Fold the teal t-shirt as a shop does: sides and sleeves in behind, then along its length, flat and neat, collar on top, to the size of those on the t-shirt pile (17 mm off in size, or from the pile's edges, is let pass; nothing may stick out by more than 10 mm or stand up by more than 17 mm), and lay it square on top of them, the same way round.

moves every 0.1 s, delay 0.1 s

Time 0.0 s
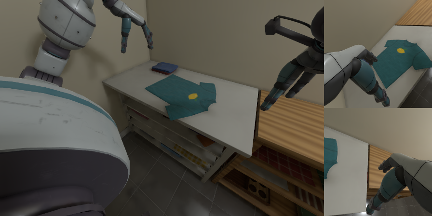C542 R589550322499600500585501553119t521486652i530630654m506630655e622510206 L468532399500600499415500447119t521514652i530370654m506370654e372555351 E558542

hold
R500498500e501505502 L500498500
R500493500e501511504 L500494500e504500503
R500487500e501512505 L500488499e508499505
R500482500e499508506 L500482499e508493506
R499477500e498505507 L500477500e508487507
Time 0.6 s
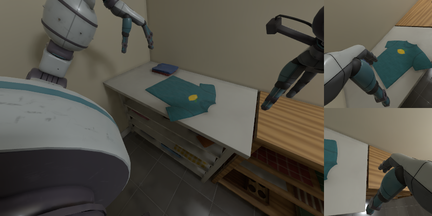C542 R590549322499600500585500553119t521486652i530630654m506630655e623519208 L469532399500600500415500447119t521514652i530370654m506370654e375558354 E558542

R499477499e497502507 L499476500500500500500e508486507
R500478500500500499500e497497505 L500477500e506485505
R500481500e497495504 L500480500e504486503
R500480500e497493503 L500480500e504485502
R500480500e497491503 L500480500e503483502
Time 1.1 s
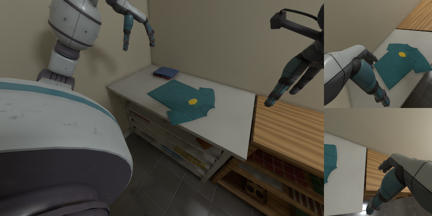C542 R592547324500600500584500554119t521486652i530630654m506630655e624527212 L471530401500600500415500447119t521514652i530370654m506370654e381560358 E558542

R500481500e497491502 L500481500e502484501
R500479500e496491503 L500479500e503483502
R500477500e496490503 L500477500e503482502
R500477500e496489503 L500476500e503481502
R500478500e496488503 L500478500e503481502
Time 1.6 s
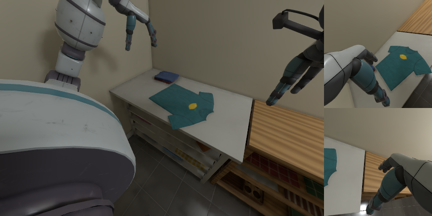C542 R595548325500600500584500554119t521486652i530630654m506630655e624534216 L473530402500600500415500447119t521514652i530370654m506370654e385562361 E558542

R500479500e496489503 L500479500e503483501
R500479500e495491503 L500479500e503482502
R500479500e495491503 L500479500e503482501
R500481500e494492503 L500480500e503483501
R500482500e493494503 L501481500e503484501
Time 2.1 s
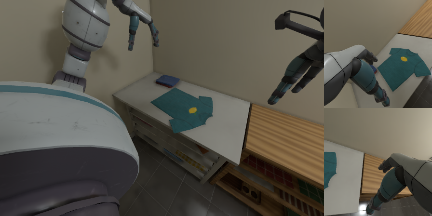C542 R598548327500600500584500554119t521486652i530630654m506630655e624541219 L476531404500600500415500447119t521514652i530370654m506370654e390565364 E558542

R500486500e492496502 L501485500e503486500
R500493500e493503503 L501491501e503492499
R500499501500500501500e494511505 L501498501e504499501
R500504501e497512504
hold
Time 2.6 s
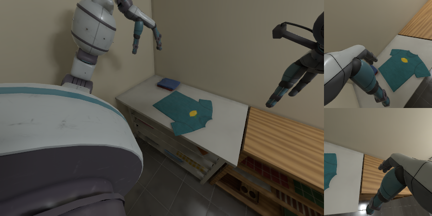C542 R600553329499600500584501554119t521486652i530630654m506630655e623552222 L479535406500600499415500447119t521514652i530370654m506370654e394569365 E558542

L500497500500500500500
hold
hold
B504500507
B511501520
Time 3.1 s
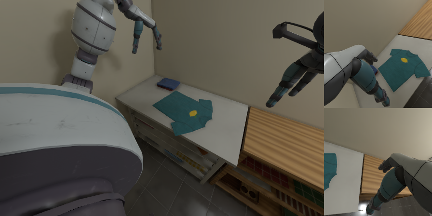C542 R600553329499600501584500554119t521486652i530630654m506630655e624551223 L479534406500600499415500447119t521514652i530370654m506370654e394569366 E558542

B520503536
R501501503499500500500 B528504549
B534505559
B539506567
B541507571
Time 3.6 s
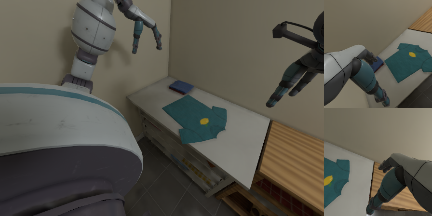C542 R600553329499600500584501554119t521486652i530630654m506630655e623551222 L479534406500600499415500447119t521514652i530370654m506370654e394569365 E558542

B540507572
B538506569
B535505562
R499499499 B530504552
B522503540
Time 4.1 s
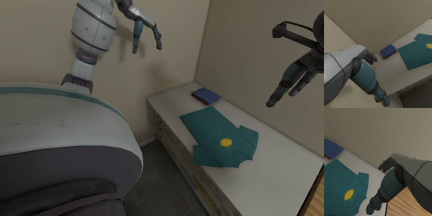C542 R600553328499600499584501554119t521486652i530630654m506630655e623551222 L479535406500600499415500447119t521514652i530370654m506370654e394569365 E558542

B514502526
hold
hold
hold
hold
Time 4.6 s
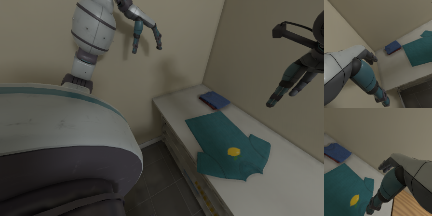C542 R600552329499600500584501554119t521486652i530630654m506630655e624551223 L479534406500600499415500447119t521514652i530370654m506370654e394569366 E558542

hold
hold
hold
hold
hold
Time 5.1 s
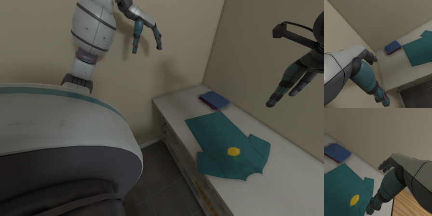C542 R600553329499600500584501554119t521486652i530630654m506630655e623551222 L479534406500600499415500447119t521514652i530370654m506370654e394569365 E558542

hold
E498499
E482489
E453471
E419451
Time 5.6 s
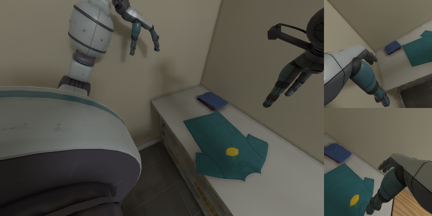C540 R594553335499600500581501559119t521486652i530630654m506630655e624552230 L467535404500600499419500442119t521514652i530370654m506370654e385569357 E554540

E392435
E382429
E391434
E418450
hold
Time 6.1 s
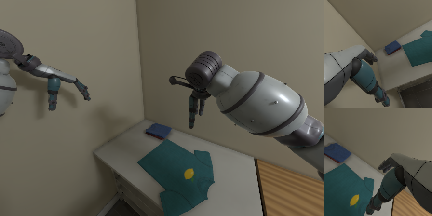C520 R524561367499600499537501593119t521486652i530630654m506630655e605559294 L380542359500600500462500408119t521514652i530370654m506370654e335577276 E522521

hold
hold
hold
hold
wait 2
R502502502t500502501i500498501m500497500e503496499 L504502502t500498501i500502501m500503500
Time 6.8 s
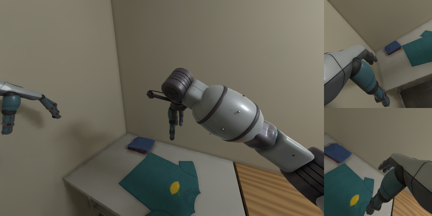C518 R514562368499600499530501595119t521486652i530630654m506630655e599560301 L371543350500600500468500405119t521514652i530370654m506370654e332578264 E518518

R504504504t500506501i500494501m500494500e507492497 L510505505t500494501i500506501m500506500
R507506507500501500500t500509501i500491501m500491500e511488495 L515508507500501500500t500491501i500509501m500509500
R509507509t500510501i500490500m500490500e513484494 L519509509t500490501i500510500m500510500
R511510510500502500500t500510500i500490500m500489500e515483493 L523512512500501500500t500490500i500510500m500511500
R512511512t500511500i500490500m500489500e515484492 L526515514500502500500t500489500i500510500m500511500
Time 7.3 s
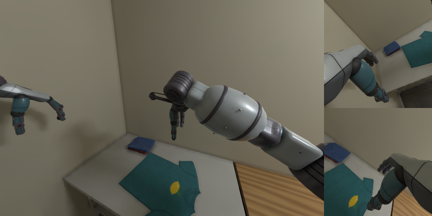C518 R517565371500600499532501595101t522497653i530618655m506620654e605553299 L378547353500600499468499405101t522503653i530382655m506381654e332576265 E518518

R513513514500502500500t500511500i500490500m500489500e513487492 L530517516t500489500i500510500m500511500
R515515515t500511500i500489500m500489500e511496493 L533519518501502500500t500489500i500511500m500511500
R516519516501502501500t500511500i500489500m500489500e508506495 L536522521t500489500i500511500m500511500
R517521516501503501500t500510500i500489500m500489500e507511495 L538524522501502499500t500490500i500511500m500511500
R517520517501503500500t500510500i500489500m500489500 L538524522501502499500t500490500i500511500m500511500
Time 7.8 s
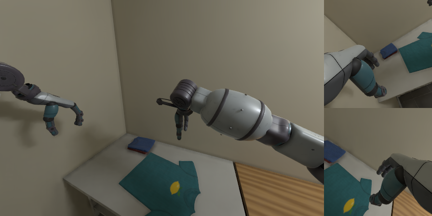C518 R524573379500600499535501594068t522514653i530601655m506602655e610552296 L396557363499600499465499406067t522486653i530399655m506398654e331569267 E518518

R515520516500502500500t500509500i500490500m500489500 L537525523501502499500t500491500i500510500m500511500
R514522515500502500500t500509500i500495500m500495500 L536526523501502499500t500491500i500505500m500505500
R514521515501503500500t500502500i500496500m500496500 L535526523501503500500t500498500i500504500m500504500
R514521514501503500500t500503500 L535526523t500497500
R514522514501502500500t500501500i500497500 L534526524501502499500i500503500
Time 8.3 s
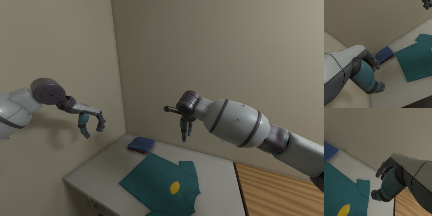C518 R533585388499600500540501592046t522525653i530590655m506591655e611559294 L415571375499600499460499408045t522475653i530410655m506410654e331551273 E518518

R513523513500502500500t500508499i500494499m500497499e502507498 L533527524501502499500t500492499i500506499m500503499
R512522514500503499500t500501500i500500499m500499500 L532527525501502499500t500499500i500500499m500501500
R511522513501503499500i500502500 L531527525501503499500i500498500m500499500e518455526
R510524512501502500500m500501500 L530528526m500499500e522463530
R509524512500502500500m500501500 L530529526502502499500m500499500e525466531
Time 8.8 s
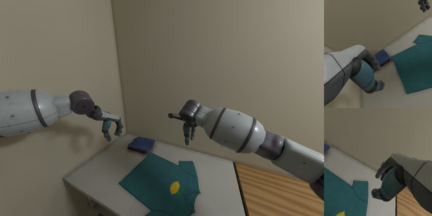C518 R539597395500600500544500590041t521527653i530588654m506589654e611563294 L433586387499600499457498410041t522473653i530412654m506411654e340524287 E518518

R509524512500503500500e496518499 L529529526502502499500e528470533
R508524511e496520499 L528529526501502499500e531477535
R508525510501502500500 L527530527501502499500e532483535
R507524510501502500500 L527531527501502500500e533490536
R506525510501502500500 L527531527501502500500
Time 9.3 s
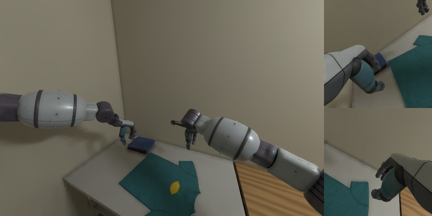C518 R544610401500600500548500588042t521527653i530589655m506589654e609571293 L448602401500600499454499411042t522473653i530411655m506411654e357512306 E518518

R506526509 L526532527501502499500
R506528509500501500500 L525533528501502499500
R506527509500502500500 L525533528501502500500
R505527508 L524534528501502500500
R506527507501501500500e497510499 L522533527501502499500
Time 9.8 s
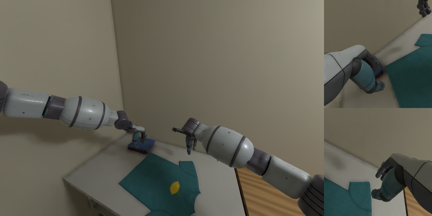C518 R547625406500600499551501586042t521527653i530589655m506589654e606579293 L461620416499600499451499413042t522473653i530411655m506411654e377514324 E518518

R505525506501501500500e497508500 L521531525501502499500
R503522505 L518528522501502500500
R502521504500501500500 L515525520
R502517504 L512520518
R501514503501501500500 L510517515501501500500
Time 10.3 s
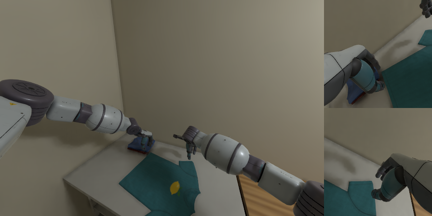C518 R549637409500600499552501585042t521527653i530589655m506589654e604583293 L471636427500600499448499415042t522473653i530411655m506411654e392522335 E518518

R501511502 L507513512
R501508501500501500500 L505510509
L503505504
R500501500 L501502501
hold
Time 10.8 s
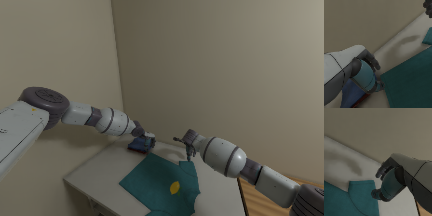C518 R549642410500600500553500585042t521527653i530589655m506589654e603585293 L474641432500600499447499415042t522473653i530411655m506411654e396526338 E518518

hold
R500503500 L500503500
R500507500 L500507500
R499513500 L500513499
R499516501e498504500 L500516499
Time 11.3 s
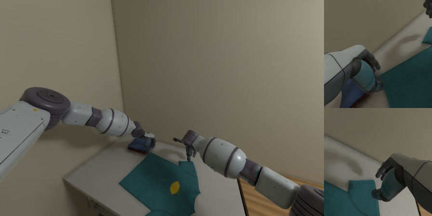C518 R549644410500600500553500585042t521527653i530589655m506589654e603587293 L474643432500600500447500415042t522473653i530411655m506411654e397527339 E518518

R499519501 L500519499
R499519501 L500519499
R499519500 L500518500
R499518500 L500517499
R499514500 L500514499
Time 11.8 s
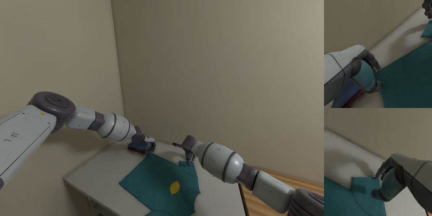C518 R549653411500600500553501585042t521527653i530589655m506589654e601591292 L474653431500600500447500415042t522473653i530411655m506411654e400532340 E518518

R499509500 L500509500
R500504500 L500505500
hold
hold
hold
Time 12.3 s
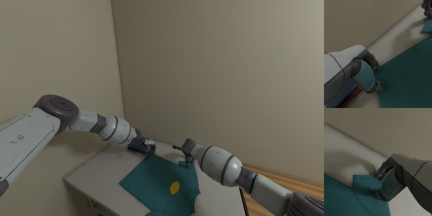C518 R549657411500600500553500585042t521527653i530589655m506589654e600592292 L474657431500600500447500415042t522473653i530411655m506411654e400533341 E518518

hold
R500502500 L499502500
R500503500 L500503500
R500504500 L500504500
R500503500 L500503500
hold
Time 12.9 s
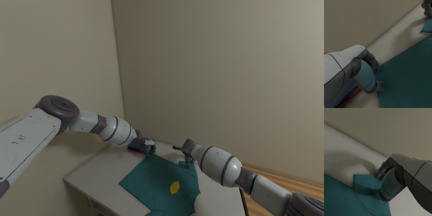C518 R549658411500600500553500585042t521527653i530589655m506589654e600592292 L474658431500600500447500415042t522473653i530411655m506411654e401534341 E518518

hold
hold
R500503500501500499500 L500502500501501499500
L500503500502501499500
L500502500501500499500
hold
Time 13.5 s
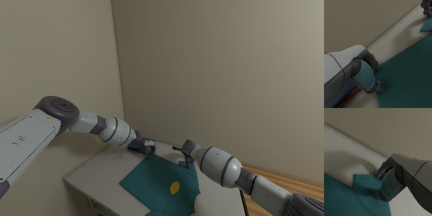C518 R549658411500600501553499585042t521527653i530589655m506589654e600593292 L474659431501600501447502415042t522473653i530411655m506411654e400535341 E518518

Ri501500500
hold
Rt500502500i500498500m500499500 Lt500498500i500502500m500501500
R500503499t500504500 L499502500t500496500
R499503499t501512498i499493499m500497499 L499502499t501489498i500506499m500503499
R499503498t502520495i500488497m500494498 L499501499t502480496i500512498m500506499
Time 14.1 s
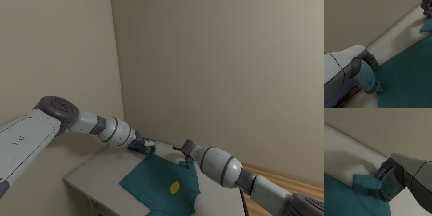C518 R549658411500600501553499585040t521528653i530588655m506589654e600593292 L474659431501600501447502415039t521471653i530413655m506411654e400535341 E518518

Rt502525493i500484496m500491498 L499501499t502475493i500516496m500509498
R499502499t502519495i500488497 L499501499t502480494i500513496m500508498
R498501498t501512497i500492498m500494499 L499500499t501487496i500509497m500507498
Rt500507499i500494499m500495500e502497500 L499500498t500494499i500505499m500505500
R499500498i500494499m500495500 L499500498i500506499
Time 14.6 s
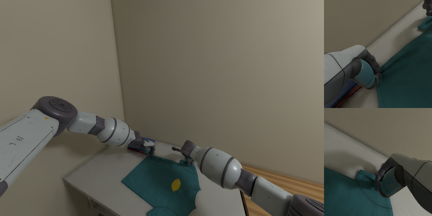C518 R548658409500600501553499585002t524553648i530572651m506578652e600593291 L474659430501600501447502415001t524446647i530428651m506422651e399535340 E518518

R499500498t500506499i500493499m500496500 L499500498t500494499i500507499m500504500
R499501498i500492498m500496499 L499500499i500507499m500504500
R499501498t500505499i500493499m500497500 L498500498t500496499
R499501498t500506498i499492498m500497500 L498501498t501496499i500506499m500503500
R499501498t500506498 L498501498t500497500
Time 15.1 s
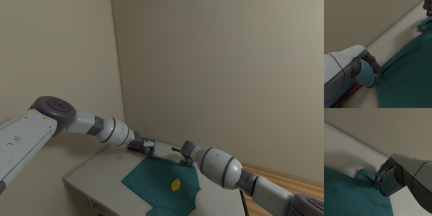C518 R547658409500600501553499585000t523553649i530571653m506572652e601592291 L473659429501600501447502415000t523444648i530431652m506428652e397534340 E518518

R498502498t501509497i499491497m500497500 Lt501495499i499506498m500502500
R498501498t501511496i500489496m500497499 L499501498t501492497i499508497m500503499
R499501498t501512496i500488496m500497499 Lt502490496i499510497m500504499
R499502498t501513495i500487496m500497499 L499501498t502489496m500504499
R499502498 L499501498t502489496i500511496
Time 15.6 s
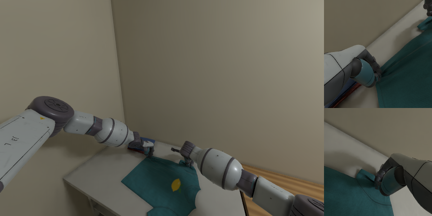C518 R547658407500600501553499585000t522554649i530570653m506569652e601593291 L472659428501600501447502415000t522444649i529432653m506431652e396534339 E518518

R499502498t502514494i500487495m500496499 L498501498t503488495i500512495m500503499
R499502498t502514495i499487495 Lt503488495m500503499
hold
L500501500
Rt503513495i500488496m501495499 Lt503487495
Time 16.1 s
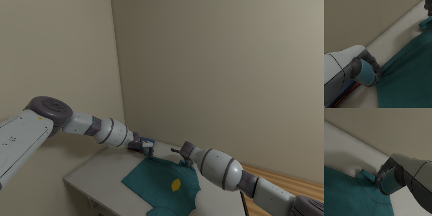C518 R546658407500600501553499585000t522556650i530568653m506569653e601593291 L472659427501600501447502415000t521443649i530432653m506433651e395534339 E518518

hold
Rt503514494i500487495m501495498 Li499513495
Ri499487495m500494498 Lm500502500
Rt502515494
hold
Lt503487495i500514495m500502499
Ri499487494
R501501501t503516493
R501498501 L501500500t504486494i500514494m501502499
R502494500500499499500 L502497500
R503489501 L502495500500499500500
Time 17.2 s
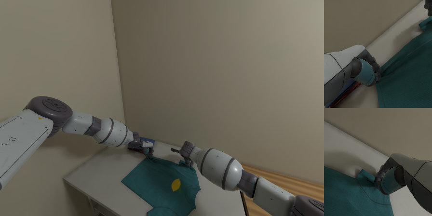C518 R546657407501600501553499585000t521555650i529567653m506568653e602592290 L472658427501600501447502415000t521443649i530432654m506435652e395534339 E518518

R503485501 L503494500m500502499
R503482501500499501500 L504492500500499500500
R504480501e507488501 L505490501500499500500
R505476502500499500500e507485502 L505488501500499500500
R504472501e507485501 L506486501500499500500t503486494
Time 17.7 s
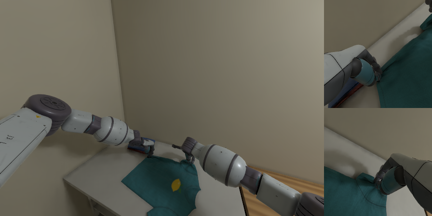C518 R548648407501600501552498586000t521555650i529567653m506568653e605587291 L474654427501600501448502414000t521443650i530432653m506435651e395531339 E518518

R504469500500498500500e508485500 L507483502500498500500t500509504i500498501m500496503
R505465500500498500500e509484500 L508481502500498500500t500506504i500502501m500499503
R505464498500498500500e509483500 L508480502500498500500t500504503m500501502
R504464497e509484500 L508479502501498500500i500504500
R503462497501498499500e509483500 L509476503502498499500t501492498i499505498m500502499
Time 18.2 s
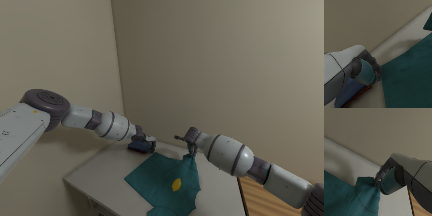C518 R551630407501600502549498587000t521555650i529567653m506568653e610579291 L478644428501600502451502413000t521449653i530433655m506434654e396526338 E518518

R503470496501498499500e508486499 L507480503t503483494i499511496m500505498
R502483499 L504488503t503482493i499512495
Lt502491497i500507498m500502499
Lt501499499i500502499m500499500
R499500501 Lt501500499i500501499
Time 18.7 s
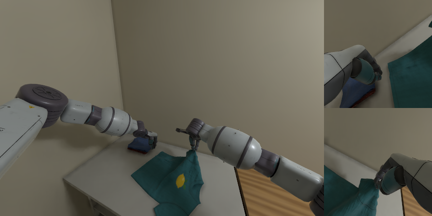C518 R552620406502600503547496588000t521555650i529567653m506568653e612575291 L480638429502600503453504412000t520446652i530434655m506436654e396524338 E518518

Lt501499499i500501499
R500499499
hold
hold
Li500502500
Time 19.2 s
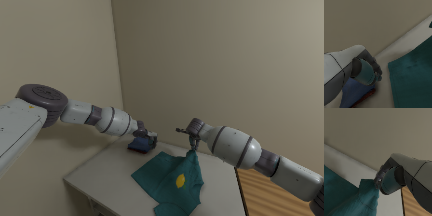C518 R551620406502600503547496588000t521555650i529567653m506568653e612575291 L480637430502600503453504412000t520448652i530433654m506435654e396524338 E518518

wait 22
Li500502499
hold
hold
hold
hold
hold
L503500501500501500500
R500501500 L506501502t501503501i500497501m500495501
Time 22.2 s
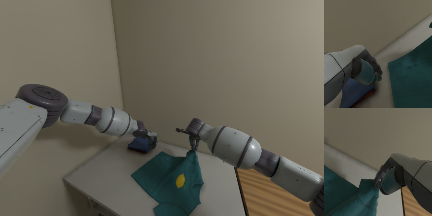C518 R552620406502600503547496588000t521555650i529567653m506568653e612575291 L480638429502600503452504412000t521448652i530433654m506435654e396524338 E518518

R500502501 L509503502500502500500t501517502i500484502m500489501
R499503501 L512504503500503500500t502521502i500480501m500476501
R499503501 L515505504500504500500t501523500i500476500m500481500
R499504500 L516506504499505500500t500517500i500486499m500486500
R499504500 L516508504499505501500t499510499m500492500
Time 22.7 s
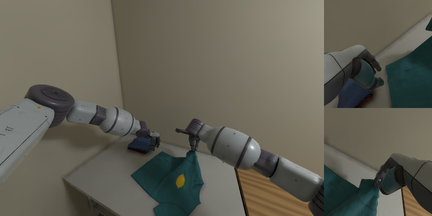C518 R551621406502600503547496588000t521555650i529567653m506568653e611576291 L487640431502600503448503415038t522470654i530410656m506413655e403525340 E518518

R498504501 L516509504500505500500
R499504501 L514510504500505500500
R499505501 L512510504500505500500
R499504501 L511511503500505500500
R499504501 L508511503500505500500
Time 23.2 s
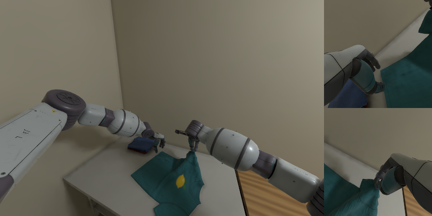C518 R551623406502600503547496588000t521555650i529567653m506568653e610577291 L494645433502600502440502420050t521477653i530407655m506407655e409531343 E518518

R499504501 L506512502500506500500
R498504501 L504512501500505500500
R499504501 L501513500500503500500
R499504501 L501513500500502500500
R499504500 L500514500
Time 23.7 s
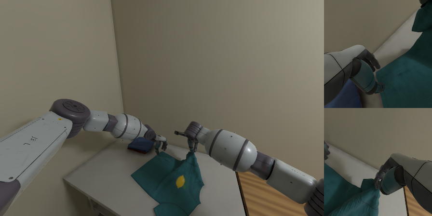C518 R550626407502600503547496588000t521555650i529567653m506568653e610578291 L497651434501600501433502426050t521477653i530407655m506407655e410540344 E518518

R499503500 L500515500
R499503501 L500513501
R499503501 L500511500
L500509499
R500501500 L500506500
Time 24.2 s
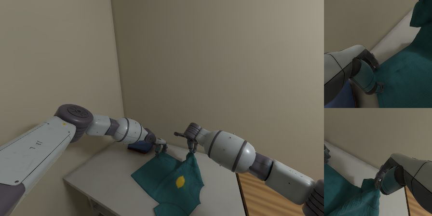C518 R549627407502600503547496588000t521555650i529567653m506568653e609579291 L497658434501600501433502426050t521477653i530407655m506407655e411544345 E518518

hold
L500503500
hold
Li499500499
Lt501498501i499502500m500502500
L499503499t501495500i500504500
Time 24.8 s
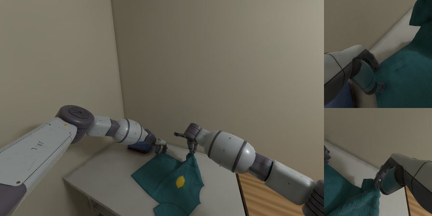C518 R549627407502600503547496588000t521555650i529567653m506568653e609579291 L497659434501600501433502426049t521477653i530407654m506407655e411544345 E518518

Lt501490499i500507499m500503499
L498503499t502482497i500512498m500506499
L498503498t502475495i500515497m500508498
L498502498t502478494i500514497m500509498
Lt501486496i500510498m500507499
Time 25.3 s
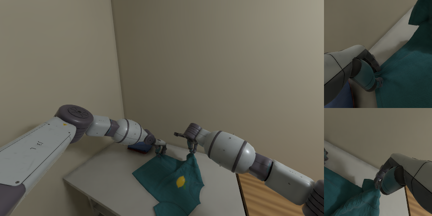C518 R549628407502600503547496588000t521555650i529567653m506568653e609579291 L496659433501600501433502426012t523453649i530424652m506416653e410543345 E518518

L498501498t500497500i500504500m500505500
L498500498t499503502i500500501
L498500498t499505503i500499501m500501501
L498501498t499505502i500499501m500501501
L498501498t500506502i500498501m500500501
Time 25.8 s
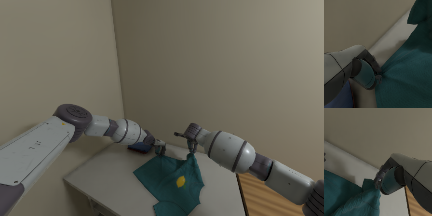C518 R549627407502600503547496588000t521555650i529567653m506568653e609579291 L495659432501600501433502426010t522454650i530426653m506421653e410543345 E518518

L498501498t499509503i500496502m500499501
L498501498t499509503i500496502m500500501
L498502498t499504502
L498502498i500499500
L498503498t501492498i500506498m500503499
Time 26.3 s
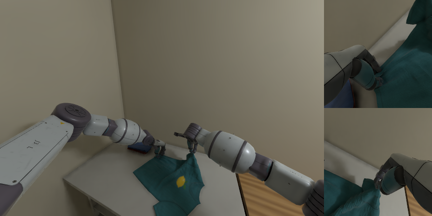C518 R549627407502600503547496588000t521555650i529567653m506568653e609579291 L494659431501600501433502426018t521460653i530422655m506421655e409542345 E518518

L498503498t502483495i500513496m500506498
L498502498t503477492i500516495m500508497
L498501499t502481493
L498501499i499511496m500504498
L498501498t502485494i499512496m500503499
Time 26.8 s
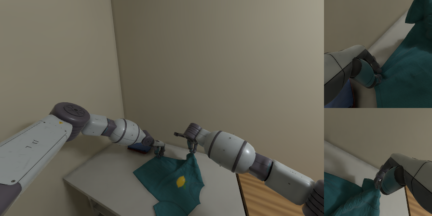C518 R549627407502600503547496588000t521555650i529567653m506568653e609579291 L493659430501600501433502426000t522449650i530429653m506428652e408541344 E518518

L498501498t502484494m500503499
L498501498i500513496m500503499
L499502498m500504499
Lt502483493i500514495
L500502499
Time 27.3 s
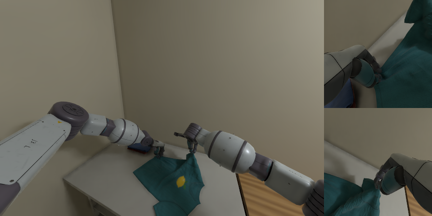C518 R549627407502600503547496588000t521555650i529567653m506568653e609579291 L493659429502600501433502426000t522449651i530429654m506429652e407540344 E518518

Li499514495m501504499
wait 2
Lt502482493i500515495
R500500500 L499501500
R501499500 L499499500m500504498
R502498499 L500496500500499500500t502481493m500505498
R502497498 L501493500500498500500
R503496498500499500500 L502490500500497500500i498515494
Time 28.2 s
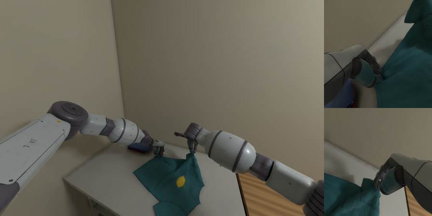C518 R550627407502600503547496588000t521555650i529567653m506568653e610579291 L492658429502600501434502425000t522449651i531430654m506430653e407538344 E518518

R504495498 L502488501500497500500t502481492m500505498
R505494497 L501486501500497501500i499516494
R505493497500499500500 L501485501500497501500
R506491498e507492497 L502481502500496500500
R507490498500499500500 L502480502500496500500e497488497
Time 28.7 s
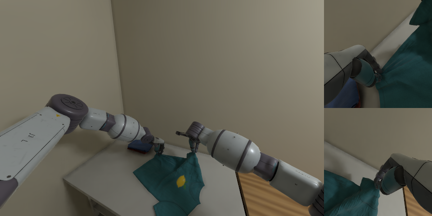C518 R552624406502600503546496589000t521555650i529567653m506568653e613577289 L493651429501600502438502421000t522448651i531430654m506430653e408531343 E518518

R506487498500499500500 L502477503500496500500e493494497
R506487498500499500500 L501478503500495500500e492496497
R505482500 L502475504501495499500e493491496
R505481500501498499500 L503475503501495499500
R504476503502498499500 L503472504502495499500
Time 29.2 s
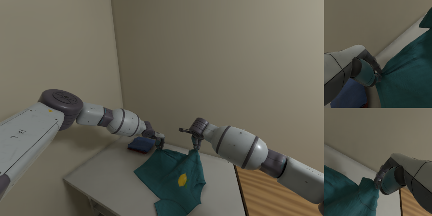C518 R555616405502600504544496590000t521555650i529567653m506568653e616572288 L494638431502600503445503416000t522448651i531430654m506430653e405527342 E518518

R504475504502499499500 L503473504502495499500
R504473505502499499500 L503472506502495499500
R504472506 L503472506502496499500t503480492
R504471506502499499500e502484503 L504471506502496499500
R504470506502498499500e502483503 L503470506502495499500
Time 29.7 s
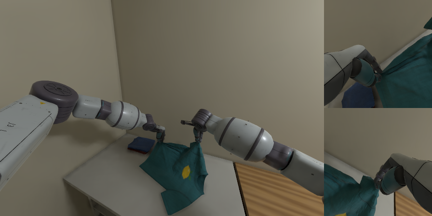C518 R558602408503600508542492590000t521555650i529567653m506568653e617566289 L496623434503600507453507412000t522448651i531430654m506430653e404519340 E518518

R504470507502498499500e500484503 L504470506502495499500m500505498e493499497
R504469507502499499500e499485503 L504469507502495499500e493500498
R503471507502499499500e499486503 L502472507502496499500e498495498
R503472507e498486503 L503471508m501505498e500490497
R504470507502500499500e497484504 L504470507502500499500
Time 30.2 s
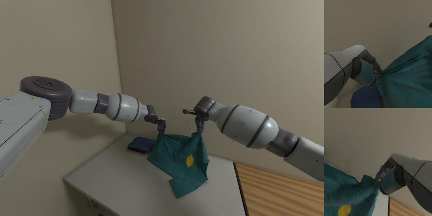C518 R560585411505599511539488591000t521555650i529567653m506568653e616557291 L498607438505599511461511409000t522448651i531430654m505431653e402516338 E518518

R503472506503500499500 L504472506502500499500
R502474506 L503474506502500499500
R502473506502500499500 L503473506503500499500
R503473506502500499500 L502474506
R503474506502500499500 L502474506502500499500
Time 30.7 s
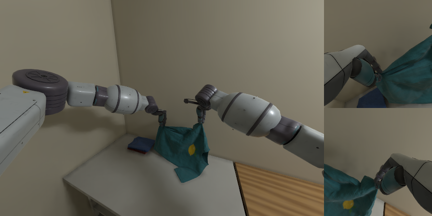C518 R561570415507599515539484591000t521555650i529567653m506568653e614550293 L500592442506599515461516409000t522448651i531430654m506431653e403510336 E518518

R503474506502500499500e497484502 L503473506502500499500
R503475505502500499500e497484502 L502475505502500499500
R502474505502500499500e497485502 L502474506502500499500
R502476506502500499500 L502475505502500499500
R503475506502500499500 L502475506502500499500
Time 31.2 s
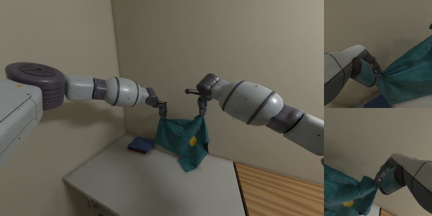C518 R563556418508598518539480590000t521555650i529567653m506568653e612543294 L501578445508598518461519410000t522448651i531429654m506431653e403506335 E518518

R503474506502500499500 L502474506503500499500
R503477505502500499500 L503477505
R502480504502500499500 L503480504502500500500
R502482504502500500500 L502482504
R501483504502500500500 L501484504502500499500
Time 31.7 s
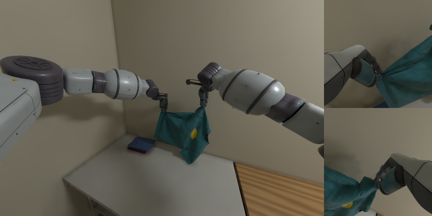C518 R564544421510597521538476589000t521555650i529567653m506568653e610537295 L502565448509597522461523411000t522448651i531429654m506431653e405502334 E518518

R501486503e497490501 L501486504
R501489503501500499500e498490500 L501489503
R501491502 L501491502501500500500
R501494501501500500500 L501494501
R501494501 L501495501
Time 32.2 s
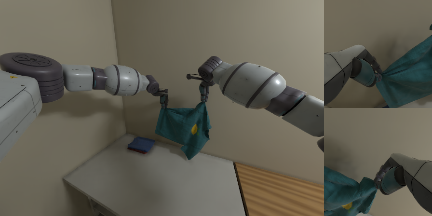C518 R565538423510597523538475589000t521555650i529567653m506568653e609534296 L503559450510597524461526411000t522448651i531429654m506431653e405501334 E518518

L500497501
hold
hold
hold
hold
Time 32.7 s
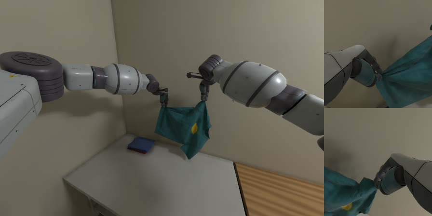C518 R565537423510597524538474589000t521555650i529567653m506568653e609533296 L503558450510597524461526411000t522448651i531429654m506431653e405501334 E518518

hold
R500500500
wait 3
R501501503 L502502503
R503502507 L504504506
R505504510 L505508509
R505505512 L506509511e509511508
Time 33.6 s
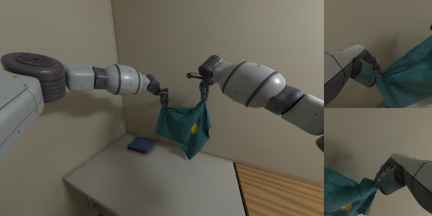C518 R566537425510597524538474589000t521555650i529567653m506568653e607534297 L504559452510597524461526411000t522448651i531429654m506431653e408502335 E518518

R504507511 L506512511e507518510
R503508509499500500500 L505515509499500500500e505520509
R501509504 L502517504e502514506
R498509499 L500517498e497508502
R495511491 L497518490500500500500
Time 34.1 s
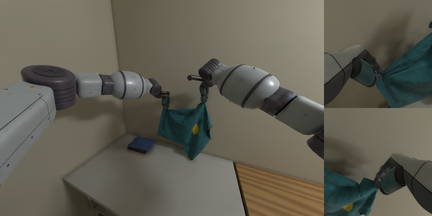C518 R567542429510597523538475589000t521555650i529567653m506568653e606535297 L506567455510597522461524411000t522448651i531429654m506431653e410510338 E518518

R493512485 L495519485
R492510483 L493516482
R491508482499500500500 L492514480499500500500
R489508479 L491512478
R488508477499500501500e511503493 L490512477499500501500
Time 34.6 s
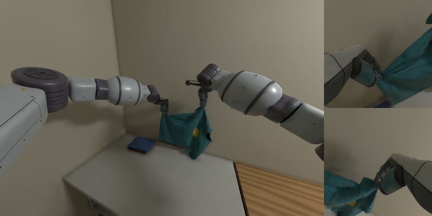C518 R563547421510597523538475589000t521555650i529567653m506568653e611540295 L503576447510597522461524411000t522448651i531429654m506431653e401510336 E518518

R489510476 L490512476498500501500
R490510476 L490512476
R489513476498500500500 L490513476
R489515476 L488517476
R487518476e509509493 L488519476
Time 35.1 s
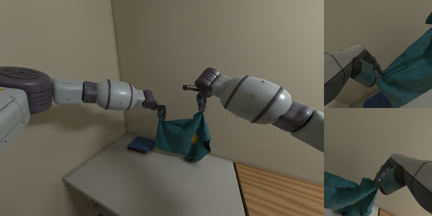C518 R557553408510597522538476589000t521555650i529567653m506568653e617544291 L497583434509597521461523411000t522448651i531429654m506431653e390511331 E518518

R487520475e509509493 L489519475498500501500
R489519475499500501500e509510493 L489520475
R490520476e507511494 L489521475
R489522476e505511495 L489522476499500500500
R488523476498500500500 L489523477
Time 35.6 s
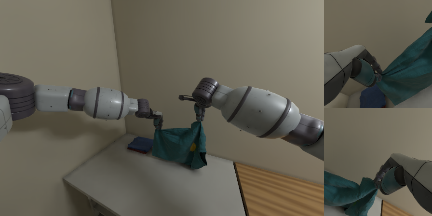C518 R551564394509597521539477589000t521555650i529567653m506568653e622550287 L491593420508598520461521410000t522448651i531429654m506431653e380515327 E518518

R489525476 L489525476498500500500
R489525477 L489525477
R489525477 L490525477499500501500
R490525476e506512494 L490526476
R490524476499500501500e504511495 L489526476498500501500
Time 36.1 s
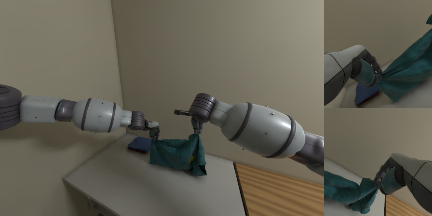C518 R545578381509598520538478590000t521555650i529567653m506568653e624558284 L485607407508598518461520410000t522448651i531429654m506431653e372522323 E518518

R489525476e502513496 L489525477
R489525477e501513496 L490524477
R489525477499500500500e502513496 L490525477
R489525477 L490525477499500500500
R490526476498500500500 L490526477
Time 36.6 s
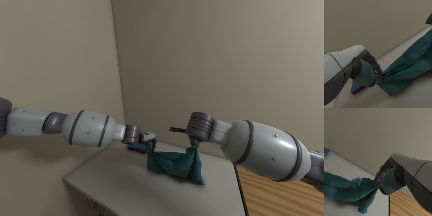C518 R539591368508598519539479590000t521555650i529567653m506568653e626565281 L480620395507598517461518410000t522448651i531429654m506431653e365530320 E518518

R490525477 L490524477499500500500
R490525477 L490525477498501501500
R489525476e499513497 L490525477
R489524476e499512497 L490525477
R489525476499500500500e498513498 L489524476
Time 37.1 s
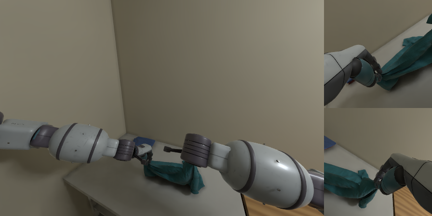C518 R533605356508598518539480590000t521555650i529567653m506568653e625574279 L474634382506599515460516410000t522448651i531429654m506431653e360537315 E518518

R489525476 L489525476499500500500e492510493
R490524476499500501500 L490524477e496503496
R490523477 L491523477499500501500e498501498
R491522477499500500500 L491521478e497504497
R491522479 L491521479e496508496
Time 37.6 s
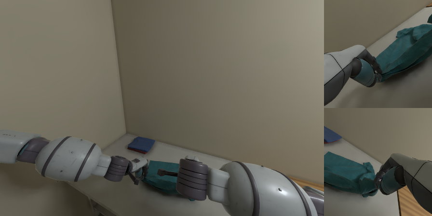C518 R528618343507598517539481590000t521555650i529567653m506568653e624582278 L468646369506599514461515409000t522448651i531429654m506431653e356540313 E518518

R492517482499500500500 L492517482499500500500e498502498
R493514485 L493514486e502498501
R495510489499500500500 L496510489e501498501
R497508492 L497507492
R498505496 L498504496499500501500
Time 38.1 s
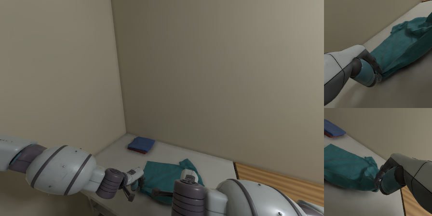C518 R524625334507598516539482590000t521555650i529567653m506568653e622587277 L465654361506599513461514409000t522448651i531429654m506431653e356541312 E518518

hold
L500500500
hold
hold
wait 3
R501502498
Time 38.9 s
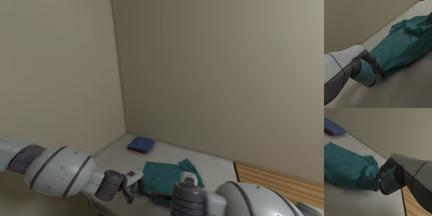C518 R524626333507598516539483590000t521555650i529567653m506568653e622587277 L464654360505599513461513409000t522448651i531429654m506431653e356540312 E518518

R501505496500499500500 L500501499500499500500
R501509493499498500500 L500501498500498500500
R502511491499497500500 L499501498500498500500
R503514490499497501500 L499501497499498500500
R503517488499497501500 L499502496499498500500
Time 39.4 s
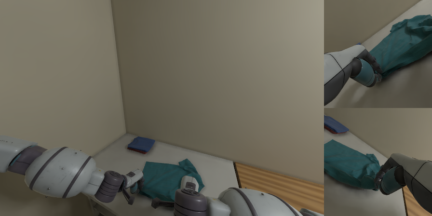C518 R525631330506599515535484592000t521555650i529567653m506568653e625590273 L464655359505599512463513408000t522448651i531429654m506431653e356541312 E518518

R503518488499497501500e508504488 L499502497500498500500i498516493
R502518489499496500500 L499502497500497500500
R502518488499496500500 L499501497499497500500
R501519488499497501500 L499502497499497501500
R502519489498497501500 L499501497
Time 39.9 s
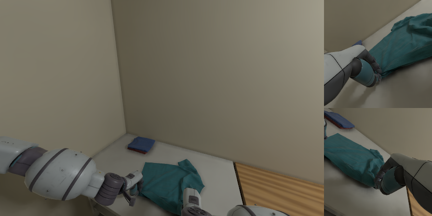C518 R526641323504599514530486594000t521555650i529567653m506568653e629593267 L464656358504599511468512406000t521448651i529429654m506431653e357542313 E518518

R501518490498497501500e506504490 L500502496499498500500e504496504
R501518490499497501500e505503491 L499502497499497500500e506493506
R501519491499497500500e504505491 L499501498500497501500e507493506
R501517492499497500500e503506491 L499501497499498501500e504497504
R500514493499498501500e503504493 L499501498499498500500e502499502
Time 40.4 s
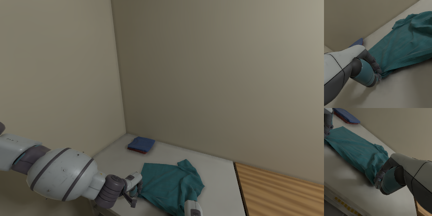C518 R526651318503599511524488596000t521555650i529567653m506568653e631596261 L463657356503599510472511405000t521448651i529429654m506431653e359540315 E518518

R500511495499499501500e502503495 L499502498e502500501
R500508497499499500500e501502496 L499501499500499500500
R500504498
hold
hold
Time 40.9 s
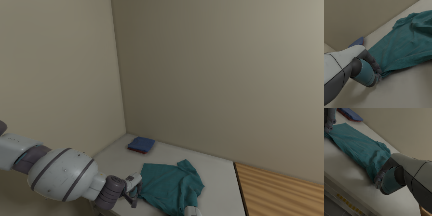C518 R526655316502599510523490597000t521555650i529567653m506568653e632597260 L463657356503599510474510404000t521448651i529429654m506431653e359540316 E518518

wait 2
Rt503516494i500487495
R500499499t502510497i500491497m501497499
R500499498t501496501i500500499m500502500
Rt500490503i500504501m500503501
R500500499t500485503i500507501m500507501
R500499499t500491502i500504501m500503501
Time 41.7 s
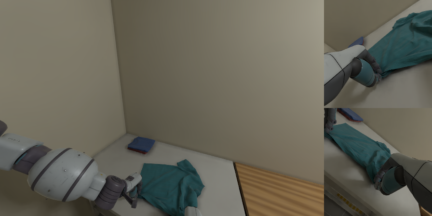C518 R526654316502599510523490597004t522547653i530571654m506571654e632597260 L463657356503599510474510404000t521448651i529429654m506431653e359540316 E518518

R500499498t500493500i500505500m500505500
Rt500499500i500501500m500501500
R500499499t500496500i500504500m500504500
R500499499t500498500i500502500m500501500
R499499499t500495500i500505500m500505500
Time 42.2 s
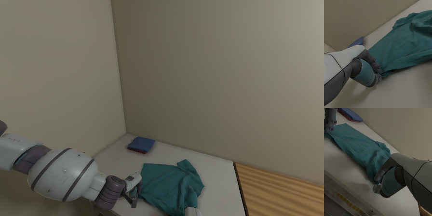C518 R526654315502599510523490597016t521540653i530576654m506576654e632597260 L463657356503599510474510404000t521448651i529429654m506431653e359540316 E518518

R500499498t500499500i500501500m500501500
R501494499t500496500i500504500m500504500
R502487499500499500500t500498500i500501500m500501500
R503479499500498500500t500495500i500505500m500505500e506487502
R505474499500498500500t500499500i500501500m500501500e509483501
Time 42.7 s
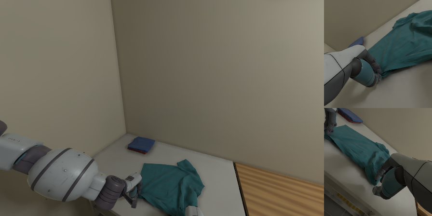C518 R527648314502599510522489597025t521535653i530580654m506580654e633594260 L463657356503599510474510404000t521448651i529429654m506431653e359539316 E518518

R508476499499497500500t500496500i500504500m500504500e511482497
R511481499499497500500t500494500i500506500m500506500e514483492
R516487501498497500500e517483486
R520490504497496500500t500496500m500504500e519481482
R525493507496496501500e521479478
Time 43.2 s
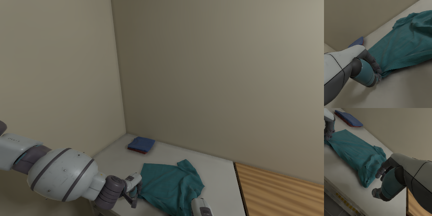C518 R534639315502600508516492598039t521529653i530587654m506588654e641585254 L463657356503599510474510404000t521448651i529429654m506431653e359540316 E518518

R528495510497496501500e522479474
R533495513497496500500
R536495515497496500500
R536498515497496501500
R533498515498497501500
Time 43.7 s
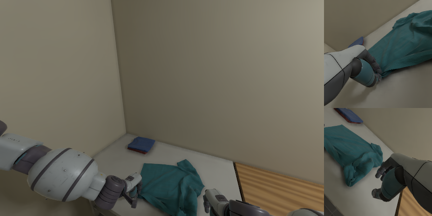C518 R551637321501600502508498600039t521528653i530588654m506588654e652574240 L463657356503599510474510404000t521448651i529429654m506431653e359540316 E518518

R527499513498498501500e510486483
R519500509
R510500505500499500500
hold
hold
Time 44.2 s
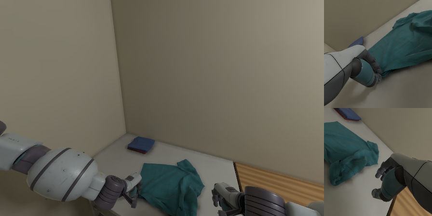C518 R560636325500600500506500600039t521528653i530588654m506588654e655570234 L463657356503599510474510404000t521448651i529429654m506431653e359539315 E518518

hold
R499500503500499500500t500504500i500497500m500497500
R499501506500497500500t500508500i500494500m500493500
R498502510500494500500t500511500i500491500m500490500
R497503513500492500500t500512500i500489500m500489500
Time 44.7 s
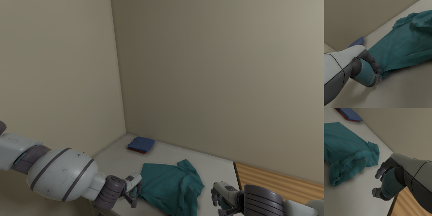C518 R559637328500600500501500600027t521535653i530582655m506582655e654570235 L463657356503599510474510404000t521448651i529429654m506431653e359539315 E518518

R496503516500490500500t500510500i500489500m500489500
R496504519500489500500t501505499i500496499m500498499
R496506520500487500500t500499500i500499500m500499500
R495508521500486500500t500501500i500498500m500498500e496496512
R495508522500486500500t501505498i499496499m500497499e495495514
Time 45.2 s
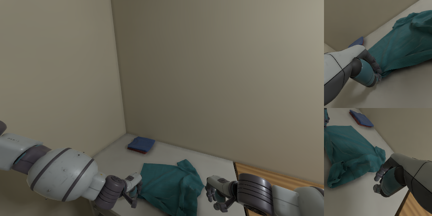C518 R557639338500600500478500598011t521543653i530574655m506574654e652569241 L463657356503599510474510404000t521448651i529429654m506431653e359539316 E518518

R495509521500486500500t502516495i499490497m500494498e495497513
R495509520500486501500t500500501i500499500m500499500e494498513
R495510520500486501500t500502500i500498500m500499500e494498514
R495511520500486500500t500503499i500497499m500499500e493498516
R494512520500487500500t499496501i500502501m500501501e492499518
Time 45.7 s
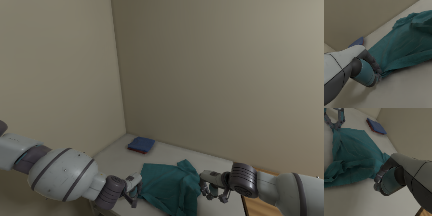C518 R554645349500600500454501589000t522550651i530568653m506570653e649568249 L463657356503599510474510404000t521448651i529429654m506431653e359540316 E518518

R493512521500488501500e490500519 L500500500
R493514520500488501500e489501519
R495515517501488500500
R497516512500489500500
R498514506500493500500
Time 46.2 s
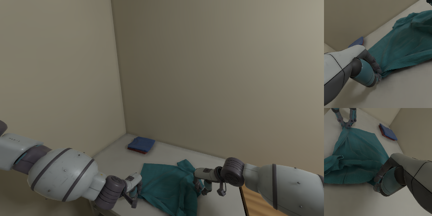C518 R551653358500600500435500576006t521545653i530571655m506571654e643568259 L463657356503599510474510404000t521448651i529429654m506431653e359539316 E518518

R499512501
R500511499
R500508500
R500506500
R500505500
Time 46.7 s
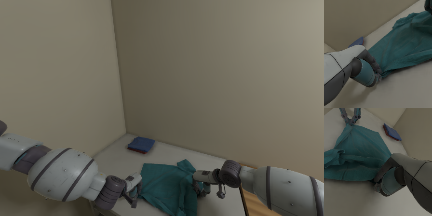C518 R551658359500600500433500575006t521545653i530571655m506571654e642571260 L463657356503599510474510404000t521448651i529429654m506431653e359539316 E518518

hold
R501503499
hold
Rt501500500i500501500
hold
R502503499
R503503498i500501501
R506503496m500501500
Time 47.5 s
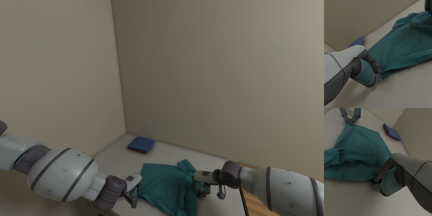C518 R551658359500600500433500575006t522545653i530571654m506571654e643571259 L463657356503599510474510404000t521448651i529429654m506431653e360540316 E518518

R508503495
R510503495
R510503495
R511503494m500499500
R511503494e505496493
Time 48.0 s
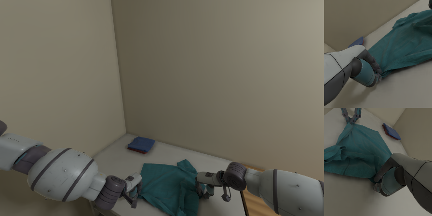C518 R556658357500600501433499575007t522545653i530572655m506572655e645571255 L463657356503599510474510404000t521448651i529429654m506431653e359540316 E518518

R511503494i501499499e505496493
R511503494e505497493
R511503494
R511503495
R510502496t499499500
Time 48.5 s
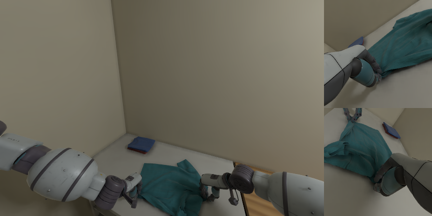C518 R561658354500600501433499575006t522545653i531571654m506571654e648569251 L463657356503599510474510404000t521448651i529429654m506431653e359539316 E518518

R509502496i499500500
R507502496
R505502497
Rt500499501
hold
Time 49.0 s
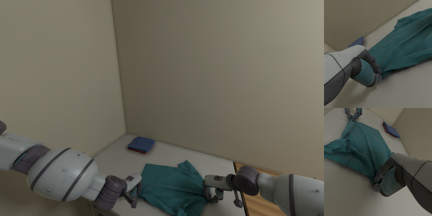C518 R564658352500600500433500575006t521545653i530571654m506571654e649569249 L463657356503599510474510404000t521448651i529429654m506431653e359539316 E518518

R501502500i500500501
Rm500501500
hold
R502497499501500501500
R502491498502500502500
R502485497503500503500m500499500
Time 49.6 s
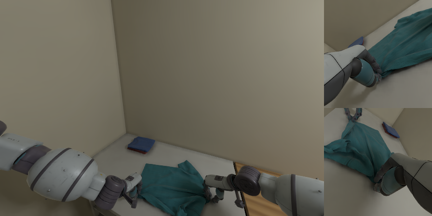C518 R564656352498600502433498575007t521544654i530571655m506572655e650568246 L463657355503599510474510404000t521448651i529429654m506431653e359539315 E518518

R503483495504500504500t500500499
R503489492506498506500
R503497490507497507500
R503502488507496508500i500500499
R502502486508496508500
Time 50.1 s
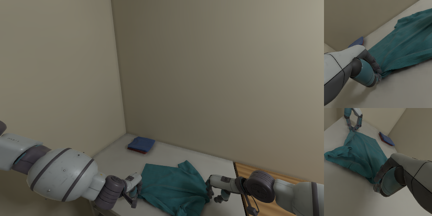C518 R565651348488598513432482571006t521544653i530571655m506571654e654569236 L463657356503599510474510404000t521448651i529429654m506431653e359539315 E518518

R501502483508496508500
R501502482507496508500
R501502481507496508500
R500503482506497507500
R500503485505498506500
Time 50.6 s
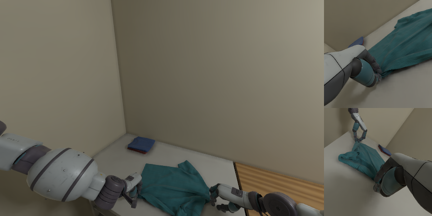C518 R565652339473593525431464563007t521544653i530571654m506571654e657575221 L463657356503599510474510404000t521448651i529429654m506431653e359539315 E518518

R499502489503498504500
hold
R499500499
hold
hold
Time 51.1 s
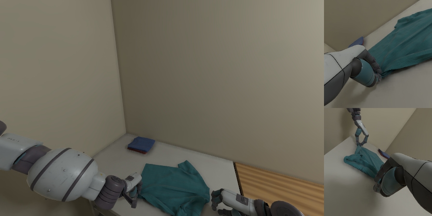C518 R565652336470592527431460561007t521544653i530571654m506571654e657578216 L463657355503599510474510404000t521448651i529429654m506431653e359539315 E518518

R498499504t500498500i500503500m500503500e499497506
R495498508t500494500i500506500m500507500e498497511
R491497514t500491500i500509500m500510500e497497517
R488498517t500489500i500511500m500511500
R487496520500500499500t500489500i500512500m500511500
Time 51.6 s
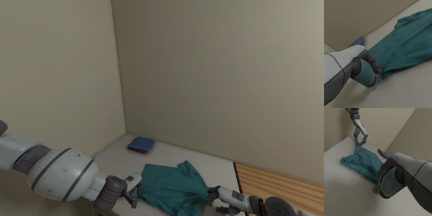C518 R561651342470592526431460561024t521536653i530580654m506581654e656578223 L463657356503599510474510404000t521448651i529429654m506431653e360540316 E518518

R487496520499500498500t500492500
R488498518
R489499515
R491499510500500499500
R493499507499500499500
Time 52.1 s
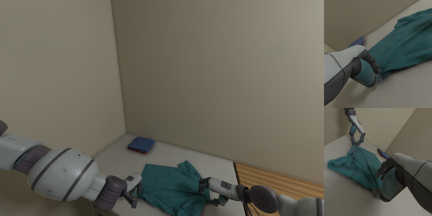C518 R555650350471592525430462561040t521528653i530588654m506588654e653577234 L463657356503599510474510404000t521448651i529429654m506431653e360540316 E518518

R495503505
R495508503
R496511501e498502505
R497512500
R499510500
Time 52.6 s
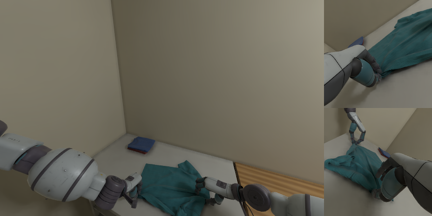C518 R553654352472593524430463561040t521528653i530588654m506588654e651577238 L463657356503599510474510404000t521448651i529429654m506431653e359539316 E518518

R499507500
R500504500
Rt500498501
R500504501
Rt500497501
Rt500496501
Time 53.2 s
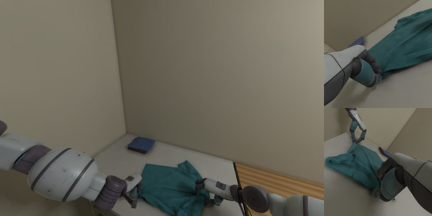C518 R553655352472593524430463561038t522530653i530588654m506588654e651578239 L463657356503599510474510404000t521448651i529429654m506431653e359540316 E518518

R500504499
R501504497501499500500
R502504494501498501500t500495501
R504503492500497501500t500493501
R505503490500497500500
R506502490500497500500t501491501
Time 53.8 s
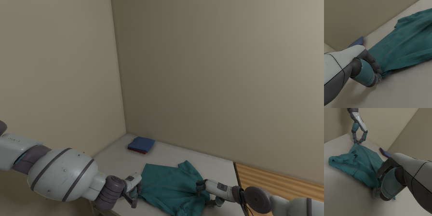C518 R554655349471593524428463559037t521532653i530588654m506588654e652580235 L463657356503599510474510404000t521448651i529429654m506431653e359539316 E518518

R505503489500496500500t501491501
R505503489500496501500t501490501
R506503489500496501500
R506503490499497500500t501490502
R505503490499497500500
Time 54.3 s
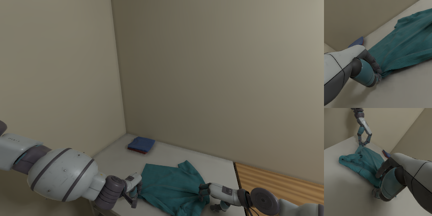C518 R557655344470593522425462554039t521529653i530588654m506588654e653583229 L463657356503599510474510404000t521448651i529429654m506431653e359540316 E518518

R504503491500497500500t500490502
R504504492500497500500
R503503494t501490501
R503499497
R502494498
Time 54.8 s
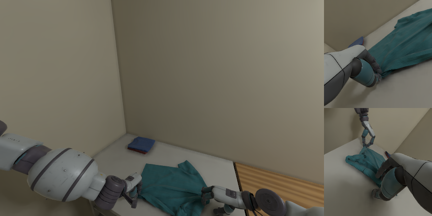C518 R558654341469593521422463551041t521527654i530588654m506588654e654583226 L463657356503599510474510404000t521448651i529429654m506431653e360540316 E518518

R502488498
R502484497t500503499e504488497
R503486495499503500500t499507499
R505490492499506499500t499507499
R509494487499507499500
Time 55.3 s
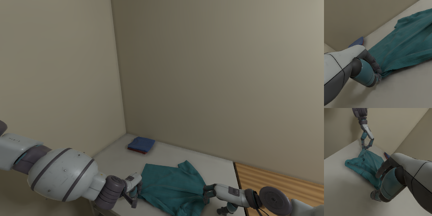C518 R560649339470593521424463554044t522524654i530588654m506588654e656577223 L463657356503599510474510404000t521448651i529429654m506431653e360540316 E518518

R511495484499507499500
R511497485499506499500t500501500
R509499488499504499500t500501500
hold
hold
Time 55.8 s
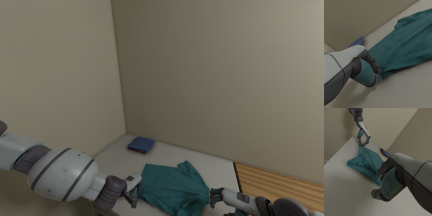C518 R565647332474594523429466562041t521527653i530588654m506588654e659571216 L463657356503599510474510404000t521448651i529429654m506431653e359540316 E518518

R500501500500500500500
hold
R500500500t500502500m500498500
R497499502499501499500t500505500i500497501m500495500
R494500503498503499500t500505500e500492510
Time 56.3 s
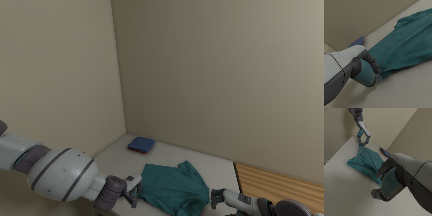C518 R565647332474594523429466562040t521528654i530588654m506587654e659571216 L463657356503599510474510404000t521448651i529429654m506431653e359540316 E518518

R491500505497505498500i500496500
R488499507497506497500t500503499
R485497509496508496500t500501500i500498500e496497520
R483498509495509496500e495504519
R483498511495510496500i500499500e493512519
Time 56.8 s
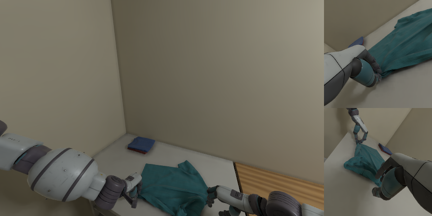C518 R559646335481596519435474572030t522533653i530584655m506583654e657568225 L463657356503599510474510404000t521448651i529429654m506431653e359539316 E518518

R482498511495511496500e491516520
R483498511495512496500e490515522
R484498511495511495500
R485499510495511495500
R485499509495511496500
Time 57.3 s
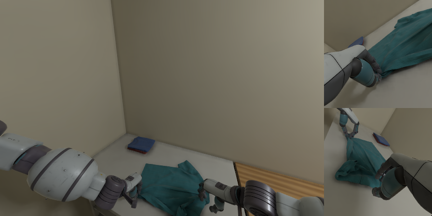C518 R550645340492599511449487585030t522533653i530583655m506583654e652575238 L463657356503599510474510404000t521448651i529429654m506431653e359539316 E518518

R486502509495510496500
R487504509495508496500
R489508509495507497500
R491513507496507498500
R495515504
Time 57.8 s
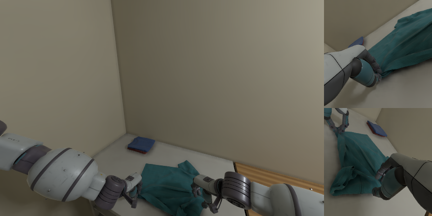C518 R544648345499600502464498593030t522533653i530583655m506583654e645581250 L463657355503599510474510404000t521448651i529429654m506431653e359539316 E518518

R498514501499501499500
R500512500
R500511499e499502500
R500509500
R500506500
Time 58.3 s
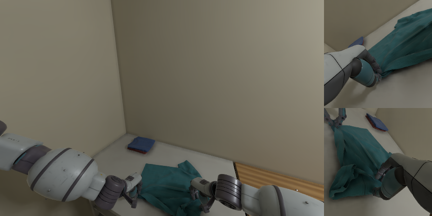C518 R543655345500600500466500594030t522533653i530583655m506583654e643583251 L463657356503599510474510404000t521448651i529429654m506431653e359539316 E518518

hold
R500501500
Rt500502500i500498500m500498500
Rt500504499m500499500
Rt501510498i500494499m500497499
Rt501515496i500491497m500495498
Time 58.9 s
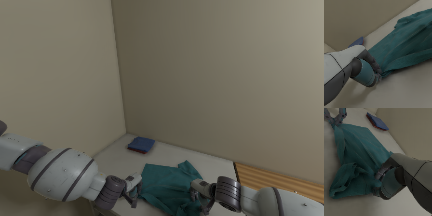C518 R543656345500600500466500594026t522535653i530581655m506582654e643584251 L463657356503599510474510404000t521448651i529429654m506431653e359539316 E518518

Rt501514496i500491497
Rt501515495i500491497m500494498
Rt501511496i500493498
Rt501510497i500493498m500496499
Rt501510497i500492498m500496500
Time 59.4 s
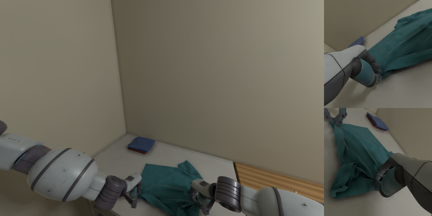C518 R543656345500600500466500594000t523552649i530572652m506574652e643584251 L463657356503599510474510404000t521448651i529429654m506431653e359539316 E518518

hold
Rt501511496i499490497m501496499
Rt501512496i499489497m501496499
Rt501513495
Ri500488496m500496499
Rt501514495i500487496m500496499
hold
Rt501515495m500496499
Rt501516494i500486495m500496499
Rm500495499
Rt501517493
hold
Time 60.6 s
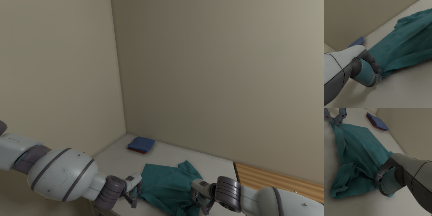C518 R543656345500600500466500594000t523552651i530571654m506568653e643584251 L463657356503599510474510404000t521448651i529429654m506431653e359539316 E518518

Ri498485494m500496498
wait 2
R500498500
R500495499501500501500
R499491498502499501500
R498488498503498501500
R498485498503498501500
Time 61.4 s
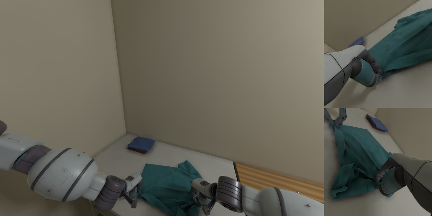C518 R543654345499600502465498594000t523552651i529571654m506568653e644583250 L463657356503599510474510404000t521448651i529429654m506431653e359539316 E518518

R499485498503498501500
R499485498503498501500
R499486498503498502500
R498486497503498502500e504492496
R498485497503498501500
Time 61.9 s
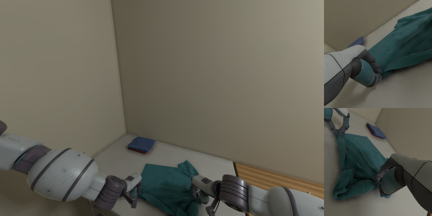C518 R542646344496600508462491592000t523552651i529571654m506568653e647580247 L463657356503599510474510404000t521448651i529429654m506431653e359539316 E518518

R499486498503498501500
R499488498502498501500
R499490499501499501500
R499493500501499501500
R499497500
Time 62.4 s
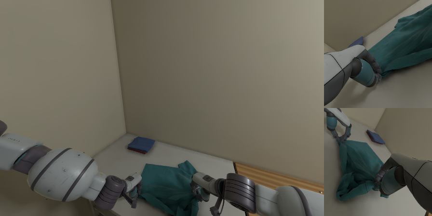C518 R541639343495599512459487590000t523552651i529571654m506568653e648578245 L463657356503599510474510404000t521448651i529429654m506431653e359540316 E518518

hold
hold
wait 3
R500502498
R500504497500499500500
R500507496500498500500
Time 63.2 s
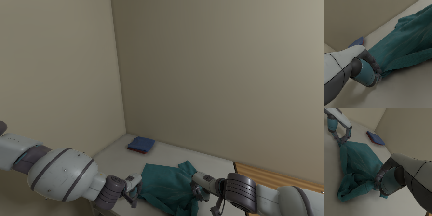C518 R541639342494599512458486590000t523552651i529571654m506568653e648578244 L463657356503599510474510404000t521448651i529429654m506431653e359539316 E518518

R500510495500497500500
R500512495500497500500
R499513495500496500500
R498514496499496499500
R496513498498497499500
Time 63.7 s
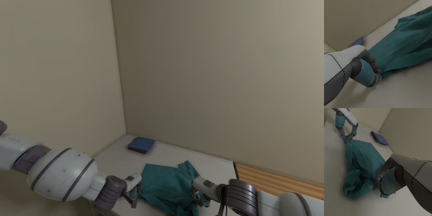C518 R540646340494599511452487587000t523552651i529571654m506568653e649580243 L463657356503599510474510404000t521448651i529429654m506431653e359539316 E518518

R493512501497497499500
R492513502497497498500e494499514
R492513503497497498500
R492512503498498499500
R493511503499499499500
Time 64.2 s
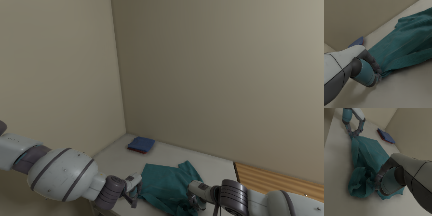C518 R537652340496600506448493585000t523552651i529571654m506568652e645581249 L463657355503599510474510404000t521448651i529429654m506431653e359539315 E518518

R494510502
R496507501
R497505501t501516494i501486495
R499503500t501513495i501488496m500498499
R501501498t500512496
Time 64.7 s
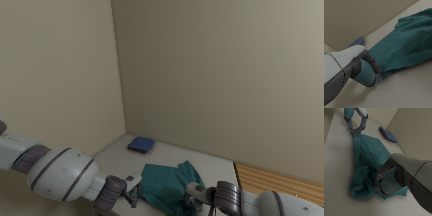C518 R535656341497600506448493585000t524552651i530571654m506568652e644583251 L463657356503599510474510404000t521448651i529429654m506431653e359539316 E518518

Rt499507498i499491497m500499500
R501500498t498498500i499498499m500503501
R501500497t498489502i500504501m500507502
R502500497t498490502i500502500m500505501
R502500498t499489502i500506501m500506501
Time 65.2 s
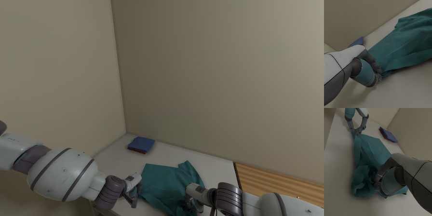C518 R535656340497600506448493585009t522544652i530573654m506574654e644583249 L463657356503599510474510404000t521448651i529429654m506431653e359539316 E518518

R502500498t500496501i500502500m500502500
R501500498t500495500i500505500m500504500
R501500498t500499500i500501500m500501500
R502500498t500496500i500504500m500504500
R502500498t500498500i500501500m500502500
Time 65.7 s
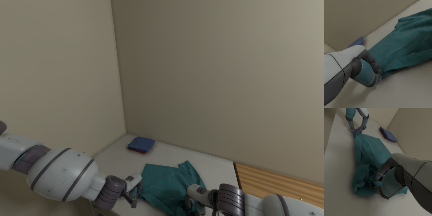C518 R536656339497600506448493585019t521539653i530578654m506578654e645583248 L463657356503599510474510404000t521448651i529429654m506431653e359539315 E518518

R501500498t500495500i500505500m500505500
R501500498t500493500i500506500m500506500
R501495499i500506500
R500489499t500499500i500501500m500501500
R501482499t500498500i500502500m500502500
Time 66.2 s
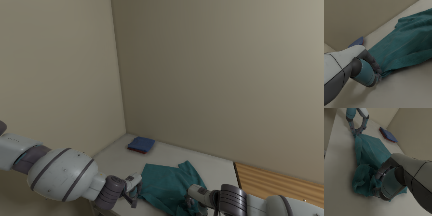C518 R537654338497600506448493585033t521531653i530584654m505584654e646582247 L463657356503599510474510404000t521448651i529429654m506431653e359539315 E518518

R501478498e505486499
R503479497e505485498
R505483496t500501500i500499500m500499500
R508489493500498501500t501504500m500499500
R511492492500497501500t501502500i500499500
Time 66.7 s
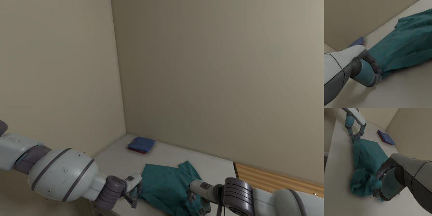C518 R539644336496600506447493584033t521532653i530585654m505585654e649576245 L463657356503599510474510404000t521448651i529429654m506431653e360540316 E518518

R516494490500498500500
R520495488500498500500t500506499i500496500m500498500
R525497486500497500500t500501500i500499500m500499500
R528497485500497501500t500503500i500497500m500496500
R528498484500497501500i500497500m500496500e513485470
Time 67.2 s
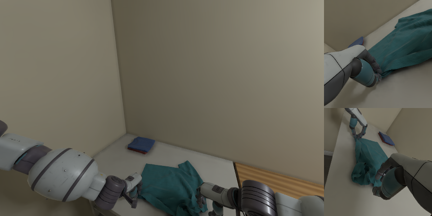C518 R550642329495600507443492581027t522535653i530582654m506583654e655571231 L463657356503599510474510404000t521448651i529429654m506431653e360540316 E518518

R526499485t500502500i500496500m500496500e511485472
R521499488500499500500t500503500m500499500
R515500492500499500500t501512497i500493498m500497499
R508502495t500501500i500499500m500499500
Rt500504499i500497499m500498499
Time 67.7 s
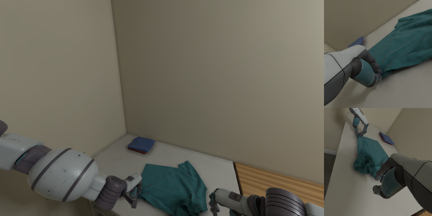C518 R560642323495600508441491580013t522543652i530575653m506578654e659566220 L463657356503599510474510404000t521448651i529429654m506431653e360540316 E518518

Rt499494502i500503501m500500501
hold
R500500501t499498501i500502501
R498501504499499499500t500503500i500497500m500496500
R496503508499498499500t500506500i500496500m500495500
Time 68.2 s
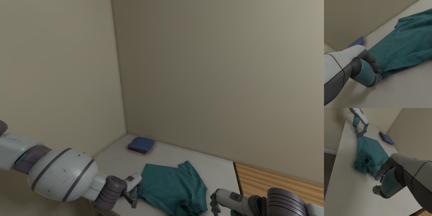C518 R560642324495600507440492580018t521539653i530577654m506578655e659566222 L463657356503599510474510404000t521448651i529429654m506431653e360540316 E518518

R493505512498497499500i500496500m500495500
R492507515498497498500i500496500m500496500
R491508517498497498500t500505498i500497499m500498499
R491510518497496497500t500501500i500499500m500498500
R492511516497495497500t500501500i500499500m500499500
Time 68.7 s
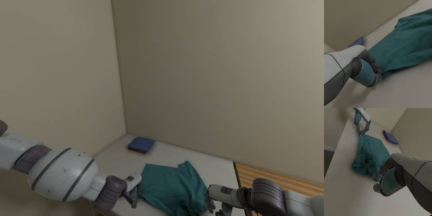C518 R556646332498600502435497576005t522547652i530571654m506572654e655568234 L463657356503599510474510404000t521448651i529429654m506431653e360540316 E518518

R492512514497495497500t501506498i500496499m500497499
R494512510497496498500t500499500i500499500m501500500
R495512508497496498500m500501501e493500518
R497513505i500502501m500501501
R497513504
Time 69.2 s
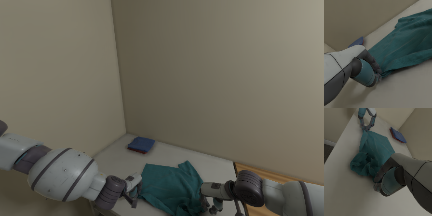C518 R553652337502600497430504571005t521546653i530571654m506571655e651569244 L463657356503599510474510404000t521448651i529429654m506431653e359539316 E518518

R498513502
R499512502
R500510501
R500507500
R501503500
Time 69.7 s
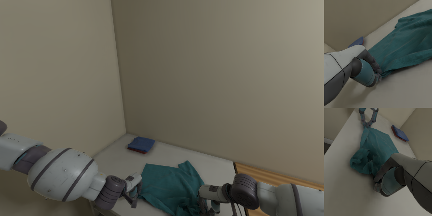C518 R552658338502600497430503571005t521545653i530571654m506570654e650572246 L463657356503599510474510404000t521448651i529429654m506431653e359539316 E518518

R504502499m500501500
R508502498
R511503498
R512502498m500501500
R512502498
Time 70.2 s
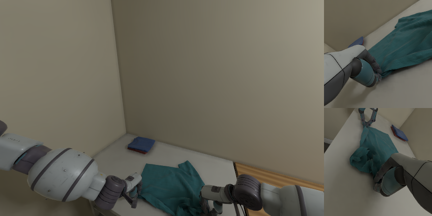C518 R556658337502600498430503571006t521545653i530571654m506571654e651572243 L463657356503599510474510404000t521448651i529429654m506431653e359540316 E518518

R512502498
R512502498i500501501e503495495
R512502498
R511503499
R509503499
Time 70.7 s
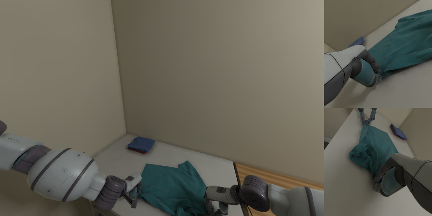C518 R561657337502600498430503571007t521545653i530571655m506572654e653570240 L463657356503599510474510404000t521448651i529429654m506431653e360540316 E518518

R508503499
hold
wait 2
Ri500500499
R502500499500501499500t500499500i500501499
R502495500500502500500
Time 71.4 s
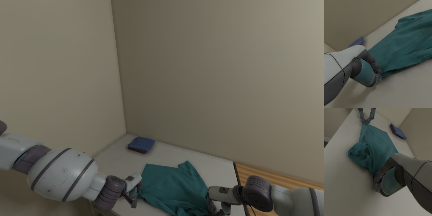C518 R563657336502600498430503571007t521545653i530572655m506572654e653569238 L463657356503599510474510404000t521448651i529429654m506431653e360540316 E518518

R501487500501505501500t500497500i500503500m500502500
R500480500502507501500i500502500
R499479500502509501500t500497500i500503500m500504500
R499481502501512501500
R497484502501513500500t500497500i500503500m500503500
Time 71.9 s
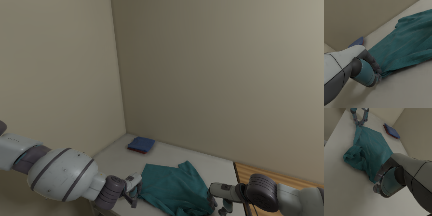C518 R563649336500600500439500579013t521542653i530575654m506575654e655568235 L463657356503599510474510404000t521448651i529429654m506431653e359540316 E518518

R496485503501513500500e500498501
R494486504500513500500t500497500i500503500m500503500e499498505
R492487504500513500500
R491489504500513500500t500497500i500503500m500503500
R490490505500513500500
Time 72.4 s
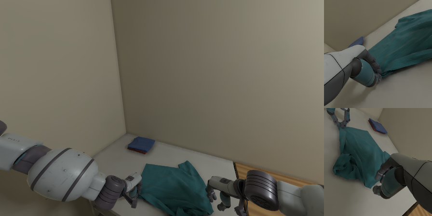C518 R560641338500600500461500592020t521538653i530579654m506579654e654568237 L463657356503599510474510404000t521448651i529429654m506431653e359539316 E518518

R489492505500513500500t501497500i500503500m500503500
R487493506501513499500
R487495506501513499500t500497500i500502500m500503500
R488497506500511500500
R490499505500508500500i500501500e492502515
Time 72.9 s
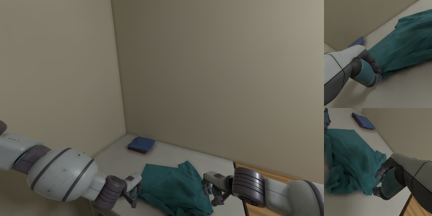C518 R554638341500600500484500599028t521534653i530582654m506582654e650572245 L463657356503599510474510404000t521448651i529429654m506431653e359539316 E518518

R492499503500506500500
R496500502500504499500
hold
R499500500500500500500
hold
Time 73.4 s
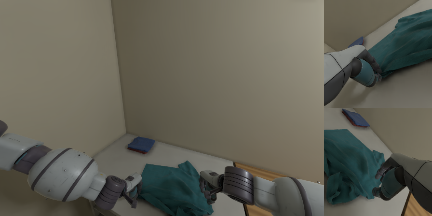C518 R551638342500600500492500600030t521533653i530583654m506583654e648573249 L463657356503599510474510404000t521448651i529429654m506431653e360540316 E518518

hold
L500500501
L501500502 B498500500
L502500504 B496500500
L502500506 B494500500
L502500508 B492500500
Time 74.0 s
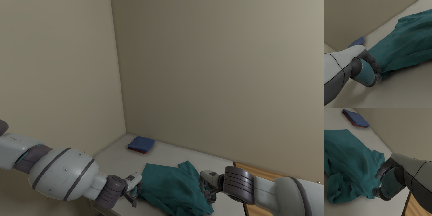C518 R551638342500600500492500600030t521533653i530583654m506583654e648573248 L463657357503599510474510404000t521448651i529429654m506431653e360539316 E518518

L503500509 B489500500
L504500510 B488500500
L504499512 B487500500
L504500513 B486500500
L504500514 B485500500
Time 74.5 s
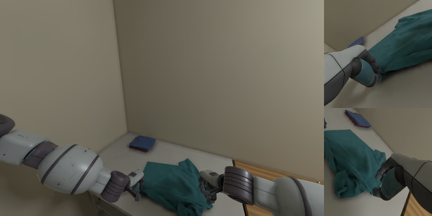C518 R551638342500600500492500600030t521533653i530583654m506583654e648573248 L465657363503599510474510404000t521448651i529429654m506431653e364538319 E518518

L504500515 B484500500
L505500515 B484500501
L505500515 B484500501
L505500514 B485500500
L505500514 B485500500
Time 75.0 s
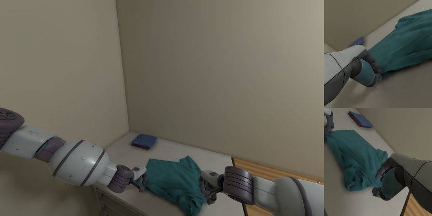C518 R551638342500600500492500600030t521533653i530583654m506583654e648573248 L468657371503599510474510404000t521448651i529429654m506431653e368536323 E518518

L504500513 B486500500
L504500512 B487500500
L503500511 B489500500
L503500509 B490500500
L502500508 B492500500
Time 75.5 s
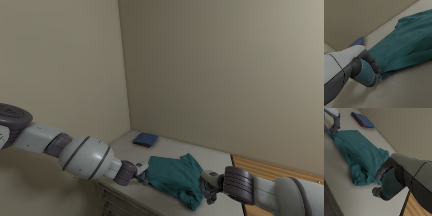C518 R551638342500600500492500600030t521533653i530583654m506583654e648573248 L470657377503599510474510404000t521448651i529429654m506431653e372536326 E518518

L502500506 B494500500
L501500504 B496500500
L501501502
hold
hold
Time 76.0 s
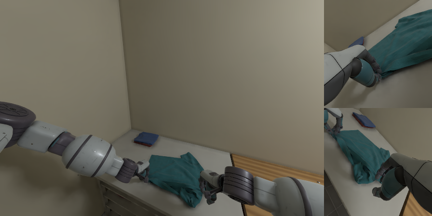C518 R551638342500600500492500600030t521533653i530583654m506583654e648573249 L471657380503599510474510404000t521448651i529429654m506431653e373535327 E518518

hold
hold
R498500501500502500500m500499500
R497500502499503500500t500504500i500497500m500496500
R495501504498505500500i500496500
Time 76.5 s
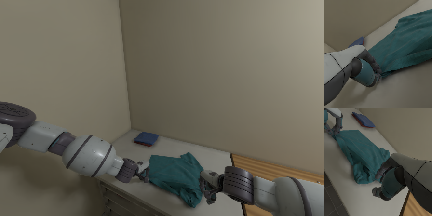C518 R551638343500600500494500600029t521533653i530583654m506583654e647573250 L471657379503599510474510404000t521448651i529429654m506431653e373535327 E518518

R493501506498507501500m500497500
R491502507498509501500t501504499
R491502507497510500500t500499500
R490503507497512500500t500502500i500498500m500499500
R490505508497513501500t501508498i500494498m500497499
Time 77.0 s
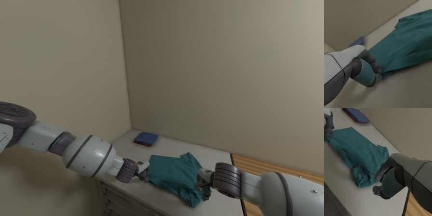C518 R547639346498600495509505599021t522538652i530579654m506579654e641577258 L471657379503599510474510404000t521448651i529429654m506431653e373535327 E518518

R490506508497513501500t500499500i500500501m500500501e485505520
R490506507496513501500t500498501i500502501m500501501
R492507506496513500500
R492508505497512500500
R493508505497513501500
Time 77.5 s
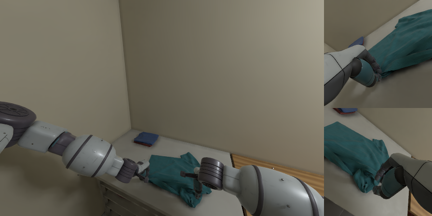C518 R542642349494599489533512594021t522538653i530579655m506579655e633581268 L471657379503599510474510404000t521448651i529429654m506431653e373535327 E518518

R494508504496513501500
R495509503496513500500
R495509503497512500500e488505511
R496510502497509501500
R497510502498506501500
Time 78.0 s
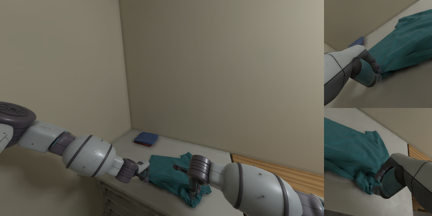C518 R538647351489598484553519582021t522538653i530579655m506579655e627585274 L471657379503599510474510404000t521448651i529429654m506431653e373535327 E518518

R498512500498505501500
R498512500498504501500
R498511501498503501500
R499510500499502501500
R499507500500502501500
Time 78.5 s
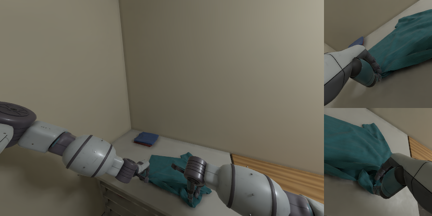C518 R537653351486597481559524577021t522538653i530579655m506579655e624589274 L471657379503599510474510404000t521448651i529429654m506431653e373535327 E518518

R500505500
R500502500
R500501500499500500500
R500500500
hold
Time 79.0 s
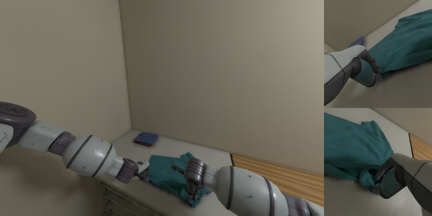C518 R537655351485597481560525576021t522538653i530579655m506579655e624590274 L471657379503599510474510404000t521448651i529429654m506431653e373535327 E518518

Rm500499500
R500502500
R500503500t500501500i500499500
Rt500505499i500496499m500498499
R500501500t500508498i500494498m500497498
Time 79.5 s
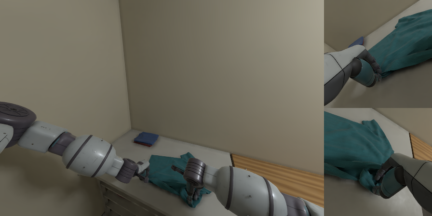C518 R537656351485597481560525576019t522539653i530578655m506578655e623590274 L471657379503599510474510404000t521448651i529429654m506431653e373535327 E518518

Rt501509498i500494499m500497499
Rt501508498i500495499m500497499
Rt501511497i500493498m500496499
R500501499t501516494i500490496m500494498
Rt501514495i499491497m500494498
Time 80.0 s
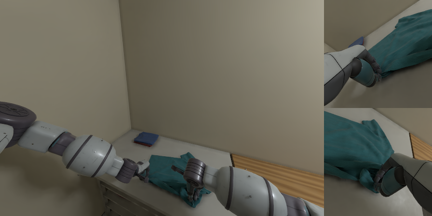C518 R537656351485597481560525576000t523553649i530568652m506572653e624591274 L471657379503599510474510404000t521448651i529429654m506431653e373535327 E518518

R499501499t501511496i499492497m500495499
R499500499t502511496i499490497
R499501498t502512495i500489496m500497499
Rt502513495
R499500499i500488496m501497500
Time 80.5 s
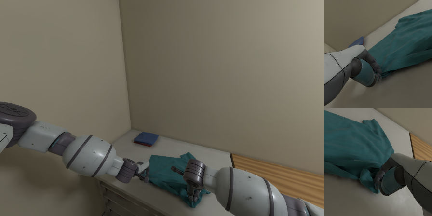C518 R537656350485597481560525576000t522555649i530568653m506566651e624591274 L471657379503599510474510404000t521448651i529429654m506431653e373535327 E518518

R499500498
R498500498t502513495m500498500
Rt502514494i499487495m500498499e501497501
Rt503515494m500498499
hold
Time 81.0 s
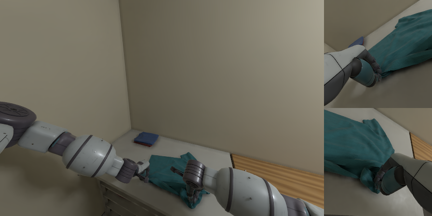C518 R536656350485597481560524576000t521555650i529568653m506565652e624590274 L471657379503599510474510404000t521448651i529429654m506431653e373535327 E518518

Rt503515494
Ri500486495m500498499
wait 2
R500497499501500499500m500498499
R500493498502499499500
R499490498502498499500
R498488497502498499500
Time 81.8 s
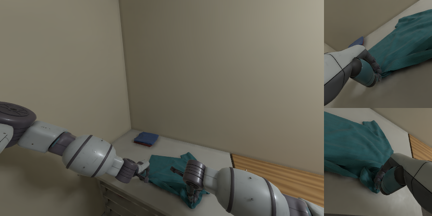C518 R536654349486598483559522577000t521555650i529567654m506564651e624589274 L471657379503599510474510404000t521448651i529429654m506431653e373535327 E518518

R498487497502498498500t503516493i500486494
R498488497502498498500t500492503i501501501m500504503
R498490498502498499500t500495503i501498501m500501503
R499492498501499499500t500497503i500497501m500500503
Rt500500501i500498500m500500501
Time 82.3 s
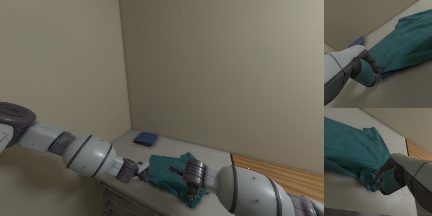C518 R535648348490598486557518580000t521550653i530567655m506566654e625587274 L471657379503599510474510404000t521448651i529429654m506431653e373535327 E518518

Rt501509497i499492497m500497498
Rt503520492i499485494m500493496
Rt503523491i499483493m500492496
Rt502514495i499488496m500496499
Rt502509497i500493497m500499500
Rt501501499i500500499m500505501
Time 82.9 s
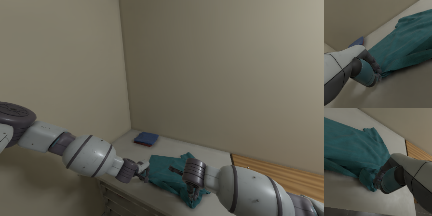C518 R535647348490598486558518580000t520553652i530565655m506562653e625587274 L471657379503599510474510404000t521448651i529429654m506431653e373535327 E518518

R499500500501501500500t501486500i501513501m500511501
R499500500501501499500t501479501i501524501m499528504
R499500499501501499500t500474501i500521501m500521501
R499500499501502499500i500514499
R499501499502503498500t500491500i499505499m501504498
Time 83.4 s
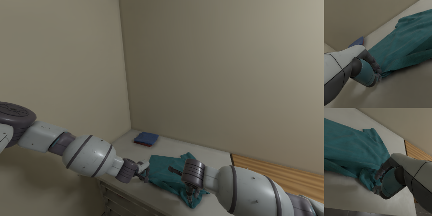C518 R535647347490599487559516579036t521531653i531587656m505587656e624587275 L471657379503599510474510404000t521448651i529429654m506431653e373535327 E518518

R498501500502503498500t500498500
R498501499502502498500
R498500499502503498500i500499500
R498501499502503499500
R498501500502503499500
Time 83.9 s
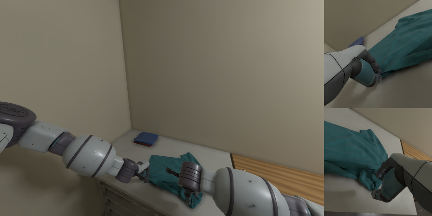C518 R534648347493599492564511576043t521526653i530589655m506589654e622589276 L471657379503599510474510404000t521448651i529429654m506431653e373535327 E518518

R499501499502503498500
R499501499502503498500
R499502499502502498500
R499502500501502498500
R499503500501502499500
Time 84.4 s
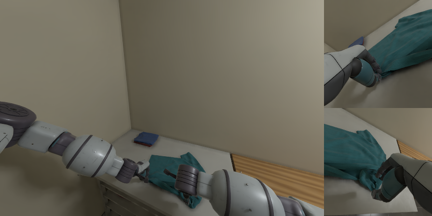C518 R534648347496600495568506573043t521526653i530589655m506589654e620590278 L471657379503599510474510404000t521448651i529429654m506431653e373535327 E518518

R500506500
R501509500
R501511500e500502499
R500512500
R500511500
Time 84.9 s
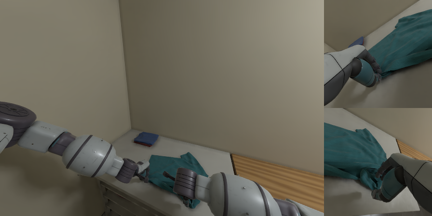C518 R534653347496600496569505572043t521526653i530589655m506589654e620592277 L471657379503599510474510404000t521448651i529429654m506431653e373535327 E518518

R500509500
R500507500
R500505500
R500503500
hold
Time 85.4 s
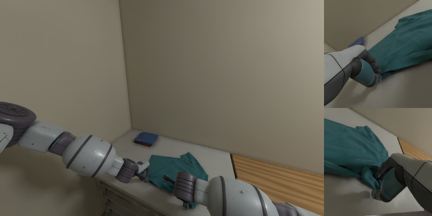C518 R534657347496600496569505572043t521526653i530589655m506589654e619594276 L471657379503599510474510404000t521448651i529429654m506431653e373535327 E518518

hold
hold
R499500500t500503500i500498500m500498500
R499500499501500499500t501504500i500497500m500499500
Rt500501500i500499500
R499500499t500502500i500496500m500497500
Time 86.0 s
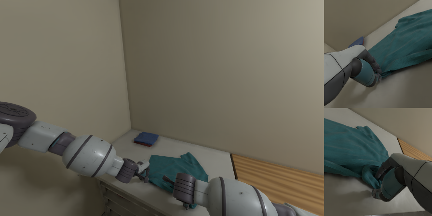C518 R534657347497600497569504572038t521529653i530587655m506588654e619594277 L471657379503599510474510404000t521448651i529429654m506431653e373535327 E518518

R499501499500500499500t500504500m500495500
R499501499501500499500i500495500
R499500499t500504500i500496500m500495500
Rt500503500i500496500m500495500
R500500499501500499500t500503500i500497500
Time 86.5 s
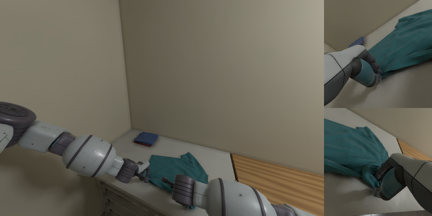C518 R533657347498600498569503572027t521533653i530581655m506581654e619594277 L471657379503599510474510404000t521448651i529429654m506431653e373535327 E518518

R499501499t500504500i500496500m500496500
Rt500504500m500497500
R499500499t500504500i500496500m500496500
R499500499501500499500t500504500
Rt500504500i500496500m500496500
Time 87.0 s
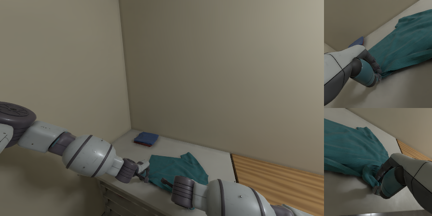C518 R533657346499600499569501572017t522539653i530576655m506576654e618595277 L471657379503599510474510404000t521448651i529429654m506431653e373535327 E518518

Rt500504500
R500500499501500499500t500504500i500496500m500496500
R499500499t500504500i500497500
R499500499t500505498i500495498m500498499
Rt501515495i499489496m500495498
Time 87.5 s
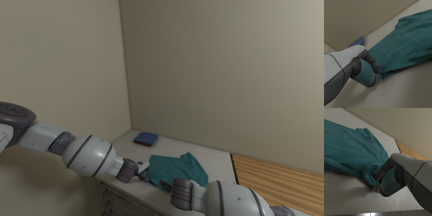C518 R532657346501600501569499573006t522545653i530570655m506571654e618595277 L471657379503599510474510404000t521448651i529429654m506431653e373535327 E518518

R500501499501500499500t502523491i499484493m500492496
Rt502521492i499486495
hold
R500500500
Rt502520492i500485494m500496499
hold
R500500500m501496499
Rt502521492m501496498
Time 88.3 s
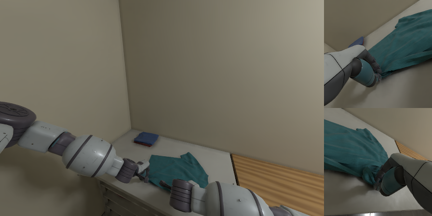C518 R532657346501600502569498573000t522549652i530568654m506566652e618595277 L471657379503599510474510404000t521448651i529429654m506431653e373535327 E518518

hold
Rm500496498
R500497499500499500500i499484494e501495502
R499494498
R499490497500498500500m500495498
R499488495500497500500
R499487495500497499500t502522491
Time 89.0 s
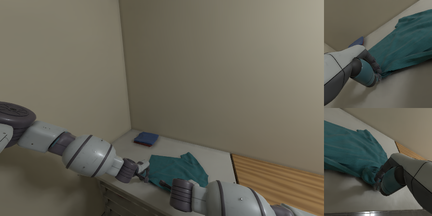C518 R532654344502600502567498574000t522549652i530567654m506565652e619592277 L471657379503599510474510404000t521448651i529429654m506431653e373535326 E518518

R498488496500497499500i499484493
R499490497501497500500
R499492498
R500495499500499500500
Re500495502
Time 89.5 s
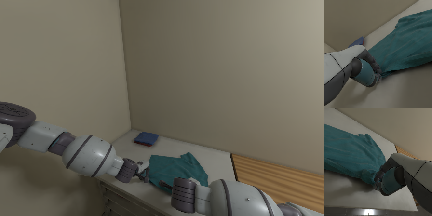C518 R531649343502600503564496577000t522549652i531567654m506565652e620590277 L471657379503599510474510404000t521448651i529429654m506431653e373535327 E518518

hold
hold
hold
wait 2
R499499499500499500500
R499497498500498500500
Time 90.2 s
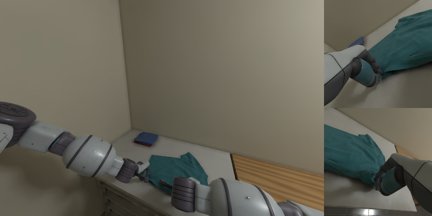C518 R532648343502600503563496577000t522549652i531567654m506565652e620589278 L471657379503599510474510404000t521448651i529429654m506431653e373535327 E518518

R499495497501496500500
R499493496501494499500
R498492495501493499500
R498492495501493500500
R498493495500493500500
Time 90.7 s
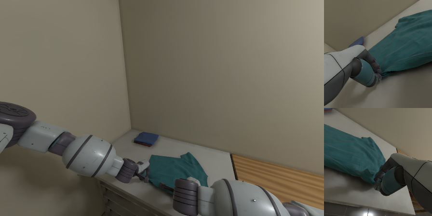C518 R531645341503600505555495583000t522549652i531567654m506565652e623587276 L471657379503599510474510404000t521448651i529429654m506431653e373535327 E518518

R498493496500494500500
R498493496500494500500
R498493496501493500500
R499494496501495499500e505491499
R499495498500497500500
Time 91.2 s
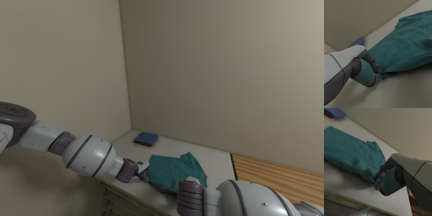C518 R530642338503600506545493589000t522549652i531567654m506564652e626583275 L471657379503599510474510404000t521448651i529429654m506431653e373535326 E518518

R499497499500498500500
hold
hold
hold
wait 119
R501498502500499500500
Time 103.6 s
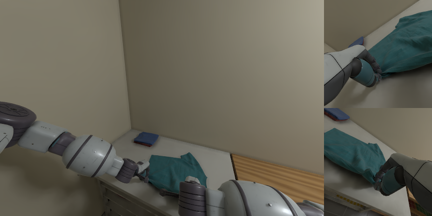C518 R530641338503600506543493590000t522549652i531567654m506564652e627582275 L471657379503599510474510404000t521448651i529429654m506431653e373535327 E518518

R501496504499498500500
R502494507499497500500
R503492509499496501500
R504491511499495501500
R504491513499494501500
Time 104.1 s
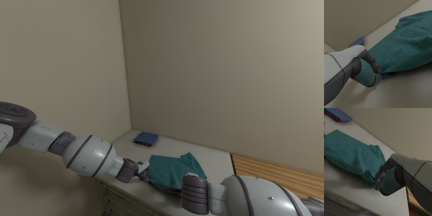C518 R531637342502600505537495593000t522549652i531567654m506564652e629579274 L471657379503599510474510404000t521448651i529429654m506431653e373535327 E518518

R504493515498493501500
R505496517498493501500e506489498
R506498519498493501500e505489499
R506499519497493501500
R506500519497494501500
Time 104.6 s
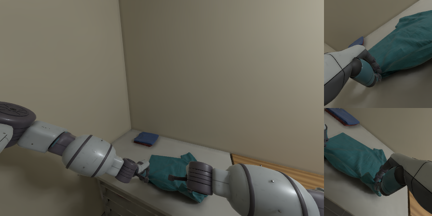C518 R533635351501600500525500597000t522550652i531567654m506564652e631574273 L471657379503599510474510404000t521448651i529429654m506431653e373535326 E518518

R506499520498494501500
R505500520497494501500
R505501519497494501500
R505504518497494501500e498494503
R505507518497494501500
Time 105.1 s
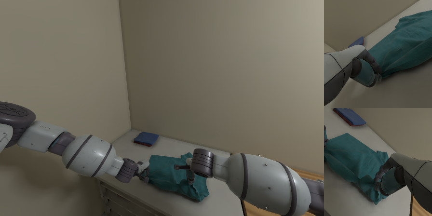C518 R536636361500600494514506599000t522550652i531567654m506564652e631572275 L471657379503599510474510404000t521448651i529429654m506431653e373535326 E518518

R504509517497494500500
R504512516497495500500
R504512517497495501500
R504513516497495501500
R503513514497495500500
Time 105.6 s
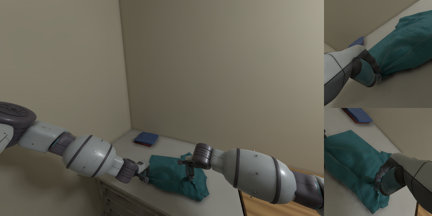C518 R538642370500599488503512599000t522550652i531567654m506564652e628573277 L471657379503599510474510404000t521448651i529429654m506431653e373535327 E518518

R503513513498495500500
R503513513498495500500e495501505
R503513511498495500500e495501505
R502511509499496500500e495502504
R502510507499497500500
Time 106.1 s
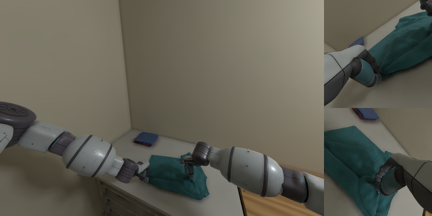C518 R540649376501599484494516598000t522550652i531567654m506564652e624574280 L471657379503599510474510404000t521448651i529429654m506431653e373535326 E518518

R502508505
R501506504499499500500
R500503502500499500500
hold
hold
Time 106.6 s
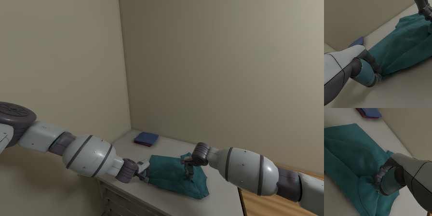C518 R540651378502599483492517598000t522550652i531567654m506564652e623575281 L471657379503599510474510404000t521448651i529429654m506431653e373535327 E518518

hold
R500500501 L500500499
R500501502 L500500498499500500500
R500503503501499500500 L499500497
R501503504 L499500497498499501500
R501503504501499500500 L499499496
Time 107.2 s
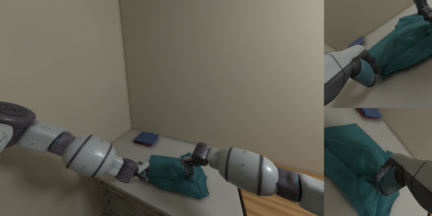C518 R540652379502599484491516598000t522550652i531567654m506564652e623576281 L470657378503600509474509404000t521448651i529429654m506431653e373535327 E518518

R500503505501499500500 L500499496498500500500
R500504504501499500500 L499500495498500500500
R500504504501499500500 L499499496
R501503503501499501500 L499499497499499501500
R501502502501499501500
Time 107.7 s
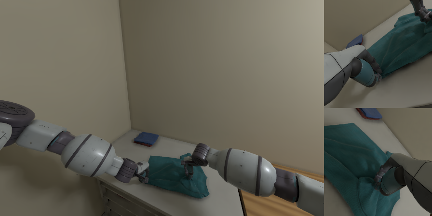C518 R541654381502599485489515598000t522550652i531567654m506564652e622577281 L470657376502600506475506403000t521448651i529429654m506431653e373534326 E518518

L501500500499500500500t503487495i500513495m500504499
L501500501t501499500i500504499m500500501
L500500502t501508502i501498500m500496501
L500500503t501509502m500497501
Lt501513502i500494501m500493501
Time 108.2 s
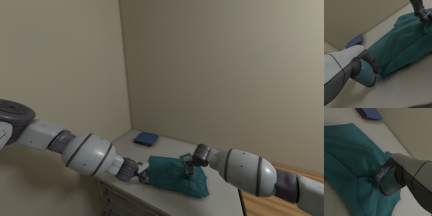C518 R541654382501599486489514598000t522550652i531567654m506564652e623577281 L470657376501600505475505403003t521452652i530429654m506429654e374533327 E518518

L501500502t500505501i500498501m500499501
L501500502t500504500i500496500m500496500
L501500502t500499500i500500499m499500500
L500500503t500503500i500496500m500496500
L500500503t500501500i500499500m500499500
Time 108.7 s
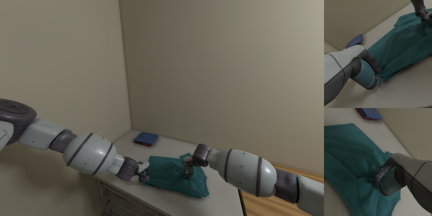C518 R541654382501599486489514598000t522550652i531567654m506564652e622577281 L470657378501600505475505403015t522460654i530425654m506424655e374533327 E518518

L501499502t500504500i500496500m500496500
L501499502t500500499i500499500m500499500
L501500502t500503500i500496500m500496500
L500500502t500501500i500499500m500499500
L500500502t500505500i500496500m500496500
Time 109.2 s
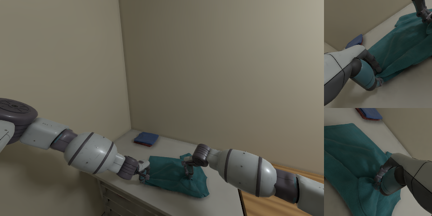C518 R541654382501599486489514598000t522550652i531567654m506564652e622577281 L471657379501600505475505403022t521463653i530420655m506420655e375533327 E518518

L500500503t500502500i500499500m500499500
L501500502t500504500i500496500m500496500
L501500502t500501500i500499500m500499500
L501500502t500504500i500496500m500496500
L501499502t500507500i500494500m500494500
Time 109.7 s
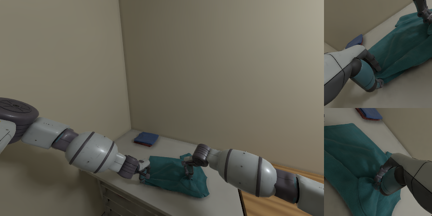C518 R541654382501599486489514598000t522550652i531567654m506564652e622577281 L471657380501600505475505403030t521467653i530417655m506417655e375533328 E518518

L501496502t500510500i500490500m500490500
L501491502t500509500i500492500m500491500
L501485503i500495500m500495500
R500500500 L501481503
L500480502
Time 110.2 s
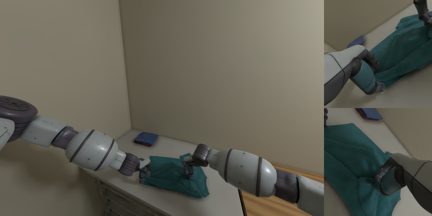C518 R541654382501599486489514598000t522550652i531567654m506564652e622577281 L471652381502600505475505403051t521478653i530406655m506406655e375529327 E518518

L499481502t500499500i500501500m500501500
L497482502
L493483502t500498500i500502500m500502500
L488485503t501496500m500501500
L485487504t501493499i500503499m500502499
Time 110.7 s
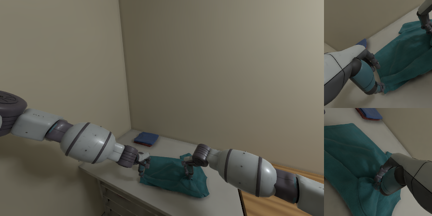C518 R541654382501599486489514598000t522550652i531567654m506564652e622577281 L469642382502600505475505403049t521477653i530408655m506407655e370523322 E518518

L486490503t500499500i500501500m500501500
L490493502
L495497501
hold
hold
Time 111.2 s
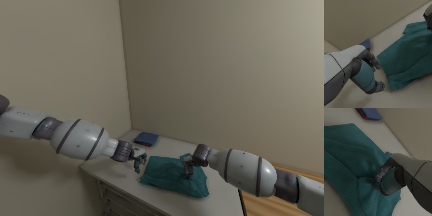C518 R541654382501599486489514598000t522550652i531567654m506564652e623577281 L464638384502600505475505403046t521475653i530409655m506409655e367522319 E518518

hold
R499500501t502521492
R499500502t501515495i498488496m500499500
R500500503t500502499i499498498m500505501
Rt499496501i499502500m500506502
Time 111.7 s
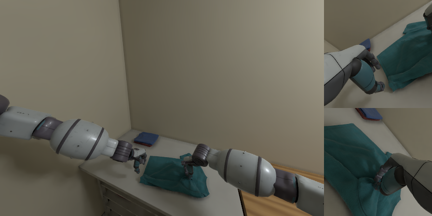C518 R540654382501599486489514598000t522550652i530568655m506565652e622577282 L464638384501600505475505403046t521475653i530409655m506409655e367522319 E518518

R500499502t500491501i500507500m500510502
R500499502t500493502i500504501m500506502
R500500503t500493501i500506501m500506501
R500500503t500498500i500502500m500501500
Rt500496500i500504500m500504500
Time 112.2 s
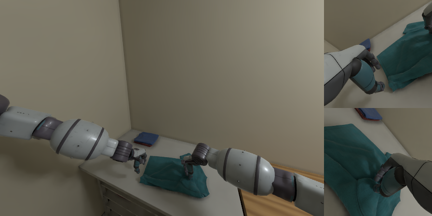C518 R540654384501599486489514598014t521541654i530575655m506575655e621577282 L464638384501600505475505403046t521475653i530409655m506409655e367522319 E518518

R500499502t501500500i500500499m500500499
R499500502t500497500i500503500m500503500
R499500503t500499500i500501500m500501500
R499500502t500496500i500505500m500504500
R500499503t500499500i500501500m500501500
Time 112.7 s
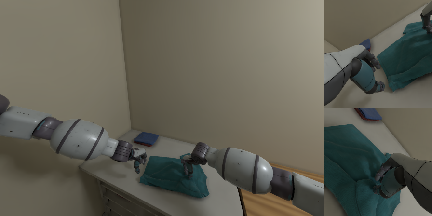C518 R540654385501599486489514598019t521538653i530578655m506578655e621577283 L464638384501600505475505403046t521475653i530409655m506409655e367522319 E518518

R500499505501500500500t500496500i500504500m500504500
R499499507502500500500t500499500i500501500m500501500
R498498509503500500500t500495500i500504500m500504500
R498496512504500500500t500494500i500505500m500505500e497497504
R499494512504500500500
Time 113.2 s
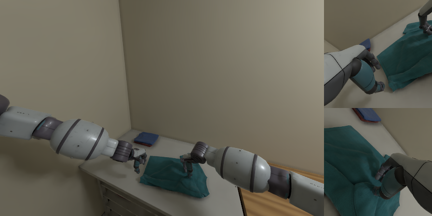C518 R540653389501599489489511599028t521534653i530582654m505582654e619577284 L464638384501600505475505403046t521475653i530409655m506409655e367522319 E518518

R499492511503500500500
R499490510503500501500
R499489510503500501500
R500490507503500500500
R499492504502500500500
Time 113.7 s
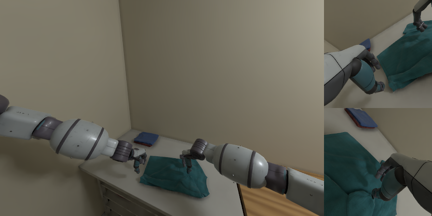C518 R539648395501600495489505599036t521530653i530586655m505586655e618575285 L464638384501600505475505403046t521475653i530409655m506409655e366522319 E518518

R500496502
R500499501
hold
hold
B501500500
B509501500
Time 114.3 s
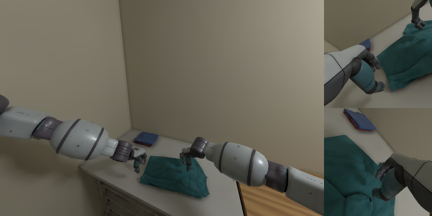C518 R539647395500600496489504599036t521530653i530586655m505586655e618575286 L464638384501600505475505403046t521475653i530409655m506409655e367522319 E518518

B524504500
R501502503500500500500 B540506500
R501506506 B549507500
B548507500
B540506500
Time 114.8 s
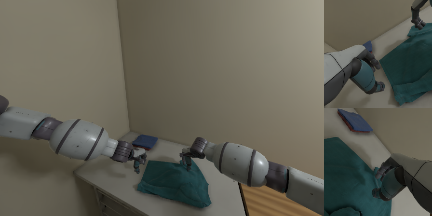C518 R539647395501600496489504599036t521530653i530586655m505586654e619575287 L464638383502600505475505403046t521475653i530409655m506409655e367522321 E518518

B525503500
hold
hold
hold
hold
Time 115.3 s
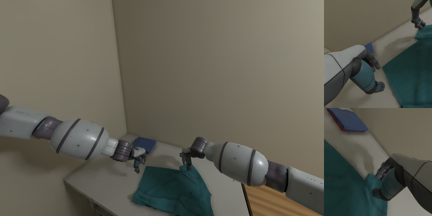C518 R539646396501600496489504599036t521530653i530586655m505586654e618575286 L464638384501600505475505403046t521475653i530409655m506409655e367522319 E518518

hold
hold
hold
hold
hold
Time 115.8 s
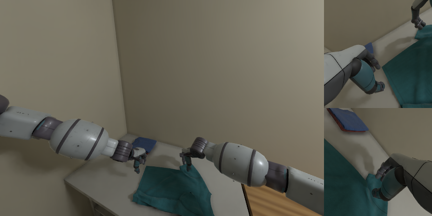C518 R539647395501600496489504599036t521530653i530586655m505586654e618575285 L464638384501600505475505403046t521475653i530409655m506409655e366522319 E518518

hold
R501501502500498500500t500498500i500502500m500502500 L501501503500502500500t500498500i500503500m500503500
R502501503500496500500i500503500m500503500 L502500504500504500500i500501500m500501500
R503500503500495500500 L503500505500507500500t501490498i500506499m500503499
R503499503500493500500 L505500506500509500500t500498500i500502500m500502500
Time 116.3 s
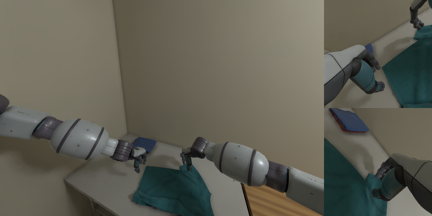C518 R540647396501600496485504599039t521528653i530588655m505588655e619575285 L465638385502600505471505404042t522473653i530411655m506410654e367521319 E518518

R504499504500491501500t501499500 L505500508500511500500t500496500i500503500m500502500
R505500506500490501500 L506501509500513501500t500489498i500507499m500505499
R506502507501488501500 L507502510499515501500t500501500i500499500m500500501
R505501507501486501500 L508502511499516500500i500498500m500500501
R506501507500486501500 L508502511500517500500i500496501m500499501
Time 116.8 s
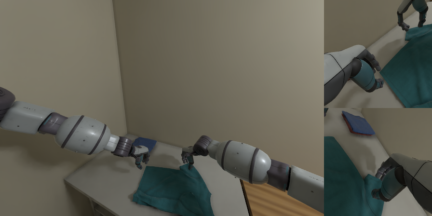C518 R542647399501600498466502594041t522528653i530589655m505589655e619574285 L468639389502600504449504414030t522465652i530416654m506414654e373516322 E518518

R505500507500486501500e498497503 L507503510500517500500
R505501506500486500500 L507503510500517500500
R505501505501485500500 L507504510500517500500
R504501505501485501500 L506504509499518501500
R504501505500486501500 L506504509499517501500
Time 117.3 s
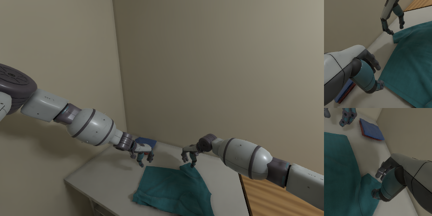C518 R545647402501600499442501581041t522527653i530589655m505589655e618575286 L472641395503600503424504435037t522471653i530413655m506413655e392504329 E518518

R504501505500486501500 L506504508500517501500
R504502504500486501500 L504507506499517501500
R503502504500486500500 L504506507499517500500e526502511
R502502504500486500500 L504506506500517501500e517509510
R502502503500486500500 L503508505500517501500e512512509
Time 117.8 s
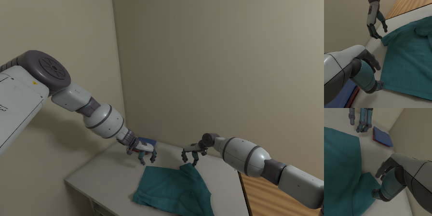C518 R546648405499600499423500563041t522527653i530589655m505589655e612579289 L474643399503600502407503463037t522471653i530413655m506413655e408502335 E518518

R502503502500485500500 L503508505499517500500e510515509
R502501503501485501500 L503507504499517500500e506516508
R502503502500486501500 L502508503500517501500e504518508
R501502502500486500500 L502508503500517501500e503518507
R501502501500486500500 L500508502499517501500e503519507
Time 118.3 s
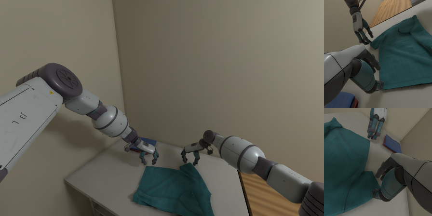C518 R547649406498600500408498540041t522527653i530589655m505589655e604582293 L476647401502600501400502495037t522471653i530413655m506413655e411511340 E518518

R500503501500488500500 L500508502499515500500e500520506
R501505500500490500500 L500510501500512500500e500518505
R500507500500494500500 L500511500500507500500e497517504
R501508500 L500510500e495514503
R500509500 L500509500e494511502
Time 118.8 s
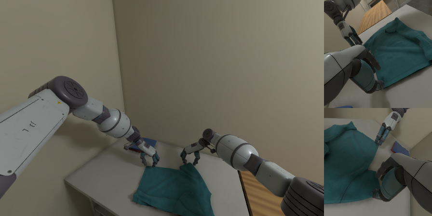C518 R548651406498600501403498523041t522527653i530589655m505589655e599582296 L476652401502600500401502516037t522471653i530413655m506413655e411520342 E518518

R499510499e498504500 L500509499500500500500e495511501
R500508500e497502501 L500508500e494510500
R500504501 L500504501e495507500
Le497504500
hold
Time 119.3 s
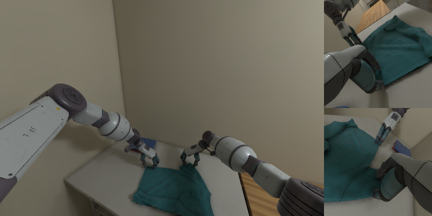C518 R548656407498600501403498523041t522527653i530589655m505589655e597584297 L476657401502600499401502517037t522471653i530413655m506413655e409525342 E518518

hold
hold
hold
R500501500 L500501500
L500501500
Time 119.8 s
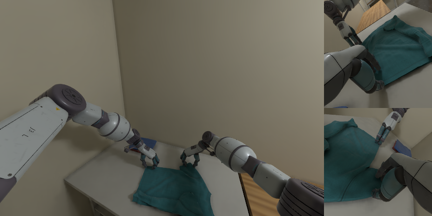C518 R548655406498600501403498524041t522527653i530589655m505589655e597584297 L476656401502600500401502516037t522471653i530413655m506413655e408524342 E518518

hold
hold
L500500500
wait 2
R499503500 L501503500e498504500
R499506499 L502506500e496508500
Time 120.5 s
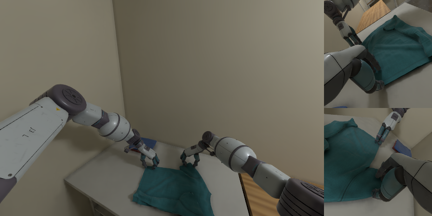C518 R548656407498600501403498524041t522527653i530589655m505589655e597584297 L476657401502600500401502517037t522471653i530413655m506413655e408525342 E518518

R498508499 L502508500e496511501
R499508499 L501508500e496509500
L501504500e499505501
Le498504500
R500504501 Lt500499501
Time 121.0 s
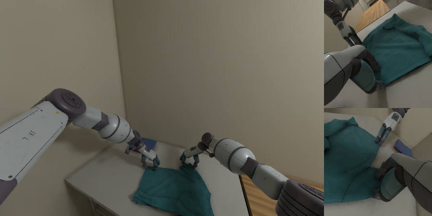C518 R547658407498600501403498524041t521527653i530589654m505588654e597585297 L477659401501600500401501517037t521471653i530413655m506414655e407528343 E518518

hold
Rt501502500i500499500m500498500 Li500502500m500501500
Rt501504500i500498500m500499500 Lt500496499m500502499
R500504501t501512498i500493499m500497499 L501505501t501489498i500507499m500505499
Rt502521495i500488497m501494498 L502505501t502481495i500511497m500507498
Rt502525493i500484496m501491498 L503504500t503476494i500514496m500508498
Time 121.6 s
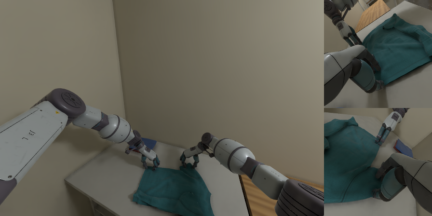C518 R547658407498600501403498523032t521533652i530584654m506586654e596585297 L477659402501600500401501517028t521466652i530418654m506417654e407528343 E518518

R500503501t502519495 Lt502480494i500513496m500507498
Rt501511497i500492498m500494499 L502502500m500505499e498503500
R500501500t500506499i500494499m500495500 Lt500493499i499506499m500504500e498503500
Rt500507499i500493499 L501501500i499507499m500503500
R500501501t501508498i500492499m500496500 L502501500t500492498i500508498m500504500
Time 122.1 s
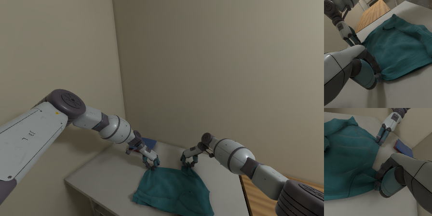C518 R547658406498600501403498524002t523552648i530573652m506576652e597585297 L478659401502600500401502517000t523447648i530428652m506426652e407529343 E518518

R499502501t501509497i499490497m500495499 L503502500i500509498m500504500
Rt500509497i499491497 Lt500494498i500508498
Rt500510497i499490497m500496499 L502502501t500493498i500509498m500503500
Rt501511496i500489497m500496499 L502502500
R499502501t501512496m500496499 L503503500t501489497i500510497m500503500
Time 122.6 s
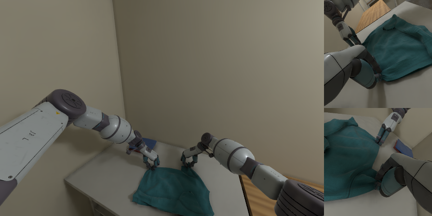C518 R546658407498600501403498523001t523551649i529572653m506572652e596586297 L480659401502600500401502517000t523448650i530430653m506431652e407529343 E518518

Rt501514495i500488496m500495499 Lt501487496i499511496m500503499
Ri500487496 L502503500t501486495i499512496m500503499
R500503501t501515495m500495499 L503503500t501485494i499514495m501504498
R499503501m500495498
Rt501516494i499486495m500494498 L503503500t502484494
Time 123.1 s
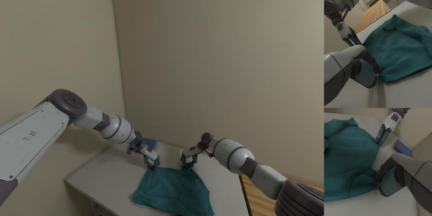C518 R546658407498600501403498524000t523551650i530571654m506571653e596585297 L481659401502600500401502517000t523448650i530430653m506433652e408529343 E518518

Rt501517494 Lm500503499
hold
Li500515495
Rt501517493i500485494m501495498 Lm500504499
Lt501483494
L501504500t501482493i499515494
Lm500504499
Lt501481493i499516494
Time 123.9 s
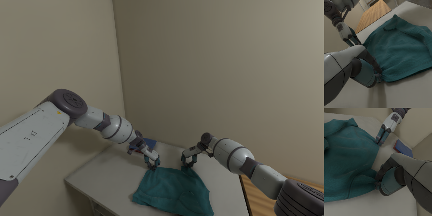C518 R546658407498600501403498524000t523551651i530572654m506569653e596586297 L481659401502600500401502516000t523448651i531430654m506435653e408529343 E518518

Lm500504498
hold
Lt501481492
Li498517493m501504498
R500503501
R500499501 L500502500
R499495501 L500500500501500500500
R499491500501500499500 L501499500
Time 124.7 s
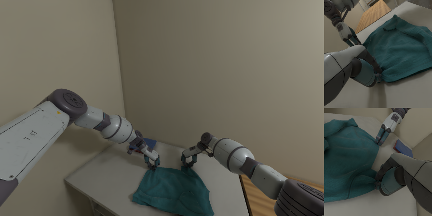C518 R546657406498600501403498524000t523551651i530572654m506569653e596585297 L481658400502600500401502517000t523448651i530430654m506436652e408528343 E518518

R499488499502500499500 L501497499502500500500
R500486497502501500500 L501495498502501500500
R499484496503501500500 L500493498502501500500
R499482495503501499500 L500493498502501499500
R498481493503501499500e518490492 L500493497503501499500
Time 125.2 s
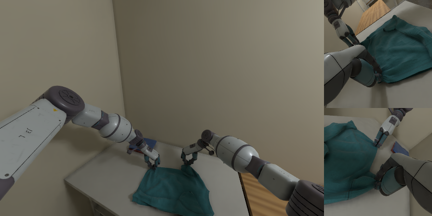C518 R545649405500600505403499525000t523551651i530572654m506569653e603582294 L481656400503600504402502518000t523448651i530430654m506436652e406525342 E518518

R496479490503501500500e521489490 L499493496503500499500
R496478488504501500500 L499491495503500499500
R496480484504501500500 L499492493503501499500
R495480483504501500500 L500492493504501499500
R495482481503501499500 L499494493504501499500
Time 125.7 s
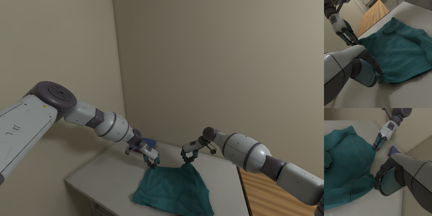C518 R543637398501599513404498527000t523551651i530572654m506569653e616578287 L481651397505599510402503519000t523448651i530430654m506436652e401521339 E518518

R494484480503501499500 L498495492503501499500
R494485479504501500500e520491485 L498495492503501499500
R494487477504501500500 L498495491503501500500
R494489476503500500500 L498496491503501500500
R493493474503500500500 L498496490503501499500
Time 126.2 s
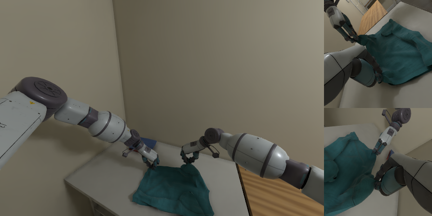C518 R540630386503598520404497528000t523551651i530572654m506569653e626574279 L480649393506599516402502521000t523448651i530430654m506436652e395518336 E518518

R493494475504501500500 L497497491503501499500
R493495474504501499500e516495484 L497498490503501499500
R493498474503501499500e515495485 L498499490504501499500
R494500474503501500500e513498485 L498500490504501499500
R494503474503501500500e512501484 L497501490503501500500
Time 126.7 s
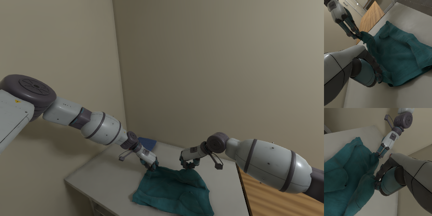C518 R536628372505596526405497530000t523551651i530572654m506569653e635572270 L479648388508597523403503523000t523448651i530430654m506436652e389517332 E518518

R493504475504501500500e511502485 L498501491503501500500
R494507475504501500500t501517493 L498503491503501499500
R494510476503501499500 L497504491503501499500
R494511478503501499500 L497503492503501499500
R494513479503500500500 L498504492503501500500
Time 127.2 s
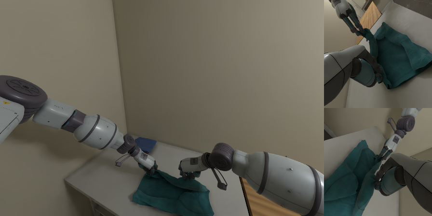C518 R533632360507594533405496532000t523551651i530572654m506569653e640575262 L478649383509595529403502525000t523448651i530430654m506436652e384518330 E518518

R495515481504500500500 L498505493503500500500
R495516482504501499500 L499505494504500499500
R496518484504501499500 L498506494504501499500
R497519486504501499500e503512489 L498506494503501499500
R497519489504501500500 L499506496503501500500
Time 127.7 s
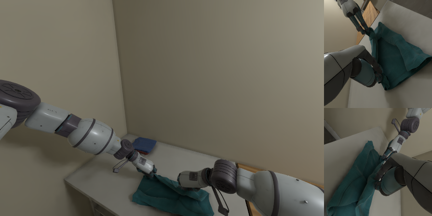C518 R531640351509591540406494533000t523551651i530572654m506569653e642582255 L477651380511593535403502526000t523448651i530430654m506436652e379521328 E518518

R497517491503501500500 L499507497503501500500
R499517494503501499500 L500506498503501499500
R499515496503500499500 L499505498
R499513497502500500500 L499504498502500500500
R500510498502501500500 L500504499502500500500
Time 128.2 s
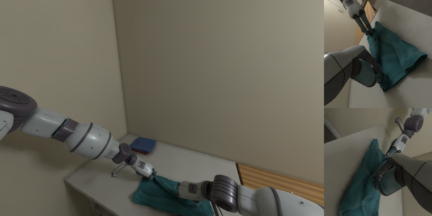C518 R530649348510589545406493534000t523551651i530572654m506569653e642588251 L477654379512591539404501527000t523448651i530430654m506436652e377524327 E518518

R500508499
R500506499501500500500 L500502500501501500500
R500503500501500500500
hold
hold
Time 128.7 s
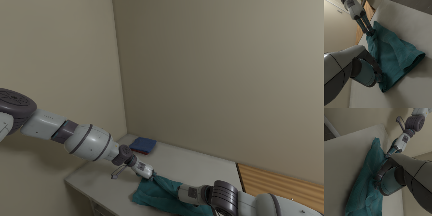C518 R530651347510588546406493535000t523551651i530572654m506569653e641591250 L476655379512591540404501528000t523448651i530430654m506436652e376525327 E518518

hold
hold
hold
hold
L500499500
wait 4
R500497501 L500499501
R501494503 L501498502
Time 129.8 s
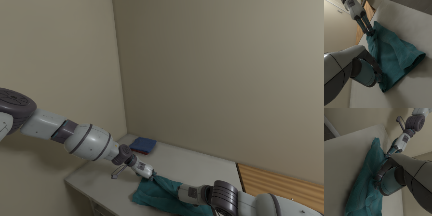C518 R530651347510588546406493535000t523551651i530572654m506569653e641591250 L476655379512591540404501528000t523448651i530430654m506436652e376525327 E518518

R502491506500499500500 L501497503500499500500
R502489508 L501496503
R503485511500499499500 L501495504
R503483513 L501495506
R504483515499499499500 L502496506500499499500
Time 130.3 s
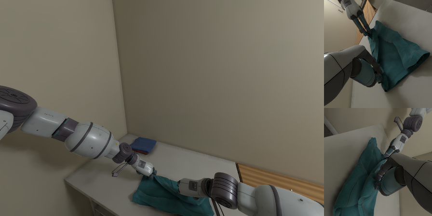C518 R531644352510588546406493533000t523551651i530572654m506569653e641586253 L477652381512591540404501527000t523448651i530430654m506436652e377523327 E518518

R504485516e499483511 L502496506
R504487517500499500500 L501497507
R505490518500499500500 L502497507
R506492519500499499500 L502499507500499500500
R506492521500499499500 L502498508
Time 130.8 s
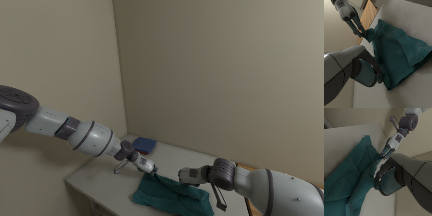C518 R534638362510588546405495531000t523551651i530572654m506569653e640579259 L478651385512591541403501525000t523448651i530430654m506436652e379523328 E518518

R505493522500498499500 L501499507
R505494522 L501499507500499499500
R506495523 L502499508
R506496523500499500500 L502499508
R506499523e493493513 L502499507
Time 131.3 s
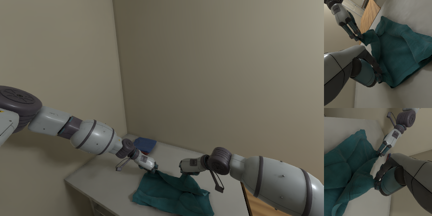C518 R537635374510588546404495529000t523551651i530572654m506569653e637576265 L479650389512591541403502524000t523448651i530430654m506436652e380524329 E518518

R507501522500499499500 L502500507
R506504522 L502502506
R505506522 L502502506
R505510521 L501503505
R505510520500499500500 L501502505
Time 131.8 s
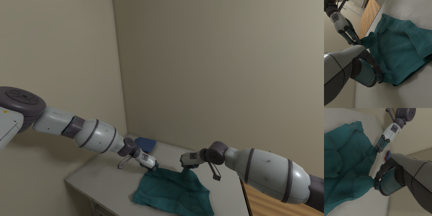C518 R540637386510588546404496528000t523551651i530572654m506569653e632575271 L480651392512591541403502524000t523448651i530430654m506436652e382525330 E518518

R505510517 L501503505
R504509514 L501503504
R502508510 L501503502
R502505507
L500500501
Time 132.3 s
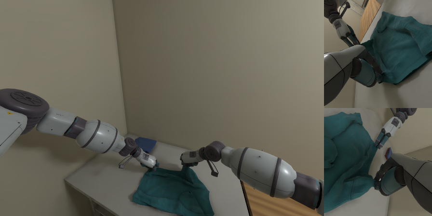C518 R542642393510588546404496527000t523551651i530572654m506569653e629578274 L481652394512591541403502524000t523448651i530430654m506436652e383527331 E518518

R500501501
hold
hold
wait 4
R501502502 L500501501
R501503504 L500501502
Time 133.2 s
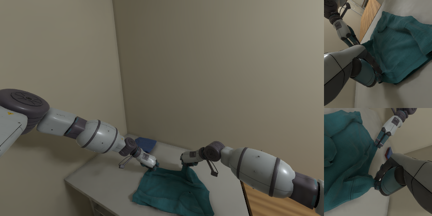C518 R542642394510588546404496527000t523551651i530572654m506569653e629578275 L481652394512590541403502524000t523448651i530430654m506436652e383527332 E518518

R502505506 L501502503
R502505508e496499505 L501502504
R502506508 L501502504
R502505508 L501502503
R502504507 L501502502
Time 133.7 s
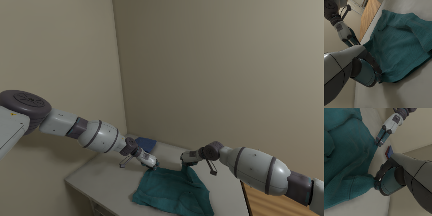C518 R543645398510588546404496527000t523551651i530572654m506569653e626579277 L481653396512591541403502524000t523448651i530430654m506436652e384528332 E518518

R501503505 L501501502
R500501501
R499498498501500499500 L500500499
R499495496 L499499498501500500500
R498494494501500500500 L499497497502500500500
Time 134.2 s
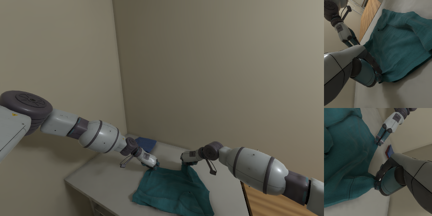C518 R543645398510588547404497527000t523551651i530572654m506569653e626578277 L481653396512590541403502524000t523448651i530430654m506436652e384528332 E518518

R498494492502500500500 L499497496503500499500
R498493490503500499500 L499497496503500499500
R498493489503500499500 L498498495503500499500
R497492487503500499500 L499497494504500499500
R496494486503500499500 L498498493505500499500
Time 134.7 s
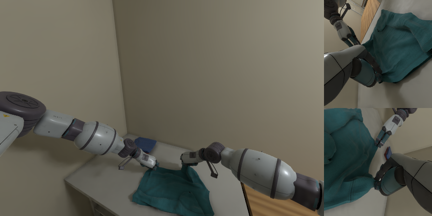C518 R542641393512585551404497527000t523551651i530572654m506569653e630577273 L481652394514587546403502524000t523448651i530430654m506436652e379529330 E518518

R496495485504500499500 L498498494505500499500
R495497484505500499500e509501488 L498499492505500498500
R496498484506500499500 L498499493506500498500
R496498484506500499500 L497500492507500498500
R496499483506500499500 L497500492507500498500
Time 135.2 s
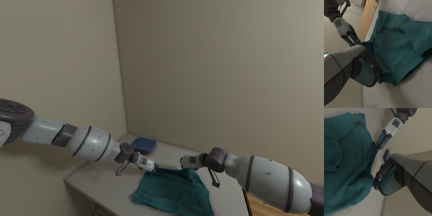C518 R539639385513580559404496527000t523551651i530572654m506569653e635580266 L480651391516581556403502524000t523448651i530430654m506436652e371534325 E518518

R496499484507501499500 L497500492507500498500
R496500484507501499500 L498500492508501498500
R496501484507500499500 L498502492508501498500
R496502484508500498500 L498501492508500498500
R496503484508501498500 L497502491509500498500
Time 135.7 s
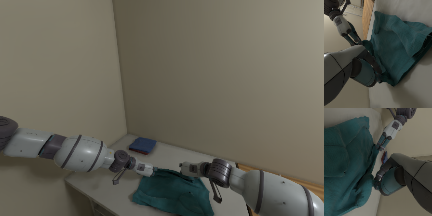C518 R537639376516571569404495527000t523551651i530572654m506569653e638589257 L478651387519572567403502525000t523448651i530430654m506436652e362543318 E518518

R496504484508501498500 L497502491509501498500
R496504484508500499500 L497501492509501498500e486519486
R496504484508500499500 L497501492508501498500e489515488
R497505484508500498500 L497502493508500499500e492511491
R497505485508501498500 L497502493508500499500e495505494
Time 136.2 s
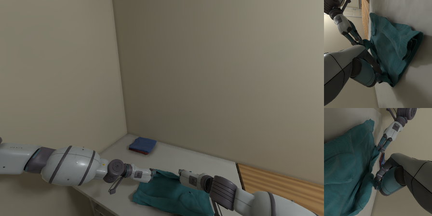C518 R535640368518560578404493527000t523551651i530572654m506569653e638601247 L477651383521560577403501526000t523448651i530430654m507436652e355552311 E518518

R496507484507501499500 L498503493508500498500e497502497
R496508484507500499500 L499503493507500498500e498503498
R497511485507500499500 L499504493506500498500e498504498
R497509487506501499500 L499503494505500498500e499502499
R497509488504501499500 L498504495504500499500
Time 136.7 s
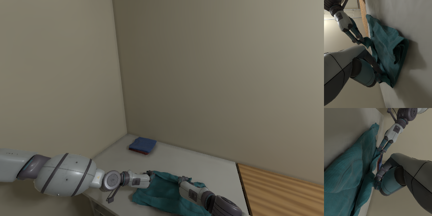C518 R534644360520550584404492528000t523551651i530572654m506569653e636612236 L476652380523550584403501526000t523448651i530430654m507436652e354554310 E518518

R497509490503500500500 L498504496e501499501
R498508493502500501500 L499503497501501500500e501495502
R499508494 L500501498501501500500e503496503
R500507496501501500500 L499502498501500500500e502495503
R500504498 L499501499e502495503
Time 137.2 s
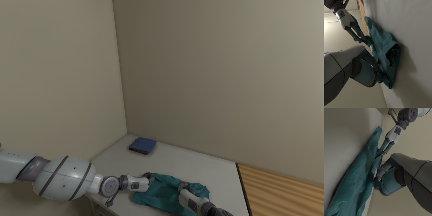C518 R533648356520547586405490528000t523551651i530572654m506569653e634618230 L475653378524547585404501527000t523448651i530430654m507436652e355553311 E518518

hold
L500500500
hold
hold
R499501498
R499502497
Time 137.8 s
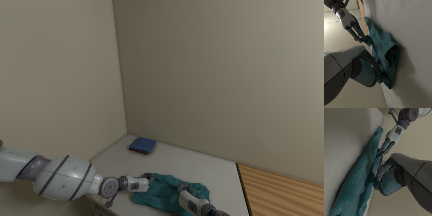C518 R533649356521547586405490528000t523551651i530572654m506569653e633619229 L475654378524547585404501527000t523448651i530430654m507436652e355552312 E518518

R499502496499500501500
R498502496
R498502495499500500500
R498503494499500500500
R498503495499500500500
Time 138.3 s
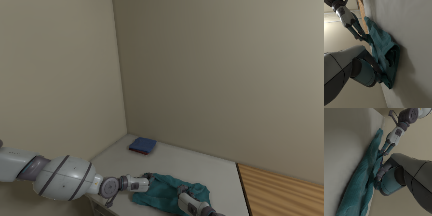C518 R532650353520548585405490528000t523551651i530572654m506569653e633619228 L475654378524547585404501527000t523448651i530430654m507436652e355552312 E518518

R498503495499500500500
R498502496499500500500
R499501497
R500501498499500501500
hold
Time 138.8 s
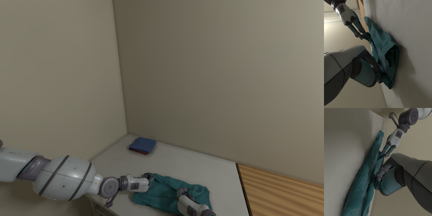C518 R531651351520550584405490529000t523551651i530572654m506569653e634620227 L475654378524547585404501527000t523448651i530430654m507436652e355552312 E518518

R500500500
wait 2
Rt501516494i500485495m500495498
Rt501513495i500487495m500496498 Lt501487495i499513495m500501499
Rt500512496i499488496m500496499 Lt499499499i499505498m499496501e502494503
Rt500507497i499492497m500498499 L500500499t499509502i500497500m499491502
Rt499498500i500497499m500502500 Lt499510502i500496500m499491502e503493504
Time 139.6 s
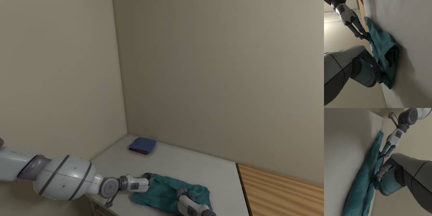C518 R531651351520550584405490529000t523551651i530572654m506569653e634620227 L475654378524547585404501527000t522450651i530430654m506432653e356551313 E518518

Rt499492502i500501500m500504501 Lt499510502
Rt499491502i500503500m500505501 Lt500504501m500498501
R500500499t499488502i500506501m500506501 Lt500504500i500497500m500497500
Rt499494501 Lt500502500e502494503
Ri500502500
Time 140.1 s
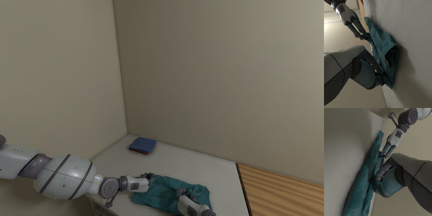C518 R531651351520550584405490529017t521539653i530576655m506576654e634620227 L475654378524547585404501527015t521460653i530424654m505424654e357549314 E518518

Ri500501500 Lt500501500i500499500
Rt500498500i500502500m500503500 Lt500503500i500497500m500497500e502498502
hold
Ri500502500 Le503496503
Li500499500
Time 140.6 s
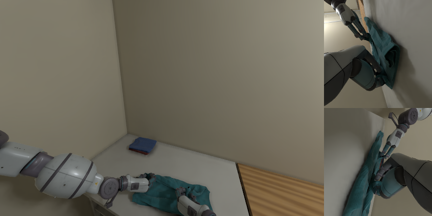C518 R531651351520550584405490529022t521537653i530579655m506579654e634620227 L475654378524547585404501527021t521463653i530421654m505421654e358547315 E518518

Rt501497500i500503500m500503500 L500500499t500503500i500497500m500497500e503496503
Ri500503500 L500500499e503495503
Le502496502
Rt500499500
R499501499t500497500i500503500m500503500 Lt500503500i500497500m501497500e502498502
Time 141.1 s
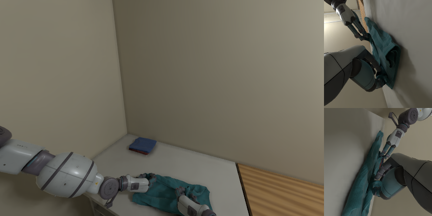C518 R531651351520550584405490529028t522534653i530582655m506582654e634620227 L475654378524547585404501527027t521466653i530418654m505418654e359546316 E518518

Le503496503
hold
Lm500499500
Rt500497500i500503500m500503500 L500500499t501503500i500497500m500497500e503495503
R500500499t500497500 Le504493504
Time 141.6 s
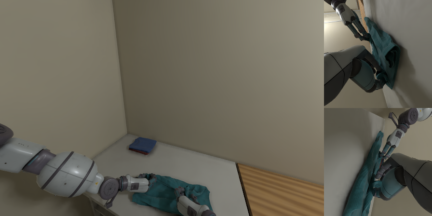C518 R531651351520550584405490529034t521531653i530585655m506586654e634620227 L475654377524547585404501527033t521469653i530415654m506415654e361544317 E518518

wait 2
Lt500501500
Rt500499500i500501500 Lt500502500i500499500m500499500
Rt500497500i500503500m500502500 Lt500503500i500497500m500497500
Lt500503500
Rm500502500
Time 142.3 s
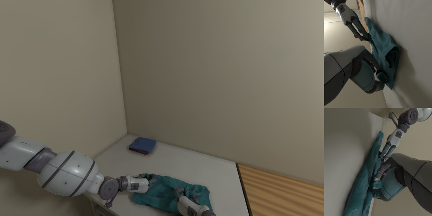C518 R531651351520550584405490529041t521528653i530589655m506589654e634620227 L475654377524547585404501527041t521473653i530411654m506411654e361543318 E518518

R500499499 L499500499
R499497497 L498498497499500500500
R499495494499500500500 L497495495498500500500
R498492490497500500500 L496491491496500501500
R497489486496500501500 L493488488495500502500
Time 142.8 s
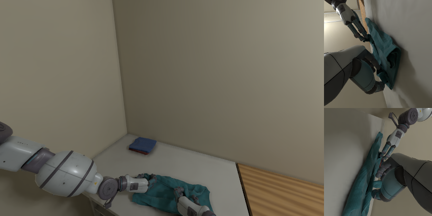C518 R531650349520551584405490529044t521526653i530590655m506590655e635618227 L474652376524549584404501527044t521474653i530410654m506410654e359541315 E518518

R496486484496500501500e508487503 L491485486494500502500
R495485484495500501500 L491484485493500501500
R493484484493500502500 L490484486492500502500
R492485484491500502500 L489485486491500502500
R492484485491499502500 L490483487491500502500
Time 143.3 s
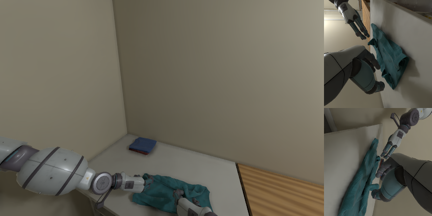C518 R528642340518560578405490529044t521526653i530590655m506590655e639612230 L469645368522560577404501527044t521474653i530410654m506410654e351534306 E518518

R491484485491499501500 L490484486491499502500
R490485485491499501500 L489483487491499503500
R490485485490500502500 L488484487491500503500
R490485486490500502500 L488484489491500503500
R488485487491499502500 L487484488491500503500
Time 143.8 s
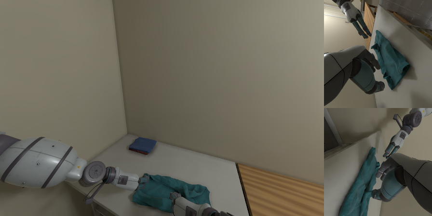C518 R522635331515572567405493530044t521526653i530590655m506590655e640605237 L463636360519572566404501526044t521474653i530410654m506410654e348521298 E518518

R488486488492499502500 L488485490491500502500
R489487489492500501500 L489487491492499502500
R491490492494500501500 L491490493494499502500
R494493495496500501500 L494493496496500502500
L497497498
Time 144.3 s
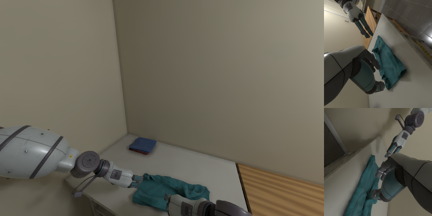C518 R517629325513581557405494529044t521526653i530590655m506590655e638603244 L458630354516581556403502526044t521474653i530410654m506410654e347511293 E518518

R499499500499500500500
hold
hold
R503500504i500499500m500499500 L502500504499500500500t500499500i500501500m500501500
R505500509499500500500t500502500i500498500m500498500 L505500508t500498500
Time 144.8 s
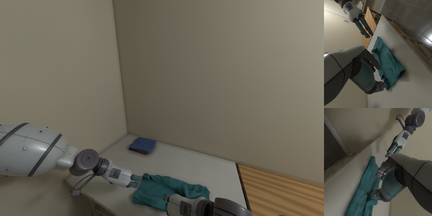C518 R516628324513582556405495529044t521526653i530590655m506590655e638602245 L457629354516582555403501526044t521474653i530410654m506410654e348510293 E518518

R508500515498499500500t500503500m500499500e504488505 L509500512498500500500t500497500
R510500520497499501500t501509499i500495499m500498499 L512501516497500501500t500492499i500504500m500502500
R513500525496499501500t500502500i500497500m500497500 L514501521497500501500t500498500i500502500m500503500
R515501528496499501500t500502500i500498500m500499500 L515502523497500501500t500497500i500504500m500505500
R515501530496499500500t500509498i500494499m500496499 L516503523496500501500t500498500i500504500m500505500
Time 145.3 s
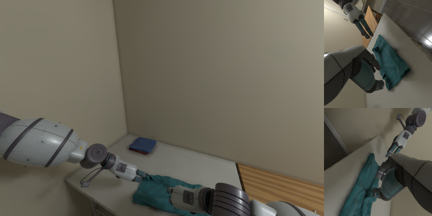C518 R522628334511585552404496528034t522532653i530586654m506587654e640596248 L463630362515585551403501526035t522469653i530413654m506413654e356509303 E518518

R514502530496499500500t500501500i500498500m500498500 L517503523496500500500t500497500m500505500
R513502530496499501500t500503500i500496500m500496500 L517503523496500500500t500497500i500504500m500505500
R513502530496499501500t500500501i500498501m500497501 L516504523497500501500t500497500i500504500m500505500
R514502530i500496500m500496500 L516505523t500497500i500504500m500504500e516510519
R514504531t500503500i500496500m500496500 L517507522t500497500i500504500m500504500e513513517
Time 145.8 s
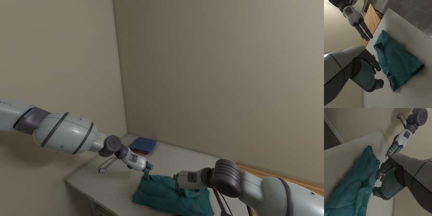C518 R529629350510588546404497527026t522536653i530581655m506583654e639591254 L472632374513588545403501526025t522465653i530419654m506421654e367511315 E518518

R512506531t500503500i500495500m500495500 L516510522500500499500t500496500i500504500m500504500e513515517
R511507530t500503500i500496500m500496500 L516511522i500504500m500505500e514515517
R511510527t500503500i500495500m500495500 L514513520t499496500i500504500
R510513524t499503500m500495500 L513515517t499496500i500504500
R507520520t499503500e494504507 L511519513t500496500
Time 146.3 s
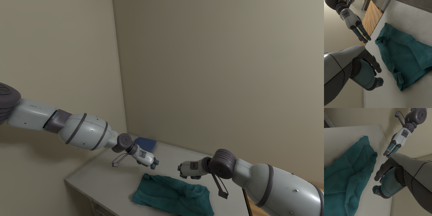C518 R536634366510588546404497527015t522540653i530574655m506576654e636591258 L480638386513589545403501526014t521460653i530425654m506427654e375519325 E518518

R505525516t500503499i500498499m500499499 L508523510t501496499i500503499m500502499
R503526507t501510497i500493498m500497499 L503522503t500500501i500501500m499500500
R500520499t500501500i500501500m499500500 L499518497t500498500i500501500
R498515493t500502500i500499500m500499500 L496513493t501493498i500504499m500502500
R497510492t501507498i500496498m500497499 L495509493t500499500i500499500m500499500
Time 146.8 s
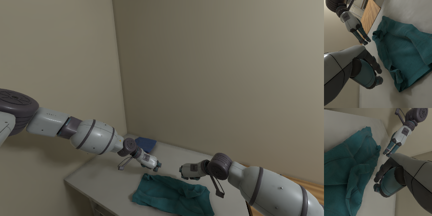C518 R537645371510588546404497527005t522546652i530570654m506572654e634595258 L483649388513589545403501526008t522457653i530428654m505427654e377527328 E518518

R497507492t501513496i500491497m500495498 L496505494t500502500m500499500
R497505492t500497501i500503501m500501501 L496505494t499504501i500497501
R496504490t499492503 L495505494
R495505487 L493506492
R493505482 L491506489
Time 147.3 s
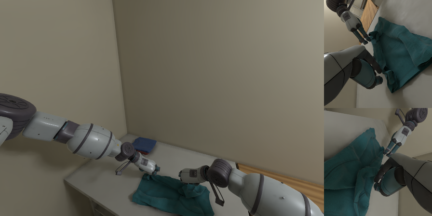C518 R535648366510588546404497527006t522545653i530571654m506572654e634597255 L480652385514588545403502526009t521457653i530427655m506427654e374529326 E518518

R492506479 L489506487
R490505478 L488505486
R490504478 L487505486
R490504478e502504492 L486504486
R490504478e502504492 L486503486
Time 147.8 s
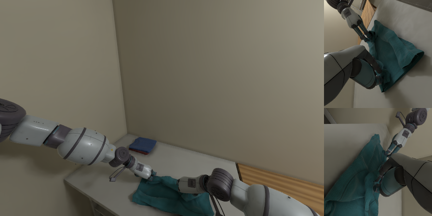C518 R530651355510588546404496527009t521543653i530572654m506572654e636601250 L474655377514588545403502526009t521457653i530427655m506427654e367531322 E518518

R490502478e501505492 L487501486
R489502477e501507492 L486500487
R489500478e500506493 L486495489
R489499478 L486492491
R489495479 L488488495
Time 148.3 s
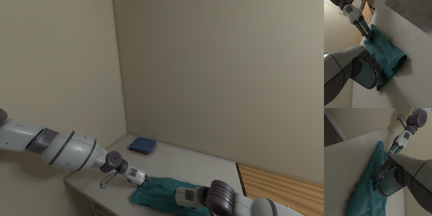C518 R525652343510588546404497527009t521543653i530572654m506572654e636604246 L466654371514588545403502526009t521457653i530427655m506427654e360529315 E518518

R488493481 L489488496
R489489484 L490486497
R490487486 L490485498
R490483487 L490483499
R490480489 L491482500
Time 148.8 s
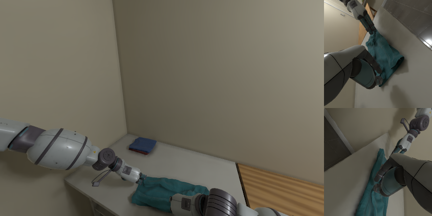C518 R519647333510588546404497527009t521543653i530572654m506572654e636605245 L460646369514588545403502526009t521457653i530427655m506427654e355523308 E518518

R492480492 L493483501
R494482495 L495486501
R496486497 L497489501e497493494
R497490498 L498492501e498495496
L499496500e499498498
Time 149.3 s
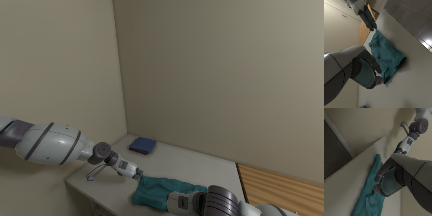C518 R515637330510588546404497527009t521543653i530572654m506572654e635603248 L457638369514588545403502526009t521457653i530427655m506427654e353519304 E518518

hold
R500501500
hold
hold
R501500502499502501500
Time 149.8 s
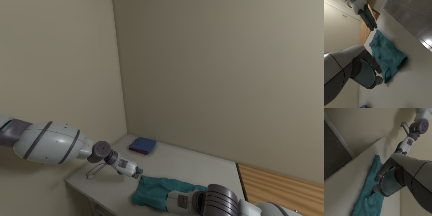C518 R515637330510588546404497527009t521543653i530572654m506572654e635603249 L457638369514588545403502526009t521457653i530427655m506427654e353519304 E518518

R503500505498504502500
R504500508496507503500
R506500510495509504500
R506501512494510505500
R507502513494511505500e498502502
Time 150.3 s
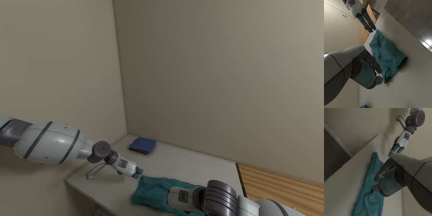C518 R517637333510592539408494538009t521543653i530572654m506572654e634605249 L457638369514588545403502526009t521457653i530427655m506427654e353519304 E518518

R507502513494512505500e497502502
R507503513493512506500
R506504512493512506500
R506505512493512506500
R506506511493512506500
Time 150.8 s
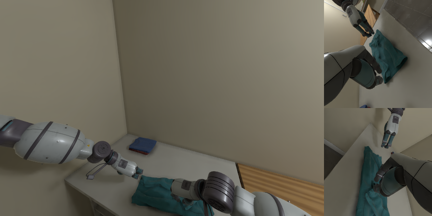C518 R521639339507597524419491558009t521543653i530572654m506572654e632607250 L457638369514588545403502526009t521457653i530427655m506427654e353519304 E518518

R506506510494513505500
R506507510493512505500
R506509510493512504500
R505514510492512503500
R504520509492512503500
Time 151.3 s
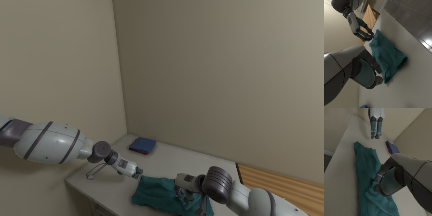C518 R524643345501600510436494576009t521543653i530572654m506572654e628611251 L457638369514588545403502526009t521457653i530427655m506427654e353519304 E518518

R503522506494509502500
R502522502497505501500
R501519500
R500515500t500499500i500502500m500502500e500504497
R499508500t500497500i500503500m500503500
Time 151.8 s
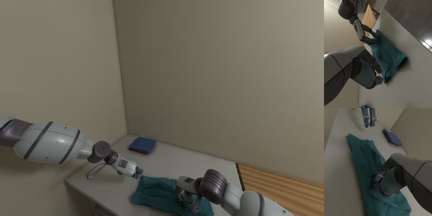C518 R525654346499600501445498583009t521543653i530572654m506572654e626616249 L457638369514588545403502526009t521457653i530427655m506427654e353519304 E518518

hold
R500500501
Ri500502500m500502500
Rt500497500i500503500m500504500
R500500501
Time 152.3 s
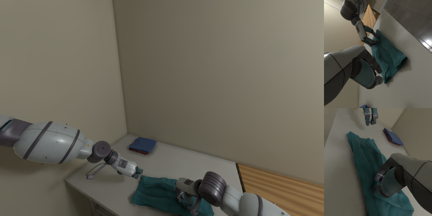C518 R525655346499600502445498583015t521540653i530576654m506576654e626616249 L457638369514588545403502526009t521457653i530427655m506427654e353519304 E518518

Rm500503500
Rt501498500i500502501m500503501
Rt500497500i500503500m500503500
Rt500497500
R499500500i500502500m500501500
Rt500498500m500501500
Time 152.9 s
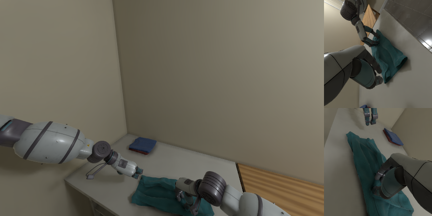C518 R524655347499600502445498583024t521536653i530580654m506581654e626616250 L457638369514588545403502526009t521457653i530427655m506427654e353519304 E518518

R500501501t500496500i500503500m500503500
R500501501
Ri500502500
Rt501497500i500502500
Rt501495500i500503500m500503500
R500500501t501495500
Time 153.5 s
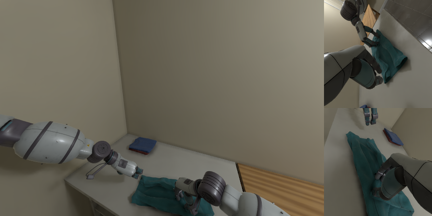C518 R524655347499600502445498583031t521532653i530583654m506583654e626616250 L457638369514588545403502526009t521457653i530427655m506427654e353519304 E518518

Rt501495500
Rt500495500i500502500m500503500
R499500500t500495500i500503500
Rt500495500i500503500m500503500
Rt500494500i500504500m500504500
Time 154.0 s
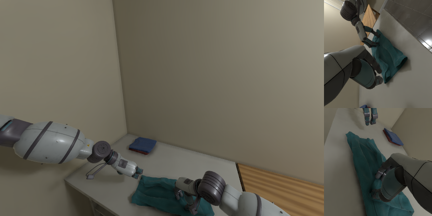C518 R524655347499600502445498583041t522526653i530587654m506587654e625616250 L457638369514588545403502526009t521457653i530427655m506427654e353519304 E518518

R500500501t500495501m500503501
Rt500494501i500505501m500505501
R499500501i500504500
hold
hold
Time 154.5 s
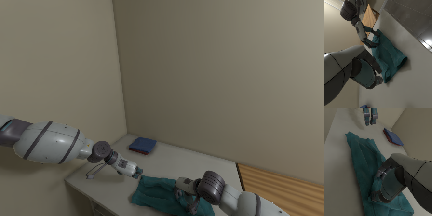C518 R524655348499600502445498583054t521519654i530593655m506593655e625616250 L457638369514588545403502526009t521457653i530427655m506427654e353519304 E518518

Rt500497499i500503500m500503499
R500500501
Rm500502500
hold
Rt501500500
Rt500503500i500498500
Rt500508500i500496500m500498500
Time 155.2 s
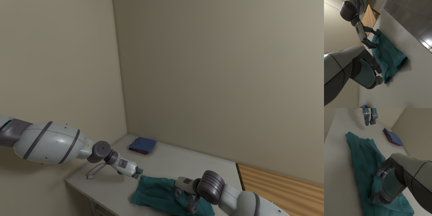C518 R524655348499600502445498583059t522517653i530596654m506596655e625616251 L457638369514588545403502526009t521457653i530427655m506427654e353519304 E518518

Rt500510499i499494499m500497499
Rt500508500
Rt500504500i500497500m500497500
Rt500500501
hold
Rm500498500
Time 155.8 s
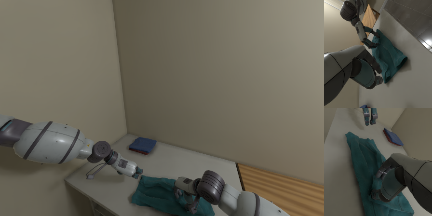C518 R524655348499600502445498583045t521526653i530590654m506592654e625616251 L457638369514588545403502526009t521457653i530427655m506427654e353519304 E518518

R500499500
R500495500 L501500501499500501500
R500490500m500499500 L502500502498500501500t500501500i500499500m500499500
R500486500 L503500503497500501500
R499483500t500498500i500503500m500502500 L504501504496500501500t500502500i500498500m500498500
R496482500499496500500t500495500i500506500m500505500 L505501506495500501500t500502500
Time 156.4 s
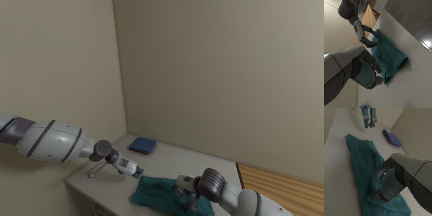C518 R524651348499600502445498583044t521526653i530590654m506590654e625614252 L458638370512590542403501526011t521457653i530426655m506426654e356517307 E518518

R491484501499492500500t500498500i500502500m500502500 L505502505494500501500t500502500i500498500m500498500
R483485503500489500500t500498500i500502500m500502500 L506501506494500501500t500502500
R475486503500488500500t500501500i500499500m500499500 L507501506494500502500t500502500i500498500m500498500
R469488503500489500500 L506502506494500502500t500502500i500498500m500498500
R465490503500489500500t500502500m500499500e482494526 L506501507494500501500t500502500
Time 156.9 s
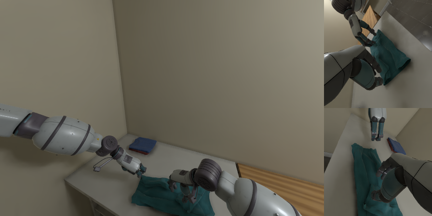C518 R515642349499600502431498573050t521523653i530593654m506593654e621611262 L461639373510594532403501526016t521460653i530424655m505423654e363515314 E518518

R463492504500489500500t500502500 L506502506494500501500t500502500i500498500m500498500
R464493504500489501500t500508499i500496500m500498500 L507501506494500502500t500502500
R466497502499489501500t500502500i500498500m500497500 L506502506494500502500t500503500i500498500m500498500
R469498502500489500500t500503500m500499500 L507501506493499501500
R470500502500489500500t501509498i500495499m500496499 L507501506493500501500t501503500i500497500m500497500
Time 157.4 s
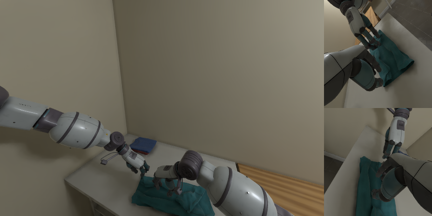C518 R496639350499600501418498557042t521528653i530590654m506591654e609609275 L464640375507598520403501526022t521464653i530421655m505421654e371515320 E518518

R470501502500489500500t500501500i500498500m500498500 L506501506494500502500i500498500m500498500
R470501501500489501500t500501500i500499500m500499500 L506502506494500502500t500502500i500497500m500497500
R470502501500490501500t500504500i500497500m500498500 L507501506494500501500
R470503501500490500500t500499501i500499501m500498501 L507502506494500501500t500502500i500498500m500498500
R470503500500490500500t500501500i500499500m500499500 L506502505494500502500i500498500
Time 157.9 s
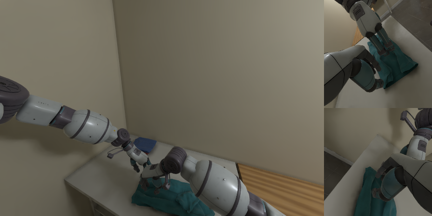C518 R480640351498600501408498539034t522533653i530587654m506588654e597609284 L468641378504600508403502525029t521466653i530417655m505417654e379515326 E518518

R474503500500491500500t500508498i500495499m500496499 L505501505495500502500t500502500m500498500
R479503500500493500500t500499500i500499500m500499500e484497511 L504501504496500501500t500502500
R485502500500495501500t500501500i500498500m500499500 L504501503497500500500i500499500
R489502500500496501500t499494502i500501501m500500501 L502501502498500501500
L501501501
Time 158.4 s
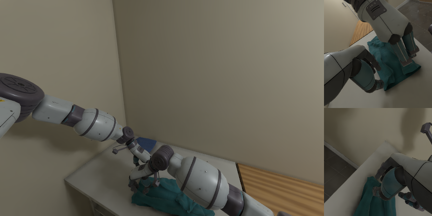C518 R468641351498600500404498526031t522534653i530584654m506585654e589608289 L470641380502600500403502525033t521469653i530415655m505415654e385516330 E518518

R498500500
Rt500499500
hold
R500501500
R500503500 L500502500
R500505500t500499500i500501500m500501500 L500505501
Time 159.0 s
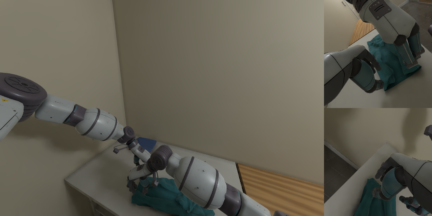C518 R467642351498600500403498525034t521531654i530585655m506585655e588608289 L470642380501600500403501525033t521469653i530415655m505415654e386516330 E518518

R499509500 L501510501
R499512500 L501513502t500501500m500499500
R499513499i500501500 L501514502e499513503
R500513499m500501500 L501513501e499513503
R499513500 L500513501e500511503
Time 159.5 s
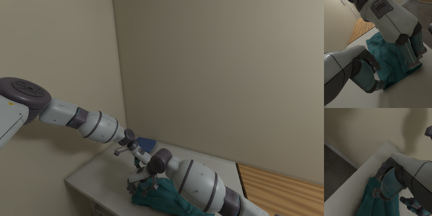C518 R467647351498600500403498525036t521530654i530586655m506586655e588611287 L471647381501600500403501525034t521469653i530415655m505414654e386521332 E518518

R499513500 L500513501e503509504
R500514500 L500514500e503509504
R501515499 L500516499e502509504
R501511501 L500512501
R500513500 L500513499
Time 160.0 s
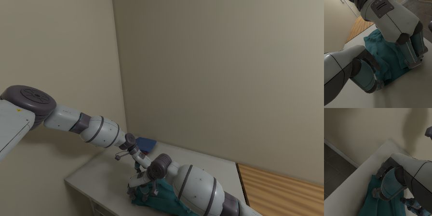C518 R467654351498600500403498525036t521530653i530586655m506587655e587614285 L471655381501600500403501525034t521470653i530415655m505414654e388526334 E518518

R499510500 L500511500
R499507499 L500507500
R500506500t501500500 L499504500i500499500
hold
Rt502499500i500501500 L499504501
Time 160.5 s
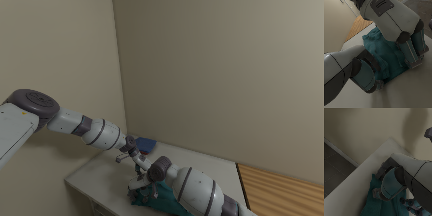C518 R466657351498600501403498525037t520529653i530586655m506586654e586615286 L471658381502600500403502525034t521470653i530415654m505414654e388528335 E518518

Rt502501500i500499500m500499500 Lt500499500i500500501m501501500
Rt501504500i500497500 Lt501496500i500501500
Rt502509498i500495499m500498499 Lt501489498i500506499m500503499
Rt502513497i500493498m500496499 Lt502482496i500511497m500506499
Rt502514497i500492498m500496499 Lt502482495i499512497m500507498
Rt502516496i500490498m500495499 Lt501487497i499510498
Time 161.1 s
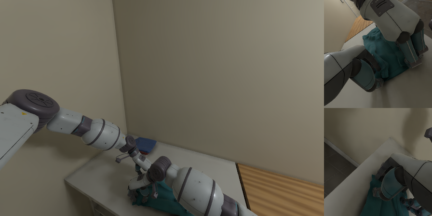C518 R466657351498600501403498525024t521537651i530581653m506583653e586615285 L471658381502600500403502525016t522457651i530422653m506419653e388528335 E518518

R500504500500500500500t502515496i500490498m500495499 Lm500504499
Rt502514496i500491497m500494499 Lm500503500
R501503500t501507499i500494499 Lt500500501m500502501
Rt500505499m500497500 Lt499501501i500501500
Rt500504499i499496499 Lt499503501
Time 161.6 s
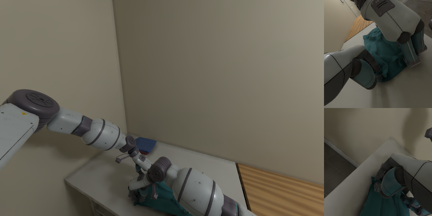C518 R466657351498600501403498525006t522549649i530573653m506577653e587615285 L471658381501600500403501525006t522452650i529427652m506424653e388528335 E518518

Rt500504499i499495499m500497500 Lt499501501m500501501
Rt500503500
Rt501506499i500494499m500496500 Lt500498500i500503500m500502500
Rt502512496i500490497m500494499 Lt501490497i500507499m500505499
Rt502513495i500489496 Lt501487495i500509497m500506498
Rt502515495i500488496m501493498 Lt501485495i500511497m500506498
Ri500488496 Lt501485494m500505498
Ri500487496 Lt502484494i500512496m500505498
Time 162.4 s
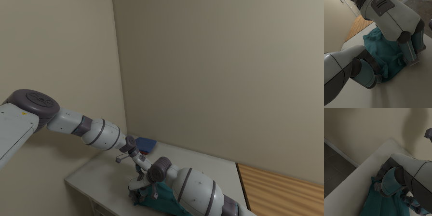C518 R466657351498600501403498525003t522550650i530572653m506574653e587615285 L471658381501600500403501525001t522450651i529430653m506428653e388528335 E518518

Rt502516494m500493498 Lt502483493i500513495m500506498
Ri499486495
Rt502517494
Rm500493497
Lm501506498
Rt502518493i500485495m500492497 Lt502482493
hold
Li500514495
hold
Rm501492497
Rt502519493i499485494
Lt501481493
hold
R501504501 L499503500
R500502501 L498501500i499514495m500507498
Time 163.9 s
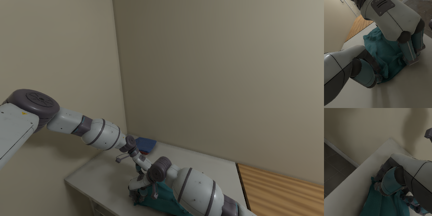C518 R466657351498600501403498525002t522550651i530571654m506573654e587615285 L471658381501600500403501525000t523450651i530430653m506429653e388528335 E518518

R498499501 L496498501
R494495502 L493495502t501481492m500507497
R490492503 L490492502t501480492i499515494
R489493503 L488492503
R488495503 L488494503
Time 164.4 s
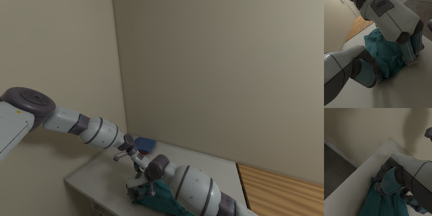C518 R463654352498600501403498525001t522550651i530571654m506572654e584614287 L467655382501600500403501525000t522449651i529430654m506433652e386525333 E518518

R487496503 L488497503
R487496504i499485494 L487497504
R487497504 L486498504
R485498504 L485498503
R484499504e487496507 L484498503
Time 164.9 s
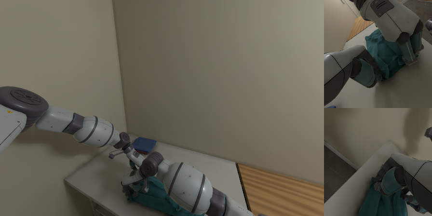C518 R455653354498600500403498525001t521550651i529571654m506572654e577613291 L460653384501600500403501525000t522449651i529430654m506433652e382525330 E518518

R484498504 L484499504
R487499503 L487500503
R491501501 L491501502
L496500501
hold
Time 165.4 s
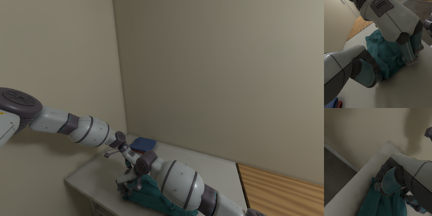C518 R450652355498600500403498525001t521550651i529571654m506572654e572612293 L454653385502600500403501525000t522449651i529430654m506433652e379526329 E518518

R500500500 L500500500
hold
hold
hold
R497500501 L497500501
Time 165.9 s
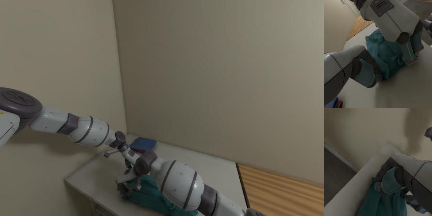C518 R449652355498600501403498525001t521550651i529571654m506572654e572612293 L454653385501600500403501525000t522449651i529430654m506433652e379526329 E518518

R493500502 L493500502
R487500503 L487500503
R483500504 L483501504
R480500505 L480501505
R480500505e485488511 L479500505e490506494
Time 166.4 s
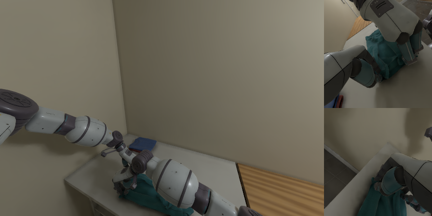C518 R443652357498600500403498525001t521550651i529571654m506572654e565611295 L447653387501600500403501525000t522449651i529430654m506433652e376527327 E518518

R479500505e488480515 L480500505
R480499506e489477515 L480500505
R480500505e488478514 L480500505
R480500505e487477513 L479500505
R480500505e485479512 L479501505
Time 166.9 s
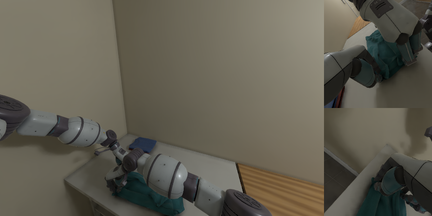C518 R431652360499600500403499525001t521550651i529571654m506572654e558600303 L436653390502600500403502525000t522449651i529430654m506433652e371529324 E518518

R481499506e483486508 L480500505
R481500505e482495504 L481500505
R482500504 L482500505
R486500503 L486500503
R490499502 L491500502
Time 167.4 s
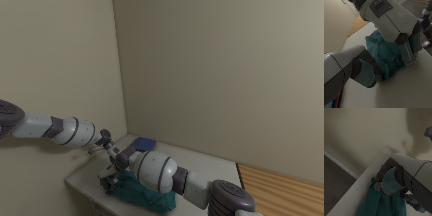C518 R422652363499600500403499525001t521550651i529571654m506572654e549596306 L426653392502600500403502525000t522449651i529430654m506433652e369531322 E518518

R495500501 L496500501
hold
hold
hold
hold
R501497500 L500497500
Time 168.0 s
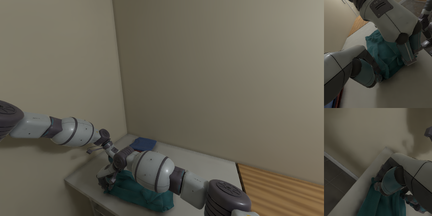C518 R420652363498600500403498525001t521550651i529571654m506572654e547596306 L425653393501600500403501525000t522449651i529430654m506433652e368531322 E518518

R502495500 L501495500
R503492499 L503492499
R503491499 L504490499
R504489499 L505488499
R506489499e508492503 L506487498499500500500
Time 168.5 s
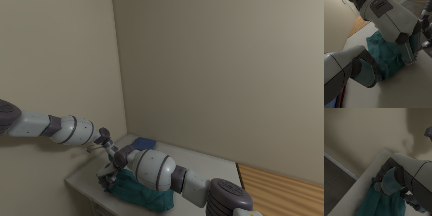C518 R422649363498600501403498525001t521550651i529571654m506572654e549594306 L426649393501600500403501525000t522449651i529430654m506433652e368528321 E518518

R507487498e511484506 L508485498
R508485498m500492497e513477508 L509485498
R511484497e515482505 L512483497
R513485497500500501500t503520492e517490502 L514483497
R515485496 L517483496500500501500
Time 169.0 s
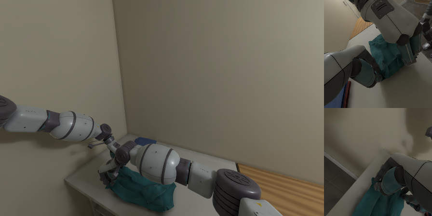C518 R427641361498600501403498525001t521550652i529571654m505571654e557586309 L431641391501600500403502525000t522449651i529430654m506433652e368522320 E518518

R517485496500500501500i500484494m501493497 L518484495
R518485496500500501500 L520484495
R519487495500500501500 L521486495500499501500
R519488495500500501500 L521487495
R520490496500500502500 L522488495501500501500
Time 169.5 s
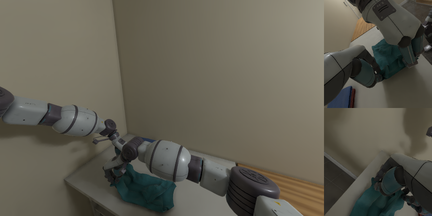C518 R436633359496600502403496525001t522550652i529570654m506571654e568584308 L442633388499600500403499525000t522449651i529430654m506433652e371515320 E518518

R520491495500500502500 L522490495501500502500
R521491494500500503500e524498494 L522490494500500502500
R521491495500500503500 L523490494500500502500e511489504
R522492495500500503500 L524490494501501503500
R521493494500499503500 L524491495501500503500
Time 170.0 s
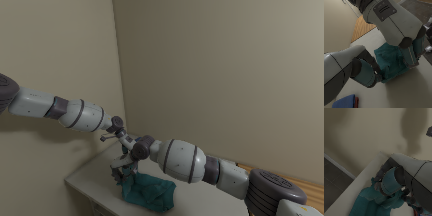C518 R447628356491600503404491525001t522550652i529570654m506571654e582584304 L453627385496600501403496525000t522449651i529430654m506433652e378508322 E518518

R522493495501500503500 L524493494501500503500
R522496495501500503500 L524495494501500502500
R522497494500500504500 L525496494501500502500
R522499494500500505500e524516482 L525498494501500504500
R523501494501500506500e524520480 L525500494501500506500e523490508
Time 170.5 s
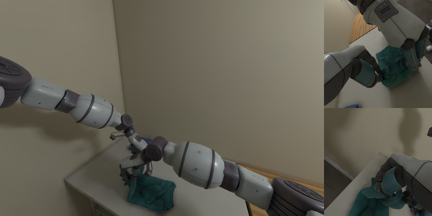C518 R458626353484599504405484525001t522550652i529570654m506571654e595588296 L466624382490599503404490525000t522449651i529430654m506434652e389500326 E518518

R524504494502500507500 L526503494501500506500e521494508
R524505494502500507500 L525505494502500506500e521497509
R523505494502500507500 L525504494502500506500e523496509
R522507494501500507500 L524506493502500506500e524499510
R522508494501499508500 L524507494502500506500e526499510
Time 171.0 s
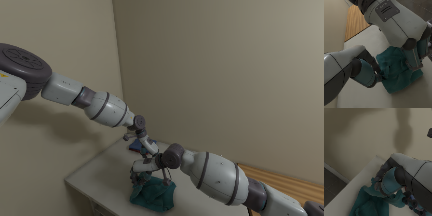C518 R470627350472596508407471524001t522550652i529570654m506571654e608597284 L479626379478597505406477524000t522449651i529430654m506434652e401497330 E518518

R522509494502499508500 L524509494502500507500e528499510
R521511495502500508500 L523511494502500507500e528501510
R520513495502500508500 L522514494502500507500e520512512
R518515495502500508500 L521515495502500507500e511522513
R516516496502500508500 L518516496502500506500e506527513
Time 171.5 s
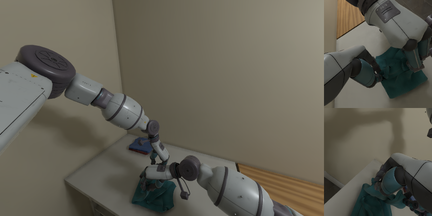C518 R481633347458590511413456522000t522550651i529570654m506571654e617607269 L491632376465593509410464523000t522449651i529430654m506434652e413502337 E518518

R513517496501500507500 L514516497501500505500e505525511
R511515497501500505500 L511515498501500503500e504522509
R508515497500500503500 L509515497501500502500e504521508
R507512499500500502500 L507514498501500502500e504519507
R505512498500500502500 L505513498e502518506
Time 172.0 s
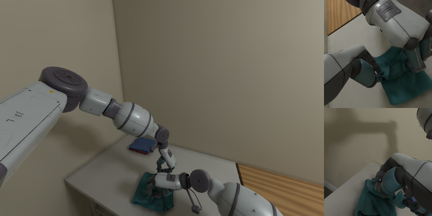C518 R487640346449585513418448522000t522550651i529570654m506571654e619615259 L497640374458590510413457522000t522449651i529430654m506434652e416514342 E518518

R504510499 L505510500501501501500e500514504
R502508499501500501500 L503509499e500511503
R501506499 L502507499500500501500e500510503
R501503500 L501502500e499505501
Le500503501
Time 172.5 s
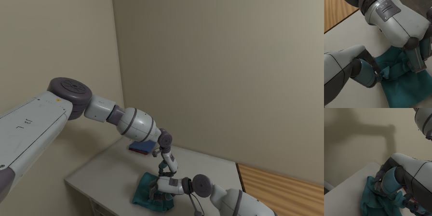C518 R489645345448584514419446521000t522550651i529570654m506571654e619618256 L499645374456589511414455522000t522449651i529430654m506434652e416520343 E518518

hold
hold
L500500500
hold
R501502499 L501503500e499504501
R502504499e501501499 L502505499e499509502
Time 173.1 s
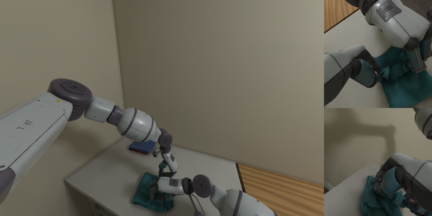C518 R489645345448584514419446521000t522550651i529570654m506571654e619618256 L499645374456589511414455522000t522449651i529430654m506434652e416520343 E518518

R503506499499500499500e500501498 L503508499e498513502
R504506500e499500498 L504508500e499512502
R504508499500500499500 L504510499e503511503
R504508499500500499500 L504509499e503507502
R504506499 L504507499
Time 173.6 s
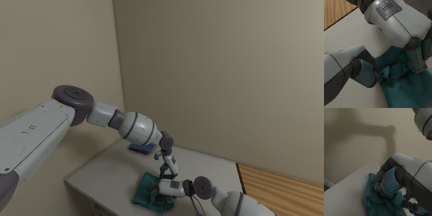C518 R491649344449585513418447522000t522550651i529570654m506571654e620619255 L501650373456589511414455523000t522449651i529430654m506434652e416526344 E518518

R503504500500500498500 L503505500
L501505499500500499500
R500500500499500497500 L500500500500500498500
R499500500499500496500t502514495i500488496m501494498 L499499500499500497500t501486495i501511496m500501500
R499499501499500495500t501502500i500497499m500499500 L498499501499500495500t500498499i501503499m500496501
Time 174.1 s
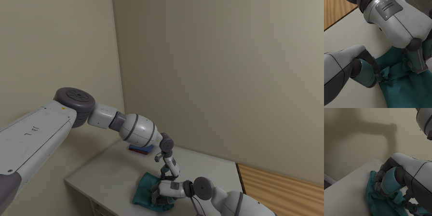C518 R492650345453587512415451522000t522550652i529570654m506571654e620617256 L502651373458590510413457523000t522449651i529430654m506434652e415528345 E518518

R499500501498500493500t500493501i500503500m500503500 L498500501499500494500t499508502i501497501m500492503
R499498501498500492500t500493501m500502500 L498500500498500493500m500494502
R498499500498500491500t500490501i500507500m500506500 L498500500498500493500t499512502i500493501m500493502
R498499500498500491500t500495501i500503501m500503501 L498500500498500493500t500504500i500497500m500498500
R498498500497500492500t500495500i500504500m500505500e499484517 L498499500498500493500t500504500i500496500m500496500
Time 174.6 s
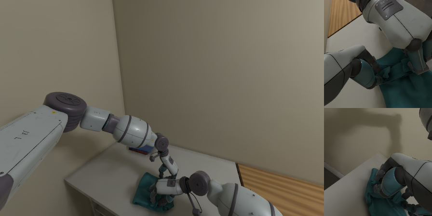C518 R491650345466594509409465523016t522540653i530576654m506576654e620610264 L502651373470595508408469524015t521460653i530425655m506425655e406532343 E518518

R499499501497500492500t500498500i500501500m500502500 L498500500498500493500t501500500i500499500m500499500
R499499501498500492500t500496500i500505500m500505500 L498500501498500493500t500504500i500496500m500496500
R499499501498500492500t500499500i500502500m500501500 L498500501498500493500t500502500i500499500m500499500
R498499500498500492500t500496500i500504500m500504500 L499499500498500493500t500505500i500496500m500496500
R498498501498500491500t500498500i500501500m500501500 L498500500499500493500t500501500i500499500m500499500
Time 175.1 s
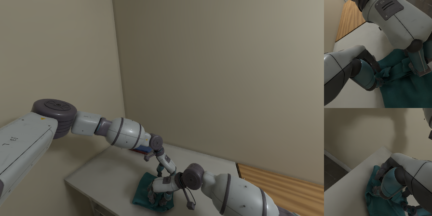C518 R491650345480598505405480525023t521536653i530580654m506580654e618602272 L502651373482598504405482525021t521463653i530422655m506422654e398538340 E518518

R499499500498500492500t500495500i500505500m500505500 L498500501499500494500t500504500i500495500m500495500
R499499501499500494500t500498500i500502500m500502500 L498499501499500495500t500501500i500498500m500499500
R500500501499500496500t500496500i500504500m500504500 L499500500499500496500t500504500i500495500m500496500e495502498
R500500500499500497500t500495500i500505500m500505500 L500500500499500497500t500507500i500494500m500494500e498498499
Li500494500m500493500e501497500
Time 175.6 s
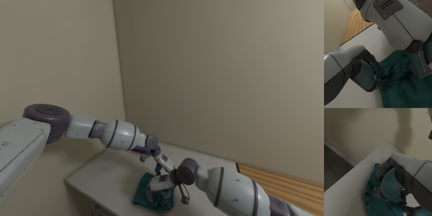C518 R491650345491600502404491525034t521531653i530585654m506585654e616598277 L501650373491600502404491525031t521468653i530416655m506416654e393540339 E518518

hold
hold
hold
hold
hold
hold
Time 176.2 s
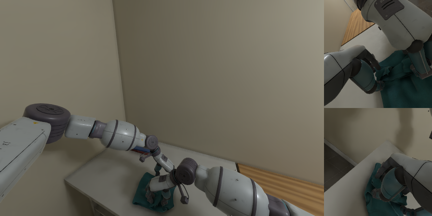C518 R491650345491600502404491525040t521528653i530588654m506588654e616598277 L501651373491600502404491525040t521472653i530412655m506411655e394540339 E518518

R498500501499500497500t500498500i500501500m500502500 L499501500499500497500t500502500i500499500m500499500
R496500501499500495500 L497501500498500494500e490507496
R494500502499500494500t500497500i500503500m500503500 L495502501498500493500t500503500i500497500m500498500
R495500502498500493500t500498500i500502500m500501500 L495501502499500493500t500501500i500499500m500499500e487509494
R496500501498500493500t500497500i500503500m500502500 L496501501499500493500t501503500i500497500m500497500e488509494
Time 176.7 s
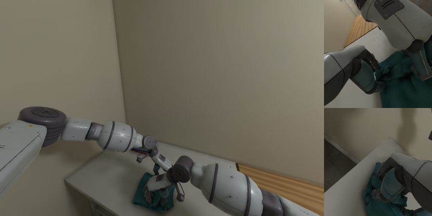C518 R490650345500600500403500525045t521526653i530590654m506591654e612595282 L500651373500600500403501525044t521474653i530410655m506410655e389543337 E518518

R496501501499500494500 L497502500498500494500m500498500e492507496
R499501500 L500502500499500496500
R502501499m500501500 L503501499e502497501
R506501499 L505500499e506493503
R507501498 L507500498e510492505
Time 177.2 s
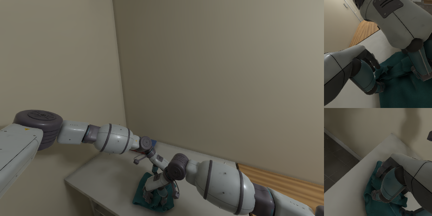C518 R490651345505600499403505525048t521524653i530592654m506592654e610594284 L501652373507600498403507525048t522476653i530408655m506408655e388544336 E518518

R508501497 L508501498e510494505
R510500498 L509500498e509493504
R511500498 L510500498e509496504
R510499497 L510499497e509496504
R510499497 L510499497
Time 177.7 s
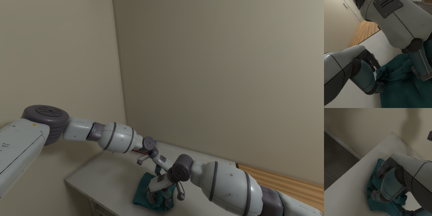C518 R495651344505600499403505525048t521524653i530592654m506592654e614593281 L506652372506600498403507525048t522476653i530408655m506408655e393541339 E518518

R510498497 L510498498
R510498498e508494496 L510498497
R510500498 L510500497
R511500498 L510500498
R511500497499500500500 L510500497
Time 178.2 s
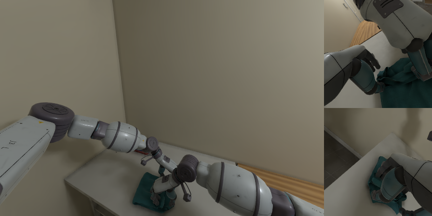C518 R501650342505600499403505525048t521524653i530592654m506592654e619592278 L511651371506600498403507525048t522477653i530408655m506408655e397540340 E518518

R511500497 L511500497
R511500497 L511500497
R510500497 L509500498
R508499498 L508498498
R506497499 L506497499
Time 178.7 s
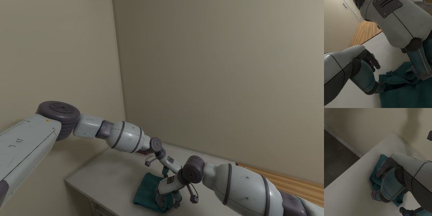C518 R506650341505600499403505525048t521524653i530592654m506592654e623591274 L516651369506600498403507525048t522477653i530408655m506408655e401538342 E518518

R504495499 L504495499
R503494499 L502494499
R502495499 L501494500
R500492500 L500492500
R498489500 L498489500e495498498
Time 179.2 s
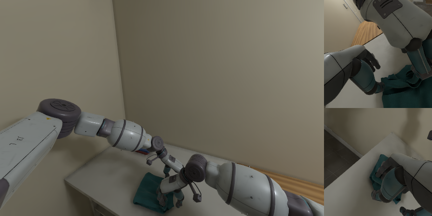C518 R508647340505600499403505525048t521524653i530592654m506592654e624590274 L517648369506600498403507525048t522477653i530408655m506408655e402536342 E518518

R496483500 L496483500e491494496
R493480501 L493480501e490490495
R491481501500500501500 L491481501e492486495
R490485501 L488485501500500501500e491490495
R487488502501500502500 L485488502500500502500e489490494
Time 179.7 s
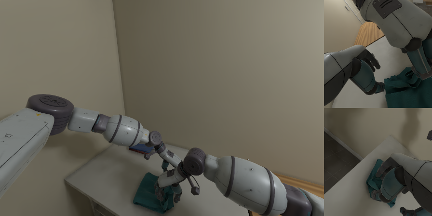C518 R504638341504600499403504525048t521524653i530592654m506592654e623586277 L513639369506600499403506525048t522477653i530408655m506408655e397531339 E518518

R483488503501500503500 L483489503500500502500e490490494
R480490503501500503500 L479490504500500502500e488491493
R479492504501500503500 L476492504500500502500e485495492
R481496503 L479497503500500502500e486499493
R485497503501500502500 L485497503
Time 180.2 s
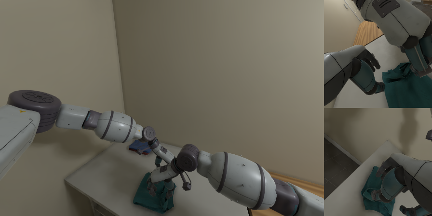C518 R494633343499600500403499525048t521524653i530592654m506592654e617587282 L502634371503600499403503525048t522477653i530408655m506408655e389528335 E518518

R492500501 L492500502500500501500
R498500500
hold
hold
R498501502t501501500i500499500m500499500 L496500501t500499500i500501500
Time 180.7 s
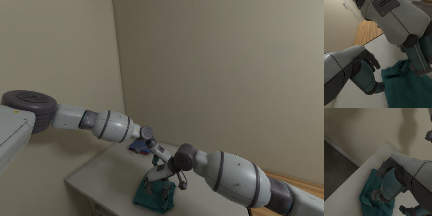C518 R491633343498600501403498525048t521524653i530592654m506592654e616587283 L500634372502600499403502525048t522477653i530408655m506408655e388528335 E518518

R497502504t501504500i500498500 L492501502t500498500m500501500
R495504507t500501500i500499500 L488502503t500496500i500502500
R494505509t500504500i500496500m500496500 L485502504t500499500m500502500
R493506510t500504500i500496500m500495500 L481502506t500498500i500502500
R493507510i500496500m500495500 L479503507t500493499i500505499m500503499
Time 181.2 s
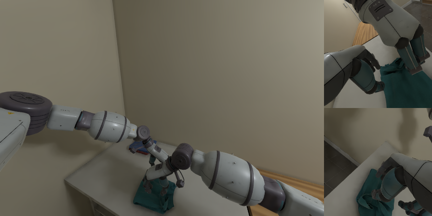C518 R489635347498600501403498525041t521528653i530588654m506589654e613588285 L493635374502600499403502525044t522474653i530410655m506409655e384529332 E518518

R494509510t500504500i500496500m500495500 L477503506t500501500i500501500m500501500
R495510510t500505500i500496500m500495500 L477503506t500495499i500504499m500503499e487506493
R496510509t500503500i500496500m500495500 L478503507t499502500i500500501m500501500e487507493
R496511508500500500500t500504500i500495500m500495500e494502504 L478503507t500499500i500501500e488506493
R498512507t500507500i500496500m500495500 L478502507500500501500t500492499i500505499m500502500e489503493
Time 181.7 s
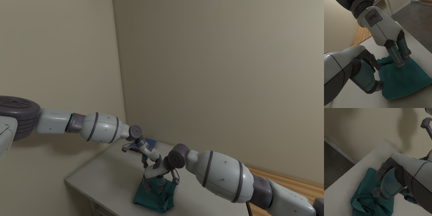C518 R486640352498600500403498525029t522533653i530582654m506581654e608590287 L481637377502600499403502525038t522471653i530413655m506412654e376532328 E518518

R499511507t500505500i500495500m500494500 L478502507t500499501i500502500e488503492
R500514506t500507500i500493500m500495500 L478504506m500500501
R500514505t500504500i500495500m500495500 L478503507t500495500i500504500m500503500
R499513503t499504500i500495500m500495500 L478501507t500499500i500501500m500502500
R500514501t499504500i500496500 L478503506t500497500i500502500
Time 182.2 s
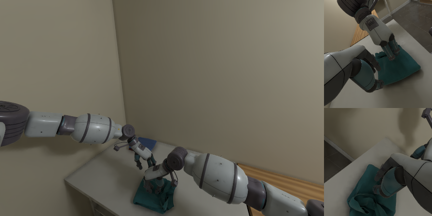C518 R486647355498600501403498525012t522541653i530574655m506573654e606593287 L469638381502600499403502525028t522465653i530418654m506415654e371533324 E518518

R500513500t500501500i500499500m500499500 L480503506t500493498i500505499m500503499
R500511499t501508498i500495498m500497499 L483502505t500501500i500501500m500502500
R500509499t500501500i500499500m500499500 L487502504t500499500m500501500
R500507500t500503500i500498500 L491501503t500504501i500497501m500501501
Rt500507498i500495499m500498499
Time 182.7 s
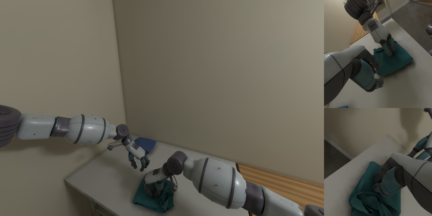C518 R486653355498600501403498525004t522546653i530571654m506570654e605596286 L461639383502600499403502525026t522464653i530419654m506417654e367535322 E518518

Rt501511497i500493498m500496499 L499500500
Rt501507498
Rt500501500i500499500m500499500
hold
R501500500t500498500i500501500m500502500
R503500499t500496501i500502501m500503501
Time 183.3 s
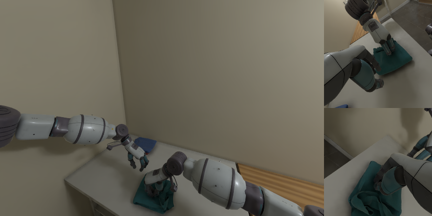C518 R486653355498600501403498525000t522551652i530567654m506567653e605596286 L461639383501600499403502525027t522466653i530418655m506418655e367535322 E518518

R503500499t500491502i500507501m500508501
R503500499t500494502i500504501m500504501
R502500499t500493501i500506500m500505500
R502500499t500498500i500501500m500501500
R503500499t500496500i500504500m500504500
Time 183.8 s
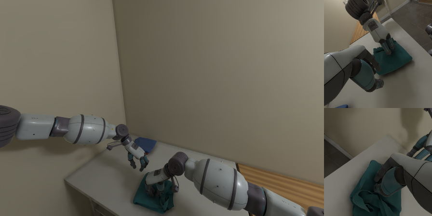C518 R487653354498600501403498525012t521542653i530574654m506574654e607596285 L461639383501600499403502525027t522466653i530418655m506418655e367535322 E518518

R503500499t500499500i500501500m500501500
R503500499t500496500i500504500m500504500
R503500500t500499500i500501500m500501500
R503500500t500495500i500504500m500504500
R503500499t500498500i500501500m500501500
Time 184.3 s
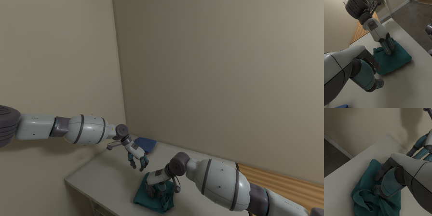C518 R489653354498600501403498525018t521539653i530577655m506578654e608596284 L461639383501600499403502525027t522466653i530418655m506418655e367535322 E518518

R503500499t500495500i500504500m500504500
R503500499t500498500i500501500m500501500
Rt500494500i500504500m500504500
R502500500t500497500i500501500m500501500
R503500500t500493500i500505500m500504500
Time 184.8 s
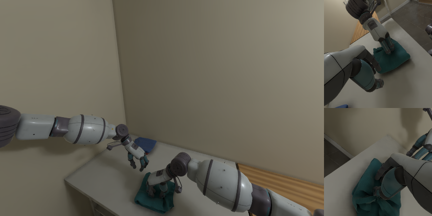C518 R490653353498600501403498525028t521534653i530581654m506582654e609596284 L461639383501600499403502525027t522466653i530418655m506418655e367535322 E518518

R503500499t500496500i500502500m500501500
R503500499t501493500i500505500m500505500
R503500499t501496500i500502500m500502500e502496500
R503500499t501494500i500505500m500505500 Le498504499
R503500500i500502500m500502500
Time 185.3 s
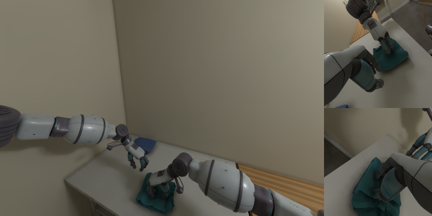C518 R492652353498600501403498525039t522527653i530586654m506586654e610595283 L461639383502600500403502525027t522466653i530418655m506418655e367535322 E518518

R503501499t500496500i500505500m500505500
R503498500t499500500i500502500m500502500
R503501499t499498500i500505500m500505500
R503501499t499500500i500502500m500502500
Rt500496500i500505500m500505500
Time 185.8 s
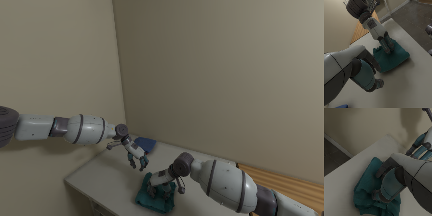C518 R493652352498600501403498525049t521524653i530592655m505592654e611595282 L461638383501600499403502525027t522466653i530418655m506418655e367535322 E518518

R502500499t500499500i500501500m500501500
R503500499t500496500i500504500m500504500
R503500499t500499500i500501500m500501500
R503500499t500495500i500504500m500504500
Rt500499500i500501500m500501500
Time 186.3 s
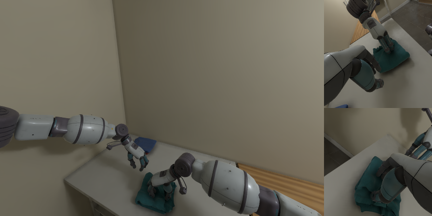C518 R495652352498600501403498525056t521520653i530596655m505596655e613595281 L461638383501600499403502525027t522466653i530418655m506418655e367535322 E518518

R502500500t500496500i500504500m500504500
R503500500t500494500i500506500m500506500
Rt500490500i500510500m500510500
R501499500t501489500i500511500m500511500
R500496500t501490500i500509500m500509500
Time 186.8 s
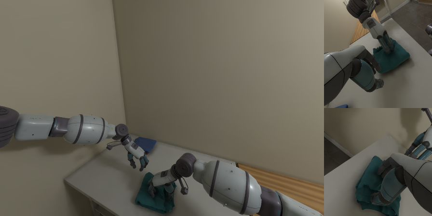C518 R496652352498600501403498525076t521510653i530607655m505607655e613595281 L461638383501600499403502525027t522466653i530418655m506418655e367535322 E518518

R500493500
R500491500
R500489500t500499500i500501500e501491502
R500488500
R500487500
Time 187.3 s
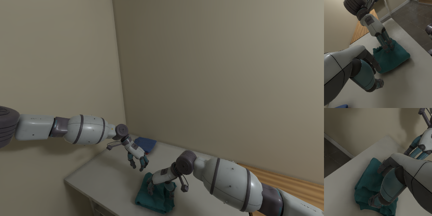C518 R496647352498600501403498525088t522504653i530612655m505612655e614592282 L461639384502600500403502525027t522466653i530418655m506418655e367535322 E518518

R500491499
R500491501
hold
hold
R500500500
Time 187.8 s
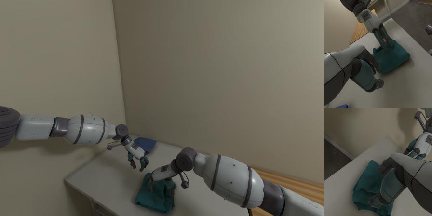C518 R496644352498600501403498525088t522504653i530612655m505612655e614591282 L461639383501600499403502525027t522466653i530418655m506418655e367535322 E518518

hold
R499499500 Lt500502500i500499500m500499500
R497498500 L502500500
R493496500t500502500i500499500m501499500 L504500499i500499500m500498500
R489494500t500504500i500498500 L506501497t500503500i500497500m500497500
R485493500t500502500i500499500 L507501496t500502500i500498500m500498500
R480492501t500502500 L509501496t500505500i500495500m500496500
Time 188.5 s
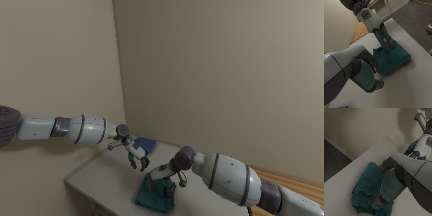C518 R492642352498600501403498525085t522506653i530611655m506611655e611591285 L463639383501600499403501525033t521468653i530416655m506415655e368535323 E518518

R477492501t500508500i500495500m500497500 L511502496t500501500i500499500m500499500
R475494501t500502500i500499500m500499500 L511503496t500504500i500496500m500496500
R474497501t500503500i500496500m500496500e483497513 L510503496t500501500i500499500m500499500
R472500500t500502500m500499500 L508504496t500505500i500496500m500495500
R470501500t500509500i500494500m500497500 L507505496t500501500i500499500m500499500
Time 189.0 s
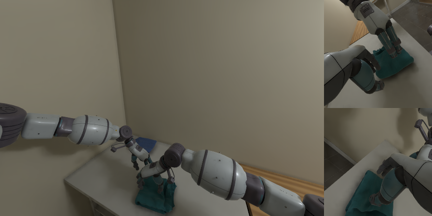C518 R479639352498600500403498525077t522510653i530607655m506608655e602590292 L468640380501600499403501525040t521472653i530411655m506412655e371534325 E518518

R470504500t500502500i500498500 L506505497t500504501i500496500m500496500
R472506500t500501500i500497500m500495500 L505505498t500501501i500499500m500499500
R480508500t500502500i500498500m500498500 L504506498t500504500i500496500m500496500
R489508500t500508500i500495500m500498500 L503508498t500507500i500493500m500493500
R495510500t500499500i500499500m500498500 L503510499t500510500i500490500m500490500e502507502
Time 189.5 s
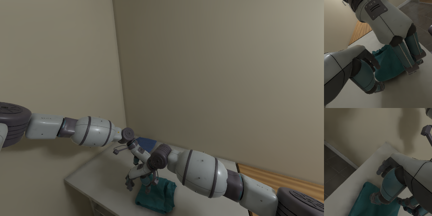C518 R466642352499600500403498525067t522516653i530602655m506604655e592592296 L471643379501600499403501525049t521477654i530407655m506407655e373535326 E518518

R498513500 L502511500
R500514501 L501512500
R500514500 L501513500e505502504
R500512500e500504499 L501512500e506500504
R500512500 L500511500e507500505
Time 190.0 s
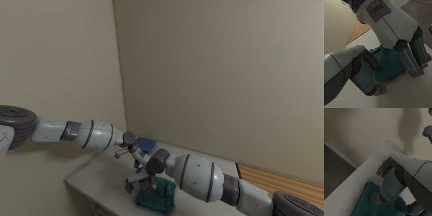C518 R465649352498600500403498525068t522514653i530602655m506602655e591596295 L472650379501600499403502525067t521485654i530398655m506398655e375537328 E518518

R500509501 L500509501
R500510499 L499509500
R500506500 L499506500
R500503500t500502500i500498500m500498500 L500504500t501499500i500502500m500502500
R499502500t500503500m500499500 L499503500
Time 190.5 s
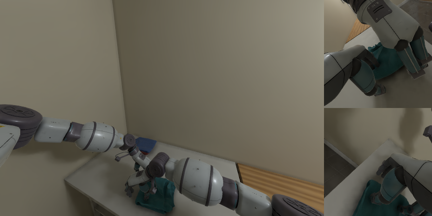C518 R465654353498600501403498525068t522514653i530602655m506602655e591597294 L472654379501600499403502525067t521485654i530398655m506398655e376538329 E518518

R498501501t500508500i500495500m500497500 L498501500t500496500
R497500501t500502500i500498500 L497500500t500498500
R497499501t500504500i500497500 L497500501t500493499i500503499m500502499
R497500500t500511499i500492499m500495499 L497501501t500499500i500502500m500502500
R497500500t500502500i500497500m499497500 Lt500497500i500504500m500505500
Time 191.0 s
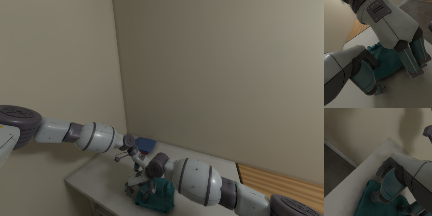C518 R464654353498600501403498525059t522519653i530597655m506599655e590598295 L471655379502600499403502525059t522480653i530402654m506400654e376539329 E518518

R497500501t500501500i500498500m499495500 L498500500t500497500i500505500m500505500
Rt500502500i500498500m500498500 L497500501t500496500m500505500
R498500501t500499500i500499500m500499500 L496500501t500496500i500505500m500505500
R497500501t500503500i500496500m500497500 Lt500496500i500503500m500502500
Rt500503500i500497500m500495500 L498500501t501488498i500508499m500504499
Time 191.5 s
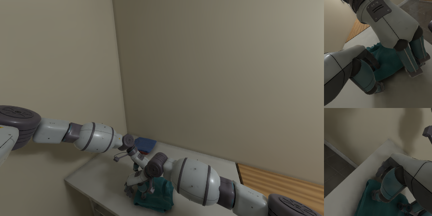C518 R462654353498600501403498525049t522524653i530592654m506594654e588598295 L469655380501600499403502525049t522477653i530407654m506407655e375539328 E518518

R498500501i500495500 L497500501t500499500i500502500m500503500
R498500501t500504500m500495500 L497500500t499498500i500504500m500505500
R497500500t500503500i500496500m500495500 L497500500t499499501i500503501m500504501
R497500500t500503500i500497500m500495500 L497500501m500505500
R497500501t500504500i500496500m500495500 L498500501t500496500i500505500m500505500
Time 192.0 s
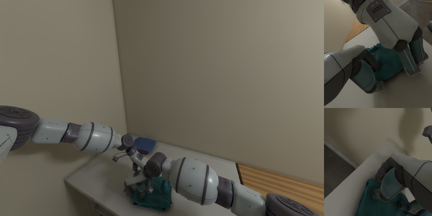C518 R461654354498600501403498525038t522528653i530586654m506587654e587598296 L468655380501600499403502525037t521471653i530413655m506413655e374539328 E518518

R498500501i500496500 L498501501i500503499m500502499
R498500501t499504500i500496500m500496500 L498501501t501491498i500507498m500503499
R497500501t499504500i500497500m500497500 L497500500t500498500i500503500m500503500
Rt500504500i500498500 L498500500i500499500m500500501
R498500500t500505499i500497499m500498499 Lt500492498i500504499m500503499
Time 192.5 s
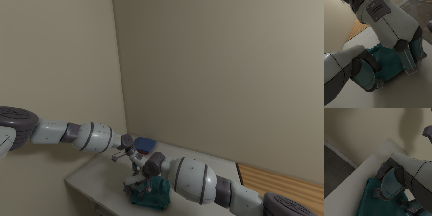C518 R460654354498600501403498525027t521533653i530581654m506581654e586598296 L466655380501600499403502525025t522464653i530419654m506418654e373539327 E518518

Rt501514496i500491497m500495498 L500500500t501480495i499512497m500507498
Rt502521494i500486496m500492498 Lt502476492i499515496m500508497
Rt502516495i500490497m500494498 Lt502483494i500512497m500507498
Rt501507498i500495499m500497499 Lt501493498i500506498m500504499
Rt500499501i500499501m500500501 Lt500499501i500503500m500501501
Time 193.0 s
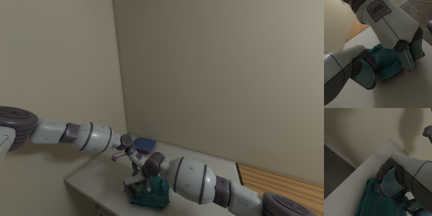C518 R459654354498600501403498525002t523549649i530570651m506573652e586598296 L466655380501600499403502525003t522449649i530427652m506425652e373539327 E518518

Rt499496502i500501502 Lt500502501i500501500
Rt499495502i500502501 Lt500503502i500501501
Lt500504502i500500501
Rt500497502i500501501 Lt499504502i500499501m500500501
Rt500497501i500501501m500500501
Rt500497501i500501501
Lt500501500m500501500
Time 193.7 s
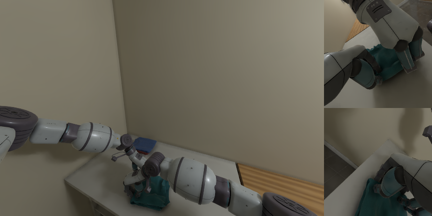C518 R459654354498600501403498525011t521542652i530573654m506574654e586598296 L466655380501600499403502525010t522456653i530426654m506425654e374539327 E518518

Rm500499500 Lt500501500
R500499500 L499499500501500499500
R500497500501500499500 L499497500t500501500
R499494499502499498500t500498500i500501500m500501500 L499494500502500498500t500502500i500499500m500499500
R499493499503499497500t500499500i500502500 L499492499503499497500
R499493499504499496500t500496500i500506500m500505500 L497492499504499497500t500506501i500495501m500496501
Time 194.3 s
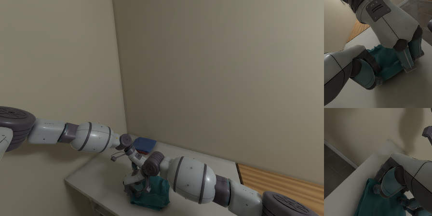C518 R459652354500600503403499524013t521540653i530573654m506574654e585596297 L466653380504600502403503525012t521458653i530426654m506425654e370539325 E518518

R498493499505499496500t500495500i500507500m500507500 L497493498505499496500t500506501i500494501m500495501
R498495499505499496500 L496495499505499495500m500496500
R498498499505499495500 L495498498505499495500
R496500499505499495500e494490507 L494500499505499495500e486504488
R495501500505499494500 L493501500505499494500e486505488
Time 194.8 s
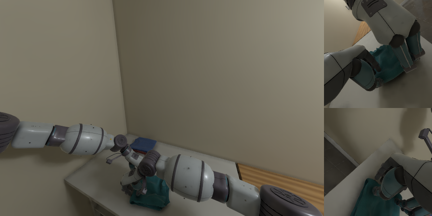C518 R459650354508599512403505523025t521536653i530581654m506581654e584592300 L464650380511599511403509523024t521464654i530420655m506420654e363540319 E518518

R497501500505499495500 L494502500505499495500e489504490
R498502499504500497500 L496503499504500497500e494501494
R499502501502500498500 L499503500502500498500e498500498
R500507499 L500507499e502500502
R501509500 L500509500
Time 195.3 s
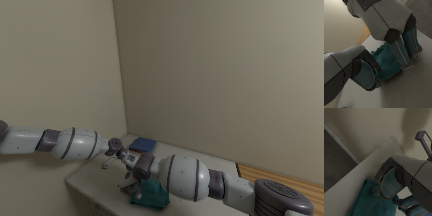C518 R457651354515597518403510522025t521536653i530581654m506581654e581590302 L463652380518597517404514523024t521464654i530419655m506420654e360541317 E518518

R500507501 L500507502
R500511499 L499511499
R500509500 L500509499
R500507500 L500507500e504499504
R500505500t500501500 L500506500e506495505
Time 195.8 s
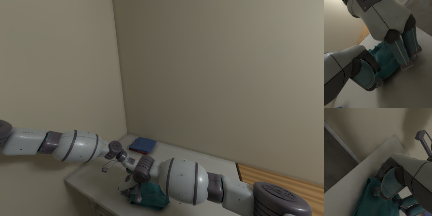C518 R458656354515597518403510522025t521535653i530581654m506581654e581593301 L463657380518597517404514523024t521464654i530419655m506420654e362542318 E518518

R500503500t501504500i500498500m500499500
Rt501508499i500496499m500498499 L500503500m500499500
Rt501508498i500495499m500497499
Rt500505499 Li501500500
Rt500501500i500499500m500499500
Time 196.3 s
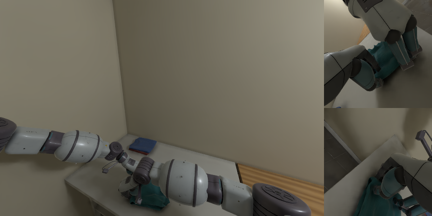C518 R458657354515597518403510522016t522542652i530577653m506579653e581593301 L463658380518597517404514523024t521464654i529420655m506419654e363542319 E518518

Rt500498501i500501501
Rt500498501i500502501m500500501 Li500499500
Rt500498501
Lt500499500i500500499
Lt500497499i500501500
Lt501493499i500503500m500501500
Ri500499500m500499500 L500502500t500498500i500500501
Rt500499500 Li500503500m500503500
Lt500495499i500504499
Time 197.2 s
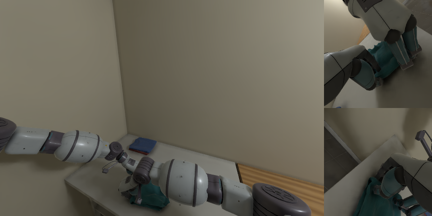C518 R458657354515597518403510522018t521540653i530578654m506578654e581593301 L463658380518597517404514523020t522460653i530420655m506420654e363542319 E518518

Lt501485495i500510497m500505498
Lt502476492i500515495m501507497
Rt501508498i500494498m500497499 Li500514496
Rt502517495i500489497m500495498 Lt502487496i500511497
Rt502522493i499486495m500493497 Lt502488496m500504499
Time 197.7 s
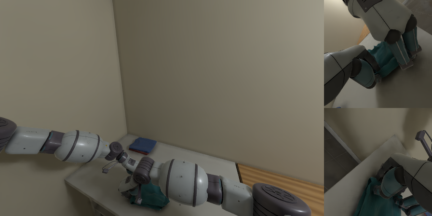C518 R458657354515597518403510522013t522542652i530575654m506576654e581593301 L463658380518597517404514523002t522448650i530426653m506425652e363542319 E518518

Rt502520493i499488496m500494498 Lt502486495i500513496m500505499
Ri499489496m501495498 Lm500506498
Rt502516494i500488496m501495499 Lt502485494i499514495m500506498
Rt502517494 Li499514495m500506498
Ri500487496m500495499 Lt502484494
Rt502518493m500494498 Li500515495
Ri500486495
Ri500485495m500494498 Lm500506498
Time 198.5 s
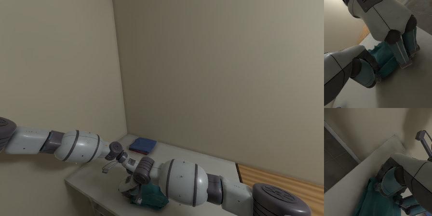C518 R458657354515597518403510522002t522549651i530571654m506571653e581593301 L463658380518597517404514523001t522448651i530426654m506427653e363542319 E518518

Rt503519493
Lt503483493i499515495
Rm500494498
Rt502520492i499485494m500493497
Li500516494
Lm501506498
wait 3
Lt502482493
hold
hold
R500498501500500501500 L499500500500500501500
R501495500 L499496500500500502500m500507497
R502490500501499502500 L501491500501500503500
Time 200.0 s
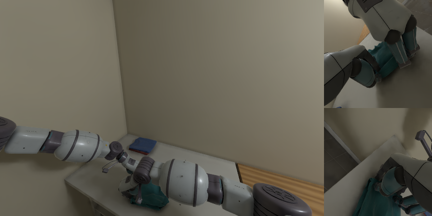C518 R458656354514597518403510522001t522549651i530571654m505569653e582593300 L463657380517597517403513523001t522449651i530427654m506428654e363541319 E518518

R502486500501499503500 L502487500501500503500
R503483499501500503500 L503483500501499503500
R503483499500500503500 L503482499500499503500
R503483499500499503500 L504482499500499503500
R503484500 L504483500
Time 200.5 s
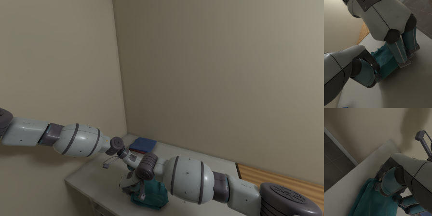C518 R459647354508598520402504521001t522549651i530571654m505569653e586591300 L464648380512598519403508521000t522449651i530427654m506429653e364531319 E518518

R504484500500500502500 L504483499500500502500
R504483499500500502500 L504483499500500502500
R505483499501499502500 L505482500501500502500e503486499
R505484499501499502500e509492501 L506482499500500502500e504485499
R506485498 L506484498500500502500e505485500
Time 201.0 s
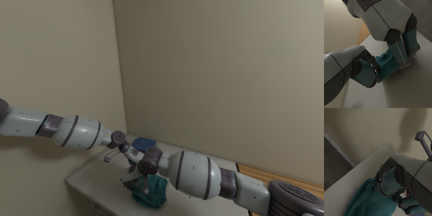C518 R461638353504598521402500520000t522549651i530571654m505569653e591587299 L466638379508598519402504521000t522449651i530427654m506429653e366522318 E518518

R505483500500500502500 L506484500501499502500e507484501
R504490499 L504489499500499502500e504489500
R503493499 L503492499e503492500
hold
hold
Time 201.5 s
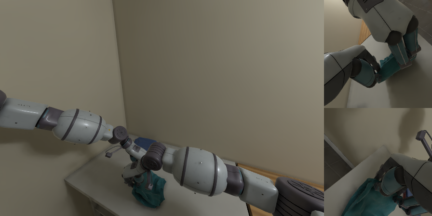C518 R463632353503598521402498520000t522549651i530571654m505569653e593585299 L468633379506598520402502520000t522449651i530427654m506429653e368517318 E518518

hold
hold
hold
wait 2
R500497500500500501500 L500497500500500501500
R500494500 L500494500
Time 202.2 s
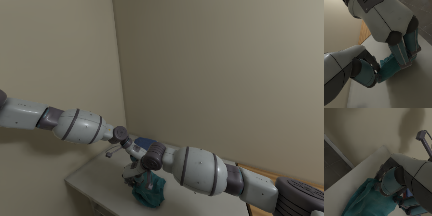C518 R463632353502598521402498520000t522549651i530571654m505569653e594585298 L468633379505598520402501520000t522449651i530427654m506429653e368516318 E518518

R500491500501499501500 L500491500500500501500
R500489500501499502500 L500489500501500502500
R500485500500500503500 L500484500501499503500
R500482500500500503500 L500481500500499503500
R499480500501499503500 L500480500500499503500
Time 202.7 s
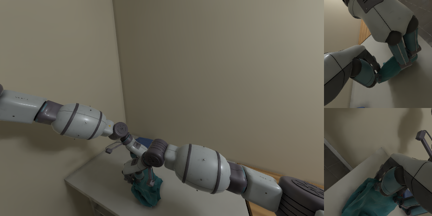C518 R463625353498598521402494519000t522549651i530571654m505569653e595583298 L468625379502598521402498519000t522449651i530427654m506429653e370509317 E518518

R499481500501499503500 L500481500501500503500
R499481500500499503500 L499481500501500504500
R500480500500499503500 L500480500500499504500
R500480500501499503500 L500480500500499503500e506483495
R500481500501500503500 L500481500501499503500e504485494
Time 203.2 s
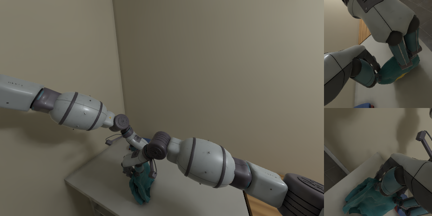C518 R462614353492597523402488517000t522550651i530571654m505569653e597580298 L467615379496597522402492518000t522449651i530427654m506429653e373498314 E518518

R499481500500500503500 L499481500501499504500
R499481500500499503500 L499479501
R500481500501499504500e504493500 L500480501500500503500
R500481500501499504500 L500481500500499504500
R500480500501499503500 L500480500501499504500
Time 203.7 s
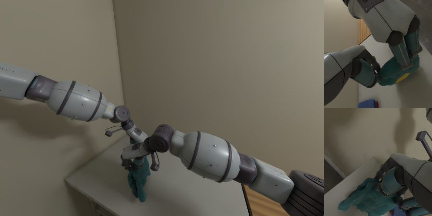C518 R462604353486596524403482516000t522550651i530571654m505569653e599577298 L467604379490597523403485517000t522449651i530427654m506429653e376489310 E518518

R499481500500500503500 L500480500501499503500
R499481500500500503500 L500481500500499503500
R499482500501499503500 L499482500500500503500
R499484501501499503500 L499484501501500503500
R499486501 L500486501501499503500
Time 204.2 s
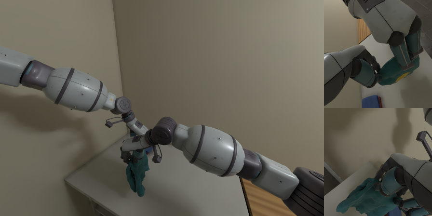C518 R461594353480595525404476515000t522550651i530571654m505569653e600575298 L466594379484596524403480516000t522449651i530427654m506429653e379481307 E518518

R500490500500500502500 L500490500
R500493500 L500493500500500501500
L500497500
hold
R500500500
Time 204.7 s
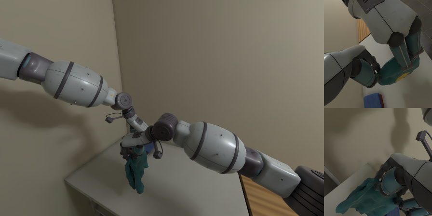C518 R461590353479595525404475515000t522550651i530571654m505569653e600574298 L466591379482595524404478515000t522449651i530427654m506429653e381478305 E518518

hold
hold
hold
hold
hold
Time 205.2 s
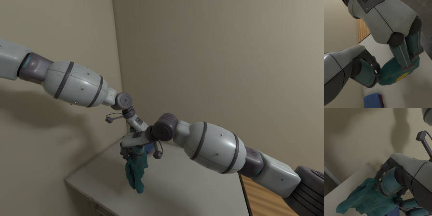C518 R461590353479595525404475515000t522550651i530571654m505569653e600574298 L466591379482595524404478515000t522449651i530427654m506429653e381478305 E518518

hold
hold
hold
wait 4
B501501500
B506504498
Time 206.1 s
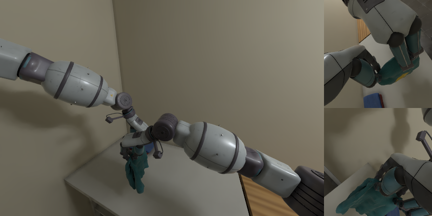C518 R461590353479595525404475515000t522550651i530571654m505569653e600574299 L466591379482595524404478515000t522449651i530427654m506429653e381478306 E518518

B516511494
B527518490
B537524488
B544529486
B548532484
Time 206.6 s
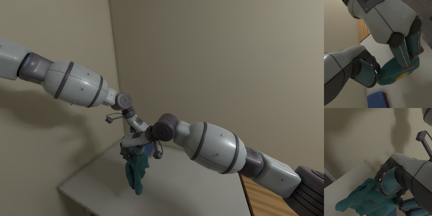C518 R461590353479594525404475515000t522550651i530571654m505569653e599574302 L466590379482595525404478515000t522449651i530427654m506429653e380478310 E518518

B549533483
B548532483
B544529485
B538525487
B530520490
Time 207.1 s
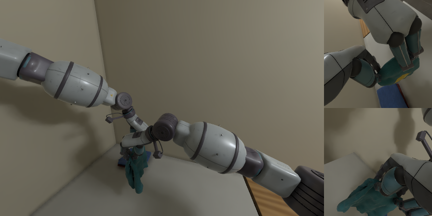C518 R461591353479595525404475515000t522550651i530571654m505569653e600574299 L466591379482595524404478515000t522449651i530427654m506429653e381478307 E518518

B520513493
B509506497
hold
hold
hold
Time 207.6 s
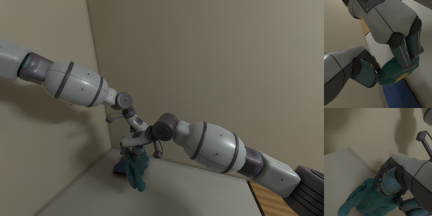C518 R461590353479595525404475515000t522550651i530571654m505569653e600574298 L466591379482595524404478515000t522449651i530427654m506429653e381478305 E518518

hold
hold
hold
hold
hold
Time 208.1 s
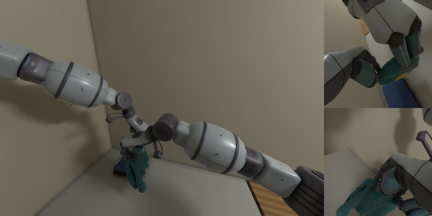C518 R461591353479595525404475515000t522550651i530571654m505569653e600574298 L466591379482595524404478515000t522449651i530427654m506429653e381478305 E518518

hold
hold
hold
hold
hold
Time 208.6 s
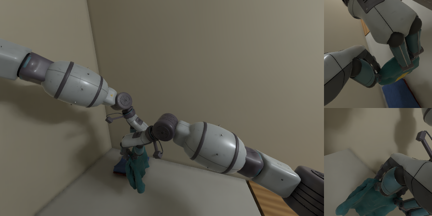C518 R461590353479595525404475515000t522550651i530571654m505569653e600574298 L466591379482595524404478515000t522449651i530427654m506429653e381478305 E518518

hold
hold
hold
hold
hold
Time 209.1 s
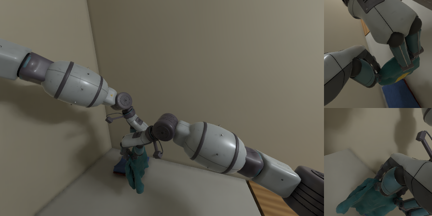C518 R461590353479595525404475515000t522550651i530571654m505569653e600574298 L466591379482595524404478515000t522449651i530427654m506429653e381478305 E518518

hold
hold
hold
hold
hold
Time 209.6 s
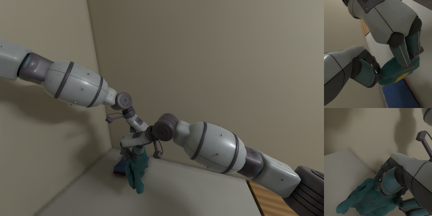C518 R461590353479595525404475515000t522550651i530571654m505569653e600574298 L466591379482595524404478515000t522449651i530427654m506429653e381478306 E518518

R498500503 L498500503
R497500506500500501500 L497500506500500501500
R495500509500500502500 L495500509500500502500
R493500512501499503500 L493500512501500503500
R491500515501499503500 L491499515501499503500
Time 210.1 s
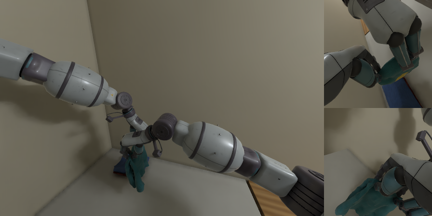C518 R459590356477594525405473514000t522550651i530571654m505569653e597576299 L464591382480595525404476515000t522449651i530427654m506429653e382478307 E518518

R490500517501500503500 L490499517501499503500
R487500519501500504500 L488499519501499504500e502506507
R485500521501499505500 L486499522501499505500e499511508
R484501523501499505500 L484500523501499505500e502508508
R484501523502499505500 L483500523501499505500e506503507
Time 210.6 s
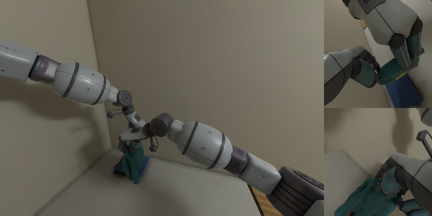C518 R452590367470592526407466512000t522550651i531571654m505569653e589579302 L457590393473593526406469513000t522449651i530427654m506429653e383481310 E518518

R484499522502500505500 L483499522502500505500e507501506
R484500520502500505500m501495498 L484500520502500505500e503506507
R482500519502499505500 L483500519501499506500e499510507
R481501519501499505500 L481500519501499506500e501508507
R480501518501499505500 L481501518501499505500
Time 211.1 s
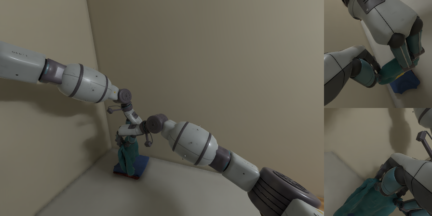C518 R443590378461588527410457510000t522550651i531571654m506569653e578583305 L448590404464589527409460511000t522449651i530428654m506429653e384485314 E518518

R481500517502500505500 L481500517502499505500
R481501515502500505500 L481499516502499505500
R480500514501499505500e478504504 L481499515501499505500
R479500514501499505500e481497505 L480500514501499505500
R479501514502500505500e484492506 L478501514501499505500e498507503
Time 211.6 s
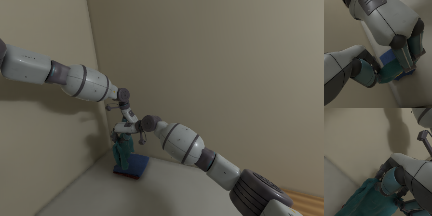C518 R431590387453584528414449508000t522550651i531571654m506569653e566585308 L437590413456585528413452509000t522449651i530428654m506429653e387486316 E518518

R478501513502500505500e484492506 L478501513502499505500e493512503
R478501512502499505500e482494505 L477501512502499506500e496509503
R477502511502499505500e479496504 L478501512502499506500
R478501512501499505500e478497503 L478502511501499505500
R477502511501499505500e476499503 L477502511501499505500
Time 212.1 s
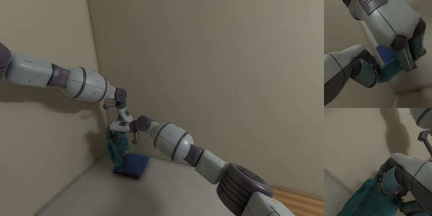C518 R419591394445578529419441505000t522551651i531572654m506569653e555582310 L425591420448580529417444506000t522449651i530428654m506429653e386490318 E518518

R476503511501499506500i499484494e475500502 L476503511501499506500
R476503511502499505500e474501501 L476502511501499506500
R476503510502499505500e472501500 L477503510501499505500
R478504508501499505500e474501500 L479503509502499505500
R481503507501500504500e477499500 L481501508502499504500
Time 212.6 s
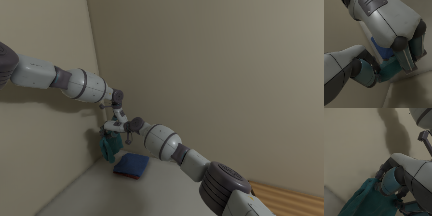C518 R406592400437572529425434502000t522551651i531572654m506569653e541582311 L411592426440574529423436504000t522449651i530428654m506429653e387491319 E518518

R484503506501500503500e480500499 L484502506501499503500i499515495
R486501505501500503500e483500499 L487501505501500503500
R489502503501499502500e487500499 L490502503500500503500t502481492
R493501502501500501500e491499500 L493500503t502480492
Re496499500 L497500502i499515494
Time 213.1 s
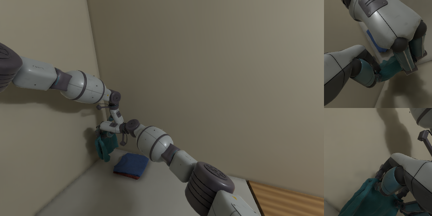C518 R398593403433568530428430501000t522551651i531572654m506569653e532581311 L404593429436571530426432502000t522450651i530428654m506429653e387492320 E518518

L499500500501500501500
R500500500 Lm500506498
L501499500500500500500
R500500500
hold
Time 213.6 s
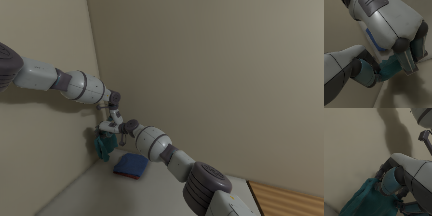C518 R398593404433568530429430501000t522551651i531572654m506569653e532582311 L403593429435570530427432502000t522450652i530429654m506430653e387492320 E518518

hold
hold
Lt503479492
hold
hold
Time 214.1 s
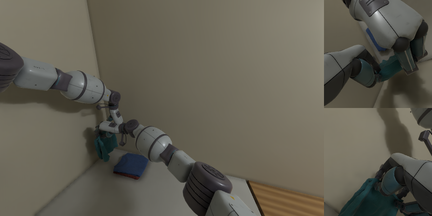C518 R398593404433568530429430501000t522551651i531572654m506569653e532582311 L403593429436570530427432502000t522450652i530428654m506430653e387492320 E518518

Li499516494m501506497
hold
hold
hold
hold
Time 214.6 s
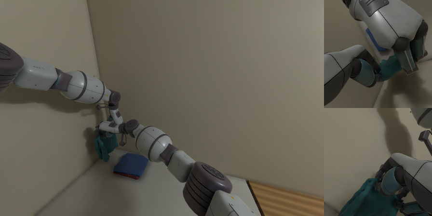C518 R398593404433568530429430501000t522551651i531572654m506569653e532582311 L403593429436570530427432502000t521450652i529428654m506430653e387492320 E518518

hold
hold
hold
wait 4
R500502500e501499501 L500502500
R500504500e501499501 L500505500
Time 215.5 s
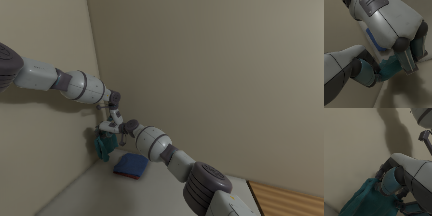C518 R398593403433568530429430501000t522551651i531572654m506569653e532581311 L403593429436570530427432502000t521450652i529428654m506430653e387492320 E518518

R500508500e500500500 L500508500
R500510500e500501499 L500510500
R500513500e500501500 L500513500
R501515500500499501500e500502500 L500515500
R501515500 L501516500
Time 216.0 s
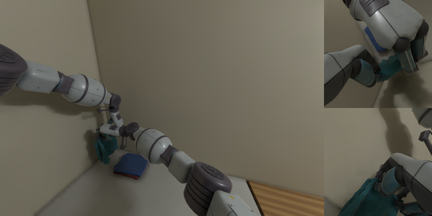C518 R398599403433568530429430501000t522551651i531572654m506569653e532582311 L403599429435570530427432502000t521450652i529428654m506430653e388494322 E518518

R501517500500500500500 L501517500
R502517499 L502518499
R504517499 L504517499
R507516498 L507515499
R510514497 L510514498e500508504
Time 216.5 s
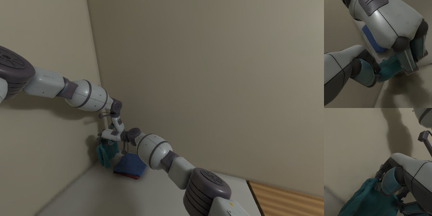C518 R400608403433568530429430501000t522551651i531572654m506569653e532588309 L405608429435570530427432502000t521450652i529428654m506430653e390497325 E518518

R513510497 L513510497e496510503
R514507497 L515507497e499507503
R517504497 L517504497e505501503
R518503495 L518503496e503502503
R519502496 L519502496e499505502
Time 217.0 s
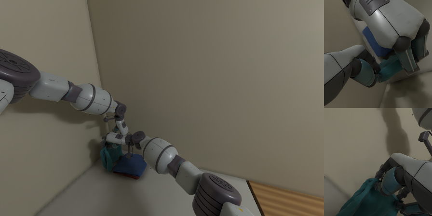C518 R408612401433568530429430501000t522551651i531572654m506569653e542591308 L413612427435570530427432502000t521450652i529428654m506430653e390500326 E518518

R517501496 L518501496e501503502
R516502496 L516502496e505501503
R517501496 L517501497e503502502
R518500496 L518500497e499506502
R518500497 L517500496e501503502
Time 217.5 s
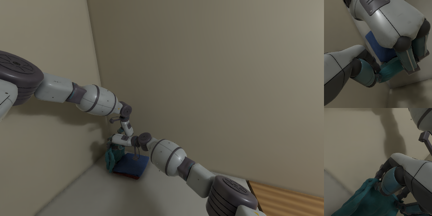C518 R417612399433568530429430501000t522551651i531572654m506569653e552593307 L423613425435570530427432502000t521450652i529428654m506430653e391502328 E518518

R516500497 L516500497e505499502
R515501496 L515501497e507499503
R513501496 L513501497e504501502
R511500498 L511500498e500503501
R507499498 L508500498e498506502
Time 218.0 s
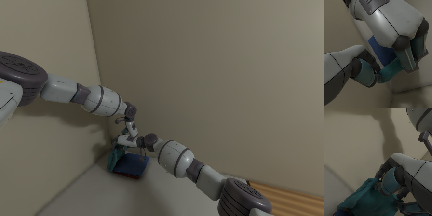C518 R425612397433568530429430501000t522551651i531572654m506569653e560594305 L430613423435570530427432502000t521450652i529428654m506430653e393503329 E518518

R505500499 L505500499e497504500
R503501499 Le497504500
L501500500
hold
hold
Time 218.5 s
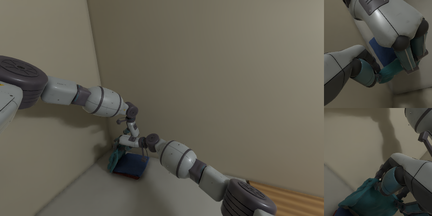C518 R427613397433568530429430501000t522551651i531572654m506569653e562594305 L432613423435570530427432502000t521450652i529428654m506430653e392504329 E518518

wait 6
R502501500 L503501499
R505503499 L506503499
R509505498e509502498 L509505498
R512506497e511504496 L511506498
R515508497500500501500e512507494 L514508497e506506505
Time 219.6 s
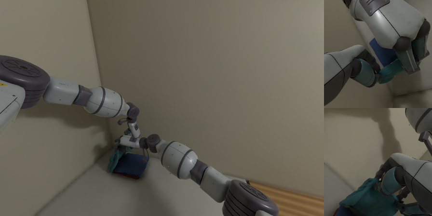C518 R429614396433568530429430501000t522551651i531572654m506569653e565595304 L435614422435570530427432502000t521450652i529428654m506430653e394504331 E518518

R517510497 L516510497500500501500e504512507
R517512496500499501500 L517512496e505510506
R517512497 L517512497501500501500e506511507
R516513496 L517512497e504514507
R516513496500500501500 L516513496e506512507
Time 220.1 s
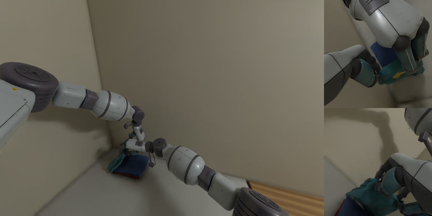C518 R438620395432567530430429500000t522551651i531572654m506569653e571601300 L443620421434569530428431501000t521450652i529428654m506430653e397511334 E518518

R516513497 L516513497e508508506
R515514496 L516514497500500500500e508511507
R516514497 L515514497500499501500e505516507
R515515497 L514515497e507514507
R514515496500499501500 L515516497e510509506
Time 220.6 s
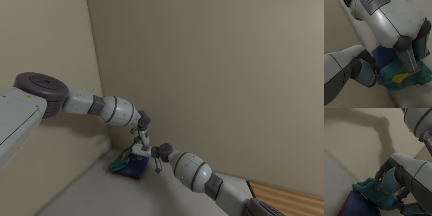C518 R446628393431566530431428500000t522551651i531572654m506569653e576607295 L452628419433568530429430501000t521450652i529428654m506430653e401518338 E518518

R515515496 L515515497
R516515497500500501500 L515514497501500501500
R515513497 L516513497e509510506
R514515496e503505494 L515515496e505519506
R513515497500500501500e504509491 L513515497e506516506
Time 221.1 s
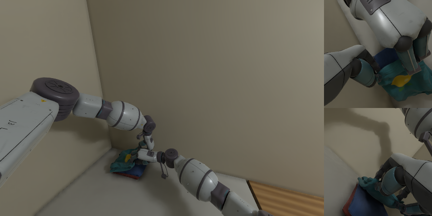C518 R454635391430565530432427500000t522551651i531572654m506569653e579612290 L460635417432567530429429500000t521450652i529428654m506430653e406523341 E518518

R511514497 L511514498e510511506
R510512497 L510511498500500501500
R508506499 L508506499
R505505499 L506505499
R502503499500499500500
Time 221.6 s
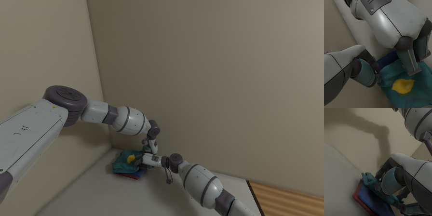C518 R460641390430564530432426500000t522551651i531572654m506569653e581616287 L465641416432567530430428500000t521450652i529428654m506430653e411526343 E518518

hold
hold
hold
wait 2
L500500500
hold
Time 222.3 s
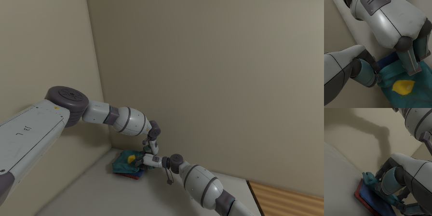C518 R460642390429564530432426499000t522551651i531572654m506569653e581616287 L465642416432567530430429500000t521450652i529428654m506430653e411526343 E518518

hold
R501501499 L501501499
R503502499 L503502499
R505504498 L505504498
R506505497 L506505498
R507506497 L506506498
R507505497 L506505498
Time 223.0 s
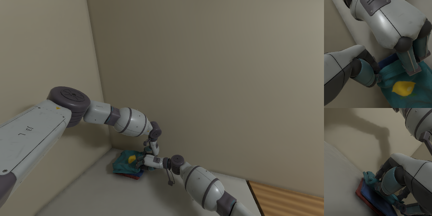C518 R462643389429564530432426499000t522551651i531572654m506569653e582618285 L467644415432567530430429500000t521450652i529428654m506430653e413527344 E518518

R507505497 L506505497
R506504497 L507505497
R505504497500499500500 L506504497
R505503498 L505503498500499500500
hold
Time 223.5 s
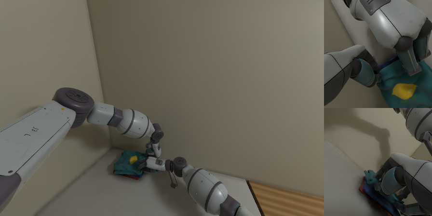C518 R465646387429564529432426499000t522551651i531572654m506569653e584619283 L471646413432567530430429500000t521450652i529428654m506430653e416528345 E518518

hold
R500500499
hold
hold
hold
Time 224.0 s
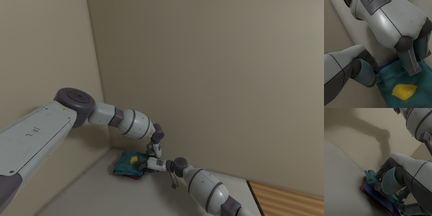C518 R466646387429564529432426499000t522551651i531572654m506569653e584619283 L471646413432567529430429499000t521450652i529428654m506430653e416528345 E518518

hold
hold
hold
hold
hold
hold
hold
hold
hold
hold
hold
hold
hold
hold
R500500500
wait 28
R498500500
R497499500t502516494i499485494 L499500500t502482493i500514495m500505498
R496499500t501511497i499489496m500497499 L497499500t502488496i500511497m500503499
R496499501t500500501i499496498m500502500e499497502 Lt501499499i500504499m499500500
R496499501t500491502i499503500m500506501e499497502 L498499501t500508501i500497500m500496501
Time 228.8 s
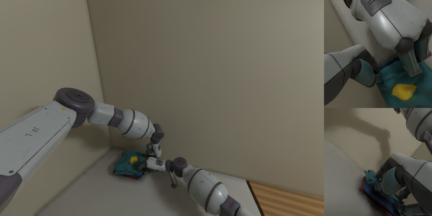C518 R465646387429564529432426499000t522550651i531572654m506569653e583619284 L470646413432567529430429499001t521450652i530429654m506430654e415527345 E518518

R496499500t500492502i499501500m500504501e498499502 L498500501t500507501i500499500m500498501
R497500500t500489501i500505500m500506501e499500501 L498500500t500510501i500495500m500495501
R498499500t500494501i500502501m500502501e499499501 L498499499t500505501i500498500m500498500
R498498500t500495500i500505500m500504500 L498498500t500505500i500495500m500495500
R498498500t500499500i500501500m500501500 L499498500t500501500i500499500m500498500
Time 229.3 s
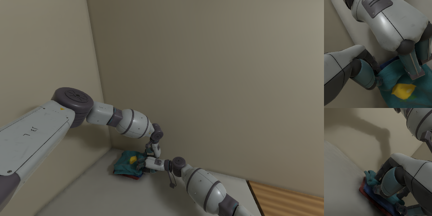C518 R463645388429564529432426499017t521538654i530576655m506576655e582618284 L469646413432567529430429499016t521461653i530425654m506425655e414527344 E518518

R499499500t500497500i500504500m500504500 L499499500t500503500i500496500m500496500
R499499500t500500499i500501500m500501500 L499499500t500501500i500499500m500499500
R499499500t500497500i500504500m500504500 L499499500t500504500i500495500m500495500
R499499500t500495500i500505500m500505500 L499499500t500506500i500494500m500494500
R500499499500500499500i500505500m500505500 L500499500500500499500t500505500i500495500m500495500
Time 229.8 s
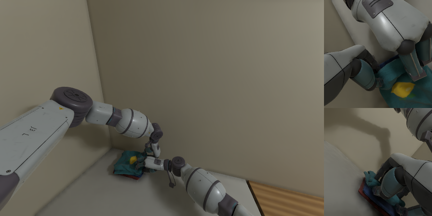C518 R462645388429564529432426499024t521536653i530580654m506580655e582618285 L469645413432567529430429500024t521464653i530420654m506420655e414527344 E518518

R502499499500501498500 L502500499500501498500
R505500499499501497500 L504500499499501497500
R507500499499501496500 L506500499499501496500
R508500499499501495500 L507500499499501495500e492506499
R508500499499501494500 L508500498499501494500
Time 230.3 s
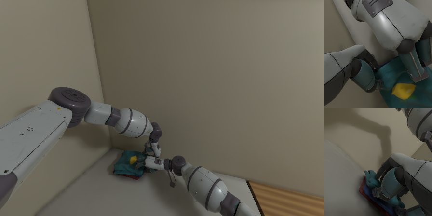C518 R465645387433568529429430500032t521532653i530584655m506584655e587614285 L471645413436571529426432501031t521468653i530416654m506416655e411528344 E518518

R508499498498502493500 L508500498499502493500
R508498498498502492500 L509498498498502492500
R510495498498502491500e519467511 L508496498498502490500
R509492498498502489500 L508493498498502489500
R508489499498502488500 L507490498497503488500
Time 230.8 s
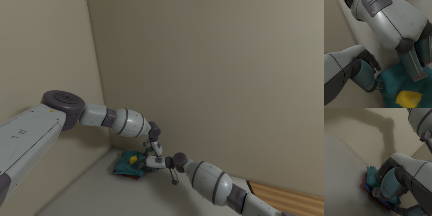C518 R470644386445578529419441505032t521532653i530584655m506584655e596599290 L476644412448580529417444506031t521468653i530416654m506416655e404530342 E518518

R505488499497502488500 L504489498497503488500
R502486500497502490500 L501488500498502490500
R500485500498502492500 L499487500498502492500
R499485500498502493500e499455514 L498486500498502493500
R499482500499501493500 L498484500498501493500
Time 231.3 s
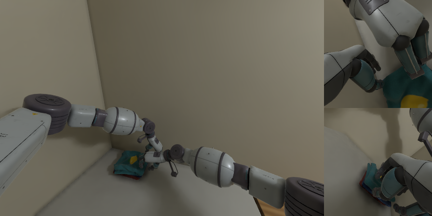C518 R472638385462588528410458511032t521532653i530584655m506584655e599575298 L479638411465590527409461512032t521468653i530416654m506416655e394532338 E518518

R498482501499501493500 L497484500499501493500e485504494
R498485500498501494500 L498485500499501494500e486505494
R498487500499501496500 L497488501499501496500
R499491501499500497500 L499491501499501497500
R500496500499500498500
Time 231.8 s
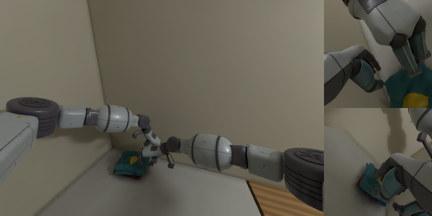C518 R472630386471592527407467513032t521532653i530584655m506584655e597558303 L478630411475593526406471514032t521468653i530416654m506416655e388533336 E518518

hold
hold
hold
R498500499 L498499501t500501500
R495500497500499499500 L495499502t500502500i500499500m500499500
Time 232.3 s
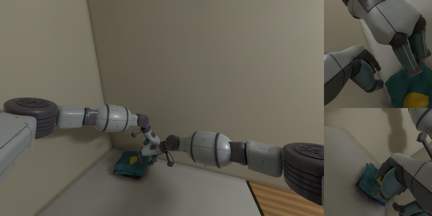C518 R471629386472593526406468514032t521532653i530584655m506584655e596557303 L478630412476594526405471515032t521468653i530416654m506416655e388533335 E518518

R491499496499499498500 L493498503501500499500
R489499495498499498500 L491498503i500498500m500498500
R487500493497498498500 L488498504501500499500t501502500i500498500m500498500
R484500492497498497500 L486499505501500498500
R482499492497498496500e482484509 L485498506t500503500i500498500m500498500
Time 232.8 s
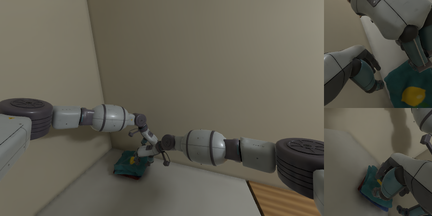C518 R465629382475595521405472512032t521532653i530584655m506584655e591553306 L472629414478594527405473514037t521471653i530414654m506413655e384534333 E518518

R481498492497497496500e481485509 L483498506501500498500t500502500e492500494
R480500491497497497500 L483499506501501498500t500503500i500497500m500497500
R480498493497498497500 L483498506501501498500t500501500i500498500m500498500
R481500492496498496500 L484500505501500499500t500503500i500497500m500497500
R481500494497497496500 L483500505502500499500t500501500i500499500m500499500
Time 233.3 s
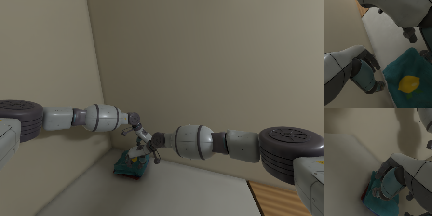C518 R455629377481597514402480509032t521532653i530584655m506584655e580547310 L464628417481594529404476515043t521473653i530410654m506410655e378534330 E518518

R481500495497497496500 L483500505t500503500i500497500m500497500
R481501495497497497500e476495507 L483500505501500498500i500499500m500499500
R481501496498497497500e478497506 L484500505501501498500t500503500i500498500m500498500e494497493
R481503497498497497500e480507505 L483500505501501498500e495493494
R481505496498497497500e481515504 L484500505501500498500
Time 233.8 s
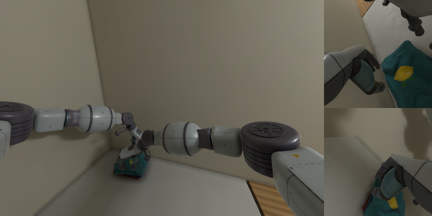C518 R445629375487599509401486504032t521532653i530584655m506584655e569547313 L455627420485594532403479515049t521477653i530408655m505408655e374533327 E518518

R481506497498497497500e481519503 L483501505501500498500i500499500
R481508498498497496500e478521503 L483502505502501498500
R480510498498496496500e477522502 L482503505
R480510498498496497500e476522501 L483502505501500498500
R481511498498497497500e475523500 L484502504501500498500e493501495
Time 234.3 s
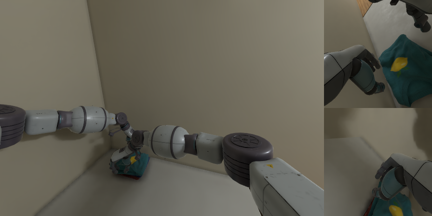C518 R435634373492600504400493497032t521532653i530584655m506584655e557559315 L446628423488593534403482515050t521477653i530407655m505407655e370536324 E518518

R482510499498497497500e475523499 L484502504502501498500e495497496
R483511499498497497500e475522499 L485503504
R485509500499498497500e478517498 L487503504501500499500
R488508501499498498500e481513498 L490502503501500499500
R491505501e486510498 L493501502501500499500
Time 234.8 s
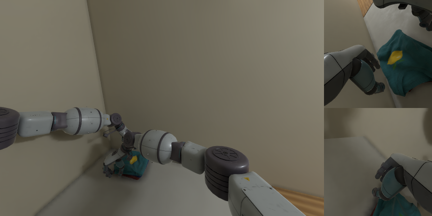C518 R426639373497600500400497493032t521532653i530584655m506584655e544569314 L439630425491593536402485516050t521477653i530407655m505407655e367537322 E518518

R494506499500499499500e490509498 L495502501
Re495504500
R499501500
L500500500
hold
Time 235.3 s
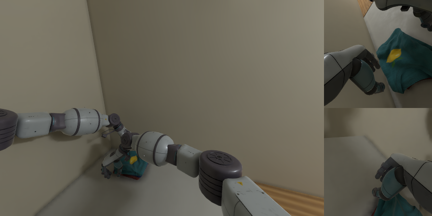C518 R425640373498600500400498492032t521532653i530584655m506584655e541572314 L437630425491593536402485516050t521477653i530407655m505407655e366537321 E518518

hold
R501501500 L500502499500501499500
R502503500 L501504498499501497500e501499501
R502505500 L501506497498501496500e502499502
R503505501 L502507496498502496500e500503500
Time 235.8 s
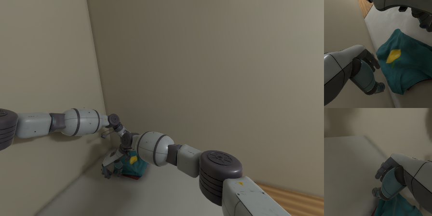C518 R425641373498600500400498492032t521532653i530584655m506584655e542572314 L438631424495594535402489517050t521477653i530407655m505407655e366537322 E518518

R504505501 L501510496498502495500e500507501
R503506501 L500511496498502494500e500507501
R503507501 L500512497498502495500e501506501
R503506501 L500511498498502495500e503508504
R504506501 L501512499498502496500e504508504
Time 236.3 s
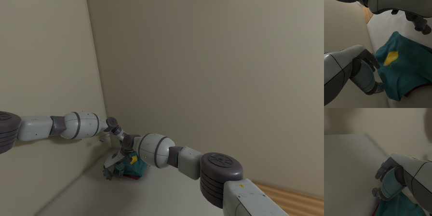C518 R427645373498600500400498492032t521532653i530584655m506584655e543574313 L439637422505595531402499521050t521477653i530407655m505407655e367541322 E518518

R504506501 L500513499498501497500e504505503
R503506501 L500515499e506501505
R503506500 L500514501e508497506
R503505500 L500511501e507497505
R502503501 L500508500e504499503
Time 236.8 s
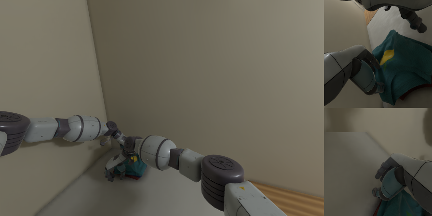C518 R429648374498600500400498492032t521532653i530584655m506584655e544576313 L439644422508595530402502522050t521477653i530407655m505407655e370541325 E518518

R501501501 Le502498501
R500501502
R501499505
R501500507
R502501508
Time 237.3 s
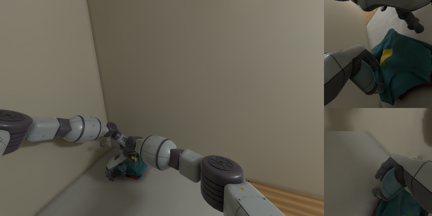C518 R429648376498600500400498492032t521532653i530584655m506584655e542576313 L439645422508595530402502522050t521477653i530407655m505407655e371541325 E518518

R502501507
R502500507
R501500507
R501500507
R501500507
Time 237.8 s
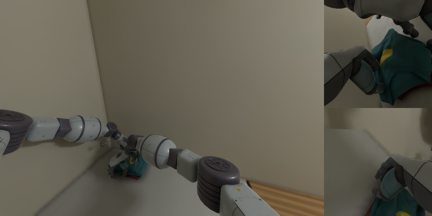C518 R430648380498600500400498492032t521532653i530584655m506584655e540577312 L439645422508595530402502522050t521477653i530407655m505407655e371541325 E518518

R502500507
R502501507
R502501506
R501500504
hold
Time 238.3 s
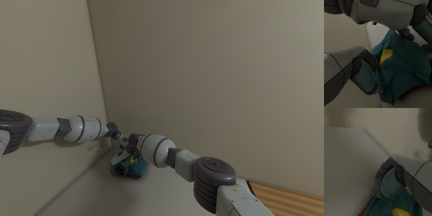C518 R431648383498600500400498492032t521532653i530584655m506584655e537577312 L439645422508595530402502522050t521477653i530407655m505407655e371541325 E518518

hold
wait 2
R500500501 L500501500
R500500502 L500502500
L500503500
R500500501 L500503500e502498501
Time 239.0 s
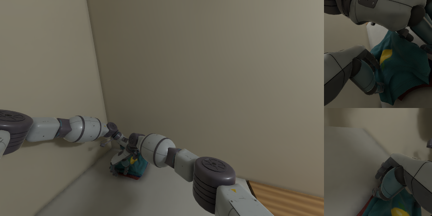C518 R431648383498600500400498492032t521532653i530584655m506584655e537577312 L439646422508595530402502522050t521477653i530407655m505407655e371541325 E518518

R501500501 L500503500e503497502
L500502500e504496503
R500500498 Le502497501
R498500494
R497499491
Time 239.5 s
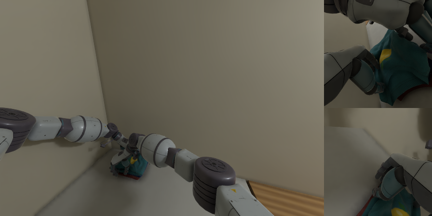C518 R431649383498600500400498492032t521532653i530584655m506584655e537577312 L439647422508595530402502522050t521477653i530407655m505407655e372540326 E518518

R498499489
R499498489
R499498490e509496502
R499496492500501502500e511496501 L500498500
R501495494500503504500 L500495500
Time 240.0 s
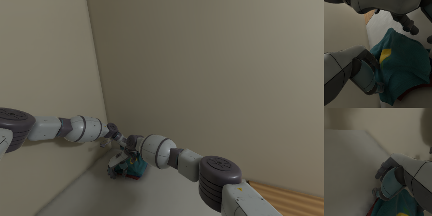C518 R430647377497600501400497493032t521532653i530584655m506584655e543576313 L439646422508595530402502522050t521477653i530407655m505407655e372540326 E518518

R503494496501504505500 L501490500
R503494495501504505500 L501489499
R503491496501504505500 L500486500
R503489495501504505500 L500486501
R504488495501504505500 L500487501501500501500
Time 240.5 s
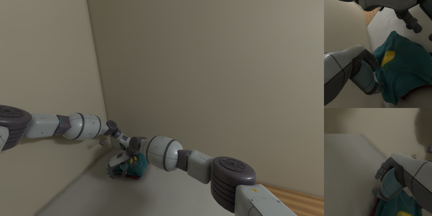C518 R431643375489599503401489500032t521532653i530584655m506584655e554577312 L439640422508595530402502522050t521477653i530407655m505407655e371536325 E518518

R504487496501504505500 L501488501502499503500
R505485496501504505500 L500488501502498505500
R505484496501504505500e520495499 L500488502502498505500
R505484497501503505500e518494499 L499489503502498505500
R505486497500503505500 L499491503502498505500
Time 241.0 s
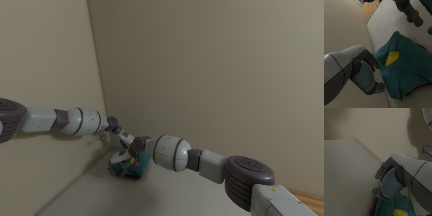C518 R433635373480598507402480507032t521532653i530584655m506584655e564575311 L438634423500594533402493519050t521477653i530407655m505407655e371529324 E518518

R504486498500503504500 L499490505502498505500
R505489498501502503500 L499492504502499505500
R503491499501502502500 L500494503502499504500
R502494499 L499496502
R501497500500501501500
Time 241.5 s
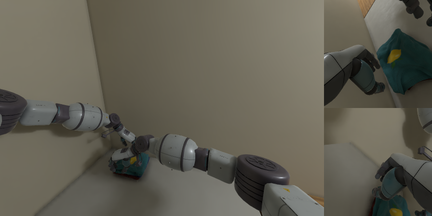C518 R435629372476597509404475511032t521532653i530584655m506584655e570573310 L437630425492593537402486516050t521477653i530407655m505407655e373523324 E518518

hold
hold
hold
Rt501500500i500501500
Rt518507500i501513501m500506502
Rt548528491i502543498m499534505
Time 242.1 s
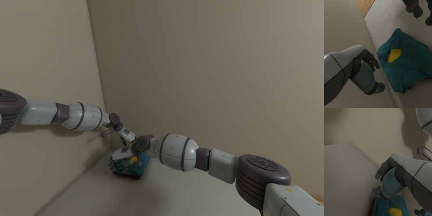C518 R435629372475596509404474511032t522532653i530585655m506584655e571573310 L437630425492593537402486516050t521477653i530407655m505407655e373523324 E518518

Rt562552473i505571482m500573495
Rt546569453i506574467m500589475
Rt505573445i505544474m501562473
Rt486550460i503519485m501528481
Rt485523483i502509490m501512488
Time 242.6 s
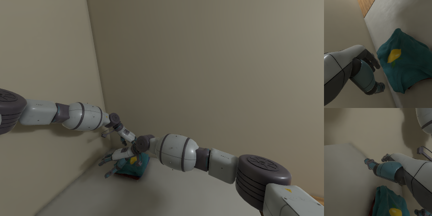C518 R435629372475596509404474511038t587616599i537670627m506679636e571573310 L437630425492593537402486516050t521477653i530407655m505407655e373523324 E518518

Rt491505498i501507493m500509492
Rt496501501m500507493
R501502502t499500500 L500499500
R502505504500500501500t498501500 L500497500500500501500
R503508506500500502500 L500495499
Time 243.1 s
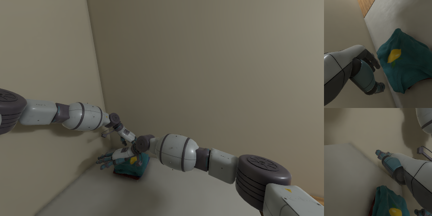C518 R435629372475596509404474511036t574628592i538677620m506689626e571575310 L437630425492593537402486516050t521477653i530407655m505407655e373523324 E518518

R504510508500501503500t499501500 L501493499
R505513510499501503500 L500492499
R505515511499501503500t499500500e500515495 L500490499
R506516511500502503500t500500501 L500490499500499501500
R506515511500502503500t499500500i500501499 L500490498
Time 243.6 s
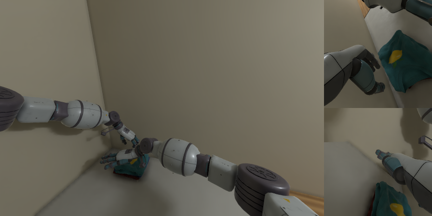C518 R437636377470595508406469513036t575627591i538677620m506690626e570583307 L437625425491593537402485516050t521477653i530407655m505407655e373519323 E518518

R506516511500501504500i499500500 L500490498
R505516511500501504500 L500490499
R505516511500502503500t499501500i500499500 L499491499
R505515512500502503500 L499490499500500501500
R506515511500501503500 L499490499
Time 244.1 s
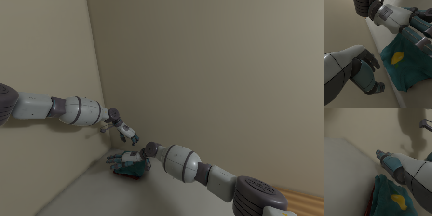C518 R440644383464593509408463516035t573628591i537677620m506690626e568593304 L437620424490593537402484515050t521477653i530407655m505407655e372516321 E518518

R506515511500501504500 L500491498
R506515512500502504500e494514495 L500490498
R506516511500502503500e494511496 L500490499
R505514510500501503500e495506498 L500491499500500501500e498497497
R504513508500501503500e496503499 L500493499
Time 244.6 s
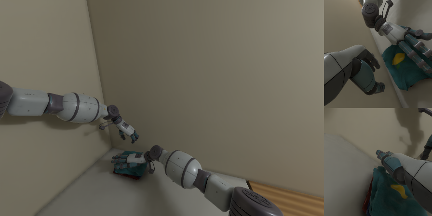C518 R443652390458590509412457518035t573628592i538677619m506690626e565601301 L437615423489592537403483515050t521477653i530407655m505407655e371513320 E518518

R503508507 L500494500
R502505505 L500495500
R501504502 L500499500500499500500
L499500500
L500500500
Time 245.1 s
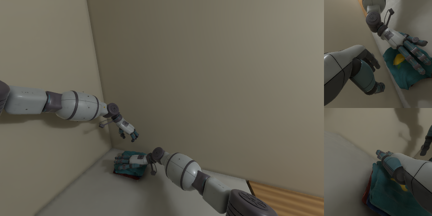C518 R444656392456589509413455519035t573628592i538677619m506690626e563602301 L437613423488592537403482514050t521477653i530407655m505407655e371512319 E518518

R500499500500500501500
hold
hold
R500502500
R501505500500500499500
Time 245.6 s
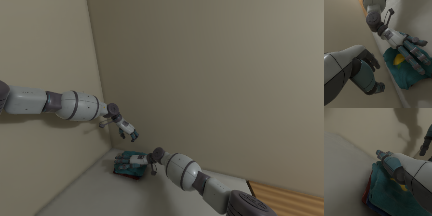C518 R444656392455589510413454519035t573628592i538677619m506690626e563602301 L437613423488592537403482514050t521477653i530407655m505407655e371512319 E518518

R501508500
R501509500500500499500
R501510500
R502509500500500499500
R502510500
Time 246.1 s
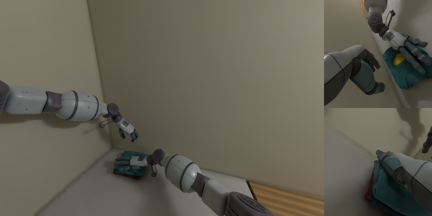C518 R445660392457590509412456519035t573628592i538677619m506690626e562604300 L437613423488592537403482514050t521477653i530407655m505407655e371512319 E518518

R502510500500500499500
R501510500
R501509500500500499500
R501508500
R501506500500500499500
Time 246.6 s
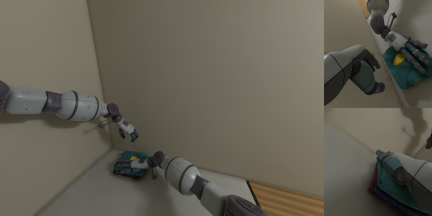C518 R446665393458590509412457519035t573628592i538677619m506690626e560606299 L437613423488592537403482514050t521477653i530407655m505407655e371512319 E518518

hold
Ri500500501
hold
hold
hold
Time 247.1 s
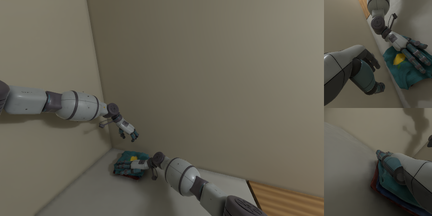C518 R446666393459591509411458519035t573628592i538678619m506690626e560606299 L437613423488592537403482514050t521477653i530407655m505407655e371512319 E518518

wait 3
R500502500
R500503500
R499503500500500501500e500500500
R499503500
R500504500
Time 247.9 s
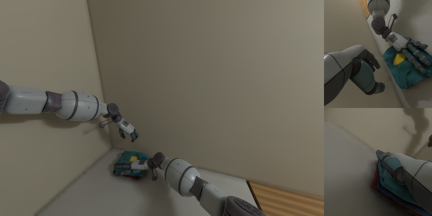C518 R446667392458590509412457519035t573628592i538678619m506690626e559606299 L437612423488592537403482514050t521477653i530407655m505407655e371512319 E518518

R500503501500500501500
R500502501
hold
R500501500t499500500
Ri499499500
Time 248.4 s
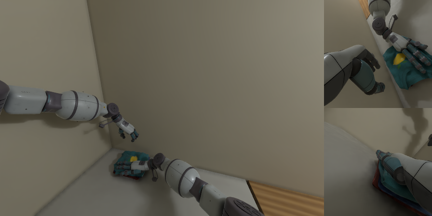C518 R446668393457590509412456519035t573628592i538678619m506690626e559607299 L437612423488592537403482514050t521477653i530407655m505407655e371512319 E518518

hold
hold
Rt500500501
Ri500500501
hold
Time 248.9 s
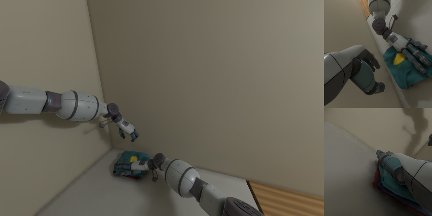C518 R446668393457590509412456519035t573628592i537677619m506690625e559607299 L437612423488592537403482514050t521477653i530407655m505407655e371512319 E518518

Ri501499501
Rt501500500
hold
Rt499500500
hold
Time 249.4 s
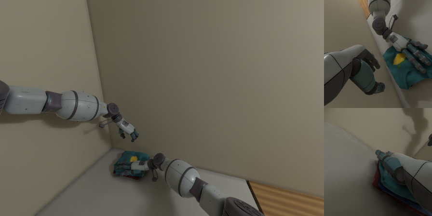C518 R446668393457590509412456519036t573627592i538677619m506690625e559607299 L437612423488592537403482514050t521477653i530407655m505407655e371512319 E518518

Rt499500499i500500501
Rt500500499
R500499500
R500496500
R500493501
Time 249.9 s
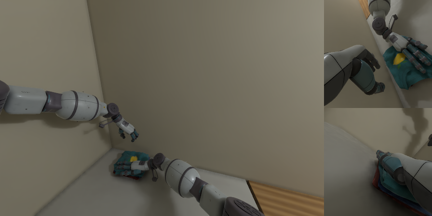C518 R446667392457590509412456519036t572628591i538677620m506690625e559607299 L437612423488592537403482514050t521477653i530407655m505407655e371512319 E518518

R500492501i499500500
R500490501
R501489502i500500499
R501489503500501500500
R502491503
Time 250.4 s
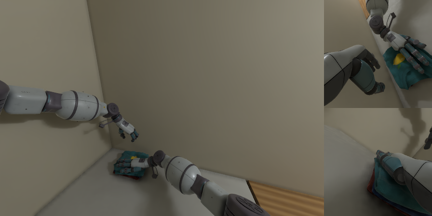C518 R446662393457590510412456519035t572628591i537677620m506690625e561604300 L437612423488592537403482514050t521477653i530407655m505407655e371512319 E518518

R503493506500501500500
R504494509500502500500
R505495511500502500500
R505495512500502500500e498493504
R505496512500503500500e498491505
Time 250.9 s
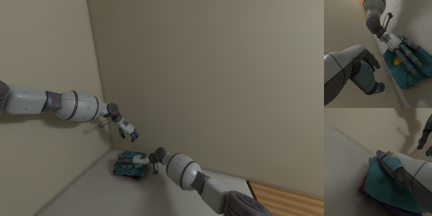C518 R449659398458590511413456522035t572628591i538677619m506690625e561602301 L437612423488592537403482514050t521477653i530407655m505407655e371512319 E518518

R505498512500503500500e497491504
R506501513500503500500e496492504
R506503513500503500500e495495504
R506504513500503500500e495498502
R505505511500503500500
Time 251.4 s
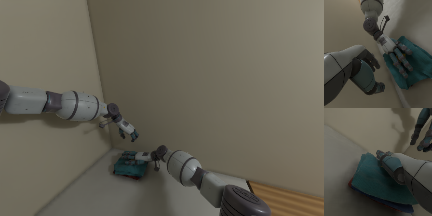C518 R452659405458590513414456527035t572628591i538677619m506690625e558599303 L437613423488592537403482514050t521477653i530407655m505407655e371512319 E518518

R503507508501503500500
R502508505
R500509502500501500500
R500510501
R500511501
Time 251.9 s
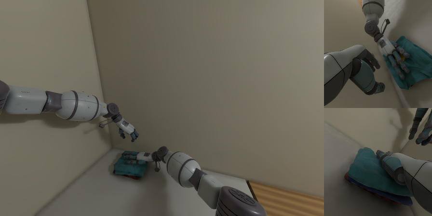C518 R453664408458590514415456530035t572628591i538677619m506690625e555601303 L437612423488592537403482514050t521477653i530407655m505407655e371512319 E518518

R501510501
R500508500
R500506499
R500503500
Rt500500501
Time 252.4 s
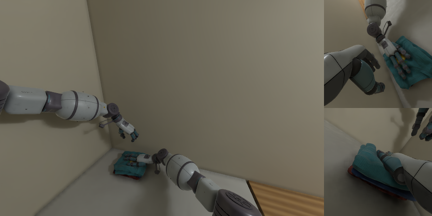C518 R453667408458590514415456530036t572628591i538677619m506690625e553603302 L437612423488592537403482514050t521477653i530407655m505407655e371512319 E518518

Rm500499501
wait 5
Rm500499501
hold
hold
hold
hold
Rt499501500m500500501
hold
hold
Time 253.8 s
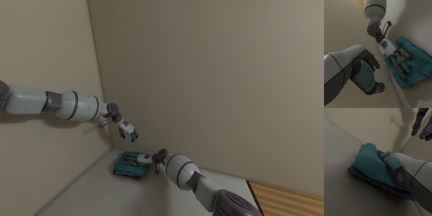C518 R453667408458590514415456530035t573628592i538677619m506690625e553603302 L437612423488592537403482514050t521477653i530407655m505407655e371512319 E518518

Rt501500500
Rt498501500i500499502
Rt499500500i500501500m500499500
Rt501500500
Rt500500499
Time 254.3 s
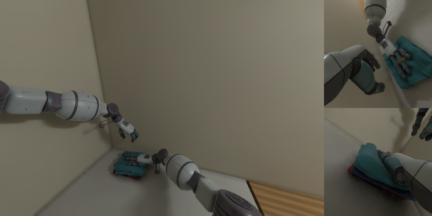C518 R453667408458590514415456530036t574628592i538678619m506689626e553603302 L437612423488592537403482514050t521477653i530407655m505407655e371512319 E518518

Rt498501500i500499500
Rt498501500
hold
Rt499500501
Rt501499501
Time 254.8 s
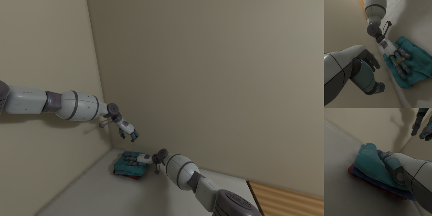C518 R453667408458590514415456530036t574628592i538677619m506689626e553603302 L437612423488592537403482514050t521477653i530407655m505407655e371512319 E518518

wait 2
Rt499500500m500500501
hold
R500501500t498501500
R500502500t498501500
R500503500
R500503500
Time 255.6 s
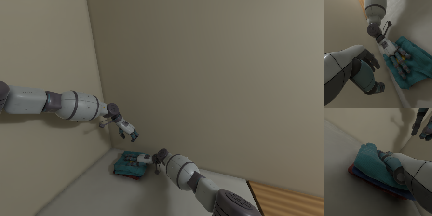C518 R453668408458590514415456530035t572628592i538677619m506690626e552603302 L437612423488592537403482514050t521477653i530407655m505407655e371512319 E518518

Rt499500500i500500501
R500502501500501499500
Rm500499501
R500501501500502500500
R500501501500502500500
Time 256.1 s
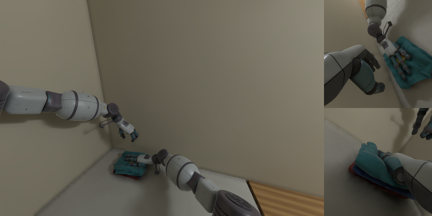C518 R453668408458590515416456530035t571628592i538678619m506690626e553603302 L437612423488592537403482514050t521477653i530407655m505407655e371512319 E518518

R501501501500502499500t500500501
R501501502500503499500m500499501
R501501502500503500500t500500501
R500502501500502500500
R501501501500502500500t502499500m499499500
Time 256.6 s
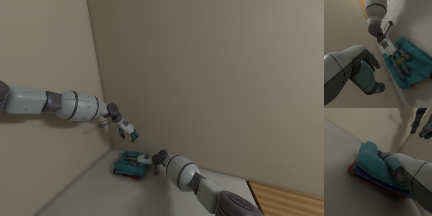C518 R453668409459590517417456534036t573628592i538677619m507689626e555604301 L437612423488592537403482514050t521477653i530407655m505407655e371512319 E518518

R501501501500503499500t501500500
R501501502
R500500502500502500500t498501500
hold
Rt499500500
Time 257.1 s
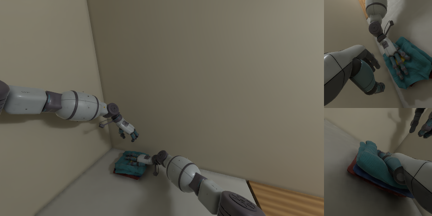C518 R453668410460590518418456537035t574628592i538677619m507689626e556604301 L437612423488592537403482514050t521477653i530407655m505407655e371512319 E518518

Rt501500500
Rt499500500m499500500
R500501500499501500500t498501500
hold
Rm499500501
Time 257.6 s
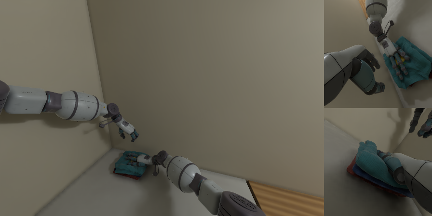C518 R453668409460590518418456538035t573628592i538677619m506689625e556604301 L437612423488592537403482514050t521477653i530407655m505407655e371512319 E518518

Rt499500500
Rt500499500
Rt499500500
hold
hold
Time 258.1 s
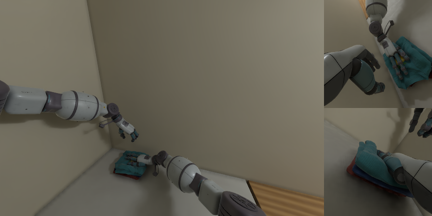C518 R453668409460590518419456538035t572628592i538677619m506690626e557604301 L437612423488592537403482514050t521477653i530407655m505407655e371512319 E518518

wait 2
R500497501
R500494501e504493503
R500491500m500500501e506491504
R499489499m501500500
R500488500t501500500
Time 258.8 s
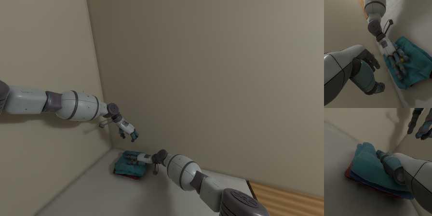C518 R453665409460590518418456538035t572628592i538677620m506690626e559601302 L437613423488592537403482514050t521477653i530407655m505407655e371512319 E518518

R500488500
R499489496
R498491491
R496492485
R494493481t499500500e519491501
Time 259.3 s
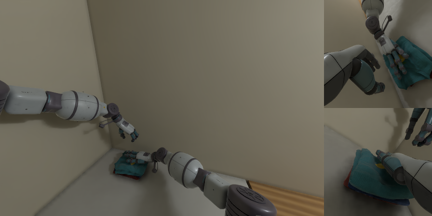C518 R452659406460590518418456538035t573628592i538677620m506689626e565597303 L437613423489592537403482514050t521477653i530407655m505407655e371512319 E518518

R493494478500499500500e519489501
R493495475e518489500
R493496476e516489500
R493498476e513489501
R493500477e511490501
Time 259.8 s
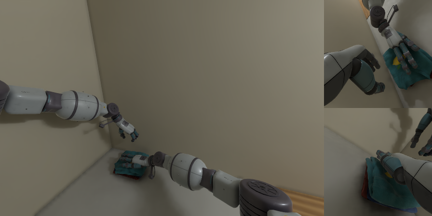C518 R449657393460590518418456537035t572628592i538677620m507689626e574591304 L437613423488592537403482514050t521477653i530407655m505407655e371512319 E518518

R493500479e509488502
R494501480e507486503
R493500479e506483504
R493500479e503480505
R493502479500499500500e500478507
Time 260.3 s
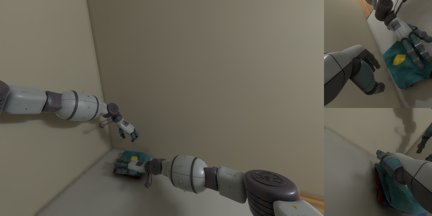C518 R445658381460590518418456537035t572628592i538677620m507689626e578582306 L437613423488592537403482514050t521477653i530407655m505407655e371512319 E518518

R493501480e498475508
R493503480
R494502482
R495505483
R495510483
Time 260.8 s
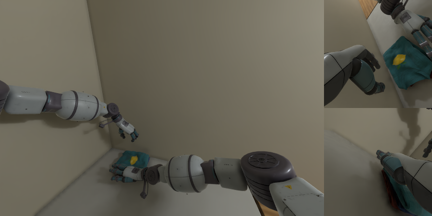C518 R442659371460590518418456537035t572628592i538677620m507689626e575567310 L437612423488592537403482514050t521477653i530407655m505407655e371512319 E518518

R496514484
R497515490
R498515495
R499514498
R501511500
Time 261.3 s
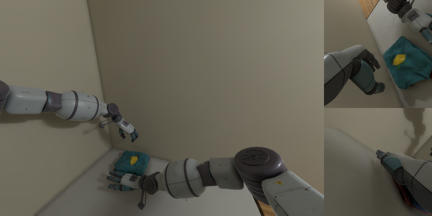C518 R440667366460590518418456537035t572628592i538677620m507689626e572569311 L437612423488592537403482514050t521477653i530407655m505407655e371512319 E518518

R501508502
R501507502
R500504502
R501501503
R501500504500501500500
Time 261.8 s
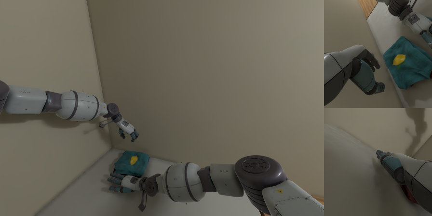C518 R441670367460590518418456537035t572628592i538677620m507689626e573575309 L437612423488592537403482514050t521477653i530407655m505407655e371512319 E518518

R502500506
R502499506
R503501506500501500500
R503500507
R502500507
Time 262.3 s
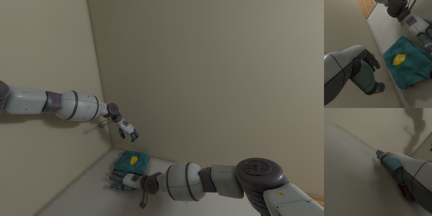C518 R442670371460590518419456538035t572628592i538677620m507689626e573577308 L437612423488592537403482514050t521477653i530407655m505407655e371512319 E518518

R502501507500501500500
R502500507
R502499506
R503500506500501500500
R503500507
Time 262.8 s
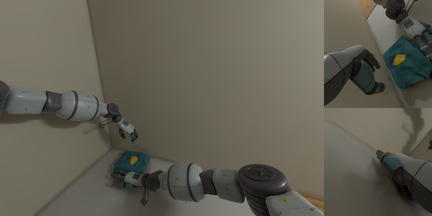C518 R443670374461590519419457539035t572628592i538677620m507689626e575580307 L437612423488592537403482514050t521477653i530407655m505407655e371512319 E518518

R502500506
R501501504
R500500503
R500500502500501500500
hold
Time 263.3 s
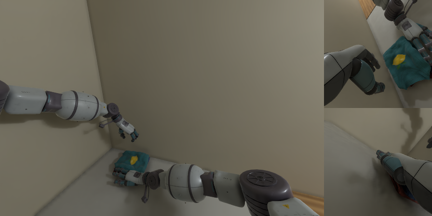C518 R444670376461590519419456540035t572628592i538677620m507689626e575583306 L437612423488592537403482514050t521477653i530407655m505407655e371512319 E518518

hold
hold
hold
R500500500500501500500
R500500501
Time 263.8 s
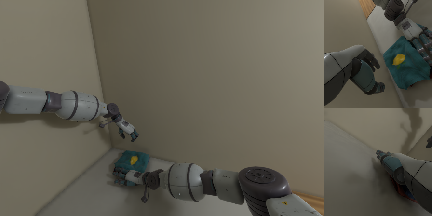C518 R444670376461590520420456540035t572628592i538677620m507689626e574581307 L437612423488592537403482514050t521477653i530407655m505407655e371512319 E518518

R499499502500502500500
R500501501500503500500
hold
R500500501500502500500e494489504
R501501501
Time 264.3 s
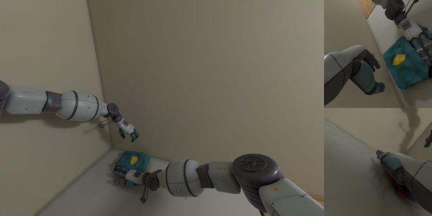C518 R444670377462590521421456543035t572628592i538677620m507689626e570572310 L437613423488592537403482514050t521477653i530407655m505407655e371512319 E518518

hold
R500500498
R499500496500499499500
R498500493499498499500e502500499
R498500491499498499500e503502499
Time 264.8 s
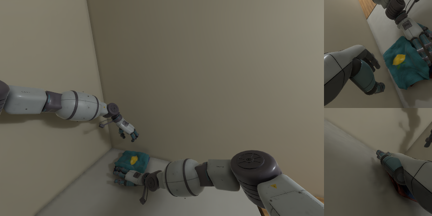C518 R443670376462590521421457543035t572628592i538677620m507689626e570571311 L437613423488592537403482514050t521477653i530407655m505407655e371512319 E518518

R498499490500497499500e502499500
R498498490500497499500e502498500
R498498490499497499500e503500499
R499498491499497499500
R500498494499497499500
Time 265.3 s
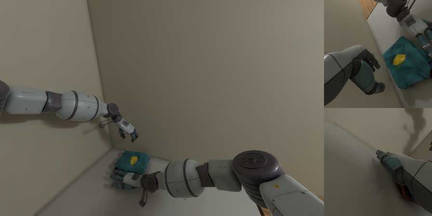C518 R442669371463591518418459539035t572628592i538677620m507689626e571570311 L437613423488592537403482514050t521477653i530407655m505407655e371512319 E518518

R500497495499497499500
R500495496499497498500
R500493496499497498500
R500491497499497498500
R501491497499498498500
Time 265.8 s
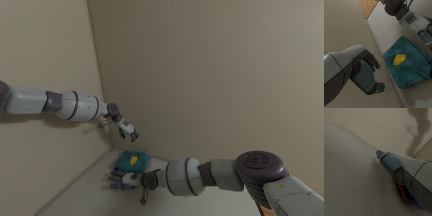C518 R443666368465593515414462535035t572628592i538677620m507689626e573570310 L437613423488592537403482514050t521477653i530407655m505407655e371512319 E518518

R502488498499498498500
R502488498499498498500
R502488498499498499500
R501489499499498499500
R502493499499498499500
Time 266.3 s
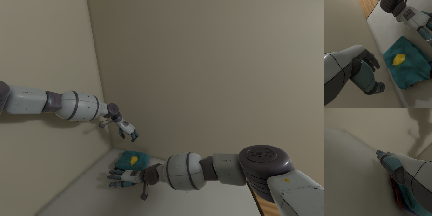C518 R444660367467594512412465532035t572628592i538677620m507689626e575565311 L437613423488592537403482514050t521477653i530407655m505407655e371512320 E518518

R501494500
R501497500
hold
hold
hold
R500499502
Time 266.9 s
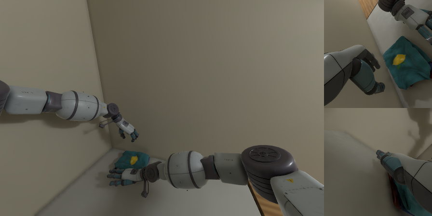C518 R444658367467594511411465531035t572628592i538677620m507689626e576565310 L437613423488592537403482514050t521477653i530407655m505407655e371512319 E518518

R500498504
R499496506500499501500
R499494508
R501493510501499501500
R501492513501499502500
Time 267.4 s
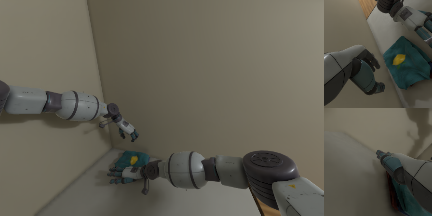C518 R444656370466594511411465530035t572628592i538677620m507689626e577570309 L437613423488592537403482514050t521477653i530407655m505407655e371512319 E518518

R501494515501499502500
R501495516501498502500
R502496517
R504499516500499502500
R504499517
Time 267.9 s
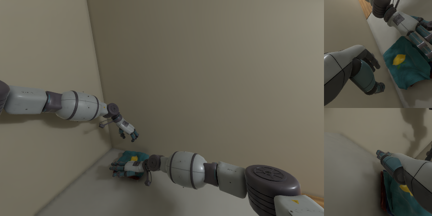C518 R444653378463592511412462527035t572628592i538677620m507689626e577583305 L437613423488592537403482514050t521477653i530407655m505407655e371512319 E518518

R504501517
R504499518
R505500518
R505500518500500501500
R504501518e490506501
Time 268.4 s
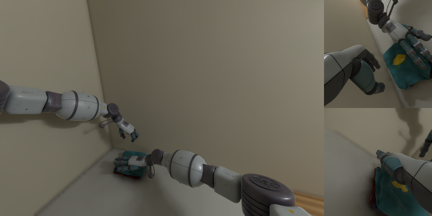C518 R447653388462592511412460527035t572628592i538677620m507689626e573590304 L437613423488592537403482514050t521477653i530407655m505407655e371512319 E518518

R504500518
R505500518501500500500
R505500517
R504501516500499500500
R504503518
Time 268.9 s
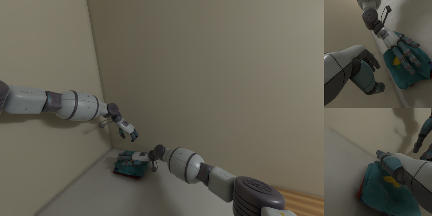C518 R449653397461591511412459526035t572628592i538677620m507689626e566592305 L437612423488592537403482514050t521477653i530407655m505407655e371512319 E518518

R504506519
R503510517501499501500
R503512514
R502513508
R501511503
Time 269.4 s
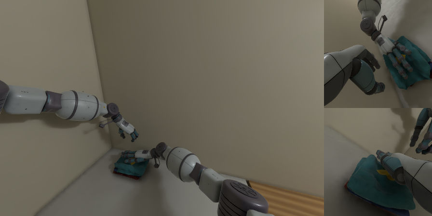C518 R451657406460591511412458524035t572628592i538677620m507689626e555596305 L437612423488592537403482514050t521477653i530407655m505407655e371512319 E518518

R501512500e495502499
R500510498
R499508498
R499507498
R499503498
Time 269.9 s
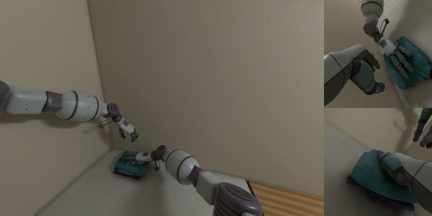C518 R451663406460591511412458524035t572628592i538677620m507689626e554598304 L437613423488592537403482514050t521477653i530407655m505407655e371512319 E518518

R499501496
R498501494
R498500493
R498500492
R499501492
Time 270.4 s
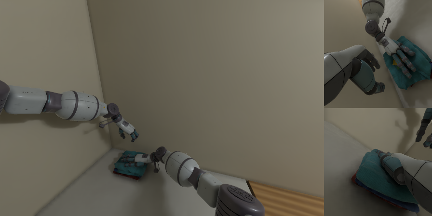C518 R450663403460591511412458524035t572628592i538677620m507689626e557599304 L437613423488592537403482514050t521477653i530407655m505407655e371512319 E518518

R498501491
R498500492
R498500493
R498500492
R498501492
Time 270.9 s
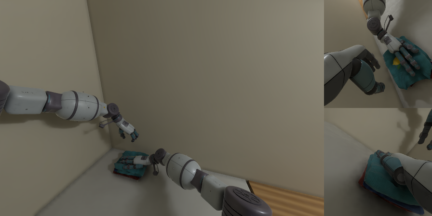C518 R449664399460591511412459524035t572628592i538677620m507689626e561600303 L437613423489592537403482514050t521477653i530407655m505407655e371512319 E518518

R498501492e506498500
R498501494e505497501
R499499496
hold
hold
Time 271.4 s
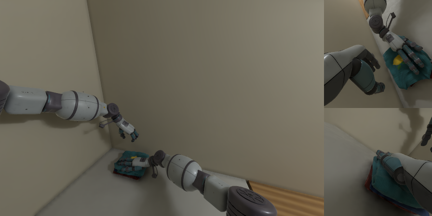C518 R449664395460591511412459524035t572628592i538677620m507689626e564599302 L437613423488592537403482514050t521477653i530407655m505407655e371512319 E518518

hold
hold
hold
R500500498
R499500496
R499500495
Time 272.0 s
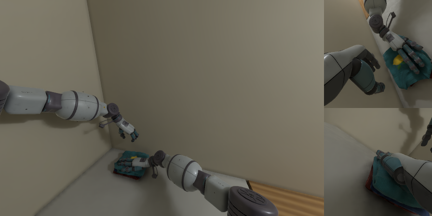C518 R448664394460591511412458524035t572628592i538677620m507689626e564599302 L437613423488592537403482514050t521477653i530407655m505407655e371512319 E518518

R499500494
R499501495
R499501496
R499503498
R499504499
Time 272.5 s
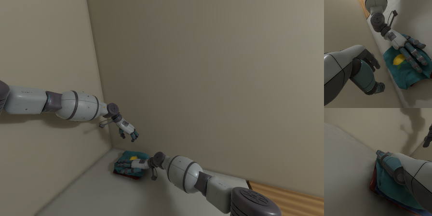C518 R448664392460591511412458524035t572628592i538677620m507689626e566600302 L437613423488592537403482514050t521477653i530407655m505407655e371512319 E518518

R499505499500500501500
R500504499
R500503500
R500500501
R500497500
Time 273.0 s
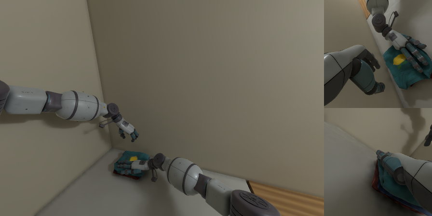C518 R447666392459591511413458524035t572628592i538677620m507689626e565601301 L437612423488592537403482514050t521477653i530407655m505407655e371512319 E518518

R500493500
R500488500
R501485500
R501485500
R502486500e506489504
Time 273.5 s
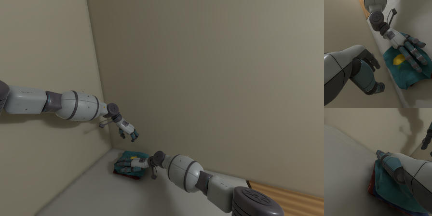C518 R448660392459591511413458524035t572628592i538677620m507689626e568598302 L437613423488592537403482514050t521477653i530407655m505407655e371512319 E518518

R504487499e509489503
R507488498e512491501
R511491496
R515490495
R517491494
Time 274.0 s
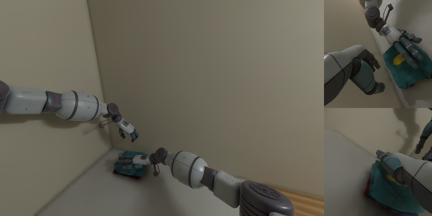C518 R452654390459591511413458524035t572628592i538677620m507689626e575593302 L437613423489592537403482514050t521477653i530407655m505407655e371512319 E518518

R519492494
R520494493e521495495
R521496493e521495494
R517498494e517497494
R512500495
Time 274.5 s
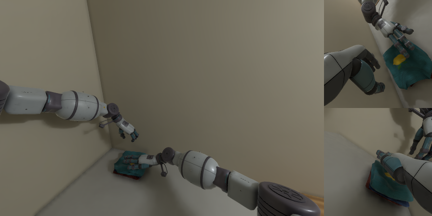C518 R463651387459591512413458524035t572628592i538677620m507689626e586591299 L437613423489592537403482514050t521477653i530407655m505407655e371512319 E518518

R506500497
hold
hold
hold
R501501506
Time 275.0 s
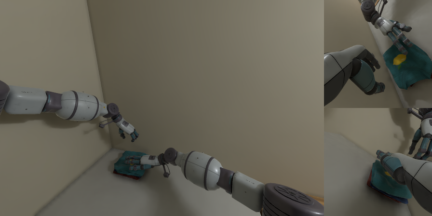C518 R464651386459591511413458524035t572628592i538677620m507689626e588591299 L437613423488592537403482514050t521477653i530407655m505407655e371512319 E518518

R502501512500501500500
R502501518500502500500
R502502524500503500500
R502504527500504500500
R502506527500504500500e481500507
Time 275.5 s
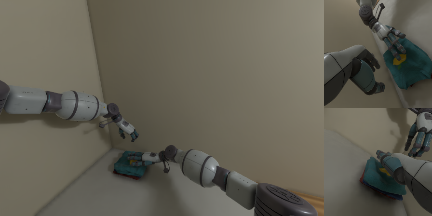C518 R465652397459591512414458528035t572628592i538677620m507689626e581593300 L437613423488592537403482514050t521477653i530407655m505407655e371512319 E518518

R503507525501504499500
R502507522501504499500
R501509518500504500500
R501509516500504500500
R501510512501504500500
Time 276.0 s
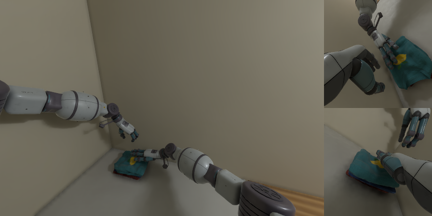C518 R466656408461591515416458534035t572628592i538677620m507689626e571595303 L437613423488592537403482514050t521477653i530407655m505407655e371512319 E518518

R500510508501503500500
R500513505501502500500
R499514504
R499516503500501499500
R499515502500502499500
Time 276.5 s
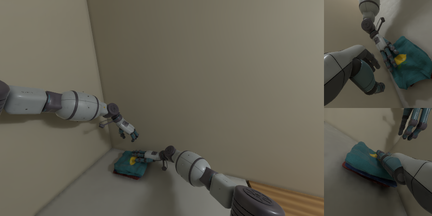C518 R466663411461591517417458536035t572628592i538677620m507689626e566599302 L437613423488592537403482514050t521477653i530407655m505407655e371512319 E518518

R500512501
R500509500
R500504500
R500501500e500498501
R500497500e503495502
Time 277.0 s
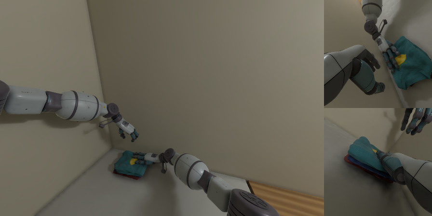C518 R466667412461591517417458537035t572628592i538677620m507690626e564601302 L437613423488592537403482514050t521477653i530407655m505407655e371512319 E518518

R501494500m499500500e505494502
R502490500e507493502
R504487500e510492502
R506487499e512493501
R509489498e514494500
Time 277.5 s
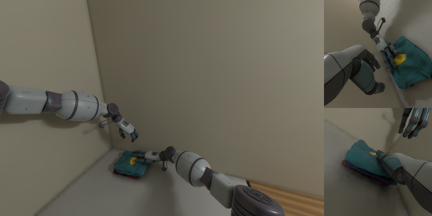C518 R468661411462591518417458537035t572628592i538677620m506690626e569597302 L437612423488592537403482514050t521477653i530407655m505407655e371512319 E518518

R511492497e514496498
R515497496e515499496
R521500495e518501494
R525502494e521502492
R522502495e518502493
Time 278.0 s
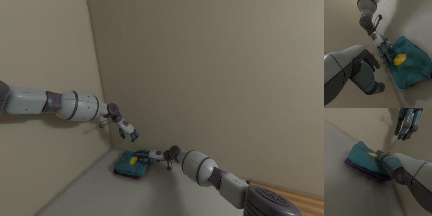C518 R477660409462591518417458537035t572628592i538677620m506690626e578596300 L437613423489592537403482514050t521477653i530407655m505407655e371512319 E518518

R516503496e513503495
R510506497e506504496
R508509499e502506496
R505511499e499507497
R504514499e497507497
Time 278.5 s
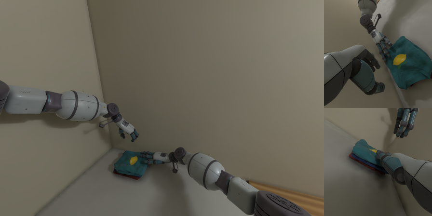C518 R483663408462591517417458537035t572628592i538677620m506690626e582599297 L437613423488592537403482514050t521477653i530407655m505407655e371512319 E518518

R502511500e497506498
R501508500e497504499
Rm501500500
Rm501499501
hold
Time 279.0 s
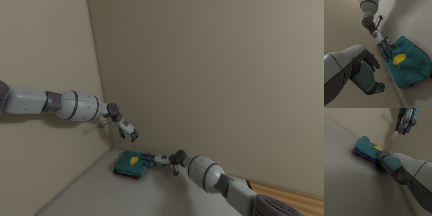C518 R484667408462591517417458537036t572628592i538677619m507690625e581601297 L437612423488592537403482514050t521477653i530407655m505407655e371512319 E518518

hold
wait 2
R501495499
R503489498
R507483496
R509480493
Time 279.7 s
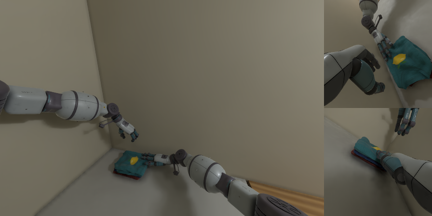C518 R485664407462591518417458537035t572628592i538677619m507689626e585599296 L437612423489592537403482514050t521477653i530407655m505407655e371512319 E518518

R512485491500501500500
R513493490e522493493
R514499487499502501500e522495491
R515498486500503501500e524496489
R517499484500503500500e526496487
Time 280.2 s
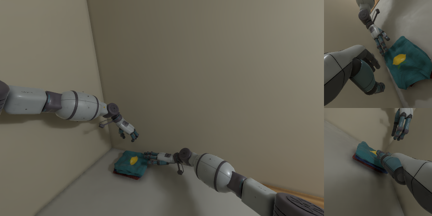C518 R492659401462591518418458540035t572628592i538677620m507689626e597595292 L437613423489592537403482514050t521477653i530407655m505407655e371512319 E518518

R519500482500502500500e526496487
R520499481500502500500e528494485
R521499480500502500500e527494484
R517501483499502500500e522496486
R512500488e515497490
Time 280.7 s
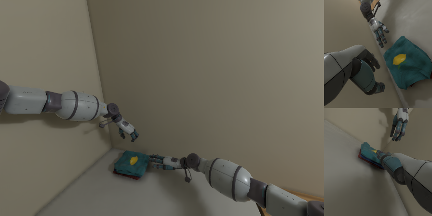C518 R502658391464591521420458543035t572628592i538677620m507689626e611592284 L437613423489592537403482514050t521477653i530407655m505407655e371512319 E518518

R505500493e507498495
Re502499498
R499501500
hold
R500500500
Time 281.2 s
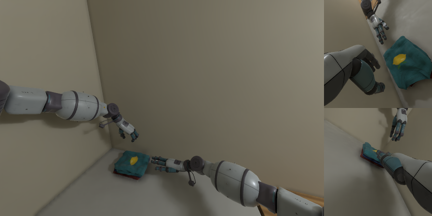C518 R504658389463591520421458544035t572628592i538677620m507689626e613591283 L437613423488592537403482514050t521477653i530407655m505407655e371512319 E518518

R499500497
R498502494500501500500
R497503490
R497504487e507496497
R496505484e508495496
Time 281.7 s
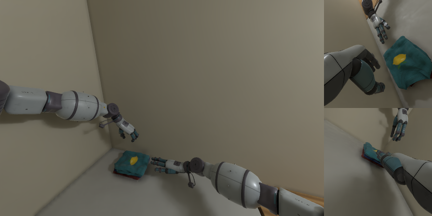C518 R503659386464591521421458545035t572628592i538677620m507689626e615590282 L437613423488592537403482514050t521477653i530407655m505407655e371512319 E518518

R496506483500501500500e508495496
R495506483e507494497
R495508483500501500500e505494498
R496508485e504495498
R496508487500501501500e503495499
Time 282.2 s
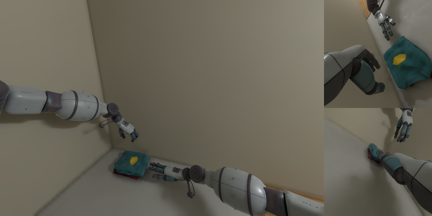C518 R501663377464591522422458546035t572628592i538677620m507689626e618587281 L437612423488592537403482514050t521477653i530407655m505407655e371512319 E518518

R496509488e502495501
R495510490500501500500e500495503
R492510492e496494506
R489509495500501500500e493493509
R490505499e493493509
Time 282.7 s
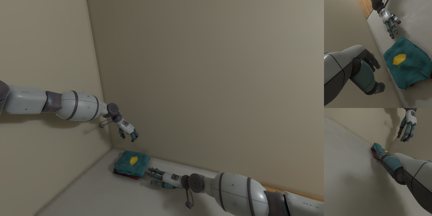C518 R498668371464590522423457548035t572628592i538677620m507689626e617584283 L437612423488592537403482514050t521477653i530407655m505407655e371512319 E518518

R491504500e493494508
R492500502e493494508
R492500503e493496507
R492500503e493497507
R491500504e492497507
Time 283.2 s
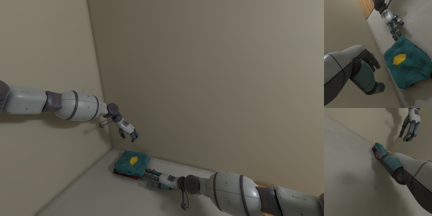C518 R493669372464591522423458548035t572628592i538677620m507689626e613581287 L437612423488592537403482514050t521477653i530407655m505407655e371512319 E518518

R493500504e493497506
R494500503e494498505
R495500502e496499503
R496500502e497500502
Re499500501
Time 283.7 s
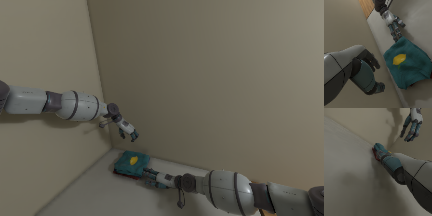C518 R490669374464591522423458548035t572628592i538677620m507689626e611581289 L437613423488592537403482514050t521477653i530407655m505407655e371512319 E518518

Re500500500
Re500499500
Re500499500
Re500500500
Re500500500
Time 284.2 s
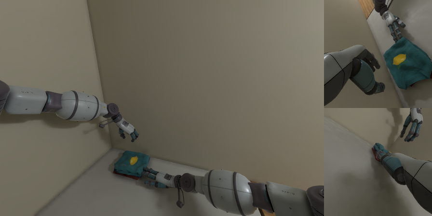C518 R489669374464591522423458548035t572628592i538677620m507689626e610581290 L437613423488592537403482514050t521477653i530407655m505407655e371512319 E518518

Re500499500
Re500499500
Re500500500
Re500500500
hold
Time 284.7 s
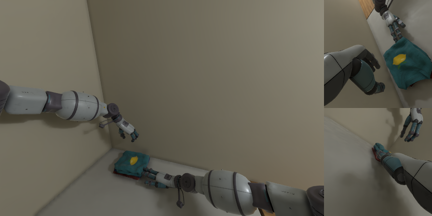C518 R489669374464591522423458548035t572628592i538677620m507689626e610581290 L437613423488592537403482514050t521477653i530407655m505407655e371512319 E518518

hold
R502500499
R504500499
R508500498
R510499497500499500500
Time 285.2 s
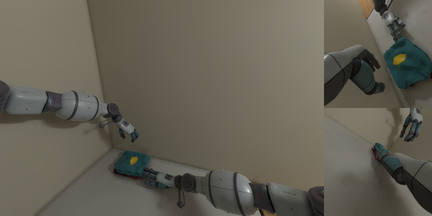C518 R491669374464591522423458548035t572628592i538677620m507689626e612581288 L437613423488592537403482514050t521477653i530407655m505407655e371512319 E518518

R510498498500498500500
R510497499500498500500
R510495502500497500500
R511493504500495500500
R513490508500495500500
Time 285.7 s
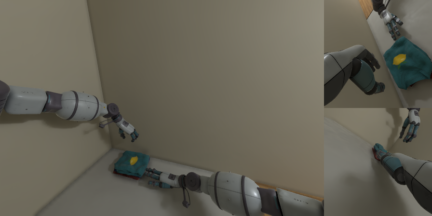C518 R496667373463591521421458544035t572628592i538677620m507689626e616588282 L437613423489592537403482514050t521477653i530407655m505407655e371512320 E518518

R513488511499495500500
R513485514499495500500
R512484515500496500500
R510486513500497500500e499497503
R507490510500498500500e498496504
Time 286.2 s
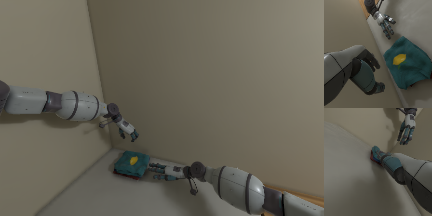C518 R503660380462591518417458537035t572628592i538677620m507689626e616590281 L437613423488592537403482514050t521477653i530407655m505407655e371512319 E518518

R503495505500499500500
R501498502
hold
hold
L502499498501500501500
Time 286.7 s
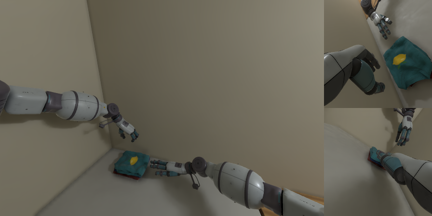C518 R504658382461591517417458536035t572628592i538677620m507689626e616590281 L437613423488592537403482514050t521477653i530407655m505407655e371512319 E518518

L505499495502499501500
L508498491503499502500
L510497488503498504500
L514496486504498504500
L516496485505498504500
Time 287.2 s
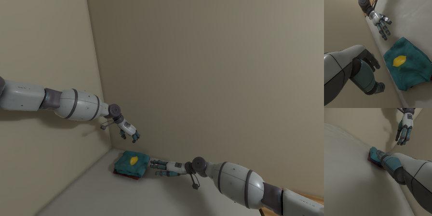C518 R504658382461591517417458536035t572628592i538677620m507689626e616590281 L441611418483589542403477510050t521477653i530407655m505407655e373505317 E518518

L515497484505497505500
L515496484505497505500
L516496484505497504500
L516497484504498504500
L516497484504498505500e537464498
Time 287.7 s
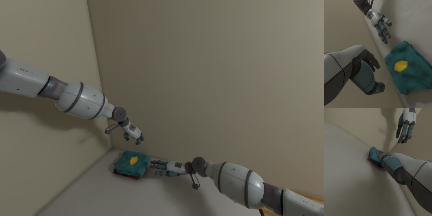C518 R504658382461591517417458536035t572628592i538677620m507689626e616590281 L449610410473583548405468503050t521477653i530407655m505407655e386486316 E518518

L515497484505497505500e544462498
L513497486504497504500e540468497
L511497489503498503500e527480497
L509499490502499503500e510493498
L509498490503498503500e501497498
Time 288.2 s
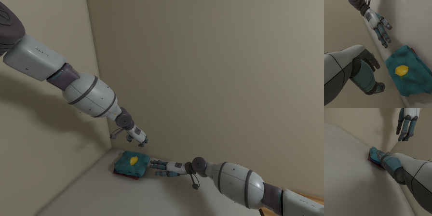C518 R504658381461591517417458536035t572628592i538677620m507689626e616590281 L454608403465577553408461496050t521477653i530407655m505407655e402472314 E518518

L510498488504498503500e500498499
L512498487504498504500e492504500
L513499487504498504500e471521503
L511499489504498503500e458535505
L506498494503498502500e462534504
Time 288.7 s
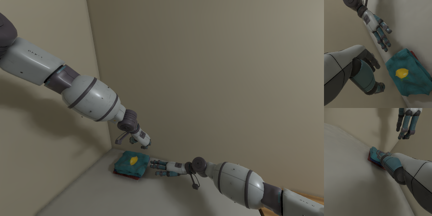C518 R504658382461591517417458536035t572628592i538677620m507689626e615590282 L460607396458571557411455490050t521477653i530407655m505407655e392480315 E518518

L503499496e476525503
L502499498501500500500e488512501
L502499499e496503500
hold
hold
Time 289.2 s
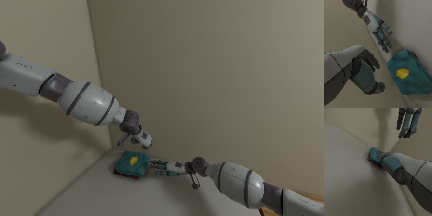C518 R504658382461591517417458536035t572628592i538677620m507689626e616590282 L461606395457569558411455488050t521477653i530407655m505407655e385486316 E518518

hold
hold
L499500500
hold
hold
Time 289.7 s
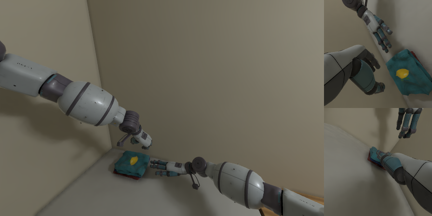C518 R504658382461591517417458536035t572628592i538677620m507689626e616590282 L461606395457570558411455488050t521477653i530407655m505407655e385486316 E518518

hold
R496500501
R492500503500499500500
R487499504
R483499505500499499500
R479499507500498499500
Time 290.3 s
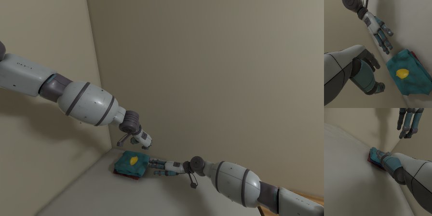C518 R500658383461591516416458535035t572628592i538677620m507689626e612590284 L461606395457570558411455488050t521477653i530407655m505407655e385486316 E518518

R475499508500498500500e480498516
R473500508500498500500
R473500509500498499500
R473500508500497499500
R473499509500497499500
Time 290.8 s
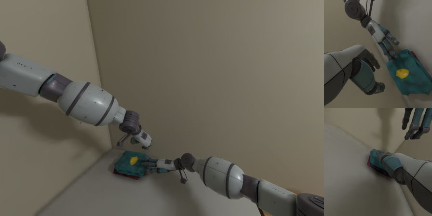C518 R486658387462591514414459532035t572628592i538677620m507689626e600590293 L461606395457570558411455488050t521477653i530407655m505407655e385486316 E518518

R472501510500498499500e473500515
R471502511500498500500e471500515
R470503512500497500500
R470504512500497499500
R474504510500497499500
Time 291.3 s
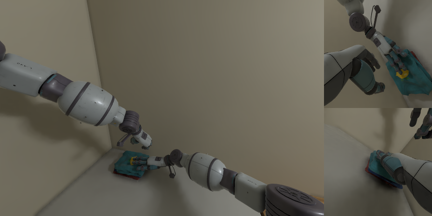C518 R471659393462592511412460527035t572628592i538677620m507689626e583592300 L461606395457570558411455488050t521477653i530407655m505407655e385486316 E518518

R480505509500498499500
R487507506 L500500500
R492507503
R496509501501499500500
R497511501e493504500
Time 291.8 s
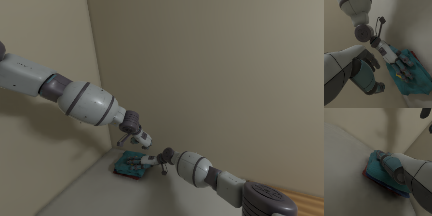C518 R462662396462592510411461525035t572628592i538677620m507689626e573595302 L461606395457570558411455488050t521477653i530407655m505407655e385486316 E518518

R498512501500500500500e494504500
R498509501
R499508500
R500505500
R499504500m499500500
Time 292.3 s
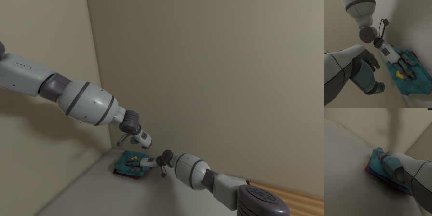C518 R461667397462592510411461524035t572628591i538677620m507689626e571597302 L461606395457570558411455488050t521477653i530407655m505407655e385486316 E518518

hold
R497501501
R497501501
R496501501
R497501501
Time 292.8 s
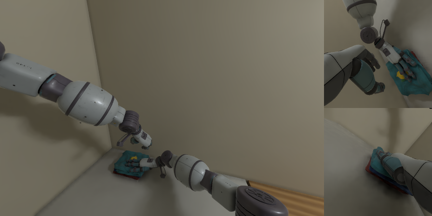C518 R460667397462592510411460524035t572628591i538677619m506690625e569598302 L461606395457570558411455488050t521477653i530407655m505407655e385486316 E518518

R497500501
R497500501
R496500501
hold
hold
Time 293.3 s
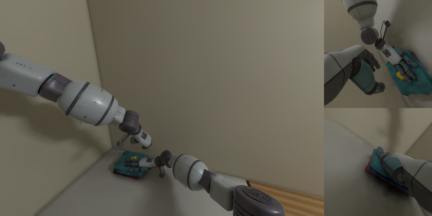C518 R459667397462592510411461524035t572628591i538677619m506690625e568598302 L461606395457570558411455488050t521477653i530407655m505407655e385486316 E518518

Rm501500501
hold
hold
Rm500500499
Ri499499500m500501498
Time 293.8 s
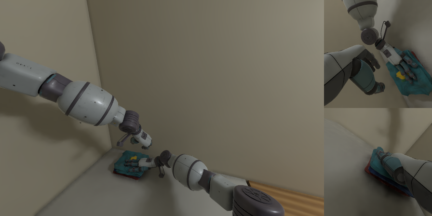C518 R459667397462592510411461524036t572628591i538677619m507690626e568598302 L461606395457570558411455488050t521477653i530407655m505407655e385486316 E518518

Rm500502497
Rm500502497
Ri500501500
Rt499500501m500502496
Rt498500501m500503494
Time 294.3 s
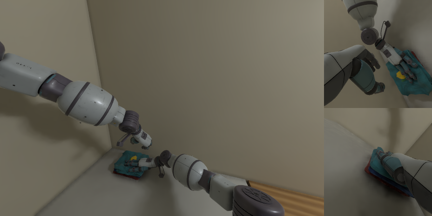C518 R459667397462592510411461524035t572628592i537678619m506688629e568598302 L461606395457570558411455488050t521477653i530407655m505407655e385486316 E518518

Rm500504493
Rt498501500m500505491
Rt498501500m500505490
Rm500505491
Ri501499500m500499502
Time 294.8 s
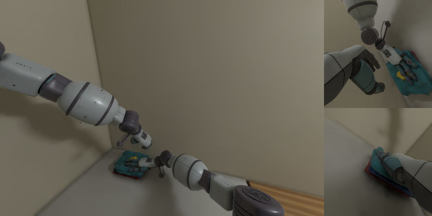C518 R459667397462592510411461524036t570629592i537678619m506692620e568598302 L461606395457570558411455488050t521477653i530407655m505407655e385486316 E518518

Rt498501499m500495508
Rt499500499m500497506
Rm500498503
Rt498501500
Rt499500500
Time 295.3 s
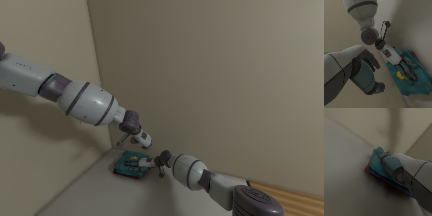C518 R459667397462592510411461524035t569629591i538677619m506690625e568598302 L461606395457570558411455488050t521477653i530407655m505407655e385486316 E518518

hold
Rt499500500
R499501500t499500500
Rt498501500
R499502501
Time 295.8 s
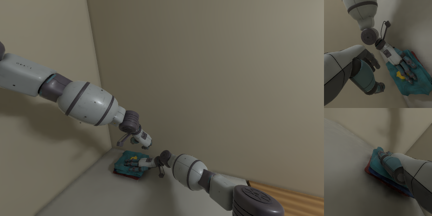C518 R458667397462592510411461524034t567629591i538677619m506690625e567598302 L461606395457570558411455488050t521477653i530407655m505407655e385486316 E518518

R499503501i500501500
R498503500500500500500t500500501
R498501501t498501501i500500501
R498501501m500499501
R498501501500500500500t500499500
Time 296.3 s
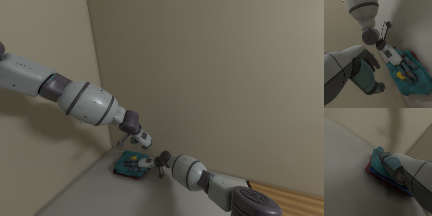C518 R458668398462592510411460524034t567630592i538678619m506690625e566599302 L461606395457570558411455488050t521477653i530407655m505407655e385486316 E518518

R497501501t498500500i500500499
R496500502t499500500i499500500
R496500501i500499501
R497500501
R498500501t501500500
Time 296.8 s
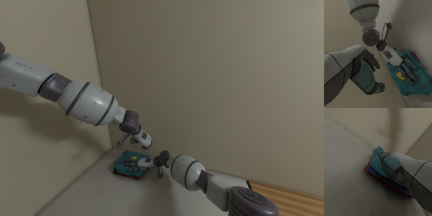C518 R456668398461592510412460524034t567630592i537678619m506689626e564599302 L461606395457570558411455488050t521477653i530407655m505407655e385486316 E518518

Rt501499500
R499501500t502499500
Rt502499499
hold
Ri500500499m499500501
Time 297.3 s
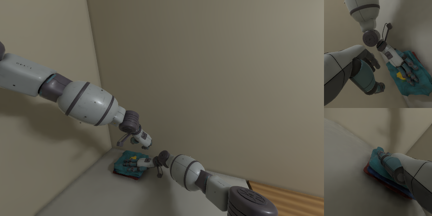C518 R456668398461592510412460524034t569629591i538677620m506689626e564599302 L461606395457570558411455488050t521477653i530407655m505407655e385486316 E518518

Rt498501500
R500500500t496502500
R500498500m500500499
R500495500t499500500m500502497
R500493500m500501498
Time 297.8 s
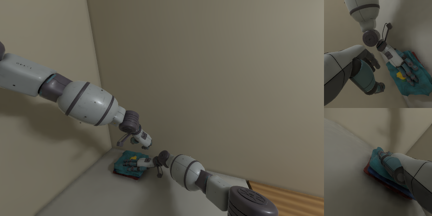C518 R456667398461592510412460524033t566630591i538677619m506690626e565598303 L461606395457570558411455488050t521477653i530407655m505407655e385486316 E518518

R500492500t503499501m501499500
R500491500t504499501e505492502
R501490500t505499500e506492502
R501489500500500501500e506493501
R502490500500501501500t502499500
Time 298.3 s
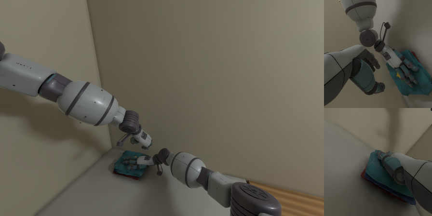C518 R456663398462592510411460524035t572628592i538677619m507689625e567595304 L461606395457570558411455488050t521477653i530407655m505407655e385486316 E518518

R505491499t502499500
R512492495500502501500t501500500
R521491492501503501500t499500500
R530492490501503501500
R535493488500502501500t500500501e539494488
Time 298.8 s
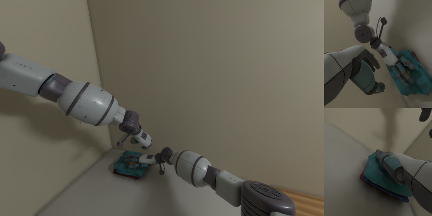C518 R463658396461591513413459527036t575627591i538677619m507689625e580592301 L461606395457570558411455488050t521477653i530407655m505407655e385486315 E518518

R536495487499502501500t498501500i500499501e538493487
R534497488500502501500i500500501e535495486
R531500488500502500500
R530500490499502500500t499500500
R529500490499502500500
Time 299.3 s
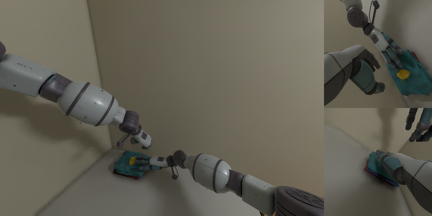C518 R481656389461591515415458531035t573628592i538677620m507689625e599590294 L461607395457570558411455488050t521477653i530407655m505407655e385487316 E518518

R530502489499502500500
R530501490500502500500i500500499e525498485
R529501491500502500500e523498485
R526501492e520499486
R522502493499501500500e516500488
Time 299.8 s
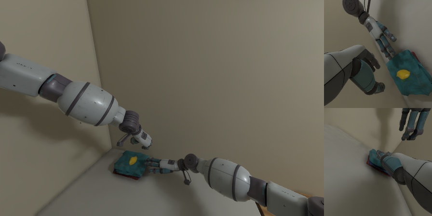C518 R497656384461591516416458534035t573628592i538677619m507689625e612589285 L461606395457570558411455488050t521477653i530407655m505407655e385487316 E518518

R517502494500501500500e513500490
R512502496500501500500e509499492
R507502497e505500495
R503500499e502500498
R501500500e501500500
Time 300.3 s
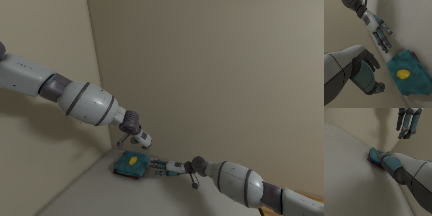C518 R504657382461591517417458536035t573628592i538677619m507689625e616590282 L461606396457570558411455488050t521477653i530407655m505407655e385487316 E518518

Re500499501
hold
Re499504498
Re498514494
Re497520492
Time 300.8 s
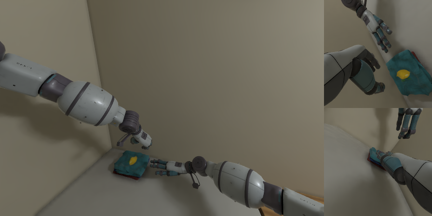C518 R504657382461591517417458536035t573628592i538677619m507689625e616592281 L461606395457570558411455488050t521477653i530407655m505407655e385486316 E518518

Re496523491
Re495523490
Re494524490
Re493524490
R499501499500501500500
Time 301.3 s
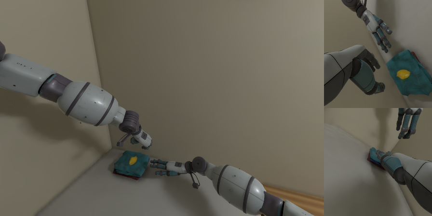C518 R504657382461591517417458535035t573628592i538677619m507689625e613604275 L461606395457570558411455488050t521477653i530407655m505407655e385487316 E518518

R499500499500503501500
R498500497499504501500
R497501495498505501500
R495499495499506501500
R495499494499507502500
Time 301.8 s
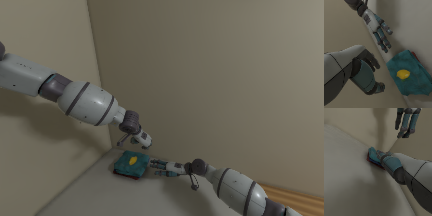C518 R503657380461591517420458542035t573628592i538677619m507689625e615604274 L461606395457570558411455488050t521477653i530407655m505407655e385486316 E518518

R494499493498508502500
R493499493498509502500
R492498494498510502500
R491499493498510502500
R491498493498510503500e504494500
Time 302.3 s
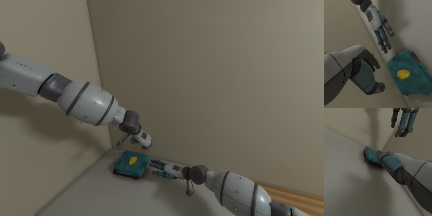C518 R499656377461590521429457556035t573628592i538677619m507689625e619598274 L461606395457570558411455488050t521477653i530407655m505407655e385486316 E518518

R490499493497511503500e499514491
R489499494498511503500
R489499495498512503500
R490499497498512503500
R489499498498512503500
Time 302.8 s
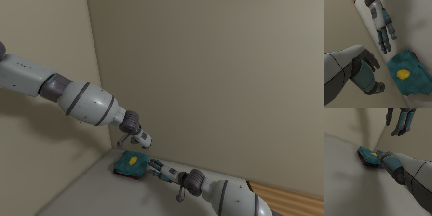C518 R494656374460589524445456571035t573628592i538677619m507689625e614614266 L461606395457570558411455488050t521477653i530407655m505407655e385486316 E518518

R489500498498512502500
R489500499497513502500
R489500500497513502500
R489500501498512502500
R488500501499512503500
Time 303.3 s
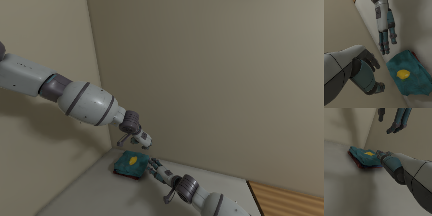C518 R488655373462588527465459584035t573628592i538677619m507689625e600633258 L461606395457570558411455488050t521477653i530407655m505407655e385486316 E518518

R488501502499512504500
R488502503500512505500
R488501503500512505500e467525486
R486501503500512505500e465523487
R485501504500512506500
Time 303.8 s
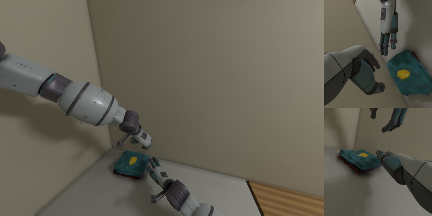C518 R483655375461585534487458590035t573628592i538677619m507689625e586644252 L461606395457570558411455488050t521477653i530407655m505407655e385486316 E518518

R501501500500500500500
hold
hold
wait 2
R501500500e503497502
Re507494505
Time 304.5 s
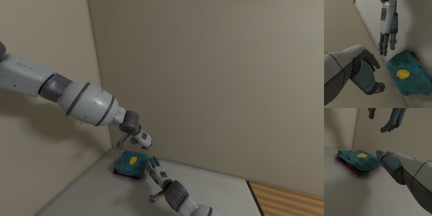C518 R483655375461585534487458590035t573628592i538677619m507689625e587644252 L461607395457570558411455488050t521477653i530407655m505407655e386487316 E518518

Re510491507
Re508492506
hold
hold
hold
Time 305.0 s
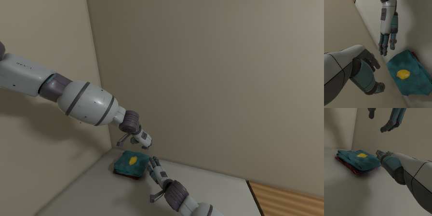C518 R483655375461585534487458590035t573628592i538677619m507689625e590641254 L461606395457570558411455488050t521477653i530407655m505407655e385486316 E518518

hold
R500500500e504496503
Re513487510
Re520478517
Re522474519
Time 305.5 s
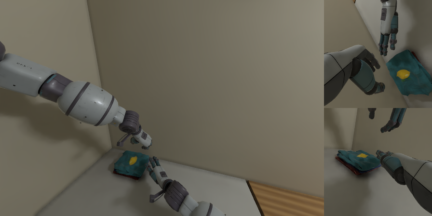C518 R483655375461585534487458590035t573628592i538677619m507689625e594636258 L461606395457570558411455488050t521477653i530407655m505407655e385486316 E518518

Re520472520
R501499501e519471520
Re517471520
Re515471519
R500500500500500500500e514470519
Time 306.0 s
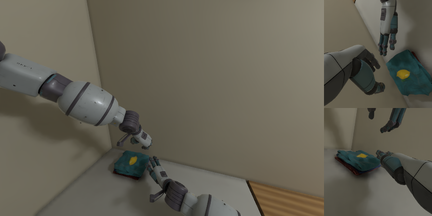C518 R483655375461585534487458590035t573628592i538677619m507689625e604622268 L461606395457570558411455488050t521477653i530407655m505407655e385486316 E518518

Re512468520
Re510468520
Re508468519
R500500500e507468519
Re505467519
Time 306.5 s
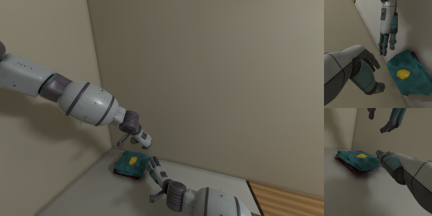C518 R483655375461585534487458590035t573628592i538677619m507689625e609605278 L461606395457570558411455488050t521477653i530407655m505407655e385486316 E518518

Re503467519
Re501466519
Re500466519
R500499500e498468517
R500499500500500500500e498480510
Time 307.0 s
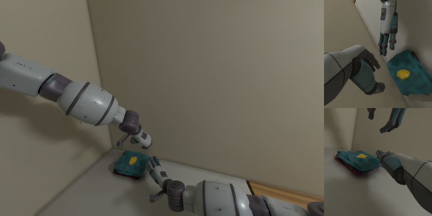C518 R483655375461585534487458590035t573628592i538677619m507689625e609588287 L461606395457570558411455488050t521477653i530407655m505407655e385486316 E518518

hold
hold
hold
hold
R497500501500501501500
R494500502499504502500
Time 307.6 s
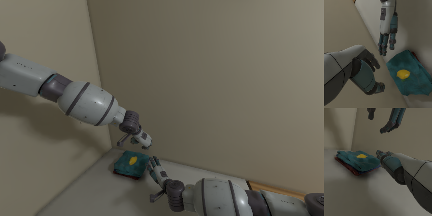C518 R482655375461585534488458590035t573628592i538677619m507689625e609587288 L461606395457570558411455488050t521477653i530407655m505407655e385486316 E518518

R491500502499506503500
R488500503499508504500
R487500503499508505500e485515503
R488500504499508505500
R488500504499509504500
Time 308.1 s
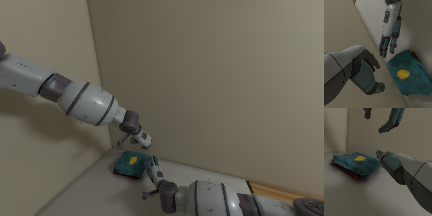C518 R476654377459583538503460592035t573628592i538677619m507689625e602594289 L461606395457570558411455488050t521477653i530407655m505407655e385486316 E518518

R488500503499509504500
R490500502500507503500
R492500502500505502500
hold
hold
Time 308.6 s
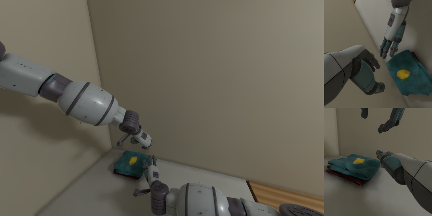C518 R472654379459581541516462591035t573628592i538677619m507689625e596600290 L461606395457570558411455488050t521477653i530407655m505407655e385486316 E518518

R500501500500500500500
hold
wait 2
R498500501500502501500e497500502
R495500503500504502500
R491500505501506503500
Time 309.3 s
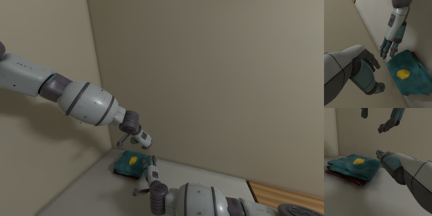C518 R471654379459581542518462591035t573628592i538677619m507689625e594601291 L461606395457570558411455488050t521477653i530407655m505407655e385486316 E518518

R489501506501508504500
R488501506501509504500
R488500507501509504500e478512503
R488501506501509504500e477510503
R488500507501509504500
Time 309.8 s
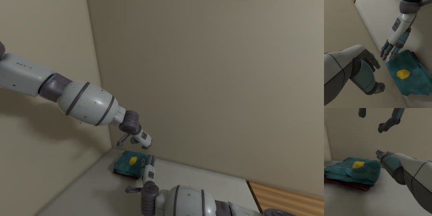C518 R465654383460577549534463587035t573628592i538677619m507689625e583608291 L461606395457570558411455488050t521477653i530407655m505407655e385486316 E518518

R487501507501509504500
R488501506501509504500
R491501505501507503500
R493500504500505502500
hold
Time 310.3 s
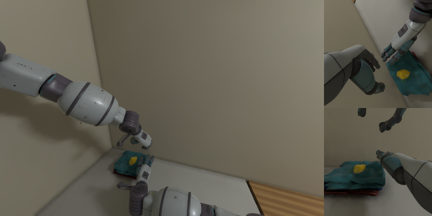C518 R460655387462574555549465580035t573628592i538677619m507689625e573614291 L461606395457570558411455488050t521477653i530407655m505407655e385487316 E518518

hold
hold
R500500500e501491507
Re502479514
R499499501e501471518
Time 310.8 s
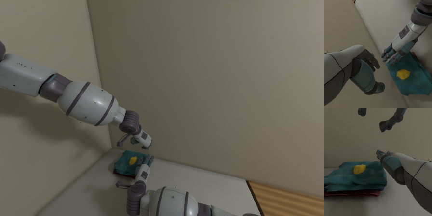C518 R459655386463574556550466579035t573628592i538677619m507689625e572610294 L461606395457570558411455488050t521477653i530407655m505407655e385486316 E518518

Re500468519
R500500500500500500500e498467518
Re497467517
Re495467517
Re493467516
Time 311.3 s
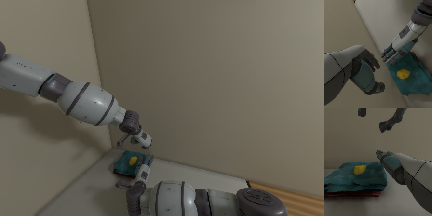C518 R459655387462574556550465579035t573628592i538677619m507689625e571594303 L461606395457570558411455488050t521477653i530407655m505407655e385487316 E518518

Re492466515
Re492473511
R500500500
hold
hold
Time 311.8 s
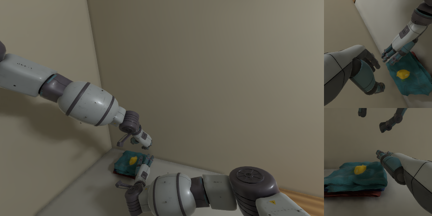C518 R459655387463574556550465579035t573628592i538677619m507689625e568583308 L461607395457570558411455488050t521477653i530407655m505407655e385487316 E518518

R500501500e501505498
R500503500e502511496
R500506500e502515495
R500506501e501517494
R499508501500501500500e499517494
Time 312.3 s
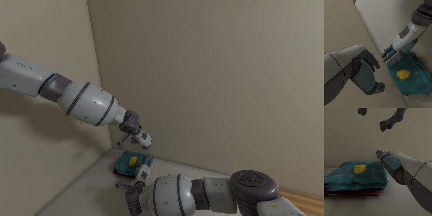C518 R459656387463574556550466579035t573628592i538677619m507689625e569589306 L461606395457570558411455488050t521477653i530407655m505407655e385486316 E518518

R498508501e497517494
R497509500500501500500e496517493
R498508501501501500500e496516494
R497508501501501500500e495512496
R497507501500501500500
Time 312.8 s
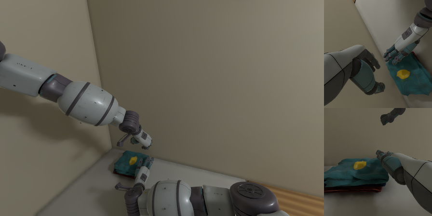C518 R458661387464574557552465578035t573628592i538677619m507689625e567597303 L461606395457570558411455488050t521477653i530407655m505407655e385487316 E518518

R497503502500501500500e495508497
R496503501500501500500e496511495
R495502501e496513495
R495501501e496512495
R495501501e496512494
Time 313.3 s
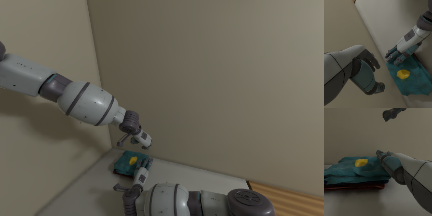C518 R456663388465574557553466578035t573628592i538677619m507689625e565602301 L461606395457570558411455488050t521477653i530407655m505407655e385486316 E518518

R494500502e495511494
R494502501e495512494
R495501501e496512494
R495501501e496512494
R495500502e496511495
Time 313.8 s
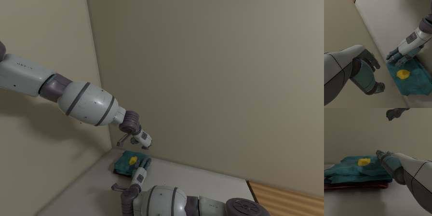C518 R453663389465574557553465578035t573628592i538677619m507689625e562609298 L461606395457570558411455488050t521477653i530407655m505407655e385486316 E518518

R495500501e495511494
R496500501e496510494
R496500501e496510494
R497502500e496511493
R497500501e496511493
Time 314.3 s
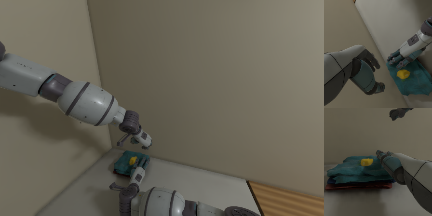C518 R450663389465574557553465578035t573628592i538677619m507689625e560614294 L461606395457570558411455488050t521477653i530407655m505407655e385486316 E518518

R497500501e496510493
Re497511493
hold
Re499506496
hold
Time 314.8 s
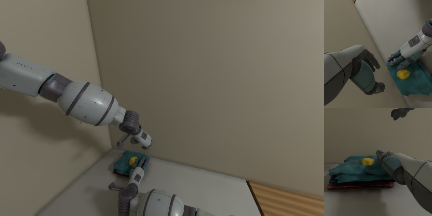C518 R450663390465574557553465578035t573628592i538677619m507689625e559618291 L461606395457570558411455488050t521477653i530407655m505407655e385486316 E518518

hold
R499500500
hold
hold
hold
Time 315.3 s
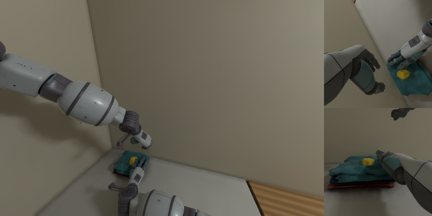C518 R449663390465574557553465578035t573628592i538677619m507689625e558619291 L461606395457570558411455488050t521477653i530407655m505407655e385486316 E518518

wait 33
Re499504497
R498500501e497508494
R497501501e495510493
R496500501e494509494
R496500500
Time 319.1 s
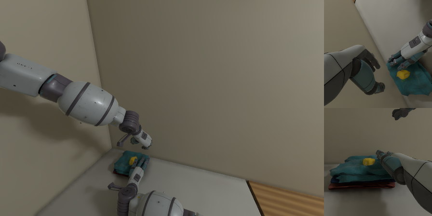C518 R448663390465574557553465578035t573628592i538677619m507689625e557622289 L461606395457570558411455488050t521477653i530407655m505407655e385486316 E518518

R496500500
R496500501
R496500501
R497500501
R498500501
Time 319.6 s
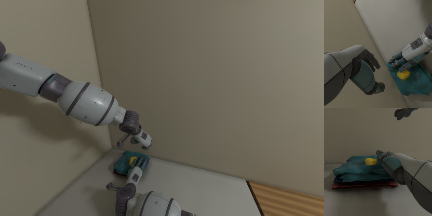C518 R446663391465574557553465578035t573628592i538677619m507689625e554623289 L461606395457570558411455488050t521477653i530407655m505407655e385486316 E518518

hold
hold
hold
R502500500
R503500500
R505500499
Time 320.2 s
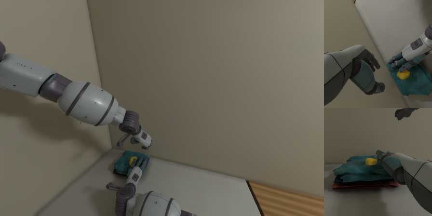C518 R447663391465574557553465577035t573628592i538677619m507689625e555623289 L461606395457570558411455488050t521477653i530407655m505407655e385486316 E518518

R506499498
R508497498
R508496498
R509496497
R509496496500499500500e512497501
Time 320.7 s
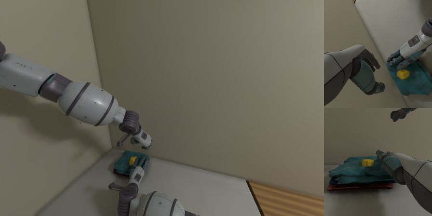C518 R451662389465574557553465577035t573628592i538677619m507689625e559623288 L461606395457570558411455488050t521477653i530407655m505407655e385487316 E518518

R509494496
R509493496500499500500
R509492494
R509491493499499500500
R509490493499498500500
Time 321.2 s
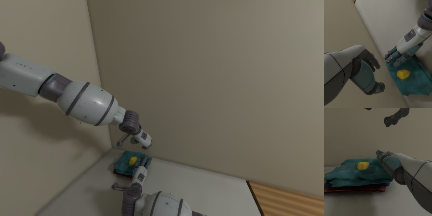C518 R456658386464574556551465578035t573628592i538677619m507689625e566622287 L461606395457570558411455488050t521477653i530407655m505407655e385486316 E518518

R509490494e515494500
R507491495e511495501
R505494497e507497500
R502498498
R500498500
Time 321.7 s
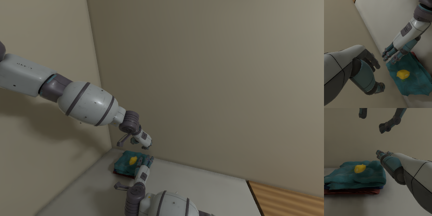C518 R459654384463574556550466579035t573628592i538677619m507689625e571620287 L461606395457570558411455488050t521477653i530407655m505407655e385486316 E518518

hold
hold
R499500502500499498500
R498500503498499496500
R496500505497500494500
R495500506496500492500
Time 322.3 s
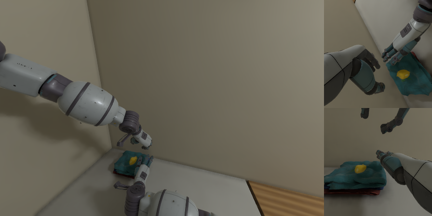C518 R458654385466577554548465580035t573628592i538677619m507689625e569619289 L461606395457570558411455488050t521477653i530407655m505407655e385486316 E518518

R495500506495499491500e488487513
R495499507495499491500e488485514
R495499507495499491500e486486513
R495500507495500490500e485488512
R494499506495500490500e484488511
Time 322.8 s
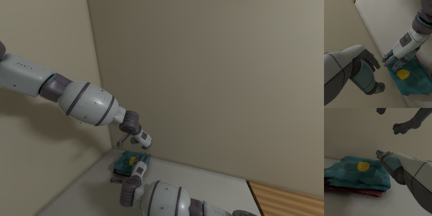C518 R456654388478586547541465584035t573628592i538677619m507689625e562612295 L461606395457570558411455488050t521477653i530407655m505407655e385486316 E518518

R494500506495499491500e484488510
R494499507495499491500e484487510
R495501507495500491500
R496500506497500493500
R497499504498499495500
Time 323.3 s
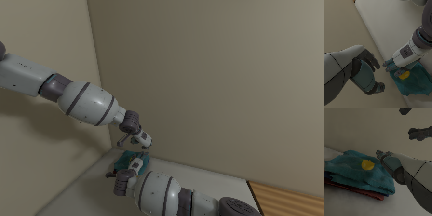C518 R454655392493592539535466587035t573628592i538677619m507689625e554606300 L461606395457570558411455488050t521477653i530407655m505407655e385486316 E518518

hold
R500499500
hold
hold
R500503500
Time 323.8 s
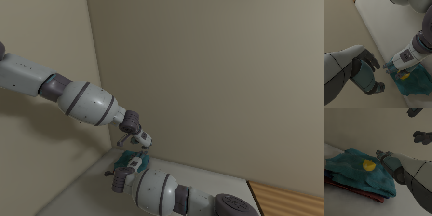C518 R453655392496593537533466588035t573628592i538677619m507689625e553605301 L461606395457570558411455488050t521477653i530407655m505407655e385486316 E518518

R500506501500500499500
R500510501
R500511501499500498500
R500512500
R499510500500500499500e496500500
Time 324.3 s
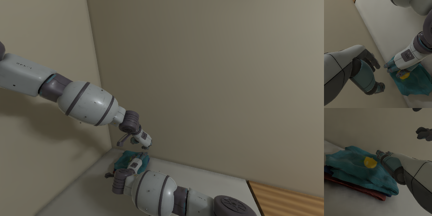C518 R454659392498593537532466588035t573628592i538677619m507689625e551607300 L461606395457570558411455488050t521477653i530407655m505407655e385486316 E518518

R500510500500500499500
R501508501
R503508499
R504507499
R503505499
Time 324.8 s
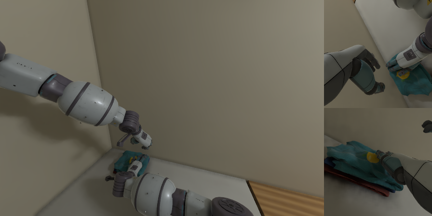C518 R454664392499593536532466588035t573628592i538677619m507689625e551608299 L461606395457570558411455488050t521477653i530407655m505407655e385486316 E518518

R502503499
hold
hold
hold
R500497499
R500493498499499499500
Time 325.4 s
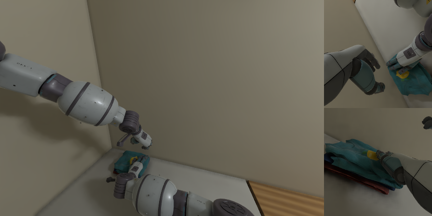C518 R455665392499593537532466588035t573628592i538677619m507689625e551609299 L461606395457570558411455488050t521477653i530407655m505407655e385486316 E518518

R500489498
R500487498499499500500
R501487497499499500500e506492504
R501487497499499500500
R500489498499499499500
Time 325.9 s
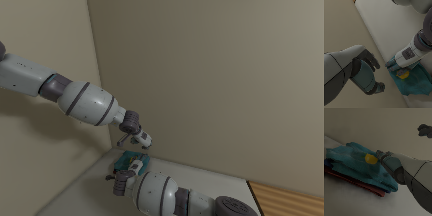C518 R455658391499594535530467589035t573628592i538677619m507689625e554605301 L461606395457570558411455488050t521477653i530407655m505407655e385486316 E518518

R500492498499499499500
R500495499
hold
hold
R498500497
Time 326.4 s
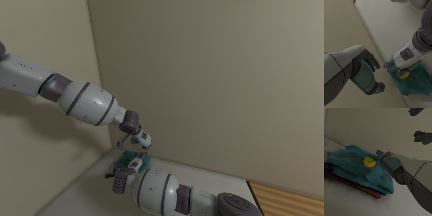C518 R455656390499594534528467590035t573628592i538677619m507689625e555605301 L461606395457570558411455488050t521477653i530407655m505407655e385486316 E518518

R495499493
R492499488
R490499485499500499500e495500501
R488500483e493499501
R488499483500500498500e492502499
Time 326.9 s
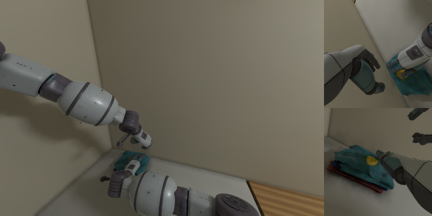C518 R451655383500594534528468590035t573628592i538677619m507689625e552605301 L461606395457570558411455488050t521477653i530407655m505407655e385486316 E518518

R488499483e490511494
R488500483499500499500e489519490
R488500483499500499500
R489500483
R488499484500500498500
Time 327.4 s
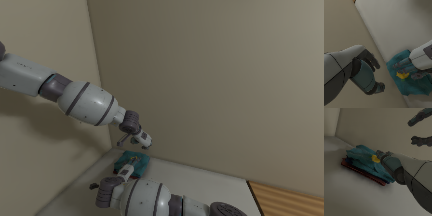C518 R445655374502594533527467590035t573628592i538677619m507689625e548611298 L461606395457570558411455488050t521477653i530407655m505407655e385486316 E518518

R488500484
R490500487
R495501491499500499500
R498500496
hold
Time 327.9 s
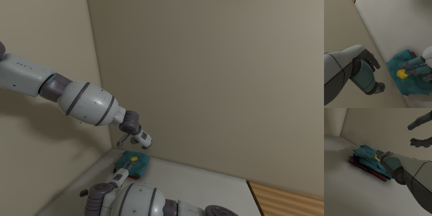C518 R441655368504594533527467591035t573628592i538677619m507689625e544613297 L461606395457570558411455488050t521477653i530407655m505407655e385486316 E518518

R500500500
hold
R499500499
R497500497
R495501495
R491502491500501499500e490507495
R488502487500502499500e484515490
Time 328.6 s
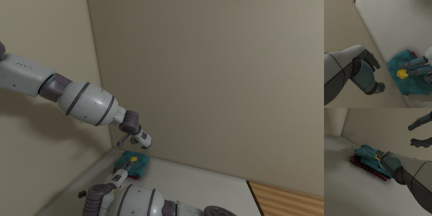C518 R439655367504594533527468591035t573628592i538677619m507689625e542614296 L461606395457570558411455488050t521477653i530407655m505407655e385486316 E518518

R487502486500502499500e483514490
R488503486500502498500e485507494
R487502486
R487503486499501499500
R487503487499502499500e483510490
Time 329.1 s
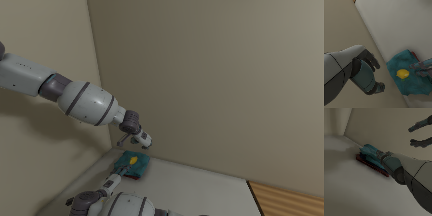C518 R433656359507594532529467590035t573628592i538677619m507689625e533619292 L461606395457570558411455488050t521477653i530407655m505407655e385486316 E518518

R487503486e481515485
R487503485500501498500e483512488
R488502486500502498500e484505493
R490502490
R494502493
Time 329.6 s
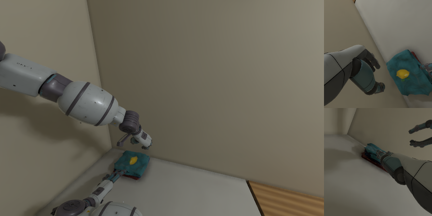C518 R426658352510594531531467589035t573628592i538677619m507689625e525624287 L461606395457570558411455488050t521477653i530407655m505407655e385486316 E518518

R497501496
hold
hold
hold
R500501500499499500500
R501502499498498500500
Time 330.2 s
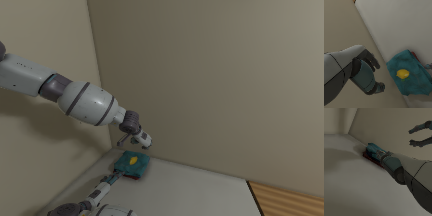C518 R425658350510595531531467589035t573628592i538677619m507689625e524624286 L461606395457570558411455488050t521477653i530407655m505407655e385486316 E518518

R503503497497497501500
R504504496497496501500
R504504496497495501500
R504504497496495501500
R504505497496496501500
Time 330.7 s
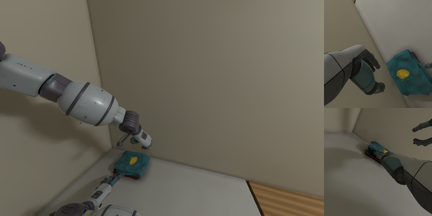C518 R426660348507596527525473593035t573628592i538677619m507689625e529625286 L461606395457570558411455488050t521477653i530407655m505407655e385486316 E518518

R503504496496496501500
R503504496496495501500
R504504497497495501500
R503504498497497501500
R502503498498498501500
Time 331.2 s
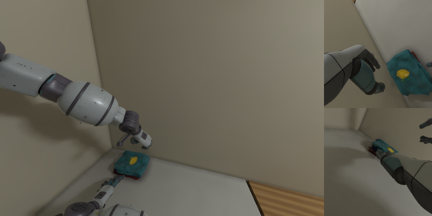C518 R428662346504598521517479596035t573628592i538677619m507689625e534627286 L461606395457570558411455488050t521477653i530407655m505407655e385486316 E518518

R501501499499499500500
hold
hold
R500501502e502497503
R501501503
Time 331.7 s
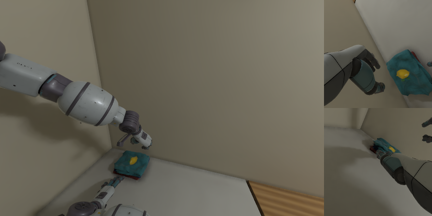C518 R428663346503598519516481597035t573628592i538677619m507689625e535627286 L461606395457570558411455488050t521477653i530407655m505407655e385487316 E518518

R502500505
R502500507
R502501509
R502501510
R502501510
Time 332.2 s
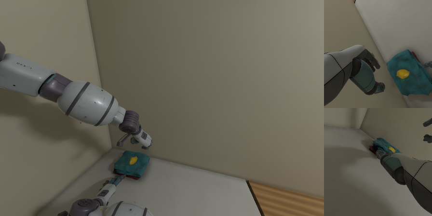C518 R429663350503598519516481597035t573628592i538677619m507689625e536626287 L461606395457570558411455488050t521477653i530407655m505407655e385486316 E518518

R501501509
R500501508
R499500507
R499500504
R499500502
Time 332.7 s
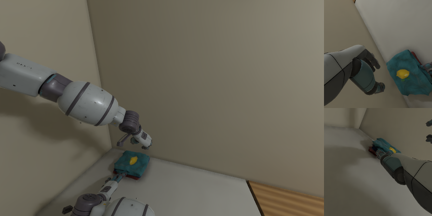C518 R429663354503598519516481597035t573628592i538677619m507689625e535625287 L461606395457570558411455488050t521477653i530407655m505407655e385486316 E518518

R497501502
R495500502
R494500502
R493500502e495496502
R492500502
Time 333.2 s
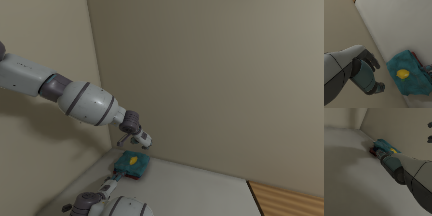C518 R427664355503598519516481597035t573628592i538677619m507689625e532624288 L461606395457570558411455488050t521477653i530407655m505407655e385486316 E518518

R490500502
R489500502
R489500503
R488500503
R488500502
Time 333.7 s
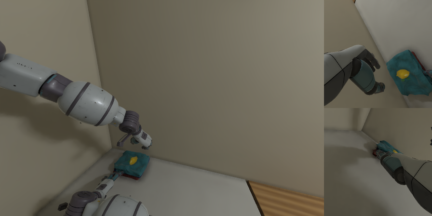C518 R422664356503598519516481597035t573628592i538677619m506689625e526623288 L461606395457570558411455488050t521477653i530407655m505407655e385486316 E518518

R490500502
R491499502
R494500502
R495500501e497497502
hold
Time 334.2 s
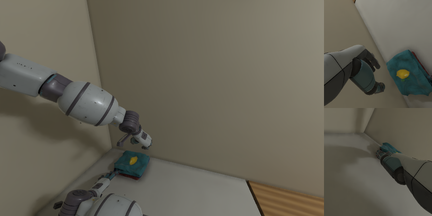C518 R417664357503598519516481597035t573628592i538677619m506689625e522622288 L461606395457570558411455488050t521477653i530407655m505407655e385487316 E518518

hold
hold
R500499499
R499498498
R498496496
R498494494
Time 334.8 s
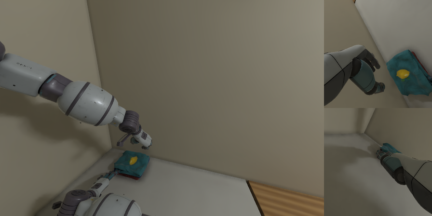C518 R416663357503598519516481597035t573628592i538677619m507689625e522621288 L461606395457570558411455488050t521477653i530407655m505407655e385486316 E518518

R499493492500499500500
R499493492
R501492491500499500500
R503491489500499500500
R505491488499498500500
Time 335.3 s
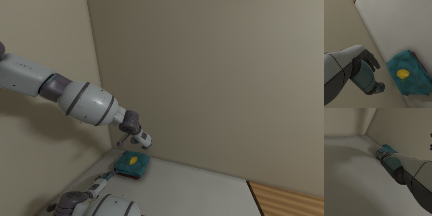C518 R416659352503598519515480597035t573628592i538677619m507689625e523622288 L461606395457570558411455488050t521477653i530407655m505407655e385486316 E518518

R506492488e510499502
R506493490
R504494492500499500500
hold
R501499499
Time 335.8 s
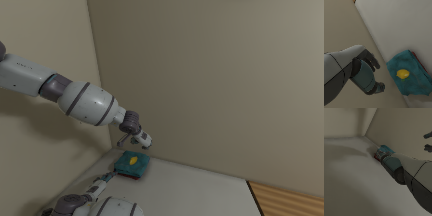C518 R418655347502598519512481597035t573628592i538677619m507689625e527622289 L461607395457570558411455488050t521477653i530407655m505407655e385487316 E518518

hold
hold
R499502501
R498504501500501500500
R497507501
R497508501
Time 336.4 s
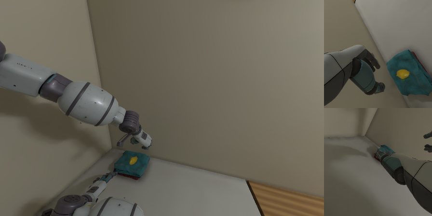C518 R418656347502598519513481597035t573628592i538677619m507689625e526623288 L461606395457570558411455488050t521477653i530407655m505407655e385487316 E518518

R496510502
R496511503500501500500
R496510503
R496510503500501500500
R496509504
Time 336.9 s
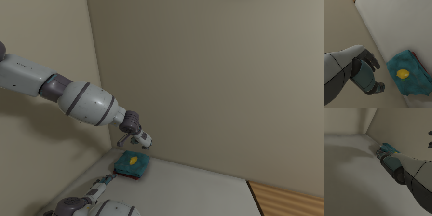C518 R416662349503598519514481597035t573628592i538677619m507689625e523624286 L461606395457570558411455488050t521477653i530407655m505407655e385486316 E518518

R497508504500501500500
R499506504e497498501
R499505504501501500500e498498502
R500503506
R501503506
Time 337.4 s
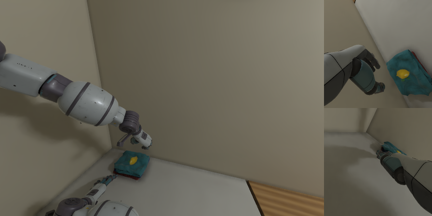C518 R415665351503598519516481597035t573628592i538677619m507689625e522623286 L461606395457570558411455488050t521477653i530407655m505407655e385487316 E518518

R502501508
R502501508
R501500507
R501500506
R501498506
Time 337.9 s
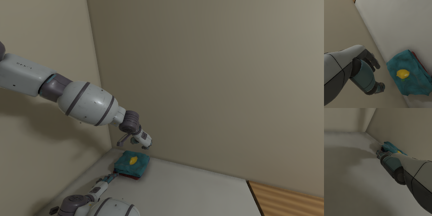C518 R416666355503598519516481597035t573628592i538677619m507689625e522623287 L461606395457570558411455488050t521477653i530407655m505407655e385486316 E518518

R501497505
R501497504
R501497504
R501497505
R500498504
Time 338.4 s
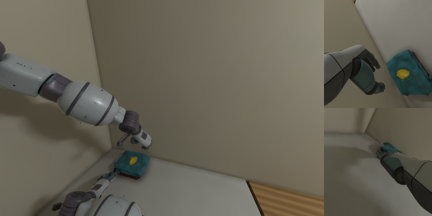C518 R416664357503598519516481597035t573628592i538677619m507689625e522622288 L461606395457570558411455488050t521477653i530407655m505407655e385486316 E518518

R500498503
R501498503
hold
R500500501
R500500501
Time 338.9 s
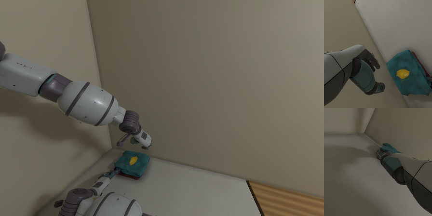C518 R417663359503598519516481597035t573628592i538677619m507689625e522621288 L461606395457570558411455488050t521477653i530407655m505407655e385486316 E518518

hold
hold
hold
R499500498
R499500496
R498499494e500499501
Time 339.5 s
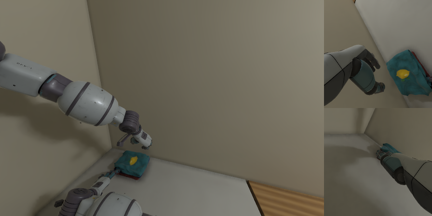C518 R416663358503598519516480597035t573628592i538677619m507689625e522622288 L461606395457570558411455488050t521477653i530407655m505407655e385486316 E518518

R498499492e500499501
R498498492
R499498492
R500496491
R502494491499499500500
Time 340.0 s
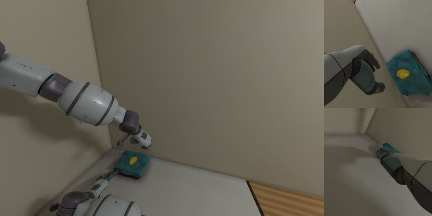C518 R416662354503598519516480597035t573628592i538677619m507689625e522622288 L461606395457570558411455488050t521477653i530407655m505407655e385486316 E518518

R505491491499498500500
R509488491
R512485490500499500500
R513483490500499500500e515498504
R511486492e512496505
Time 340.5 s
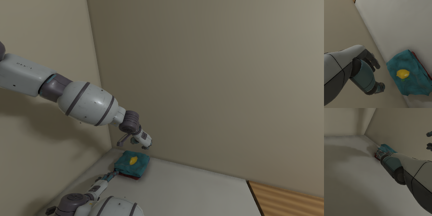C518 R420656349502598519513481597035t573628592i538677619m507689625e529622289 L461606395457570558411455488050t521477653i530407655m505407655e385486316 E518518

R508490494e508498503
R503495497499499499500
hold
R500500501500500500500
hold
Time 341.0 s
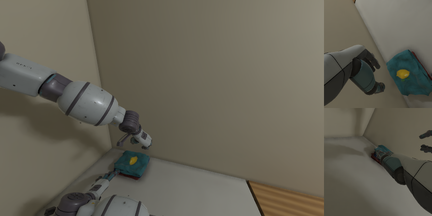C518 R422652347502598519512481597035t573628592i538677619m507689625e531622289 L461606395457570558411455488050t521477653i530407655m505407655e385486316 E518518

hold
R500500502
R501500505
R501500509501501499500
R502501511
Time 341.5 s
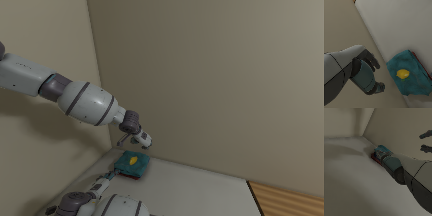C518 R423652348502598519513481597035t573628592i538677619m507689625e531621290 L461606395457570558411455488050t521477653i530407655m505407655e385486316 E518518

R502501513501501499500
R503500515502502499500
R502500516502502499500
R502500515502502499500e497493504
R502501515502502499500
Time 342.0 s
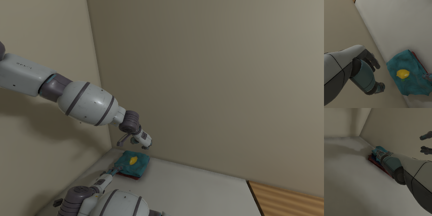C518 R424653356505598522515478596035t573628592i538677619m507689625e529619291 L461606395457570558411455488050t521477653i530407655m505407655e385486316 E518518

R502501515502502499500
R503502514502502499500
R502501513502501499500
R502503511502501498500
R502505511502501498500
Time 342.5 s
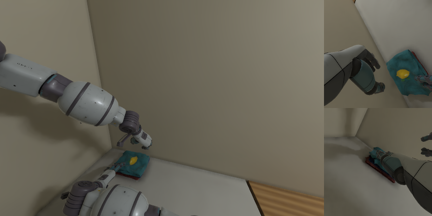C518 R425654364508597524518475595035t573628592i538677619m507689625e527617292 L461607395457570558411455488050t521477653i530407655m505407655e385487316 E518518

R501508509503501499500
R501510507503501499500
R500511503e498500500
R500510501
R500509499
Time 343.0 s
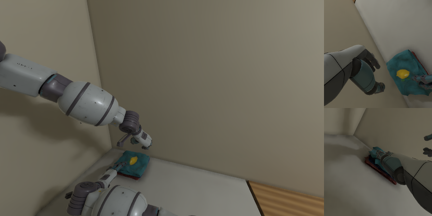C518 R426658368511595528519471594035t573628592i538677619m507689625e526617292 L461606395457570558411455488050t521477653i530407655m505407655e385486316 E518518

R500509498
R499506498
R499503498
R499501497
R499501496
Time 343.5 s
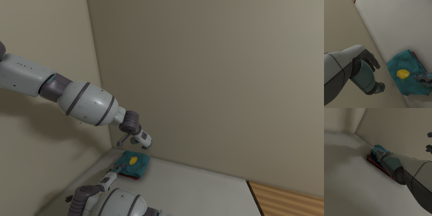C518 R426662367511596528519471594035t573628592i538677619m507689625e526619291 L461606395457570558411455488050t521477653i530407655m505407655e385486316 E518518

R499500496
R499500496
R499500497
R499501498
hold
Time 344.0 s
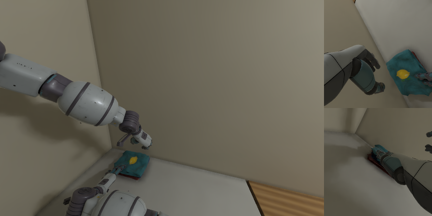C518 R425662365511595528519471594035t573628592i538677619m507689625e526619290 L461606395457570558411455488050t521477653i530407655m505407655e385487316 E518518

hold
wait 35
R500497499
R500494499500500501500
R500491499500500502500
R500489499501500502500e504497503
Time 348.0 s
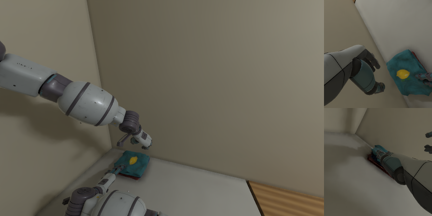C518 R425660365510596528519471594035t573628592i538677619m507689625e526619291 L461606395457570558411455488050t521477653i530407655m505407655e385487316 E518518

R500488499501500502500e504496504
R501489500501500503500
R503492500501501505500
R505494501502501506500
R508496502503501506500
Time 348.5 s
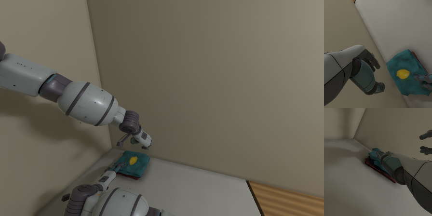C518 R426655364503595530522470593035t573628592i538677619m507689625e530620291 L461606395457570558411455488050t521477653i530407655m505407655e385486316 E518518

R511496502503501506500
R515497503503501506500
R519498504503501506500e524505498
R522498505502501506500e526505497
R523498506502501506500e527506496
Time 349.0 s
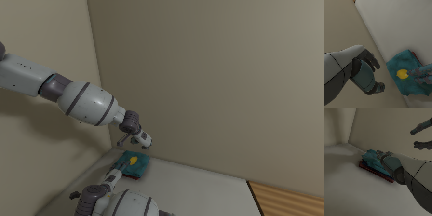C518 R433653366493593535527468591035t573628592i538677619m507689625e542623289 L461606395457570558411455488050t521477653i530407655m505407655e385486316 E518518

R524500506503501506500e527506495
R523501505503501505500e525505495
R518500505502501504500
R512500504
R506500502500500501500
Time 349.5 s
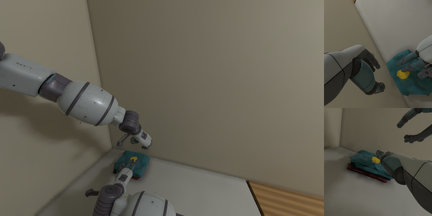C518 R444652369485591539531467589035t573628592i538677619m507689625e553625287 L461606395457570558411455488050t521477653i530407655m505407655e385486316 E518518

hold
R501500500
hold
hold
hold
R502500501501500501500e505496502
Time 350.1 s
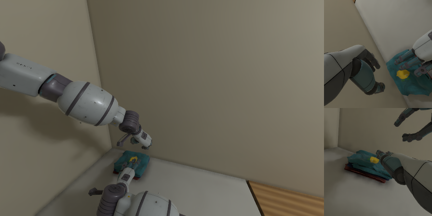C518 R445652369485591539531467589035t573628592i538677619m507689625e554625287 L461606395457570558411455488050t521477653i530407655m505407655e385486316 E518518

R506501503502501503500e510494503
R511501505502501505500e515498499
R514502505502501506500e517504494
R516501506503501506500e518506492
R515501506503501507500e518506492
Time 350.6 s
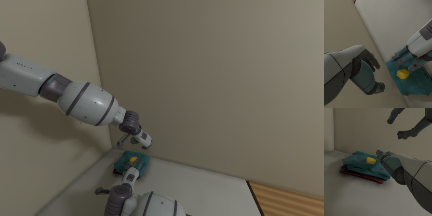C518 R450652372478588543536466587035t573628592i538677619m507689625e561625285 L461606395457570558411455488050t521477653i530407655m505407655e385487316 E518518

R516502506503501507500e518505491
R516502506504501506500
R516501506504501506500
R515502506503501507500
R515502506503501507500
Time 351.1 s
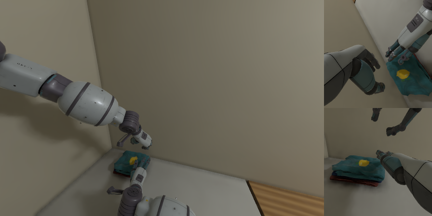C518 R459653376468581549542466584035t573628592i538677619m507689625e570628280 L461607395457570558411455488050t521477653i530407655m505407655e385487316 E518518

R515502506503501506500
R512501505503501505500e512502494
R507501503502500504500
R504501501
hold
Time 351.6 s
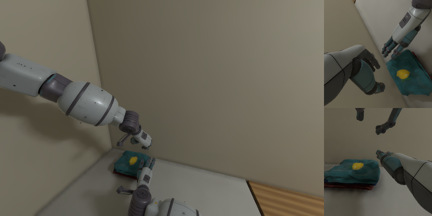C518 R464653378462577552545466583035t573628592i538677619m507689625e576630277 L461606395457570558411455488050t521477653i530407655m505407655e385486316 E518518

hold
hold
Re504489510
R500500501e508478519
Re508472522
R500500500500500500500e507470522
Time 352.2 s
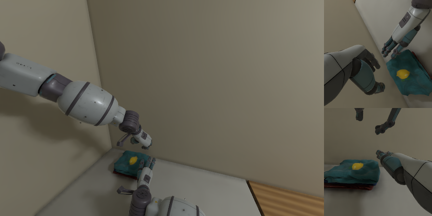C518 R464653378462577552545466582035t573628592i538677619m507689625e578622283 L461606395457570558411455488050t521477653i530407655m505407655e385486316 E518518

R500499500e506469522
Re504470521
Re502469520
R500499500e501468520
Re500467520
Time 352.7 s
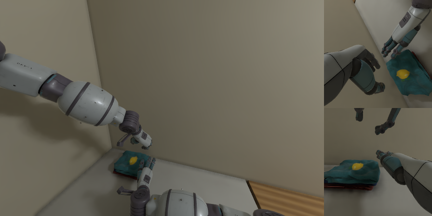C518 R464653378462576553546466582035t573628592i538677619m507689625e581606294 L461606395457570558411455488050t521477653i530407655m505407655e385486316 E518518

Re498467519
R500499501e497473515
Re498486507
hold
hold
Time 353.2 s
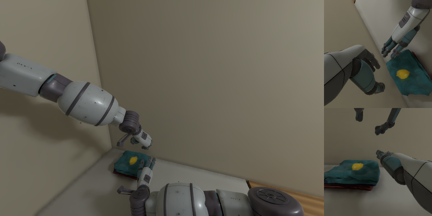C518 R464653378463577552545466582035t573628592i538677619m507689625e580596300 L461606395457570558411455488050t521477653i530407655m505407655e385486316 E518518

hold
R497500501
R494500503499500498500
R491500504498500497500
R488499505497499496500e486492508
R485499506496499495500e482490510
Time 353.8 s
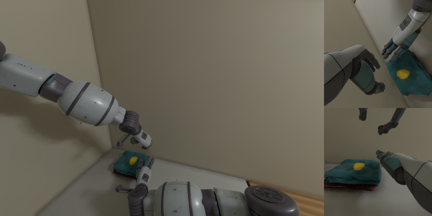C518 R461653379465579551544466583035t573628592i538677619m507689625e576594302 L461606395457570558411455488050t521477653i530407655m505407655e385487316 E518518

R483498508496499494500e479490510
R483499508495499494500
R484499507495499494500e480499505
R485500506496499494500e481505502
R488500506496499494500e483505502
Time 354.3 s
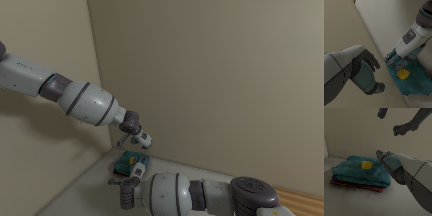C518 R452653383473586543539469587035t573628592i538677619m507689625e565592305 L461607395457570558411455488050t521477653i530407655m505407655e385487316 E518518

R489499506496499493500e484503502
R491499505496499493500e485503501
R492499503495499494500e487503500
R495499502496499495500e490503500
R497501501497499496500e493506498
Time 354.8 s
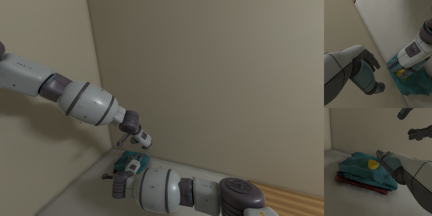C518 R448653385482592535533473590035t573628592i538677619m507689625e557594306 L461606395457570558411455488050t521477653i530407655m505407655e385486316 E518518

R500504501498499497500e495510496
R500507500499500498500e497513495
R500510500e496515494
R500513500500500499500e496521490
R500514500e495523488
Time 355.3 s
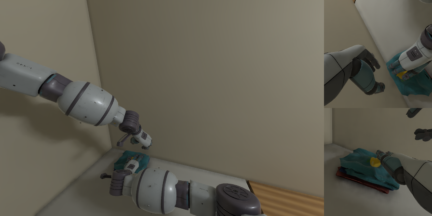C518 R447656385486594532531474591035t573628592i538677619m507689625e554601303 L461606395457570558411455488050t521477653i530407655m505407655e385486315 E518518

R500515499500500499500e495522489
R500512500e495517491
R500509500e496514492
R500506500500500499500e497512493
R500504500m499500501
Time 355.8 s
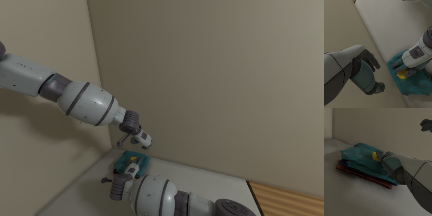C518 R447663385487594532531473591035t573628592i538677619m507689625e552611298 L461606395457570558411455488050t521477653i530407655m505407655e385487316 E518518

hold
hold
hold
R500496500500500501500m500499502
R499492500
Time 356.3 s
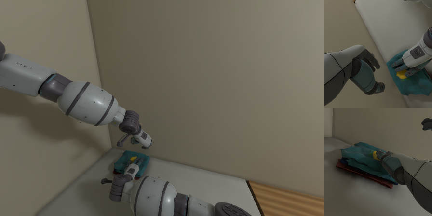C518 R447663385488594532531473591036t573628592i538677619m506690625e552611297 L461606395457570558411455488050t521477653i530407655m505407655e385486316 E518518

R499487500500500501500
R498484499500500501500m500500499
R498482498500500502500m500502498
R497483497500500502500m500501499e502494503
R496489497e501495503
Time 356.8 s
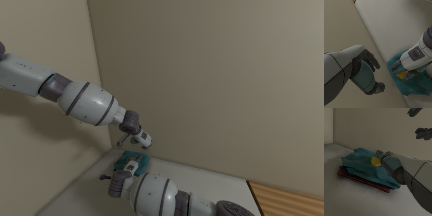C518 R446654384485593532532473591036t573628592i538677619m506691625e553609299 L461606395457570558411455488050t521477653i530407655m505407655e385486316 E518518

R494494496500499501500m500499501e499498501
R492498494500499501500m500501498e498501500
R491497492500499501500
R489499488499499501500m500502497
R487499486499498501500m500502498
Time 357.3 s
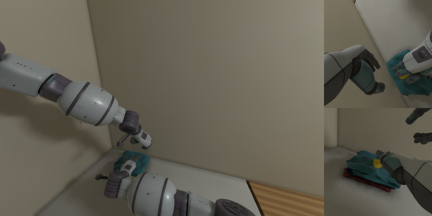C518 R442652380483593532531474592035t573628592i538677619m506688628e552609299 L461606395457570558411455488050t521477653i530407655m505407655e385486315 E518518

R485499484499498501500m500503496
R484499482e493502499
R483499480500499501500e492502499
R482499479500498501500m500502497e491504498
R482500479499498501500m500502497e490505497
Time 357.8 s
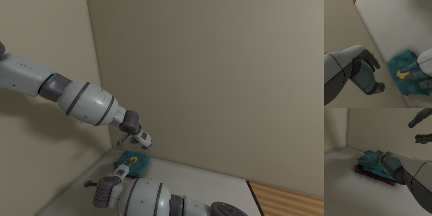C518 R433652370480593531528475593035t573628592i538677619m506688629e548611297 L461606395457570558411455488050t521477653i530407655m505407655e385486316 E518518

R483500481m500503496e490504498
R487500485e491503498
R491501489m500504496e494502498
R495500495
R499500498
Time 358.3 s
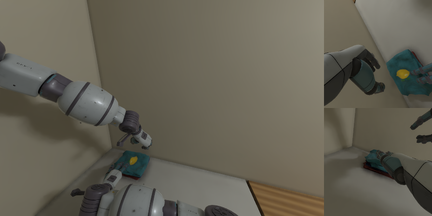C518 R427652363480593530527476593035t573628592i538677619m506689627e544613297 L461606395457570558411455488050t521477653i530407655m505407655e385487316 E518518

Rm500502498
R500500500500499501500m500500499
Rm500500499
Rm500502497
Rm500503496
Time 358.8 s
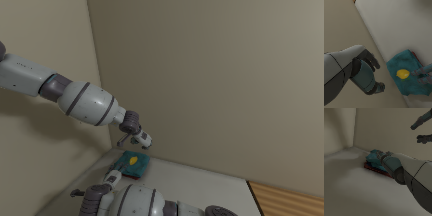C518 R426652363479593530527476593035t573628592i538677619m506688628e544613297 L461606395457570558411455488050t521477653i530407655m505407655e385487316 E518518

R500502501m500503496
R500505501m500502498
R500508501m500503496
R500509501
R501509501
R501509501m500502497
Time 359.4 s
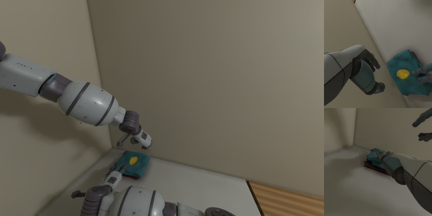C518 R426655364479593529527477593035t573628592i538677619m506688628e544615295 L461606395457570558411455488050t521477653i530407655m505407655e385486316 E518518

R500510502m500503496
R500510502
R500508501m500503496
R500505501m500503496e498506496
Re498506496
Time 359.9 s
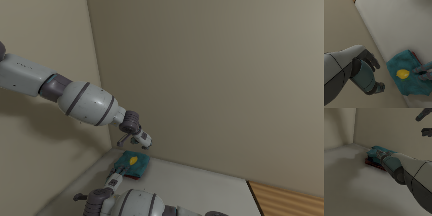C518 R427660364479593530527476593034t573628592i538677619m506687629e543617294 L461606395457570558411455488050t521477653i530407655m505407655e385487316 E518518

R500501500m500504495
Rm500504494
Rm500505493
Rm500504494
Rm500504493
Rm500503495
R501497500m500502497
R501493500
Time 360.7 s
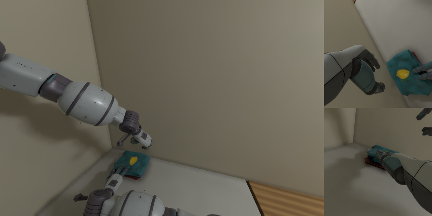C518 R427660364479593530527476593035t573628592i538677619m506689627e543618293 L461606395457570558411455488050t521477653i530407655m505407655e385486316 E518518

R501490500m500502498
R500489500m500503496
R500488500
R501488500
R501490501m500502497e501494504
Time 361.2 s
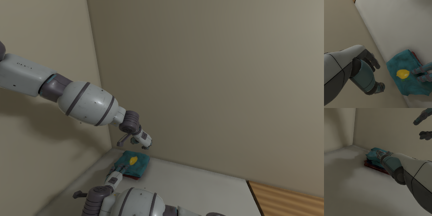C518 R427655364478593530527476593035t573628592i538677619m506688629e544617294 L461606395457570558411455488050t521477653i530407655m505407655e385486316 E518518

R501493501m500503496e500494504
R500496500
hold
hold
R503499500500501500500
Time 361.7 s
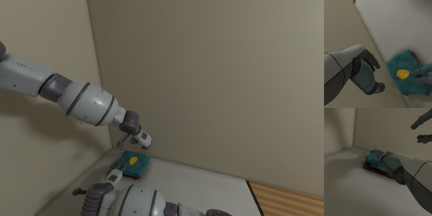C518 R427652364479593530527476593034t573628592i538677619m506687630e544615295 L461607395457570558411455488050t521477653i530407655m505407655e385487316 E518518

R507499501
R513498502501501501500
R517498503502501501500
R518498503502500501500e519500500
R519498503502500501500e519499500
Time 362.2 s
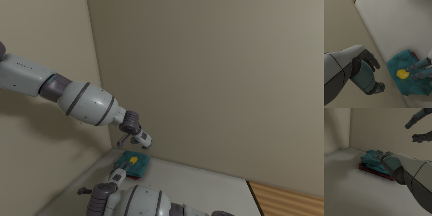C518 R434651366478592532529475592034t573628592i538677619m506687630e551616294 L461606395457570558411455488050t521477653i530407655m505407655e385486316 E518518

R519498503502501501500e519500498
R518497503501501501500e517500497
R518498503501501501500e517500497
R519498503502501501500e518500497
R518498503502501502500e518501497
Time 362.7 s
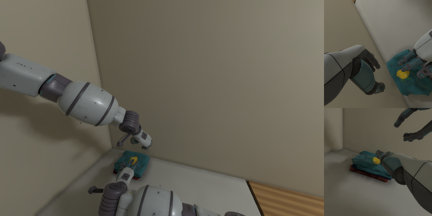C518 R444650367477591536531472591034t573628592i538677619m506687629e561616293 L461607395457570558411455488050t521477653i530407655m505407655e385487316 E518518

R517498503e517501497
R514498502501501501500e513500497
R510498502
R504499500501500500500
hold
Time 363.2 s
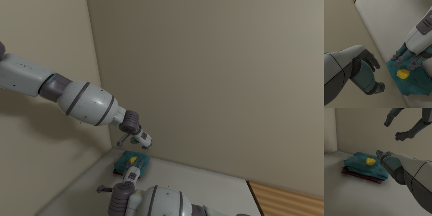C518 R450648368475589538532471590034t573628592i538677619m506687629e567616292 L461606395457570558411455488050t521477653i530407655m505407655e385486316 E518518

hold
hold
R504500501
R507500501501500501500
R512500500501501502500
R515500500501501502500
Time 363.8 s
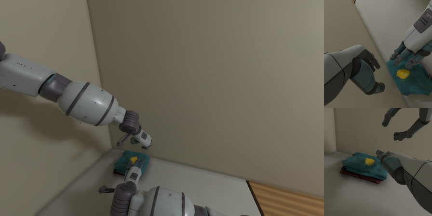C518 R454649368474589539533470590034t573628592i538677619m506687629e570616290 L461606395457570558411455488050t521477653i530407655m505407655e385486316 E518518

R517499500502500502500e517500495
R517499500502500502500e518499495
R517499501502501502500e517500494
R517500501502501502500e516501493
R517500500502501502500e517501493
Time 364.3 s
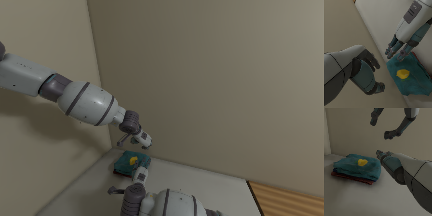C518 R463648369472586542535468588034t573628592i538677619m506687629e579617287 L461606395457570558411455488050t521477653i530407655m505407655e385486316 E518518

R517500500502501502500
R517499500502500502500
R517500501502500502500
R513500501
R508500500501501501500
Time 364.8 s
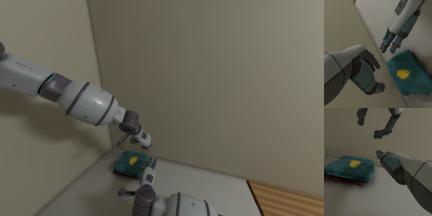C518 R471648369469584545537467587034t573628592i538677619m506687629e587618283 L461606395457570558411455488050t521477653i530407655m505407655e385486316 E518518

R504499500
hold
hold
hold
R497502502500500501500e498499502
R494504503501501502500e494501502
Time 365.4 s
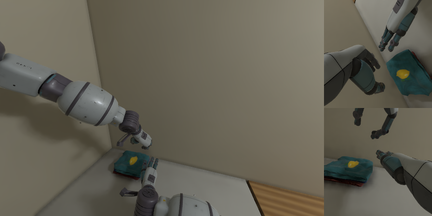C518 R472647369468583546538467586034t573628592i538677619m506687629e588618282 L461606395457570558411455488050t521477653i530407655m505407655e385486316 E518518

R490507504502502502500
R487509505502502503500
R485509506502503504500
R486509506502503504500
R486509506502503504500e483508500
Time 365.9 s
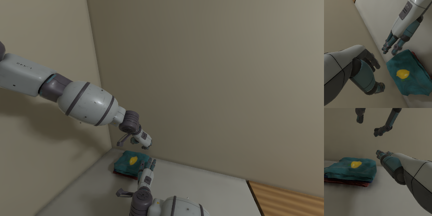C518 R465652373466580550544466583034t573628592i538677619m506687629e580623282 L461606395457570558411455488050t521477653i530407655m505407655e385486316 E518518

R486509506502503504500e484507500
R486509507502503504500e483508499
R487509506502502503500e483508498
R489507505502502503500e487506499
R492505503
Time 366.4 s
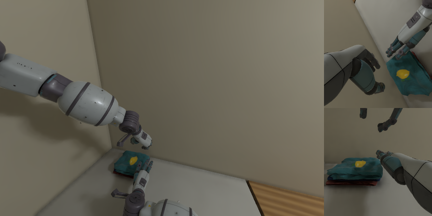C518 R458656376463575554550467580034t573628592i538677619m506687629e571627282 L461606395457570558411455488050t521477653i530407655m505407655e385486316 E518518

R496503502501501501500
hold
hold
hold
R499503500
R498506500
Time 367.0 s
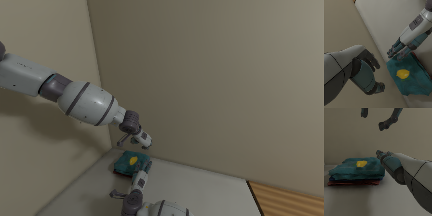C518 R457657377463575555551466579034t573628592i538677619m506687629e570627281 L461606395457570558411455488050t521477653i530407655m505407655e385486316 E518518

R497508501500501500500
R497509501
R497509501
R497509501
R498508501500501500500
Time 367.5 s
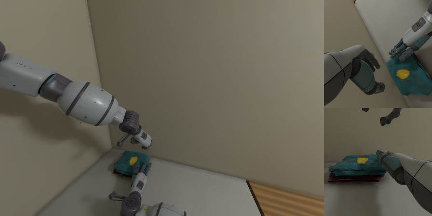C518 R455662377463575556551467579034t573628592i538677619m506687629e567629280 L461606395457570558411455488050t521477653i530407655m505407655e385486316 E518518

R499507501e496500501
R499503501
hold
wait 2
R499500500
R498500501
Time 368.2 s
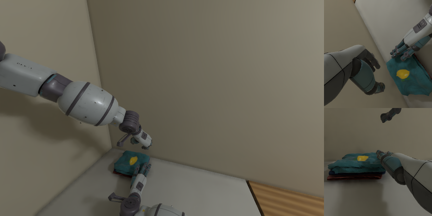C518 R454664378464575556552467578034t573628592i538677619m506687629e566629281 L461606395457570558411455488050t521477653i530407655m505407655e385486316 E518518

R496500501
R495500501
R494500502
R494500502
R494500502
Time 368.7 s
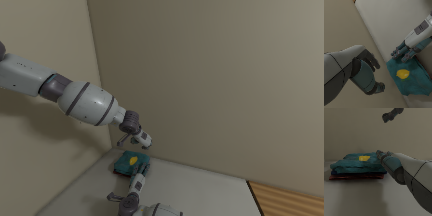C518 R452664378464575556552467578034t573628592i538677619m506687629e563630281 L461606395457570558411455488050t521477653i530407655m505407655e385486316 E518518

R495501502
R495500502
R494500501
R493500501
R494501501e495498503
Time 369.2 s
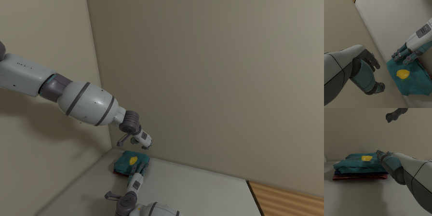C518 R449664379464575556552467578034t573628592i538677619m506687629e560630282 L461606395457570558411455488050t521477653i530407655m505407655e385486316 E518518

R495501502e495497504
R495500502m500504495
R496500501m500504494
R497500501m500505493
Rm500504494
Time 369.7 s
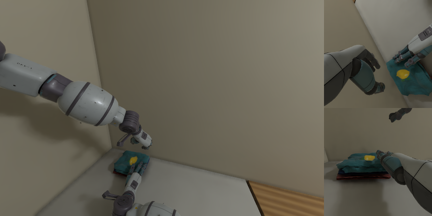C518 R446664380464575556552466578035t573628592i538677619m506688628e557629283 L461606395457570558411455488050t521477653i530407655m505407655e385486316 E518518

Rm500504493
Rm500503495
Rm500502497
hold
R499500500m500502498
R498500501m500502497
R497500501m500503496
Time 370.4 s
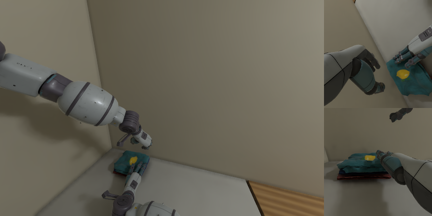C518 R446664380464575556552467578035t573628592i538677619m506689627e557629283 L461606395457570558411455488050t521477653i530407655m505407655e385486316 E518518

R497500501m500503495
R497500501m500503495
R498500501m500503494
Rm500503494
R499501500m500503493
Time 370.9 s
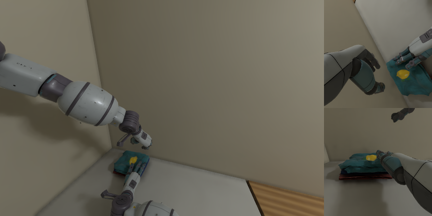C518 R445664381464575556552467578035t573628592i538677619m506688628e556629283 L461606395457570558411455488050t521477653i530407655m505407655e385486316 E518518

Rm500505491
R500500500m500504492
Rm500500501
hold
Rm500497505
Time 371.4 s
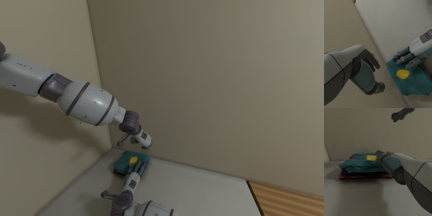C518 R444664381464575556552467578037t573628592i538677619m506692622e555629283 L461606395457570558411455488050t521477653i530407655m505407655e385486316 E518518

Rm500497503
hold
Rm500499501
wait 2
R501500499
R503500499
R505499498
R507498498
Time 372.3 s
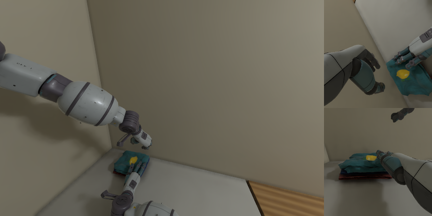C518 R445664380464575556552466578036t573628592i538677619m506689625e557630282 L461606395457570558411455488050t521477653i530407655m505407655e385486316 E518518

R509497497e510498500
R510497497e511497500
R510496497e511498500
R510495497499499500500
R510493497499499499500
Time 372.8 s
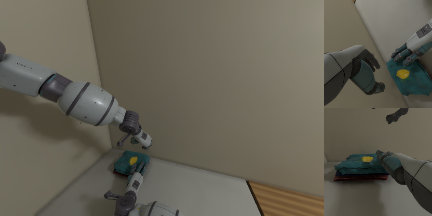C518 R450662379464575556552467579035t573628592i538677619m506689625e563629282 L461606395457570558411455488050t521477653i530407655m505407655e385487316 E518518

R509490497499499499500
R509491497499498499500
R509489497499498499500
R510488496499499499500e513493503
R509488496499499499500
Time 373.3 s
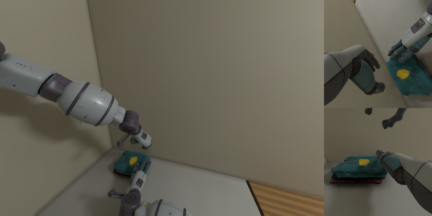C518 R455657377464576553549467581035t573628592i538677619m506689625e569626282 L461606395457570558411455488050t521477653i530407655m505407655e385486316 E518518

R507490497
R504492498
R503496499500499500500
hold
hold
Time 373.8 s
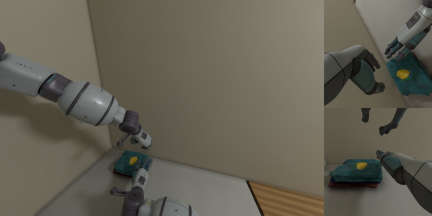C518 R458653376463577552548467582035t573628592i538677619m506689625e573625283 L461606395457570558411455488050t521477653i530407655m505407655e385486316 E518518

hold
R503498499499500499500
R507496497499499498500
R512494495499498497500e514492501
R514493493499498497500e517490502
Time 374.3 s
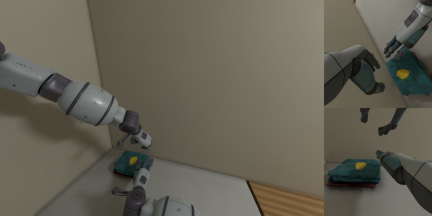C518 R461651374465578551545467583035t573628592i538677619m506689625e576623283 L461606395457570558411455488050t521477653i530407655m505407655e385486316 E518518

R516492494498498496500
R515493493498497496500
R515492494498497496500
R515492494498497497500
R512493494499498497500e514491500
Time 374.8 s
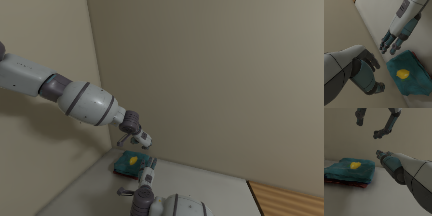C518 R470647370468582547539466586035t573628592i538677619m506689625e586619282 L461606395457570558411455488050t521477653i530407655m505407655e385486316 E518518

R509496496499499498500e510492501
R504498498499499499500
hold
hold
hold
R501499499 L500499499t500503500i500497500m500496500e495503499
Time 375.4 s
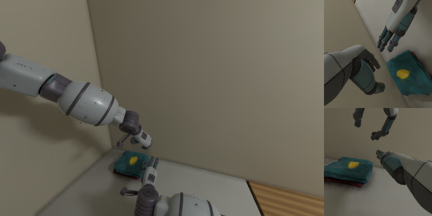C518 R472646369469583546537466587035t573628592i538677619m506689625e588617283 L461607395457570558411455488050t521477653i530407655m505407655e385487316 E518518

R502497498500500499500 L499497499t500507500i500493500m500493500e491508499
R503496497 L498496498t500510500i500490500m500490500e489508498
R504495497499499499500 L498494498t500511500i500489500m500489500e489507497
R505494495 L498493497t500512500i500489500m500489500e488507496
R506492494499499499500 L497492497t500512500i500489500m500489500e487507495
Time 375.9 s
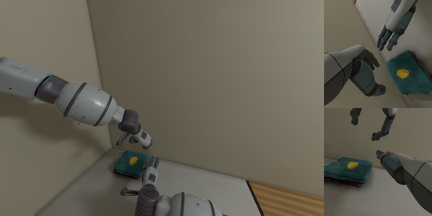C518 R474644368469584545536466587035t573628592i538677619m506689625e591616283 L461605395457570558411455489072t521488653i530395655m505395655e380490314 E518518

R507492494 L497491497t501512500i500489500m500489500e488507495
R507492494499499499500 L497492497t501511500i500489500m500489500e488507495
R507493494499499498500 L497492496t500511500i500489500m500489500
R506491495 L497491496t500510500m500489500
R506491495499499499500 L497491497t500509499i500496500m501490500
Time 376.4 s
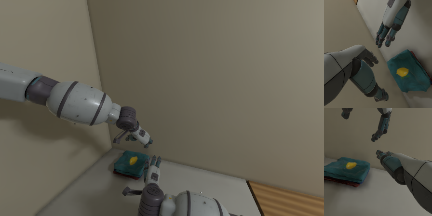C518 R477640364471585544534467588035t573628592i538677619m506689625e595613282 L459600393457570558411455489109t521507653i530377655m505378655e374492311 E518518

R507492494499498499500 L497491497i500495499
R507492494499498498500 L497492497
R507492494 L497492497
R506492494499499499500e508492501 L497491497
R506492494499499499500 L497491496
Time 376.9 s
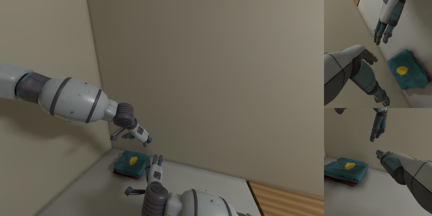C518 R481635361471586542531467589035t573628592i538677619m506689625e599610282 L457595391457570558411455489119t521513652i530370654m506370655e371491308 E518518

R507492494499499498500 L497492496
R507492494 L498491497
R506492494499499499500 L498491497
R506492494499498499500 L497492497
R506493496 L497493497
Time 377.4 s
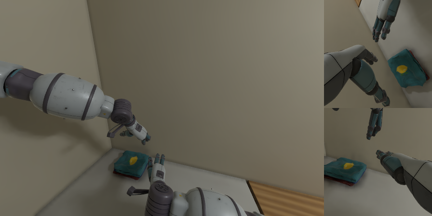C518 R484631358473588540528468590035t573628592i538677619m506689625e603607281 L456590389457570558411455489119t521514652i530370654m506370655e368490305 E518518

R505494497500500499500e505493501 L498494498
R503496497499500499500 L499496499
R502497498 L499497499
R501499499
hold
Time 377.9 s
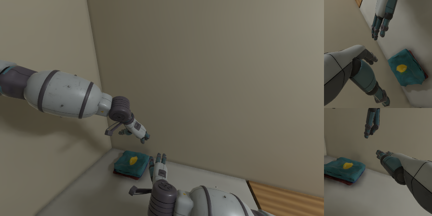C518 R487629356474588539527468591035t573628592i538677619m506689625e605605281 L455588388457570558411455489119t521514652i530371654m506370655e367490303 E518518

hold
hold
hold
hold
L501499500
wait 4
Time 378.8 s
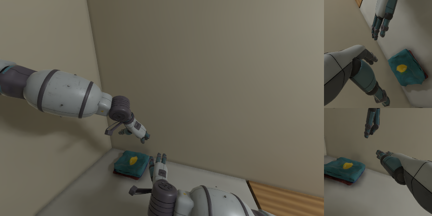C518 R487629356474588539527468591035t573628592i538677619m506689625e605605281 L455587388457569558411455489119t521514652i530371654m506370655e368489303 E518518

hold
hold
hold
hold
hold
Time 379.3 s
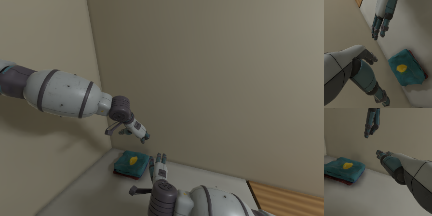C518 R487629356474588539527468591035t573628592i538677619m506689625e605605281 L455587388457569558411455489119t521514652i530371654m506370655e368489303 E518518

done
